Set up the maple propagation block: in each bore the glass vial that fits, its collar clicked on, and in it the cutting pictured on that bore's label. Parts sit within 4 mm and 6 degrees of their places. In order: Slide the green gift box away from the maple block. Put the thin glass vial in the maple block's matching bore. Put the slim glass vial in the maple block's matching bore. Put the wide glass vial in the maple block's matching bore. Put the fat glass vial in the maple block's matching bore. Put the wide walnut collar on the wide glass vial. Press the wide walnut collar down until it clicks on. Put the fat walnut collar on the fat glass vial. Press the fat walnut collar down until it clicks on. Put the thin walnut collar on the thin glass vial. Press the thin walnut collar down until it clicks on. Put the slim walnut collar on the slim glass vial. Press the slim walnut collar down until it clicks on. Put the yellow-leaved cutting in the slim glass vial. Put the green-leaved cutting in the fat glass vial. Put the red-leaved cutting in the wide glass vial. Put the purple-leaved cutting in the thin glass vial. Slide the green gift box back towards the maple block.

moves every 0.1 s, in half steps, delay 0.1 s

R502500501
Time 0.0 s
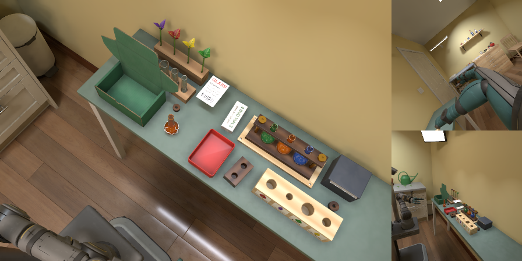C566 R505708246591501540540488409081t513490603i518589604m503590605e384735283

R502496501
R502486501e500486500
R502472499e500470500
R504456499e499454498
R502444499e503446503
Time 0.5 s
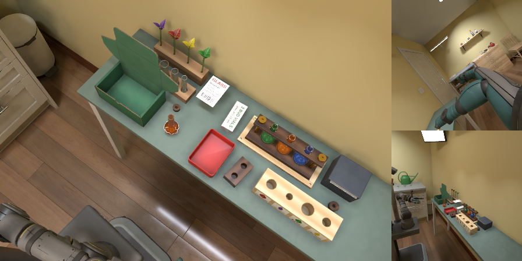C566 R505705246591501541540488409081t513490603i518589604m503590605e384731284

R502434501e506442507
R502436501e506442507
R504440501e502444501
R504444501e502446501
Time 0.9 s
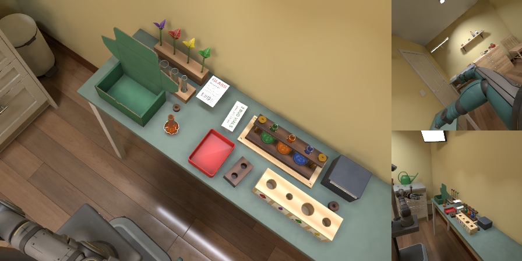C566 R505694246591501540540488409081t513490603i518589604m503590605e385722285

R502448501e499448498
R502448499e498448499
R502450499e498448499
R502446499e500446500
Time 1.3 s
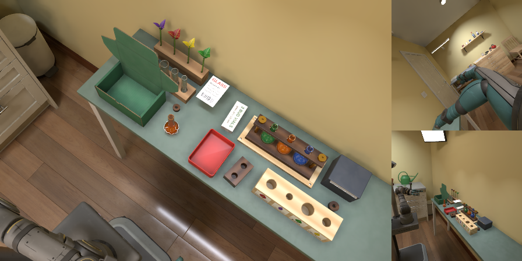C566 R505686246591501540540488409081t513490603i518589604m503590605e385713284

R502446501e500446500
R502446501e500446500
R502446501e500446500
R504450501e497446497
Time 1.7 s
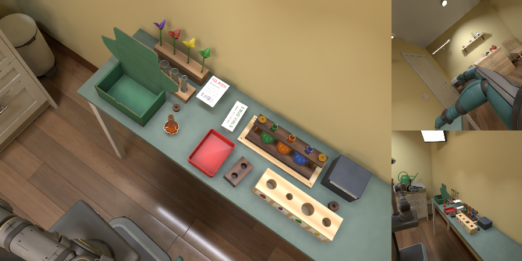C566 R505677246591501540540488409081t513490603i518589604m503590605e385704285

R504460501e493450490
Re493466491
R502490499
hold
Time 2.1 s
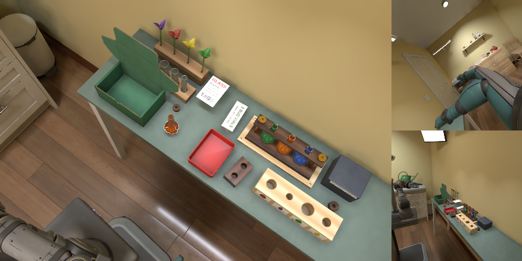C566 R505671246591501540540488409081t513490603i518589604m503590605e384697283

hold
hold
R504500501499500502500
R511504503491500507500
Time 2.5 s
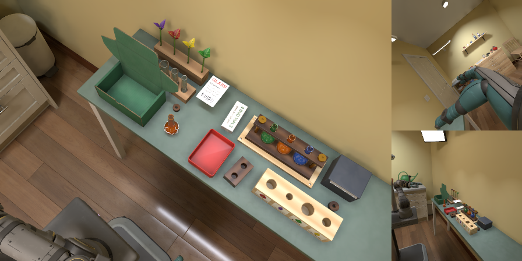C566 R505671246591501541540488409081t513490603i518589604m503590605e384698284

R522512504479500512500
R535522507464500521500
R546532508450500529500
R557542509436498537500
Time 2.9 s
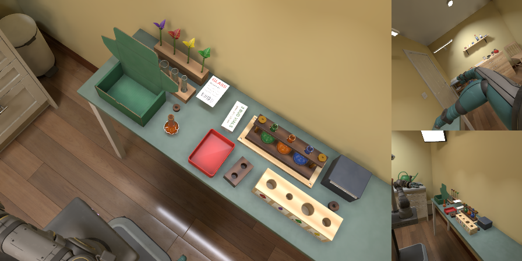C566 R508673246591513540542480411081t513490603i518589604m503590605e387694283

R567554510421492545500
R576564510410486550500
R583572514400478551500
R590570531395468547500
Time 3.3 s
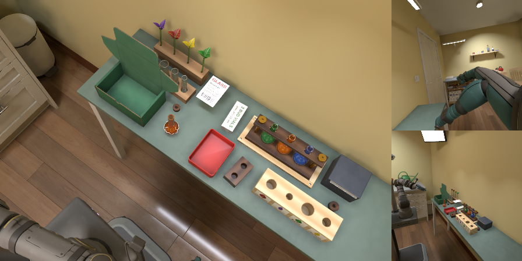C566 R519683248581551529554455428081t513490603i518589604m503590605e396685280

R585544559410460526500
R567508583446462501500
R540474597486470479500
R517458595518478470500
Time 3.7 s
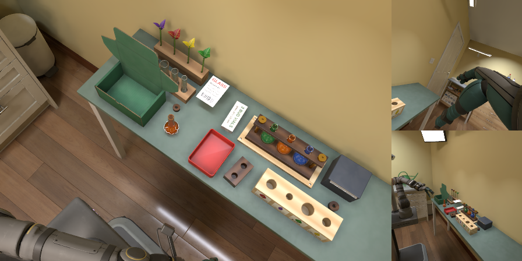C566 R531691256569571515571438466081t513490603i518589604m503590605e403678268

R502456589535484471500
R496464580543488477500e494502414
R494476573545492483500e502502410
R491494565546494493500e513502405
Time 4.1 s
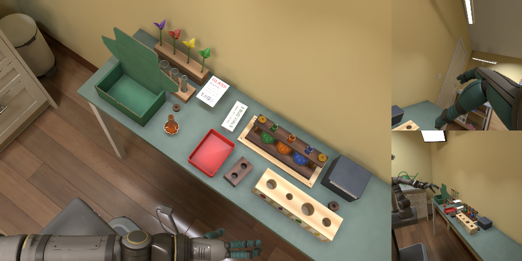C566 R532683272577555533564434461081t513490603i518589604m503590605e401678255

R490510561544496502500e524502410
R490528561543498511500e534502415
R488546562537498521500e542504422
R484562563533498528500e551504429
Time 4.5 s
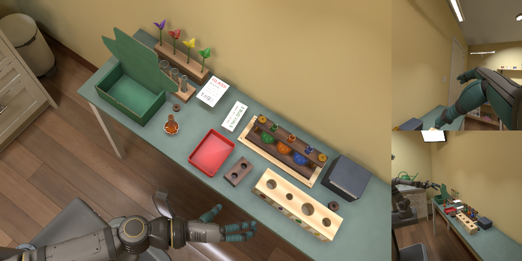C566 R530685282576546547565446447081t513490603i518589604m503590605e406679241

R480576562526498534500e557504436
R474584563520498540500e561502445
R470590563514498542500e564502453
R464592562508496543500e564504461
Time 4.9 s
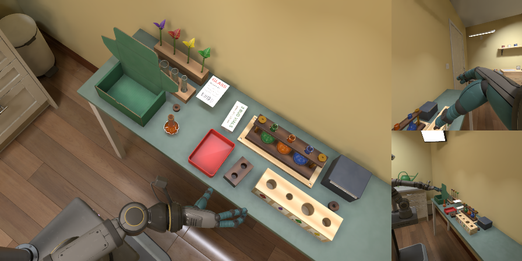C566 R526697292566552555574469440081t513490603i518589604m503590605e416679231

R456590558503494541500e562504468
R453582555500492537500e557506473
R452572551499490534500e552506479
R455560546499490527500e547506483
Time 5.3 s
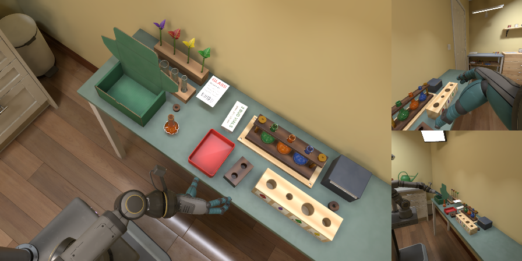C566 R518712302551563558581488442081t513490603i518589604m503590605e425680227

R461548538498490523500e542506486
R467538530499492517500e534504488
R476528524499492513500e527504492
R482518516e519504495
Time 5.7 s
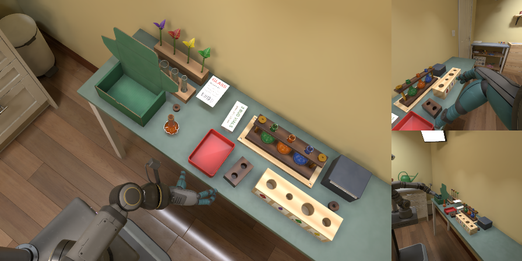C566 R511720308540569560584498447081t513490603i518589604m503590605e431681225

R490510509499496504500
hold
hold
hold
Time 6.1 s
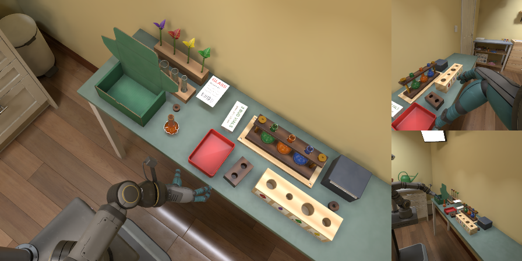C566 R509722309537571561586500448081t513490603i518589604m503590605e433681224

hold
hold
R502500501
R504500501
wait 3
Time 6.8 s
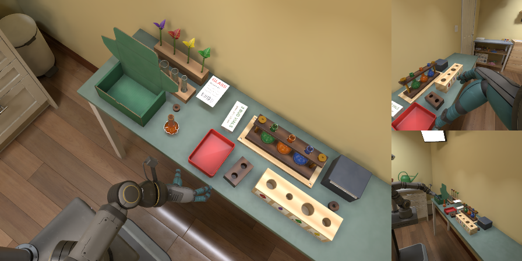C566 R510722309537571561586500448081t513490603i518589604m503590605e433681224

B501500500
B507498502
B519495504
B532491507
R508502506 B543488509
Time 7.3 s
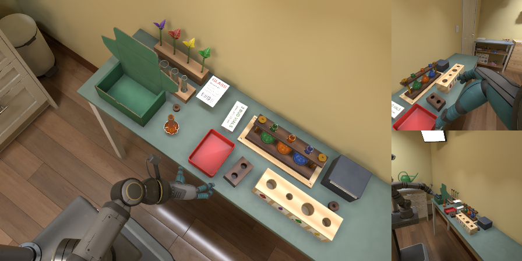C566 R515722314536570561586500449081t513490603i518589604m503590605e439681229

B552486511
B559484512
B564483513
B565483514
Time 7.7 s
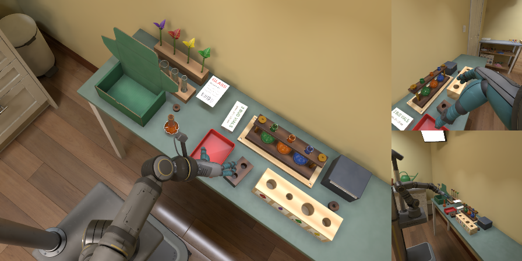C566 R533722331534571562588500452081t513490603i518589604m503590605e460681243

B563484514
B558485512
B550486511
B541488509
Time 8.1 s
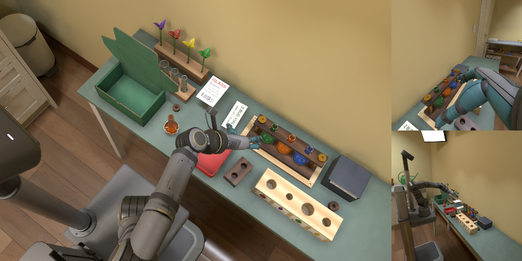C566 R551722350532571563590500456081t513490603i518589604m503590605e481681258

B530492506
B517495503
hold
hold
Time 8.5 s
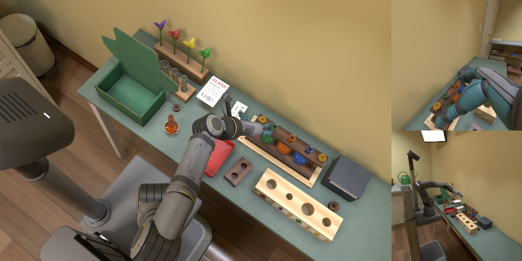C566 R557722356531571564590500457081t513490603i518589604m503590605e488681264

hold
hold
hold
R483500515496496501500t500505501i500495501m500495500
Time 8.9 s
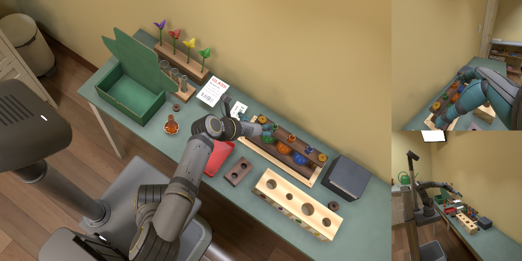C566 R557722355531571564590500457081t513490603i518589604m503590605e488681263

R463498529490494503500t500510501i500490501m500489500
R435498550485488506500t500511501i500488501m500488500
R416498561483484507500t500512500i500489500m500488500
R399500568484478509500t500511500i500489500m500488500
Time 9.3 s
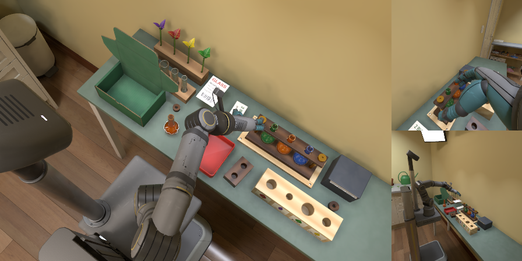C566 R548722362526575560592499461062t513502605i518576606m503577605e489679267

R388502567486474508500t500511500i500490500m500489500
R383506562490470509500t500513499i500493499m500495499
R379510557496468507500t500501500i500499500m500499500
R377514551500464508500t500502500i500497500m500498500
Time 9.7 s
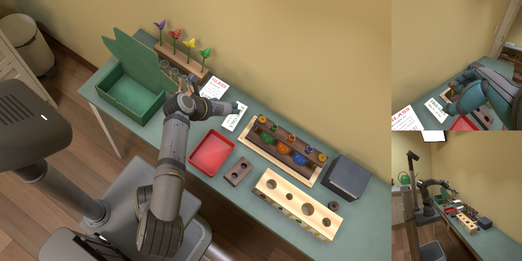C566 R528723372513580559597501476040t513514604i518566605m503568605e491677271

R376518548504462507500t501519496i500485498m500491499e519500507
R375520544506460507500t500501500i500499500m500498500
R374522540509458508500t500495500
R374524538510456507500
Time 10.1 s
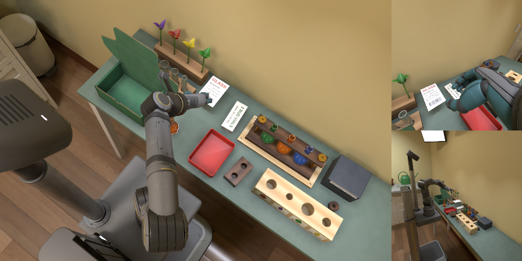C566 R507726380498579562600505498033t513518604i518562605m503564605e493677273

R373526536512456507500
R375530535512456505500
R375532535512456505500
R377536535512454505500
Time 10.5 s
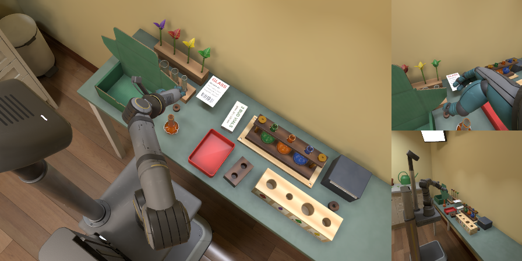C566 R485730386480574564597507523040t513513604i518565605m503565605e494676276

R377540535512452505500
R379544534509452502500
R379550536506452500500
R382554538506454498500
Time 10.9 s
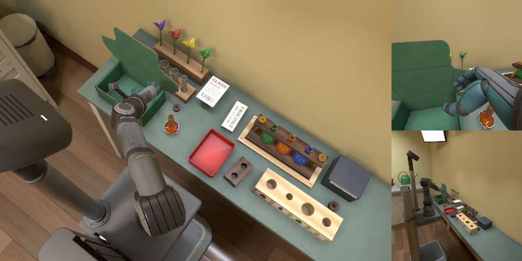C566 R464737392462570560587506548040t513513604i518565605m503565605e490673284

R386558537503454497500
R395558534501458496500
R407556533500460494500
R423550528500466494500
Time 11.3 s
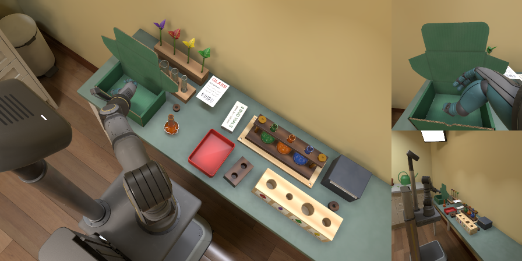C566 R445747397451571550573503568040t513513604i518565605m503565605e482671297

R436542524500472494500
R452534520499478496500
R461526515499482496500
R472518512499486498500
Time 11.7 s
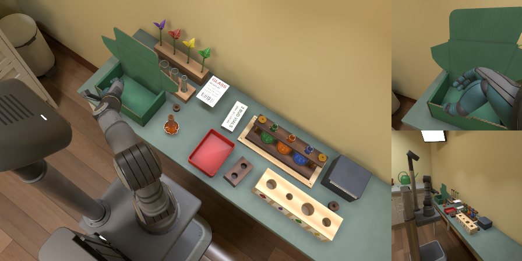C566 R435753401446573543563501578040t513513604i518565605m503565605e477672306

R479514508501490498500
R489508505
hold
hold
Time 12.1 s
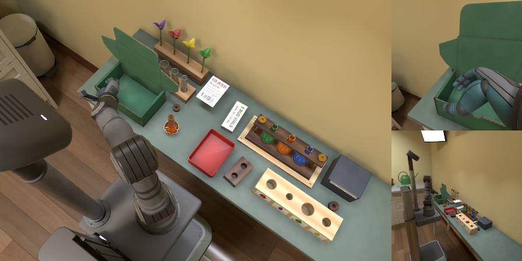C566 R432755402445573541559500580040t513513604i518565605m503565605e476673309

hold
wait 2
R502518499t500506500i500495500m500495500
R504538501t500510500
R504554501t500505500i500495500m500495500
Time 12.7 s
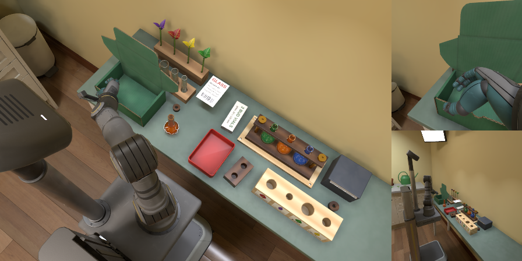C566 R432758402446573541559500580032t513517604i518562605m503562605e475673311

R504558501499500502500t500503500i500495500m500495500
R504550499t500503500i500495500m500495500
R504538499
R502526499t500503499i500496499
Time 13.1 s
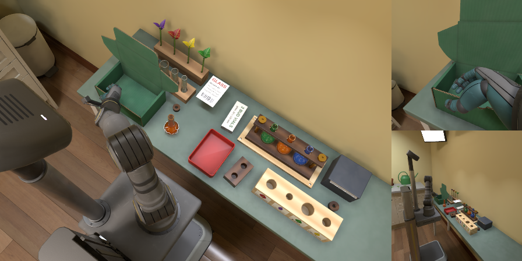C566 R433766402445573540560501580022t513522604i518556605m504556605e472675317

R502518499t501518495i500487496m500494498
R502510501t500503500i500497500m500499500
Rt501513496i499492497m500495498
Rt499492502i500507502m500503501
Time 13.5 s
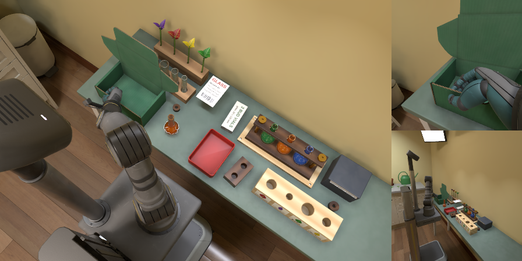C566 R433769402445573540560501580007t513531602i517548604m504553604e472676319

hold
Rt499490503i501508502
hold
Rt500504500i500495500m500496500
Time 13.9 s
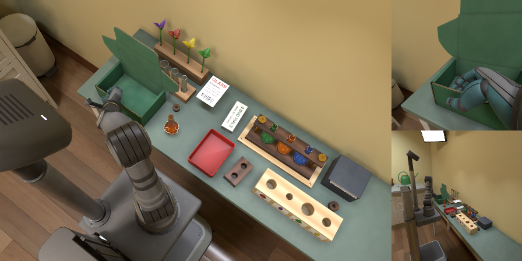C566 R433769402445573540560501580020t512523605i518555605m503555605e472676319

Rt500507500i500495500
Ri500495500m500495500
Rt500505500i500495500m500495500
Rt500505500i500495500m500495500
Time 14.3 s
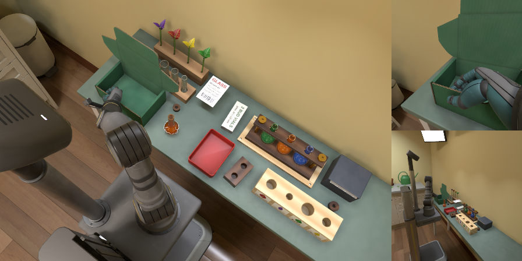C566 R433769402445573540560501580008t512530605i518549606m504550605e472676319

Rt500505500i500494500m500495500
Rt500505500i500494500m500495500
Rt500502500i500499500m500495500
Rt501504498i499497498m500499499
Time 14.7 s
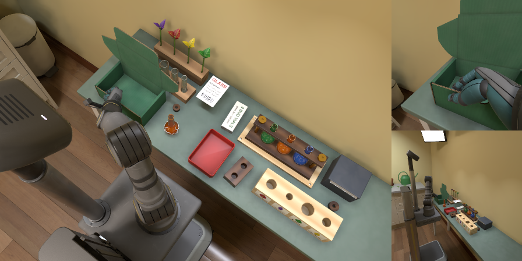C566 R433769402445573540560501580000t512533605i518546607m503545606e472676319

Rt501509496i499494497m500499498
Rt501513495i499494497m500498498
Ri500495497
R501500498i500495497
R498500494502498499500t501512496i500495497
R494500493i499495497
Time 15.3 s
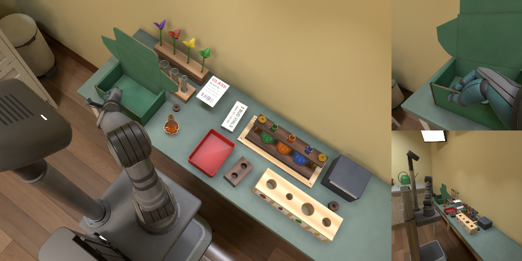C566 R433769402445573540560501580000t512533605i518543606m503545605e472676319

R491498492
R490498493
R490500493
R491500496
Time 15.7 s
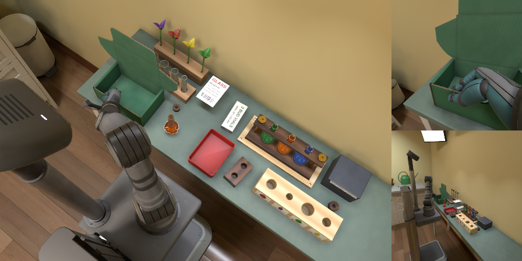C566 R431769401445573540559500581000t512533605i517543606m503545605e471676318

R495500497
hold
hold
hold
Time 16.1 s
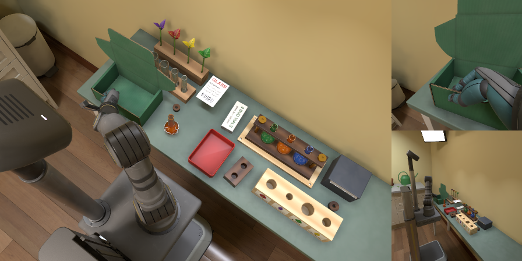C566 R430769400445573540559500581000t512533605i517543606m503545605e471676319

R487500499500502500500
R473498501499506498500
R456498506499514498500
R446498513500520500500e459516516
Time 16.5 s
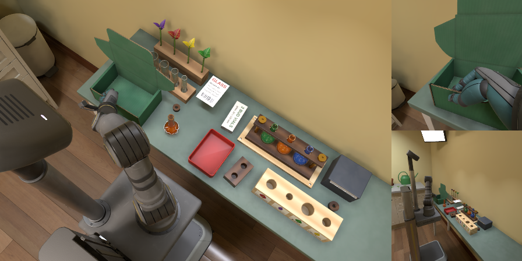C566 R428769400446573541560500580000t512533605i517543606m503545605e469677319

R441500519500526500500
R441500525500528500500
R444500530500532500500
R445498534500532500500
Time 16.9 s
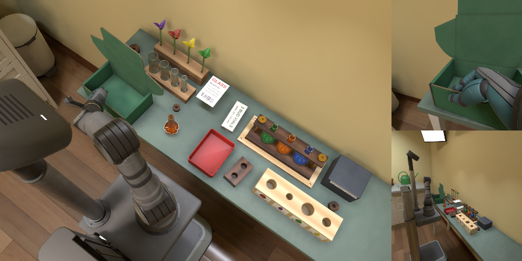C566 R418769404452573549571500570000t512533605i517543606m503545605e461681324

R448498536500532500500
R448500538500532500500
R451500539501530502500
R452500543501530502500
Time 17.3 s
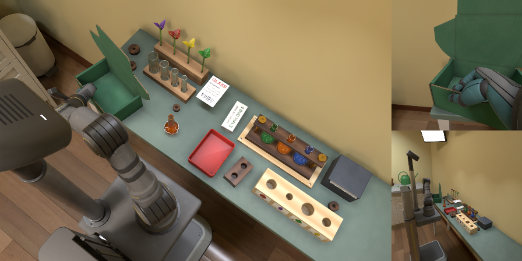C566 R409769410462574556583499556000t512533605i517543606m503545605e453688330

R452498545501530502500
R454500544500528500500
R456500544500526500500
R461500540500524500500
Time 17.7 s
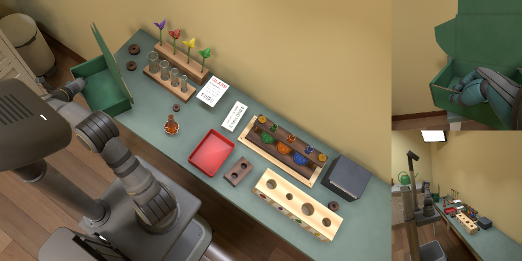C566 R401769418472574562591500541000t512533605i517543606m503545605e445699336

R468500534500518500500
R476500526501514502500
R485498519502508501500
R491498513502506501500m500499500
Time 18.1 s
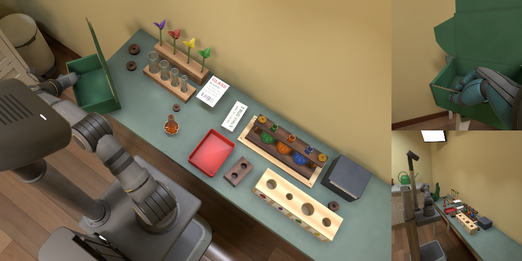C566 R396769423479574564595500531000t512533605i517543606m503545605e440709339

R496498507502504499500
R499498504500502500500
hold
hold
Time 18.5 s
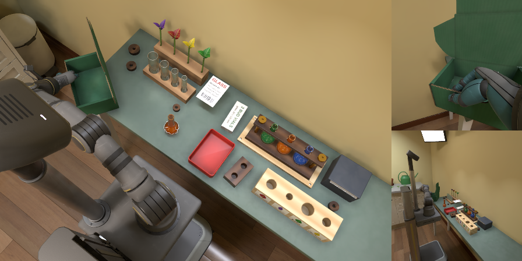C566 R395769424480573565596500529000t512533605i517543606m503545605e439711340

Ri500495497
hold
Rt500506498i500498499m500499499
Rt500501500i499500500m500500501
Rt500499500i500501500m500501500
Rt500499500i500502501m500502500
Rt500498500i500503501m500503500
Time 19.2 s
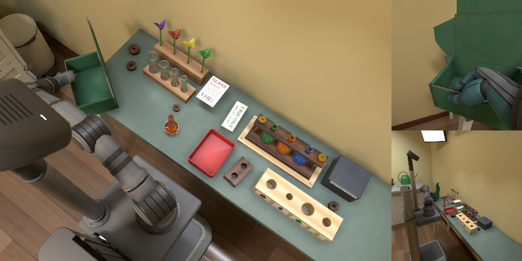C566 R395769424480573565596500529002t512530605i517543606m503546605e439711340

Rt500498500i500504501m500504500
Rt501493499i499515500m500508500
Rt501495499i500513500m500506500
Ri501506499
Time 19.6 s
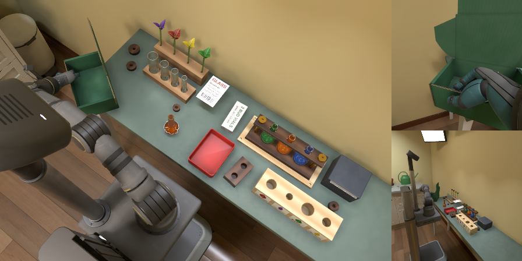C566 R395769424480573565596500529016t512526604i516554607m503553605e439711340

Rt500499500i501500499
R503488497
R504472493
R506456490
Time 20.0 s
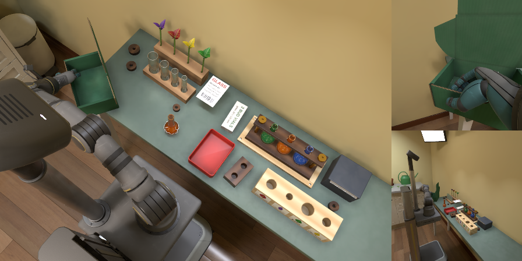C566 R395768424480573565596500529017t512524604i517554606m503554605e440710339

R507450488
R507452488
R505458488
R504468493
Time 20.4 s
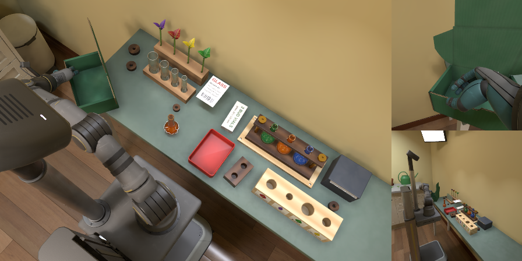C566 R396760422480573565596500529017t512524604i517554606m503554605e442705338

hold
R504492499
hold
hold
hold
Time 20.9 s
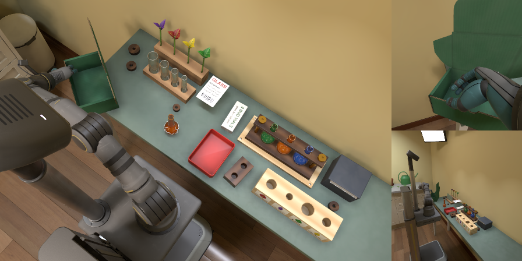C566 R396758422480573565596500529017t512524604i517554606m503554605e442704337

R514484484t500498500i500502500m500503500
R528468467499502498500t500492500i500508500m500508500
R545446448m500508500e535426461
R558432434499504496500
R567422423
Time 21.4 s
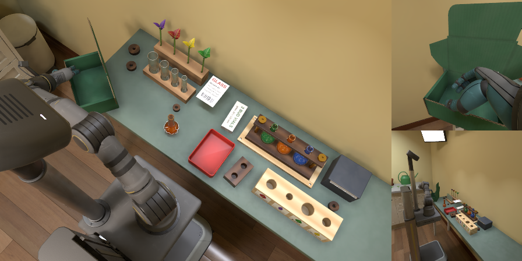C566 R400753416481574565596499529031t512518604i517561606m503561605e447694332

R574416417499506496500
R580414415499506496500
R582416416499506496500
R587418419497506497500
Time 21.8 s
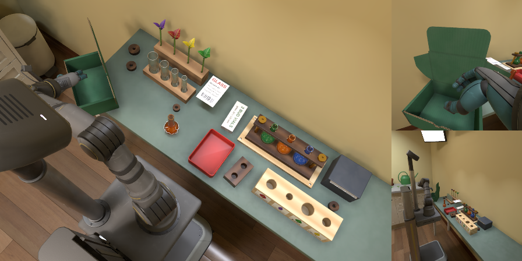C566 R412739403484574565596498526033t512517604i517562606m503563605e459680321

R593420424497506497500
R601426432499506496500
R611434444499508496500
R623452465499510498500
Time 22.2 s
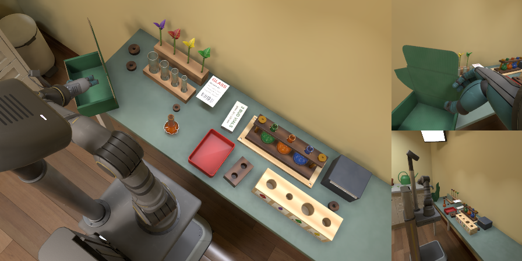C566 R427726390487575565597496524033t512517604i517562606m503563605e472673307

R632470490502510499500
R636496518502510501500
R633516537502510501500
R629534551502510501500
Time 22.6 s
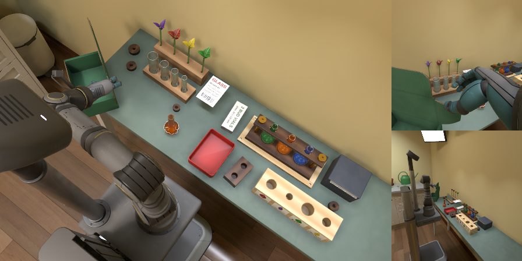C566 R448722389490574567598496519033t512517604i517562606m503563605e481671296

R622546557503510503500
R620554555503510503500
R619560552503512503500
R618566543501512504500
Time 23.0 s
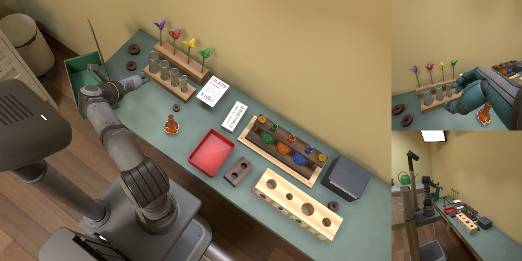C566 R468730398493573568599497513033t512517604i517562606m503563605e482671297

R616568536501514502500
R609566525501514502500
R601560517501514502500
R588554510499512502500
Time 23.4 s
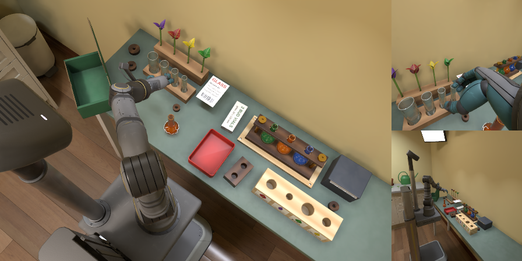C566 R487741404497572569600499505033t512517604i517562606m503563605e481671303

R577546507499510502500
R562536505
R547528503500506500500
R536520502
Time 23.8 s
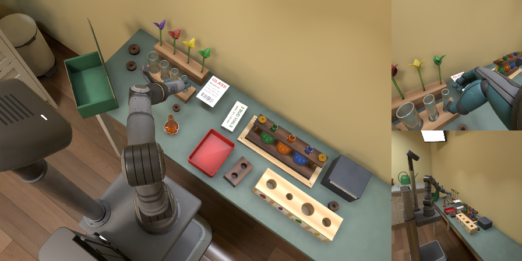C566 R499748405500573569600500500033t512517604i517562606m503563605e481672307

R527516501500504500500
hold
hold
hold
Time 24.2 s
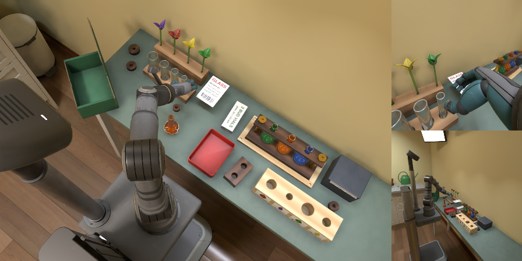C566 R503751405501573569600500498033t512517604i517562606m503563605e481672309

R502500501
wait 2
R505516511498502501500
R507532525
R508546535
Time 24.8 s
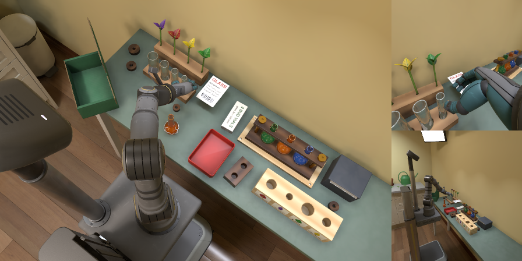C566 R503752406502573568600500498033t512517604i517562606m503563605e481673312

R507550538
R505544532e482518553
R503534526
R501524518
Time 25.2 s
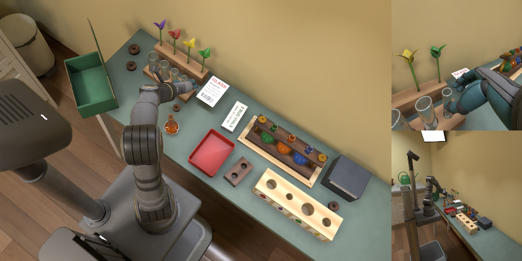C566 R504760412502574568600500497033t512517604i517562606m503563605e478676321

R501516512
hold
hold
hold
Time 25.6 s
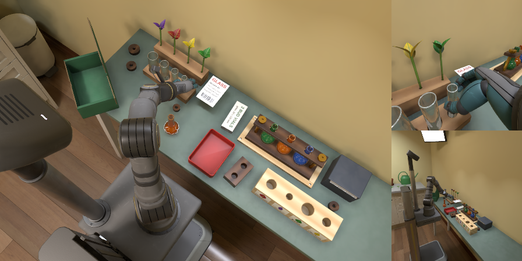C566 R504763414502573568600500497033t512517604i517562606m503563605e477677324

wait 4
R501500498
hold
hold
R502498499
hold
hold
Rt500506500i500494500m500494500
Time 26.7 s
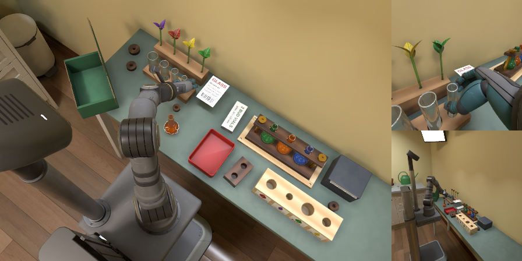C566 R504763414502573568600500497033t512517604i517562606m503563605e477677323

Rt500511500m500489500
Rt500505500i500493500m500494500
Rt500504500i500493500m500494500
Rt500503500
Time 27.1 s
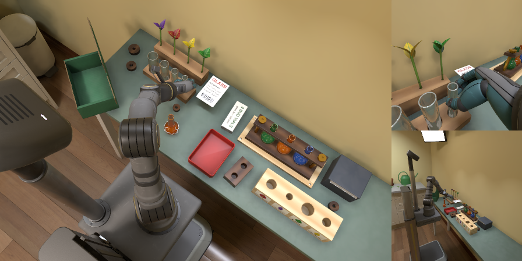C566 R504763414502573568600500497018t512524605i517555606m503554606e477677323

Rt501505499i500496499m500497499
Rt502512496i500494497m501497498
Rt502516494i500491496m501496497
R502488499
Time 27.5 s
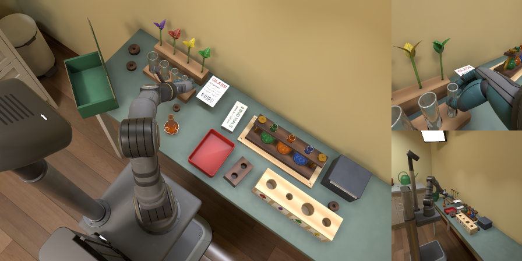C566 R504763414502573568600500497015t513526604i518553605m504553605e477677323

R502464499t501515495i499489496m500494498
R503432497501502502500i499489497
R508404491500508500500
R521394473500516500500
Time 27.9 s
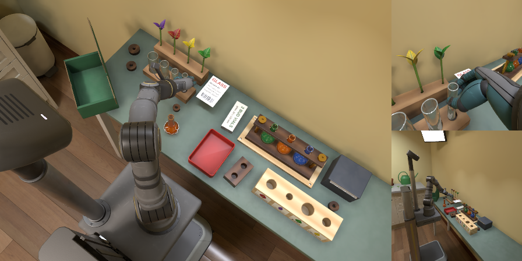C566 R504754414503573568600500496015t513526604i517553605m503552605e479675318

R542400449498528501500
R562420424499536502500
R575442406499540502500
R583462397498542501500
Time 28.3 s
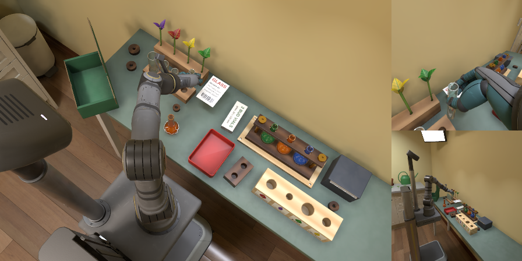C566 R513739403514574566598501479015t513526604i517553605m503552605e482672305

R588476392498542501500
R590486391498542501500
R592490391500542500500
R592492393500542500500
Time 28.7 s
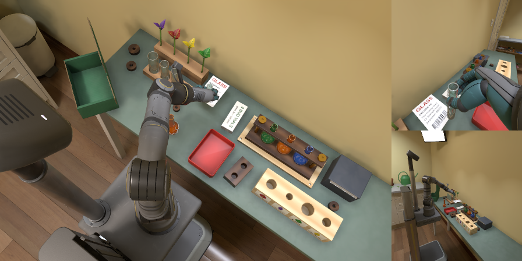C566 R527736385528574561590501457015t513526604i517553605m503552605e485671295

R593494395498542501500
R591496395498544501500
R591496395498544501500
R591498395498544501500e504504472
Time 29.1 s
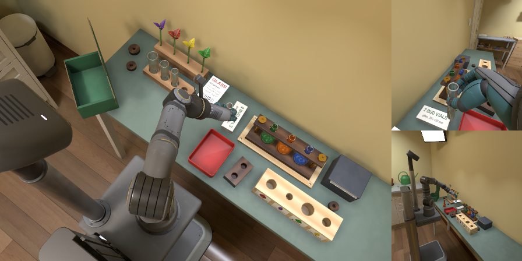C566 R543735367542574552577501436015t513526604i517553605m503552605e485672288

R591498395498544501500
R591502395498544501500
R591504395498544501500
R591508395498544501500
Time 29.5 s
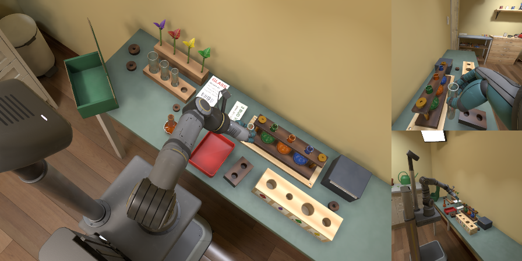C566 R558735349553575540559501419015t513526604i517553605m503552605e486672285

R588512394498544501500
R588516394498544501500
R586520394498544501500
R582520400500542500500
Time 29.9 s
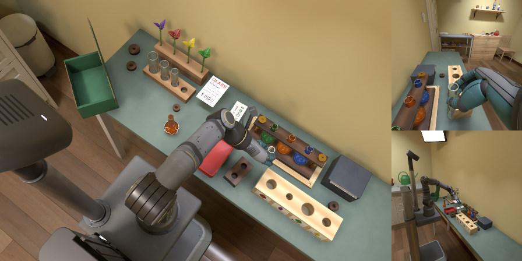C566 R573738331560576525537501407015t513526604i517553605m503552605e486672289

R575522406500538500500
R566520417500534500500
R558518427498528501500
R548516441498524501500
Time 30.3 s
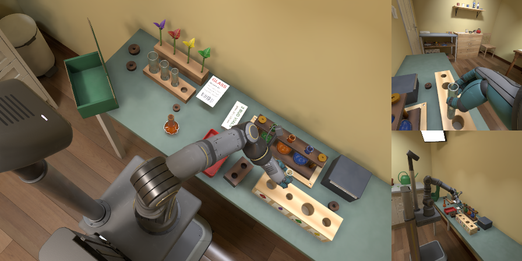C566 R584741316564576512518501402015t513526604i517553605m503552605e489671299

R537512454498518499500
R528510465499514498500
R521506473500510500500
R515504481500508500500
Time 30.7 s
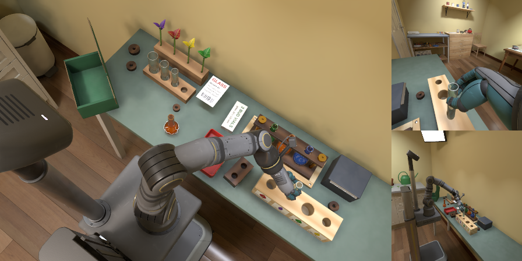C566 R589743309565576506508500400015t513526604i517553605m503552605e492672305

hold
hold
R502500499
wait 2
R502506501496500501500
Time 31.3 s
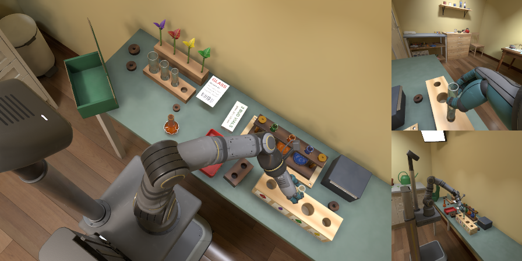C566 R591743308565576504506500400015t513526604i517553605m503552605e492673306

R503514503492500502500
R503526503492500502500
R502534501
R502542499
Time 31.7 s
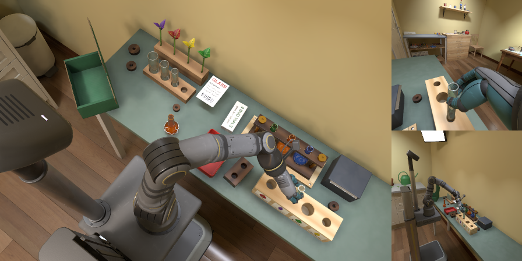C566 R591746308564576502506497400015t513526604i517553605m503552605e494673310

R502546499
R501548502
R501546502e511514540
R501540502
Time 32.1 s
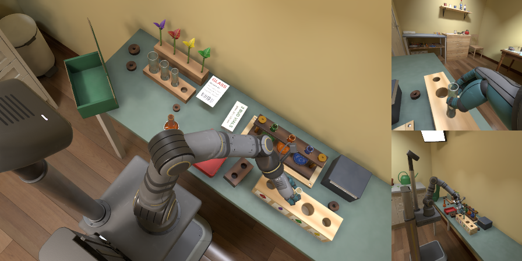C566 R591753308564576501506497400015t513526604i517553605m503552605e496675316

R500534500
R500524500
R500518500
hold
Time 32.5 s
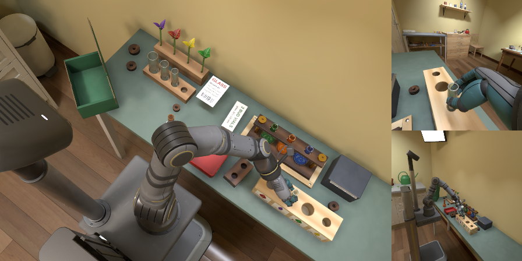C566 R591759308564577501506497400015t513526604i517553605m503552605e498677320

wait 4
Rt501508498i500494498m500498499
Rt500499500i500499500m500499500
Ri500501500m500501500
Rt500499500i500502500m500502500
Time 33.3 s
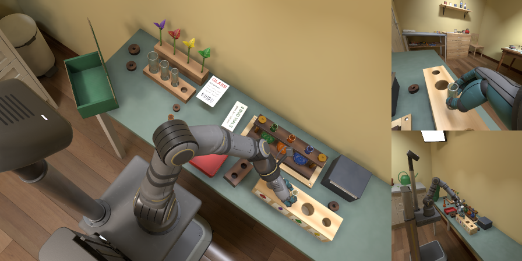C566 R591760308564577502506497400017t513524604i518554606m503553605e498677320

Rt500499500i500503500m500503500
Rt500498500i500503500m500503500
Rt500492500i500508500m500508500
Rt500494500i500506500
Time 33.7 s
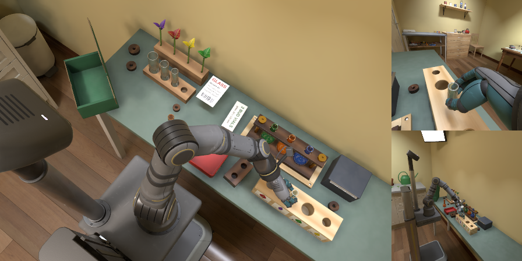C566 R591760308564577502506497400025t513521604i518558606m503557605e498677320

Rt500495500
hold
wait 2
R496494499
R489482499
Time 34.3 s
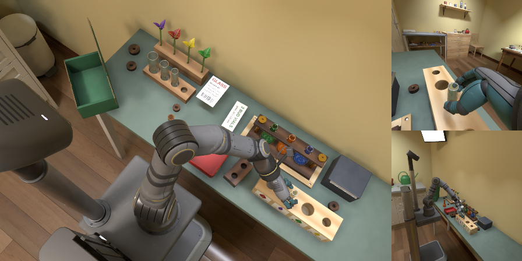C566 R591760308564577502506497400034t512516604i518562606m503562605e498677320

R479470498
R472460497
R470458498
R475462499
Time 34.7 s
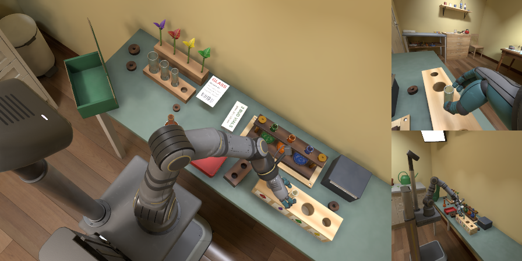C566 R587755308564577502506497400034t512516604i518562606m503562605e494674312

R479468500
R483474499
R487480499
R491488498
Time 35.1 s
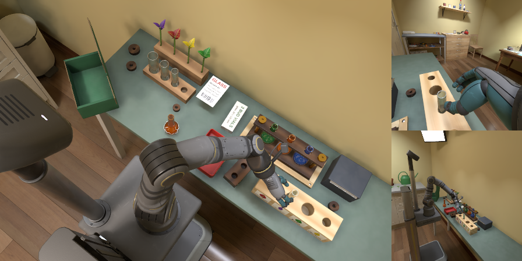C566 R584750308564577502506497400034t512516604i518562606m503562605e491672305

hold
hold
hold
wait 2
R489498520500494500500t500497501i500503500m500503500
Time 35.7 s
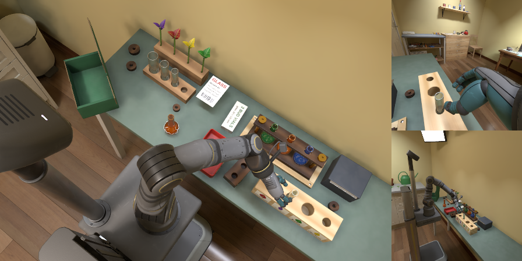C566 R583749307564577502506497400034t512516604i518562606m503562605e491672304

R476498540500488500500
R456496566502480499500
R445496584502474501500t500499500
R434494598502468501500
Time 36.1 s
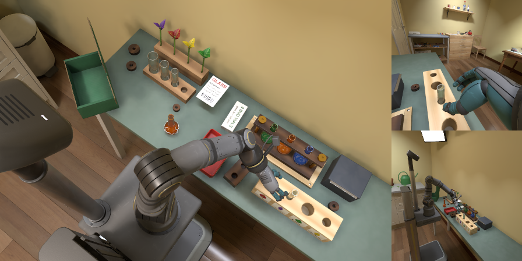C566 R577748316564576508515497401040t512513605i518565606m503565605e489671299

R430496605502466501500
R427496608502464501500
R425496609504464501500
R423496609504462499500
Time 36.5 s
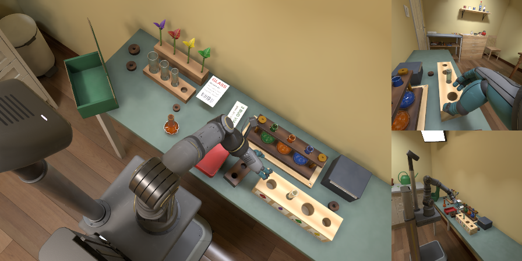C566 R565747334561577522535499406040t512513605i518565606m503565605e487671295

R422496607504460499500
R420496606503458497500
R417498605504458499500
R417500603503456497500
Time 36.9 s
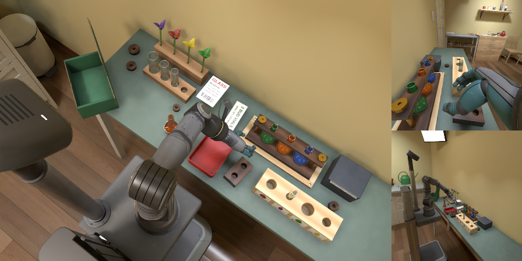C566 R551747353555575536555500417040t512513605i518565606m503565605e486671295

R416500601503456497500
R414502601505454496500
R414502599505454496500
R411504598505452496500
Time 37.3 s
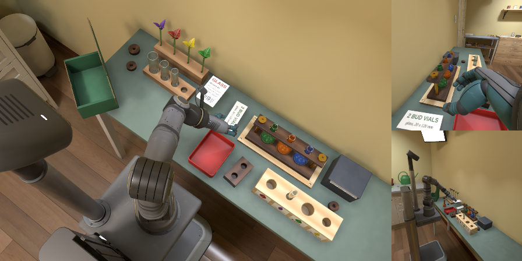C566 R537747370546573551574500433040t512513605i518565606m503565605e485671298

R411506596505452496500
R411508596506452498500
R410508594506454498500
R410510592506454498500
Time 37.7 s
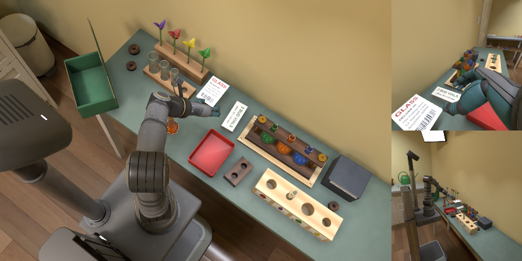C566 R521748386532571563590500455040t512513605i518565606m503565605e483671303

R411510590506454498500
R415512582506456498500
R424510576504460501500
R435510564504466501500
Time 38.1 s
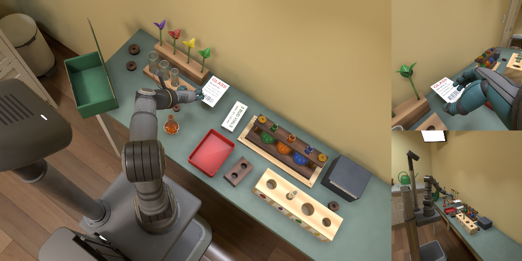C566 R506750401516568571598499479040t512513605i518565606m503565605e480672309

R447508555502472501500
R458506541502478499500
R466504533502482499500
R476504524502486499500
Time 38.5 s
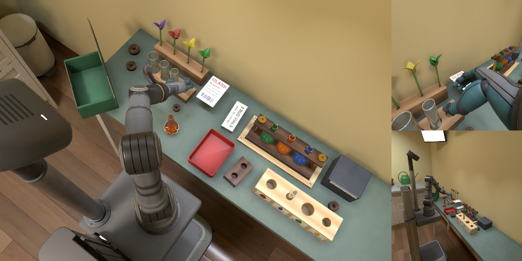C566 R498751409506568573600499493040t512513605i518565606m503565605e479673314

R483502519502490501500
hold
R495500505
hold
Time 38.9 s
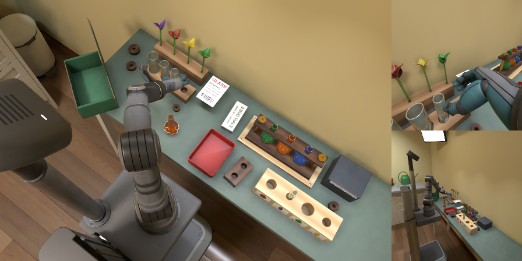C566 R495751411502567574600500497040t512513605i518565606m503565605e478674315

hold
hold
R504516513e487506518
R503532526
R503546539
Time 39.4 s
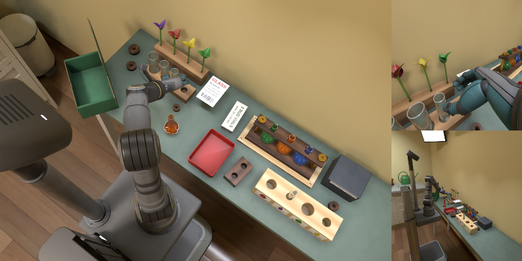C566 R495753412502567574600500497040t512513605i518565606m503565605e477675317

R503548541
R504542534
R504532528
R504522520500498500500
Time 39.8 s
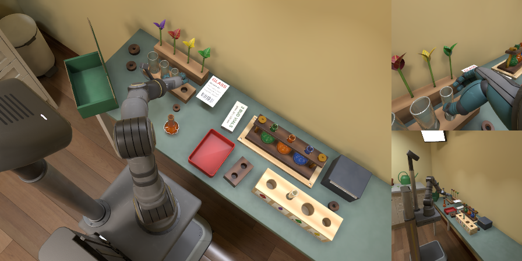C566 R495760419502567574600500497040t512513605i518565606m503565605e474678326

R504514513
hold
R502502501500500500500
hold
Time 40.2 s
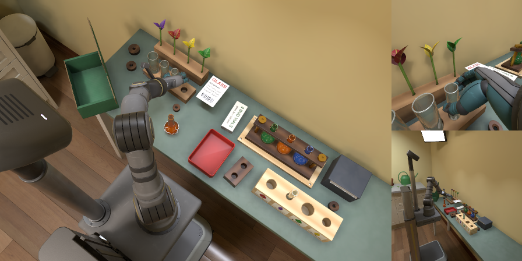C566 R496763421502567574600500498040t512513605i518565606m503565605e473680328

R500500500
hold
hold
Rt500506500i500493500m500494500
Rt500512500i500489500m500489500
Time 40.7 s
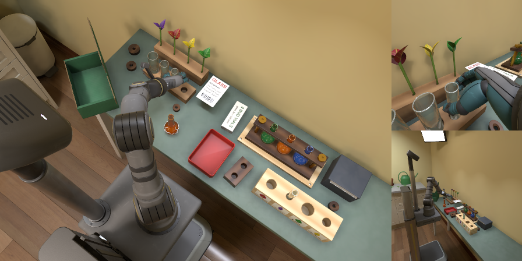C566 R495763421502567574600500498040t512513605i518565606m503565605e473680328

Rt501505499i500497499m500499500
Rt500502500i500497500m500499500
Ri500498500m500498500
Rt501507499i500494499m500495499
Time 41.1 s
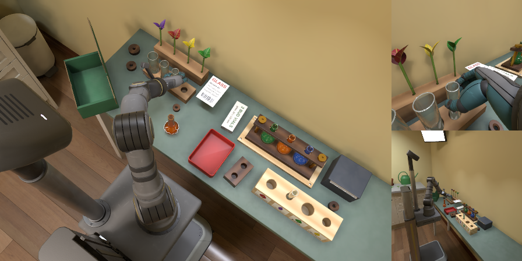C566 R495763421502567574600500498027t513520605i518558606m503560605e473680328

Rt501514496i500491497m500495498
Rt501517495i499489497m500495498
R502486499
R504464499i499489497m501495499
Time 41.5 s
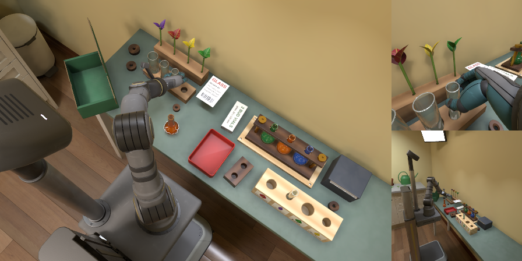C566 R495763421502567574600500498021t512523604i518556605m503557605e473680328

R509436493500504500500
R520412484500510500500t502509498i500492498m500496499
R541406468500518500500
R566414446500524500500
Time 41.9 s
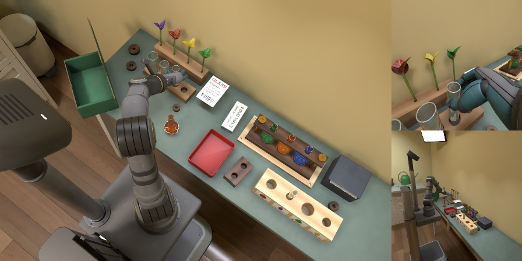C566 R497752420504567574600500495021t512522604i518556605m503557605e476676321

R586428430498528501500t501511498
R595440419498530501500t501513496i499491497m501495498
R601448415498530501500t501515496i499490497
R603454415500530500500
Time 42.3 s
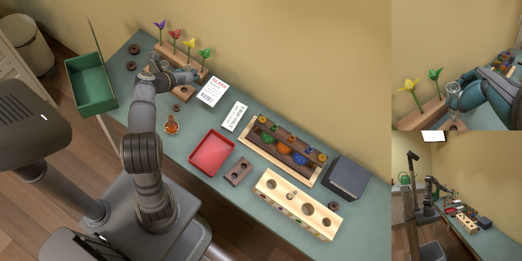C566 R510740408515567572598500479021t512522604i517555605m503556605e481672308

R605458414500530500500i500490497
R605460414500530500500t502513496i500491497
R605462414498530501500t502510497i500493498m500497499
R606464412498530501500
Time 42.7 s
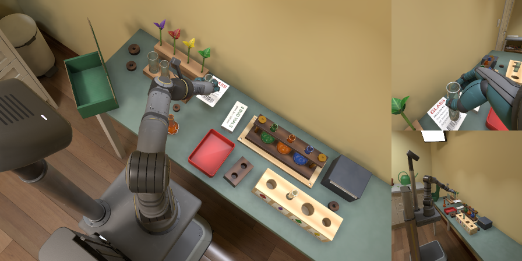C566 R528733394527567569593500463021t512522604i518555605m504556605e485671297

R606468412498530501500
R606472412500532500500
R604476412500534500500
R604482412500534500500e507504475
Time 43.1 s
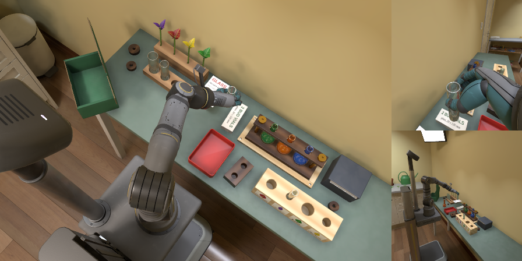C566 R545728379538568563585500448021t513522604i518555605m504556605e486672290

R605486408498536501500
R604492406498536501500
R602498405498536501500
R599504403500536500500
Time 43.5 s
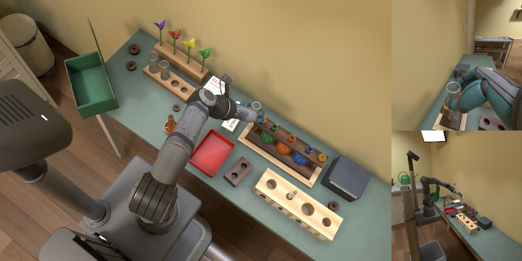C566 R563726364549569554573500432021t513522604i518555605m504556605e487672288

R597508402500534500500
R594514399500534500500
R591518395498530501500
R588522392498530501500
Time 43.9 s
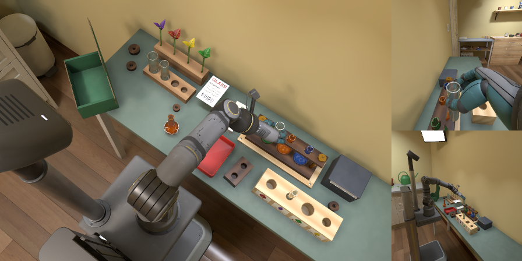C566 R579728347558569543559501419021t513522604i518555605m504556605e487672291

R585524391498526501500t501512497i499492498m500496499
R581526390498526501500t502514497i499491498
R579528388500524500500t502515496i499490497m500495498
R576530387500522500500
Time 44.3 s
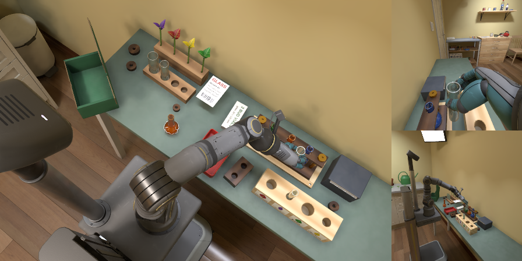C566 R593732328564569533546500411021t513522604i517555605m504557605e489672297

R575532385500522500500
R574532386498520501500i500490497
R571530391498518501500
R564528397498516501500e553524568
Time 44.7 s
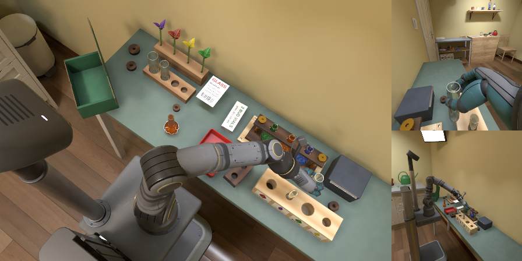C566 R605737309567570525535500406021t513523604i518555605m503556605e495673308

R557526409500514500500
R548522422500512500500
R540518437500510500500
R531514450500508500500
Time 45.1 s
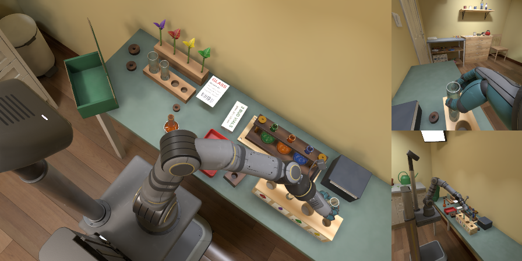C566 R614741294569570520528500404021t513523604i518555605m503556605e504677315

R523510462500506500500t501510498i500493498m500497499
R517508470500506500500
R512504482
R507504490
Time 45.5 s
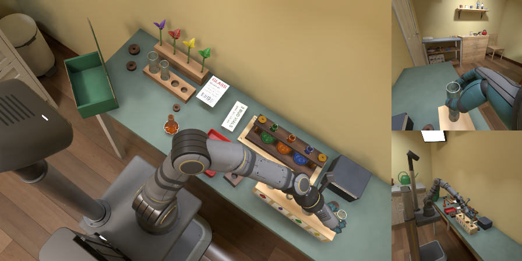C566 R618743287569570517524500403021t513522604i518555605m503556605e508679315

hold
hold
hold
R503504503498500501500
R505510505499500502500
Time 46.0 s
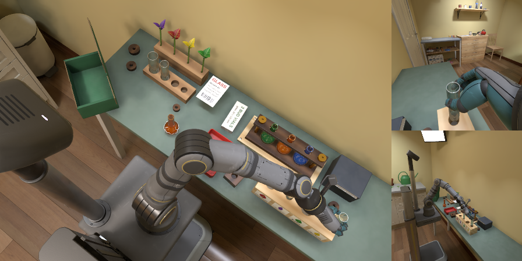C566 R619744286569570517523500403021t513522604i518555605m503556605e509679316

R505522505
R502532501
R501540502
R501544502
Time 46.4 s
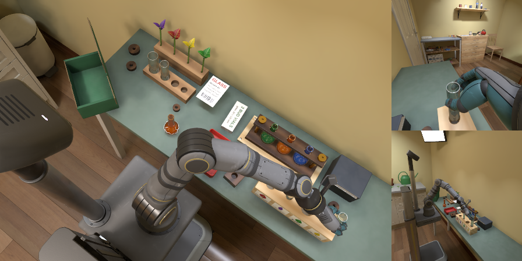C566 R619747287569571516523500403021t513522604i518555605m503556605e511681318

R500546500
R500546500
R500542500
R500534500
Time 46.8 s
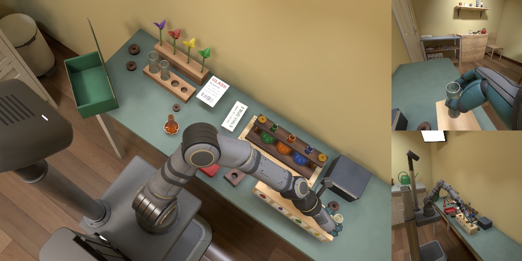C566 R620755287569571516523500403021t513522604i518555605m503556605e514686324

R500524500
R500516500
R500510500
hold
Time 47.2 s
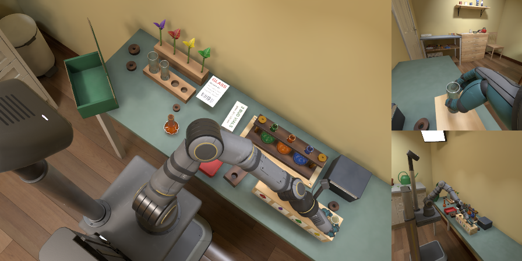C566 R620759287569571516523500403021t513522604i518555605m503556605e516688327

hold
hold
Rt501508498i499495498m500498499
Rt500503500i500498500m500499500
Rt500499500i500501500m500501500
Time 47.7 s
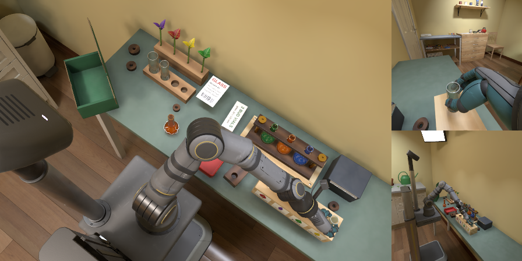C566 R619760287569571516523500403022t513522604i518555605m503557605e516689327

Rt500499500i500501500m500501500
Rt500498500i500502500m500502500
Rt500498500i500502500m500503500
Rt500495500i500506500m500506500
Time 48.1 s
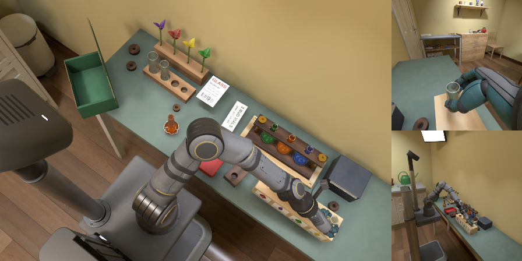C566 R619760287569571516523500403026t512520605i518557605m503558605e516689327

Rt500494500i500508500m500506500
Rm500505500
hold
hold
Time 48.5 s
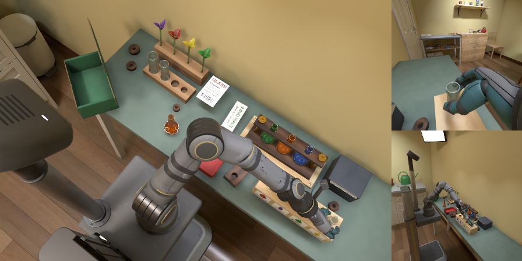C566 R619760287569571516523500403039t512514605i518566605m503565605e516689327

hold
R500498500
R491488498
R480476495
R469462494
R465458493
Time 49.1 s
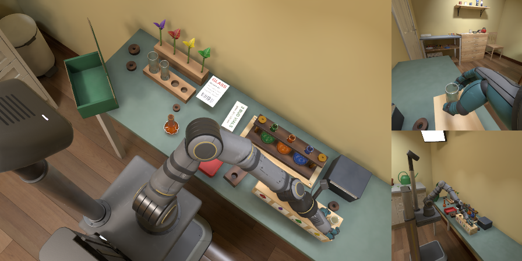C566 R618757286569571516523500403040t512513605i518566605m503566605e513686326

R467460493e459468480
R473466493e463474481
R477472494
R480476495
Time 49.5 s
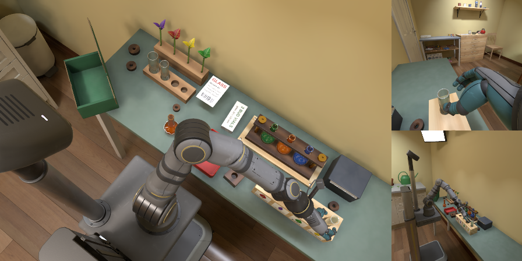C566 R612751285569571516524500403040t512513605i518566605m503566605e506681322

R487484498
hold
hold
hold
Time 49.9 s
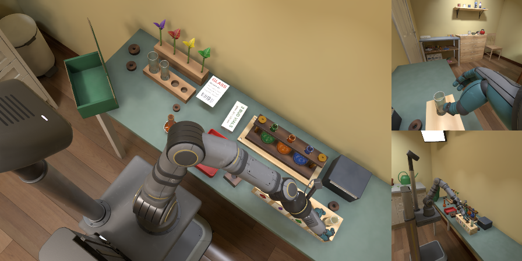C566 R610748285569571516523500403040t512513605i518566605m503566605e504679320

R491496521501496502500t500498500i499502500m500502500
R482494545499490504500t500496500i499503500m500503500
R469490573500482508500
R460486594501476510500
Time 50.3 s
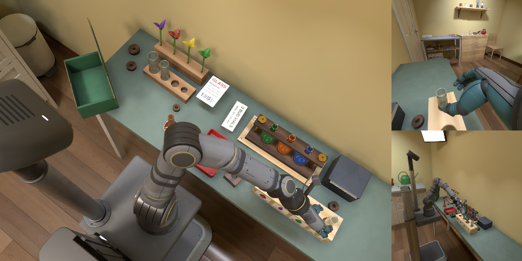C566 R608748290567572519528500404045t512511605i517568605m503568605e500677318

R452486609501470512500
R446486617501468512500
R441488621501468512500
R436488620501468510500
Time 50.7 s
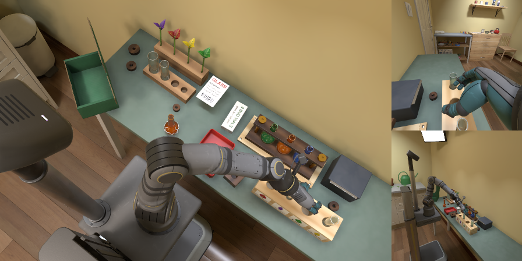C566 R599745309557576530543503410046t512510605i517568605m503569605e492672305

R432490619500468508500
R426492614500468506500
R421494612499468504500
R418496608499468504500
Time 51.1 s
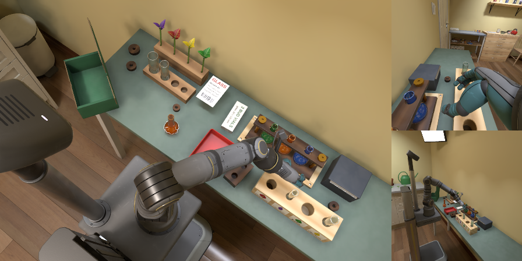C566 R587744329548578539559505419046t512510605i517568605m503569605e489672292

R414500606499468502500
R411502602498468501500
R408504599499468498500e504504478
R405504598499468498500e506502486
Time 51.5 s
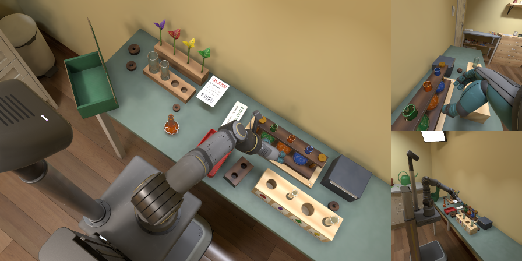C566 R572744346540579547572504431046t512510605i517568605m503569605e489672287

R403506596499468498500
R400508595499468496500
R400508593499468496500
R398510589499468496500
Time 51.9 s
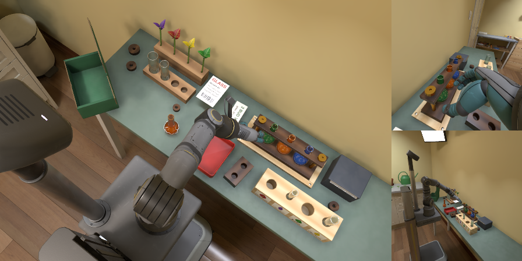C566 R555745362533578553583502445046t512510605i517568605m503569605e489672287

R398510589501468496500
R398510589501466496500
R397510590501466498500
R397510590501466498500
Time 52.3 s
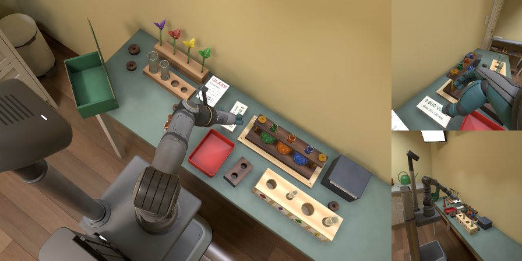C566 R538747377525578558592499461046t512510605i517568605m503569605e488672293

R397510590501464498500
R398510589503464497500
R398510589504462499500
R398508589504462501500
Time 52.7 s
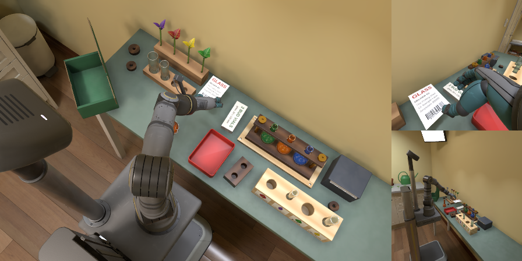C566 R520749392514577563598498480046t512510605i517568605m503569605e485671301

R398508589504462501500
R402508586505462503500
R408508580505462503500
R417508573505466503500
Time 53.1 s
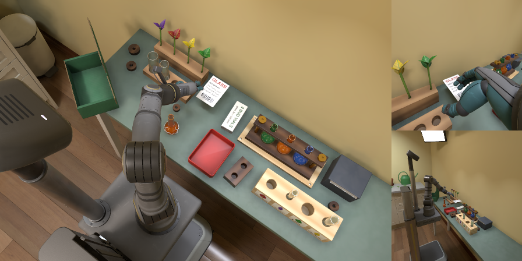C566 R503750407500575566600499502046t512510605i517568605m503569605e481672309

R431506563502470501500
R441506554502474501500
R454504544502480501500
R464502533502484501500
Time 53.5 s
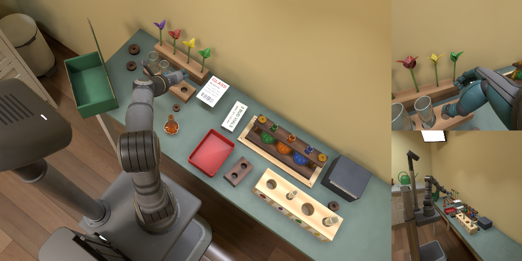C566 R492751417489574566598499517046t512510605i517568605m503569605e478674315

R474500526502488501500
R480500518502490501500e486504510
R489500512
hold
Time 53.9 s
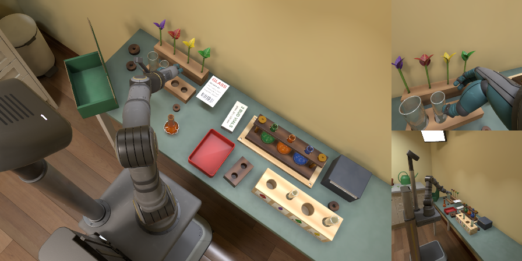C566 R488751421484573566597500523046t512510605i517568605m503569605e476674317

hold
hold
hold
R501516512
R498532523
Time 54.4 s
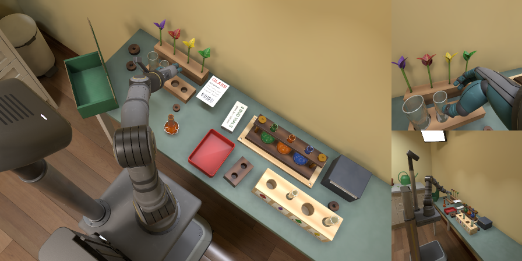C566 R487752421484573566597500524046t512510605i517568605m503569605e475675318

R495546533
R495548535
R496540528
R498532521
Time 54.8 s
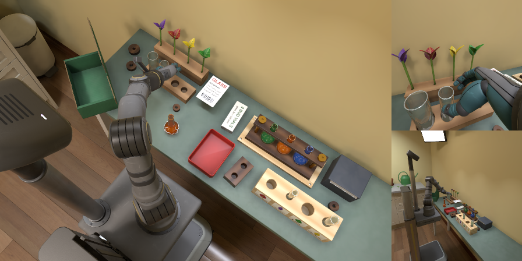C566 R486759427484573566597500524046t512510605i517568605m503569605e471679326

R498522515
R499514511
R500508506
hold
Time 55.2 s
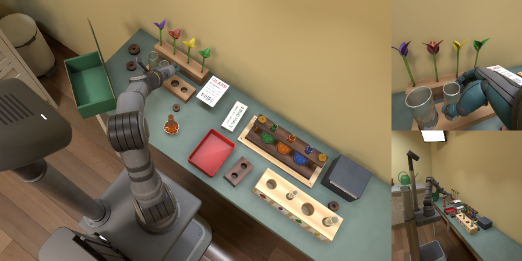C566 R486762429484573566597500523046t512510605i517568605m503569605e470681329

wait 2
Rt501504500i500497500m500497500
Rt501509500i500492500m500492500
Rt500502500i500497500m500497500
Rt500506499i500497499m500499500
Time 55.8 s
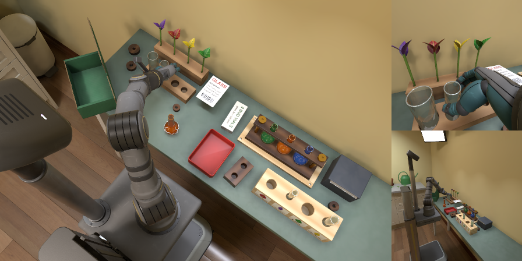C566 R486763429484573566597500523037t513515605i517564606m503564605e470681329

Rt500502500i500497500m500498500
Rt500504500i500495500m500495500
Rt500504500
Rt500502500i500498500m500498500
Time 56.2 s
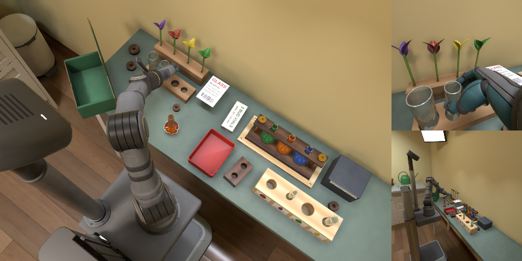C566 R486763429484573566597500523031t513518605i517560605m503561605e470681329

Rt500506499i500496499
Rt501511497i500493498m500498499
R502496499t501514497i500491498m500497499
R502476499t501513497m500496499
R504452499500502500500t501514497i500490498m500495499
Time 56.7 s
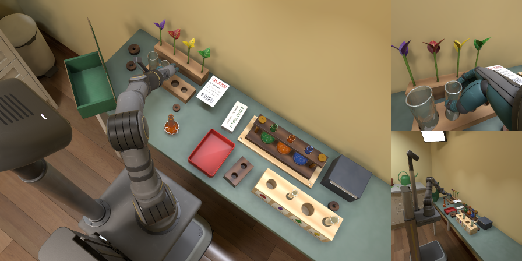C566 R486763429484573566597500523027t513520604i518559605m503560605e470680329

R509428493500508500500i500489498m501494499
R513418482500518500500t501515496
R528422459499528502500t501516496i499489497
R544434436499538502500m500495498
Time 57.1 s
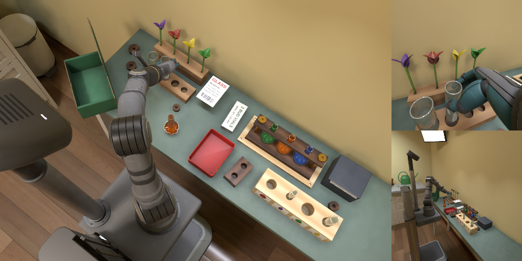C566 R487752427488573567598500518027t513520604i518558605m504559605e473677322

R559448417499544502500t502516496
R568456404498548501500
R573460398498550501500
R576464395498550501500
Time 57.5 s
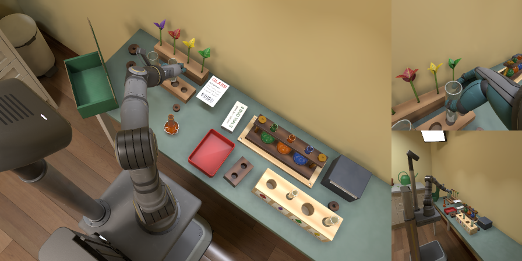C566 R496743414504574568600501494026t513520604i517558605m503559605e478673312

R580468394498550501500
R584472393498550501500
R586476392498550501500
R586480392498550501500
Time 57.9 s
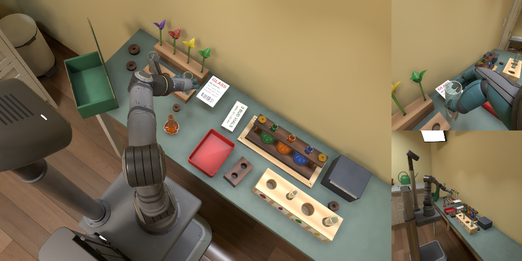C566 R510737396522574564594501466026t513520604i517558605m503559605e483671302

R586484392498550501500
R586488394499550498500
R588492394499550498500e523504456
R591496395498550499500
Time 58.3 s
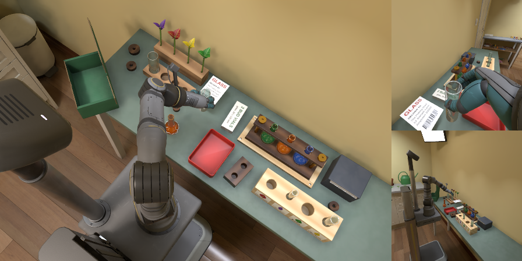C566 R524735378538575555581501442026t513520604i517558605m503559605e487671293

R591500395498548501500
R593504397498550501500
R591508397498550501500
R592510399498550501500
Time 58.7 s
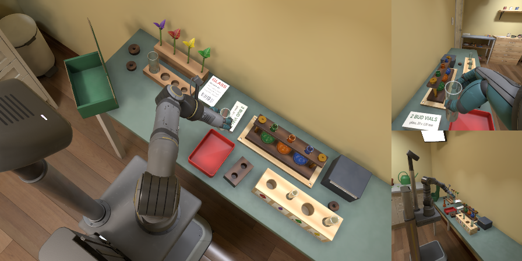C566 R539735361551575542562501422026t513520604i517558605m503559605e489672288

R591514402498548501500
R591516402500548500500
R591520403500548500500
R589520404498548501500
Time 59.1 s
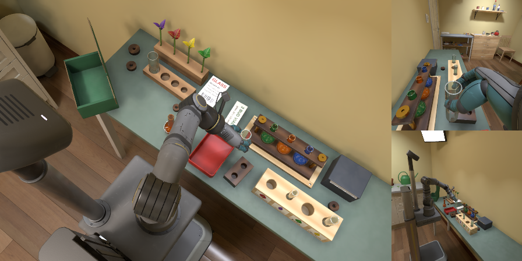C566 R554737344560576526539501408026t513520604i517558605m503559605e488672289

R583520412498544501500
R575520419498540501500
R565516430499534498500
R556514440499530498500
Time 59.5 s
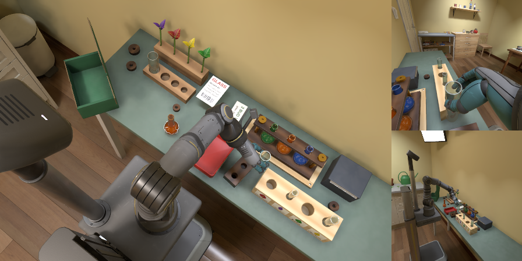C566 R568741329564576510514501401026t513520604i517558605m503559605e488671296

R545512454500524500500
R536510465498518501500
R528506473498514501500
R521504479500510500500
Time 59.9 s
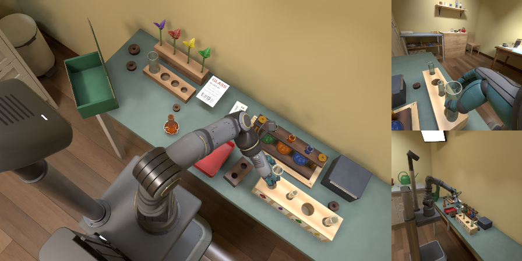C566 R575743320565576501501500400026t513520604i517558605m503559605e489672304

R513502488500506500500
hold
hold
hold
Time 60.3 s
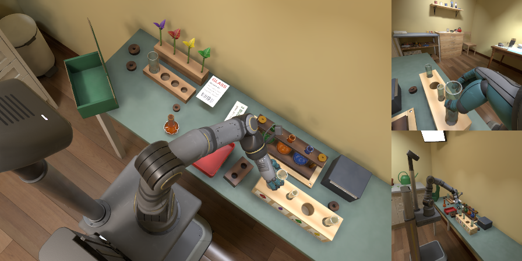C566 R577743318565576498497500400026t513520604i517558605m503559605e490672305

hold
hold
hold
R501502502
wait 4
R500504500
R500512500
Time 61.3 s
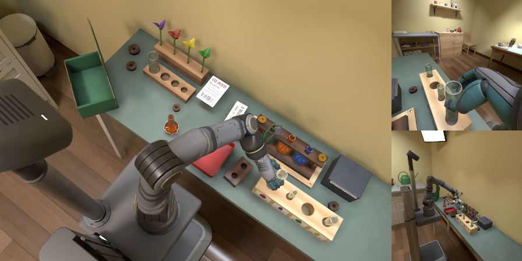C566 R577744318565576498497500400026t513520604i517558605m503559605e490672306

R500524500
R502532501
R502540501498500501500
R502544499e500510546
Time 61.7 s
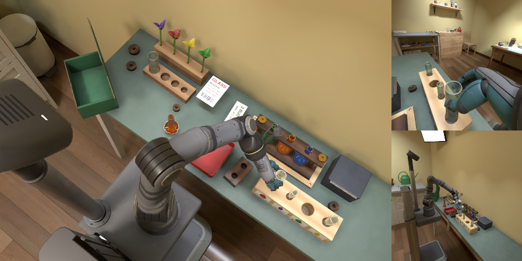C566 R577747319565576498497500400026t513520604i517558605m503559605e490673309

R500548500e501512548
R500546500
R500540500
R500534500
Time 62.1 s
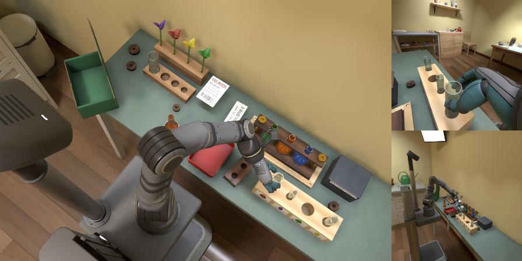C566 R577755319565576498497499400026t513520604i517558605m503559605e491675317

R500526500
R500518500
hold
hold
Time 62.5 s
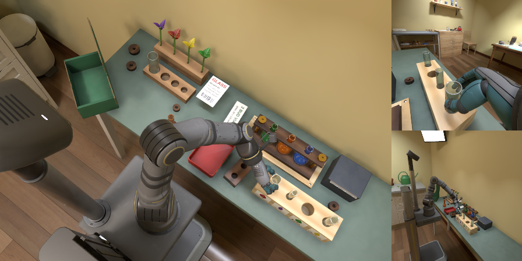C566 R577759318565576498497499400026t513520604i517558605m503559605e491676320

hold
hold
R502500501t501508498i500495499m500498499
Rt501500500i500499500m500499500
Rt500499500i500501500m500501500
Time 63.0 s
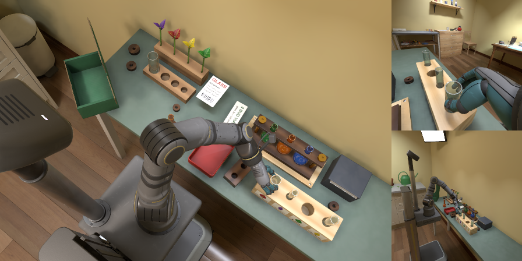C566 R577760319565576498497499400028t513519604i518559605m503559605e491676320

Rt500499500i500502500m500502500
Rt500499500i500502500m500503500
Rt500498500i500503500m500503500
Rt500493500i500508500m500508500
Rm500506500
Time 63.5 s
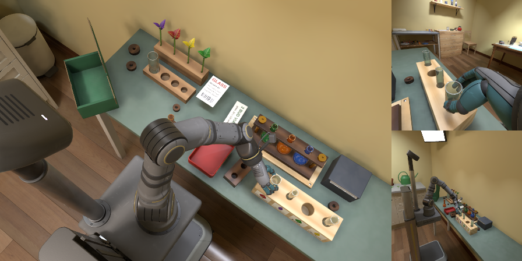C566 R577760319565576498497499400034t513516604i518562605m503563605e491676320

hold
hold
Rm500501500
hold
R496494499
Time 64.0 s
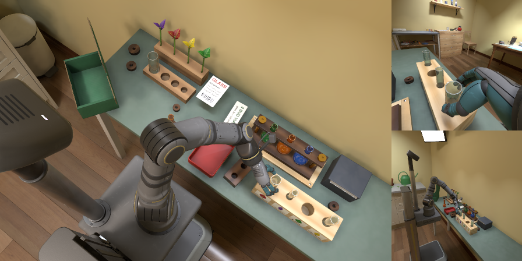C566 R577760319565576498497499400046t513510604i518568605m503568605e491676320

R487482499t499500500
R479470500
R473460499
R471458500
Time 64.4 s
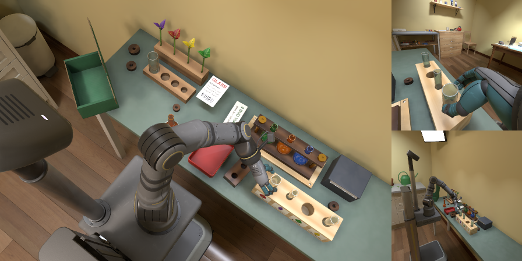C566 R574756319565576498498499400046t512510604i518568605m503569605e490674314

R475462501
R480468502
R482474501
R485480500
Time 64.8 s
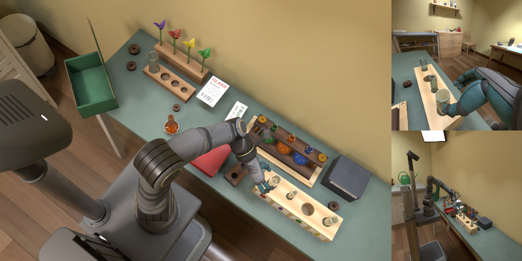C566 R570750319565576498498499400046t512510604i518568605m503569605e489672305

R492488500
R498494501
hold
hold
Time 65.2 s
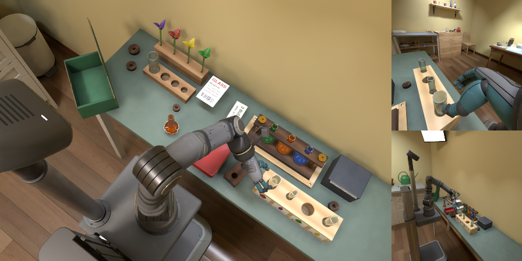C566 R569748319565576498497499400046t512510604i518568605m503569605e489672302

hold
R487498518499492498500t500496500i500504500m500504500
R471496537499482498500
R449496562499470498500
R436494581499462498500m500501500
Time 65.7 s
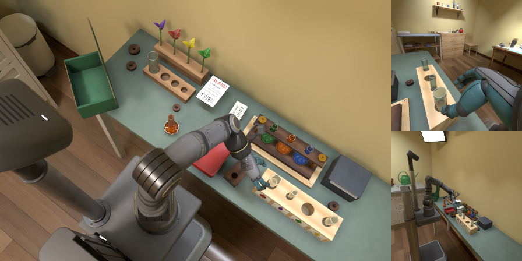C566 R565748324566575503505499400053t512507604i518572605m503572605e489671299

R425494594501458498500
R420494600502454499500
R417496603500452500500
R417498605500450500500
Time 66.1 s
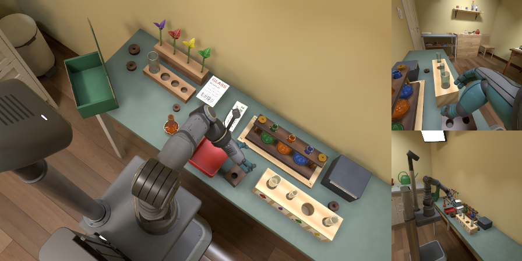C566 R552747340564575520530499405053t512507604i518572605m503572605e488671295

R415502605499450498500
R415504605501450498500
R414506606501450498500
R414510606500450500500
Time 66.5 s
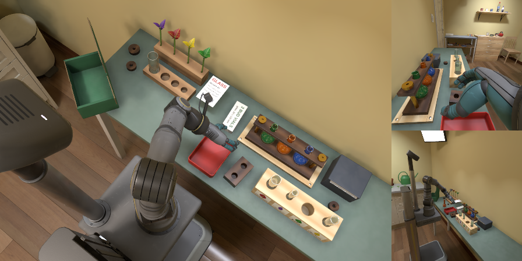C566 R538747358557574537556498417053t512507604i518572605m503572605e486671298

R414512606500452500500
R414514606500450500500
R415514603502450499500
R416514601502450499500
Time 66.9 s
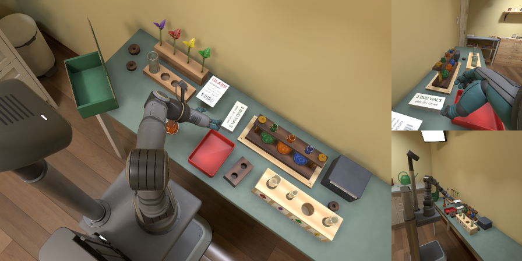C566 R523750376545573551577498436053t512507604i518572605m503572605e483672305

R420514598502450501500
R422514597502450501500
R425512594501450502500
R428510591500450500500
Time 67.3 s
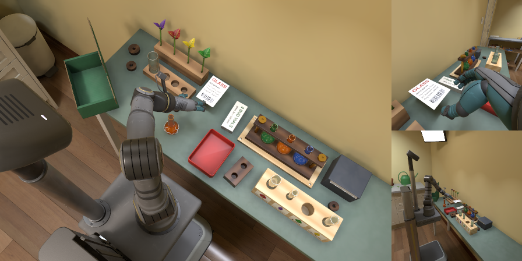C566 R509752393529573562591498460053t512506604i518572605m503572605e479673311

R431506586500450500500
R436504583502450501500e479508521
R437500580502450501500
R441498577501450502500
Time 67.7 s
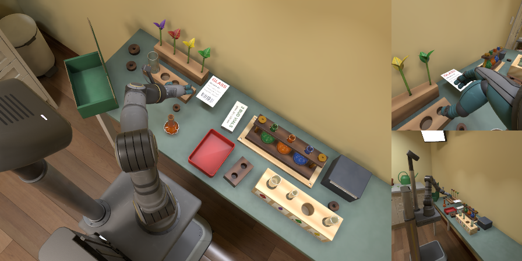C566 R497753407510573568599498487053t512506604i518572605m503572605e475674315

R444496574501452502500
R447494571501452502500
R452494566501454502500
R457494560501458502500
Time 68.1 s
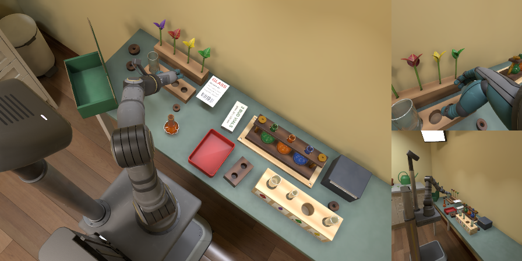C566 R487753419491573568599499514053t512506604i518572605m503572605e474675318

R465494552501464502500
R469494544501468502500
R476494534501476502500
R482496526501480502500
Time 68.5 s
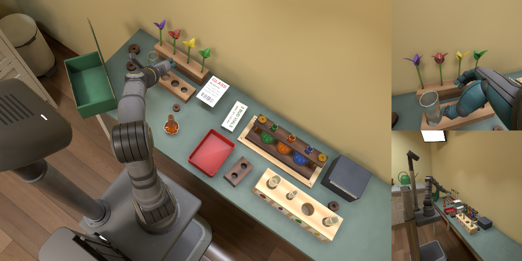C566 R480752427478573565595500533053t512506604i518572605m503572605e473676321

R487498520500486500500
R492498515500488500500
R496498509
hold
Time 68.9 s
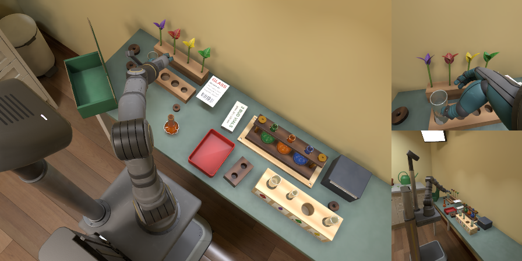C566 R478752430473573563592500540053t512507604i518572605m503572605e473677323

hold
R502498499
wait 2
R496516509
R491532521
R488546530
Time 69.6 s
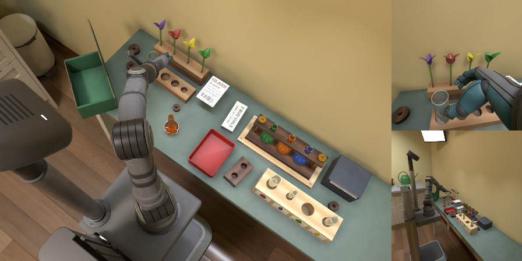C566 R478753431473573563592500540053t512507604i518572605m503572605e472678324

R488548530
R491540526
R493530521
R496520514
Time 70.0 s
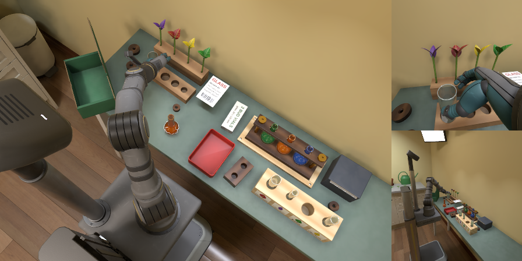C566 R475760436473573563592500540053t512507604i518572605m503572605e469682331

R496514509
R499508504
R501504502
hold
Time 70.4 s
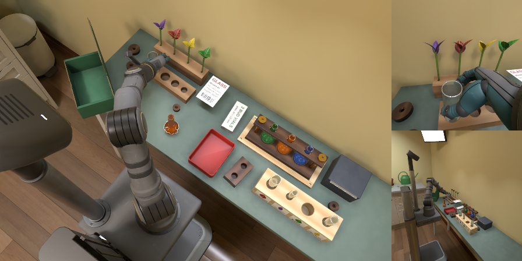C566 R475763437473573563592500540053t512507604i518572605m503572605e468684333

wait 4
R504498499
hold
hold
Rt500506500i500495500m500494500
Rt500511500i500489500m500489500
Rt500503500i500499500m500499500
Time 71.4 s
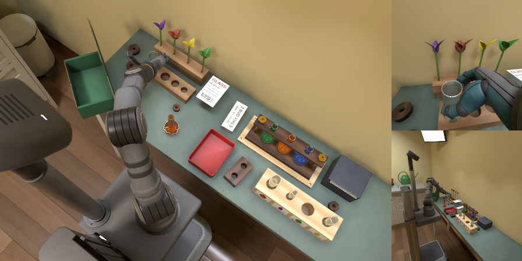C566 R475763437473573563592500540043t512511605i518567606m503567605e468684333

Rt501508499i500495499m500498499
Rt501514497i500492498m500496499
Rt501517497i500489498m500493499
Rt500498501i500501501m500501501
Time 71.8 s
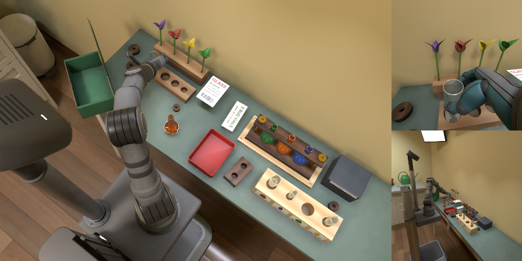C566 R475763438473573563592500540034t513517604i518564605m503564605e468684333

Rt501504500i500497500m500500501
Rt501511498i500492499m500498500
Rt501516496i499489498m500495499
R501486498
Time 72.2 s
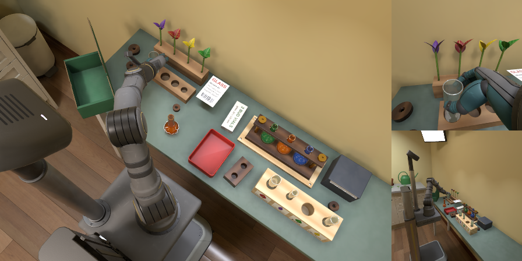C566 R475763437473573563592500540034t513518604i518564605m503565605e468684333

R501464498t501516497i499488498m500494499
R504440493500504500500
R510426483501512502500
R524426460498522501500t501516496
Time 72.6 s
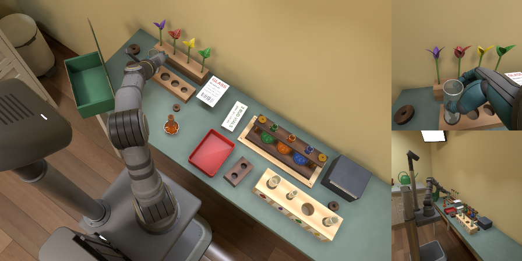C566 R475755437474573563593500538034t513517605i517564605m503564605e471681329

R541436430498532501500
R556446405498538501500
R567454392500538500500
R575460389500538500500
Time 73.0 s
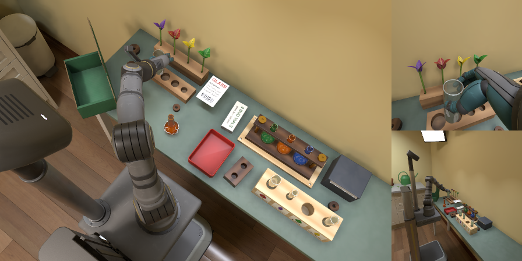C566 R483745424486573567598500520034t512518604i517564605m503564605e476675317

R582464392498536501500
R586464394498534501500
R589466398498532501500
R594468399498530501500
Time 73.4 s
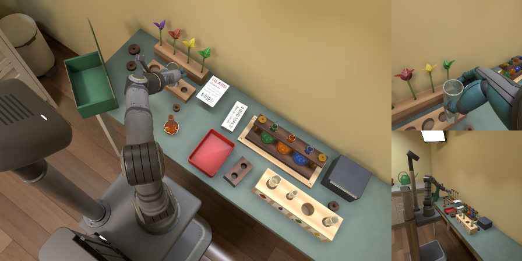C566 R497739406499573568600501501034t512518604i517564605m503564605e482671303

R597468402498528501500e544500415
R600470405500526500500e544506415
R603470410500526500500e539512416
R606474412500526500500e531518420
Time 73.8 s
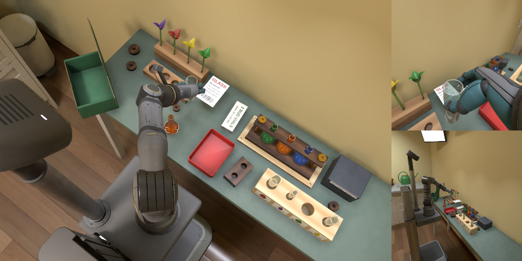C566 R513734390509574567599501486034t512518604i517564605m503564605e490672288

R607474416498524499500
R609474415498524499500
R610474419498522499500
R612476418500522500500
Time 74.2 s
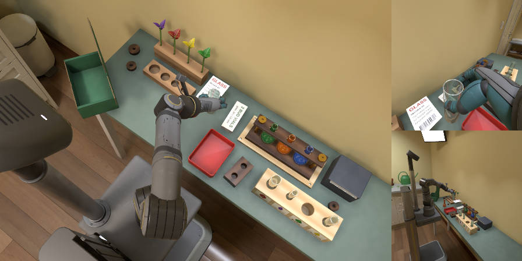C566 R531730376518574565596501473034t512518604i517564605m503564605e493676276

R613478420500520500500
R613478422500520500500e498520455
R613480422498520501500e498518465
R614480424498520501500e497514474
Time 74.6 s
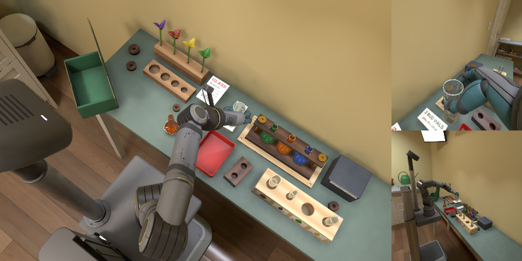C566 R549726363525574562592501462034t512518604i517564605m503564605e492679267

R613482422498520501500e495510483
R613484422499520498500e495504491
R613486420499520498500e497500497
R613490420499520498500e499496504
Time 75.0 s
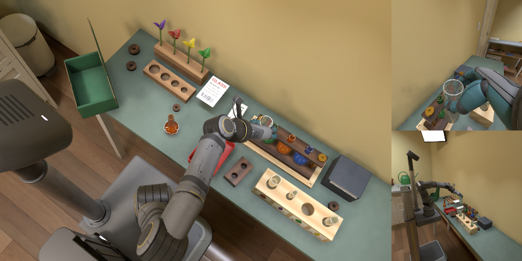C566 R568724350531575559588501452034t512518604i517564605m503564605e492680265

R612492418500520500500e503494512
R609496417500520500500e507494517
R609500415500520500500e512492520
R603508410498522501500e514492521
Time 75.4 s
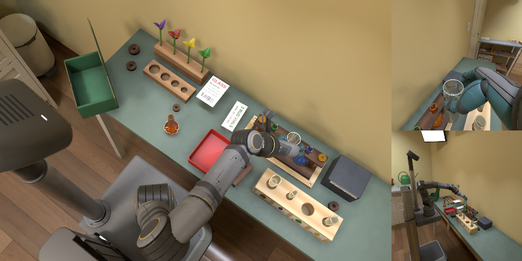C566 R586723336537575555582501443034t512518604i517564605m503564605e493680267

R596516406498522499500e517492522
R584528401498522499500e516494518
R571540397499524498500e515496515
R552550398500522500500e509498510
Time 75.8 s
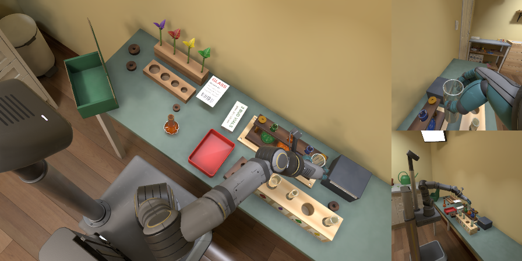C566 R601727319544575549574501433034t512518604i517564605m503564605e496679270

R533558403500522500500e504498507
R518558416498518501500e500498506
R507556429498516501500
R501548446498512501500
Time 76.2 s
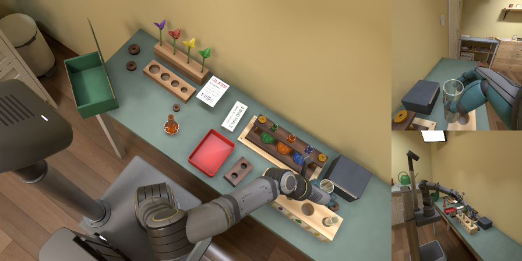C566 R606736304549575544566500425034t512518604i517564605m503564605e496678271

R498538457
R498528470498506501500
R497522476500506500500
R498516484
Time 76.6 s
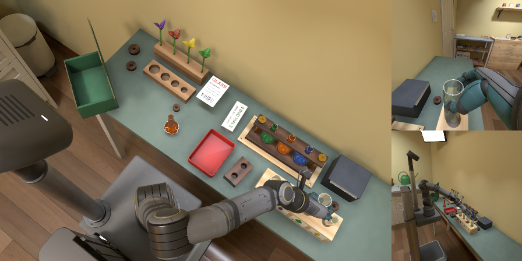C566 R605742298551576542563500422034t512518604i517564605m503564605e496678271

hold
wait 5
R501500504
hold
hold
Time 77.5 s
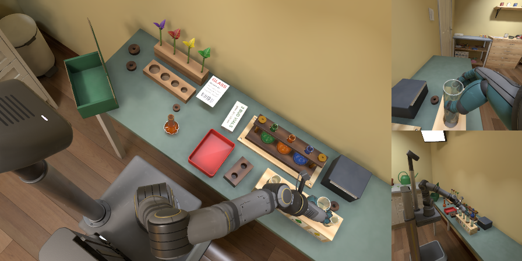C566 R605743296551575541562500422034t512518604i517564605m503564605e496678271

R501500502
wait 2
R499506504498500499500
R498514507496500499500
R498524507496500499500
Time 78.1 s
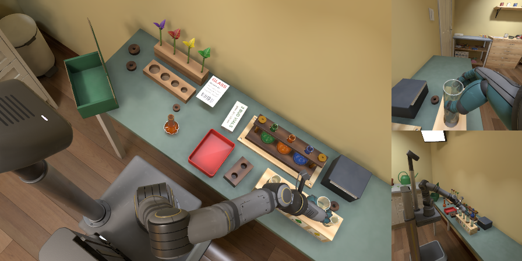C566 R605744297551575541562500422034t512518604i517564605m503564605e496678271

R499534504
R501540502
R501546502
R501548502
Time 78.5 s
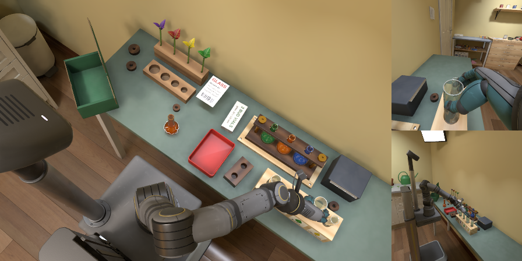C566 R605749297552576540562498422034t512518604i517564605m503564605e500679270

R501548502
R502540501
R501534502
R501524502
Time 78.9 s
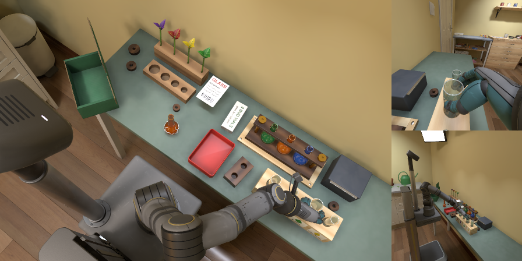C566 R605757297552576540562498422034t512518604i517564605m503564605e504683267

R500518500
hold
hold
hold
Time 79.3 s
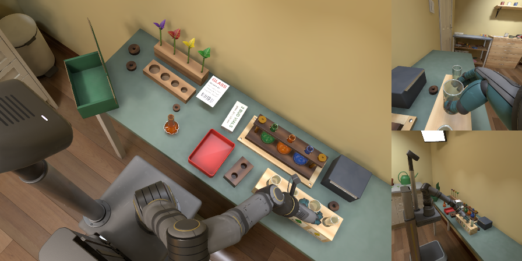C566 R605759297552576540562498422034t512518604i517564605m503564605e505684266

hold
Rt500508498i500494499m501498499
Rt499500500i500499500m500499500
Rt500499500i500501500m500501500
Rt500499500i500502500m500502500
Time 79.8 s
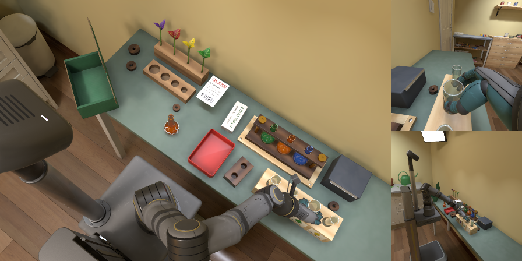C566 R605759297552576540562498422037t512515604i518565605m503565605e505684266

Rt500499500i500503500m500503500
Rt500498500i500503500m500503500
Rt500491500i500507500m500507500
Ri500505500m500505500
hold
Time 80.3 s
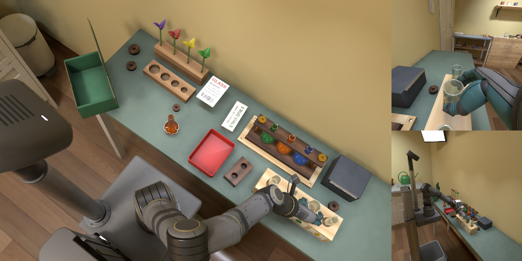C566 R605759297552576540562498422050t512509605i518571605m503571605e505684266

hold
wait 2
R498494499
R490482493
R484468488
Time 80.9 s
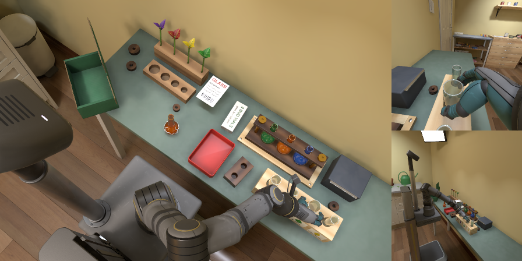C566 R604759297552576540562498422053t512506604i518572605m503572605e504683266

R479460483
R478458481
R479464485
R482468487
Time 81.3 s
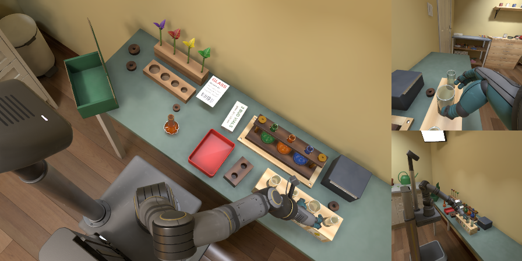C566 R601752294552576539562498422053t512506604i518572605m503572605e496678271

R485474490
R490480493
hold
hold
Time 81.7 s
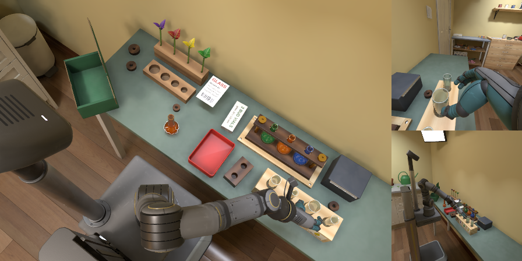C566 R598748292552576540562498422053t512506604i518572605m503572605e491676274

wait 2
Ri500501500
Rt501496501i499505501m501490497
Rt500490500i497511500m501475484
Rt501486499i496514499m501470469
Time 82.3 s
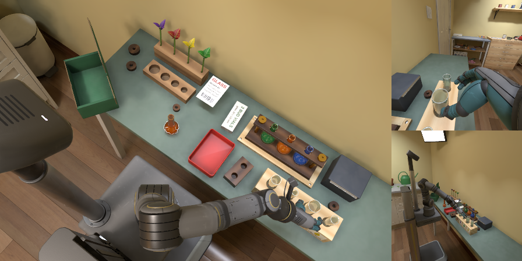C566 R598748292552576540562498422054t512502605i516578606m504559600e491676274

Rt500488498i496511498m501477467
Rm501490477
Rt500496499
Rm501498494
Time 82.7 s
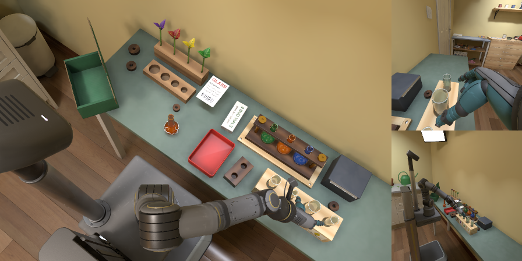C566 R598748292552576540562498422060t513490603i513589604m505537567e491676274

Rm500500496
R497494511498496501500t500511501i500495501m500500497
R488486532498490499500t500516501i500489501
R478476560496482499500t500514501i500489501
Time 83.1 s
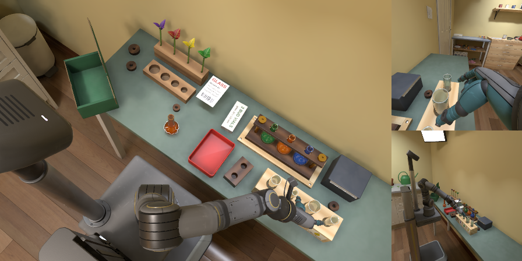C566 R598748294551576540564498423049t513499604i513583605m505537563e490676275

R468468586495474497500t500505500i500494500e473502487
R462460607493466498500t500503500i500494500e474508474
R457456618493462498500t500506500i500495500e481512468
R452456624491460498500t500501500i500498500e488512472
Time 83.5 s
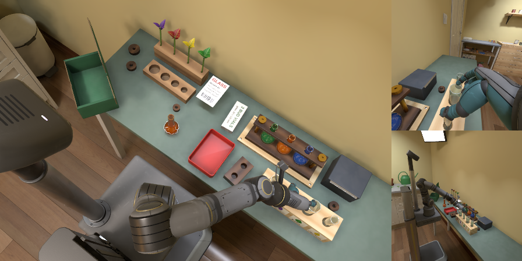C566 R592742310545577545576494435037t513506604i513574605m505537562e486676272

R451458626491458498500i500499500e495510476
R449460627491458498500e504508484
R447462627491458498500e512504490
R445466628493458498500e516502498
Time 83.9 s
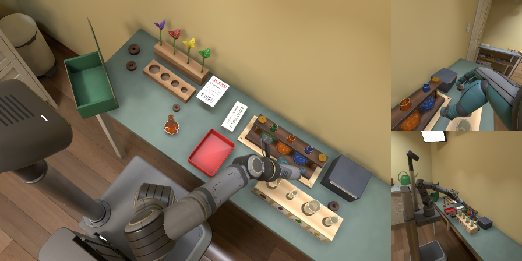C566 R583735331534579550588491454037t513506604i513573605m505537562e486678269

R443470628493458498500e520500505
R438476628491456498500e523496514
R434484627491456498500e525494522
R429492624491456498500
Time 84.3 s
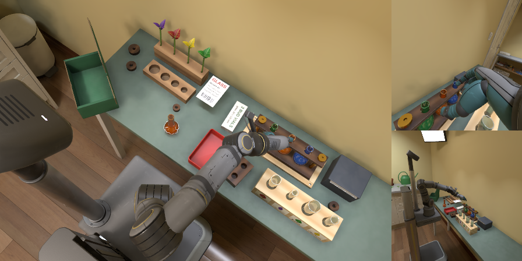C566 R573731352523582553597488478037t513505604i513573605m505537562e490677271

R424500621491456498500
R421510616491456498500
R415520611491456498500
R412530608491458498500
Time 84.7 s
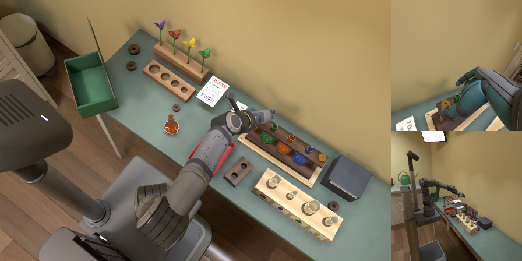C566 R559732371510584553599486503037t513505604i513573605m505537562e492675278

R409538603491458498500
R407544597489458499500
R403548592489458499500
R402552588491460498500
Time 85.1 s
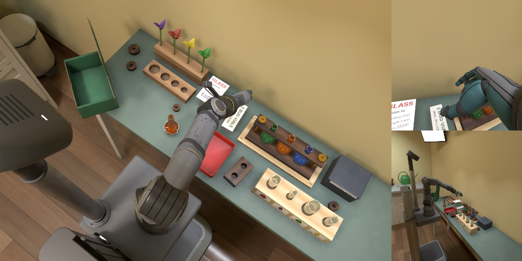C566 R543739388499587549595486527037t513505604i513573605m505537562e492672289

R399556585492460500500
R399558583492460500500
R398558579492458500500
R395556578491458498500
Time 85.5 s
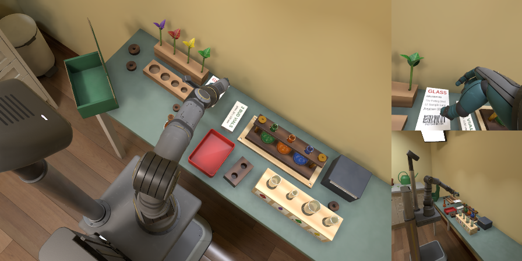C566 R526748402489590543586487549037t513505604i513573605m505537562e487672303

R394556574491458498500
R390552575491456498500
R390550573492456500500
R387546571492454500500
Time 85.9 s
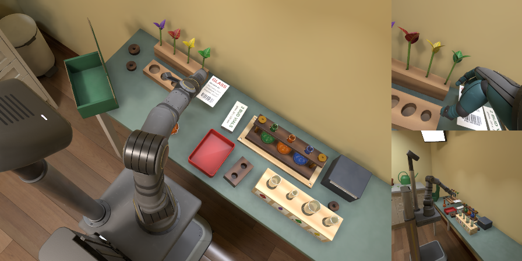C566 R508757414481592535572489569037t513505604i513573605m505537562e481674316

R385542572492454500500
R385540570492452500500e537528564
R383536571492452500500e544534567
R382532569493450498500
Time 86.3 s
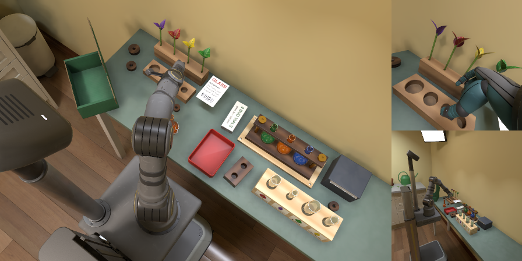C566 R488765426474594524551493586037t513505604i513573605m505537562e486678327

R382530569493450498500
R388526565494452500500
R397522561494456500500
R409518553494462500500
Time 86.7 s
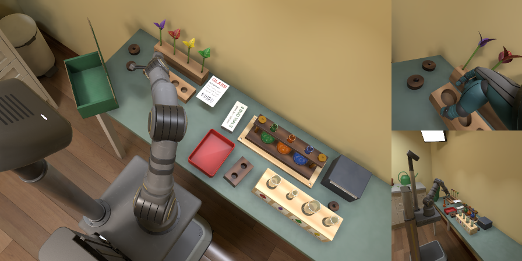C566 R469770436470595511526497597037t513505604i513573605m505537562e495688339

R421514545496466499500
R435512535498472499500
R449510527498478501500
R462508519498484501500
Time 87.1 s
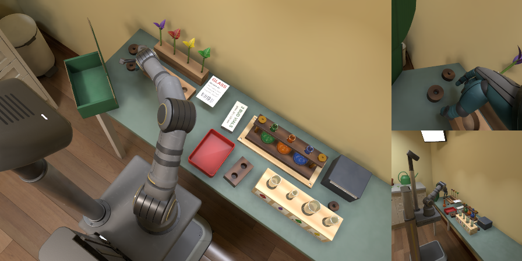C566 R457772443470595504509499600037t513505604i513573605m505537562e498698348

R473506514498488501500
R482504509500492500500
hold
R499500502500498500500
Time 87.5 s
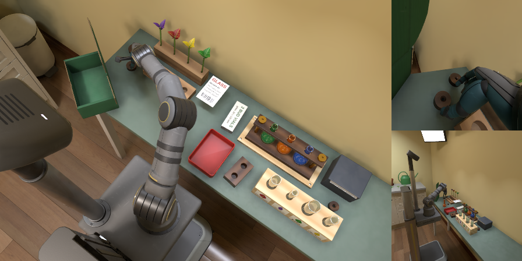C566 R453774445469595501503500600037t513505604i513573605m505537562e498702350

hold
R502498499
hold
hold
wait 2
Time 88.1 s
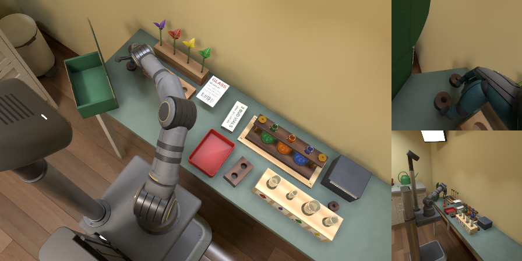C566 R453774445469595501503500600037t513505604i513573605m505537562e498702351

R501496498
hold
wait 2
R499514498
R496530499e490508509
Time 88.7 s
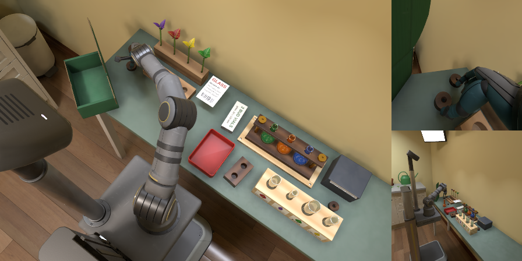C566 R452774445469595501503500600037t513505604i513573605m505537562e498702351

R494542500e487512512
R494542500e487514512
R494534500e488512510
R496526499e491510507
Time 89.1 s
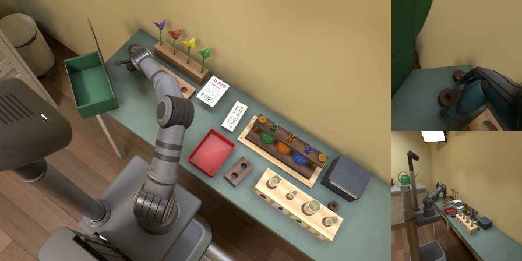C566 R451780445469595501503500600037t513505604i513573605m505537562e496704352

R498518499e493508506
R499514498e497506505
Re499504502
hold
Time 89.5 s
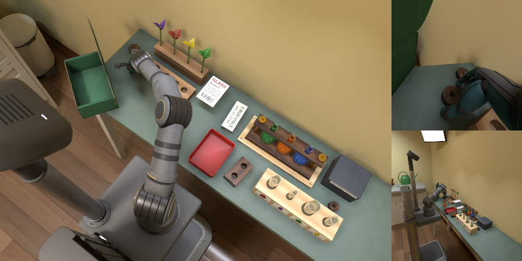C566 R451783445469595501503500600037t513505604i513573605m505537562e496705353

hold
R502498499
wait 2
Rt500505500i500494500
Rt500511500i500488500
Rt500507500i500493500
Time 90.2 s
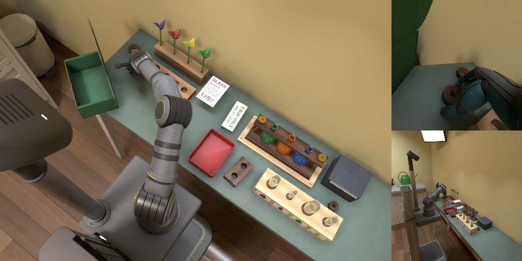C566 R451784445469595501503500600030t513510605i513567605m505537562e496705353

Rt500504500i500496500m500500499
Rt500510499i501491499m500500497
Rt501516497i502485497
R502486499i502485497m500500497
R502464499t501517496i502483496m500500497
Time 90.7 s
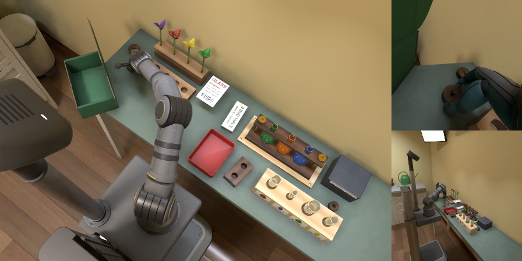C566 R451783445469595501503500600022t513515604i513563605m505537560e496705353

R511444495501506502500t501516497
R527436486501518502500i501483496m500500497e493446467
R553438475500532500500
R579442463500542500500
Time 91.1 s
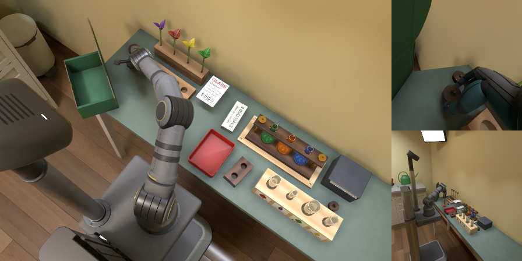C566 R453775444469595503508500600022t513515604i513562605m505537556e495698349

R599448453500546500500m500500498
R611450446500548500500
R616454440500548500500
R617454436498548501500m500501498
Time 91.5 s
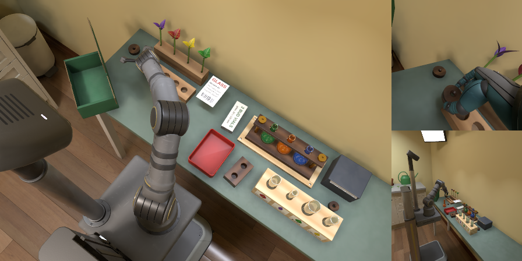C566 R468767437471595511533500594022t513515604i512562605m505537554e493686337

R616454432498546501500
R613454429498546501500
R610456427499546498500
R607454424499548498500
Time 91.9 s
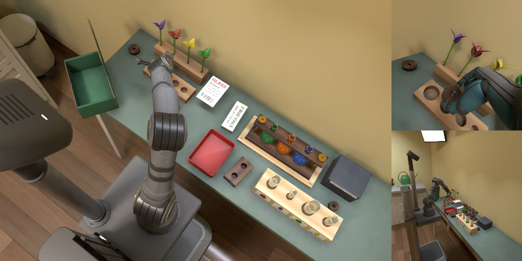C566 R487759426474595518557500582022t513515604i512562605m505538552e492677324

R602454421499548498500
R599452418498548501500
R594452415498548501500
R589452412498548501500
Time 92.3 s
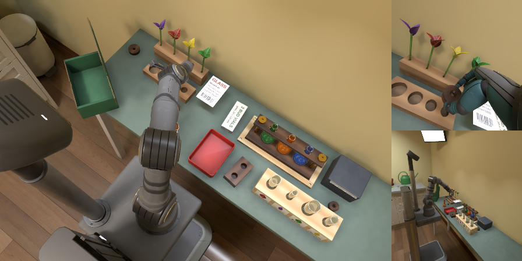C566 R504752413480595525577500564022t513515604i512562605m505538552e487673311

R585452409499548498500
R580454409499546498500
R576456408498546501500
R573458406498548501500
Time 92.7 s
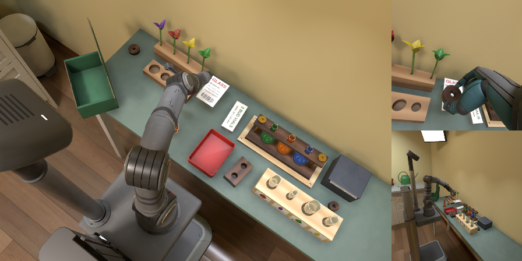C566 R518744398488595529591499541022t513515604i512562605m505538552e481671300

R573460405498548501500
R570464403499548498500e474504451
R568468404500548500500e475504457
R566474404500548500500
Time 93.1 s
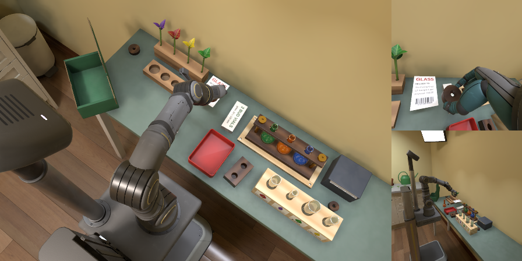C566 R530737382496595531599500515022t513515604i512562605m505538552e475672291

R566480404498548501500
R566486404498548499500
R568494404498548499500
R567500406500548500500
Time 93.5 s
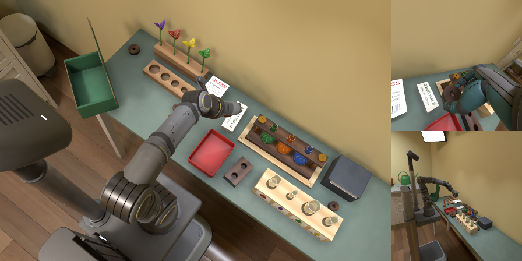C566 R541734366504595531599500487022t513515604i512562605m505538552e472673288

R569508406500548500500
R569514406498548501500
R569520408498548501500
R570526409498548501500
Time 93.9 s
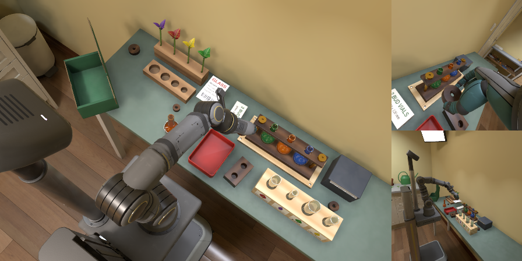C566 R552735350512595529592500461022t513515604i512562605m505538552e471673288

R570530409499546498500
R570534411499546498500
R565536415499544498500
R561536422500542500500
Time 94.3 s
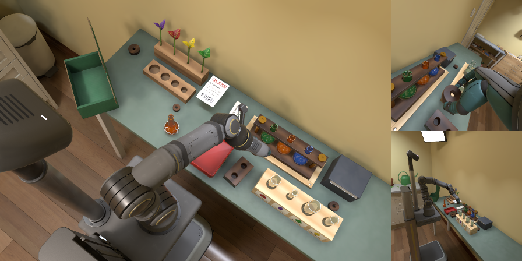C566 R564741335519595525578500438022t513515604i512562605m505538552e475672292

R556532432500538500500
R548528441500532500500
R538522452498526501500
R531518462498520499500
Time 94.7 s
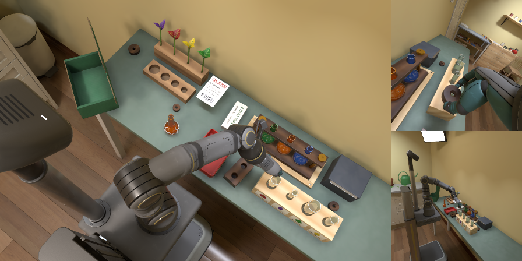C566 R573746324524595520564501423022t513515604i512562605m505538552e482671296

R523514473499514498500
R519512478500512500500
R513508486500508500500
R508504491
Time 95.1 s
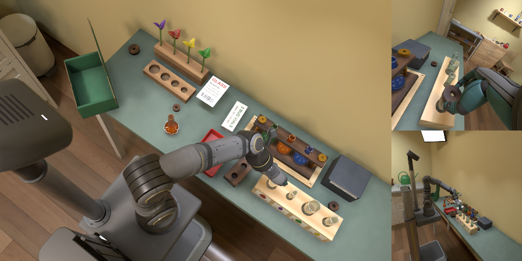C566 R577748319526595518557500418022t513515604i512562605m505538552e485671298

hold
Rt500516496
hold
hold
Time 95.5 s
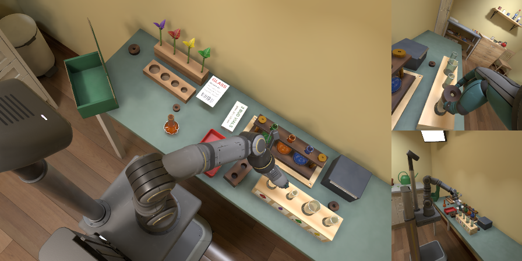C566 R577749318526595517556500417022t513515604i512562605m505538552e485671298

hold
hold
R501500502
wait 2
R503504503498500499500
R505508505496500499500
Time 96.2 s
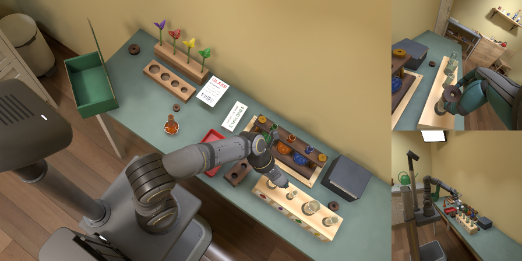C566 R577749318526595517556500417022t512515604i512562605m505538552e485671298

R505514505496500499500
R503516503
R502516501
R500512500
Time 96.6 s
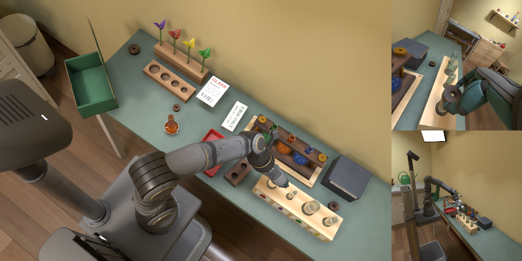C566 R578751319526595515556498417022t512515604i512562605m505538552e487671300

R502510499
R500508500
hold
hold
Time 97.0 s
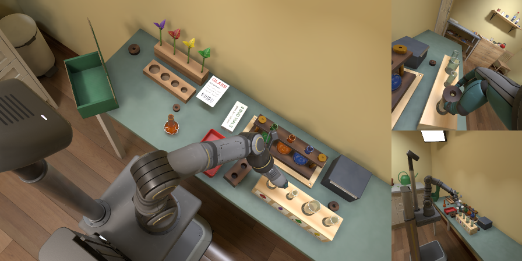C566 R578752319526595515556498417022t512515604i512562605m505538552e488671300

hold
Rt501512498i502487497
Rt500504500i500496500
Rt500499500i500501500
Rt500499500i500501500
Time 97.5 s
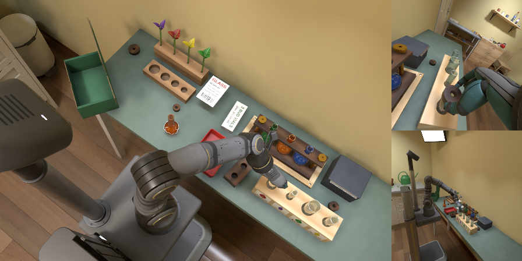C566 R578753319527595515556498417024t512514604i512563605m505538552e488671300

Rt500499500i500502500
Rt500498500i500502500
Rt500494500i500506500m500500502
Rt500495500i500505500m500499505
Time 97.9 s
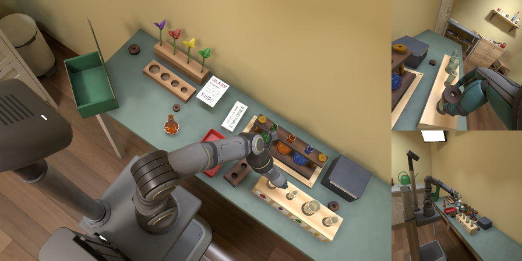C566 R578753319527595515556498417028t512511604i512567605m505538553e488671300

Rm500498506
Rt501499500m500499506
Rm500500505
R502492501
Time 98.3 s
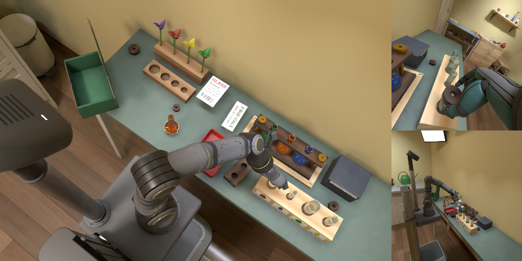C566 R578753319527595515556498417032t513508604i512570605m505536560e488671300

R502486499
R502482499m500500501
R502482499
R502484499
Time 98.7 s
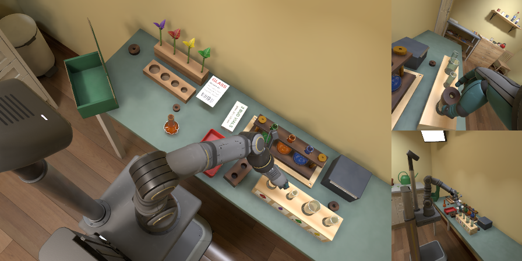C566 R578750318526595515556498417033t513508604i512570605m505536562e487671299

R501486498
hold
hold
hold
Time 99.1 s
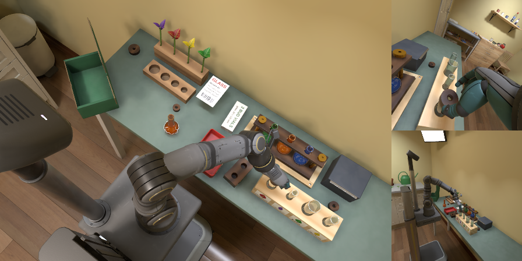C566 R578749318527595515556498417033t513508604i512570605m505536562e486671299

R501500502
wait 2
Rt500506500i501494500
Rt500512500i501489500
Rt500512500i500488500
Rt500511500i500488500
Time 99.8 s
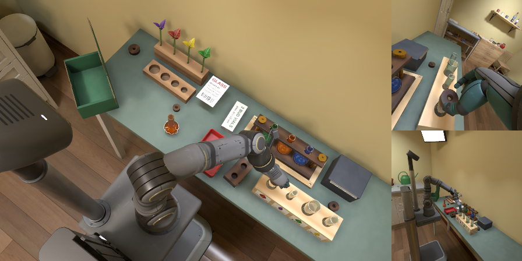C566 R578749318527595515556498417018t513518604i513561605m505536562e486671299

Rt500510500
Rt500505500i500494500
Rt500503500i500496500
Rt500500499
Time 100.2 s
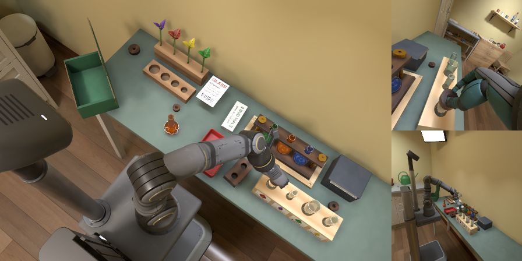C566 R578749318527595515556498417006t513525605i513552606m505536562e486671299

Rt501512496i502487495m500500499
Rt500501500i500499500m500501500
R502502499t500505499i501494498
R502506499t502515494i503485493m500500498
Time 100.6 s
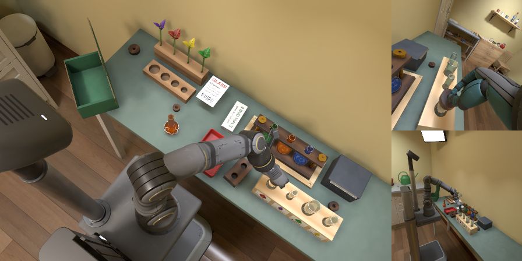C566 R578749318527595515556498417000t513530603i514546604m505537562e486671299

R502512499t499498501i499505501m500500501
R500514500
R500514500t499495502m500500501
R500516500t499495502
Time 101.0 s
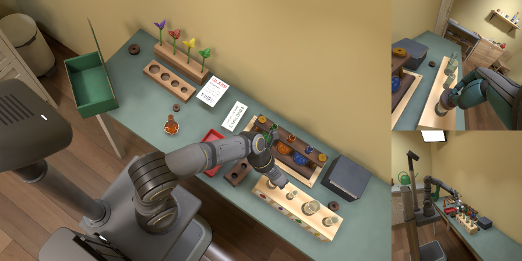C566 R578750318527595515556498417000t513532603i514546604m505537563e486671299

R502520501i499506502
R502526501t499493502i499507502
R502530501t499492502i499508502
R502534501t498491502
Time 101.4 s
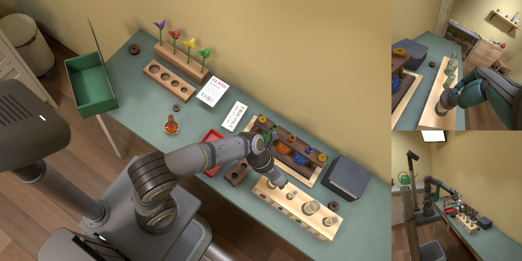C566 R578750318528595516556497417000t514533603i514546604m505537562e487671299

R502538501t498490502i498509502
R504502501501500502500t498489503i498510503
R502500501499500502500t497488503i497511504
Rt497487503i497513504
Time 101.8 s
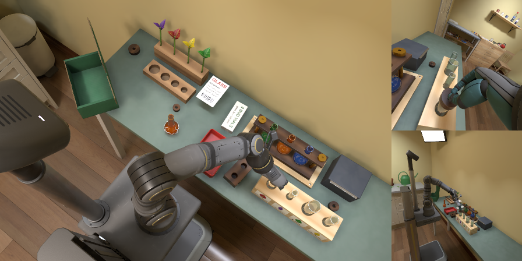C566 R578750318528595516556498417000t513532604i514547605m505537562e486671299

Rt497487502i497513502
R501506502t498488502i498511501
Rt498488502
R501504502i498507501
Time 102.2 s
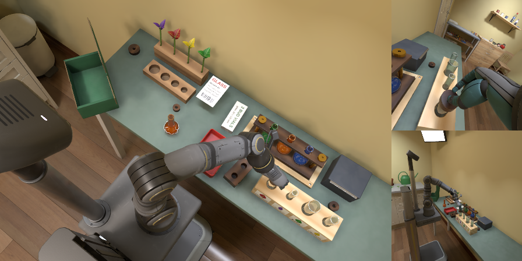C566 R578750318527595515556497417005t512528605i512556606m505537562e486671299

R499496502i499500500
R499486504i501493499
R499474504i501493499
R501466502t500497500i501495499
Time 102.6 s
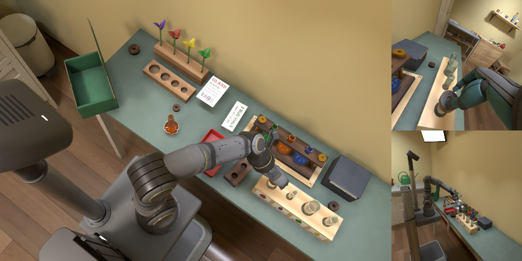C566 R578748318527595515556497417013t511520606i513553606m505537562e485671299

R502474499t501506498
Rt501508498
Rt501507499
hold
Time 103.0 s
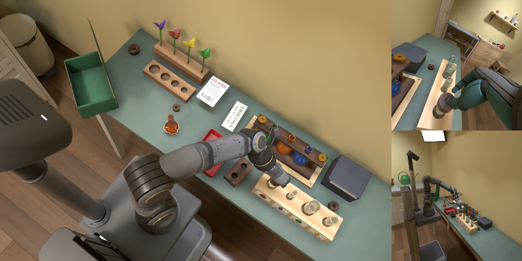C566 R578745318527595515556497417005t512526605i513551606m505537562e484671298

hold
R501496502t501500500
R497478505501498502500t500494500i499506500
R491460513502494501500t500488500i499511500
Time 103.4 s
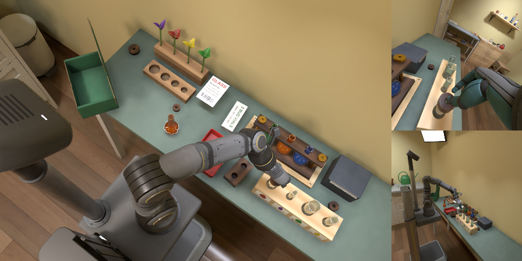C566 R577744318527595515556497417005t513527605i513552606m505537562e484671298

R469458536506484500500t500484500i500516500
R445468561508476498500t500482500i500518500
R424484584510470497500t500484500i500515500
R415492597510468499500
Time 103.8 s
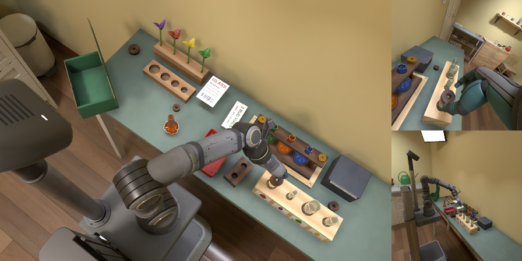C566 R570738327526594522565500424035t513507605i513573606m505537562e477671293

R412498600510468499500
R410502600511468501500
R408502601510468499500
R408500601510468499500
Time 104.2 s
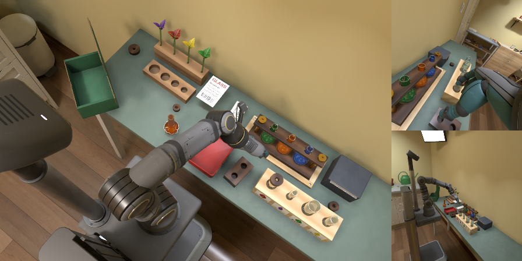C566 R555738344521592531578503437042t513502605i513576606m505537562e471673289

R408496601510468499500
R408494599511466501500
R408490599511466501500e494502493
R407486597511464501500
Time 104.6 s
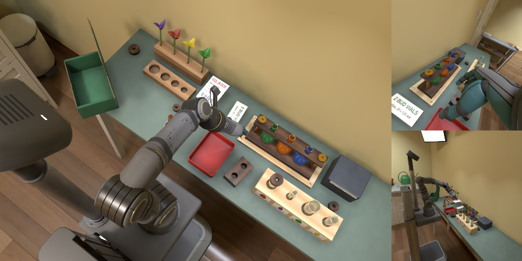C566 R539737360515590540588506453042t513502605i513576606m505537562e470673286

R407482597510464499500
R407480597510462499500
R407478597512460499500
R407476597513460501500
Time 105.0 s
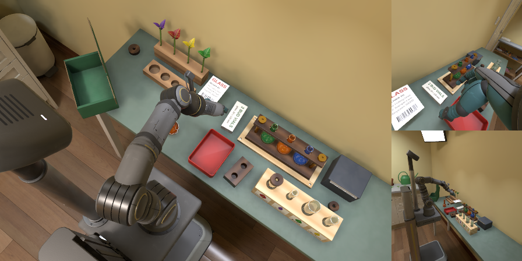C566 R523734377507588547596507473042t513502605i513576606m505537562e471673287

R406474595513460501500
R406476595511460501500
R407478597512458499500
R409484598512458499500
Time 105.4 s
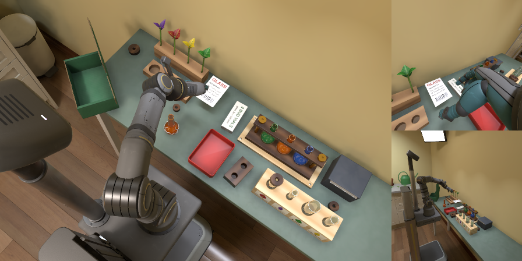C566 R507730393496585553600508496042t513502605i513576606m505537562e474672291

R409490598513458501500
R410498600513458501500
R412510602513460501500
R412522602515462500500
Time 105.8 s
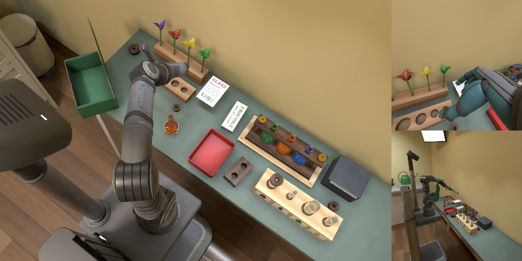C566 R492729410483581556598507520042t513502605i513576606m505537562e479671300

R419538602515464502500
R422550599515466502500
R430564597513470502500
R435574593513472502500
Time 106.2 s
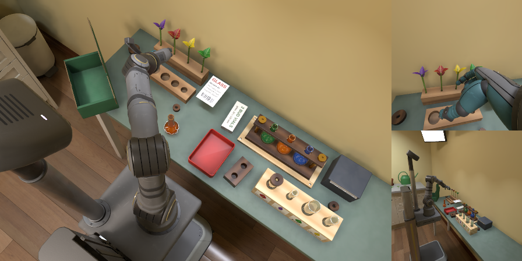C566 R478736426472577558592505539042t513502605i513576606m505537562e485674315

R441584592511476503500
R446592588511478503500e518554609
R449596583511480503500e511564605
R454598580511480503500
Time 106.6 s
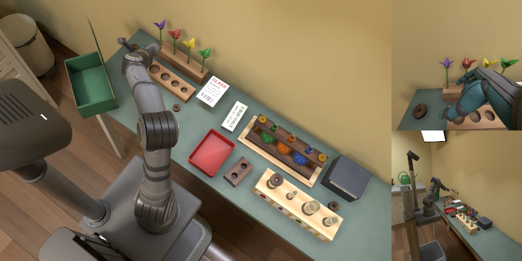C566 R467750441463573558586504551042t513502605i513576606m505537562e488682333

R458594572511482503500
R465586566511486501500
R470576556509488502500
R476564548507490502500
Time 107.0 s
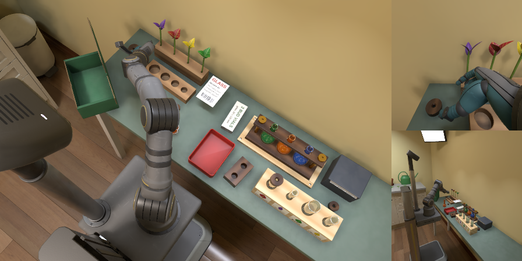C566 R460765453457569558581502559042t513502605i513576606m505537562e487694347

R484550538
R487540529504494501500
R491528519
R494522514
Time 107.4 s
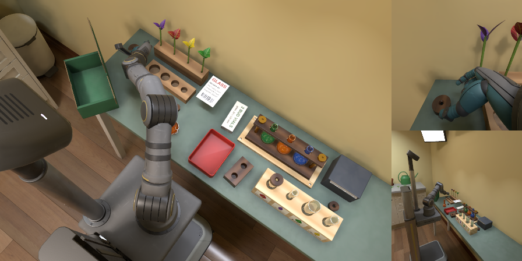C566 R457772458454568557579501562042t513502605i513576606m505537562e486701352

R496512509502498501500
hold
hold
hold
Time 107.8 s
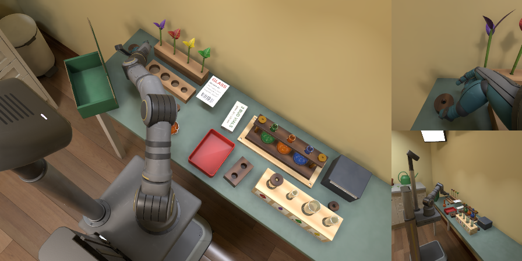C566 R457774460453567558578500562042t513502605i513576606m505537562e486703354

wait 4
R503496497
hold
hold
R502498499
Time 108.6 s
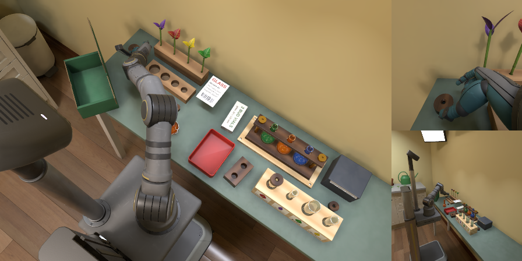C566 R457774459454567558578500562042t513502605i513576606m505537562e486703353

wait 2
R495514505
R489530513
R483542519
R483544519
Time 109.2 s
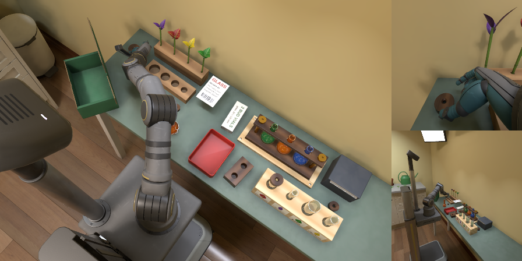C566 R455777461453567558578500563042t513502605i513576606m505537562e485706355

R486536516
R491528513
R494518510
R495512505
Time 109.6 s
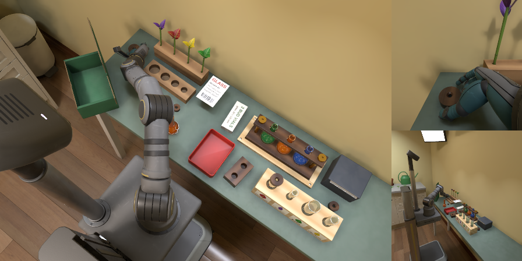C566 R453783464454567558578500562042t513502605i513576606m505537562e483712358

R497506503502500499500
hold
hold
hold
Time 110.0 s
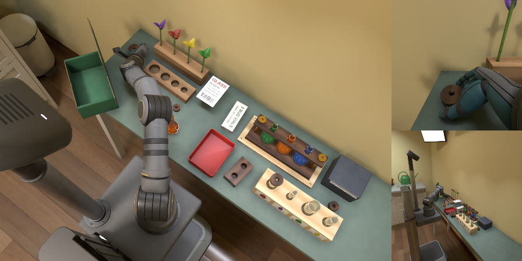C566 R452784464454567558578500562042t513502605i513576606m505537562e482713359

hold
Rt500504500i500496500
Rt500510500i500491500
Rt500510500i500490500
Rt500502500i500500499
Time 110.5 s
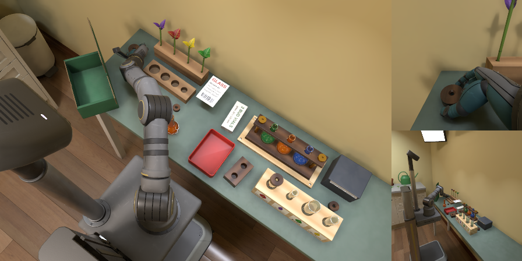C566 R452784464454567558578500562031t513509605i513568606m505537562e483713359

Rt500503499i500496499
Rt501510499i501490499m500500497
Rt501517498i502483498
hold
R502486499t501518497i502483497m500500497
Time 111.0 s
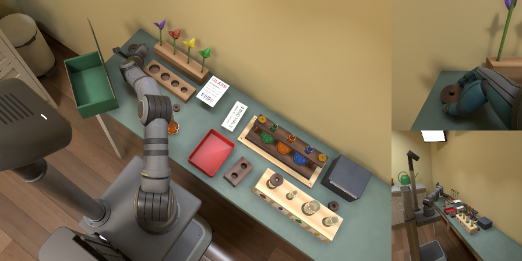C566 R452784464454567558578500562027t513512605i513566605m505537560e483713359

R502462499i501483497
R510436491500502500500m500500497
R524414476500506500500m500500497
R548410457500508500500
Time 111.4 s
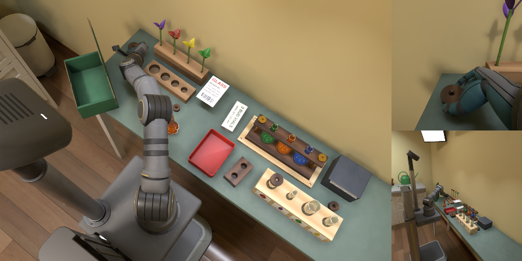C566 R453778464454567558578500562027t513512605i513566605m505537556e483707356

R571416436500512500500
R588432421500512500500t501517497m500500498
R596446413498514501500
R601456409498516501500
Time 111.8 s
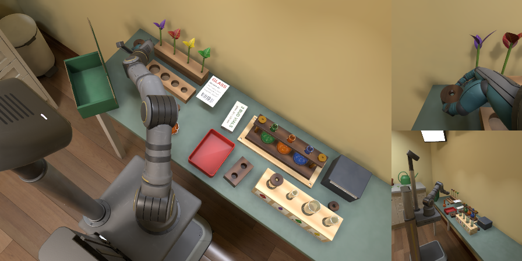C566 R464765454458567561582499557027t513512605i513566605m505537554e489692345

R603462408498516501500
R605466408500518500500
R606468405500518500500
R606470405500520500500
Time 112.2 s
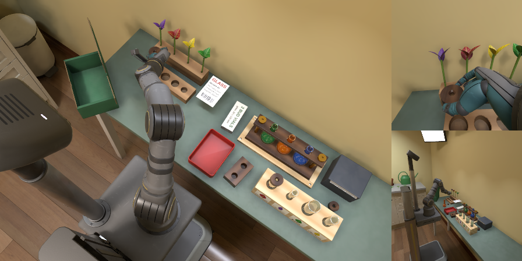C566 R481758439463567565587500549027t513512605i513566605m505537553e491681331

R606470405498522501500
R607470407498524501500
R605470408498526501500
R607470407499528498500
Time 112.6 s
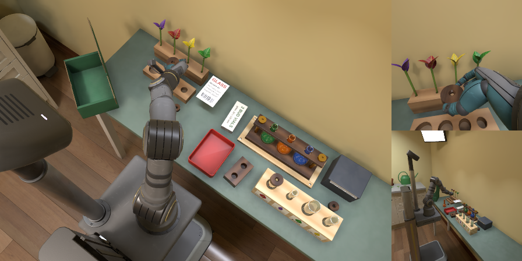C566 R498753424471567569592500538027t513512605i513566605m505537553e489674317

R605470408499530498500
R605468410500534500500
R603466410500536500500
R603466410500538500500
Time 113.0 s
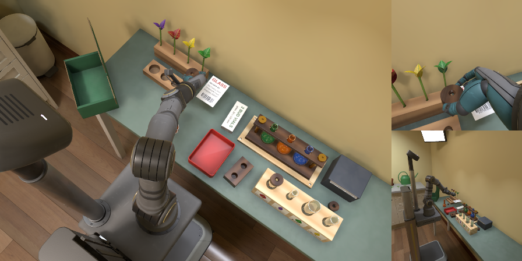C566 R516748409484567573598500522027t513512605i513566605m505537553e484672305

R603464410500540500500
R603466410498544501500
R602464411498546501500
R600466411498548501500
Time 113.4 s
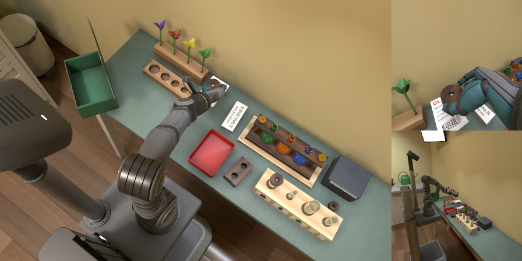C566 R533742394501567575600500499026t513512605i513566605m505537553e479671296

R597468410500548500500
R595470411500548500500
R595472409500550500500
R593476409500550500500
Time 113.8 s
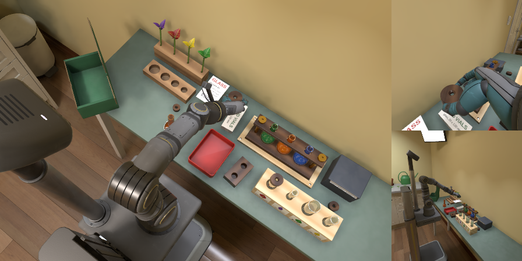C566 R549737379521567572596500472026t513512605i513566605m505537553e476672292

R592480405500550500500
R591486402498548501500
R589490398498548501500
R586498394498546499500
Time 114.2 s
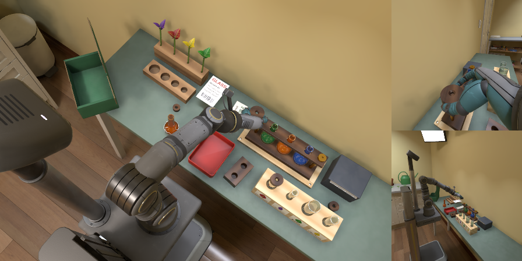C566 R565733363539567563585501447026t513512605i513566605m505537553e476672293

R582504394499544498500
R581512390499542498500
R578518386500540500500
R574524386500538500500
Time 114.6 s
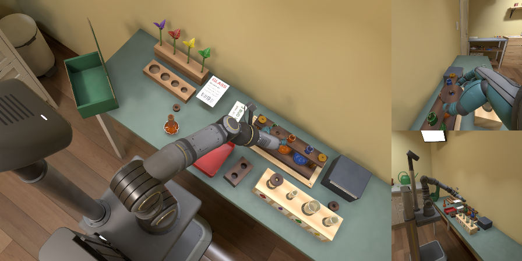C566 R579734344554567551569500427026t513512605i513566605m505537553e479671295

R569530385500536500500
R567534385500534500500
R565536384500532500500
R562538389500530500500
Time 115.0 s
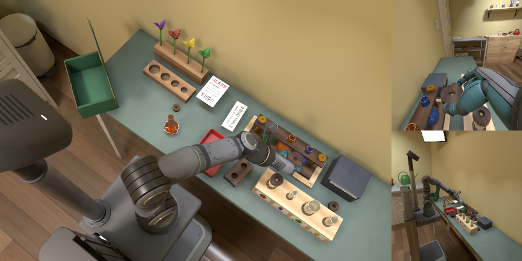C566 R591739325563567539553500415026t513512605i513566605m505537553e486671298

R556536397499526498500
R549534409499522498500
R540530422500520500500
R532524437500516500500
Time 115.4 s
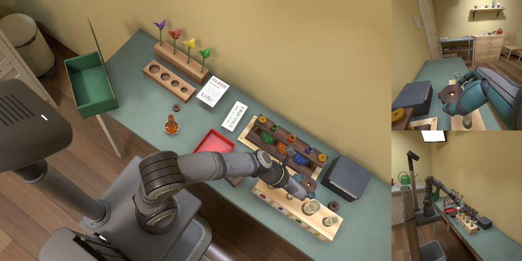C566 R600745308568567530540500408026t513512605i513566605m505537553e494672301

R525520449498512501500
R520514461498508501500
R515510471500506500500
R511508480500506500500
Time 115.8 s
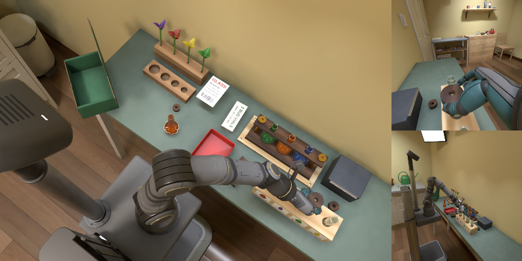C566 R604748299570567525533500406026t513512605i513566605m505537553e498673302

hold
hold
hold
hold
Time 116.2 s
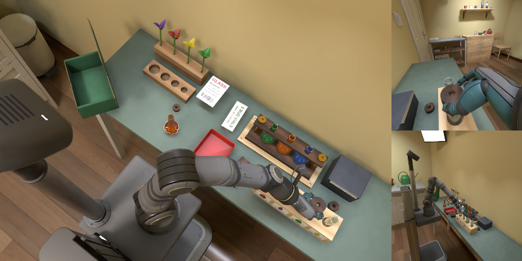C566 R605749297571567523531500405026t513512605i513566605m505537553e499673302

hold
hold
R501500502
R499502502
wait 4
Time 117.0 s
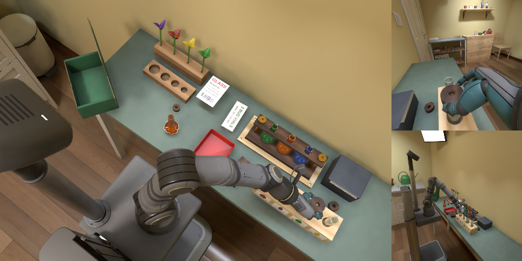C566 R605749297570567523531500405026t513512605i513566605m505537553e499673302

R502502499499500498500
R501506502499500496500
R501512502
R501514502499500496500
R500514500
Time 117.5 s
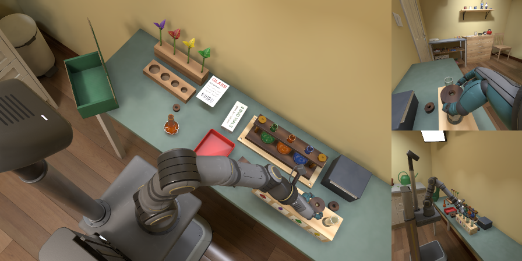C566 R605751297572566523531499405026t513512605i513566605m505537553e501674303

R500512500
R500510500
R502508499
hold
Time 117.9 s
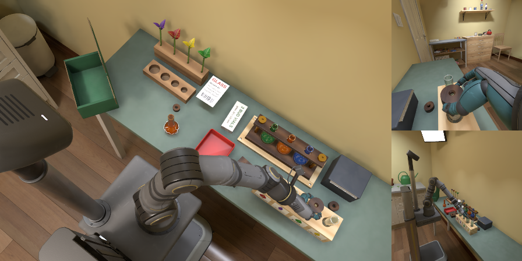C566 R605753297572565523531498405026t513512605i513566605m505537553e502674303

hold
R501500502
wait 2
Rt500508499i501491499
Rt500499500i500499500
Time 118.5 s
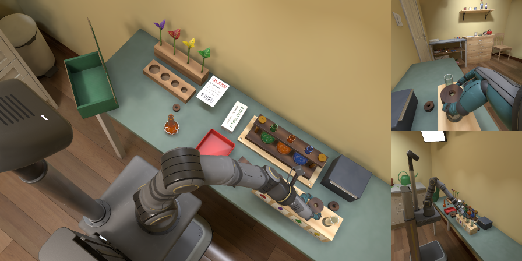C566 R605753297572565523531498405027t513512605i513566605m505537553e502674303

Ri500501500
Rt500499500i500502500
Rt500499500i500502500
Rt500498500i500502500
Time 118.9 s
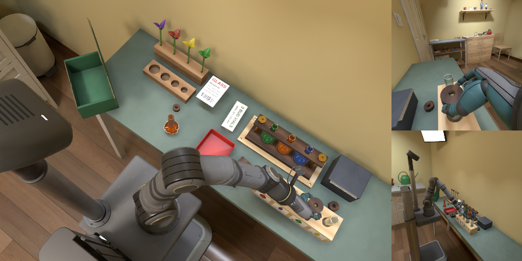C566 R605753297572565523531498405030t513510605i513568605m505537553e502674303

Rt500495500i500505500m500500503
Ri500505500m500500505
Rm500500507
hold
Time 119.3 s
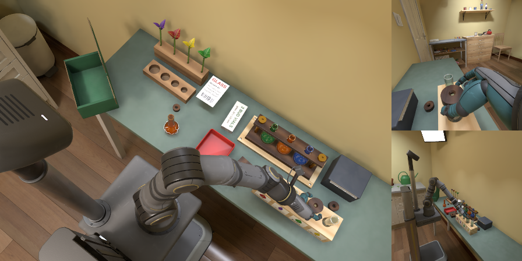C566 R605753297572565523531498405036t513506605i512573605m505537557e502674303

R500496500m500500504
R500488500
R500482500
R500480500
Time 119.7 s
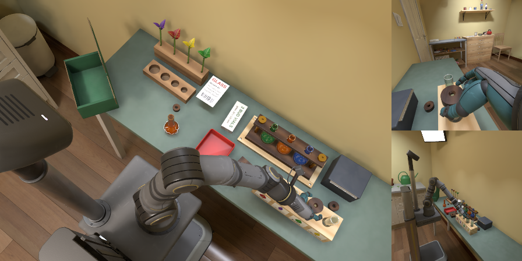C566 R605752297572565523531498405038t513505605i512574605m505537562e501674303

R500482500
R502484499
R502488499
hold
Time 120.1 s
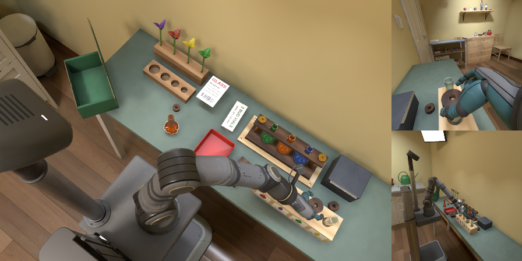C566 R605749297572565523531499405038t513505605i512574605m505537562e499673302

hold
hold
R501500502t500502500i500497500
Rt500508500i500491500
Rt500511500i500488500
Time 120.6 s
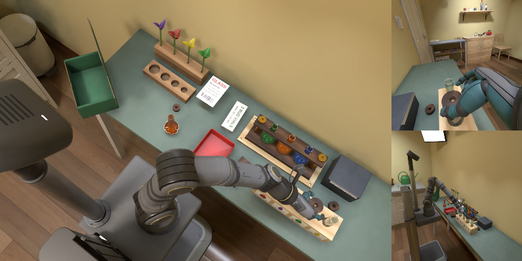C566 R605749297572565523531498405036t513506605i512572605m505537562e499673302

Rt500511500i500488500
Rt500510500i500489500
Rt500509500i500495500
Rt500499500
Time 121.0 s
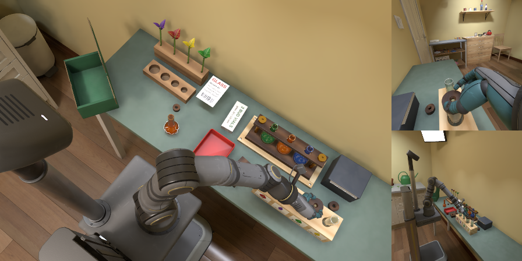C566 R605749297572565523531498405016t513519605i512557605m505537562e499673302

Rt501512497i502485496m500500499
Rt500502500i500498500m500500501
Rt501511497i502491497m499500500
Rt502525489i504478489m500500498
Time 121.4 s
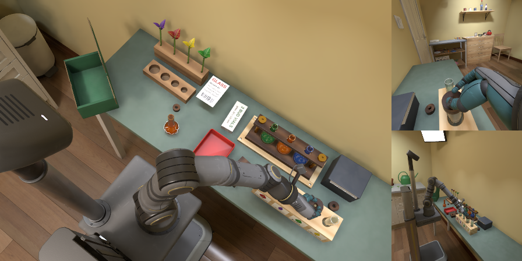C566 R605749297572565523531498405006t513525604i513550604m505537562e499673302

R500504500t499498501i499505501m500500501
R500508500m500500501
R500514500
R501514502t500495501
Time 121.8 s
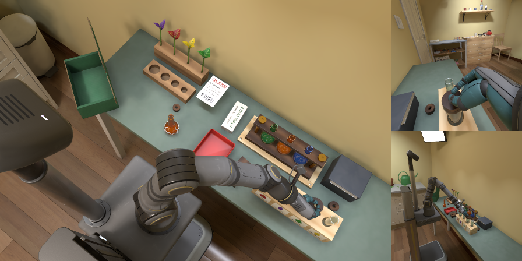C566 R605749297572565523531499405005t512527604i513552605m505537562e500674302

R501516502
R502518501
R502522501t498497501
R503526503t497497501
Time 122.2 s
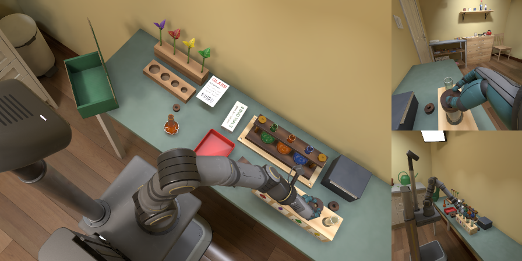C566 R604750297573565523531498405007t515525604i514554605m505537562e500674303

R505530503t496497501
R505534505t494497500i498502501
R505536505t493497500
R504502501501500502500t492497500
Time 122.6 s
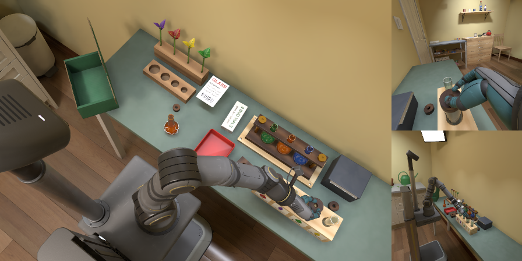C566 R604751296574564522531497405008t517524604i515552605m505537562e501674303

R505502505499498504500t491498500i497504501
Rt490498500i496505501
Rt491498500
R503506503501500502500t492498500
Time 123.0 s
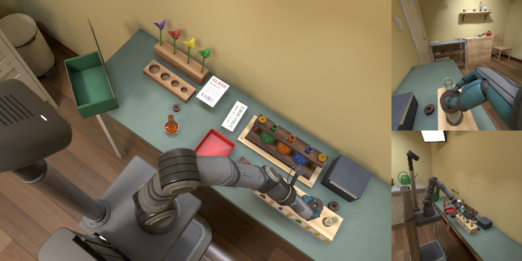C566 R604750297573564522531497405008t514524604i513554605m505537562e500674303

Rt492497500i498504501
R503506503
R503496503499498504500t492497500
R503484503t492497500
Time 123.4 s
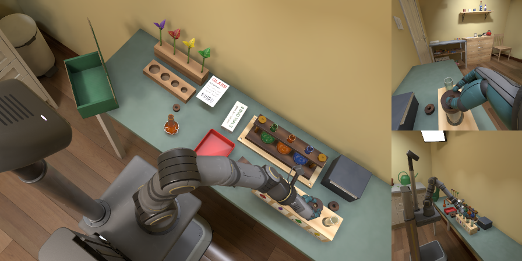C566 R605750297573564522531498405009t513525604i512555606m505537562e500674303

R501482502t492497500
R501486502t495497500i500498499
Rt503500500
Rt506502500
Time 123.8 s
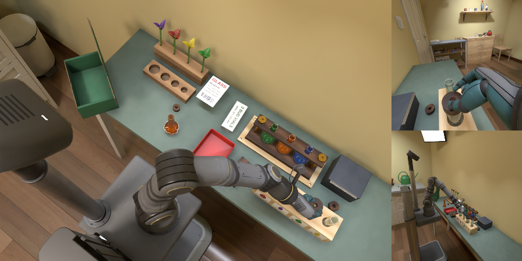C566 R605748297572566523532498405012t506522604i512556606m505537562e498673302

Rt506502500i500499500
hold
R499492502t502496500i500505500
R492478509501502502500t501490500i500511500
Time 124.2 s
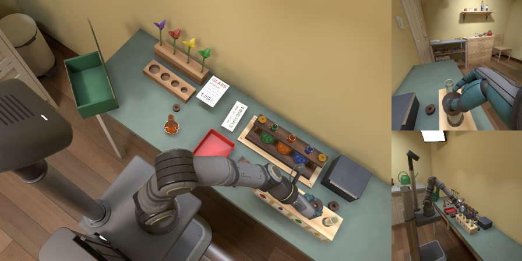C566 R605748297572566523532498405010t512523604i513555605m505537562e498673302

R480466524t500489500i500512500
R456468552499504504500t500492500
R434478577
R417490596497504505500
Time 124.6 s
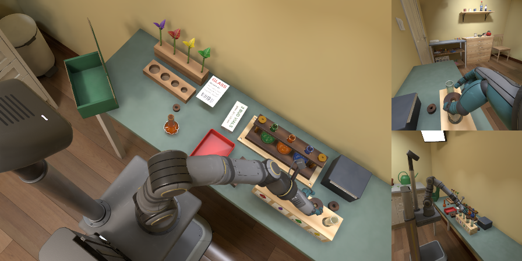C566 R600743302571567522531498405026t512513604i513567606m505537562e492672300

R411496604498504507500
R410498607498504507500
R410500609498504507500
R411502611
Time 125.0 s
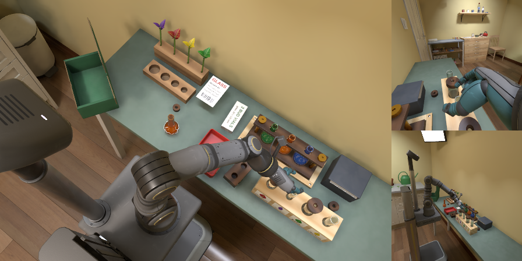C566 R586742319570569520529498404028t512512604i513567605m505537562e487671300

R411502612500502506500
R414502614500502506500
R414502614498502507500
R416504615498502507500
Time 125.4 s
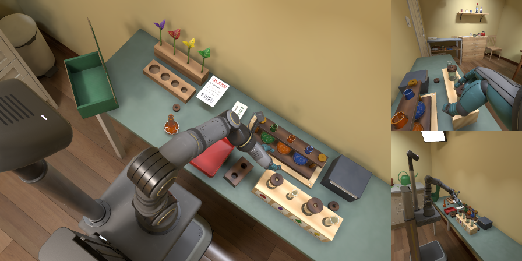C566 R571742337568571518527498404028t512512604i513567605m505537562e487671303

R416504615498502507500
R416506613500502506500
R415508611500500506500
R413512610500500506500
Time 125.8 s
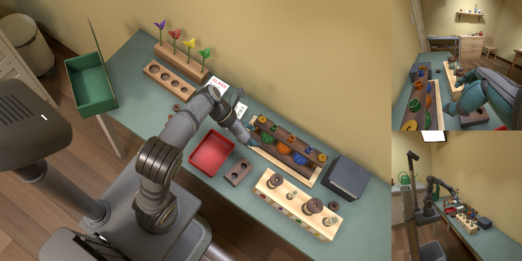C566 R557743356566573516526498403028t512512604i513567605m505537562e491673312

R412516608498500507500
R409522605498502509500
R405528598
R398536589500502506500
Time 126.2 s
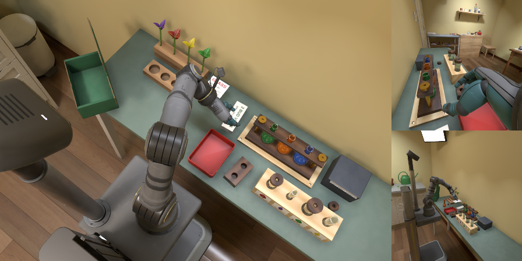C566 R542746374563576515525498403028t512512604i513567605m505537562e494678324

R396542579500500506500
R391552568500500508500
R390558558
R389564548500502506500
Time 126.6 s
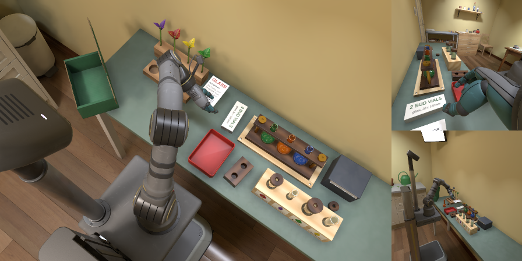C566 R524753387560578514525499403028t512512604i513567605m505537562e493685336

R391566539500502506500
R398564529500502506500
R408560522502502506500
R423552516
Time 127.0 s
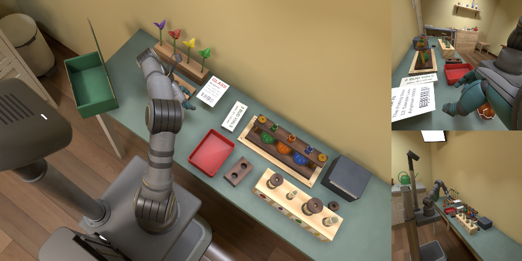C566 R506764393558580513524499403028t512512604i513567605m505537562e489693346

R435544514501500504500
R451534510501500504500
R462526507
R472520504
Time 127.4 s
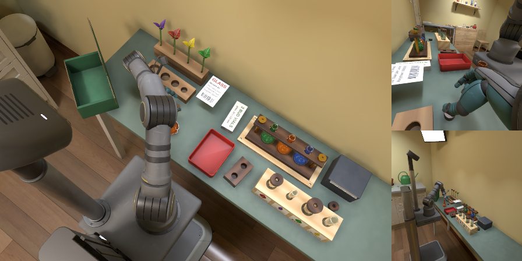C566 R495771396557581514523500403028t512512604i513567605m505537562e485698350

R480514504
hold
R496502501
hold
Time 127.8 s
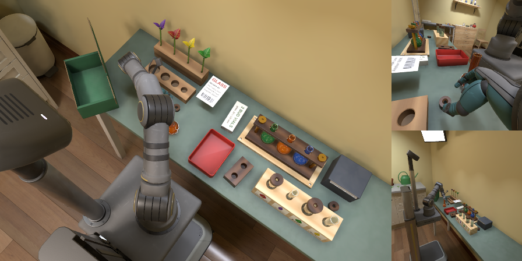C566 R492774396556581514523500403028t512512604i513567605m505537562e484700352

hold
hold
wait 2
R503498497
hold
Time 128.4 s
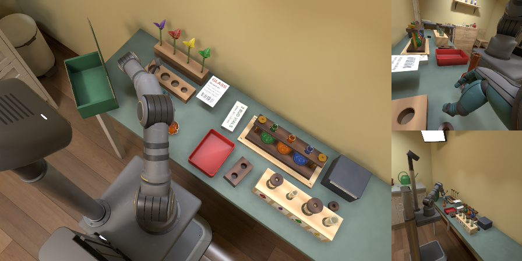C566 R492774396556581514523500403028t512512604i513567605m505537562e484700352

hold
hold
R513484496501492502500
R527466494501484502500
R546446493502472499500
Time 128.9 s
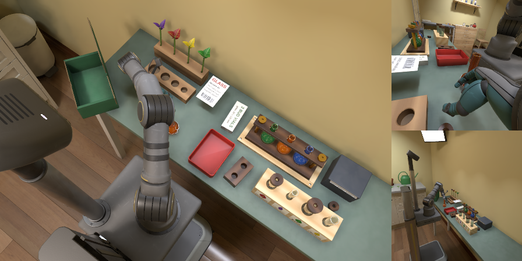C566 R493773396556582515525500403028t512512604i513567605m505537562e485698350

R556432492504466499500
R563422495504460499500
R563418497504456499500
R563422503504454499500
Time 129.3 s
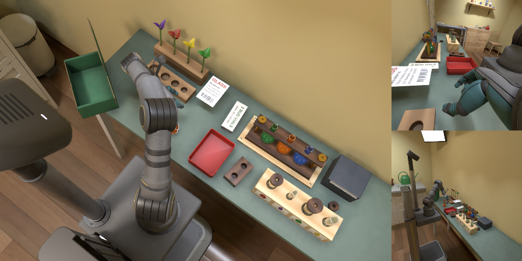C566 R501762396552581527544502410028t512512604i513567605m505537562e488686339

R559428510504452499500
R552438523504454499500
R542446532502454499500
R533460543502454499500
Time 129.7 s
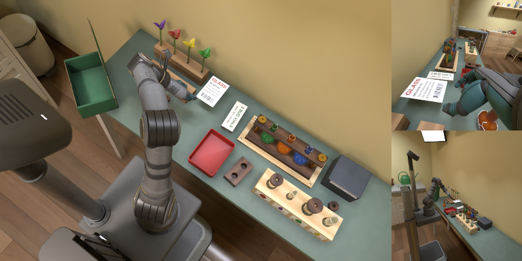C566 R510750398542580542566504425028t512512604i513567605m505537562e489679328

R522472550502452499500
R511486555504452499500
R499498556504452499500
R485516550504452499500
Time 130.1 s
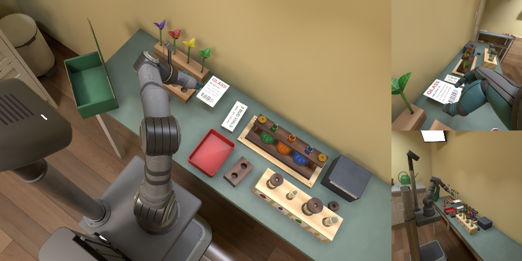C566 R513746407530580552584504445028t512512604i513567605m505537562e489677324

R474532541504454499500
R458550520506454498500
R442566500506454498500
R429580477507456496500
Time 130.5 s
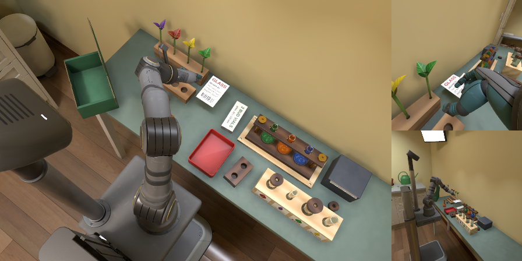C566 R508751413516578560595504469028t512512604i513567605m505537562e489677324

R422588460507458496500
R423590449507462494500
R429588447505466496500
R442582456505470496500
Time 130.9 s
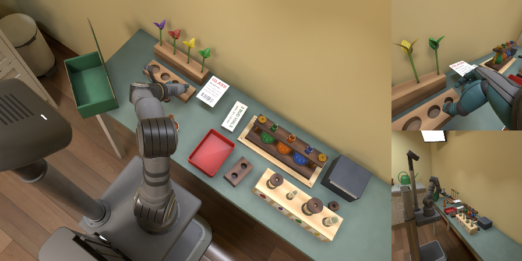C566 R495766407503575566600502493028t512512604i513567605m505537562e486677324

R454574471505476496500
R473564491503484497500
R486556510
R497544518
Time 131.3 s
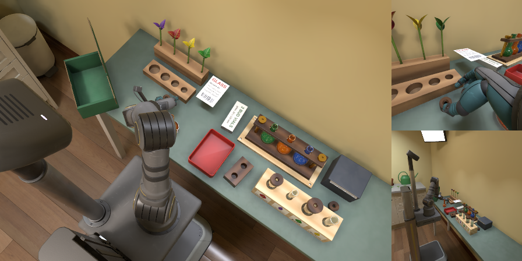C566 R487778403496574567600500506028t512512604i513567605m505537562e486681332

R499532519
R501520512
R502512508
R503508503
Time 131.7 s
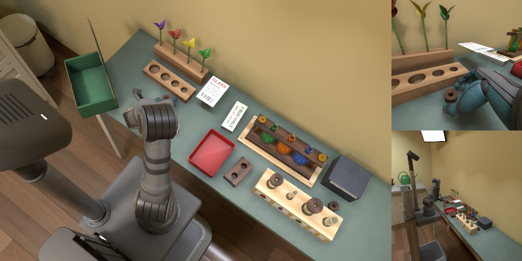C566 R487783406496574567600500506028t512512604i513567605m505537562e487685337

hold
hold
hold
Rt500504500i500497500
Rt500509500i500491500
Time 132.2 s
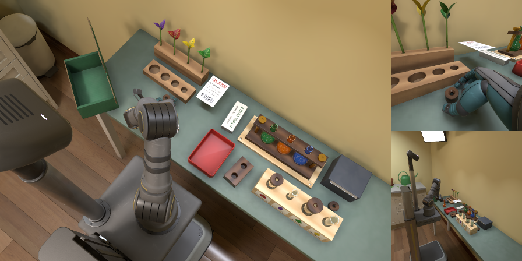C566 R487784406496574567600500506027t513513604i513567606m505537562e487685338

Rt500506500i500493500
Rt501506499i501495499m500500499
Rt500501500i500497500m501500500
Rt500503500i500495500
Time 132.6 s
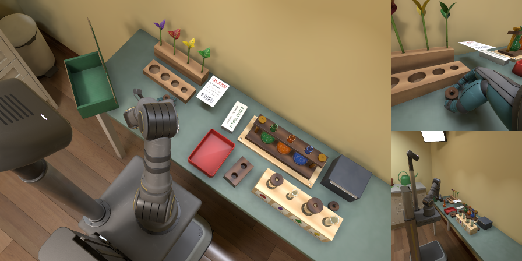C566 R487784406496574567600500506016t513520604i513560605m505537562e487685338

Rt500498500m500500501
Rt500503499i500497499
Rt501510498i501492498m500500498
Rt502517496i502487496
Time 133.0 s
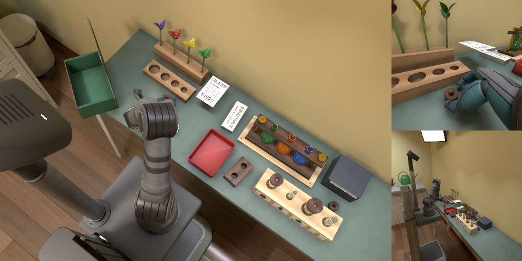C566 R487784406496574567600500506015t513520604i513557605m505537562e487685338

R502496499t501516496m500500497
R502476499t501516496i502485495m500500497
R504450499
R512418497m500500497
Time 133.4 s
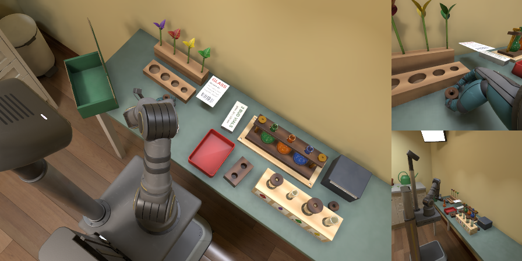C566 R487781407496574567600500506013t513521604i513557605m506537558e487683335

R525400493
R550394486500502500500
R575398479m500500497
R598412472500506500500
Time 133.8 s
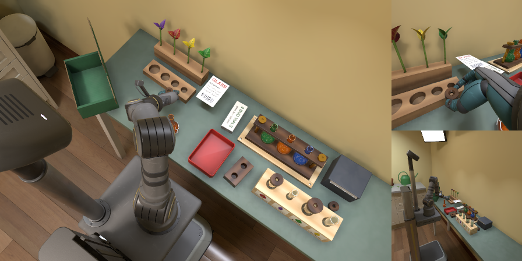C566 R493765405496574567600500505013t513521604i513556605m506537556e485675319

R611426466500506500500
R620440460500510500500
R622448455500512500500m500501499
R623454451500514500500
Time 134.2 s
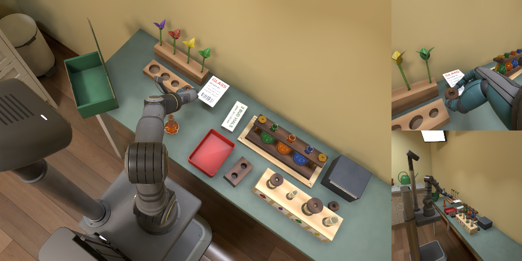C566 R512753399499574568600500501013t513521604i513556605m506537554e482671304

R622458445500516500500
R620460439500520500500
R616460434500524500500
R610460427500528500500
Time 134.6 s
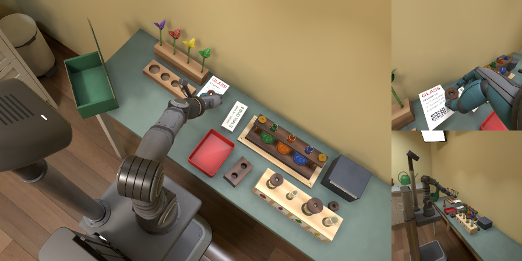C566 R532747389506574567600500491013t513521604i513556605m506538553e479671296

R607458422499532498500
R601458415499536498500
R595460409500538500500
R589462404500542500500
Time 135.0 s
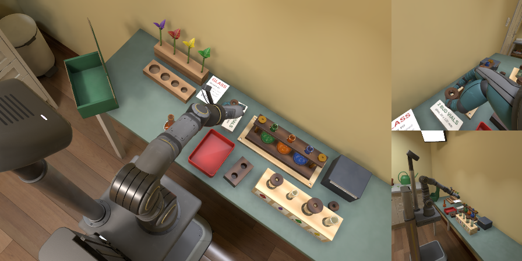C566 R549740375519574565596500472013t513521604i513556605m506538553e477672291

R584464399500544500500
R580470394500546500500
R577476391500546500500
R574486388500546500500
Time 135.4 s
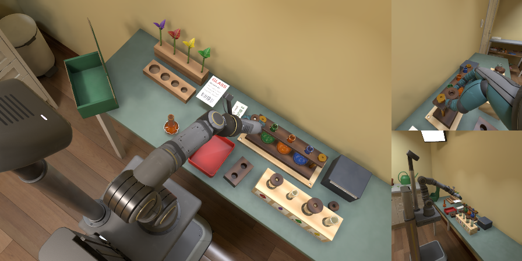C566 R563734358534573559586500449013t513521604i513556605m506538553e474672288

R572494386498544499500
R569508385498542501500
R567518385498540501500
R565530386500538500500
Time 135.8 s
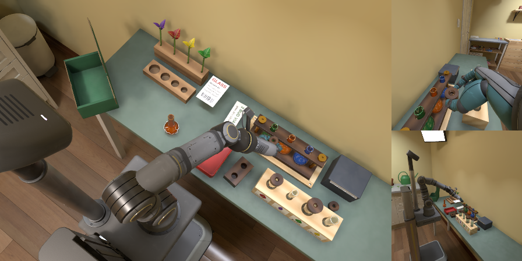C566 R575735338547574548571500430013t513521604i513556605m506538553e475672289

R562540389499534498500
R554546397499530498500
R549546407500526500500
R540542422500522500500
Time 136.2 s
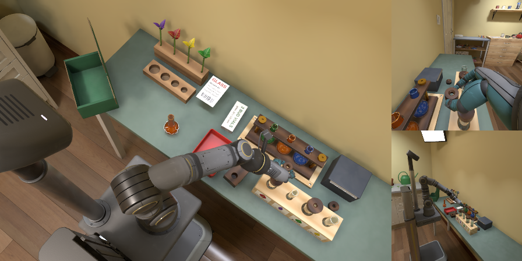C566 R584742320556573539558500418013t513521604i513556605m506538553e479671293

R533538434500518500500
R527530449500514500500
R522524459500510500500
R517518470500506500500
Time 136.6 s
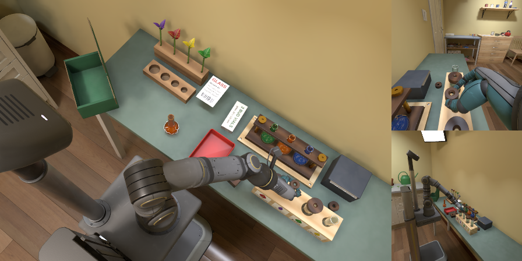C566 R589747310559573534550500414013t513521604i513556605m506538553e485671296

R512514478500506500500
hold
R505504495t503516495i502486496
hold
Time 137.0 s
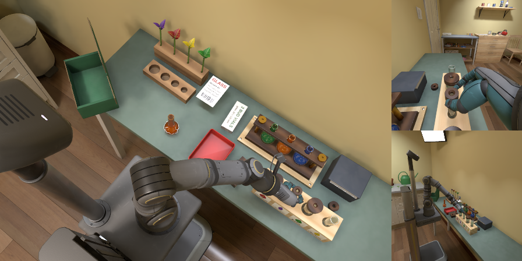C566 R591749307560573533548500412013t513521604i513556605m506538553e487671297

hold
hold
hold
hold
R501500502
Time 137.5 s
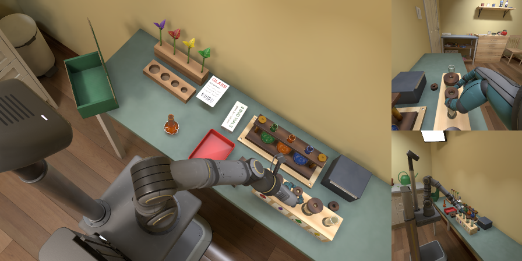C566 R591749307560573533548500412013t514522604i513557605m506538553e487671297

Rt500515496
hold
R501500502
hold
hold
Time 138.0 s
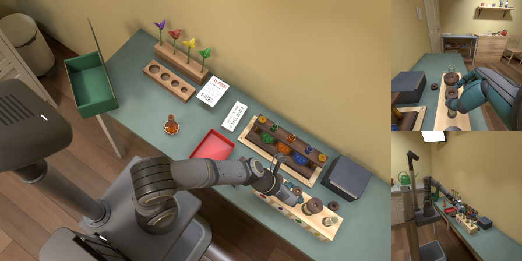C566 R591749308560573533548500412013t513522604i513557605m506538553e487671297

R501504502498500499500
R501508502
R501512502
R500514500499500498500
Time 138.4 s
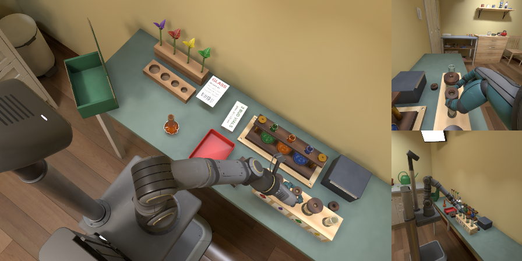C566 R590750308560573532548499412013t513522604i513557605m506538553e488671298

R500516500
R502514499
R502512499
R502508499
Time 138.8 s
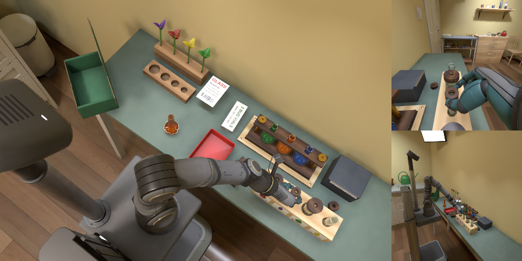C566 R591752308561573532548499412013t513522604i513557605m506538553e489671299

hold
R501502502
hold
hold
Rt501508498i500492498
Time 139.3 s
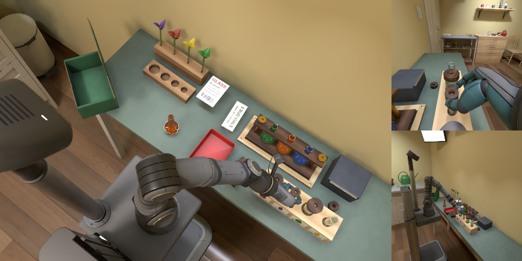C566 R590753308561573532548499412013t513522604i513557605m506538553e490671299

Rt500499500i500499500
Ri500501500
Rt500499500i501502500
Rt500499500i500502500
Rt500497500i500502500
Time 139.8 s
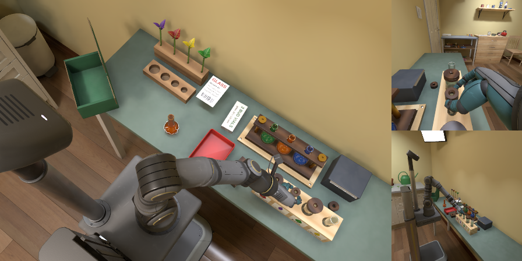C566 R590753308561573532548499412017t513520604i513559605m506538553e489671299

Rt500495500i500504500m500499503
Rm500499506
Rm500499506
Ri499501500m500500505
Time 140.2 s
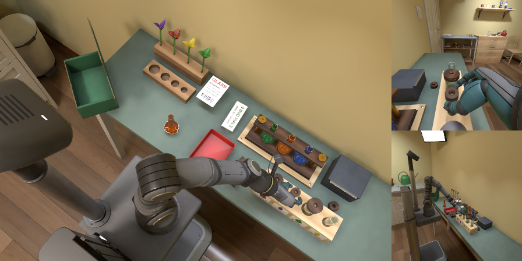C566 R590753308561573532548499412022t512515604i513563605m506536557e490671299

R502496499m500500504
R502488499
R502482499
R502480501
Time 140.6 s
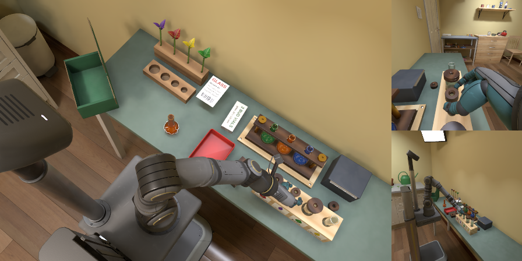C566 R591752308561573532548499412023t512515604i512564605m506536562e489671298

R502482501
R502484501
R502488501
hold
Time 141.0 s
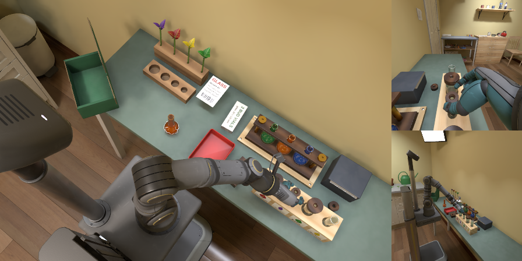C566 R591749308560573532548499412023t512515604i512564605m506536562e487671297

hold
hold
Rt500502500i500497500
Rt500505500i500495500
Ri500495500
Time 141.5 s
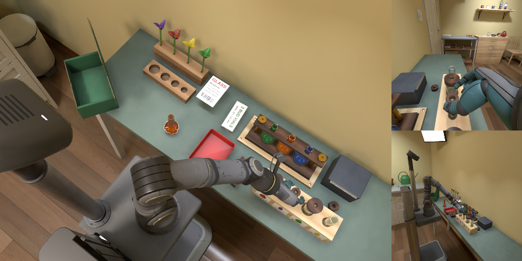C566 R591749308561573532548499412021t513515604i512562605m506536562e487671297

Ri500495500
Rt500503500i500495500
Rt500503500i500495500
Rt500503500i500494500
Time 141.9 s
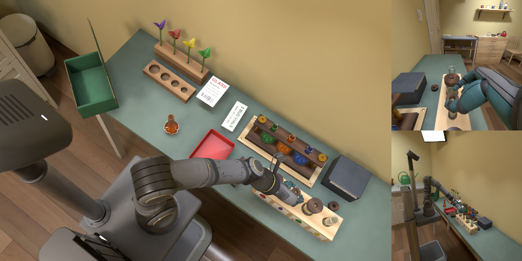C566 R591749308561573532548499412014t513520604i512556605m506536562e487671297

Rt500503500i501494500
Rt500503500i501494500
Rt500504500i501495500
Rt500504500
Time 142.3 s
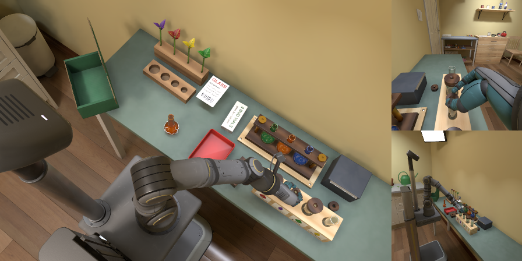C566 R591749308561573532548499412007t513523604i513549606m506536562e487671297

Rt500504500
Rt500504500
Rt500504500
Rt500504500
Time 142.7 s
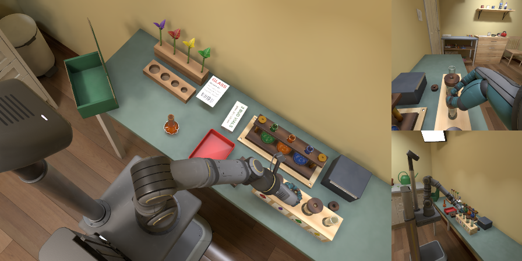C566 R591749308561573532548499412001t513528604i514547606m506536562e487671297

Rt500504499i500495498
Rt502515494i503484493m500500498
R501504502t500502499i500497499m499500500
R501508502t500503499i499498499m500500497
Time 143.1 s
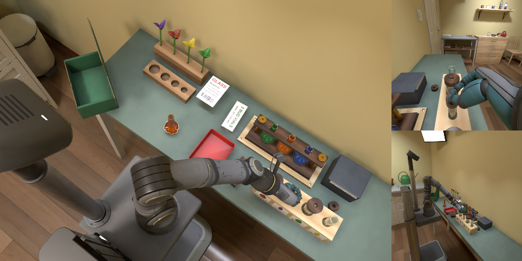C566 R591749308561573532548499412000t513534603i517542604m506536561e487671297

R501514502t500500501i498501500
R502514499m500500497
R502516499t500501500m500500498
R502518499t500511495i502488495
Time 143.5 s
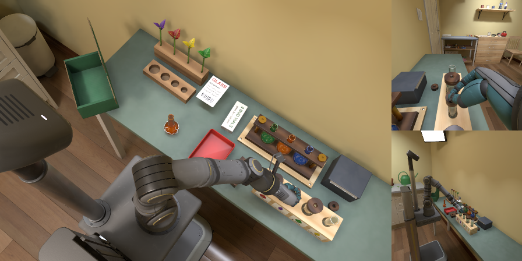C566 R591750308561573532548499412000t515534604i514544604m505536558e488671298

R502522501t496498501i499503501m500500504
R502522501
R502526501t492495502
R504530501t494501500i500495499
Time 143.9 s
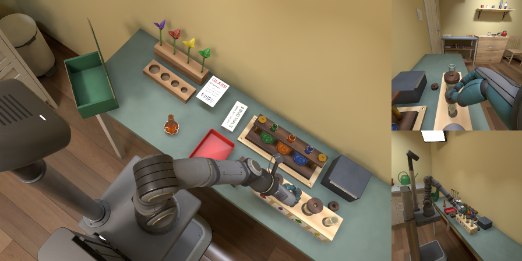C566 R590751308561572532548498412000t519536603i514544605m505536562e489671298

R504532501t495509496i502487495m500500498
R504534499t495513494i503484492m500500497
R506528500t493508497i502489495
R506502500501500502500t492504499i501494497m500500497
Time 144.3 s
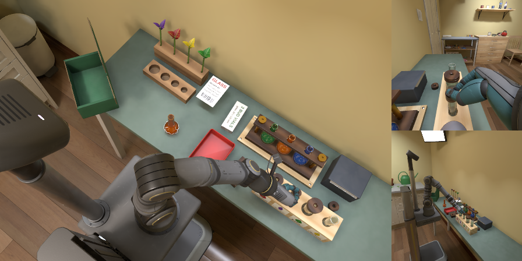C566 R590752308562571533548498412000t523537602i515541604m505536560e490671299

R506500500499500502500
Ri497494497m500500497
hold
Rm500500497
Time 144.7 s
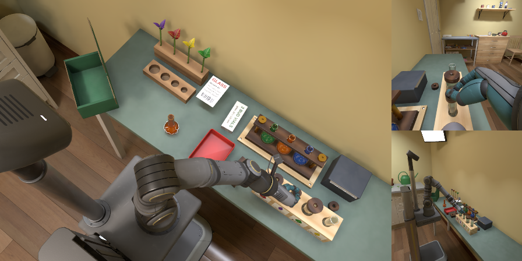C566 R591752308562572533548498412000t521537603i515542604m505537557e489671298

hold
R502504499499500502500m500500498
R502492499t493504499i501494498m500501498
R502480499499500504500
R502480499t493503499i501496498
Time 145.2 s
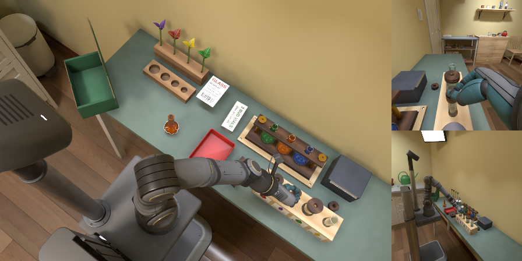C566 R591751308561572532548498412000t520537603i514542604m505537553e488671298

Rt493495502i499504501m500499509
hold
R502498501t495496501
Ri500501500m500500502
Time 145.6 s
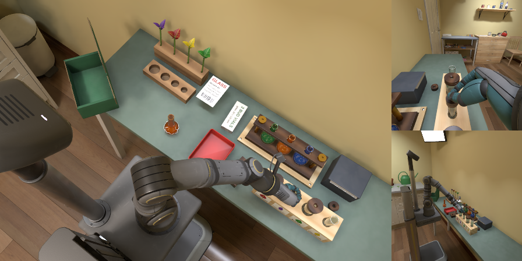C566 R591749308560573532548499412000t513533605i514546605m505536561e487671297

Rm500500501
R501496502t500497500i500503500
R502478501498500501500t500492500i499508500
R512462505495500504500t500487500i499513500
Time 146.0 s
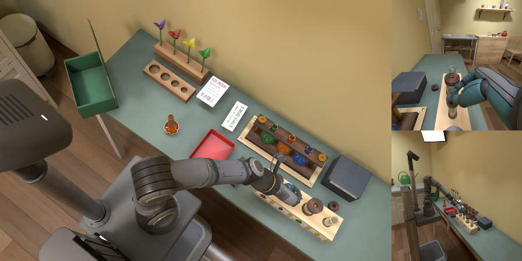C566 R591749308560573532548499412000t513531604i514548605m505536562e487671297

R541464520486500510500t500483500i499517500
R574482533478500517500t500483500i500516500
R603508541471500523500i500511500
R617530538468500528500
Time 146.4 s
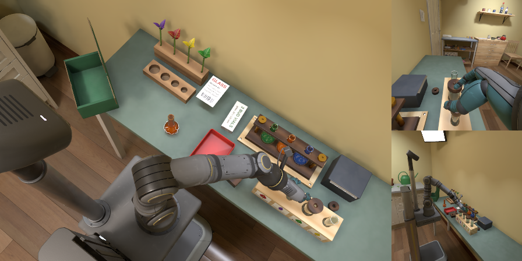C566 R598744310556579526548495413027t513512605i513567605m505536562e494672302

R619548522470502533500
R613562503473502537500
R603572483478502540500
R593576469480500541500
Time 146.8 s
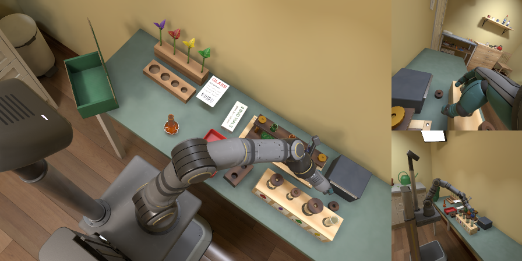C566 R616752313539591511549489414032t513508605i513570605m505536562e516682312

R579574463485496542500
R566570462484492540500
R553560466488488537500
R542550472488488532500
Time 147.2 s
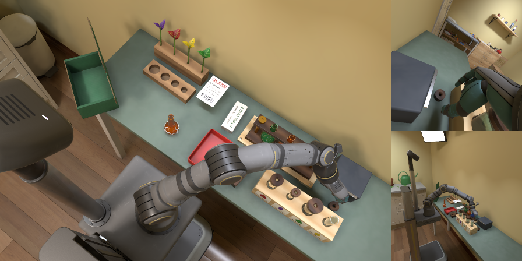C566 R629764307516599502553493416032t513508605i513570605m505536562e533697311

R531538479491488526500
R522530483493488521500
R517522487494490516500
R512516490496492514500
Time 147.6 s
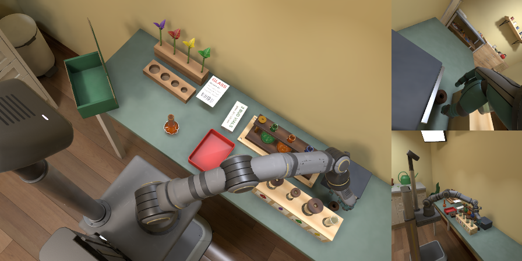C566 R633771304501600498560498420033t513508605i513570605m505536562e540708309

R509512493497494511500
R507510496
R503506497499498504500
hold
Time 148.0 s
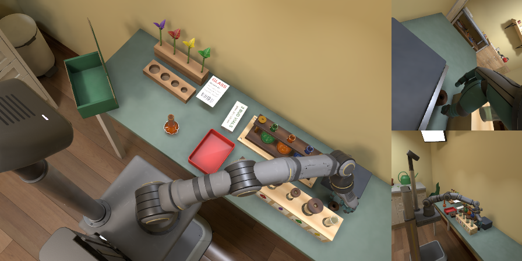C566 R634773302495600496562500422033t513508605i513570605m505536562e542713309

hold
hold
R501514502
R502530501
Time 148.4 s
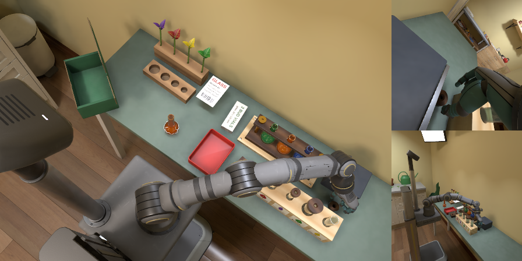C566 R635774302494600496562500422033t513508605i513570605m505536562e543713309

R502542501
R502542501499500498500
R501534502
R498526501
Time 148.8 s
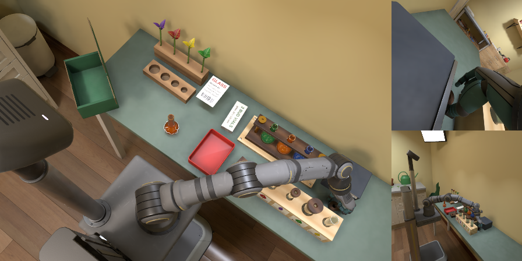C566 R635780302495600496562500422033t513508605i513570605m505536562e544716309

R500518500
R500514500
hold
hold
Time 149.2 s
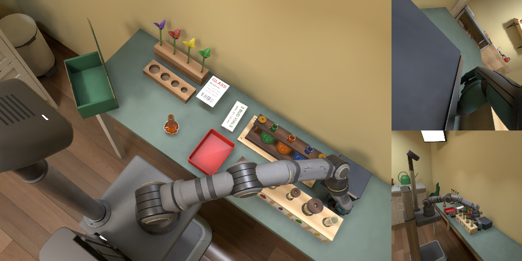C566 R635783302495600496562500422033t513508605i513570605m505536562e544717309

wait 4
R498498501
hold
hold
R500498500
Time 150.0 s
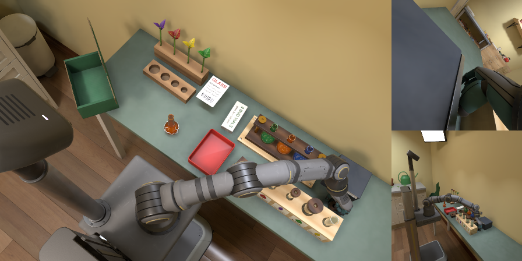C566 R635783302495600496562500422033t513508605i513570605m505536562e544716309

hold
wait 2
R500486500
R500474500
R500466500
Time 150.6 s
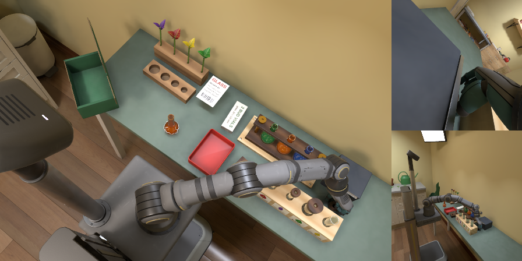C566 R635781302495600496562500422033t513508605i513570605m505536562e544716309

R498468501
R500470500
R500474500
R500482500
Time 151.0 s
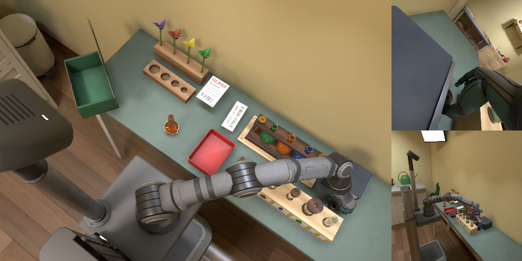C566 R635776302495600496562500422033t513508605i513570605m505536562e543714308

hold
hold
hold
R500516500
R500532500501498502500
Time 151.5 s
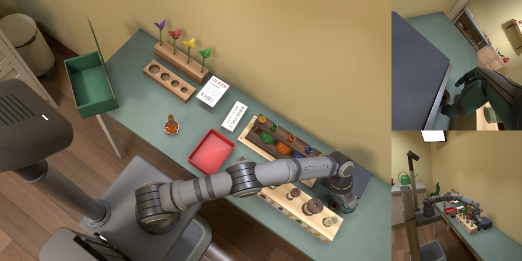C566 R635775302495600496562500422033t513508605i513570605m505536562e543713308

R499540498
R500536500
R500526500500500500500
R500518500
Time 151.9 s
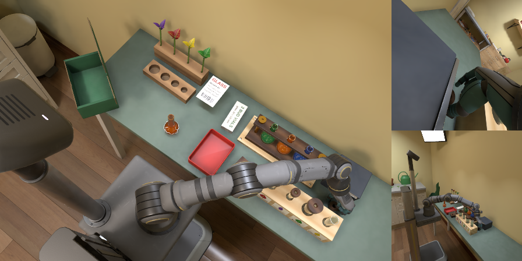C566 R635781302494600496563500422033t513508605i513570605m505536562e544716308

R500510500
hold
hold
hold
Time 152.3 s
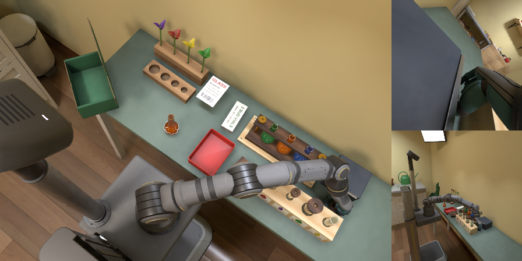C566 R635783302494600496563500422033t513508605i513570605m505536562e544717308

R500486500
R500474500
R499466502
R499466502
R499470502
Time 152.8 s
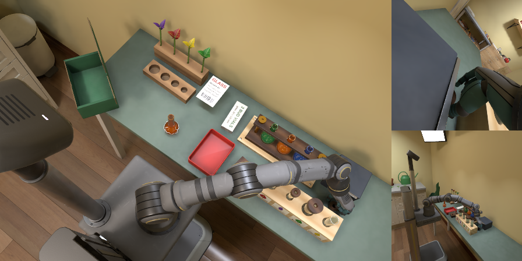C566 R635780302494600496563500422033t513508605i513570605m505536562e543715308

R500472500
R500482500
R500490500
hold
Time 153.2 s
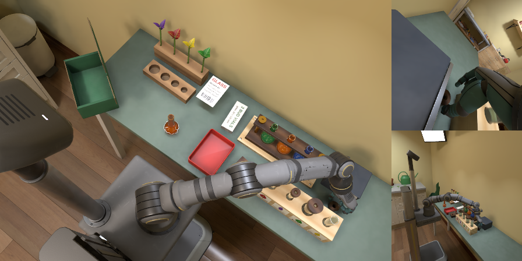C566 R635775302494600496563500422033t513508605i513570605m505536562e543714308

hold
hold
R500516500
R500532500500502500500
R500540500
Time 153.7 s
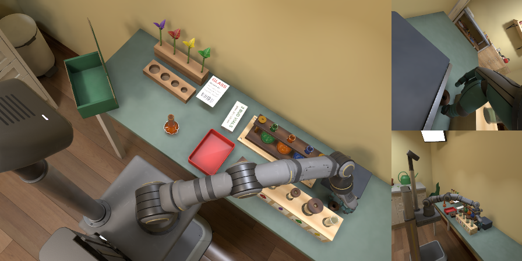C566 R635776302494600496563500422033t513508605i513570605m505536562e543714308

R500536500
R500526500
R500520500
R500512500
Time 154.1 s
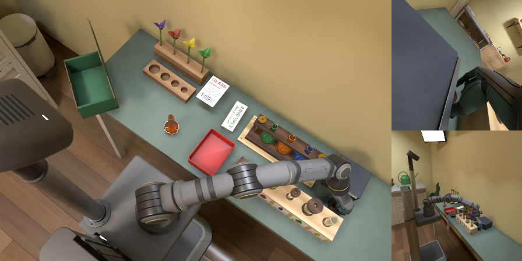C566 R635782302494600496562500422033t513508605i513570605m505536562e544717308

hold
hold
hold
hold
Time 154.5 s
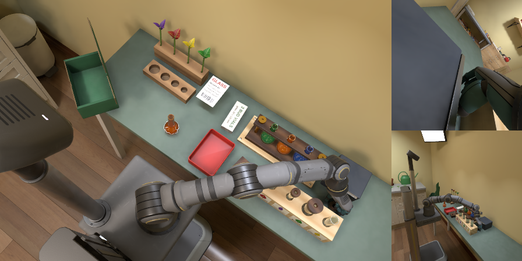C566 R635783302494600496562500422033t513508605i513570605m505536562e544717308

Rt500506500i500495500
Rt500512500i500489500
Rt500502500i500499500
Rt500507499i500493499m500500499
Rt500503500i500495500m500501500
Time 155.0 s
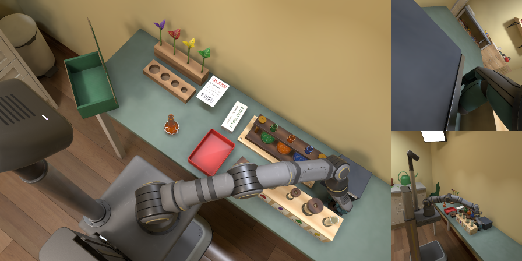C566 R635783302494600496562500422022t513515605i513564605m505536562e544717308

Rt500504500
Ri500497500
Rt500509498i501492498m500500498
Rt501515496i502486496m500500497
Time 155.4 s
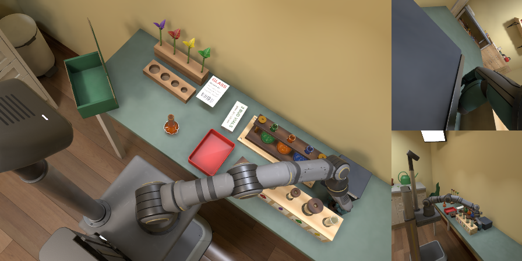C566 R635783302494600496562500422019t513517605i513560606m505537562e544717308

Rt501516496i502485496
R500486500t501517496i502483496m500500497
R500462500e493484506
R500432500m500500497
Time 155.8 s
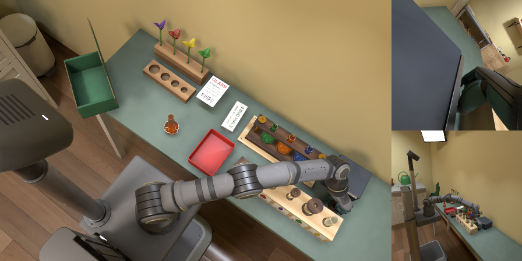C566 R635782302494600496562500422018t513518604i513560605m505537558e544716308

R498402499
R490384493500504500500
R479372483500510500500m500500498
R467378472500516500500
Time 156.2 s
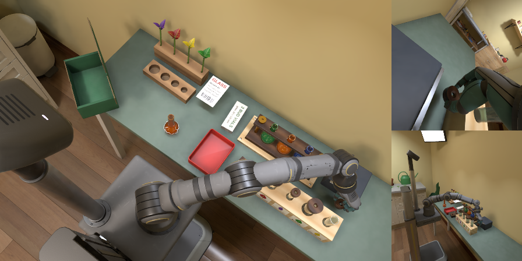C566 R634764301495600496561500420018t513518604i513559605m505537556e541709308

R457392460500522500500
R451416453498524501500m500501498
R450444450498526501500
R455468452498522501500
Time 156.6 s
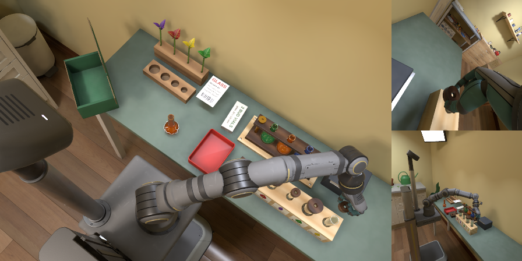C566 R626749294494600496550500413018t513518604i513559605m506538553e536699305

R461490459500518500500
R470500467500514500500
R476506476501510502500
R485506483501508502500
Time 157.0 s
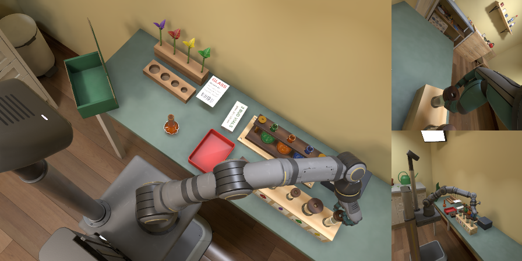C566 R621748288494600497542500409018t513518604i513559605m506538553e532694303

R491504490
hold
hold
hold
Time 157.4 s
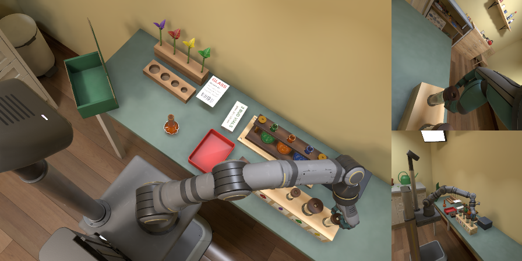C566 R619749287493600497540500408018t513518604i513559605m506538553e532693303

hold
R501502502497500497500
R501506502494498493500
R501512502
R501516502
R500516500
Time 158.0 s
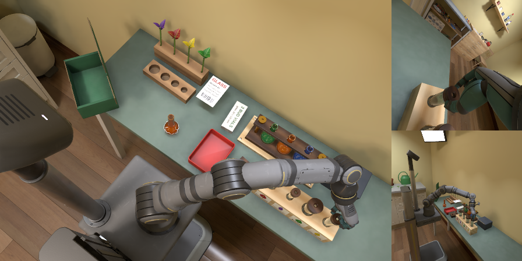C566 R620750287496600495541497409018t513518604i513559605m506538553e531693303

R502514499
R500510500
R500508500
hold
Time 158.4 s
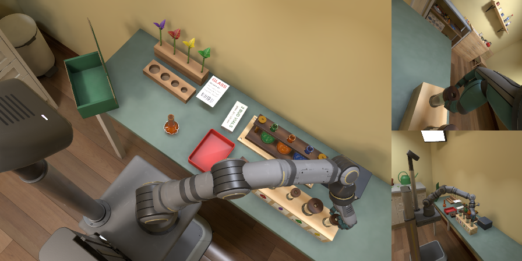C566 R620752287496600495541497409018t513518604i513559605m506538553e531693303

hold
hold
Rt501513497i502488497
Rt500504499i500496499
Rt500499500i500501500
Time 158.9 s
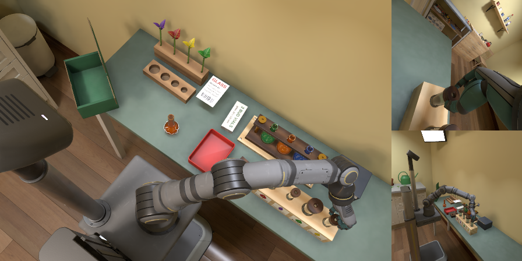C566 R620753287496600495541497409018t513518604i513560605m506538553e531693303

Rt500499500i500501500
Rt500498500i500501500
Rt500498500i500502500
Rt500494500i500506500m500500501
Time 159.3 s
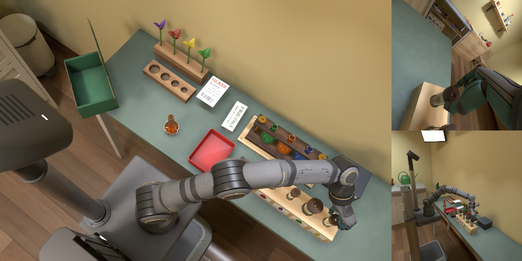C566 R620753287496600495541497409022t512516604i512562605m506538553e531693303

Rt500495500m500499504
Rt500497500i500503500m500500505
Rm500500505
Rm500500505
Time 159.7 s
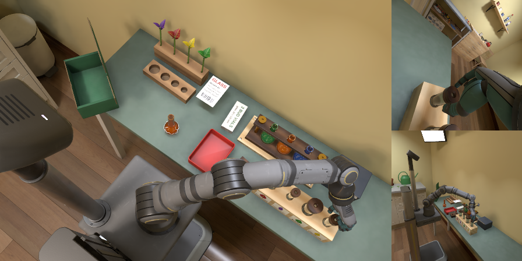C566 R620753287496600495541497409029t512511604i512567605m506538557e531693303

R500492500m500499504
R500486500
R500482500
R500482500m500500501
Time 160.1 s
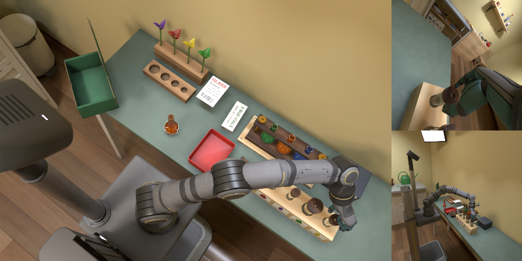C566 R620751287496600495541497409029t512511604i512567605m506537562e531693303

R501484502
R501486502
hold
hold
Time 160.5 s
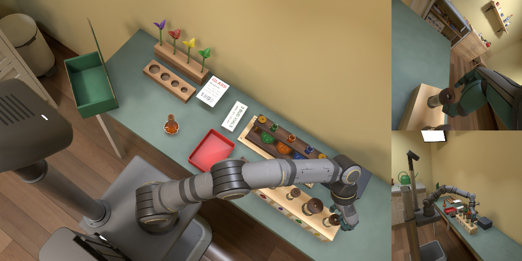C566 R620749287496600495541497409029t512511604i512567605m505537562e531692303

R500498500
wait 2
Rt500505500i500495500
hold
Rt500505500i500494500
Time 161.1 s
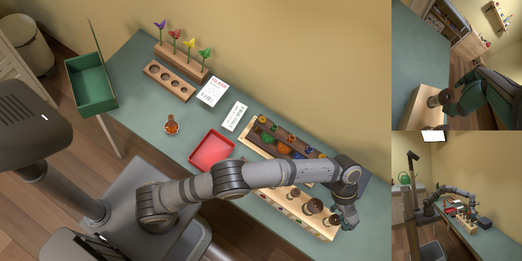C566 R620748287496600495541497409025t512513604i512565606m505537562e531692303

Rt500504500i500494500
Rt500504500i500494500
Rt500504500i500494500
Rt500504500i500494500
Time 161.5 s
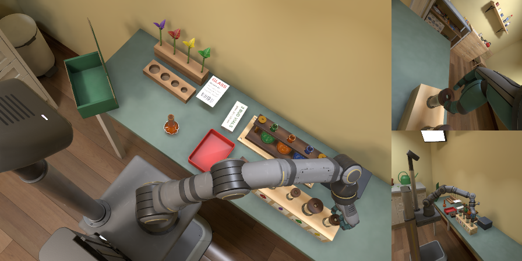C566 R620748287496600495541497409017t513518604i513558606m506537562e531692303

Rt500504500i500494500
Rt500504500i501494500
Rt500504500i501495500
Rt500504500
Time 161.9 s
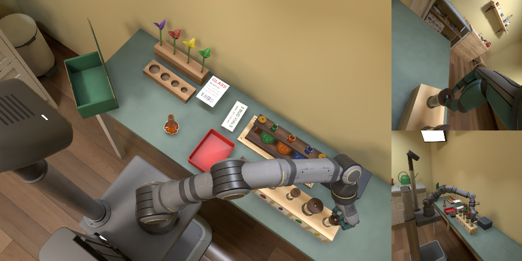C566 R620748287496600495541497409009t513522604i513550606m506537562e531692303

Rt500504500
Rt500505500
Rt500505500
Rt500501500i500498500
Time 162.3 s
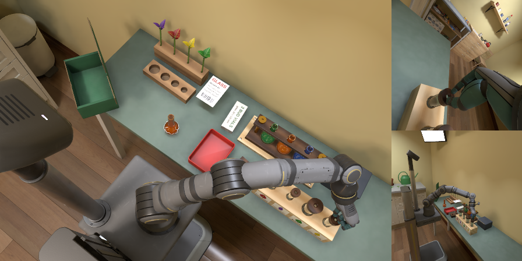C566 R620748287496600495541497409003t513528605i514548606m506537562e531692303

Rt501508497i502490496m500500499
R500502500t500502500i500500499m499500500
R500506500i499503500e500502508
R500510500m500500501
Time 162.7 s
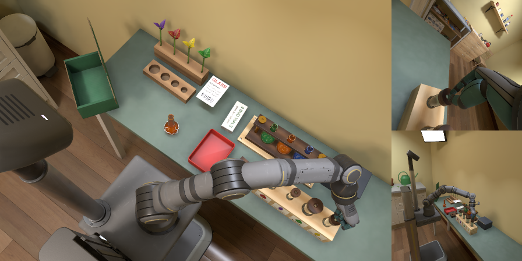C566 R620749287496600495541497409000t513532604i514545604m505537562e531693303

R501514502
R501514502
R501518502
R500522500
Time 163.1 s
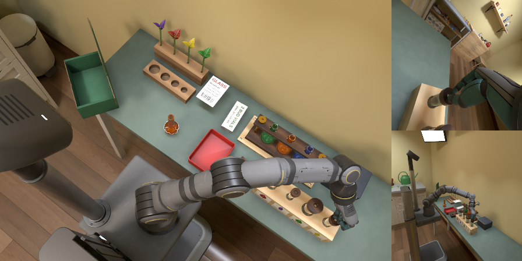C566 R620750287497600495541497409000t513532604i513547605m505537563e531693304

R500526500
R500530500t500498501
R502536499t500499501i500499500
R502540499499502502500t501508498i502491497m500500498
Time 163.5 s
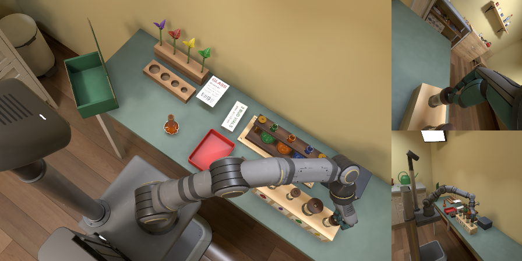C566 R620750287498600495541496409000t513534604i513548605m505537563e531693304

R501544498t502515494i503483493m500500497
R504502499499500502500t502516493i503482492
Rm500500497
hold
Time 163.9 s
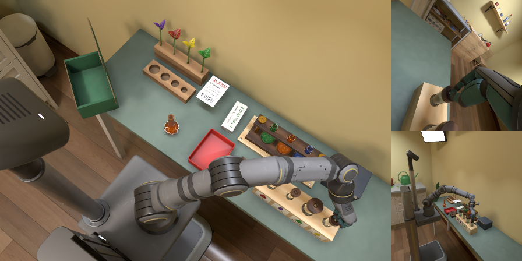C566 R619750288497600495541497409000t513537602i516544604m505537560e531693304

Rm500500497
hold
Rm500500497
R498494499t501494502i498505501m500500505
R498480499501502502500
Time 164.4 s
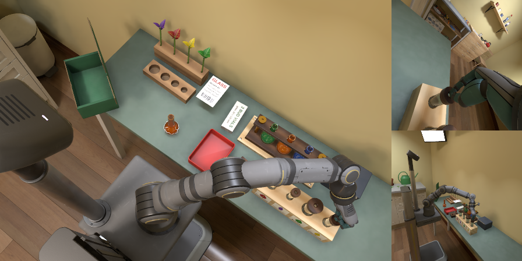C566 R620750287497600495541496409000t512537602i516543604m505537556e531693304

R498474499
Rt500497501m500500502
R500492500500500500500i499500501
hold
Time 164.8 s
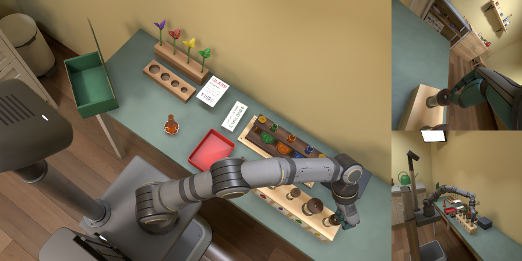C566 R619747287496600495540497408000t513532604i514548605m505537562e531692304

hold
R499496502
R494482508502500499500t500494500i499505499
R485470519503498497500t500493500i499507499
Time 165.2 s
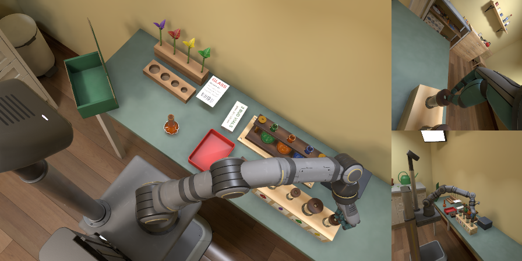C566 R619746287496600495540497408000t512530604i513548606m505537562e530692304

R463468546505496496500
R440478573507496494500
R421488595509496493500
R414494606509496493500
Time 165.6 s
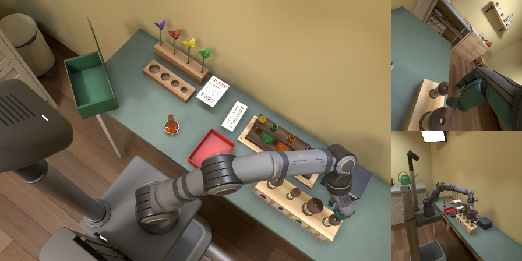C566 R612742297500600498542499409009t512524604i513554605m505537562e522685305

R410498609509496493500
R409500611509494493500
R408500609509494493500
R408500609509494493500
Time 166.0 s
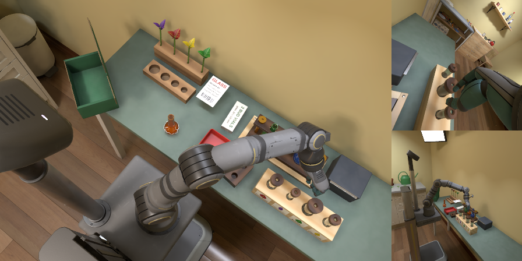C566 R597742315504600503545501411009t512524604i513554605m505537562e509678307

R410500609509496493500
R410502609510496493500
R408502609510494493500
R408502609510494491500
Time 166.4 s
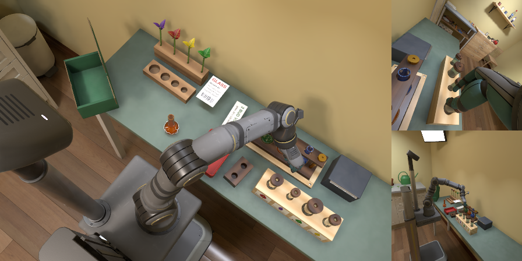C566 R582742333509599509547504412009t512524604i513554605m505537562e501675308

R408502609510492491500
R408504607511492488500
R407504605515492487500
R405506606517490485500
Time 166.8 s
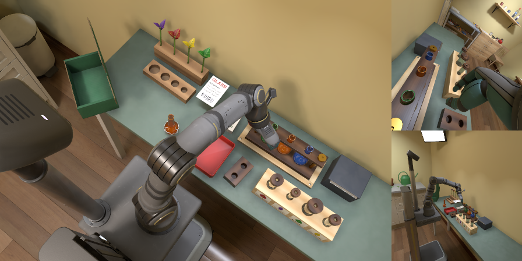C566 R567743351515598515552506415009t512524604i513554605m505537562e495673308

R405506604517488481500
R405508604519486478500
R404508602521484473500
R402510603525482472500
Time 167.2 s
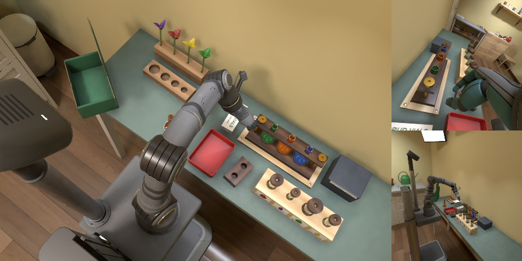C566 R551744369526593527558507419009t512524604i513554605m505537562e491673310

R402512603525480470500
R405514604523480473500
R408512607521482473500
R410512609518484476500
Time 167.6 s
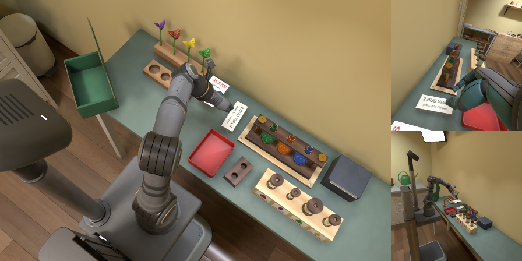C566 R536745387537583542568507427009t512524604i513554605m505537562e490674314

R411512611517486479500
R413512610515486481500
R415512609515486481500
R416512607514488484500
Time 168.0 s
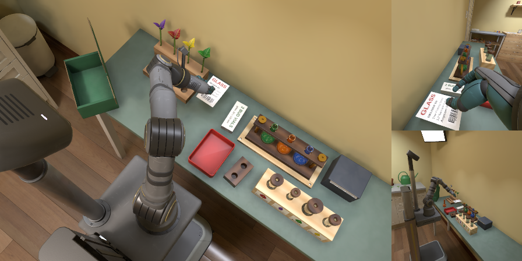C566 R521747406542574552574504433009t512524604i513554605m505537562e491679328

R421512601512488484500
R427510594511490487500
R437508580509490487500
R446506567507492490500
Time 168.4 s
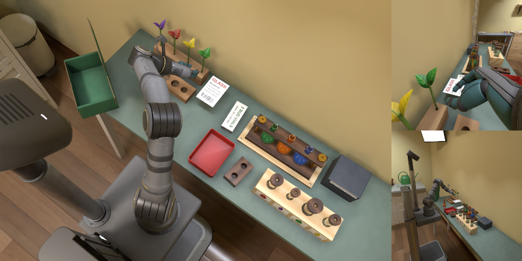C566 R509749422545568558578501438009t512524604i513554605m505537562e488688341

R459506553506494492500
R470504542507496494500
R480502531505496496500
R486500523
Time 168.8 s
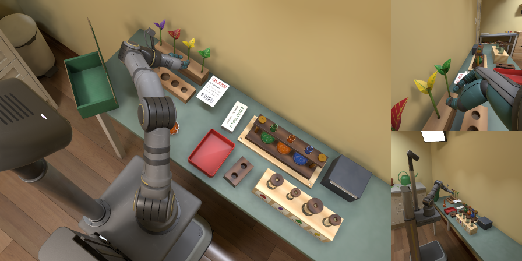C566 R502750430547564562580500440009t512524604i513554605m505537562e485694347

R489500513
hold
hold
R502500499
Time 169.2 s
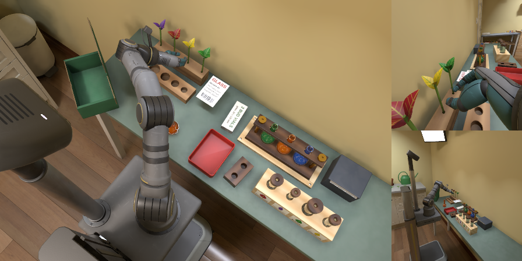C566 R501750432546563562580500441009t512524604i513554605m505537562e484696348

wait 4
R504498499
hold
hold
R513502511499500498500
R522504521
R530508531
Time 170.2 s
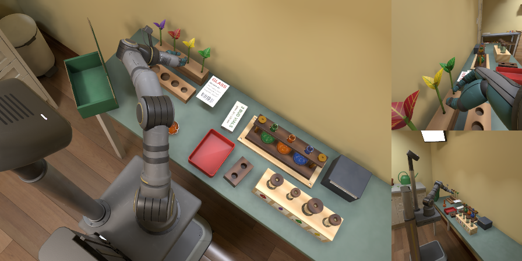C566 R502750433546563562580499441009t512524604i513554605m505537562e484697349

R530508531
R526506526
R520504519
R515502515
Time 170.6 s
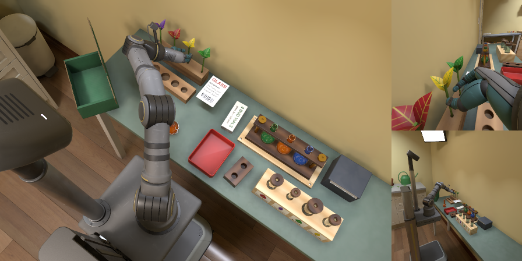C566 R506751438547563562580499441009t512524604i513554605m505537562e485700352

R509502510
R506500507
hold
hold
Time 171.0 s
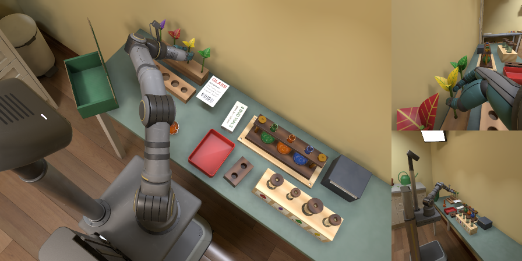C566 R507752440547563562580499441009t512524604i513554605m505537562e485702353

hold
Rt500503500i500499500
R500498500t500505500i500497500
Rt500505500i500497500
Rt500505500i500496500
Rt500504500i500496500
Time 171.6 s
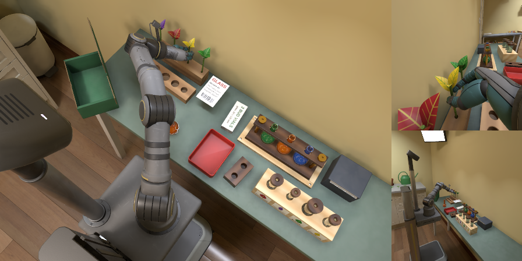C566 R507752440547563562580499441003t513529604i513552605m505537562e485702353

Rt500504500i500496500
Rt500504500i500496500
Rt500505500i500496500
Rt500502499i500499499
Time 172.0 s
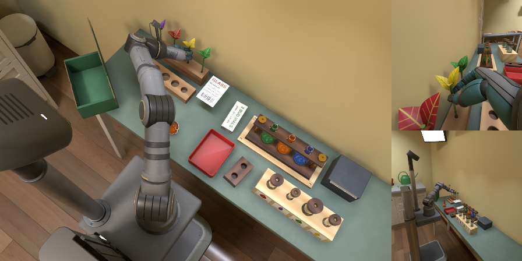C566 R507752440547563562580499441000t513532605i513548606m505537562e485702353

Rt501505498i501496498m500500498
Rm500500497
Rt500506498i501494499
R502496499m500500497
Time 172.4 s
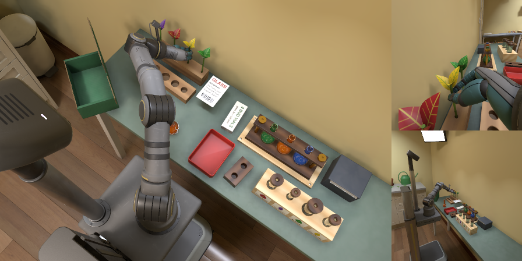C566 R507752440547563562580499441000t513533604i514548605m505537560e485702353

R502490499
R501484498m500500497
R501476498
R501470498
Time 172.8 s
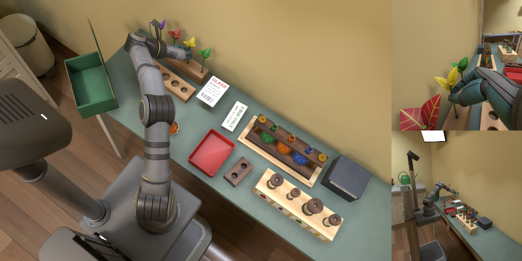C566 R507750440547563562580499441000t512533604i514547606m505537557e485701352

R502466499
R502474499
R502484499
hold
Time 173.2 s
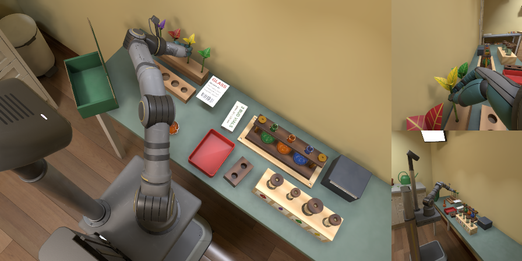C566 R507746440547563562580499441000t512533604i514547606m505537556e485700352

hold
hold
R502476499
R503450497
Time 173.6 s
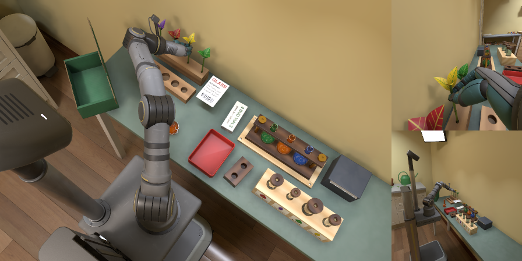C566 R507745440547563562580499441000t512533604i514547606m505537556e485700352

R502418491t502505499
R498398480
R493396452502502499500
R488400422
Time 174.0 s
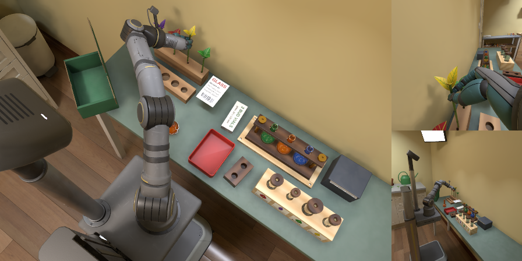C566 R507730437547563562580499441000t513533605i514547606m505537556e484694347

R488408399500504500500
R489412389500504500500
R490418384498506501500
R494420383500506500500
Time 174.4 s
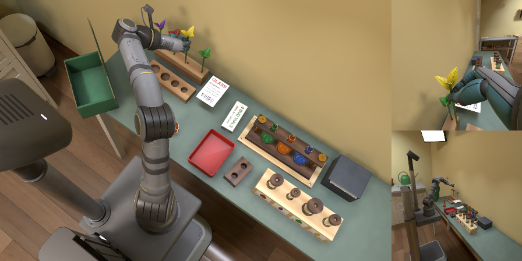C566 R504715420548562562579500439000t513533605i514547606m505537556e485681332

R496420383498506501500
R502422381500508500500
R506422382498508501500
R512424382498510501500
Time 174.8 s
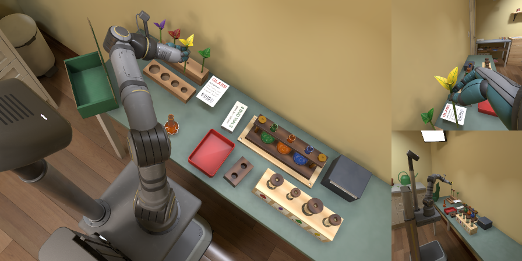C566 R504702401550562560577500437000t513533605i514547606m505537556e482673313

R521424382498510501500
R529426384500512500500
R541430387500514500500
R552434392500516500500
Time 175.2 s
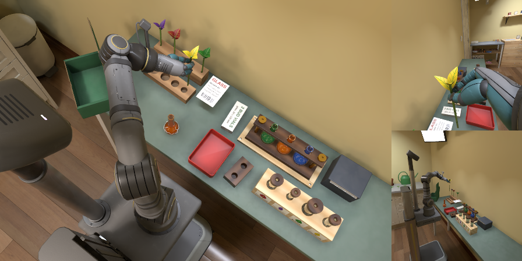C566 R508690382553562557574500432000t513533605i514547606m505537556e477671295

R569442397498518501500
R582448402498520501500
R597456410498520501500
R608464419500522500500
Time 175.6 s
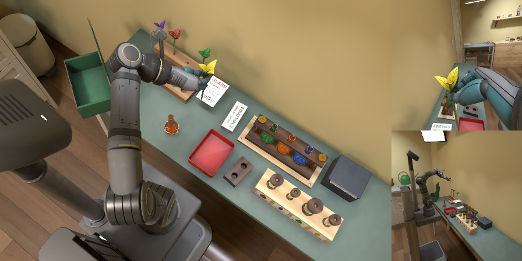C566 R520681365559563551566500425000t513533605i514547606m505537556e474673283

R617476429500522500500
R623486434500522500500
R626494439500522500500
R627500441500522500500
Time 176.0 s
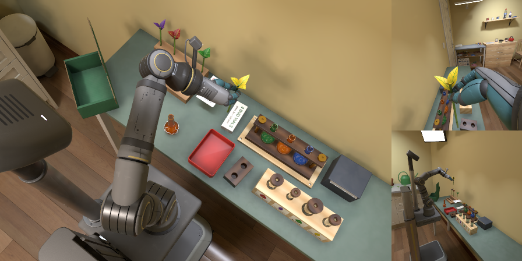C566 R539678353564563544557500418000t513533605i514547606m505537556e473674281

R628508445499520498500
R628516445499520498500
R625524442499518498500
R622530438500516500500
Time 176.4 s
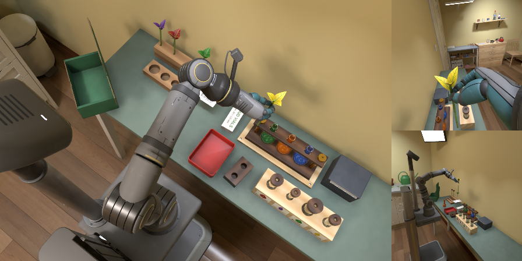C566 R560680343569563536547500412000t513533605i514547606m505537556e475673284

R618536433500514500500
R615540428500514500500
R607546424500512500500
R602550419500510500500
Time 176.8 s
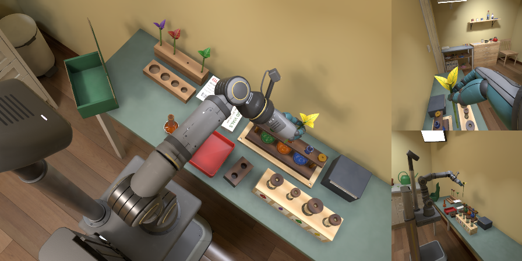C566 R579686331571563530539500408000t513533605i514547606m505537556e478672288

R596556414500508500500
R593558411499506498500
R589560410499506498500
R584562408
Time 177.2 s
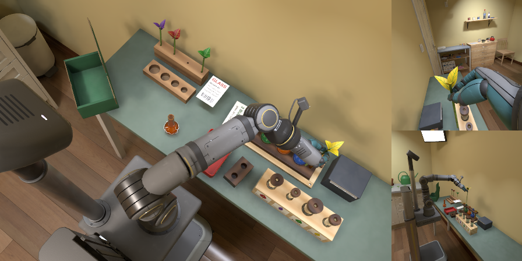C566 R595695317573563527536499407000t513533605i514547606m505537556e481671291

R580564409500504500500t500505498
R578564407502504499500
R570562411
R564556419500502500500
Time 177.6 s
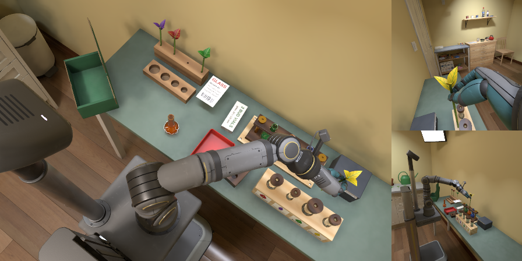C566 R608705301574563526533500406000t513533604i514547606m505537556e487671295

R553548431500502500500
R546542441
R536534452
R529526463
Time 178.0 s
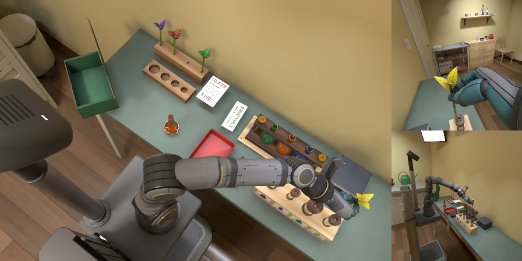C566 R616713290574563525533500405000t513533604i514547606m505537556e494672300

R521518473
R515514481
R509508489
hold
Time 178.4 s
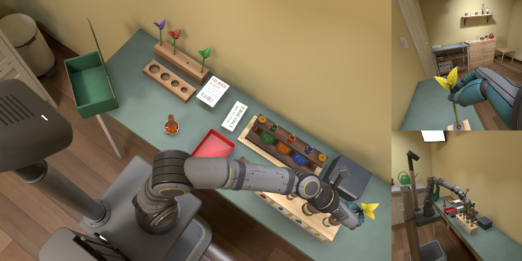C566 R619716286574563525533500405000t513533604i514547606m505537556e497673301

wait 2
R502500501
hold
R501502502498502499500
R499506504495502495500
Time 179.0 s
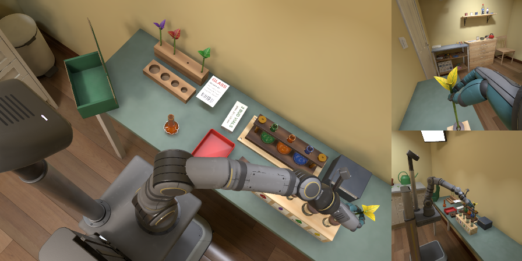C566 R619716286574563525532500405000t513533604i514547606m505537556e497673302

R498512507495500495500
R498516507
R499522504
R501534502
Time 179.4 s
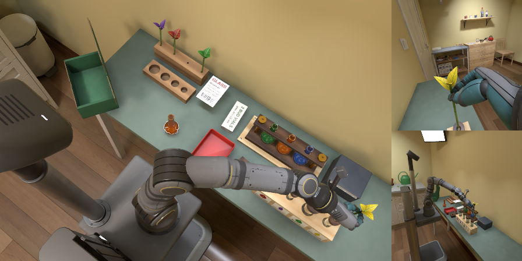C566 R618718287575561523532497405000t513533604i514547606m505537556e497673302

R500544500
R500554500
R500560500
R501564502
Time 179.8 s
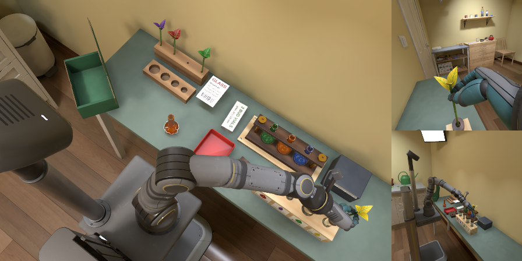C566 R618725287575561523532496405000t513533604i514547606m505537556e500674304

R501564502
R501562502
R502556499
R500552500
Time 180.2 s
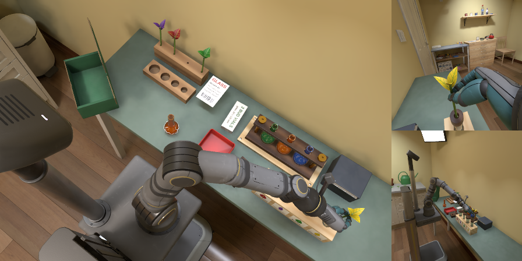C566 R618735287575562523532496405000t513533604i514547606m505537556e504676309

R500546500
R500538500
R501532502
R501524502
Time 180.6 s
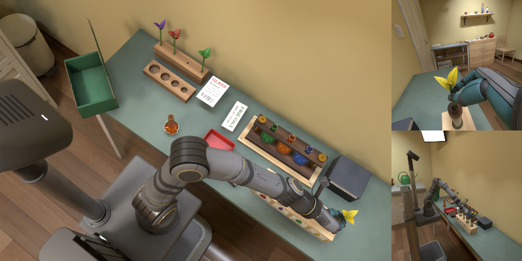C566 R618743287575562523532496405000t513533604i514547606m505537556e507677311

R501518502
R500512500
R502508499
hold
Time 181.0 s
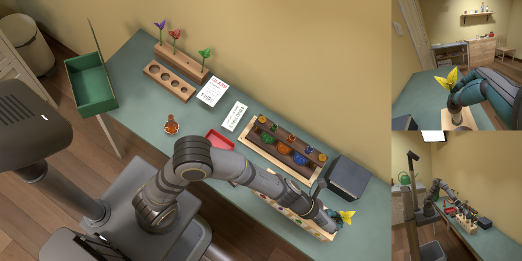C566 R618746287575562523532497405000t513533604i514547606m505537556e508678311

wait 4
R498500501
hold
R499500502
hold
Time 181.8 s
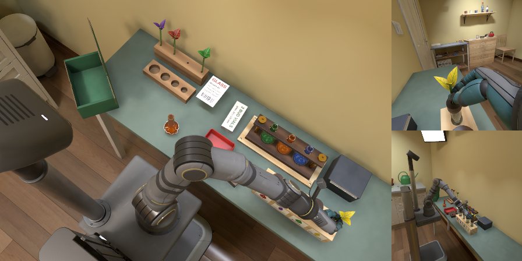C566 R618746287575562523532497405000t513533604i514547606m505537556e508678311

hold
hold
R499500498
R501502498499500498500
R501504498
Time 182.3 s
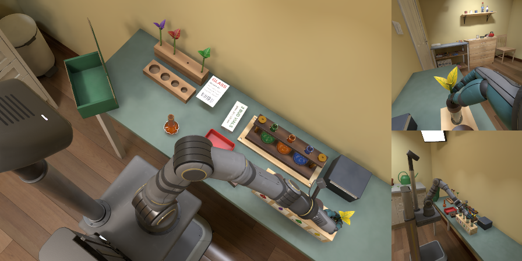C566 R618746287575561523532496405000t513533604i514547606m505537556e508678311

R502506499
hold
hold
hold
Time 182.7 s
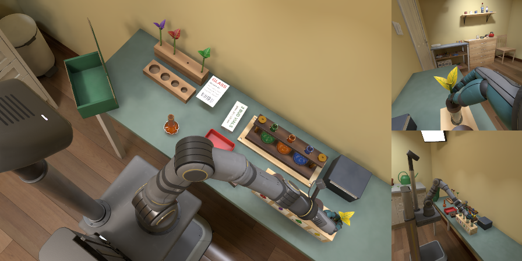C566 R618747287576561523532496405000t513533604i514547605m505537556e509678311

Rt501503499i501496498
Rt500501500i500499500
Rt500499500i500501500
R500500500t500499500i500501500
Rt500498500i500502500
Rt500498500i500503500
Rt500494500i499505500m500500501
Rm500500502
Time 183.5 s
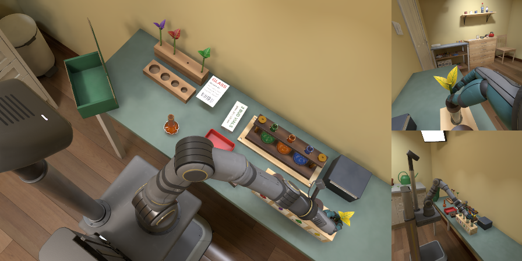C566 R618747286576561523532496405000t513530605i514550606m505537556e509678311

hold
Rm500500502
R498500501m500500502
R486496496
R473494491m500500502
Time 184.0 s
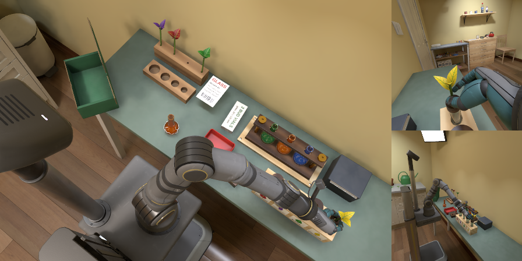C566 R618747286576561523532496405007t513526605i513554606m506537559e508678311

R463490488
R461492486m500500502
R464492489
R468494490
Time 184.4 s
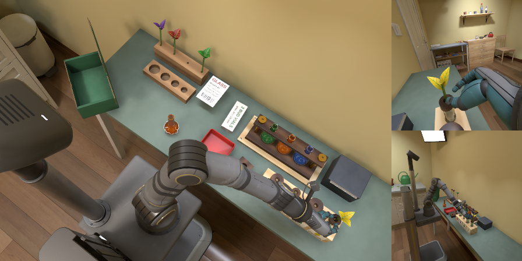C566 R612746284576561523532496405007t513526605i513554606m506537561e503675307

hold
R491498496
hold
hold
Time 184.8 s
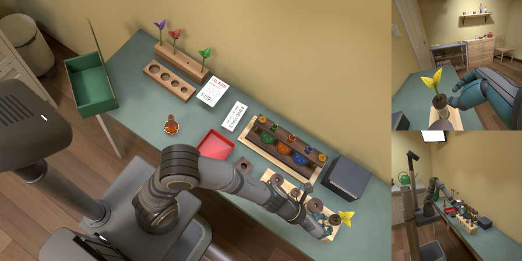C566 R609745283576561523532496405007t513526605i513554606m506537562e501674305

R487496520t500498500i500501500
R473494543501498502500
R454490571501496502500
R443488591499494502500
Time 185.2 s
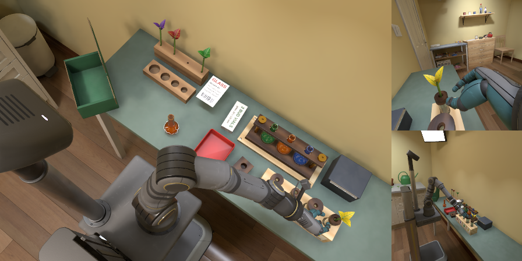C566 R605744289575561524533496406009t513524605i513554606m506537562e497673303

R432486606499492502500
R428486614499492502500
R426488619499492502500
R426488619499492502500
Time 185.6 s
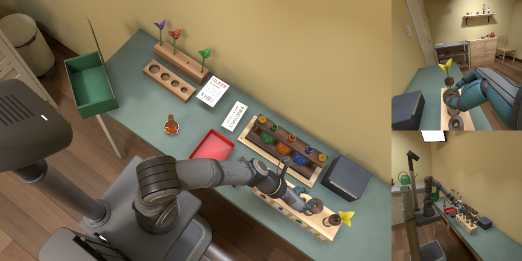C566 R594742307574562527537496407009t513524605i513555606m506537562e488671296

R424490619499492502500
R424490619499490502500
R424494619499488502500
R424496619499488504500
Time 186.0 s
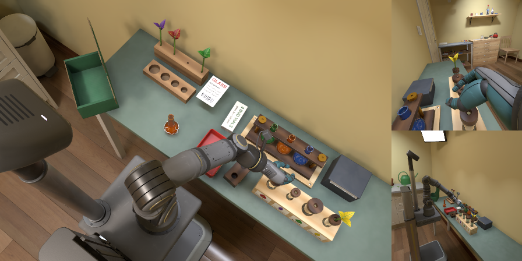C566 R581741327572563530542496409009t513524605i513555606m506537562e485671294

R423498617499486504500
R423502617501484504500
R421506616501482502500
R420510614501480502500
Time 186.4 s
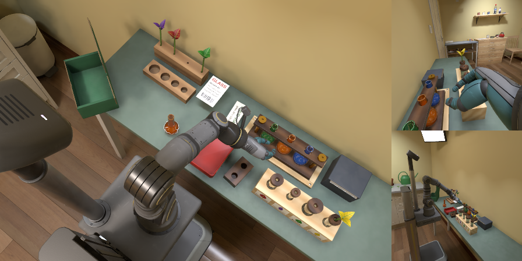C566 R568741346568564536549496413009t513524605i513555606m506537562e485671297

R420512614499480504500
R420516612499478504500
R420518612499478504500
R420518612501476504500
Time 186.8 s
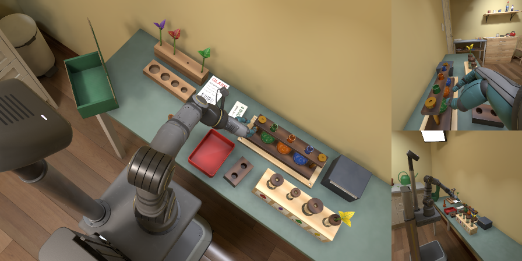C566 R554743365562566543559497419009t513524605i513555606m506537562e485672305

R420518612501476504500
R422516614501474504500
R422516614501476504500
R422514614501476504500
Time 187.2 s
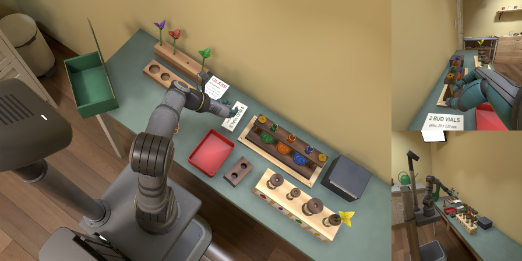C566 R541746384554567551569498428009t513524605i513555606m506537562e485673314

R422512614499476504500
R423512611499476502500e484524563
R429510603499478502500
R434508596501480502500
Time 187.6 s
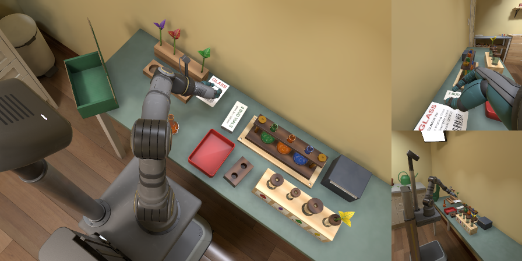C566 R528748403546568557578499438009t513524605i513555606m506537562e483677325

R444506582501482502500
R454506571501486502500
R462504557501488502500
R471502544501490502500
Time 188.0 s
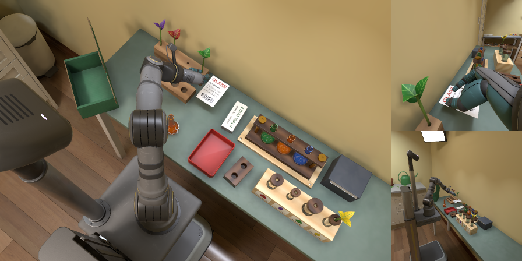C566 R519749416541568560583499445009t513524605i513555606m506537562e482681332

R480502533
R486500525501494502500
R492500515
hold
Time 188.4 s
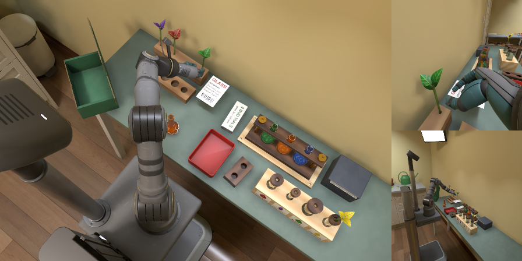C566 R515750421538569562585500448009t513524605i513555606m506537562e481683335

hold
hold
R502500499
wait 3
R504500499
hold
hold
R512502511501500498500
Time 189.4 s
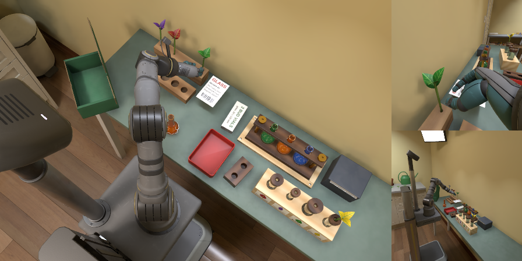C566 R515750421538569562585500448009t513524605i513555606m506537562e481683335

R521504523
R526508534
R527508536
R523506529
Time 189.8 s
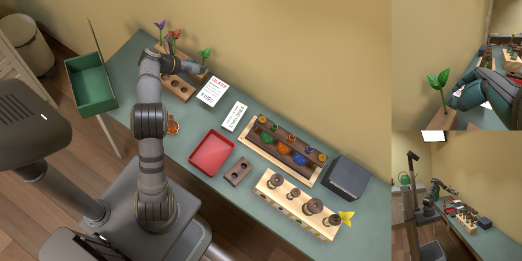C566 R519751426538568562585500448009t513524605i513555606m506537562e482686339

R519504522
R513502515
R510502512
hold
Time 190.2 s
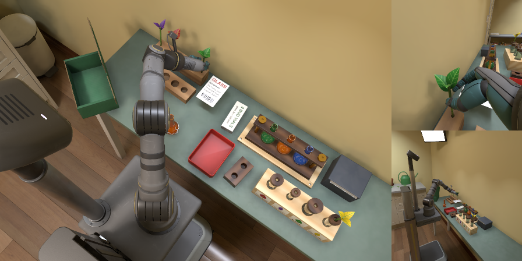C566 R521752429538568562585500448009t513524605i513555606m506537562e483688341

hold
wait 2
Rt500506500i500494500
hold
R502498501t500506500i501493500
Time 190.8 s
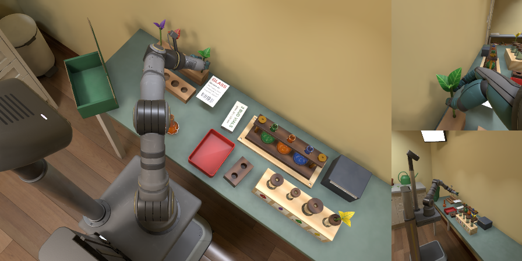C566 R521752429538568563585500448006t513526605i513552606m506537562e483688341

Rt500505500i501493500
Rt500505500i501493500
Rt500505500
Rt500504498i501495498
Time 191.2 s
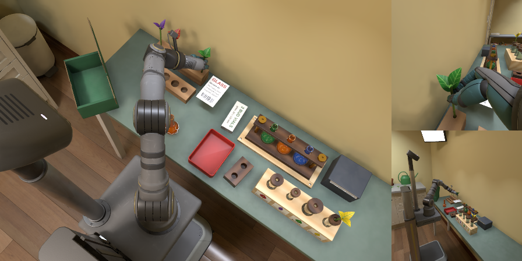C566 R521751430538568563585500448000t513531605i514546606m506537562e483688342

Rt501506497i501494498m500500498
Rm500500497
R502494499
R501488498t500505499m500500497
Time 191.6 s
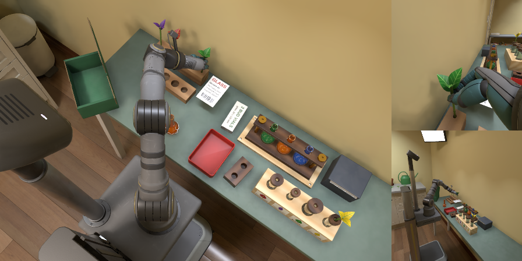C566 R521751430538568563585500448000t513531604i514545606m506537560e483688342

R501480498t500504499i500495498
R501472498
R502466499
R502468499i501496499
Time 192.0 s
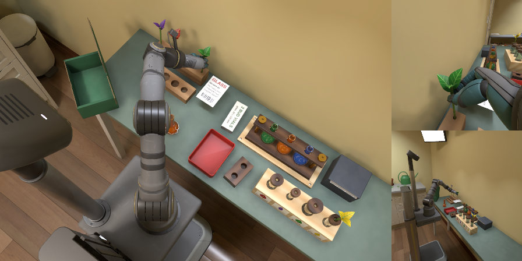C566 R521748429538568562585500448000t513531605i514545606m506537557e483687340

hold
hold
hold
hold
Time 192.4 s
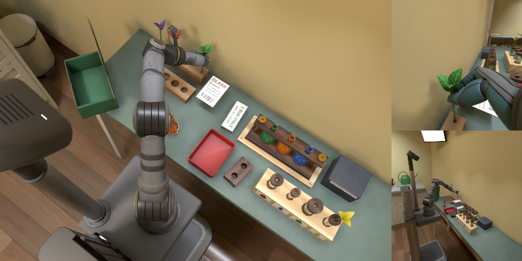C566 R521745430538568562585500448000t513531604i514545606m506537557e483687339

R502476499
R504450499
R508422491500502500500
R515408479500504500500
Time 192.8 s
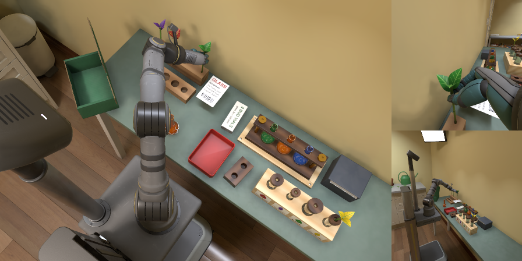C566 R521741430539568563585500448000t513531604i514545606m506537557e483685338

R531416450500508500500
R550434419500512500500
R564452397500514500500
R570462389500516500500
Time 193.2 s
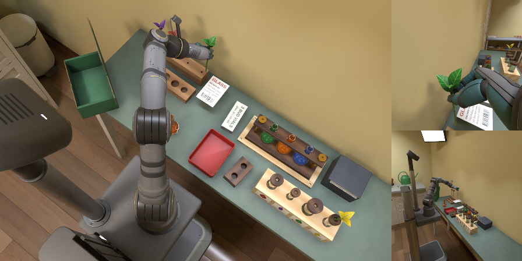C566 R527728421541568561583500444000t513531604i514545606m506537557e485679328

R572466386500516500500
R574468388500516500500
R574468388500516500500
R574468388500516500500
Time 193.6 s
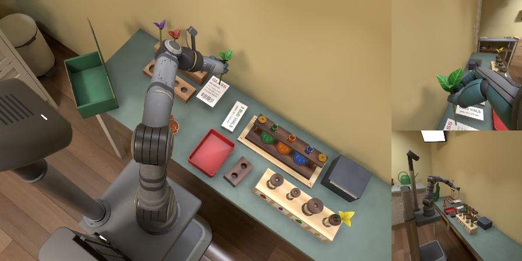C566 R538722402546567557578500437000t513531604i514545606m506537557e485673313

R574470388498516501500t501505498i500495498
R576470387498516501500
R576472387498518501500
R577472389500518500500
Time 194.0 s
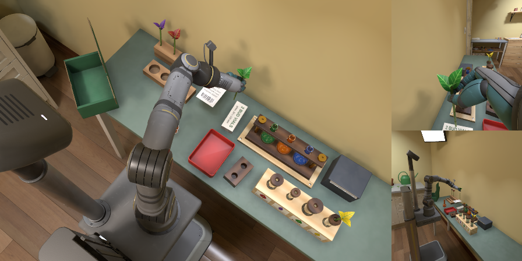C566 R551717383551568553572500431000t513531604i514545606m506537557e484671301

R577474389500520500500
R579476390500520500500
R579478388500520500500
R579482388500520500500
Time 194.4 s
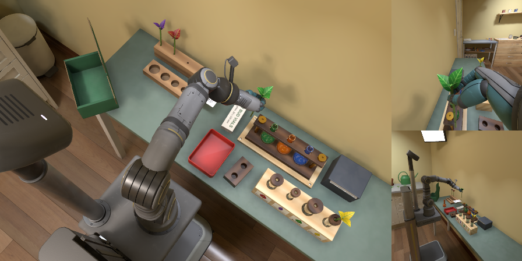C566 R563713365556568547564500423000t513531604i514545605m506537557e482671292

R579484388500520500500
R579488388500520500500
R577494389498518501500
R575498385498516501500e501502481
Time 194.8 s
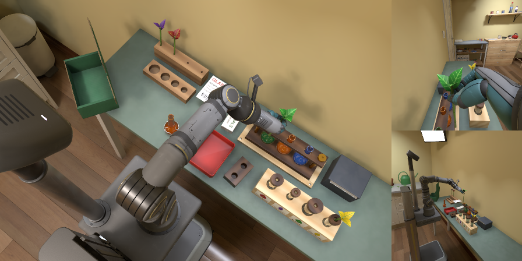C566 R576710346561568541555500417000t513531604i514545605m506537557e481672288

R573504384500516500500
R573508384500514500500
R571512384500514500500
R568514387499512498500
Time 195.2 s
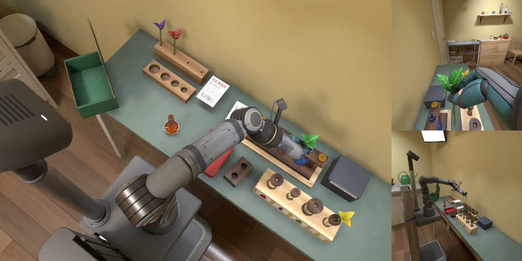C566 R588711327564568536548500412000t513531604i514545605m506537557e481672287

R563516393499510498500
R556516403499508498500
R549514415500506500500
R541512430500506500500
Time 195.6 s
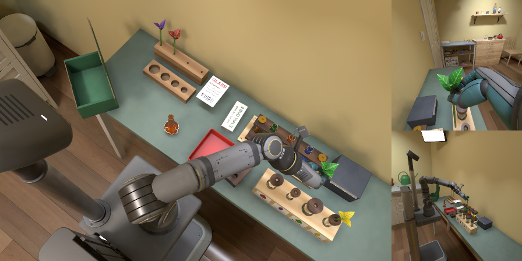C566 R598713309566568532543500410000t513531604i514545605m506537557e483672288

R532510445
R525508457500504500500
R520506467
R516504475
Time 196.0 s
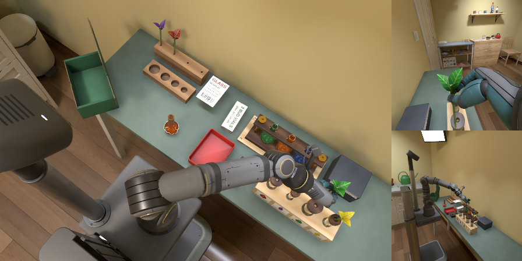C566 R604715299567568530541500409000t513531604i514545605m506537557e485671291

hold
hold
R502500499
hold
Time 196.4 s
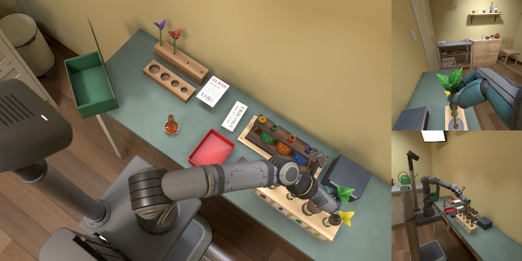C566 R605716297567568530540500409000t513531604i514545605m506537557e486671291

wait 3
R501500502
hold
hold
R501502504495500497500
R501504504493500496500
R501508504493500496500
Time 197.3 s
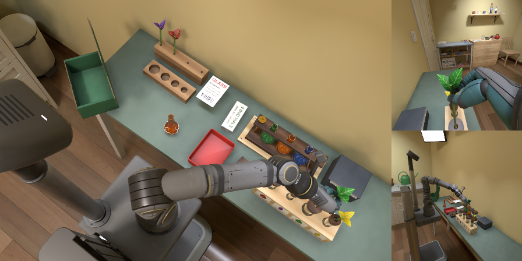C566 R605716297568568529540498409000t513531604i514545605m506537557e486671292

R503510503495500495500
R502512501
R502516501
R500526500
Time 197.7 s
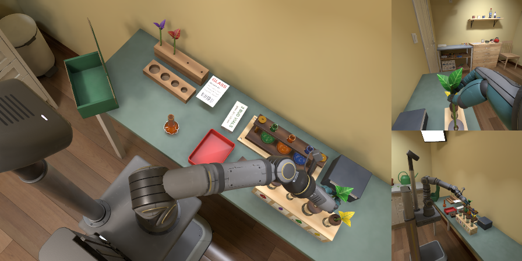C566 R605718297569567527541495409000t513531604i514545605m506537557e486671292

R500538500
R500550500
R501558502
R501564502
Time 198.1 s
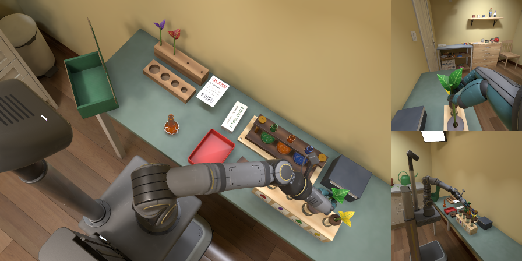C566 R605725297569567527540495409000t513531604i514545605m506537557e488671294

R501566502
R502564499
R502560499
R500554500
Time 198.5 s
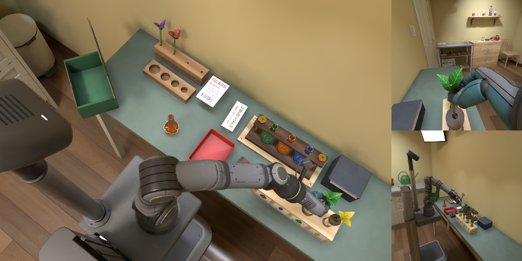C566 R605735297569567527540495409000t513531604i514545605m506537557e491672299

R501548502
R501542502
R501536502
R500528500
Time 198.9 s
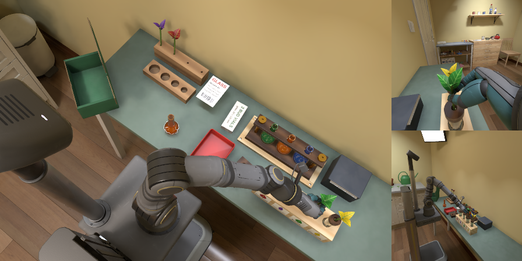C566 R605743297569567527540495409000t513531604i514545605m506537557e495672303

R500520500
R502516499
R502512501
hold
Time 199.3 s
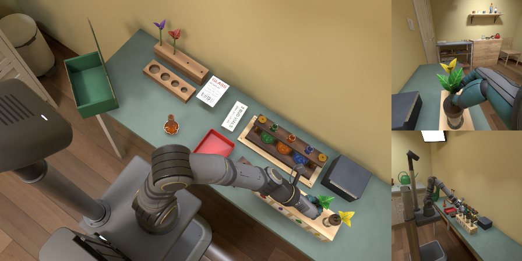C566 R605746297569567527540495409000t513531604i514545605m506537557e497673305

hold
R500500500
hold
hold
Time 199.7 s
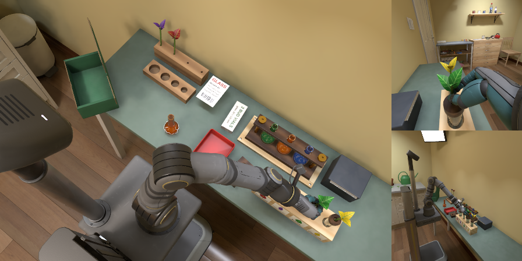C566 R605746297569567527540495409000t513531604i514545605m506537557e497673305

hold
R500504500
R500508500
hold
R502504499
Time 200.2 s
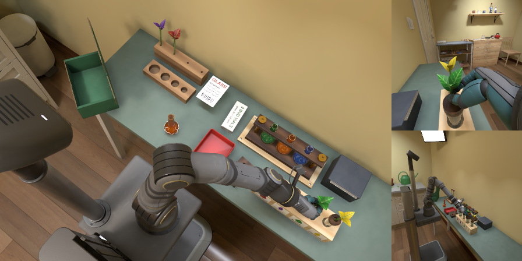C566 R605747297569567527540495409000t513531604i514545605m506537557e497673305

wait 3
Rt500503499i500497499
Rt500501500i500499500
Rt500499500i500501500
Rt500499500i500501500
Rt500498500i500502500
Rt500497500i500503500
Rt500495500i499506500m500500501
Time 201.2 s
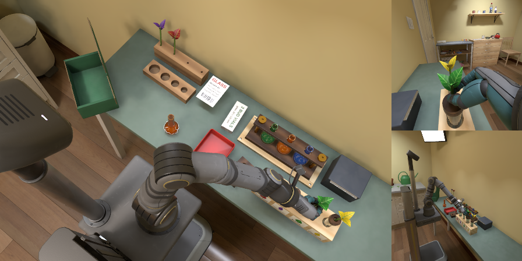C566 R605747297569567527540495409000t513529604i514547606m506537557e497673305

Rt500497500m500500502
Rm500499503
Rm500499503
R498500499m500500502
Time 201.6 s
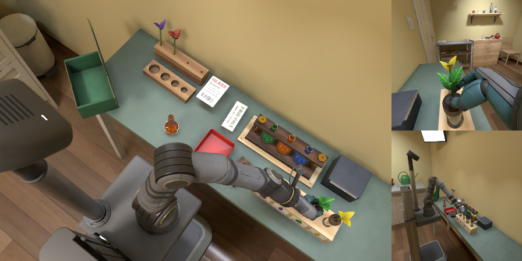C566 R605747297569567527540495409006t513526604i513552606m506536560e497673305

R486498494m500500502
R472494489m500501501
R465492485
R462490484
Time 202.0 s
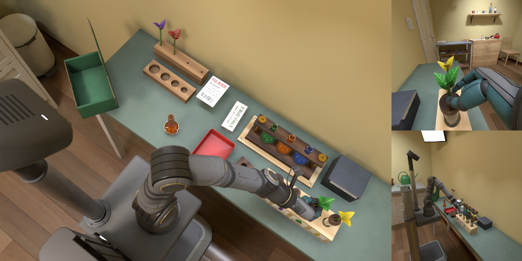C566 R602747296569567527540495409006t513526604i513553606m506537562e494672302

R467492485
R471494487
R481496491
hold
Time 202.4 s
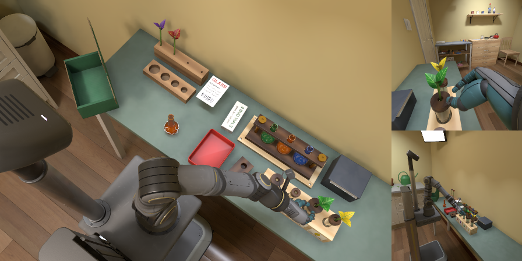C566 R596746293569567527540495409006t513526604i513553606m506537562e489671296

hold
hold
hold
R487498520501500502500t499498500i500502499
R470494542499500504500
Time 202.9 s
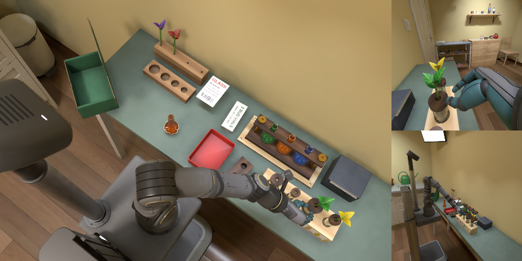C566 R596745293569567527540495409007t513526604i513553605m506537562e488671295

R449490569498500507500i500502500
R435488587496498507500
R423490601496498509500
R419488610496496509500
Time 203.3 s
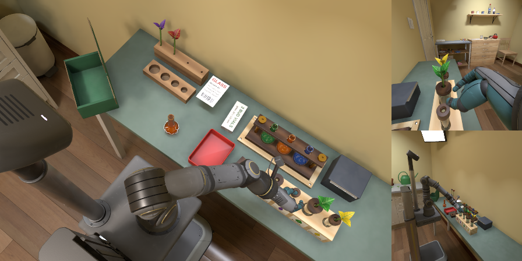C566 R586744306567570526541495409009t512524604i513555605m506537562e483671290

R416490613496496509500
R416488615496496509500
R416490615496496509500
R416490615496494509500
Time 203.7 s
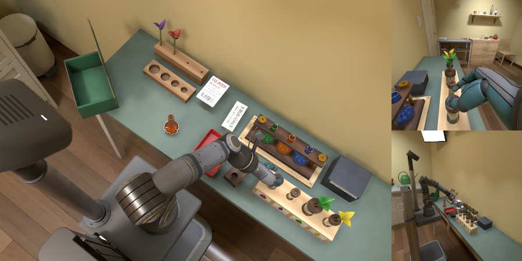C566 R572742325563573526543496410009t512524604i513555605m506537562e481672288

R416492615498492509500
R417494617500490508500
R417496617500488508500
R419498619502486506500
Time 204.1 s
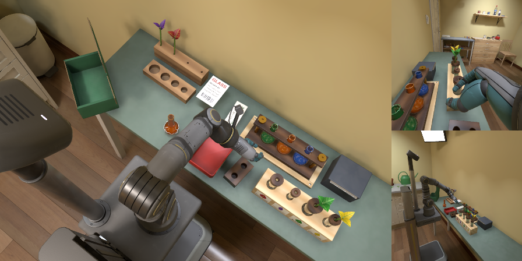C566 R558741344558576528547497412009t512524604i513555605m506537562e483671292

R419502619502482506500
R421506616504478505500
R423508616505474505500
R425512615509472502500
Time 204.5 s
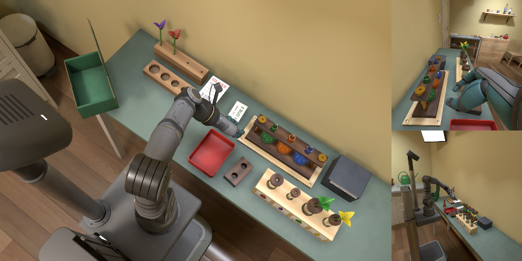C566 R544742363552577536557499418009t512524604i513555605m506537562e484671300

R427514616509466502500
R428518618511464501500
R428518618510460499500
R429520616512458499500
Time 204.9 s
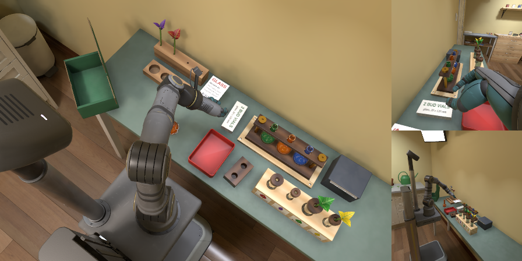C566 R532744383544575549572503430009t512524604i513555605m506537562e484672309

R429518616510456497500
R429518616510454497500
R427516616508454498500
R426514614507454496500e486518552
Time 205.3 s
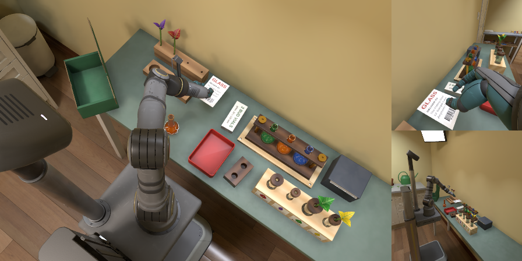C566 R519747403531572562587505451009t512524604i513555605m506537562e483674318

R425510615505454496500
R426508612505456495500
R431506607503458495500
R436506597503462495500
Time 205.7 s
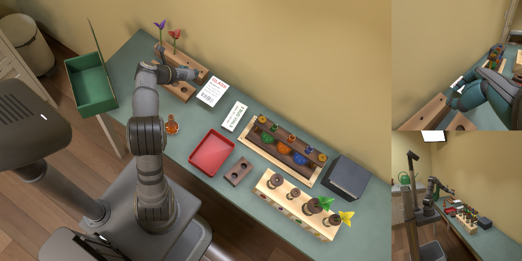C566 R506749422517570570596503474009t512524604i513555605m506537562e481678327

R445504584503466497500
R454502571503472497500
R464500558501478498500
R473500545501482498500
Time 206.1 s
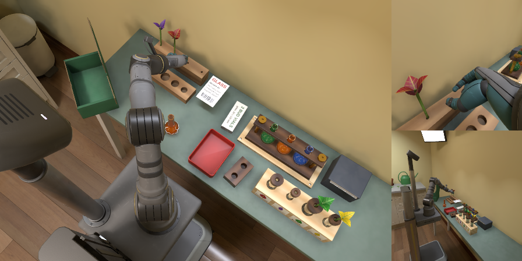C566 R497750435506569572600501490009t512524604i513555605m506537562e480682334

R480500533501486498500
R486500523502490499500
R492500515
hold
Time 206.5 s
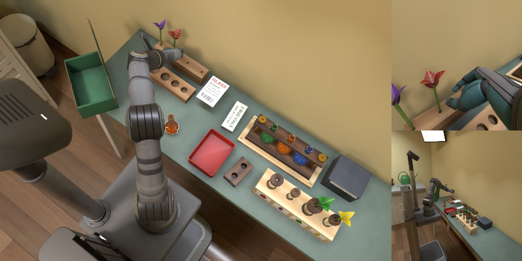C566 R494750440502568573600500497009t512524604i513555605m506537562e479684336

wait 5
R503498497
hold
hold
hold
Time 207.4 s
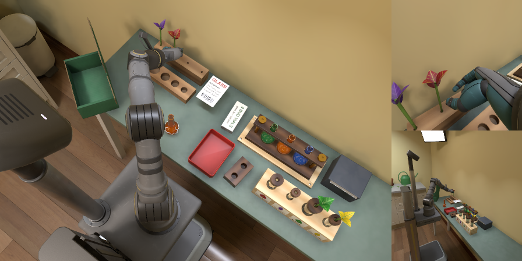C566 R494750440502568573600501497009t512524604i513555605m506537562e479684336

hold
R504500513
R504504528499498498500
R505506540
R503508541
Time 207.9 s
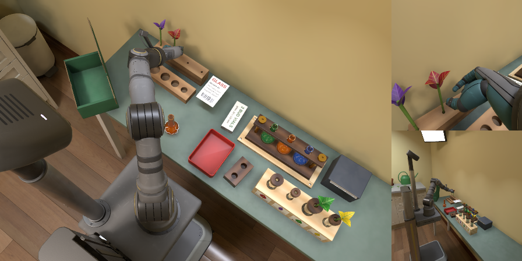C566 R494750444502568573600500498009t512524604i513555605m506537562e479686339

R504506534
R503504526
R503502518
R503500512
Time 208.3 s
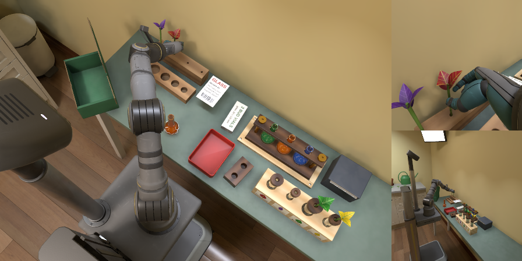C566 R494751449502569573600500498009t512524604i513555605m506537562e479689343

R502500508
hold
hold
hold
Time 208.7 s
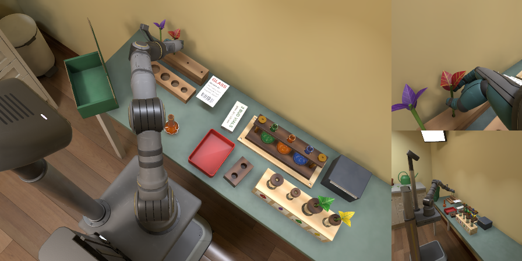C566 R494751450502568573600500498009t512524604i513555605m506537562e479690343

hold
Rt500504500i500495500
hold
Rt500504500i500494500
Rt500504500i501494500
Ri501494500
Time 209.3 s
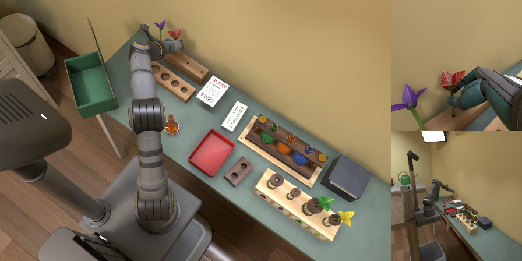C566 R494751450502568573600500498002t513529604i513548606m506537562e479690343

Rt500504500i501494499
Rt500504500
Rt500502499
Rt501504498i501495498m500500498
Rm500500497
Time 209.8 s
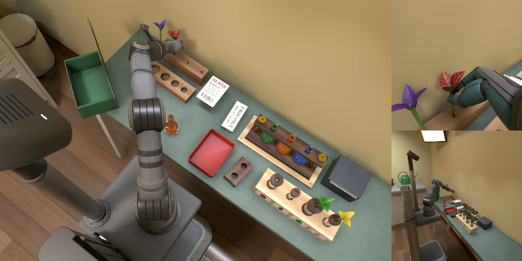C566 R494751450502568573600500498000t513530605i514545606m506537562e479690343

R502496499t501505499i501494499
R502494499m500500497
R502486499
R502480499i500495499m500500498
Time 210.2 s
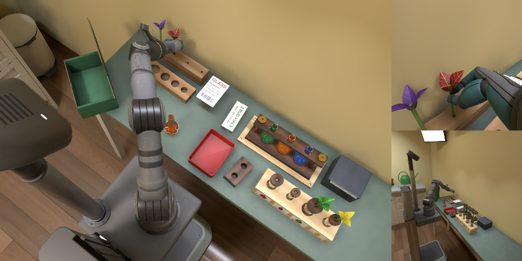C566 R494751450502568573600500498000t513530604i514544606m506537558e479690343

R502472499
R502466499
R502470499t500505499i500497499
R502478499
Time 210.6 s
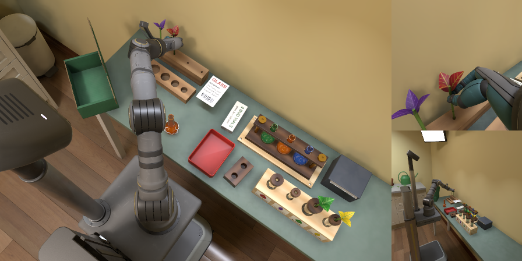C566 R494747450502568573600500498000t513530605i514543605m506537557e480689342

hold
hold
hold
R501476498
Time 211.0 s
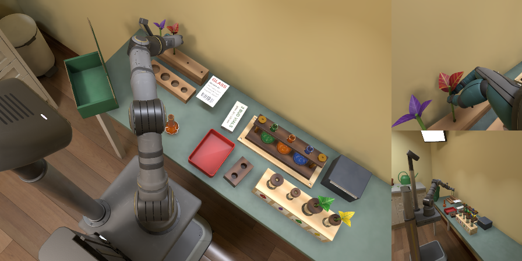C566 R494745450502568573600500498000t512529605i514543605m506537557e480688342

R503452497
R506424492500504500500
R513412482500508500500
R530420452500516500500
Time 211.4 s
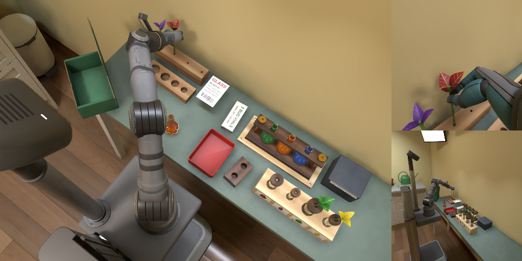C566 R495735449503568573600500496000t512529605i514543605m506537557e481686339

R548440422500524500500
R565458398500528500500
R570468389500530500500
R574472386500530500500t501506498i500498499
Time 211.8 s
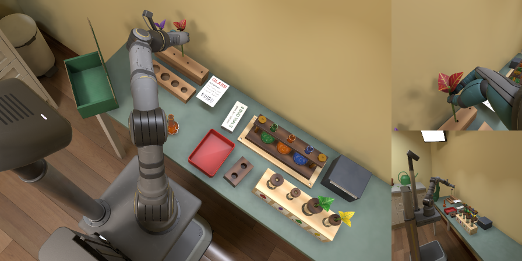C566 R504726435513568572598500483000t512529605i514543605m506537557e482679328

R573474384500530500500
R573476384498530501500
R573476384498530501500t502506498
R574476386498532501500
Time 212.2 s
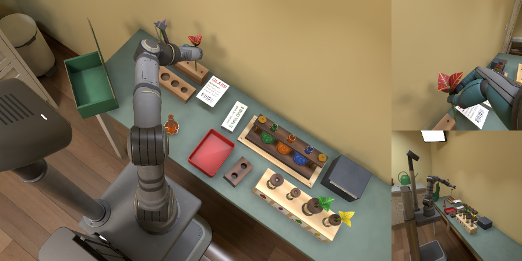C566 R516722416524568569594500467000t512529605i514543605m506537557e483673315

R574476386500534500500
R574476386500536500500
R574476386500538500500
R572476388498540501500
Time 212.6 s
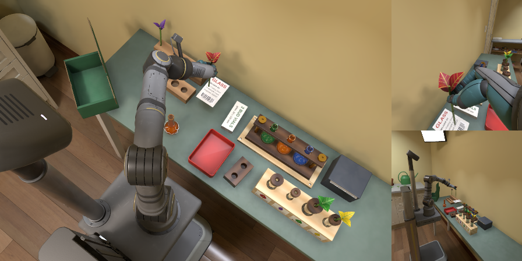C566 R528718397537568563586500449000t513529605i514543605m506537557e483671303

R572476388498542501500
R572478388498542501500
R572478388500544500500
R572480388500546500500
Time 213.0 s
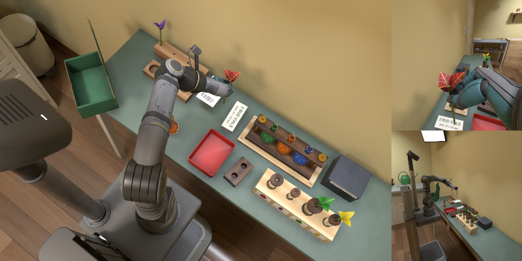C566 R540714378551568552572500431000t513529605i514543605m506537557e482671294

R572482388500546500500
R572488388500548500500
R572492388500548500500
R572496388500548500500t500505498
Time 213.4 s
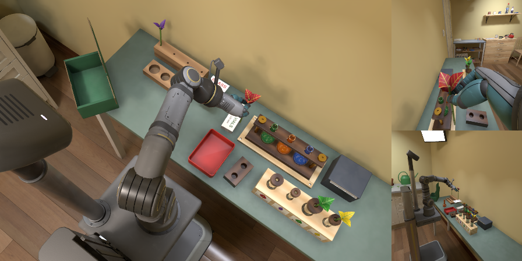C566 R552712359563568538551500414000t513529605i514543605m506537557e481671290

R572500388498548501500
R573504390498546501500
R569508393498544501500
R565512398500542500500
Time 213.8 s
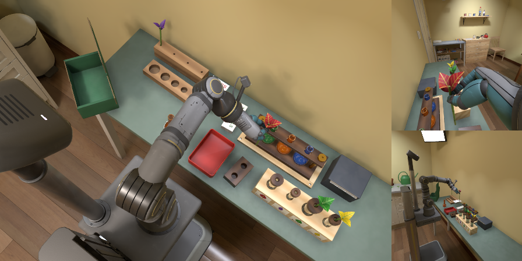C566 R564712340570569520527500404000t513529604i514543605m506537557e481671290

R559512408499538498500
R550512421499532498500
R544510434499528498500
R535510446500522500500
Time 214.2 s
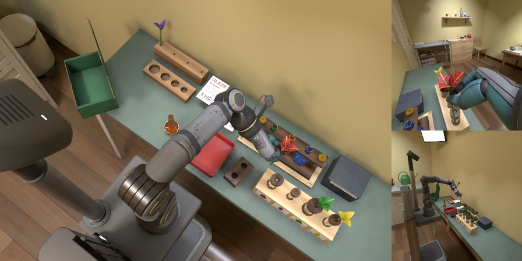C566 R573714325573568505507500400000t513529604i514542605m506537557e482671292

R528508459500516500500
R520506469500512500500
R516504477500510500500
hold
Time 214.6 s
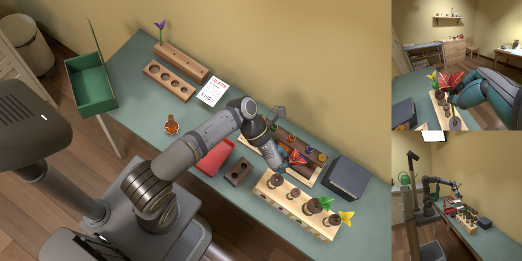C566 R576716319573568499499500400000t513529604i514542605m506537557e483671294

hold
hold
hold
hold
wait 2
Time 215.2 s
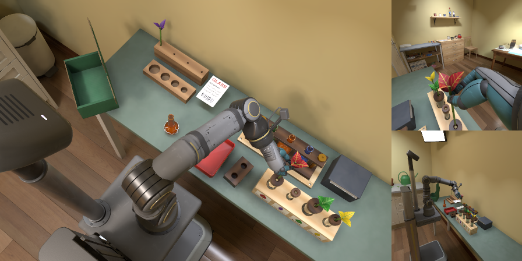C566 R577716318573568498497500400000t513529604i514543605m506537557e484671295

R501502502
hold
hold
hold
R500504500
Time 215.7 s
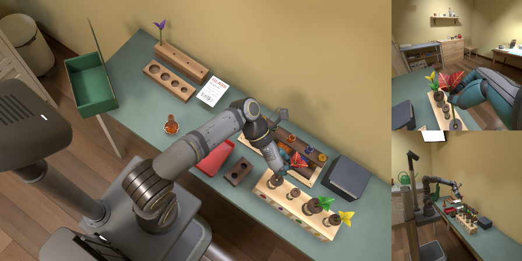C566 R577716318573568498497500400000t513529604i514543605m506537557e484671295

R499508496499500498500
R499514496
R499518498
R500528500
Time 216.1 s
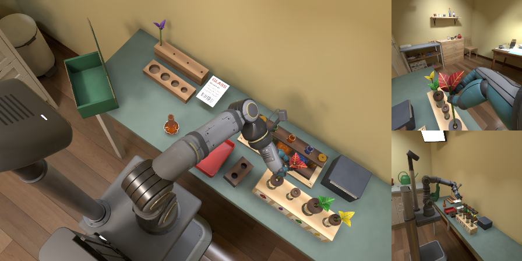C566 R576718318574568498497500400000t513529604i514543605m506537557e484671294

R501538502
R502550499
R502558499
R502562499
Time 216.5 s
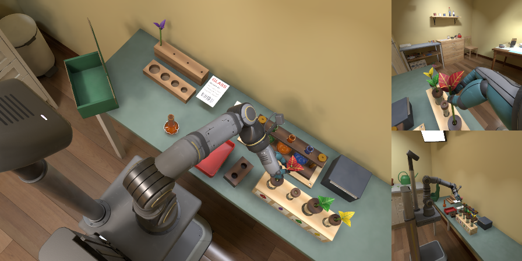C566 R576725318574567498497500400000t513529604i514543605m506537557e485671296

R501564502
R501562502
R501560502
R500554500
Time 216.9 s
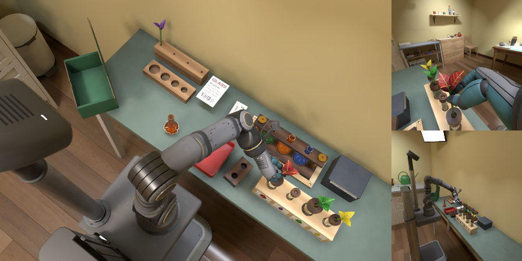C566 R576736318574567498497500400000t513529604i514543605m506537557e487671300

R502548499
R502540499t501506499
R500534500
R500528500
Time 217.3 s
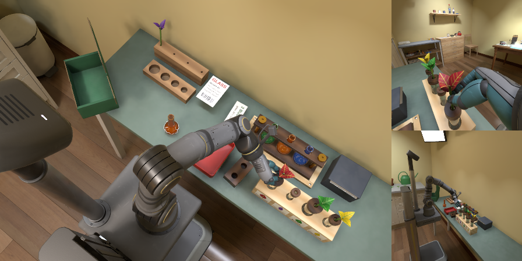C566 R577743318574567498497500400000t513530604i514543605m506537557e489672303

R500522500
R502516501
R502510501
hold
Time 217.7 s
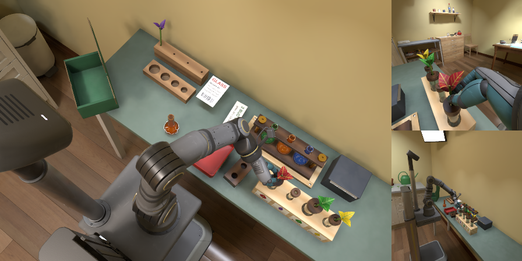C566 R576746318574568498497500400000t513530604i514543606m506537557e491672305

hold
hold
R500500500499500498500
R500502500
R500506500498500499500
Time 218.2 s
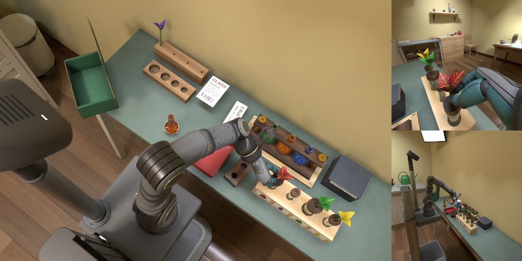C566 R576746318574567498497500400000t513530604i514543606m506537557e491672305

R500510500
hold
hold
hold
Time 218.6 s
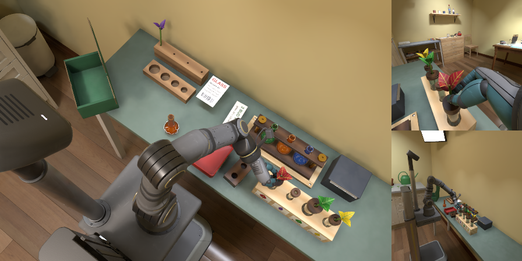C566 R576747318574567497497499400000t513530604i514543606m506537557e491672306

Rt500504499i500498499
Rt500501500i500499500
Rt500499500i500501500
Rt500499500i500502501
Rt500498500i500503501
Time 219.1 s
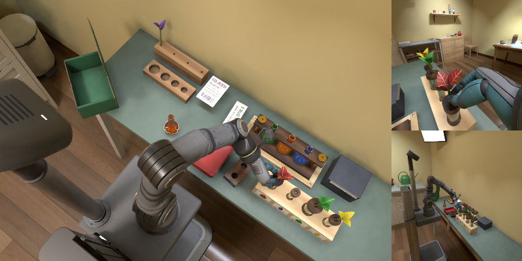C566 R576748318574567497497499400000t513528605i514543605m506537557e491672306

Rt500498500i499504501
Rt500495500i499507500m500500501
Ri499508500m500500503
Rt499499500i499507499m500500504
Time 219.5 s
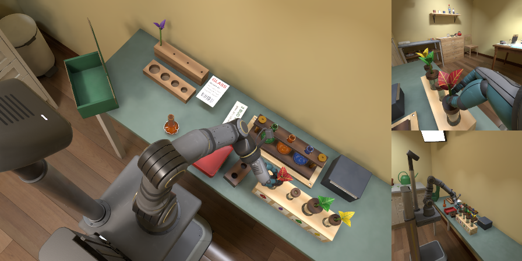C566 R576748318574567497497499400006t513524605i513548607m506537558e491672306

Rm500500504
Ri500503498
hold
R500500500
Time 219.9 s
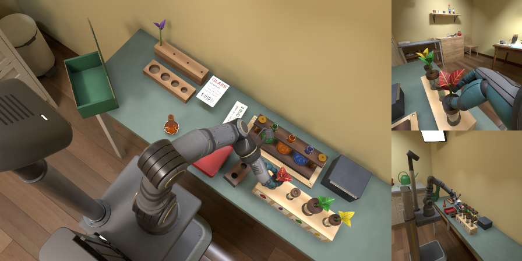C566 R576748318574567497497499400007t513525605i513553605m506537562e491672306

R486498502
R471494502
R461492501
R461490501
R463492500500500500500
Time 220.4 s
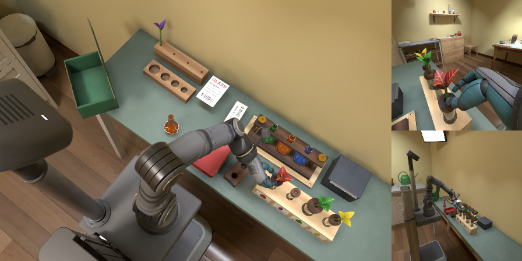C566 R572747318574567497497499400008t513525605i513553605m506537562e488672303

R469492500
R479496500
R490498501
hold
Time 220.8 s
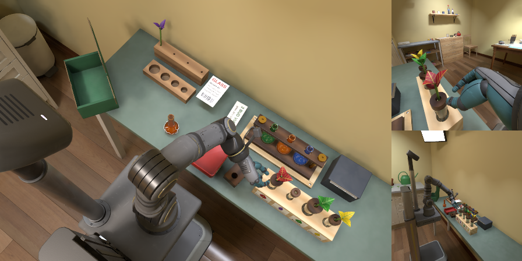C566 R567746318574567498498499400008t513525605i513553605m506537562e486671300

hold
hold
R489500520500492500500t500499499i500502500
R475500543500484500500
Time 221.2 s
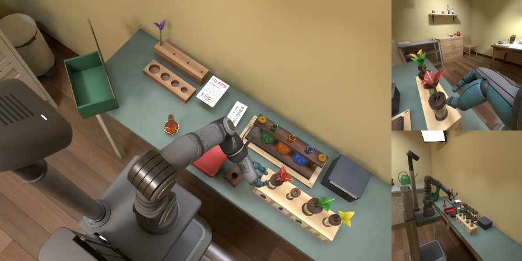C566 R566746318574567498498499400008t513525605i513553605m506537562e486671300

R458500572499472502500t500499500
R445502592499464502500
R437502607497458503500
R430502613499454502500
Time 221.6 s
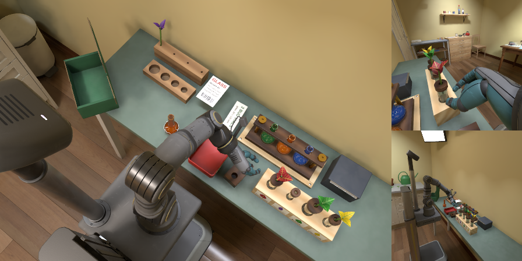C566 R558746332573568511516498401009t512524605i513555605m506537562e485671299

R429502618499454504500
R428502618499452504500
R429502618497452505500
R428502618497452503500
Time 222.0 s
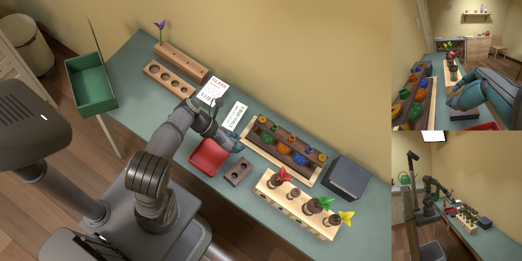C566 R546746352566569529542498409009t512524605i513555605m506537562e484671301

R428502618499452502500
R428502618499452502500
R428502618501452502500
R428502618499452502500
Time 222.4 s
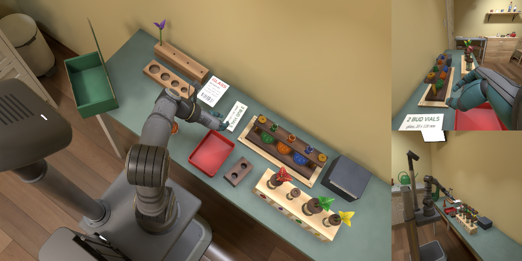C566 R533747372556570544565497424009t512524605i513555605m506537562e483672307

R428504618501450502500
R428504618501450502500
R428504618501450502500
R428502618499450502500e489512543
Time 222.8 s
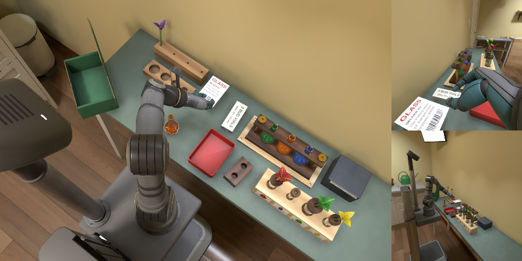C566 R520747393541571558583497445009t512524605i513555605m506537562e483673314

R427502616499450502500
R427502616499450502500
R429504618501450502500
R430504620501450502500
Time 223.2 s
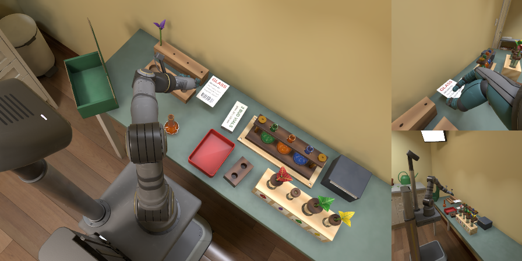C566 R507748412522572566595498470009t512524605i513555605m506537562e481676322

R430504620501450502500
R431504617499452502500
R436504610499454502500
R442504602499458502500
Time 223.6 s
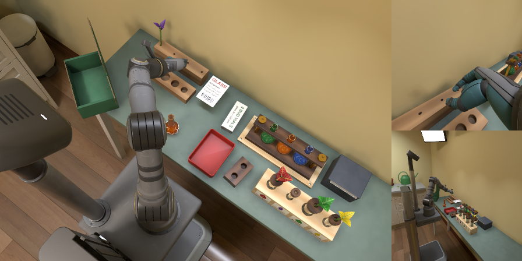C566 R495749432503573568600499497009t512524605i513555605m506537562e481680331

R450502589501462502500
R459502576501468502500
R467500559501474502500
R476500546501480502500
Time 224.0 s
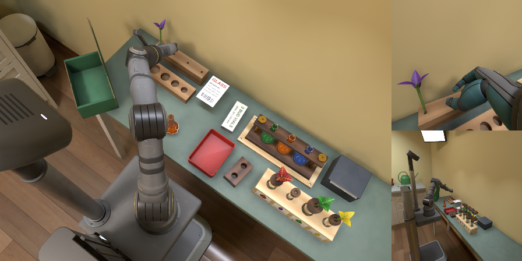C566 R486750446489573567599500516009t512524605i513555605m506537562e481685338

R483498534501486502500
R489500526500490500500
hold
R498500507
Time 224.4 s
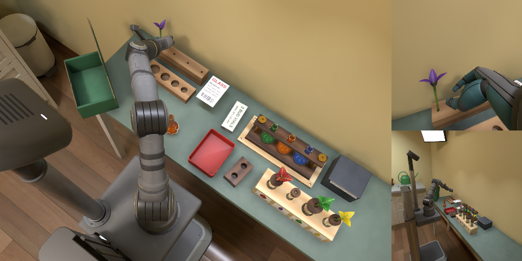C566 R483750451484573566597500523009t512524605i513555605m506537562e481688341

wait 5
R503498497
hold
hold
hold
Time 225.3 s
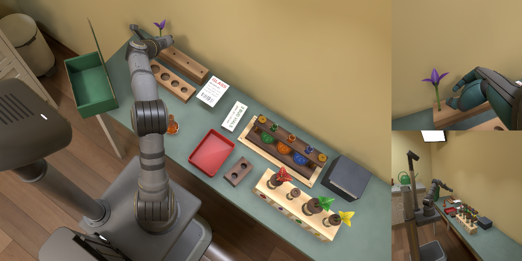C566 R483750451484573566597500523009t512524605i513555605m506537562e481688341

hold
R500500515
R498504530501498502500
R495506541
R495508541
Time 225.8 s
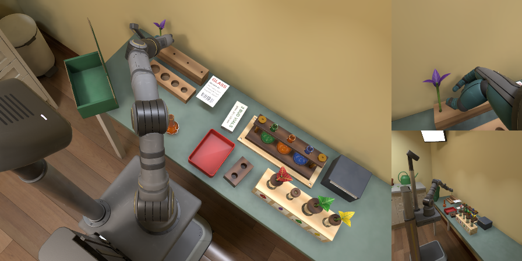C566 R483750454484573566597500524009t512524605i513555605m506537562e482690343

R495506535
R497504526
R497502520
R498500513
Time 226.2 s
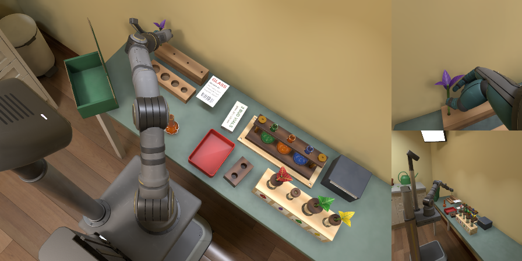C566 R482751459483573566597500524009t512524605i513555605m506537562e481694347

hold
hold
hold
hold
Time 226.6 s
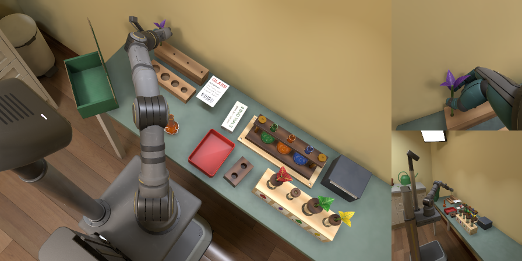C566 R481751461483573566597500524009t512524605i513555605m506537562e481695348

Rt500506500i500496500
hold
Rt500506500i500496500
Rt500505500i500496500
Rt500505500i500496500
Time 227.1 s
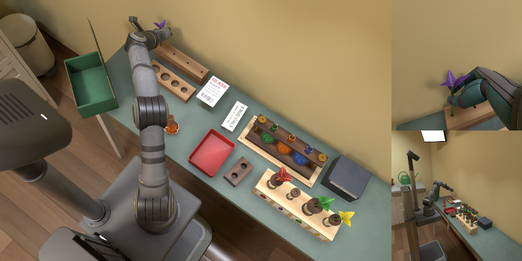C566 R481751461483573566597500524000t513531605i513550605m506537562e481695348

Rt500505500i500496500
Rt500500499i500495500
Rt500503499i500498500
Rt501507498i501496498m500500498
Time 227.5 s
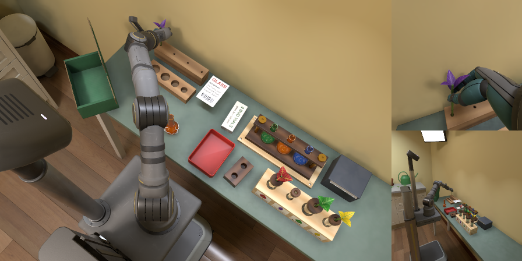C566 R481751461483573566597500524000t512532605i513547606m506537562e481695348

Rm500500497
R502498499t501508498i501495498
R504492499m500500497
R504486499t500506498
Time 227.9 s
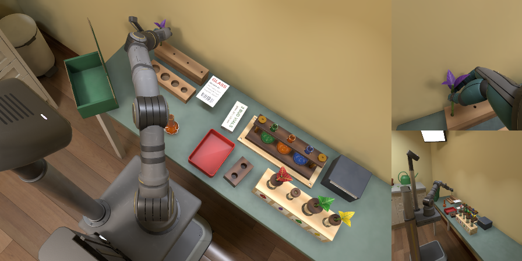C566 R481751461483573566597500524000t513534605i514548605m506537559e481695348

R504478499m500500498
R502472499
R502466499
R502470499
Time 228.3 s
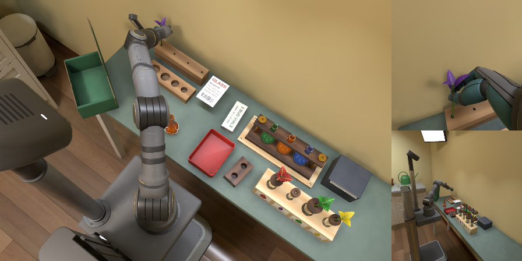C566 R481747461483573566597500524000t512534605i514548605m506537557e481694347

R502480499
hold
hold
hold
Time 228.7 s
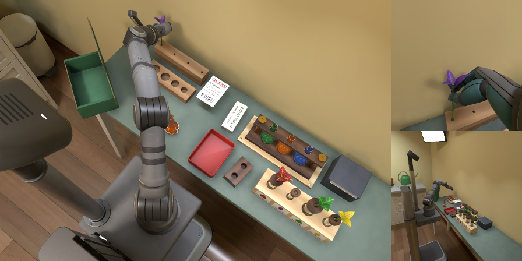C566 R481745461483573566597500524000t512534605i514548605m506537557e482694347

R501476498
R503450497
R506420490502504499500
R514406475500508500500
R528416446500514500500
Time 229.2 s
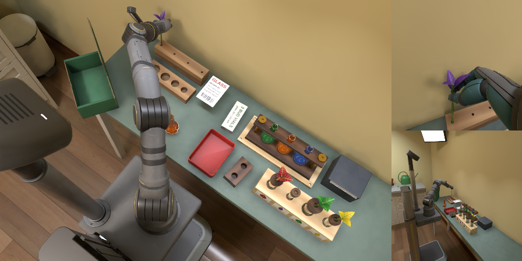C566 R482737460484573567597500523000t512534605i514548605m506537557e482691345

R546434414500518500500
R563454393500520500500
R571464382500520500500
R577470383500520500500
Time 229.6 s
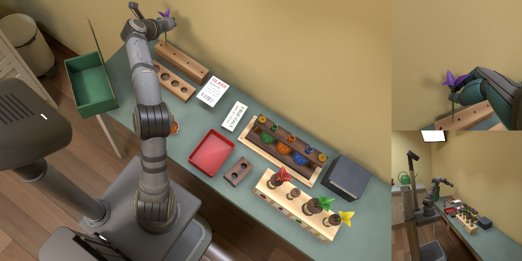C566 R489726447490573568599500514000t512534604i514548605m506537557e484681331

R579474382500520500500
R584476385498520501500t502505498
R584478387498520501500
R587478390498520501500
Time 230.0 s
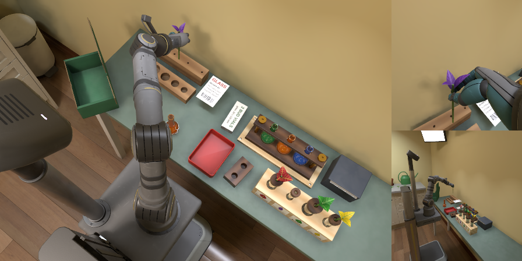C566 R502721428498572569600500503000t513534604i514548605m506537557e484673314

R590480391498520501500
R595480394498520501500
R598482397498520501500
R601484401500520500500
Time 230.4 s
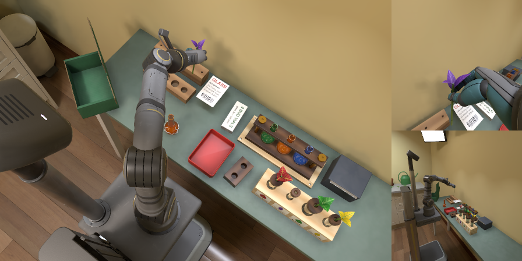C566 R517718410505573569600501492000t513534604i514548605m506537557e481671300

R601484403500520500500
R602486405500520500500
R604486406498520501500
R605488408498520501500
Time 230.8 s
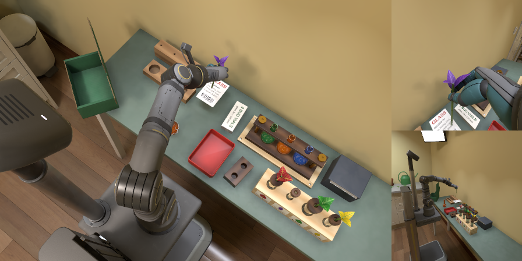C566 R533715394513572568598501481000t513534604i514548605m506537557e478672290

R605488408498518499500
R605488408499518498500
R607490407500520500500t500505499
R607490409500520500500
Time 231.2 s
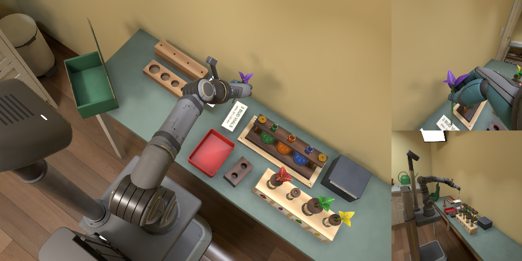C566 R551713378520573566596500471000t513534604i514548605m506537557e477672285

R605490408500520500500
R605492408500520500500
R602492405500520500500
R599496403500518500500
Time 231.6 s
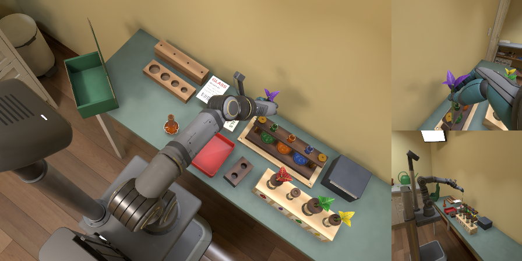C566 R568712363527573563592501461000t513534605i514547605m506537557e478673285

R596496398500518500500
R590500393499518498500
R582500387499518498500
R568504381498518501500
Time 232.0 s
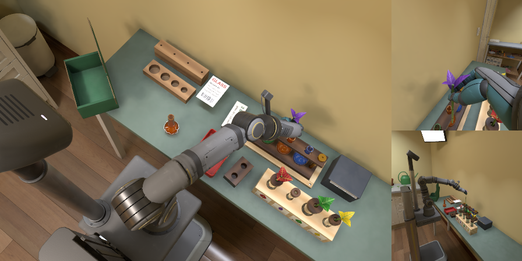C566 R584711346533573560587501451000t513534605i514547605m506537557e480672285

R554508376498516501500
R535510380500514500500
R520512388500510500500
R505512401500508500500
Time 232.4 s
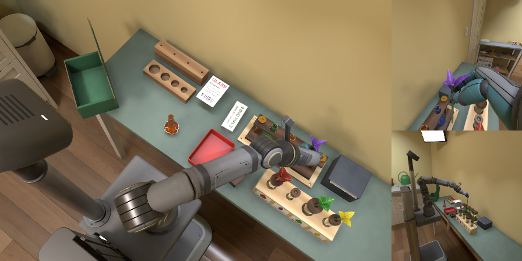C566 R592713326538573557583501444000t513534605i514547605m506537557e479673281

R499514417500506500500
R496512435
R494510450500504500500
R495506462
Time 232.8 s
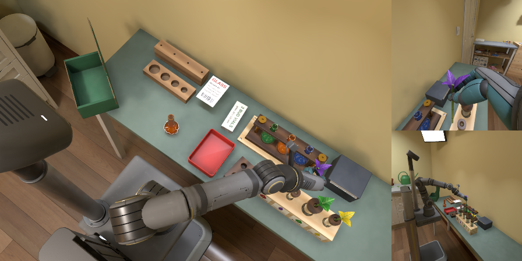C566 R592715312540572556581501442000t513534605i514547605m506537557e476675276

R496504472
R498504484
hold
hold
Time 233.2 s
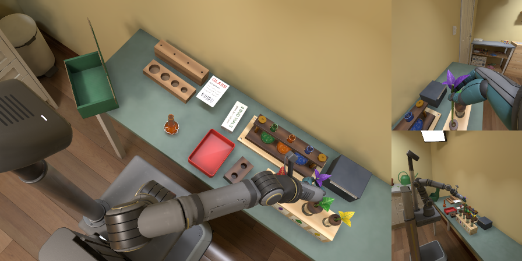C566 R591716307540573556581501441000t513534605i514547605m506537557e475676274

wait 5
R501500504
hold
hold
hold
R502504501496500501500
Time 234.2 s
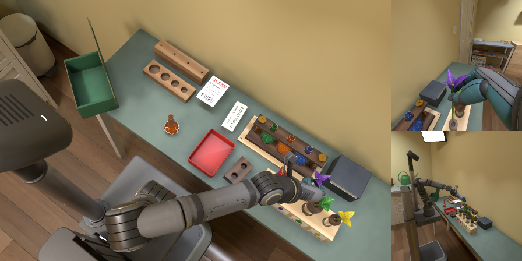C566 R591716307540573556581501441000t513534605i514547605m506537557e475676274

R503508503494500500500
R501514504
R501518504
R501528502
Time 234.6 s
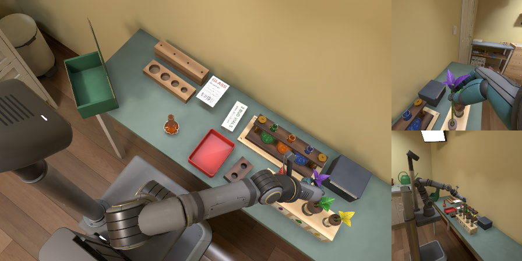C566 R591718308541574554580499441000t513534605i514547605m506537557e475675276

R502538501
R502550499
R502558499
R500562500
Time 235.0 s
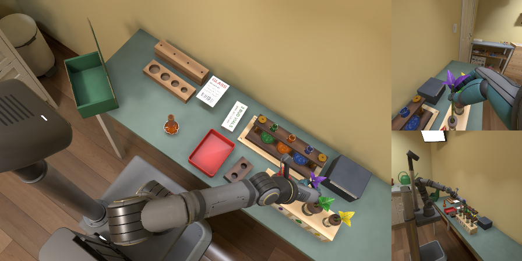C566 R591725307541574554581499441000t513534605i514547605m506537557e476674278

R501564502
R501562502
R501560502
R501556502
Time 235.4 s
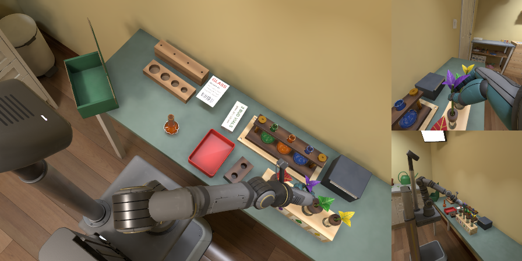C566 R591735308541574554580499441000t513534605i514547605m506537557e478673284

R501550502
R502540501
R501536502
R501528502
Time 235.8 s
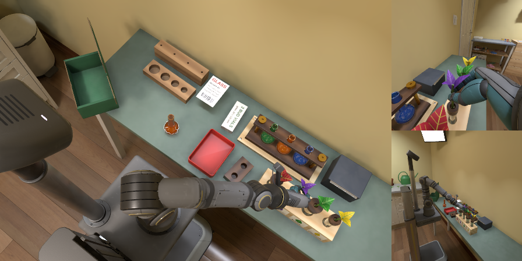C566 R591742308540574554581499441000t513534605i514547605m506537557e482671292

R500522500
R502516499
R502512499
hold
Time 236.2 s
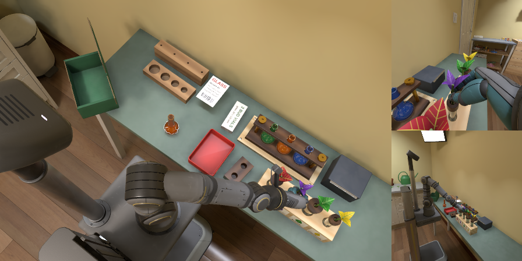C566 R591746307541574554581499441000t513534605i514547605m506537557e484671295

R501504502
hold
hold
hold
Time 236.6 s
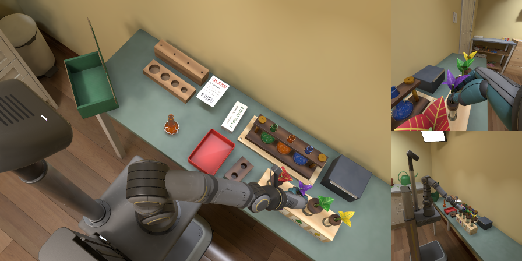C566 R591746308541574554581499441000t513534605i514547605m506537557e484671295

hold
R500504500
R500508500
hold
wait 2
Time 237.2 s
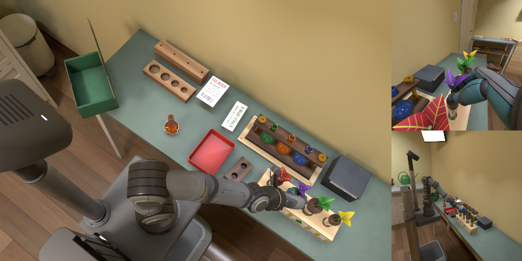C566 R591747308541574554580499441000t513534605i514547605m506537557e484671296

R502502501
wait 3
Rt500502499i500497499
Rt499500500i500499500
Rt500499500i500501500
Rt500499500i500502500
Rt500498500i500503500
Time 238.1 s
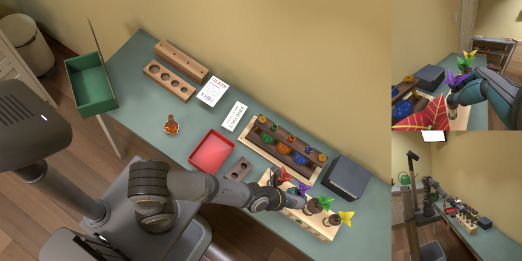C566 R591747308541574554581499441000t513532605i514549605m506537557e485671296

Rt500497500i500503500
Rt500493500i499505500m500500502
Ri499503500m500499503
Rm500499503
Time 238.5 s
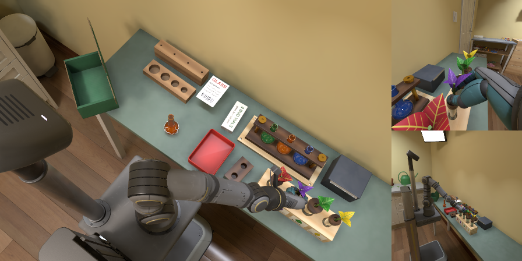C566 R591747308541574554581499441006t513527605i513553605m506537559e485671296

Rm500499503
R496498495m499500502
R487494483
R479492471m500501501
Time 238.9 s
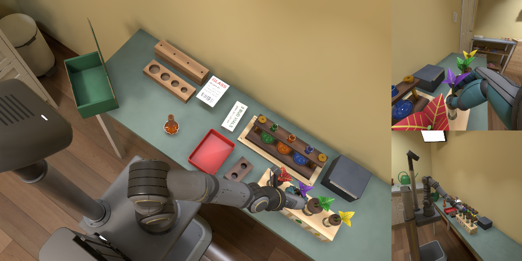C566 R590747307541574554580499441007t513525605i513553605m505536561e484671295

R476492465
R476492467
R480492472
R484496480
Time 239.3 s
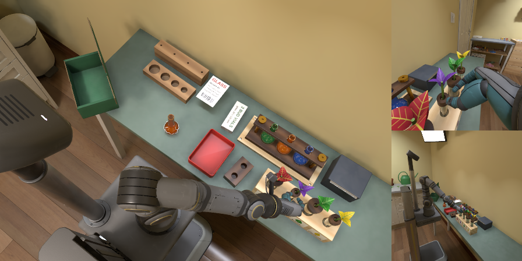C566 R586745301541574554581499441007t513525605i513553605m506537562e479672291

hold
hold
hold
hold
R491488484498500501500
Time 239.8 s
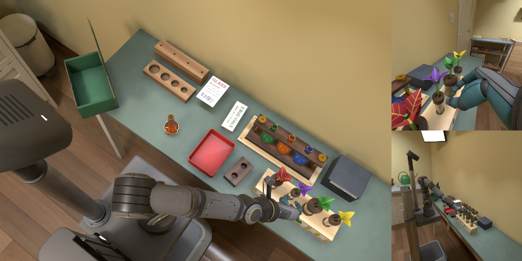C566 R585745300541574554580499441007t513525605i513553605m506537562e477672289

R479484471498502501500e455532394
R467486472495510505500e449538388
R463496486491518511500e458532425
R457500516482528516500e470516475
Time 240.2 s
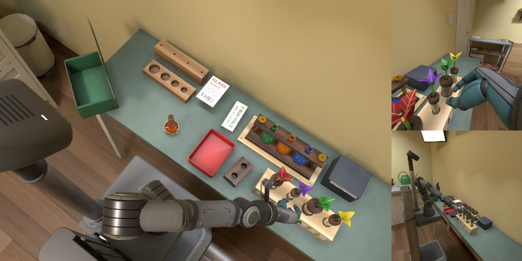C566 R581743296541575551579499439007t513525605i513553605m506537562e470677274

R450504543476534517500
R438506567474536518500
R432510584474538518500
R425512596474538520500
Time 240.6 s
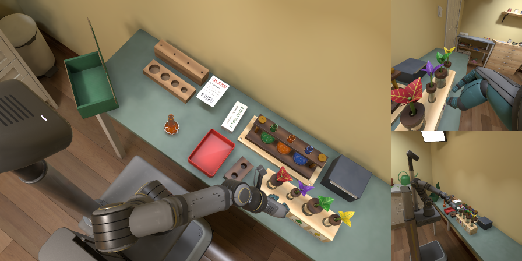C566 R573744302541585534566497425007t513525605i513553605m506537562e468676276

R418514606474536520500
R413514612476534519500
R407514614478530519500
R406512614480526518500
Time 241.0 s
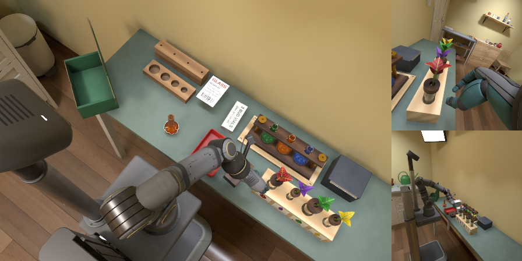C566 R559746318538592513550492414007t513525605i513553605m506537562e477672286

R403510613483524519500
R402508609485520519500
R399506606486516516500
R395502600488510516500
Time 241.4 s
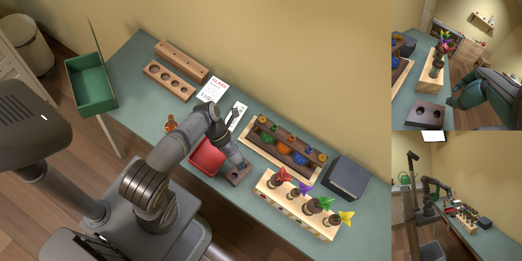C566 R543748336530595499539487409007t513525605i513553605m506537562e484671300

R390496596491506513500
R385490587495500512500
R383486579499496511500
R378480570505488509500
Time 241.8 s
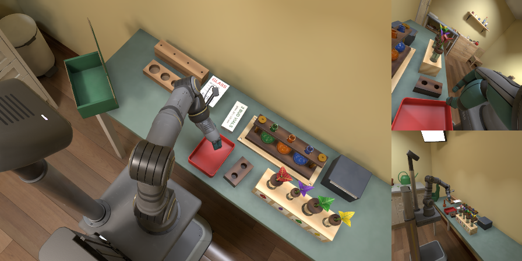C566 R525747351524597493537484409007t513525605i513553605m506537562e485672309

R376476562509482508500
R372468553512476505500
R371464543514470504500
R371460535518466503500
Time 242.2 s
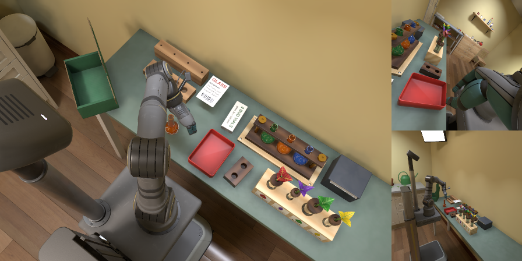C566 R504742361521598499547489412007t513525605i513553605m506537562e482672310

R373458528520460503500
R376460523521458500500
R381460519523456500500
R386462516522458498500
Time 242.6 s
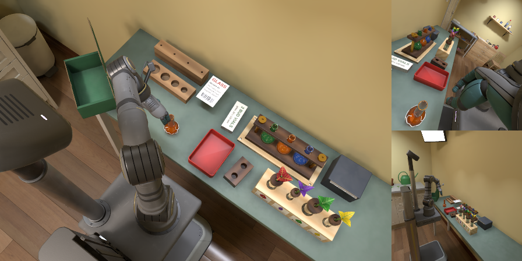C566 R482736366519597515565498424007t513525605i513553605m506537562e479672306

R393464512523458500500
R397466511522458498500
R401468511522456498500
R402472513524456497500
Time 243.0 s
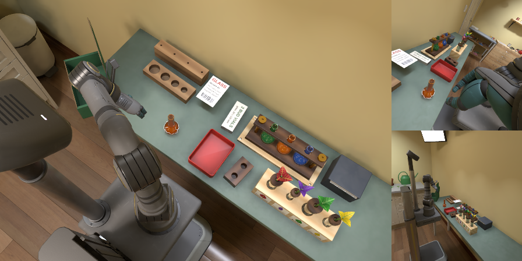C566 R464730369515594531582506443007t513525605i513553605m506537562e477672304

R404476515524456497500
R405480519522456498500
R407484522522456498500
R404492529522456498500
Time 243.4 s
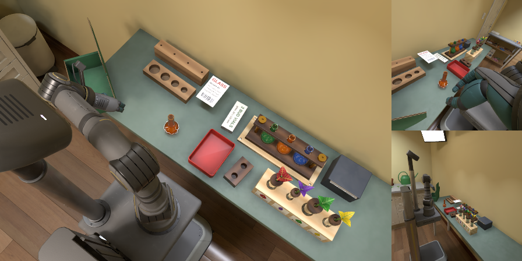C566 R447726372507588546594510466007t513525605i513553605m506537562e475672305

R403498538522456498500
R398510552522456496500
R398522564520458496500
R399536576519460495500
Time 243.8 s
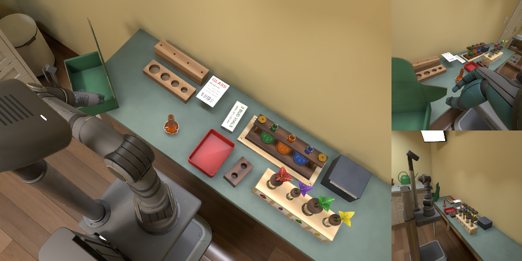C566 R430726379496582557599510492007t513525605i513553605m506537562e471674314

R406546585517464495500
R414556593515468496500
R422564597512474497500
R428568599509478495500
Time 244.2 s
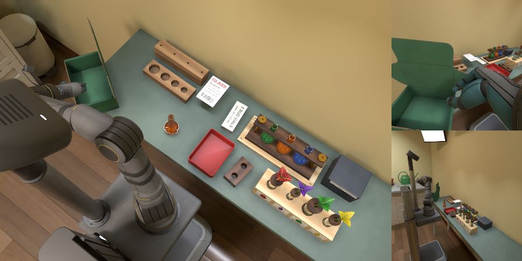C566 R414733394487577563599507512007t513525605i513553605m506537562e463682327

R435572600509480495500
R444570597507484496500
R453566590507486496500
R462558577505488496500
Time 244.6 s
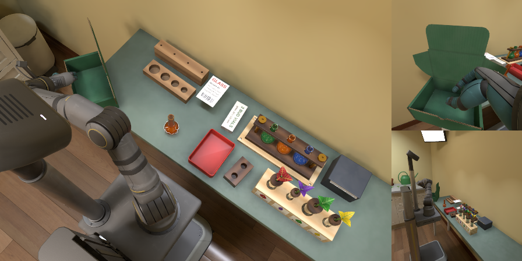C566 R403745409482575564597503523007t513525605i513553605m506537562e453695338

R469550567
R475538553503494497500
R483530542
R488522530502496499500
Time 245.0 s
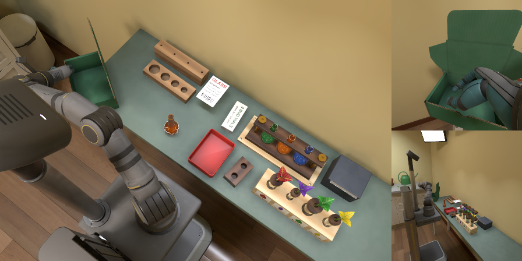C566 R397753420481574564596501527007t513525605i513553605m506537562e447705342

R492516523502496499500
R496508514
hold
hold
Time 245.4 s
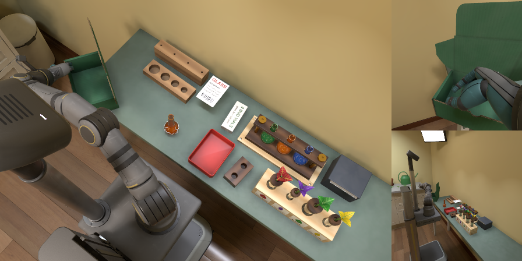C566 R395756424480574565596500529007t513525605i513553605m506537562e445708343

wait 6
Rt500499500i500502500m500500501
Rt500492501i500510502m499501510
Rt500479502i501522502m498511529
Rt500470499i503529499m497536539
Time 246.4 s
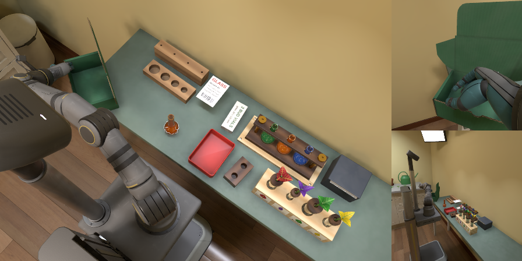C566 R395756424480574565596500529022t513517606i513565608m505538575e445708343

Rt500473497i503524497m498548531
Ri504514497m500537513
Rm501522501
Rm501510499
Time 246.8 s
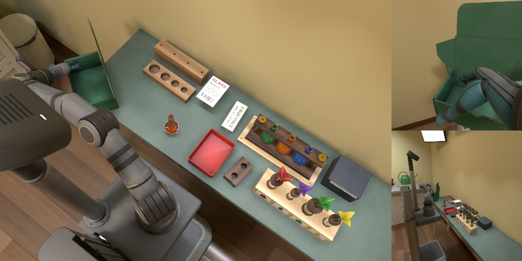C566 R395756424480574565596500529081t513491604i517588605m503584606e445708343

hold
hold
R502510499t500509501i500494501m500493500
R502524499t500511501i500489501m500488500
R502534499t500513500i500487500m500488500
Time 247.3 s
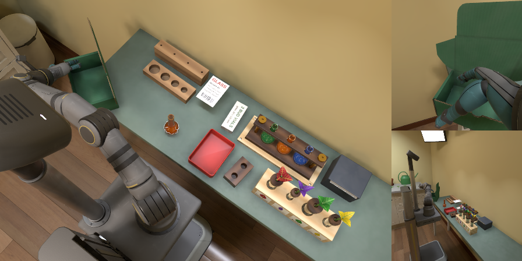C566 R395756424480573565596500529078t513495604i517584605m504585605e445709343

R502538499t500512500i500489500m500488500
R502540499t500512500i500489500m500488500
R502540499t500514500i500488500m500488500
R502538501501498502500t500513500i500489500m500488500
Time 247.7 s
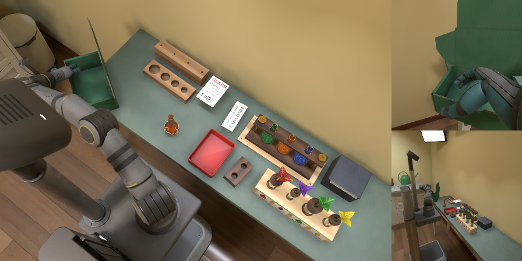C566 R395763424480573565596500529047t513510605i517569606m504570605e444711344

R504532501t500511500i500488500m500488500
R504524501i500495500
R504518499t500503499i500496499m500499499
R502510499t500501500i500497500m500498500
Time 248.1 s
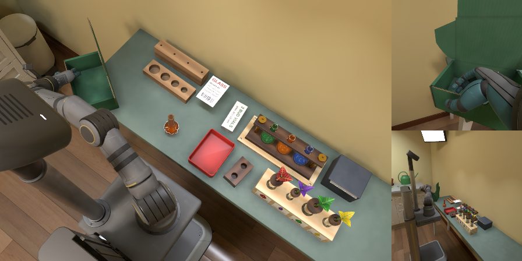C566 R395768424479573565595501530023t513522605i517558605m504557605e444712345

Rt500499500i500499500m500499500
Rt500503500i500498500m500498500
Rt500501500i500498500m500498500
Rt500502500m500499500
Rt500504499i500497499m500499500
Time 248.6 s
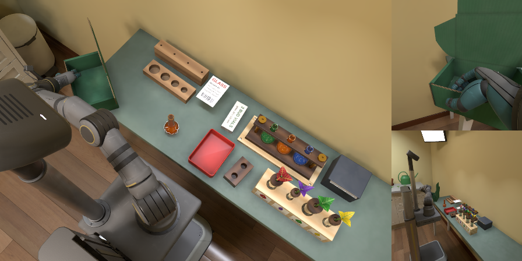C566 R395769424479573565595501530019t513524604i517554605m504555605e444713345

Rt500504500i500495500m500495500
hold
Rt500503500i500496500m500495500
Rt500503500i500495500m500495500
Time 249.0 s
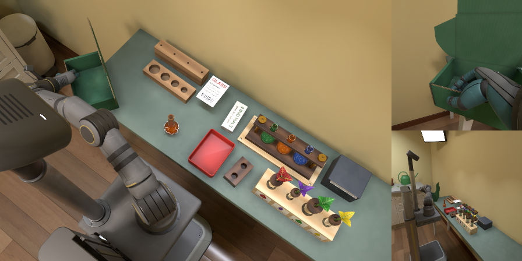C566 R395769424479573565595501530010t513528604i517549605m504550605e444713345

Rt500504500i500495500m500495500
Ri500495500m500495500
Rt500504500i500495500m500495500
Rt500504500m500496500
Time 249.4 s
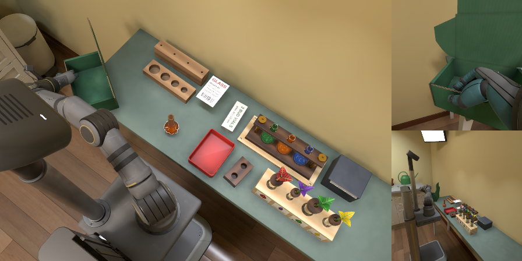C566 R395769424479573565595501530001t513531604i517544606m504545606e444713345

R509500493500498500500t500502499i500498499m500500499e500486494
R518500484500494500500t500506497i500496497m500499498e514466492
R531498470500488500500t501510496i500494497m500497498e530442489
R543498461500482500500e546426487
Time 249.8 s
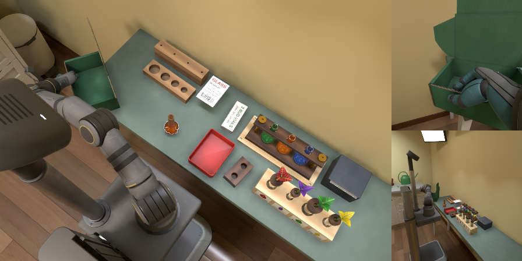C566 R397769422477573564594500533000t513532604i518543605m504544605e446708344

R549498453500476500500e555420482
R553498452500474500500
R555498451500472500500
R557500451499472498500
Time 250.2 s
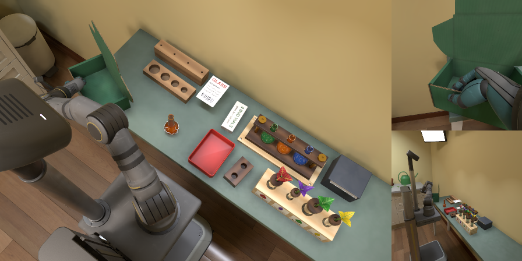C566 R404769414468573561589500546000t513532604i518543605m504544605e455695340

R557500453499470498500
R560500454499470498500
R561500458498470501500
R561500460498468501500
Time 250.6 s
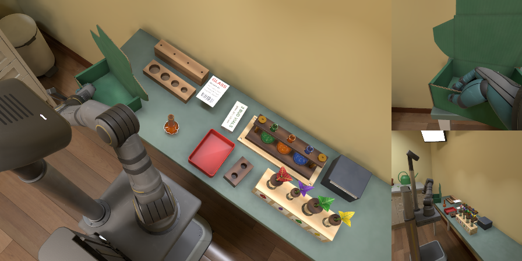C566 R413769407459573555580499560000t513532604i518543605m504544605e464685334

R564500463498468501500
R565500467500470500500
R568500475500474500500
R566500483500478500500
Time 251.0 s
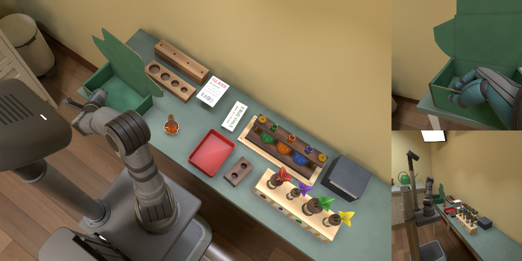C566 R423769401450573547568500573000t513532604i518543605m504544605e471679326

R560500493
R548500501498492499500
R535500507
R524498510500500500500
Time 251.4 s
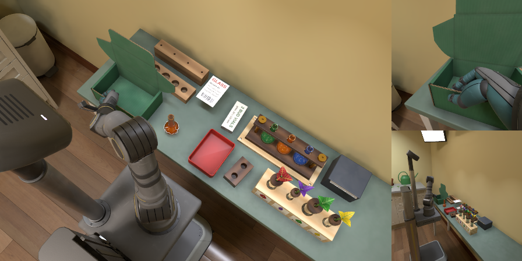C566 R431769400447573543563500578000t513532604i518543605m504544605e475676322

R515498508500502500500
hold
hold
hold
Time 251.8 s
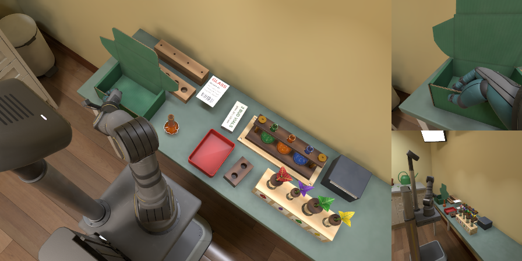C566 R433769401447573543563500577000t513532604i518543605m504544605e475676322

Rt501507498i499495498m500498499
Rt500502499i500498499m500499499
Rt500499500i500501500m500501500
Rt500499500i500502500m500501500
Rt500498500i500502500m500502500
Rt500498500i500503500m500503500
Rt500494500i500507500m500508500
Rt500489500i500513500m500513500
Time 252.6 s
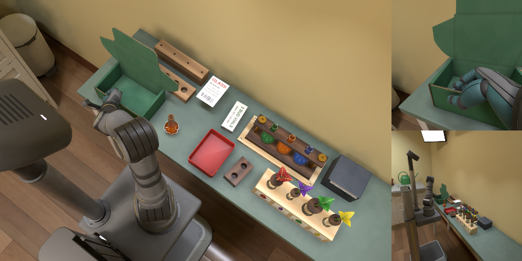C566 R433769401447573543563500577006t513529604i518546605m504547605e475676322

Rt500487500i500515500m500514500
Rt500492500
hold
hold
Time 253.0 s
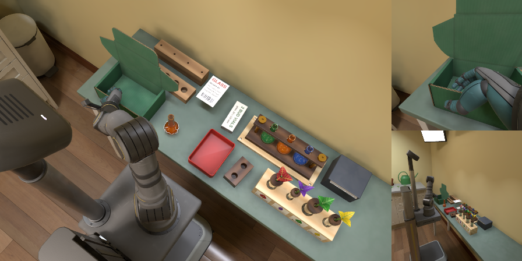C566 R433769401447573543563500577032t513517604i518561605m504562605e475676322

R502496499
R502482499
R502462499
R499438498
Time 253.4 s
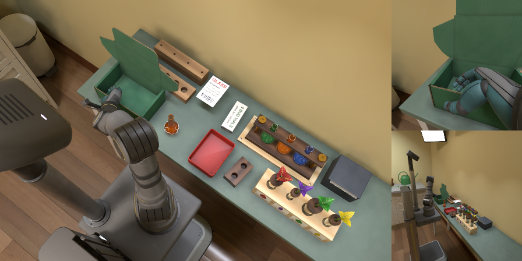C566 R433767401447573543563500577034t513516604i518562605m504563605e476675320

R495422495
R479418485
R461422474
R446432465
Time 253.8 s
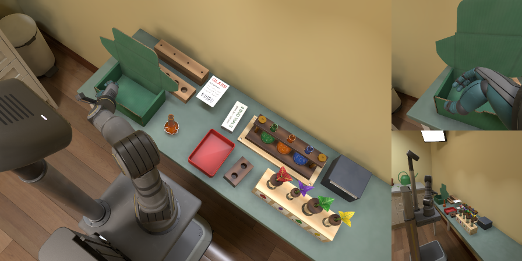C566 R430754399447573543563500577034t513516604i518562605m504563605e477672309

R439440461
R440450463
R446456465
R457464473
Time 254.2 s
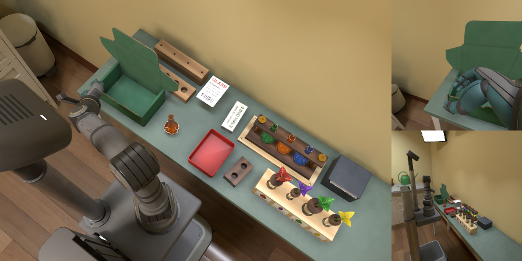C566 R420745393447573543563500577034t513516604i518562605m504563605e476672304

R466472476
R472476483
R479482485
R487486491
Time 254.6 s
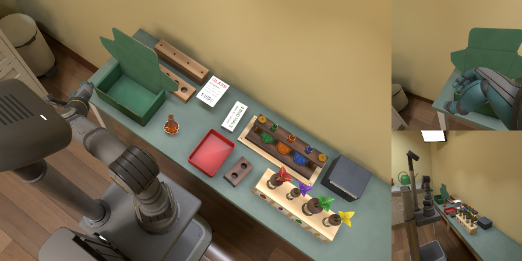C566 R414741390447573543563500577034t513516604i518562605m504563605e476672303

hold
hold
hold
hold
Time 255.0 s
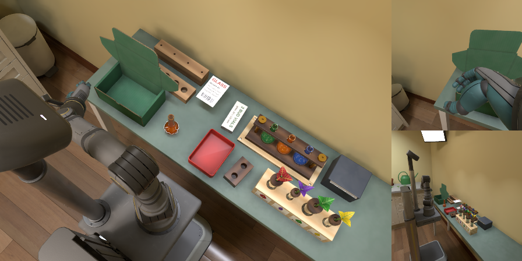C566 R413740389447573543563500577034t513516604i518562605m504563605e476672302

hold
hold
hold
hold
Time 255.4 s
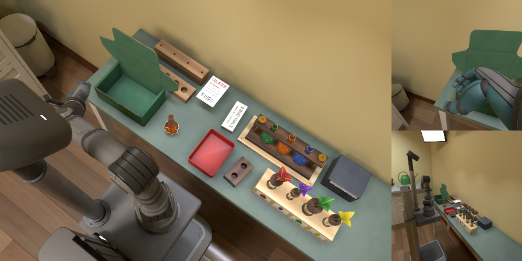C566 R413740389447573543563500577034t513516604i518562605m504563605e476672302

hold
hold
hold
hold
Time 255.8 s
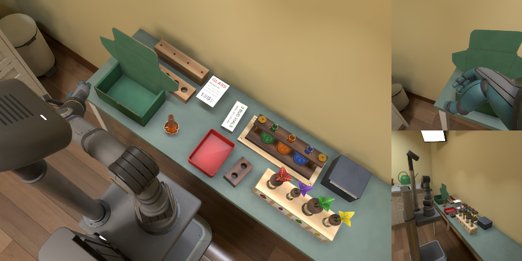C566 R413740389447573543563500577034t513516604i518562605m504563605e476672302

done
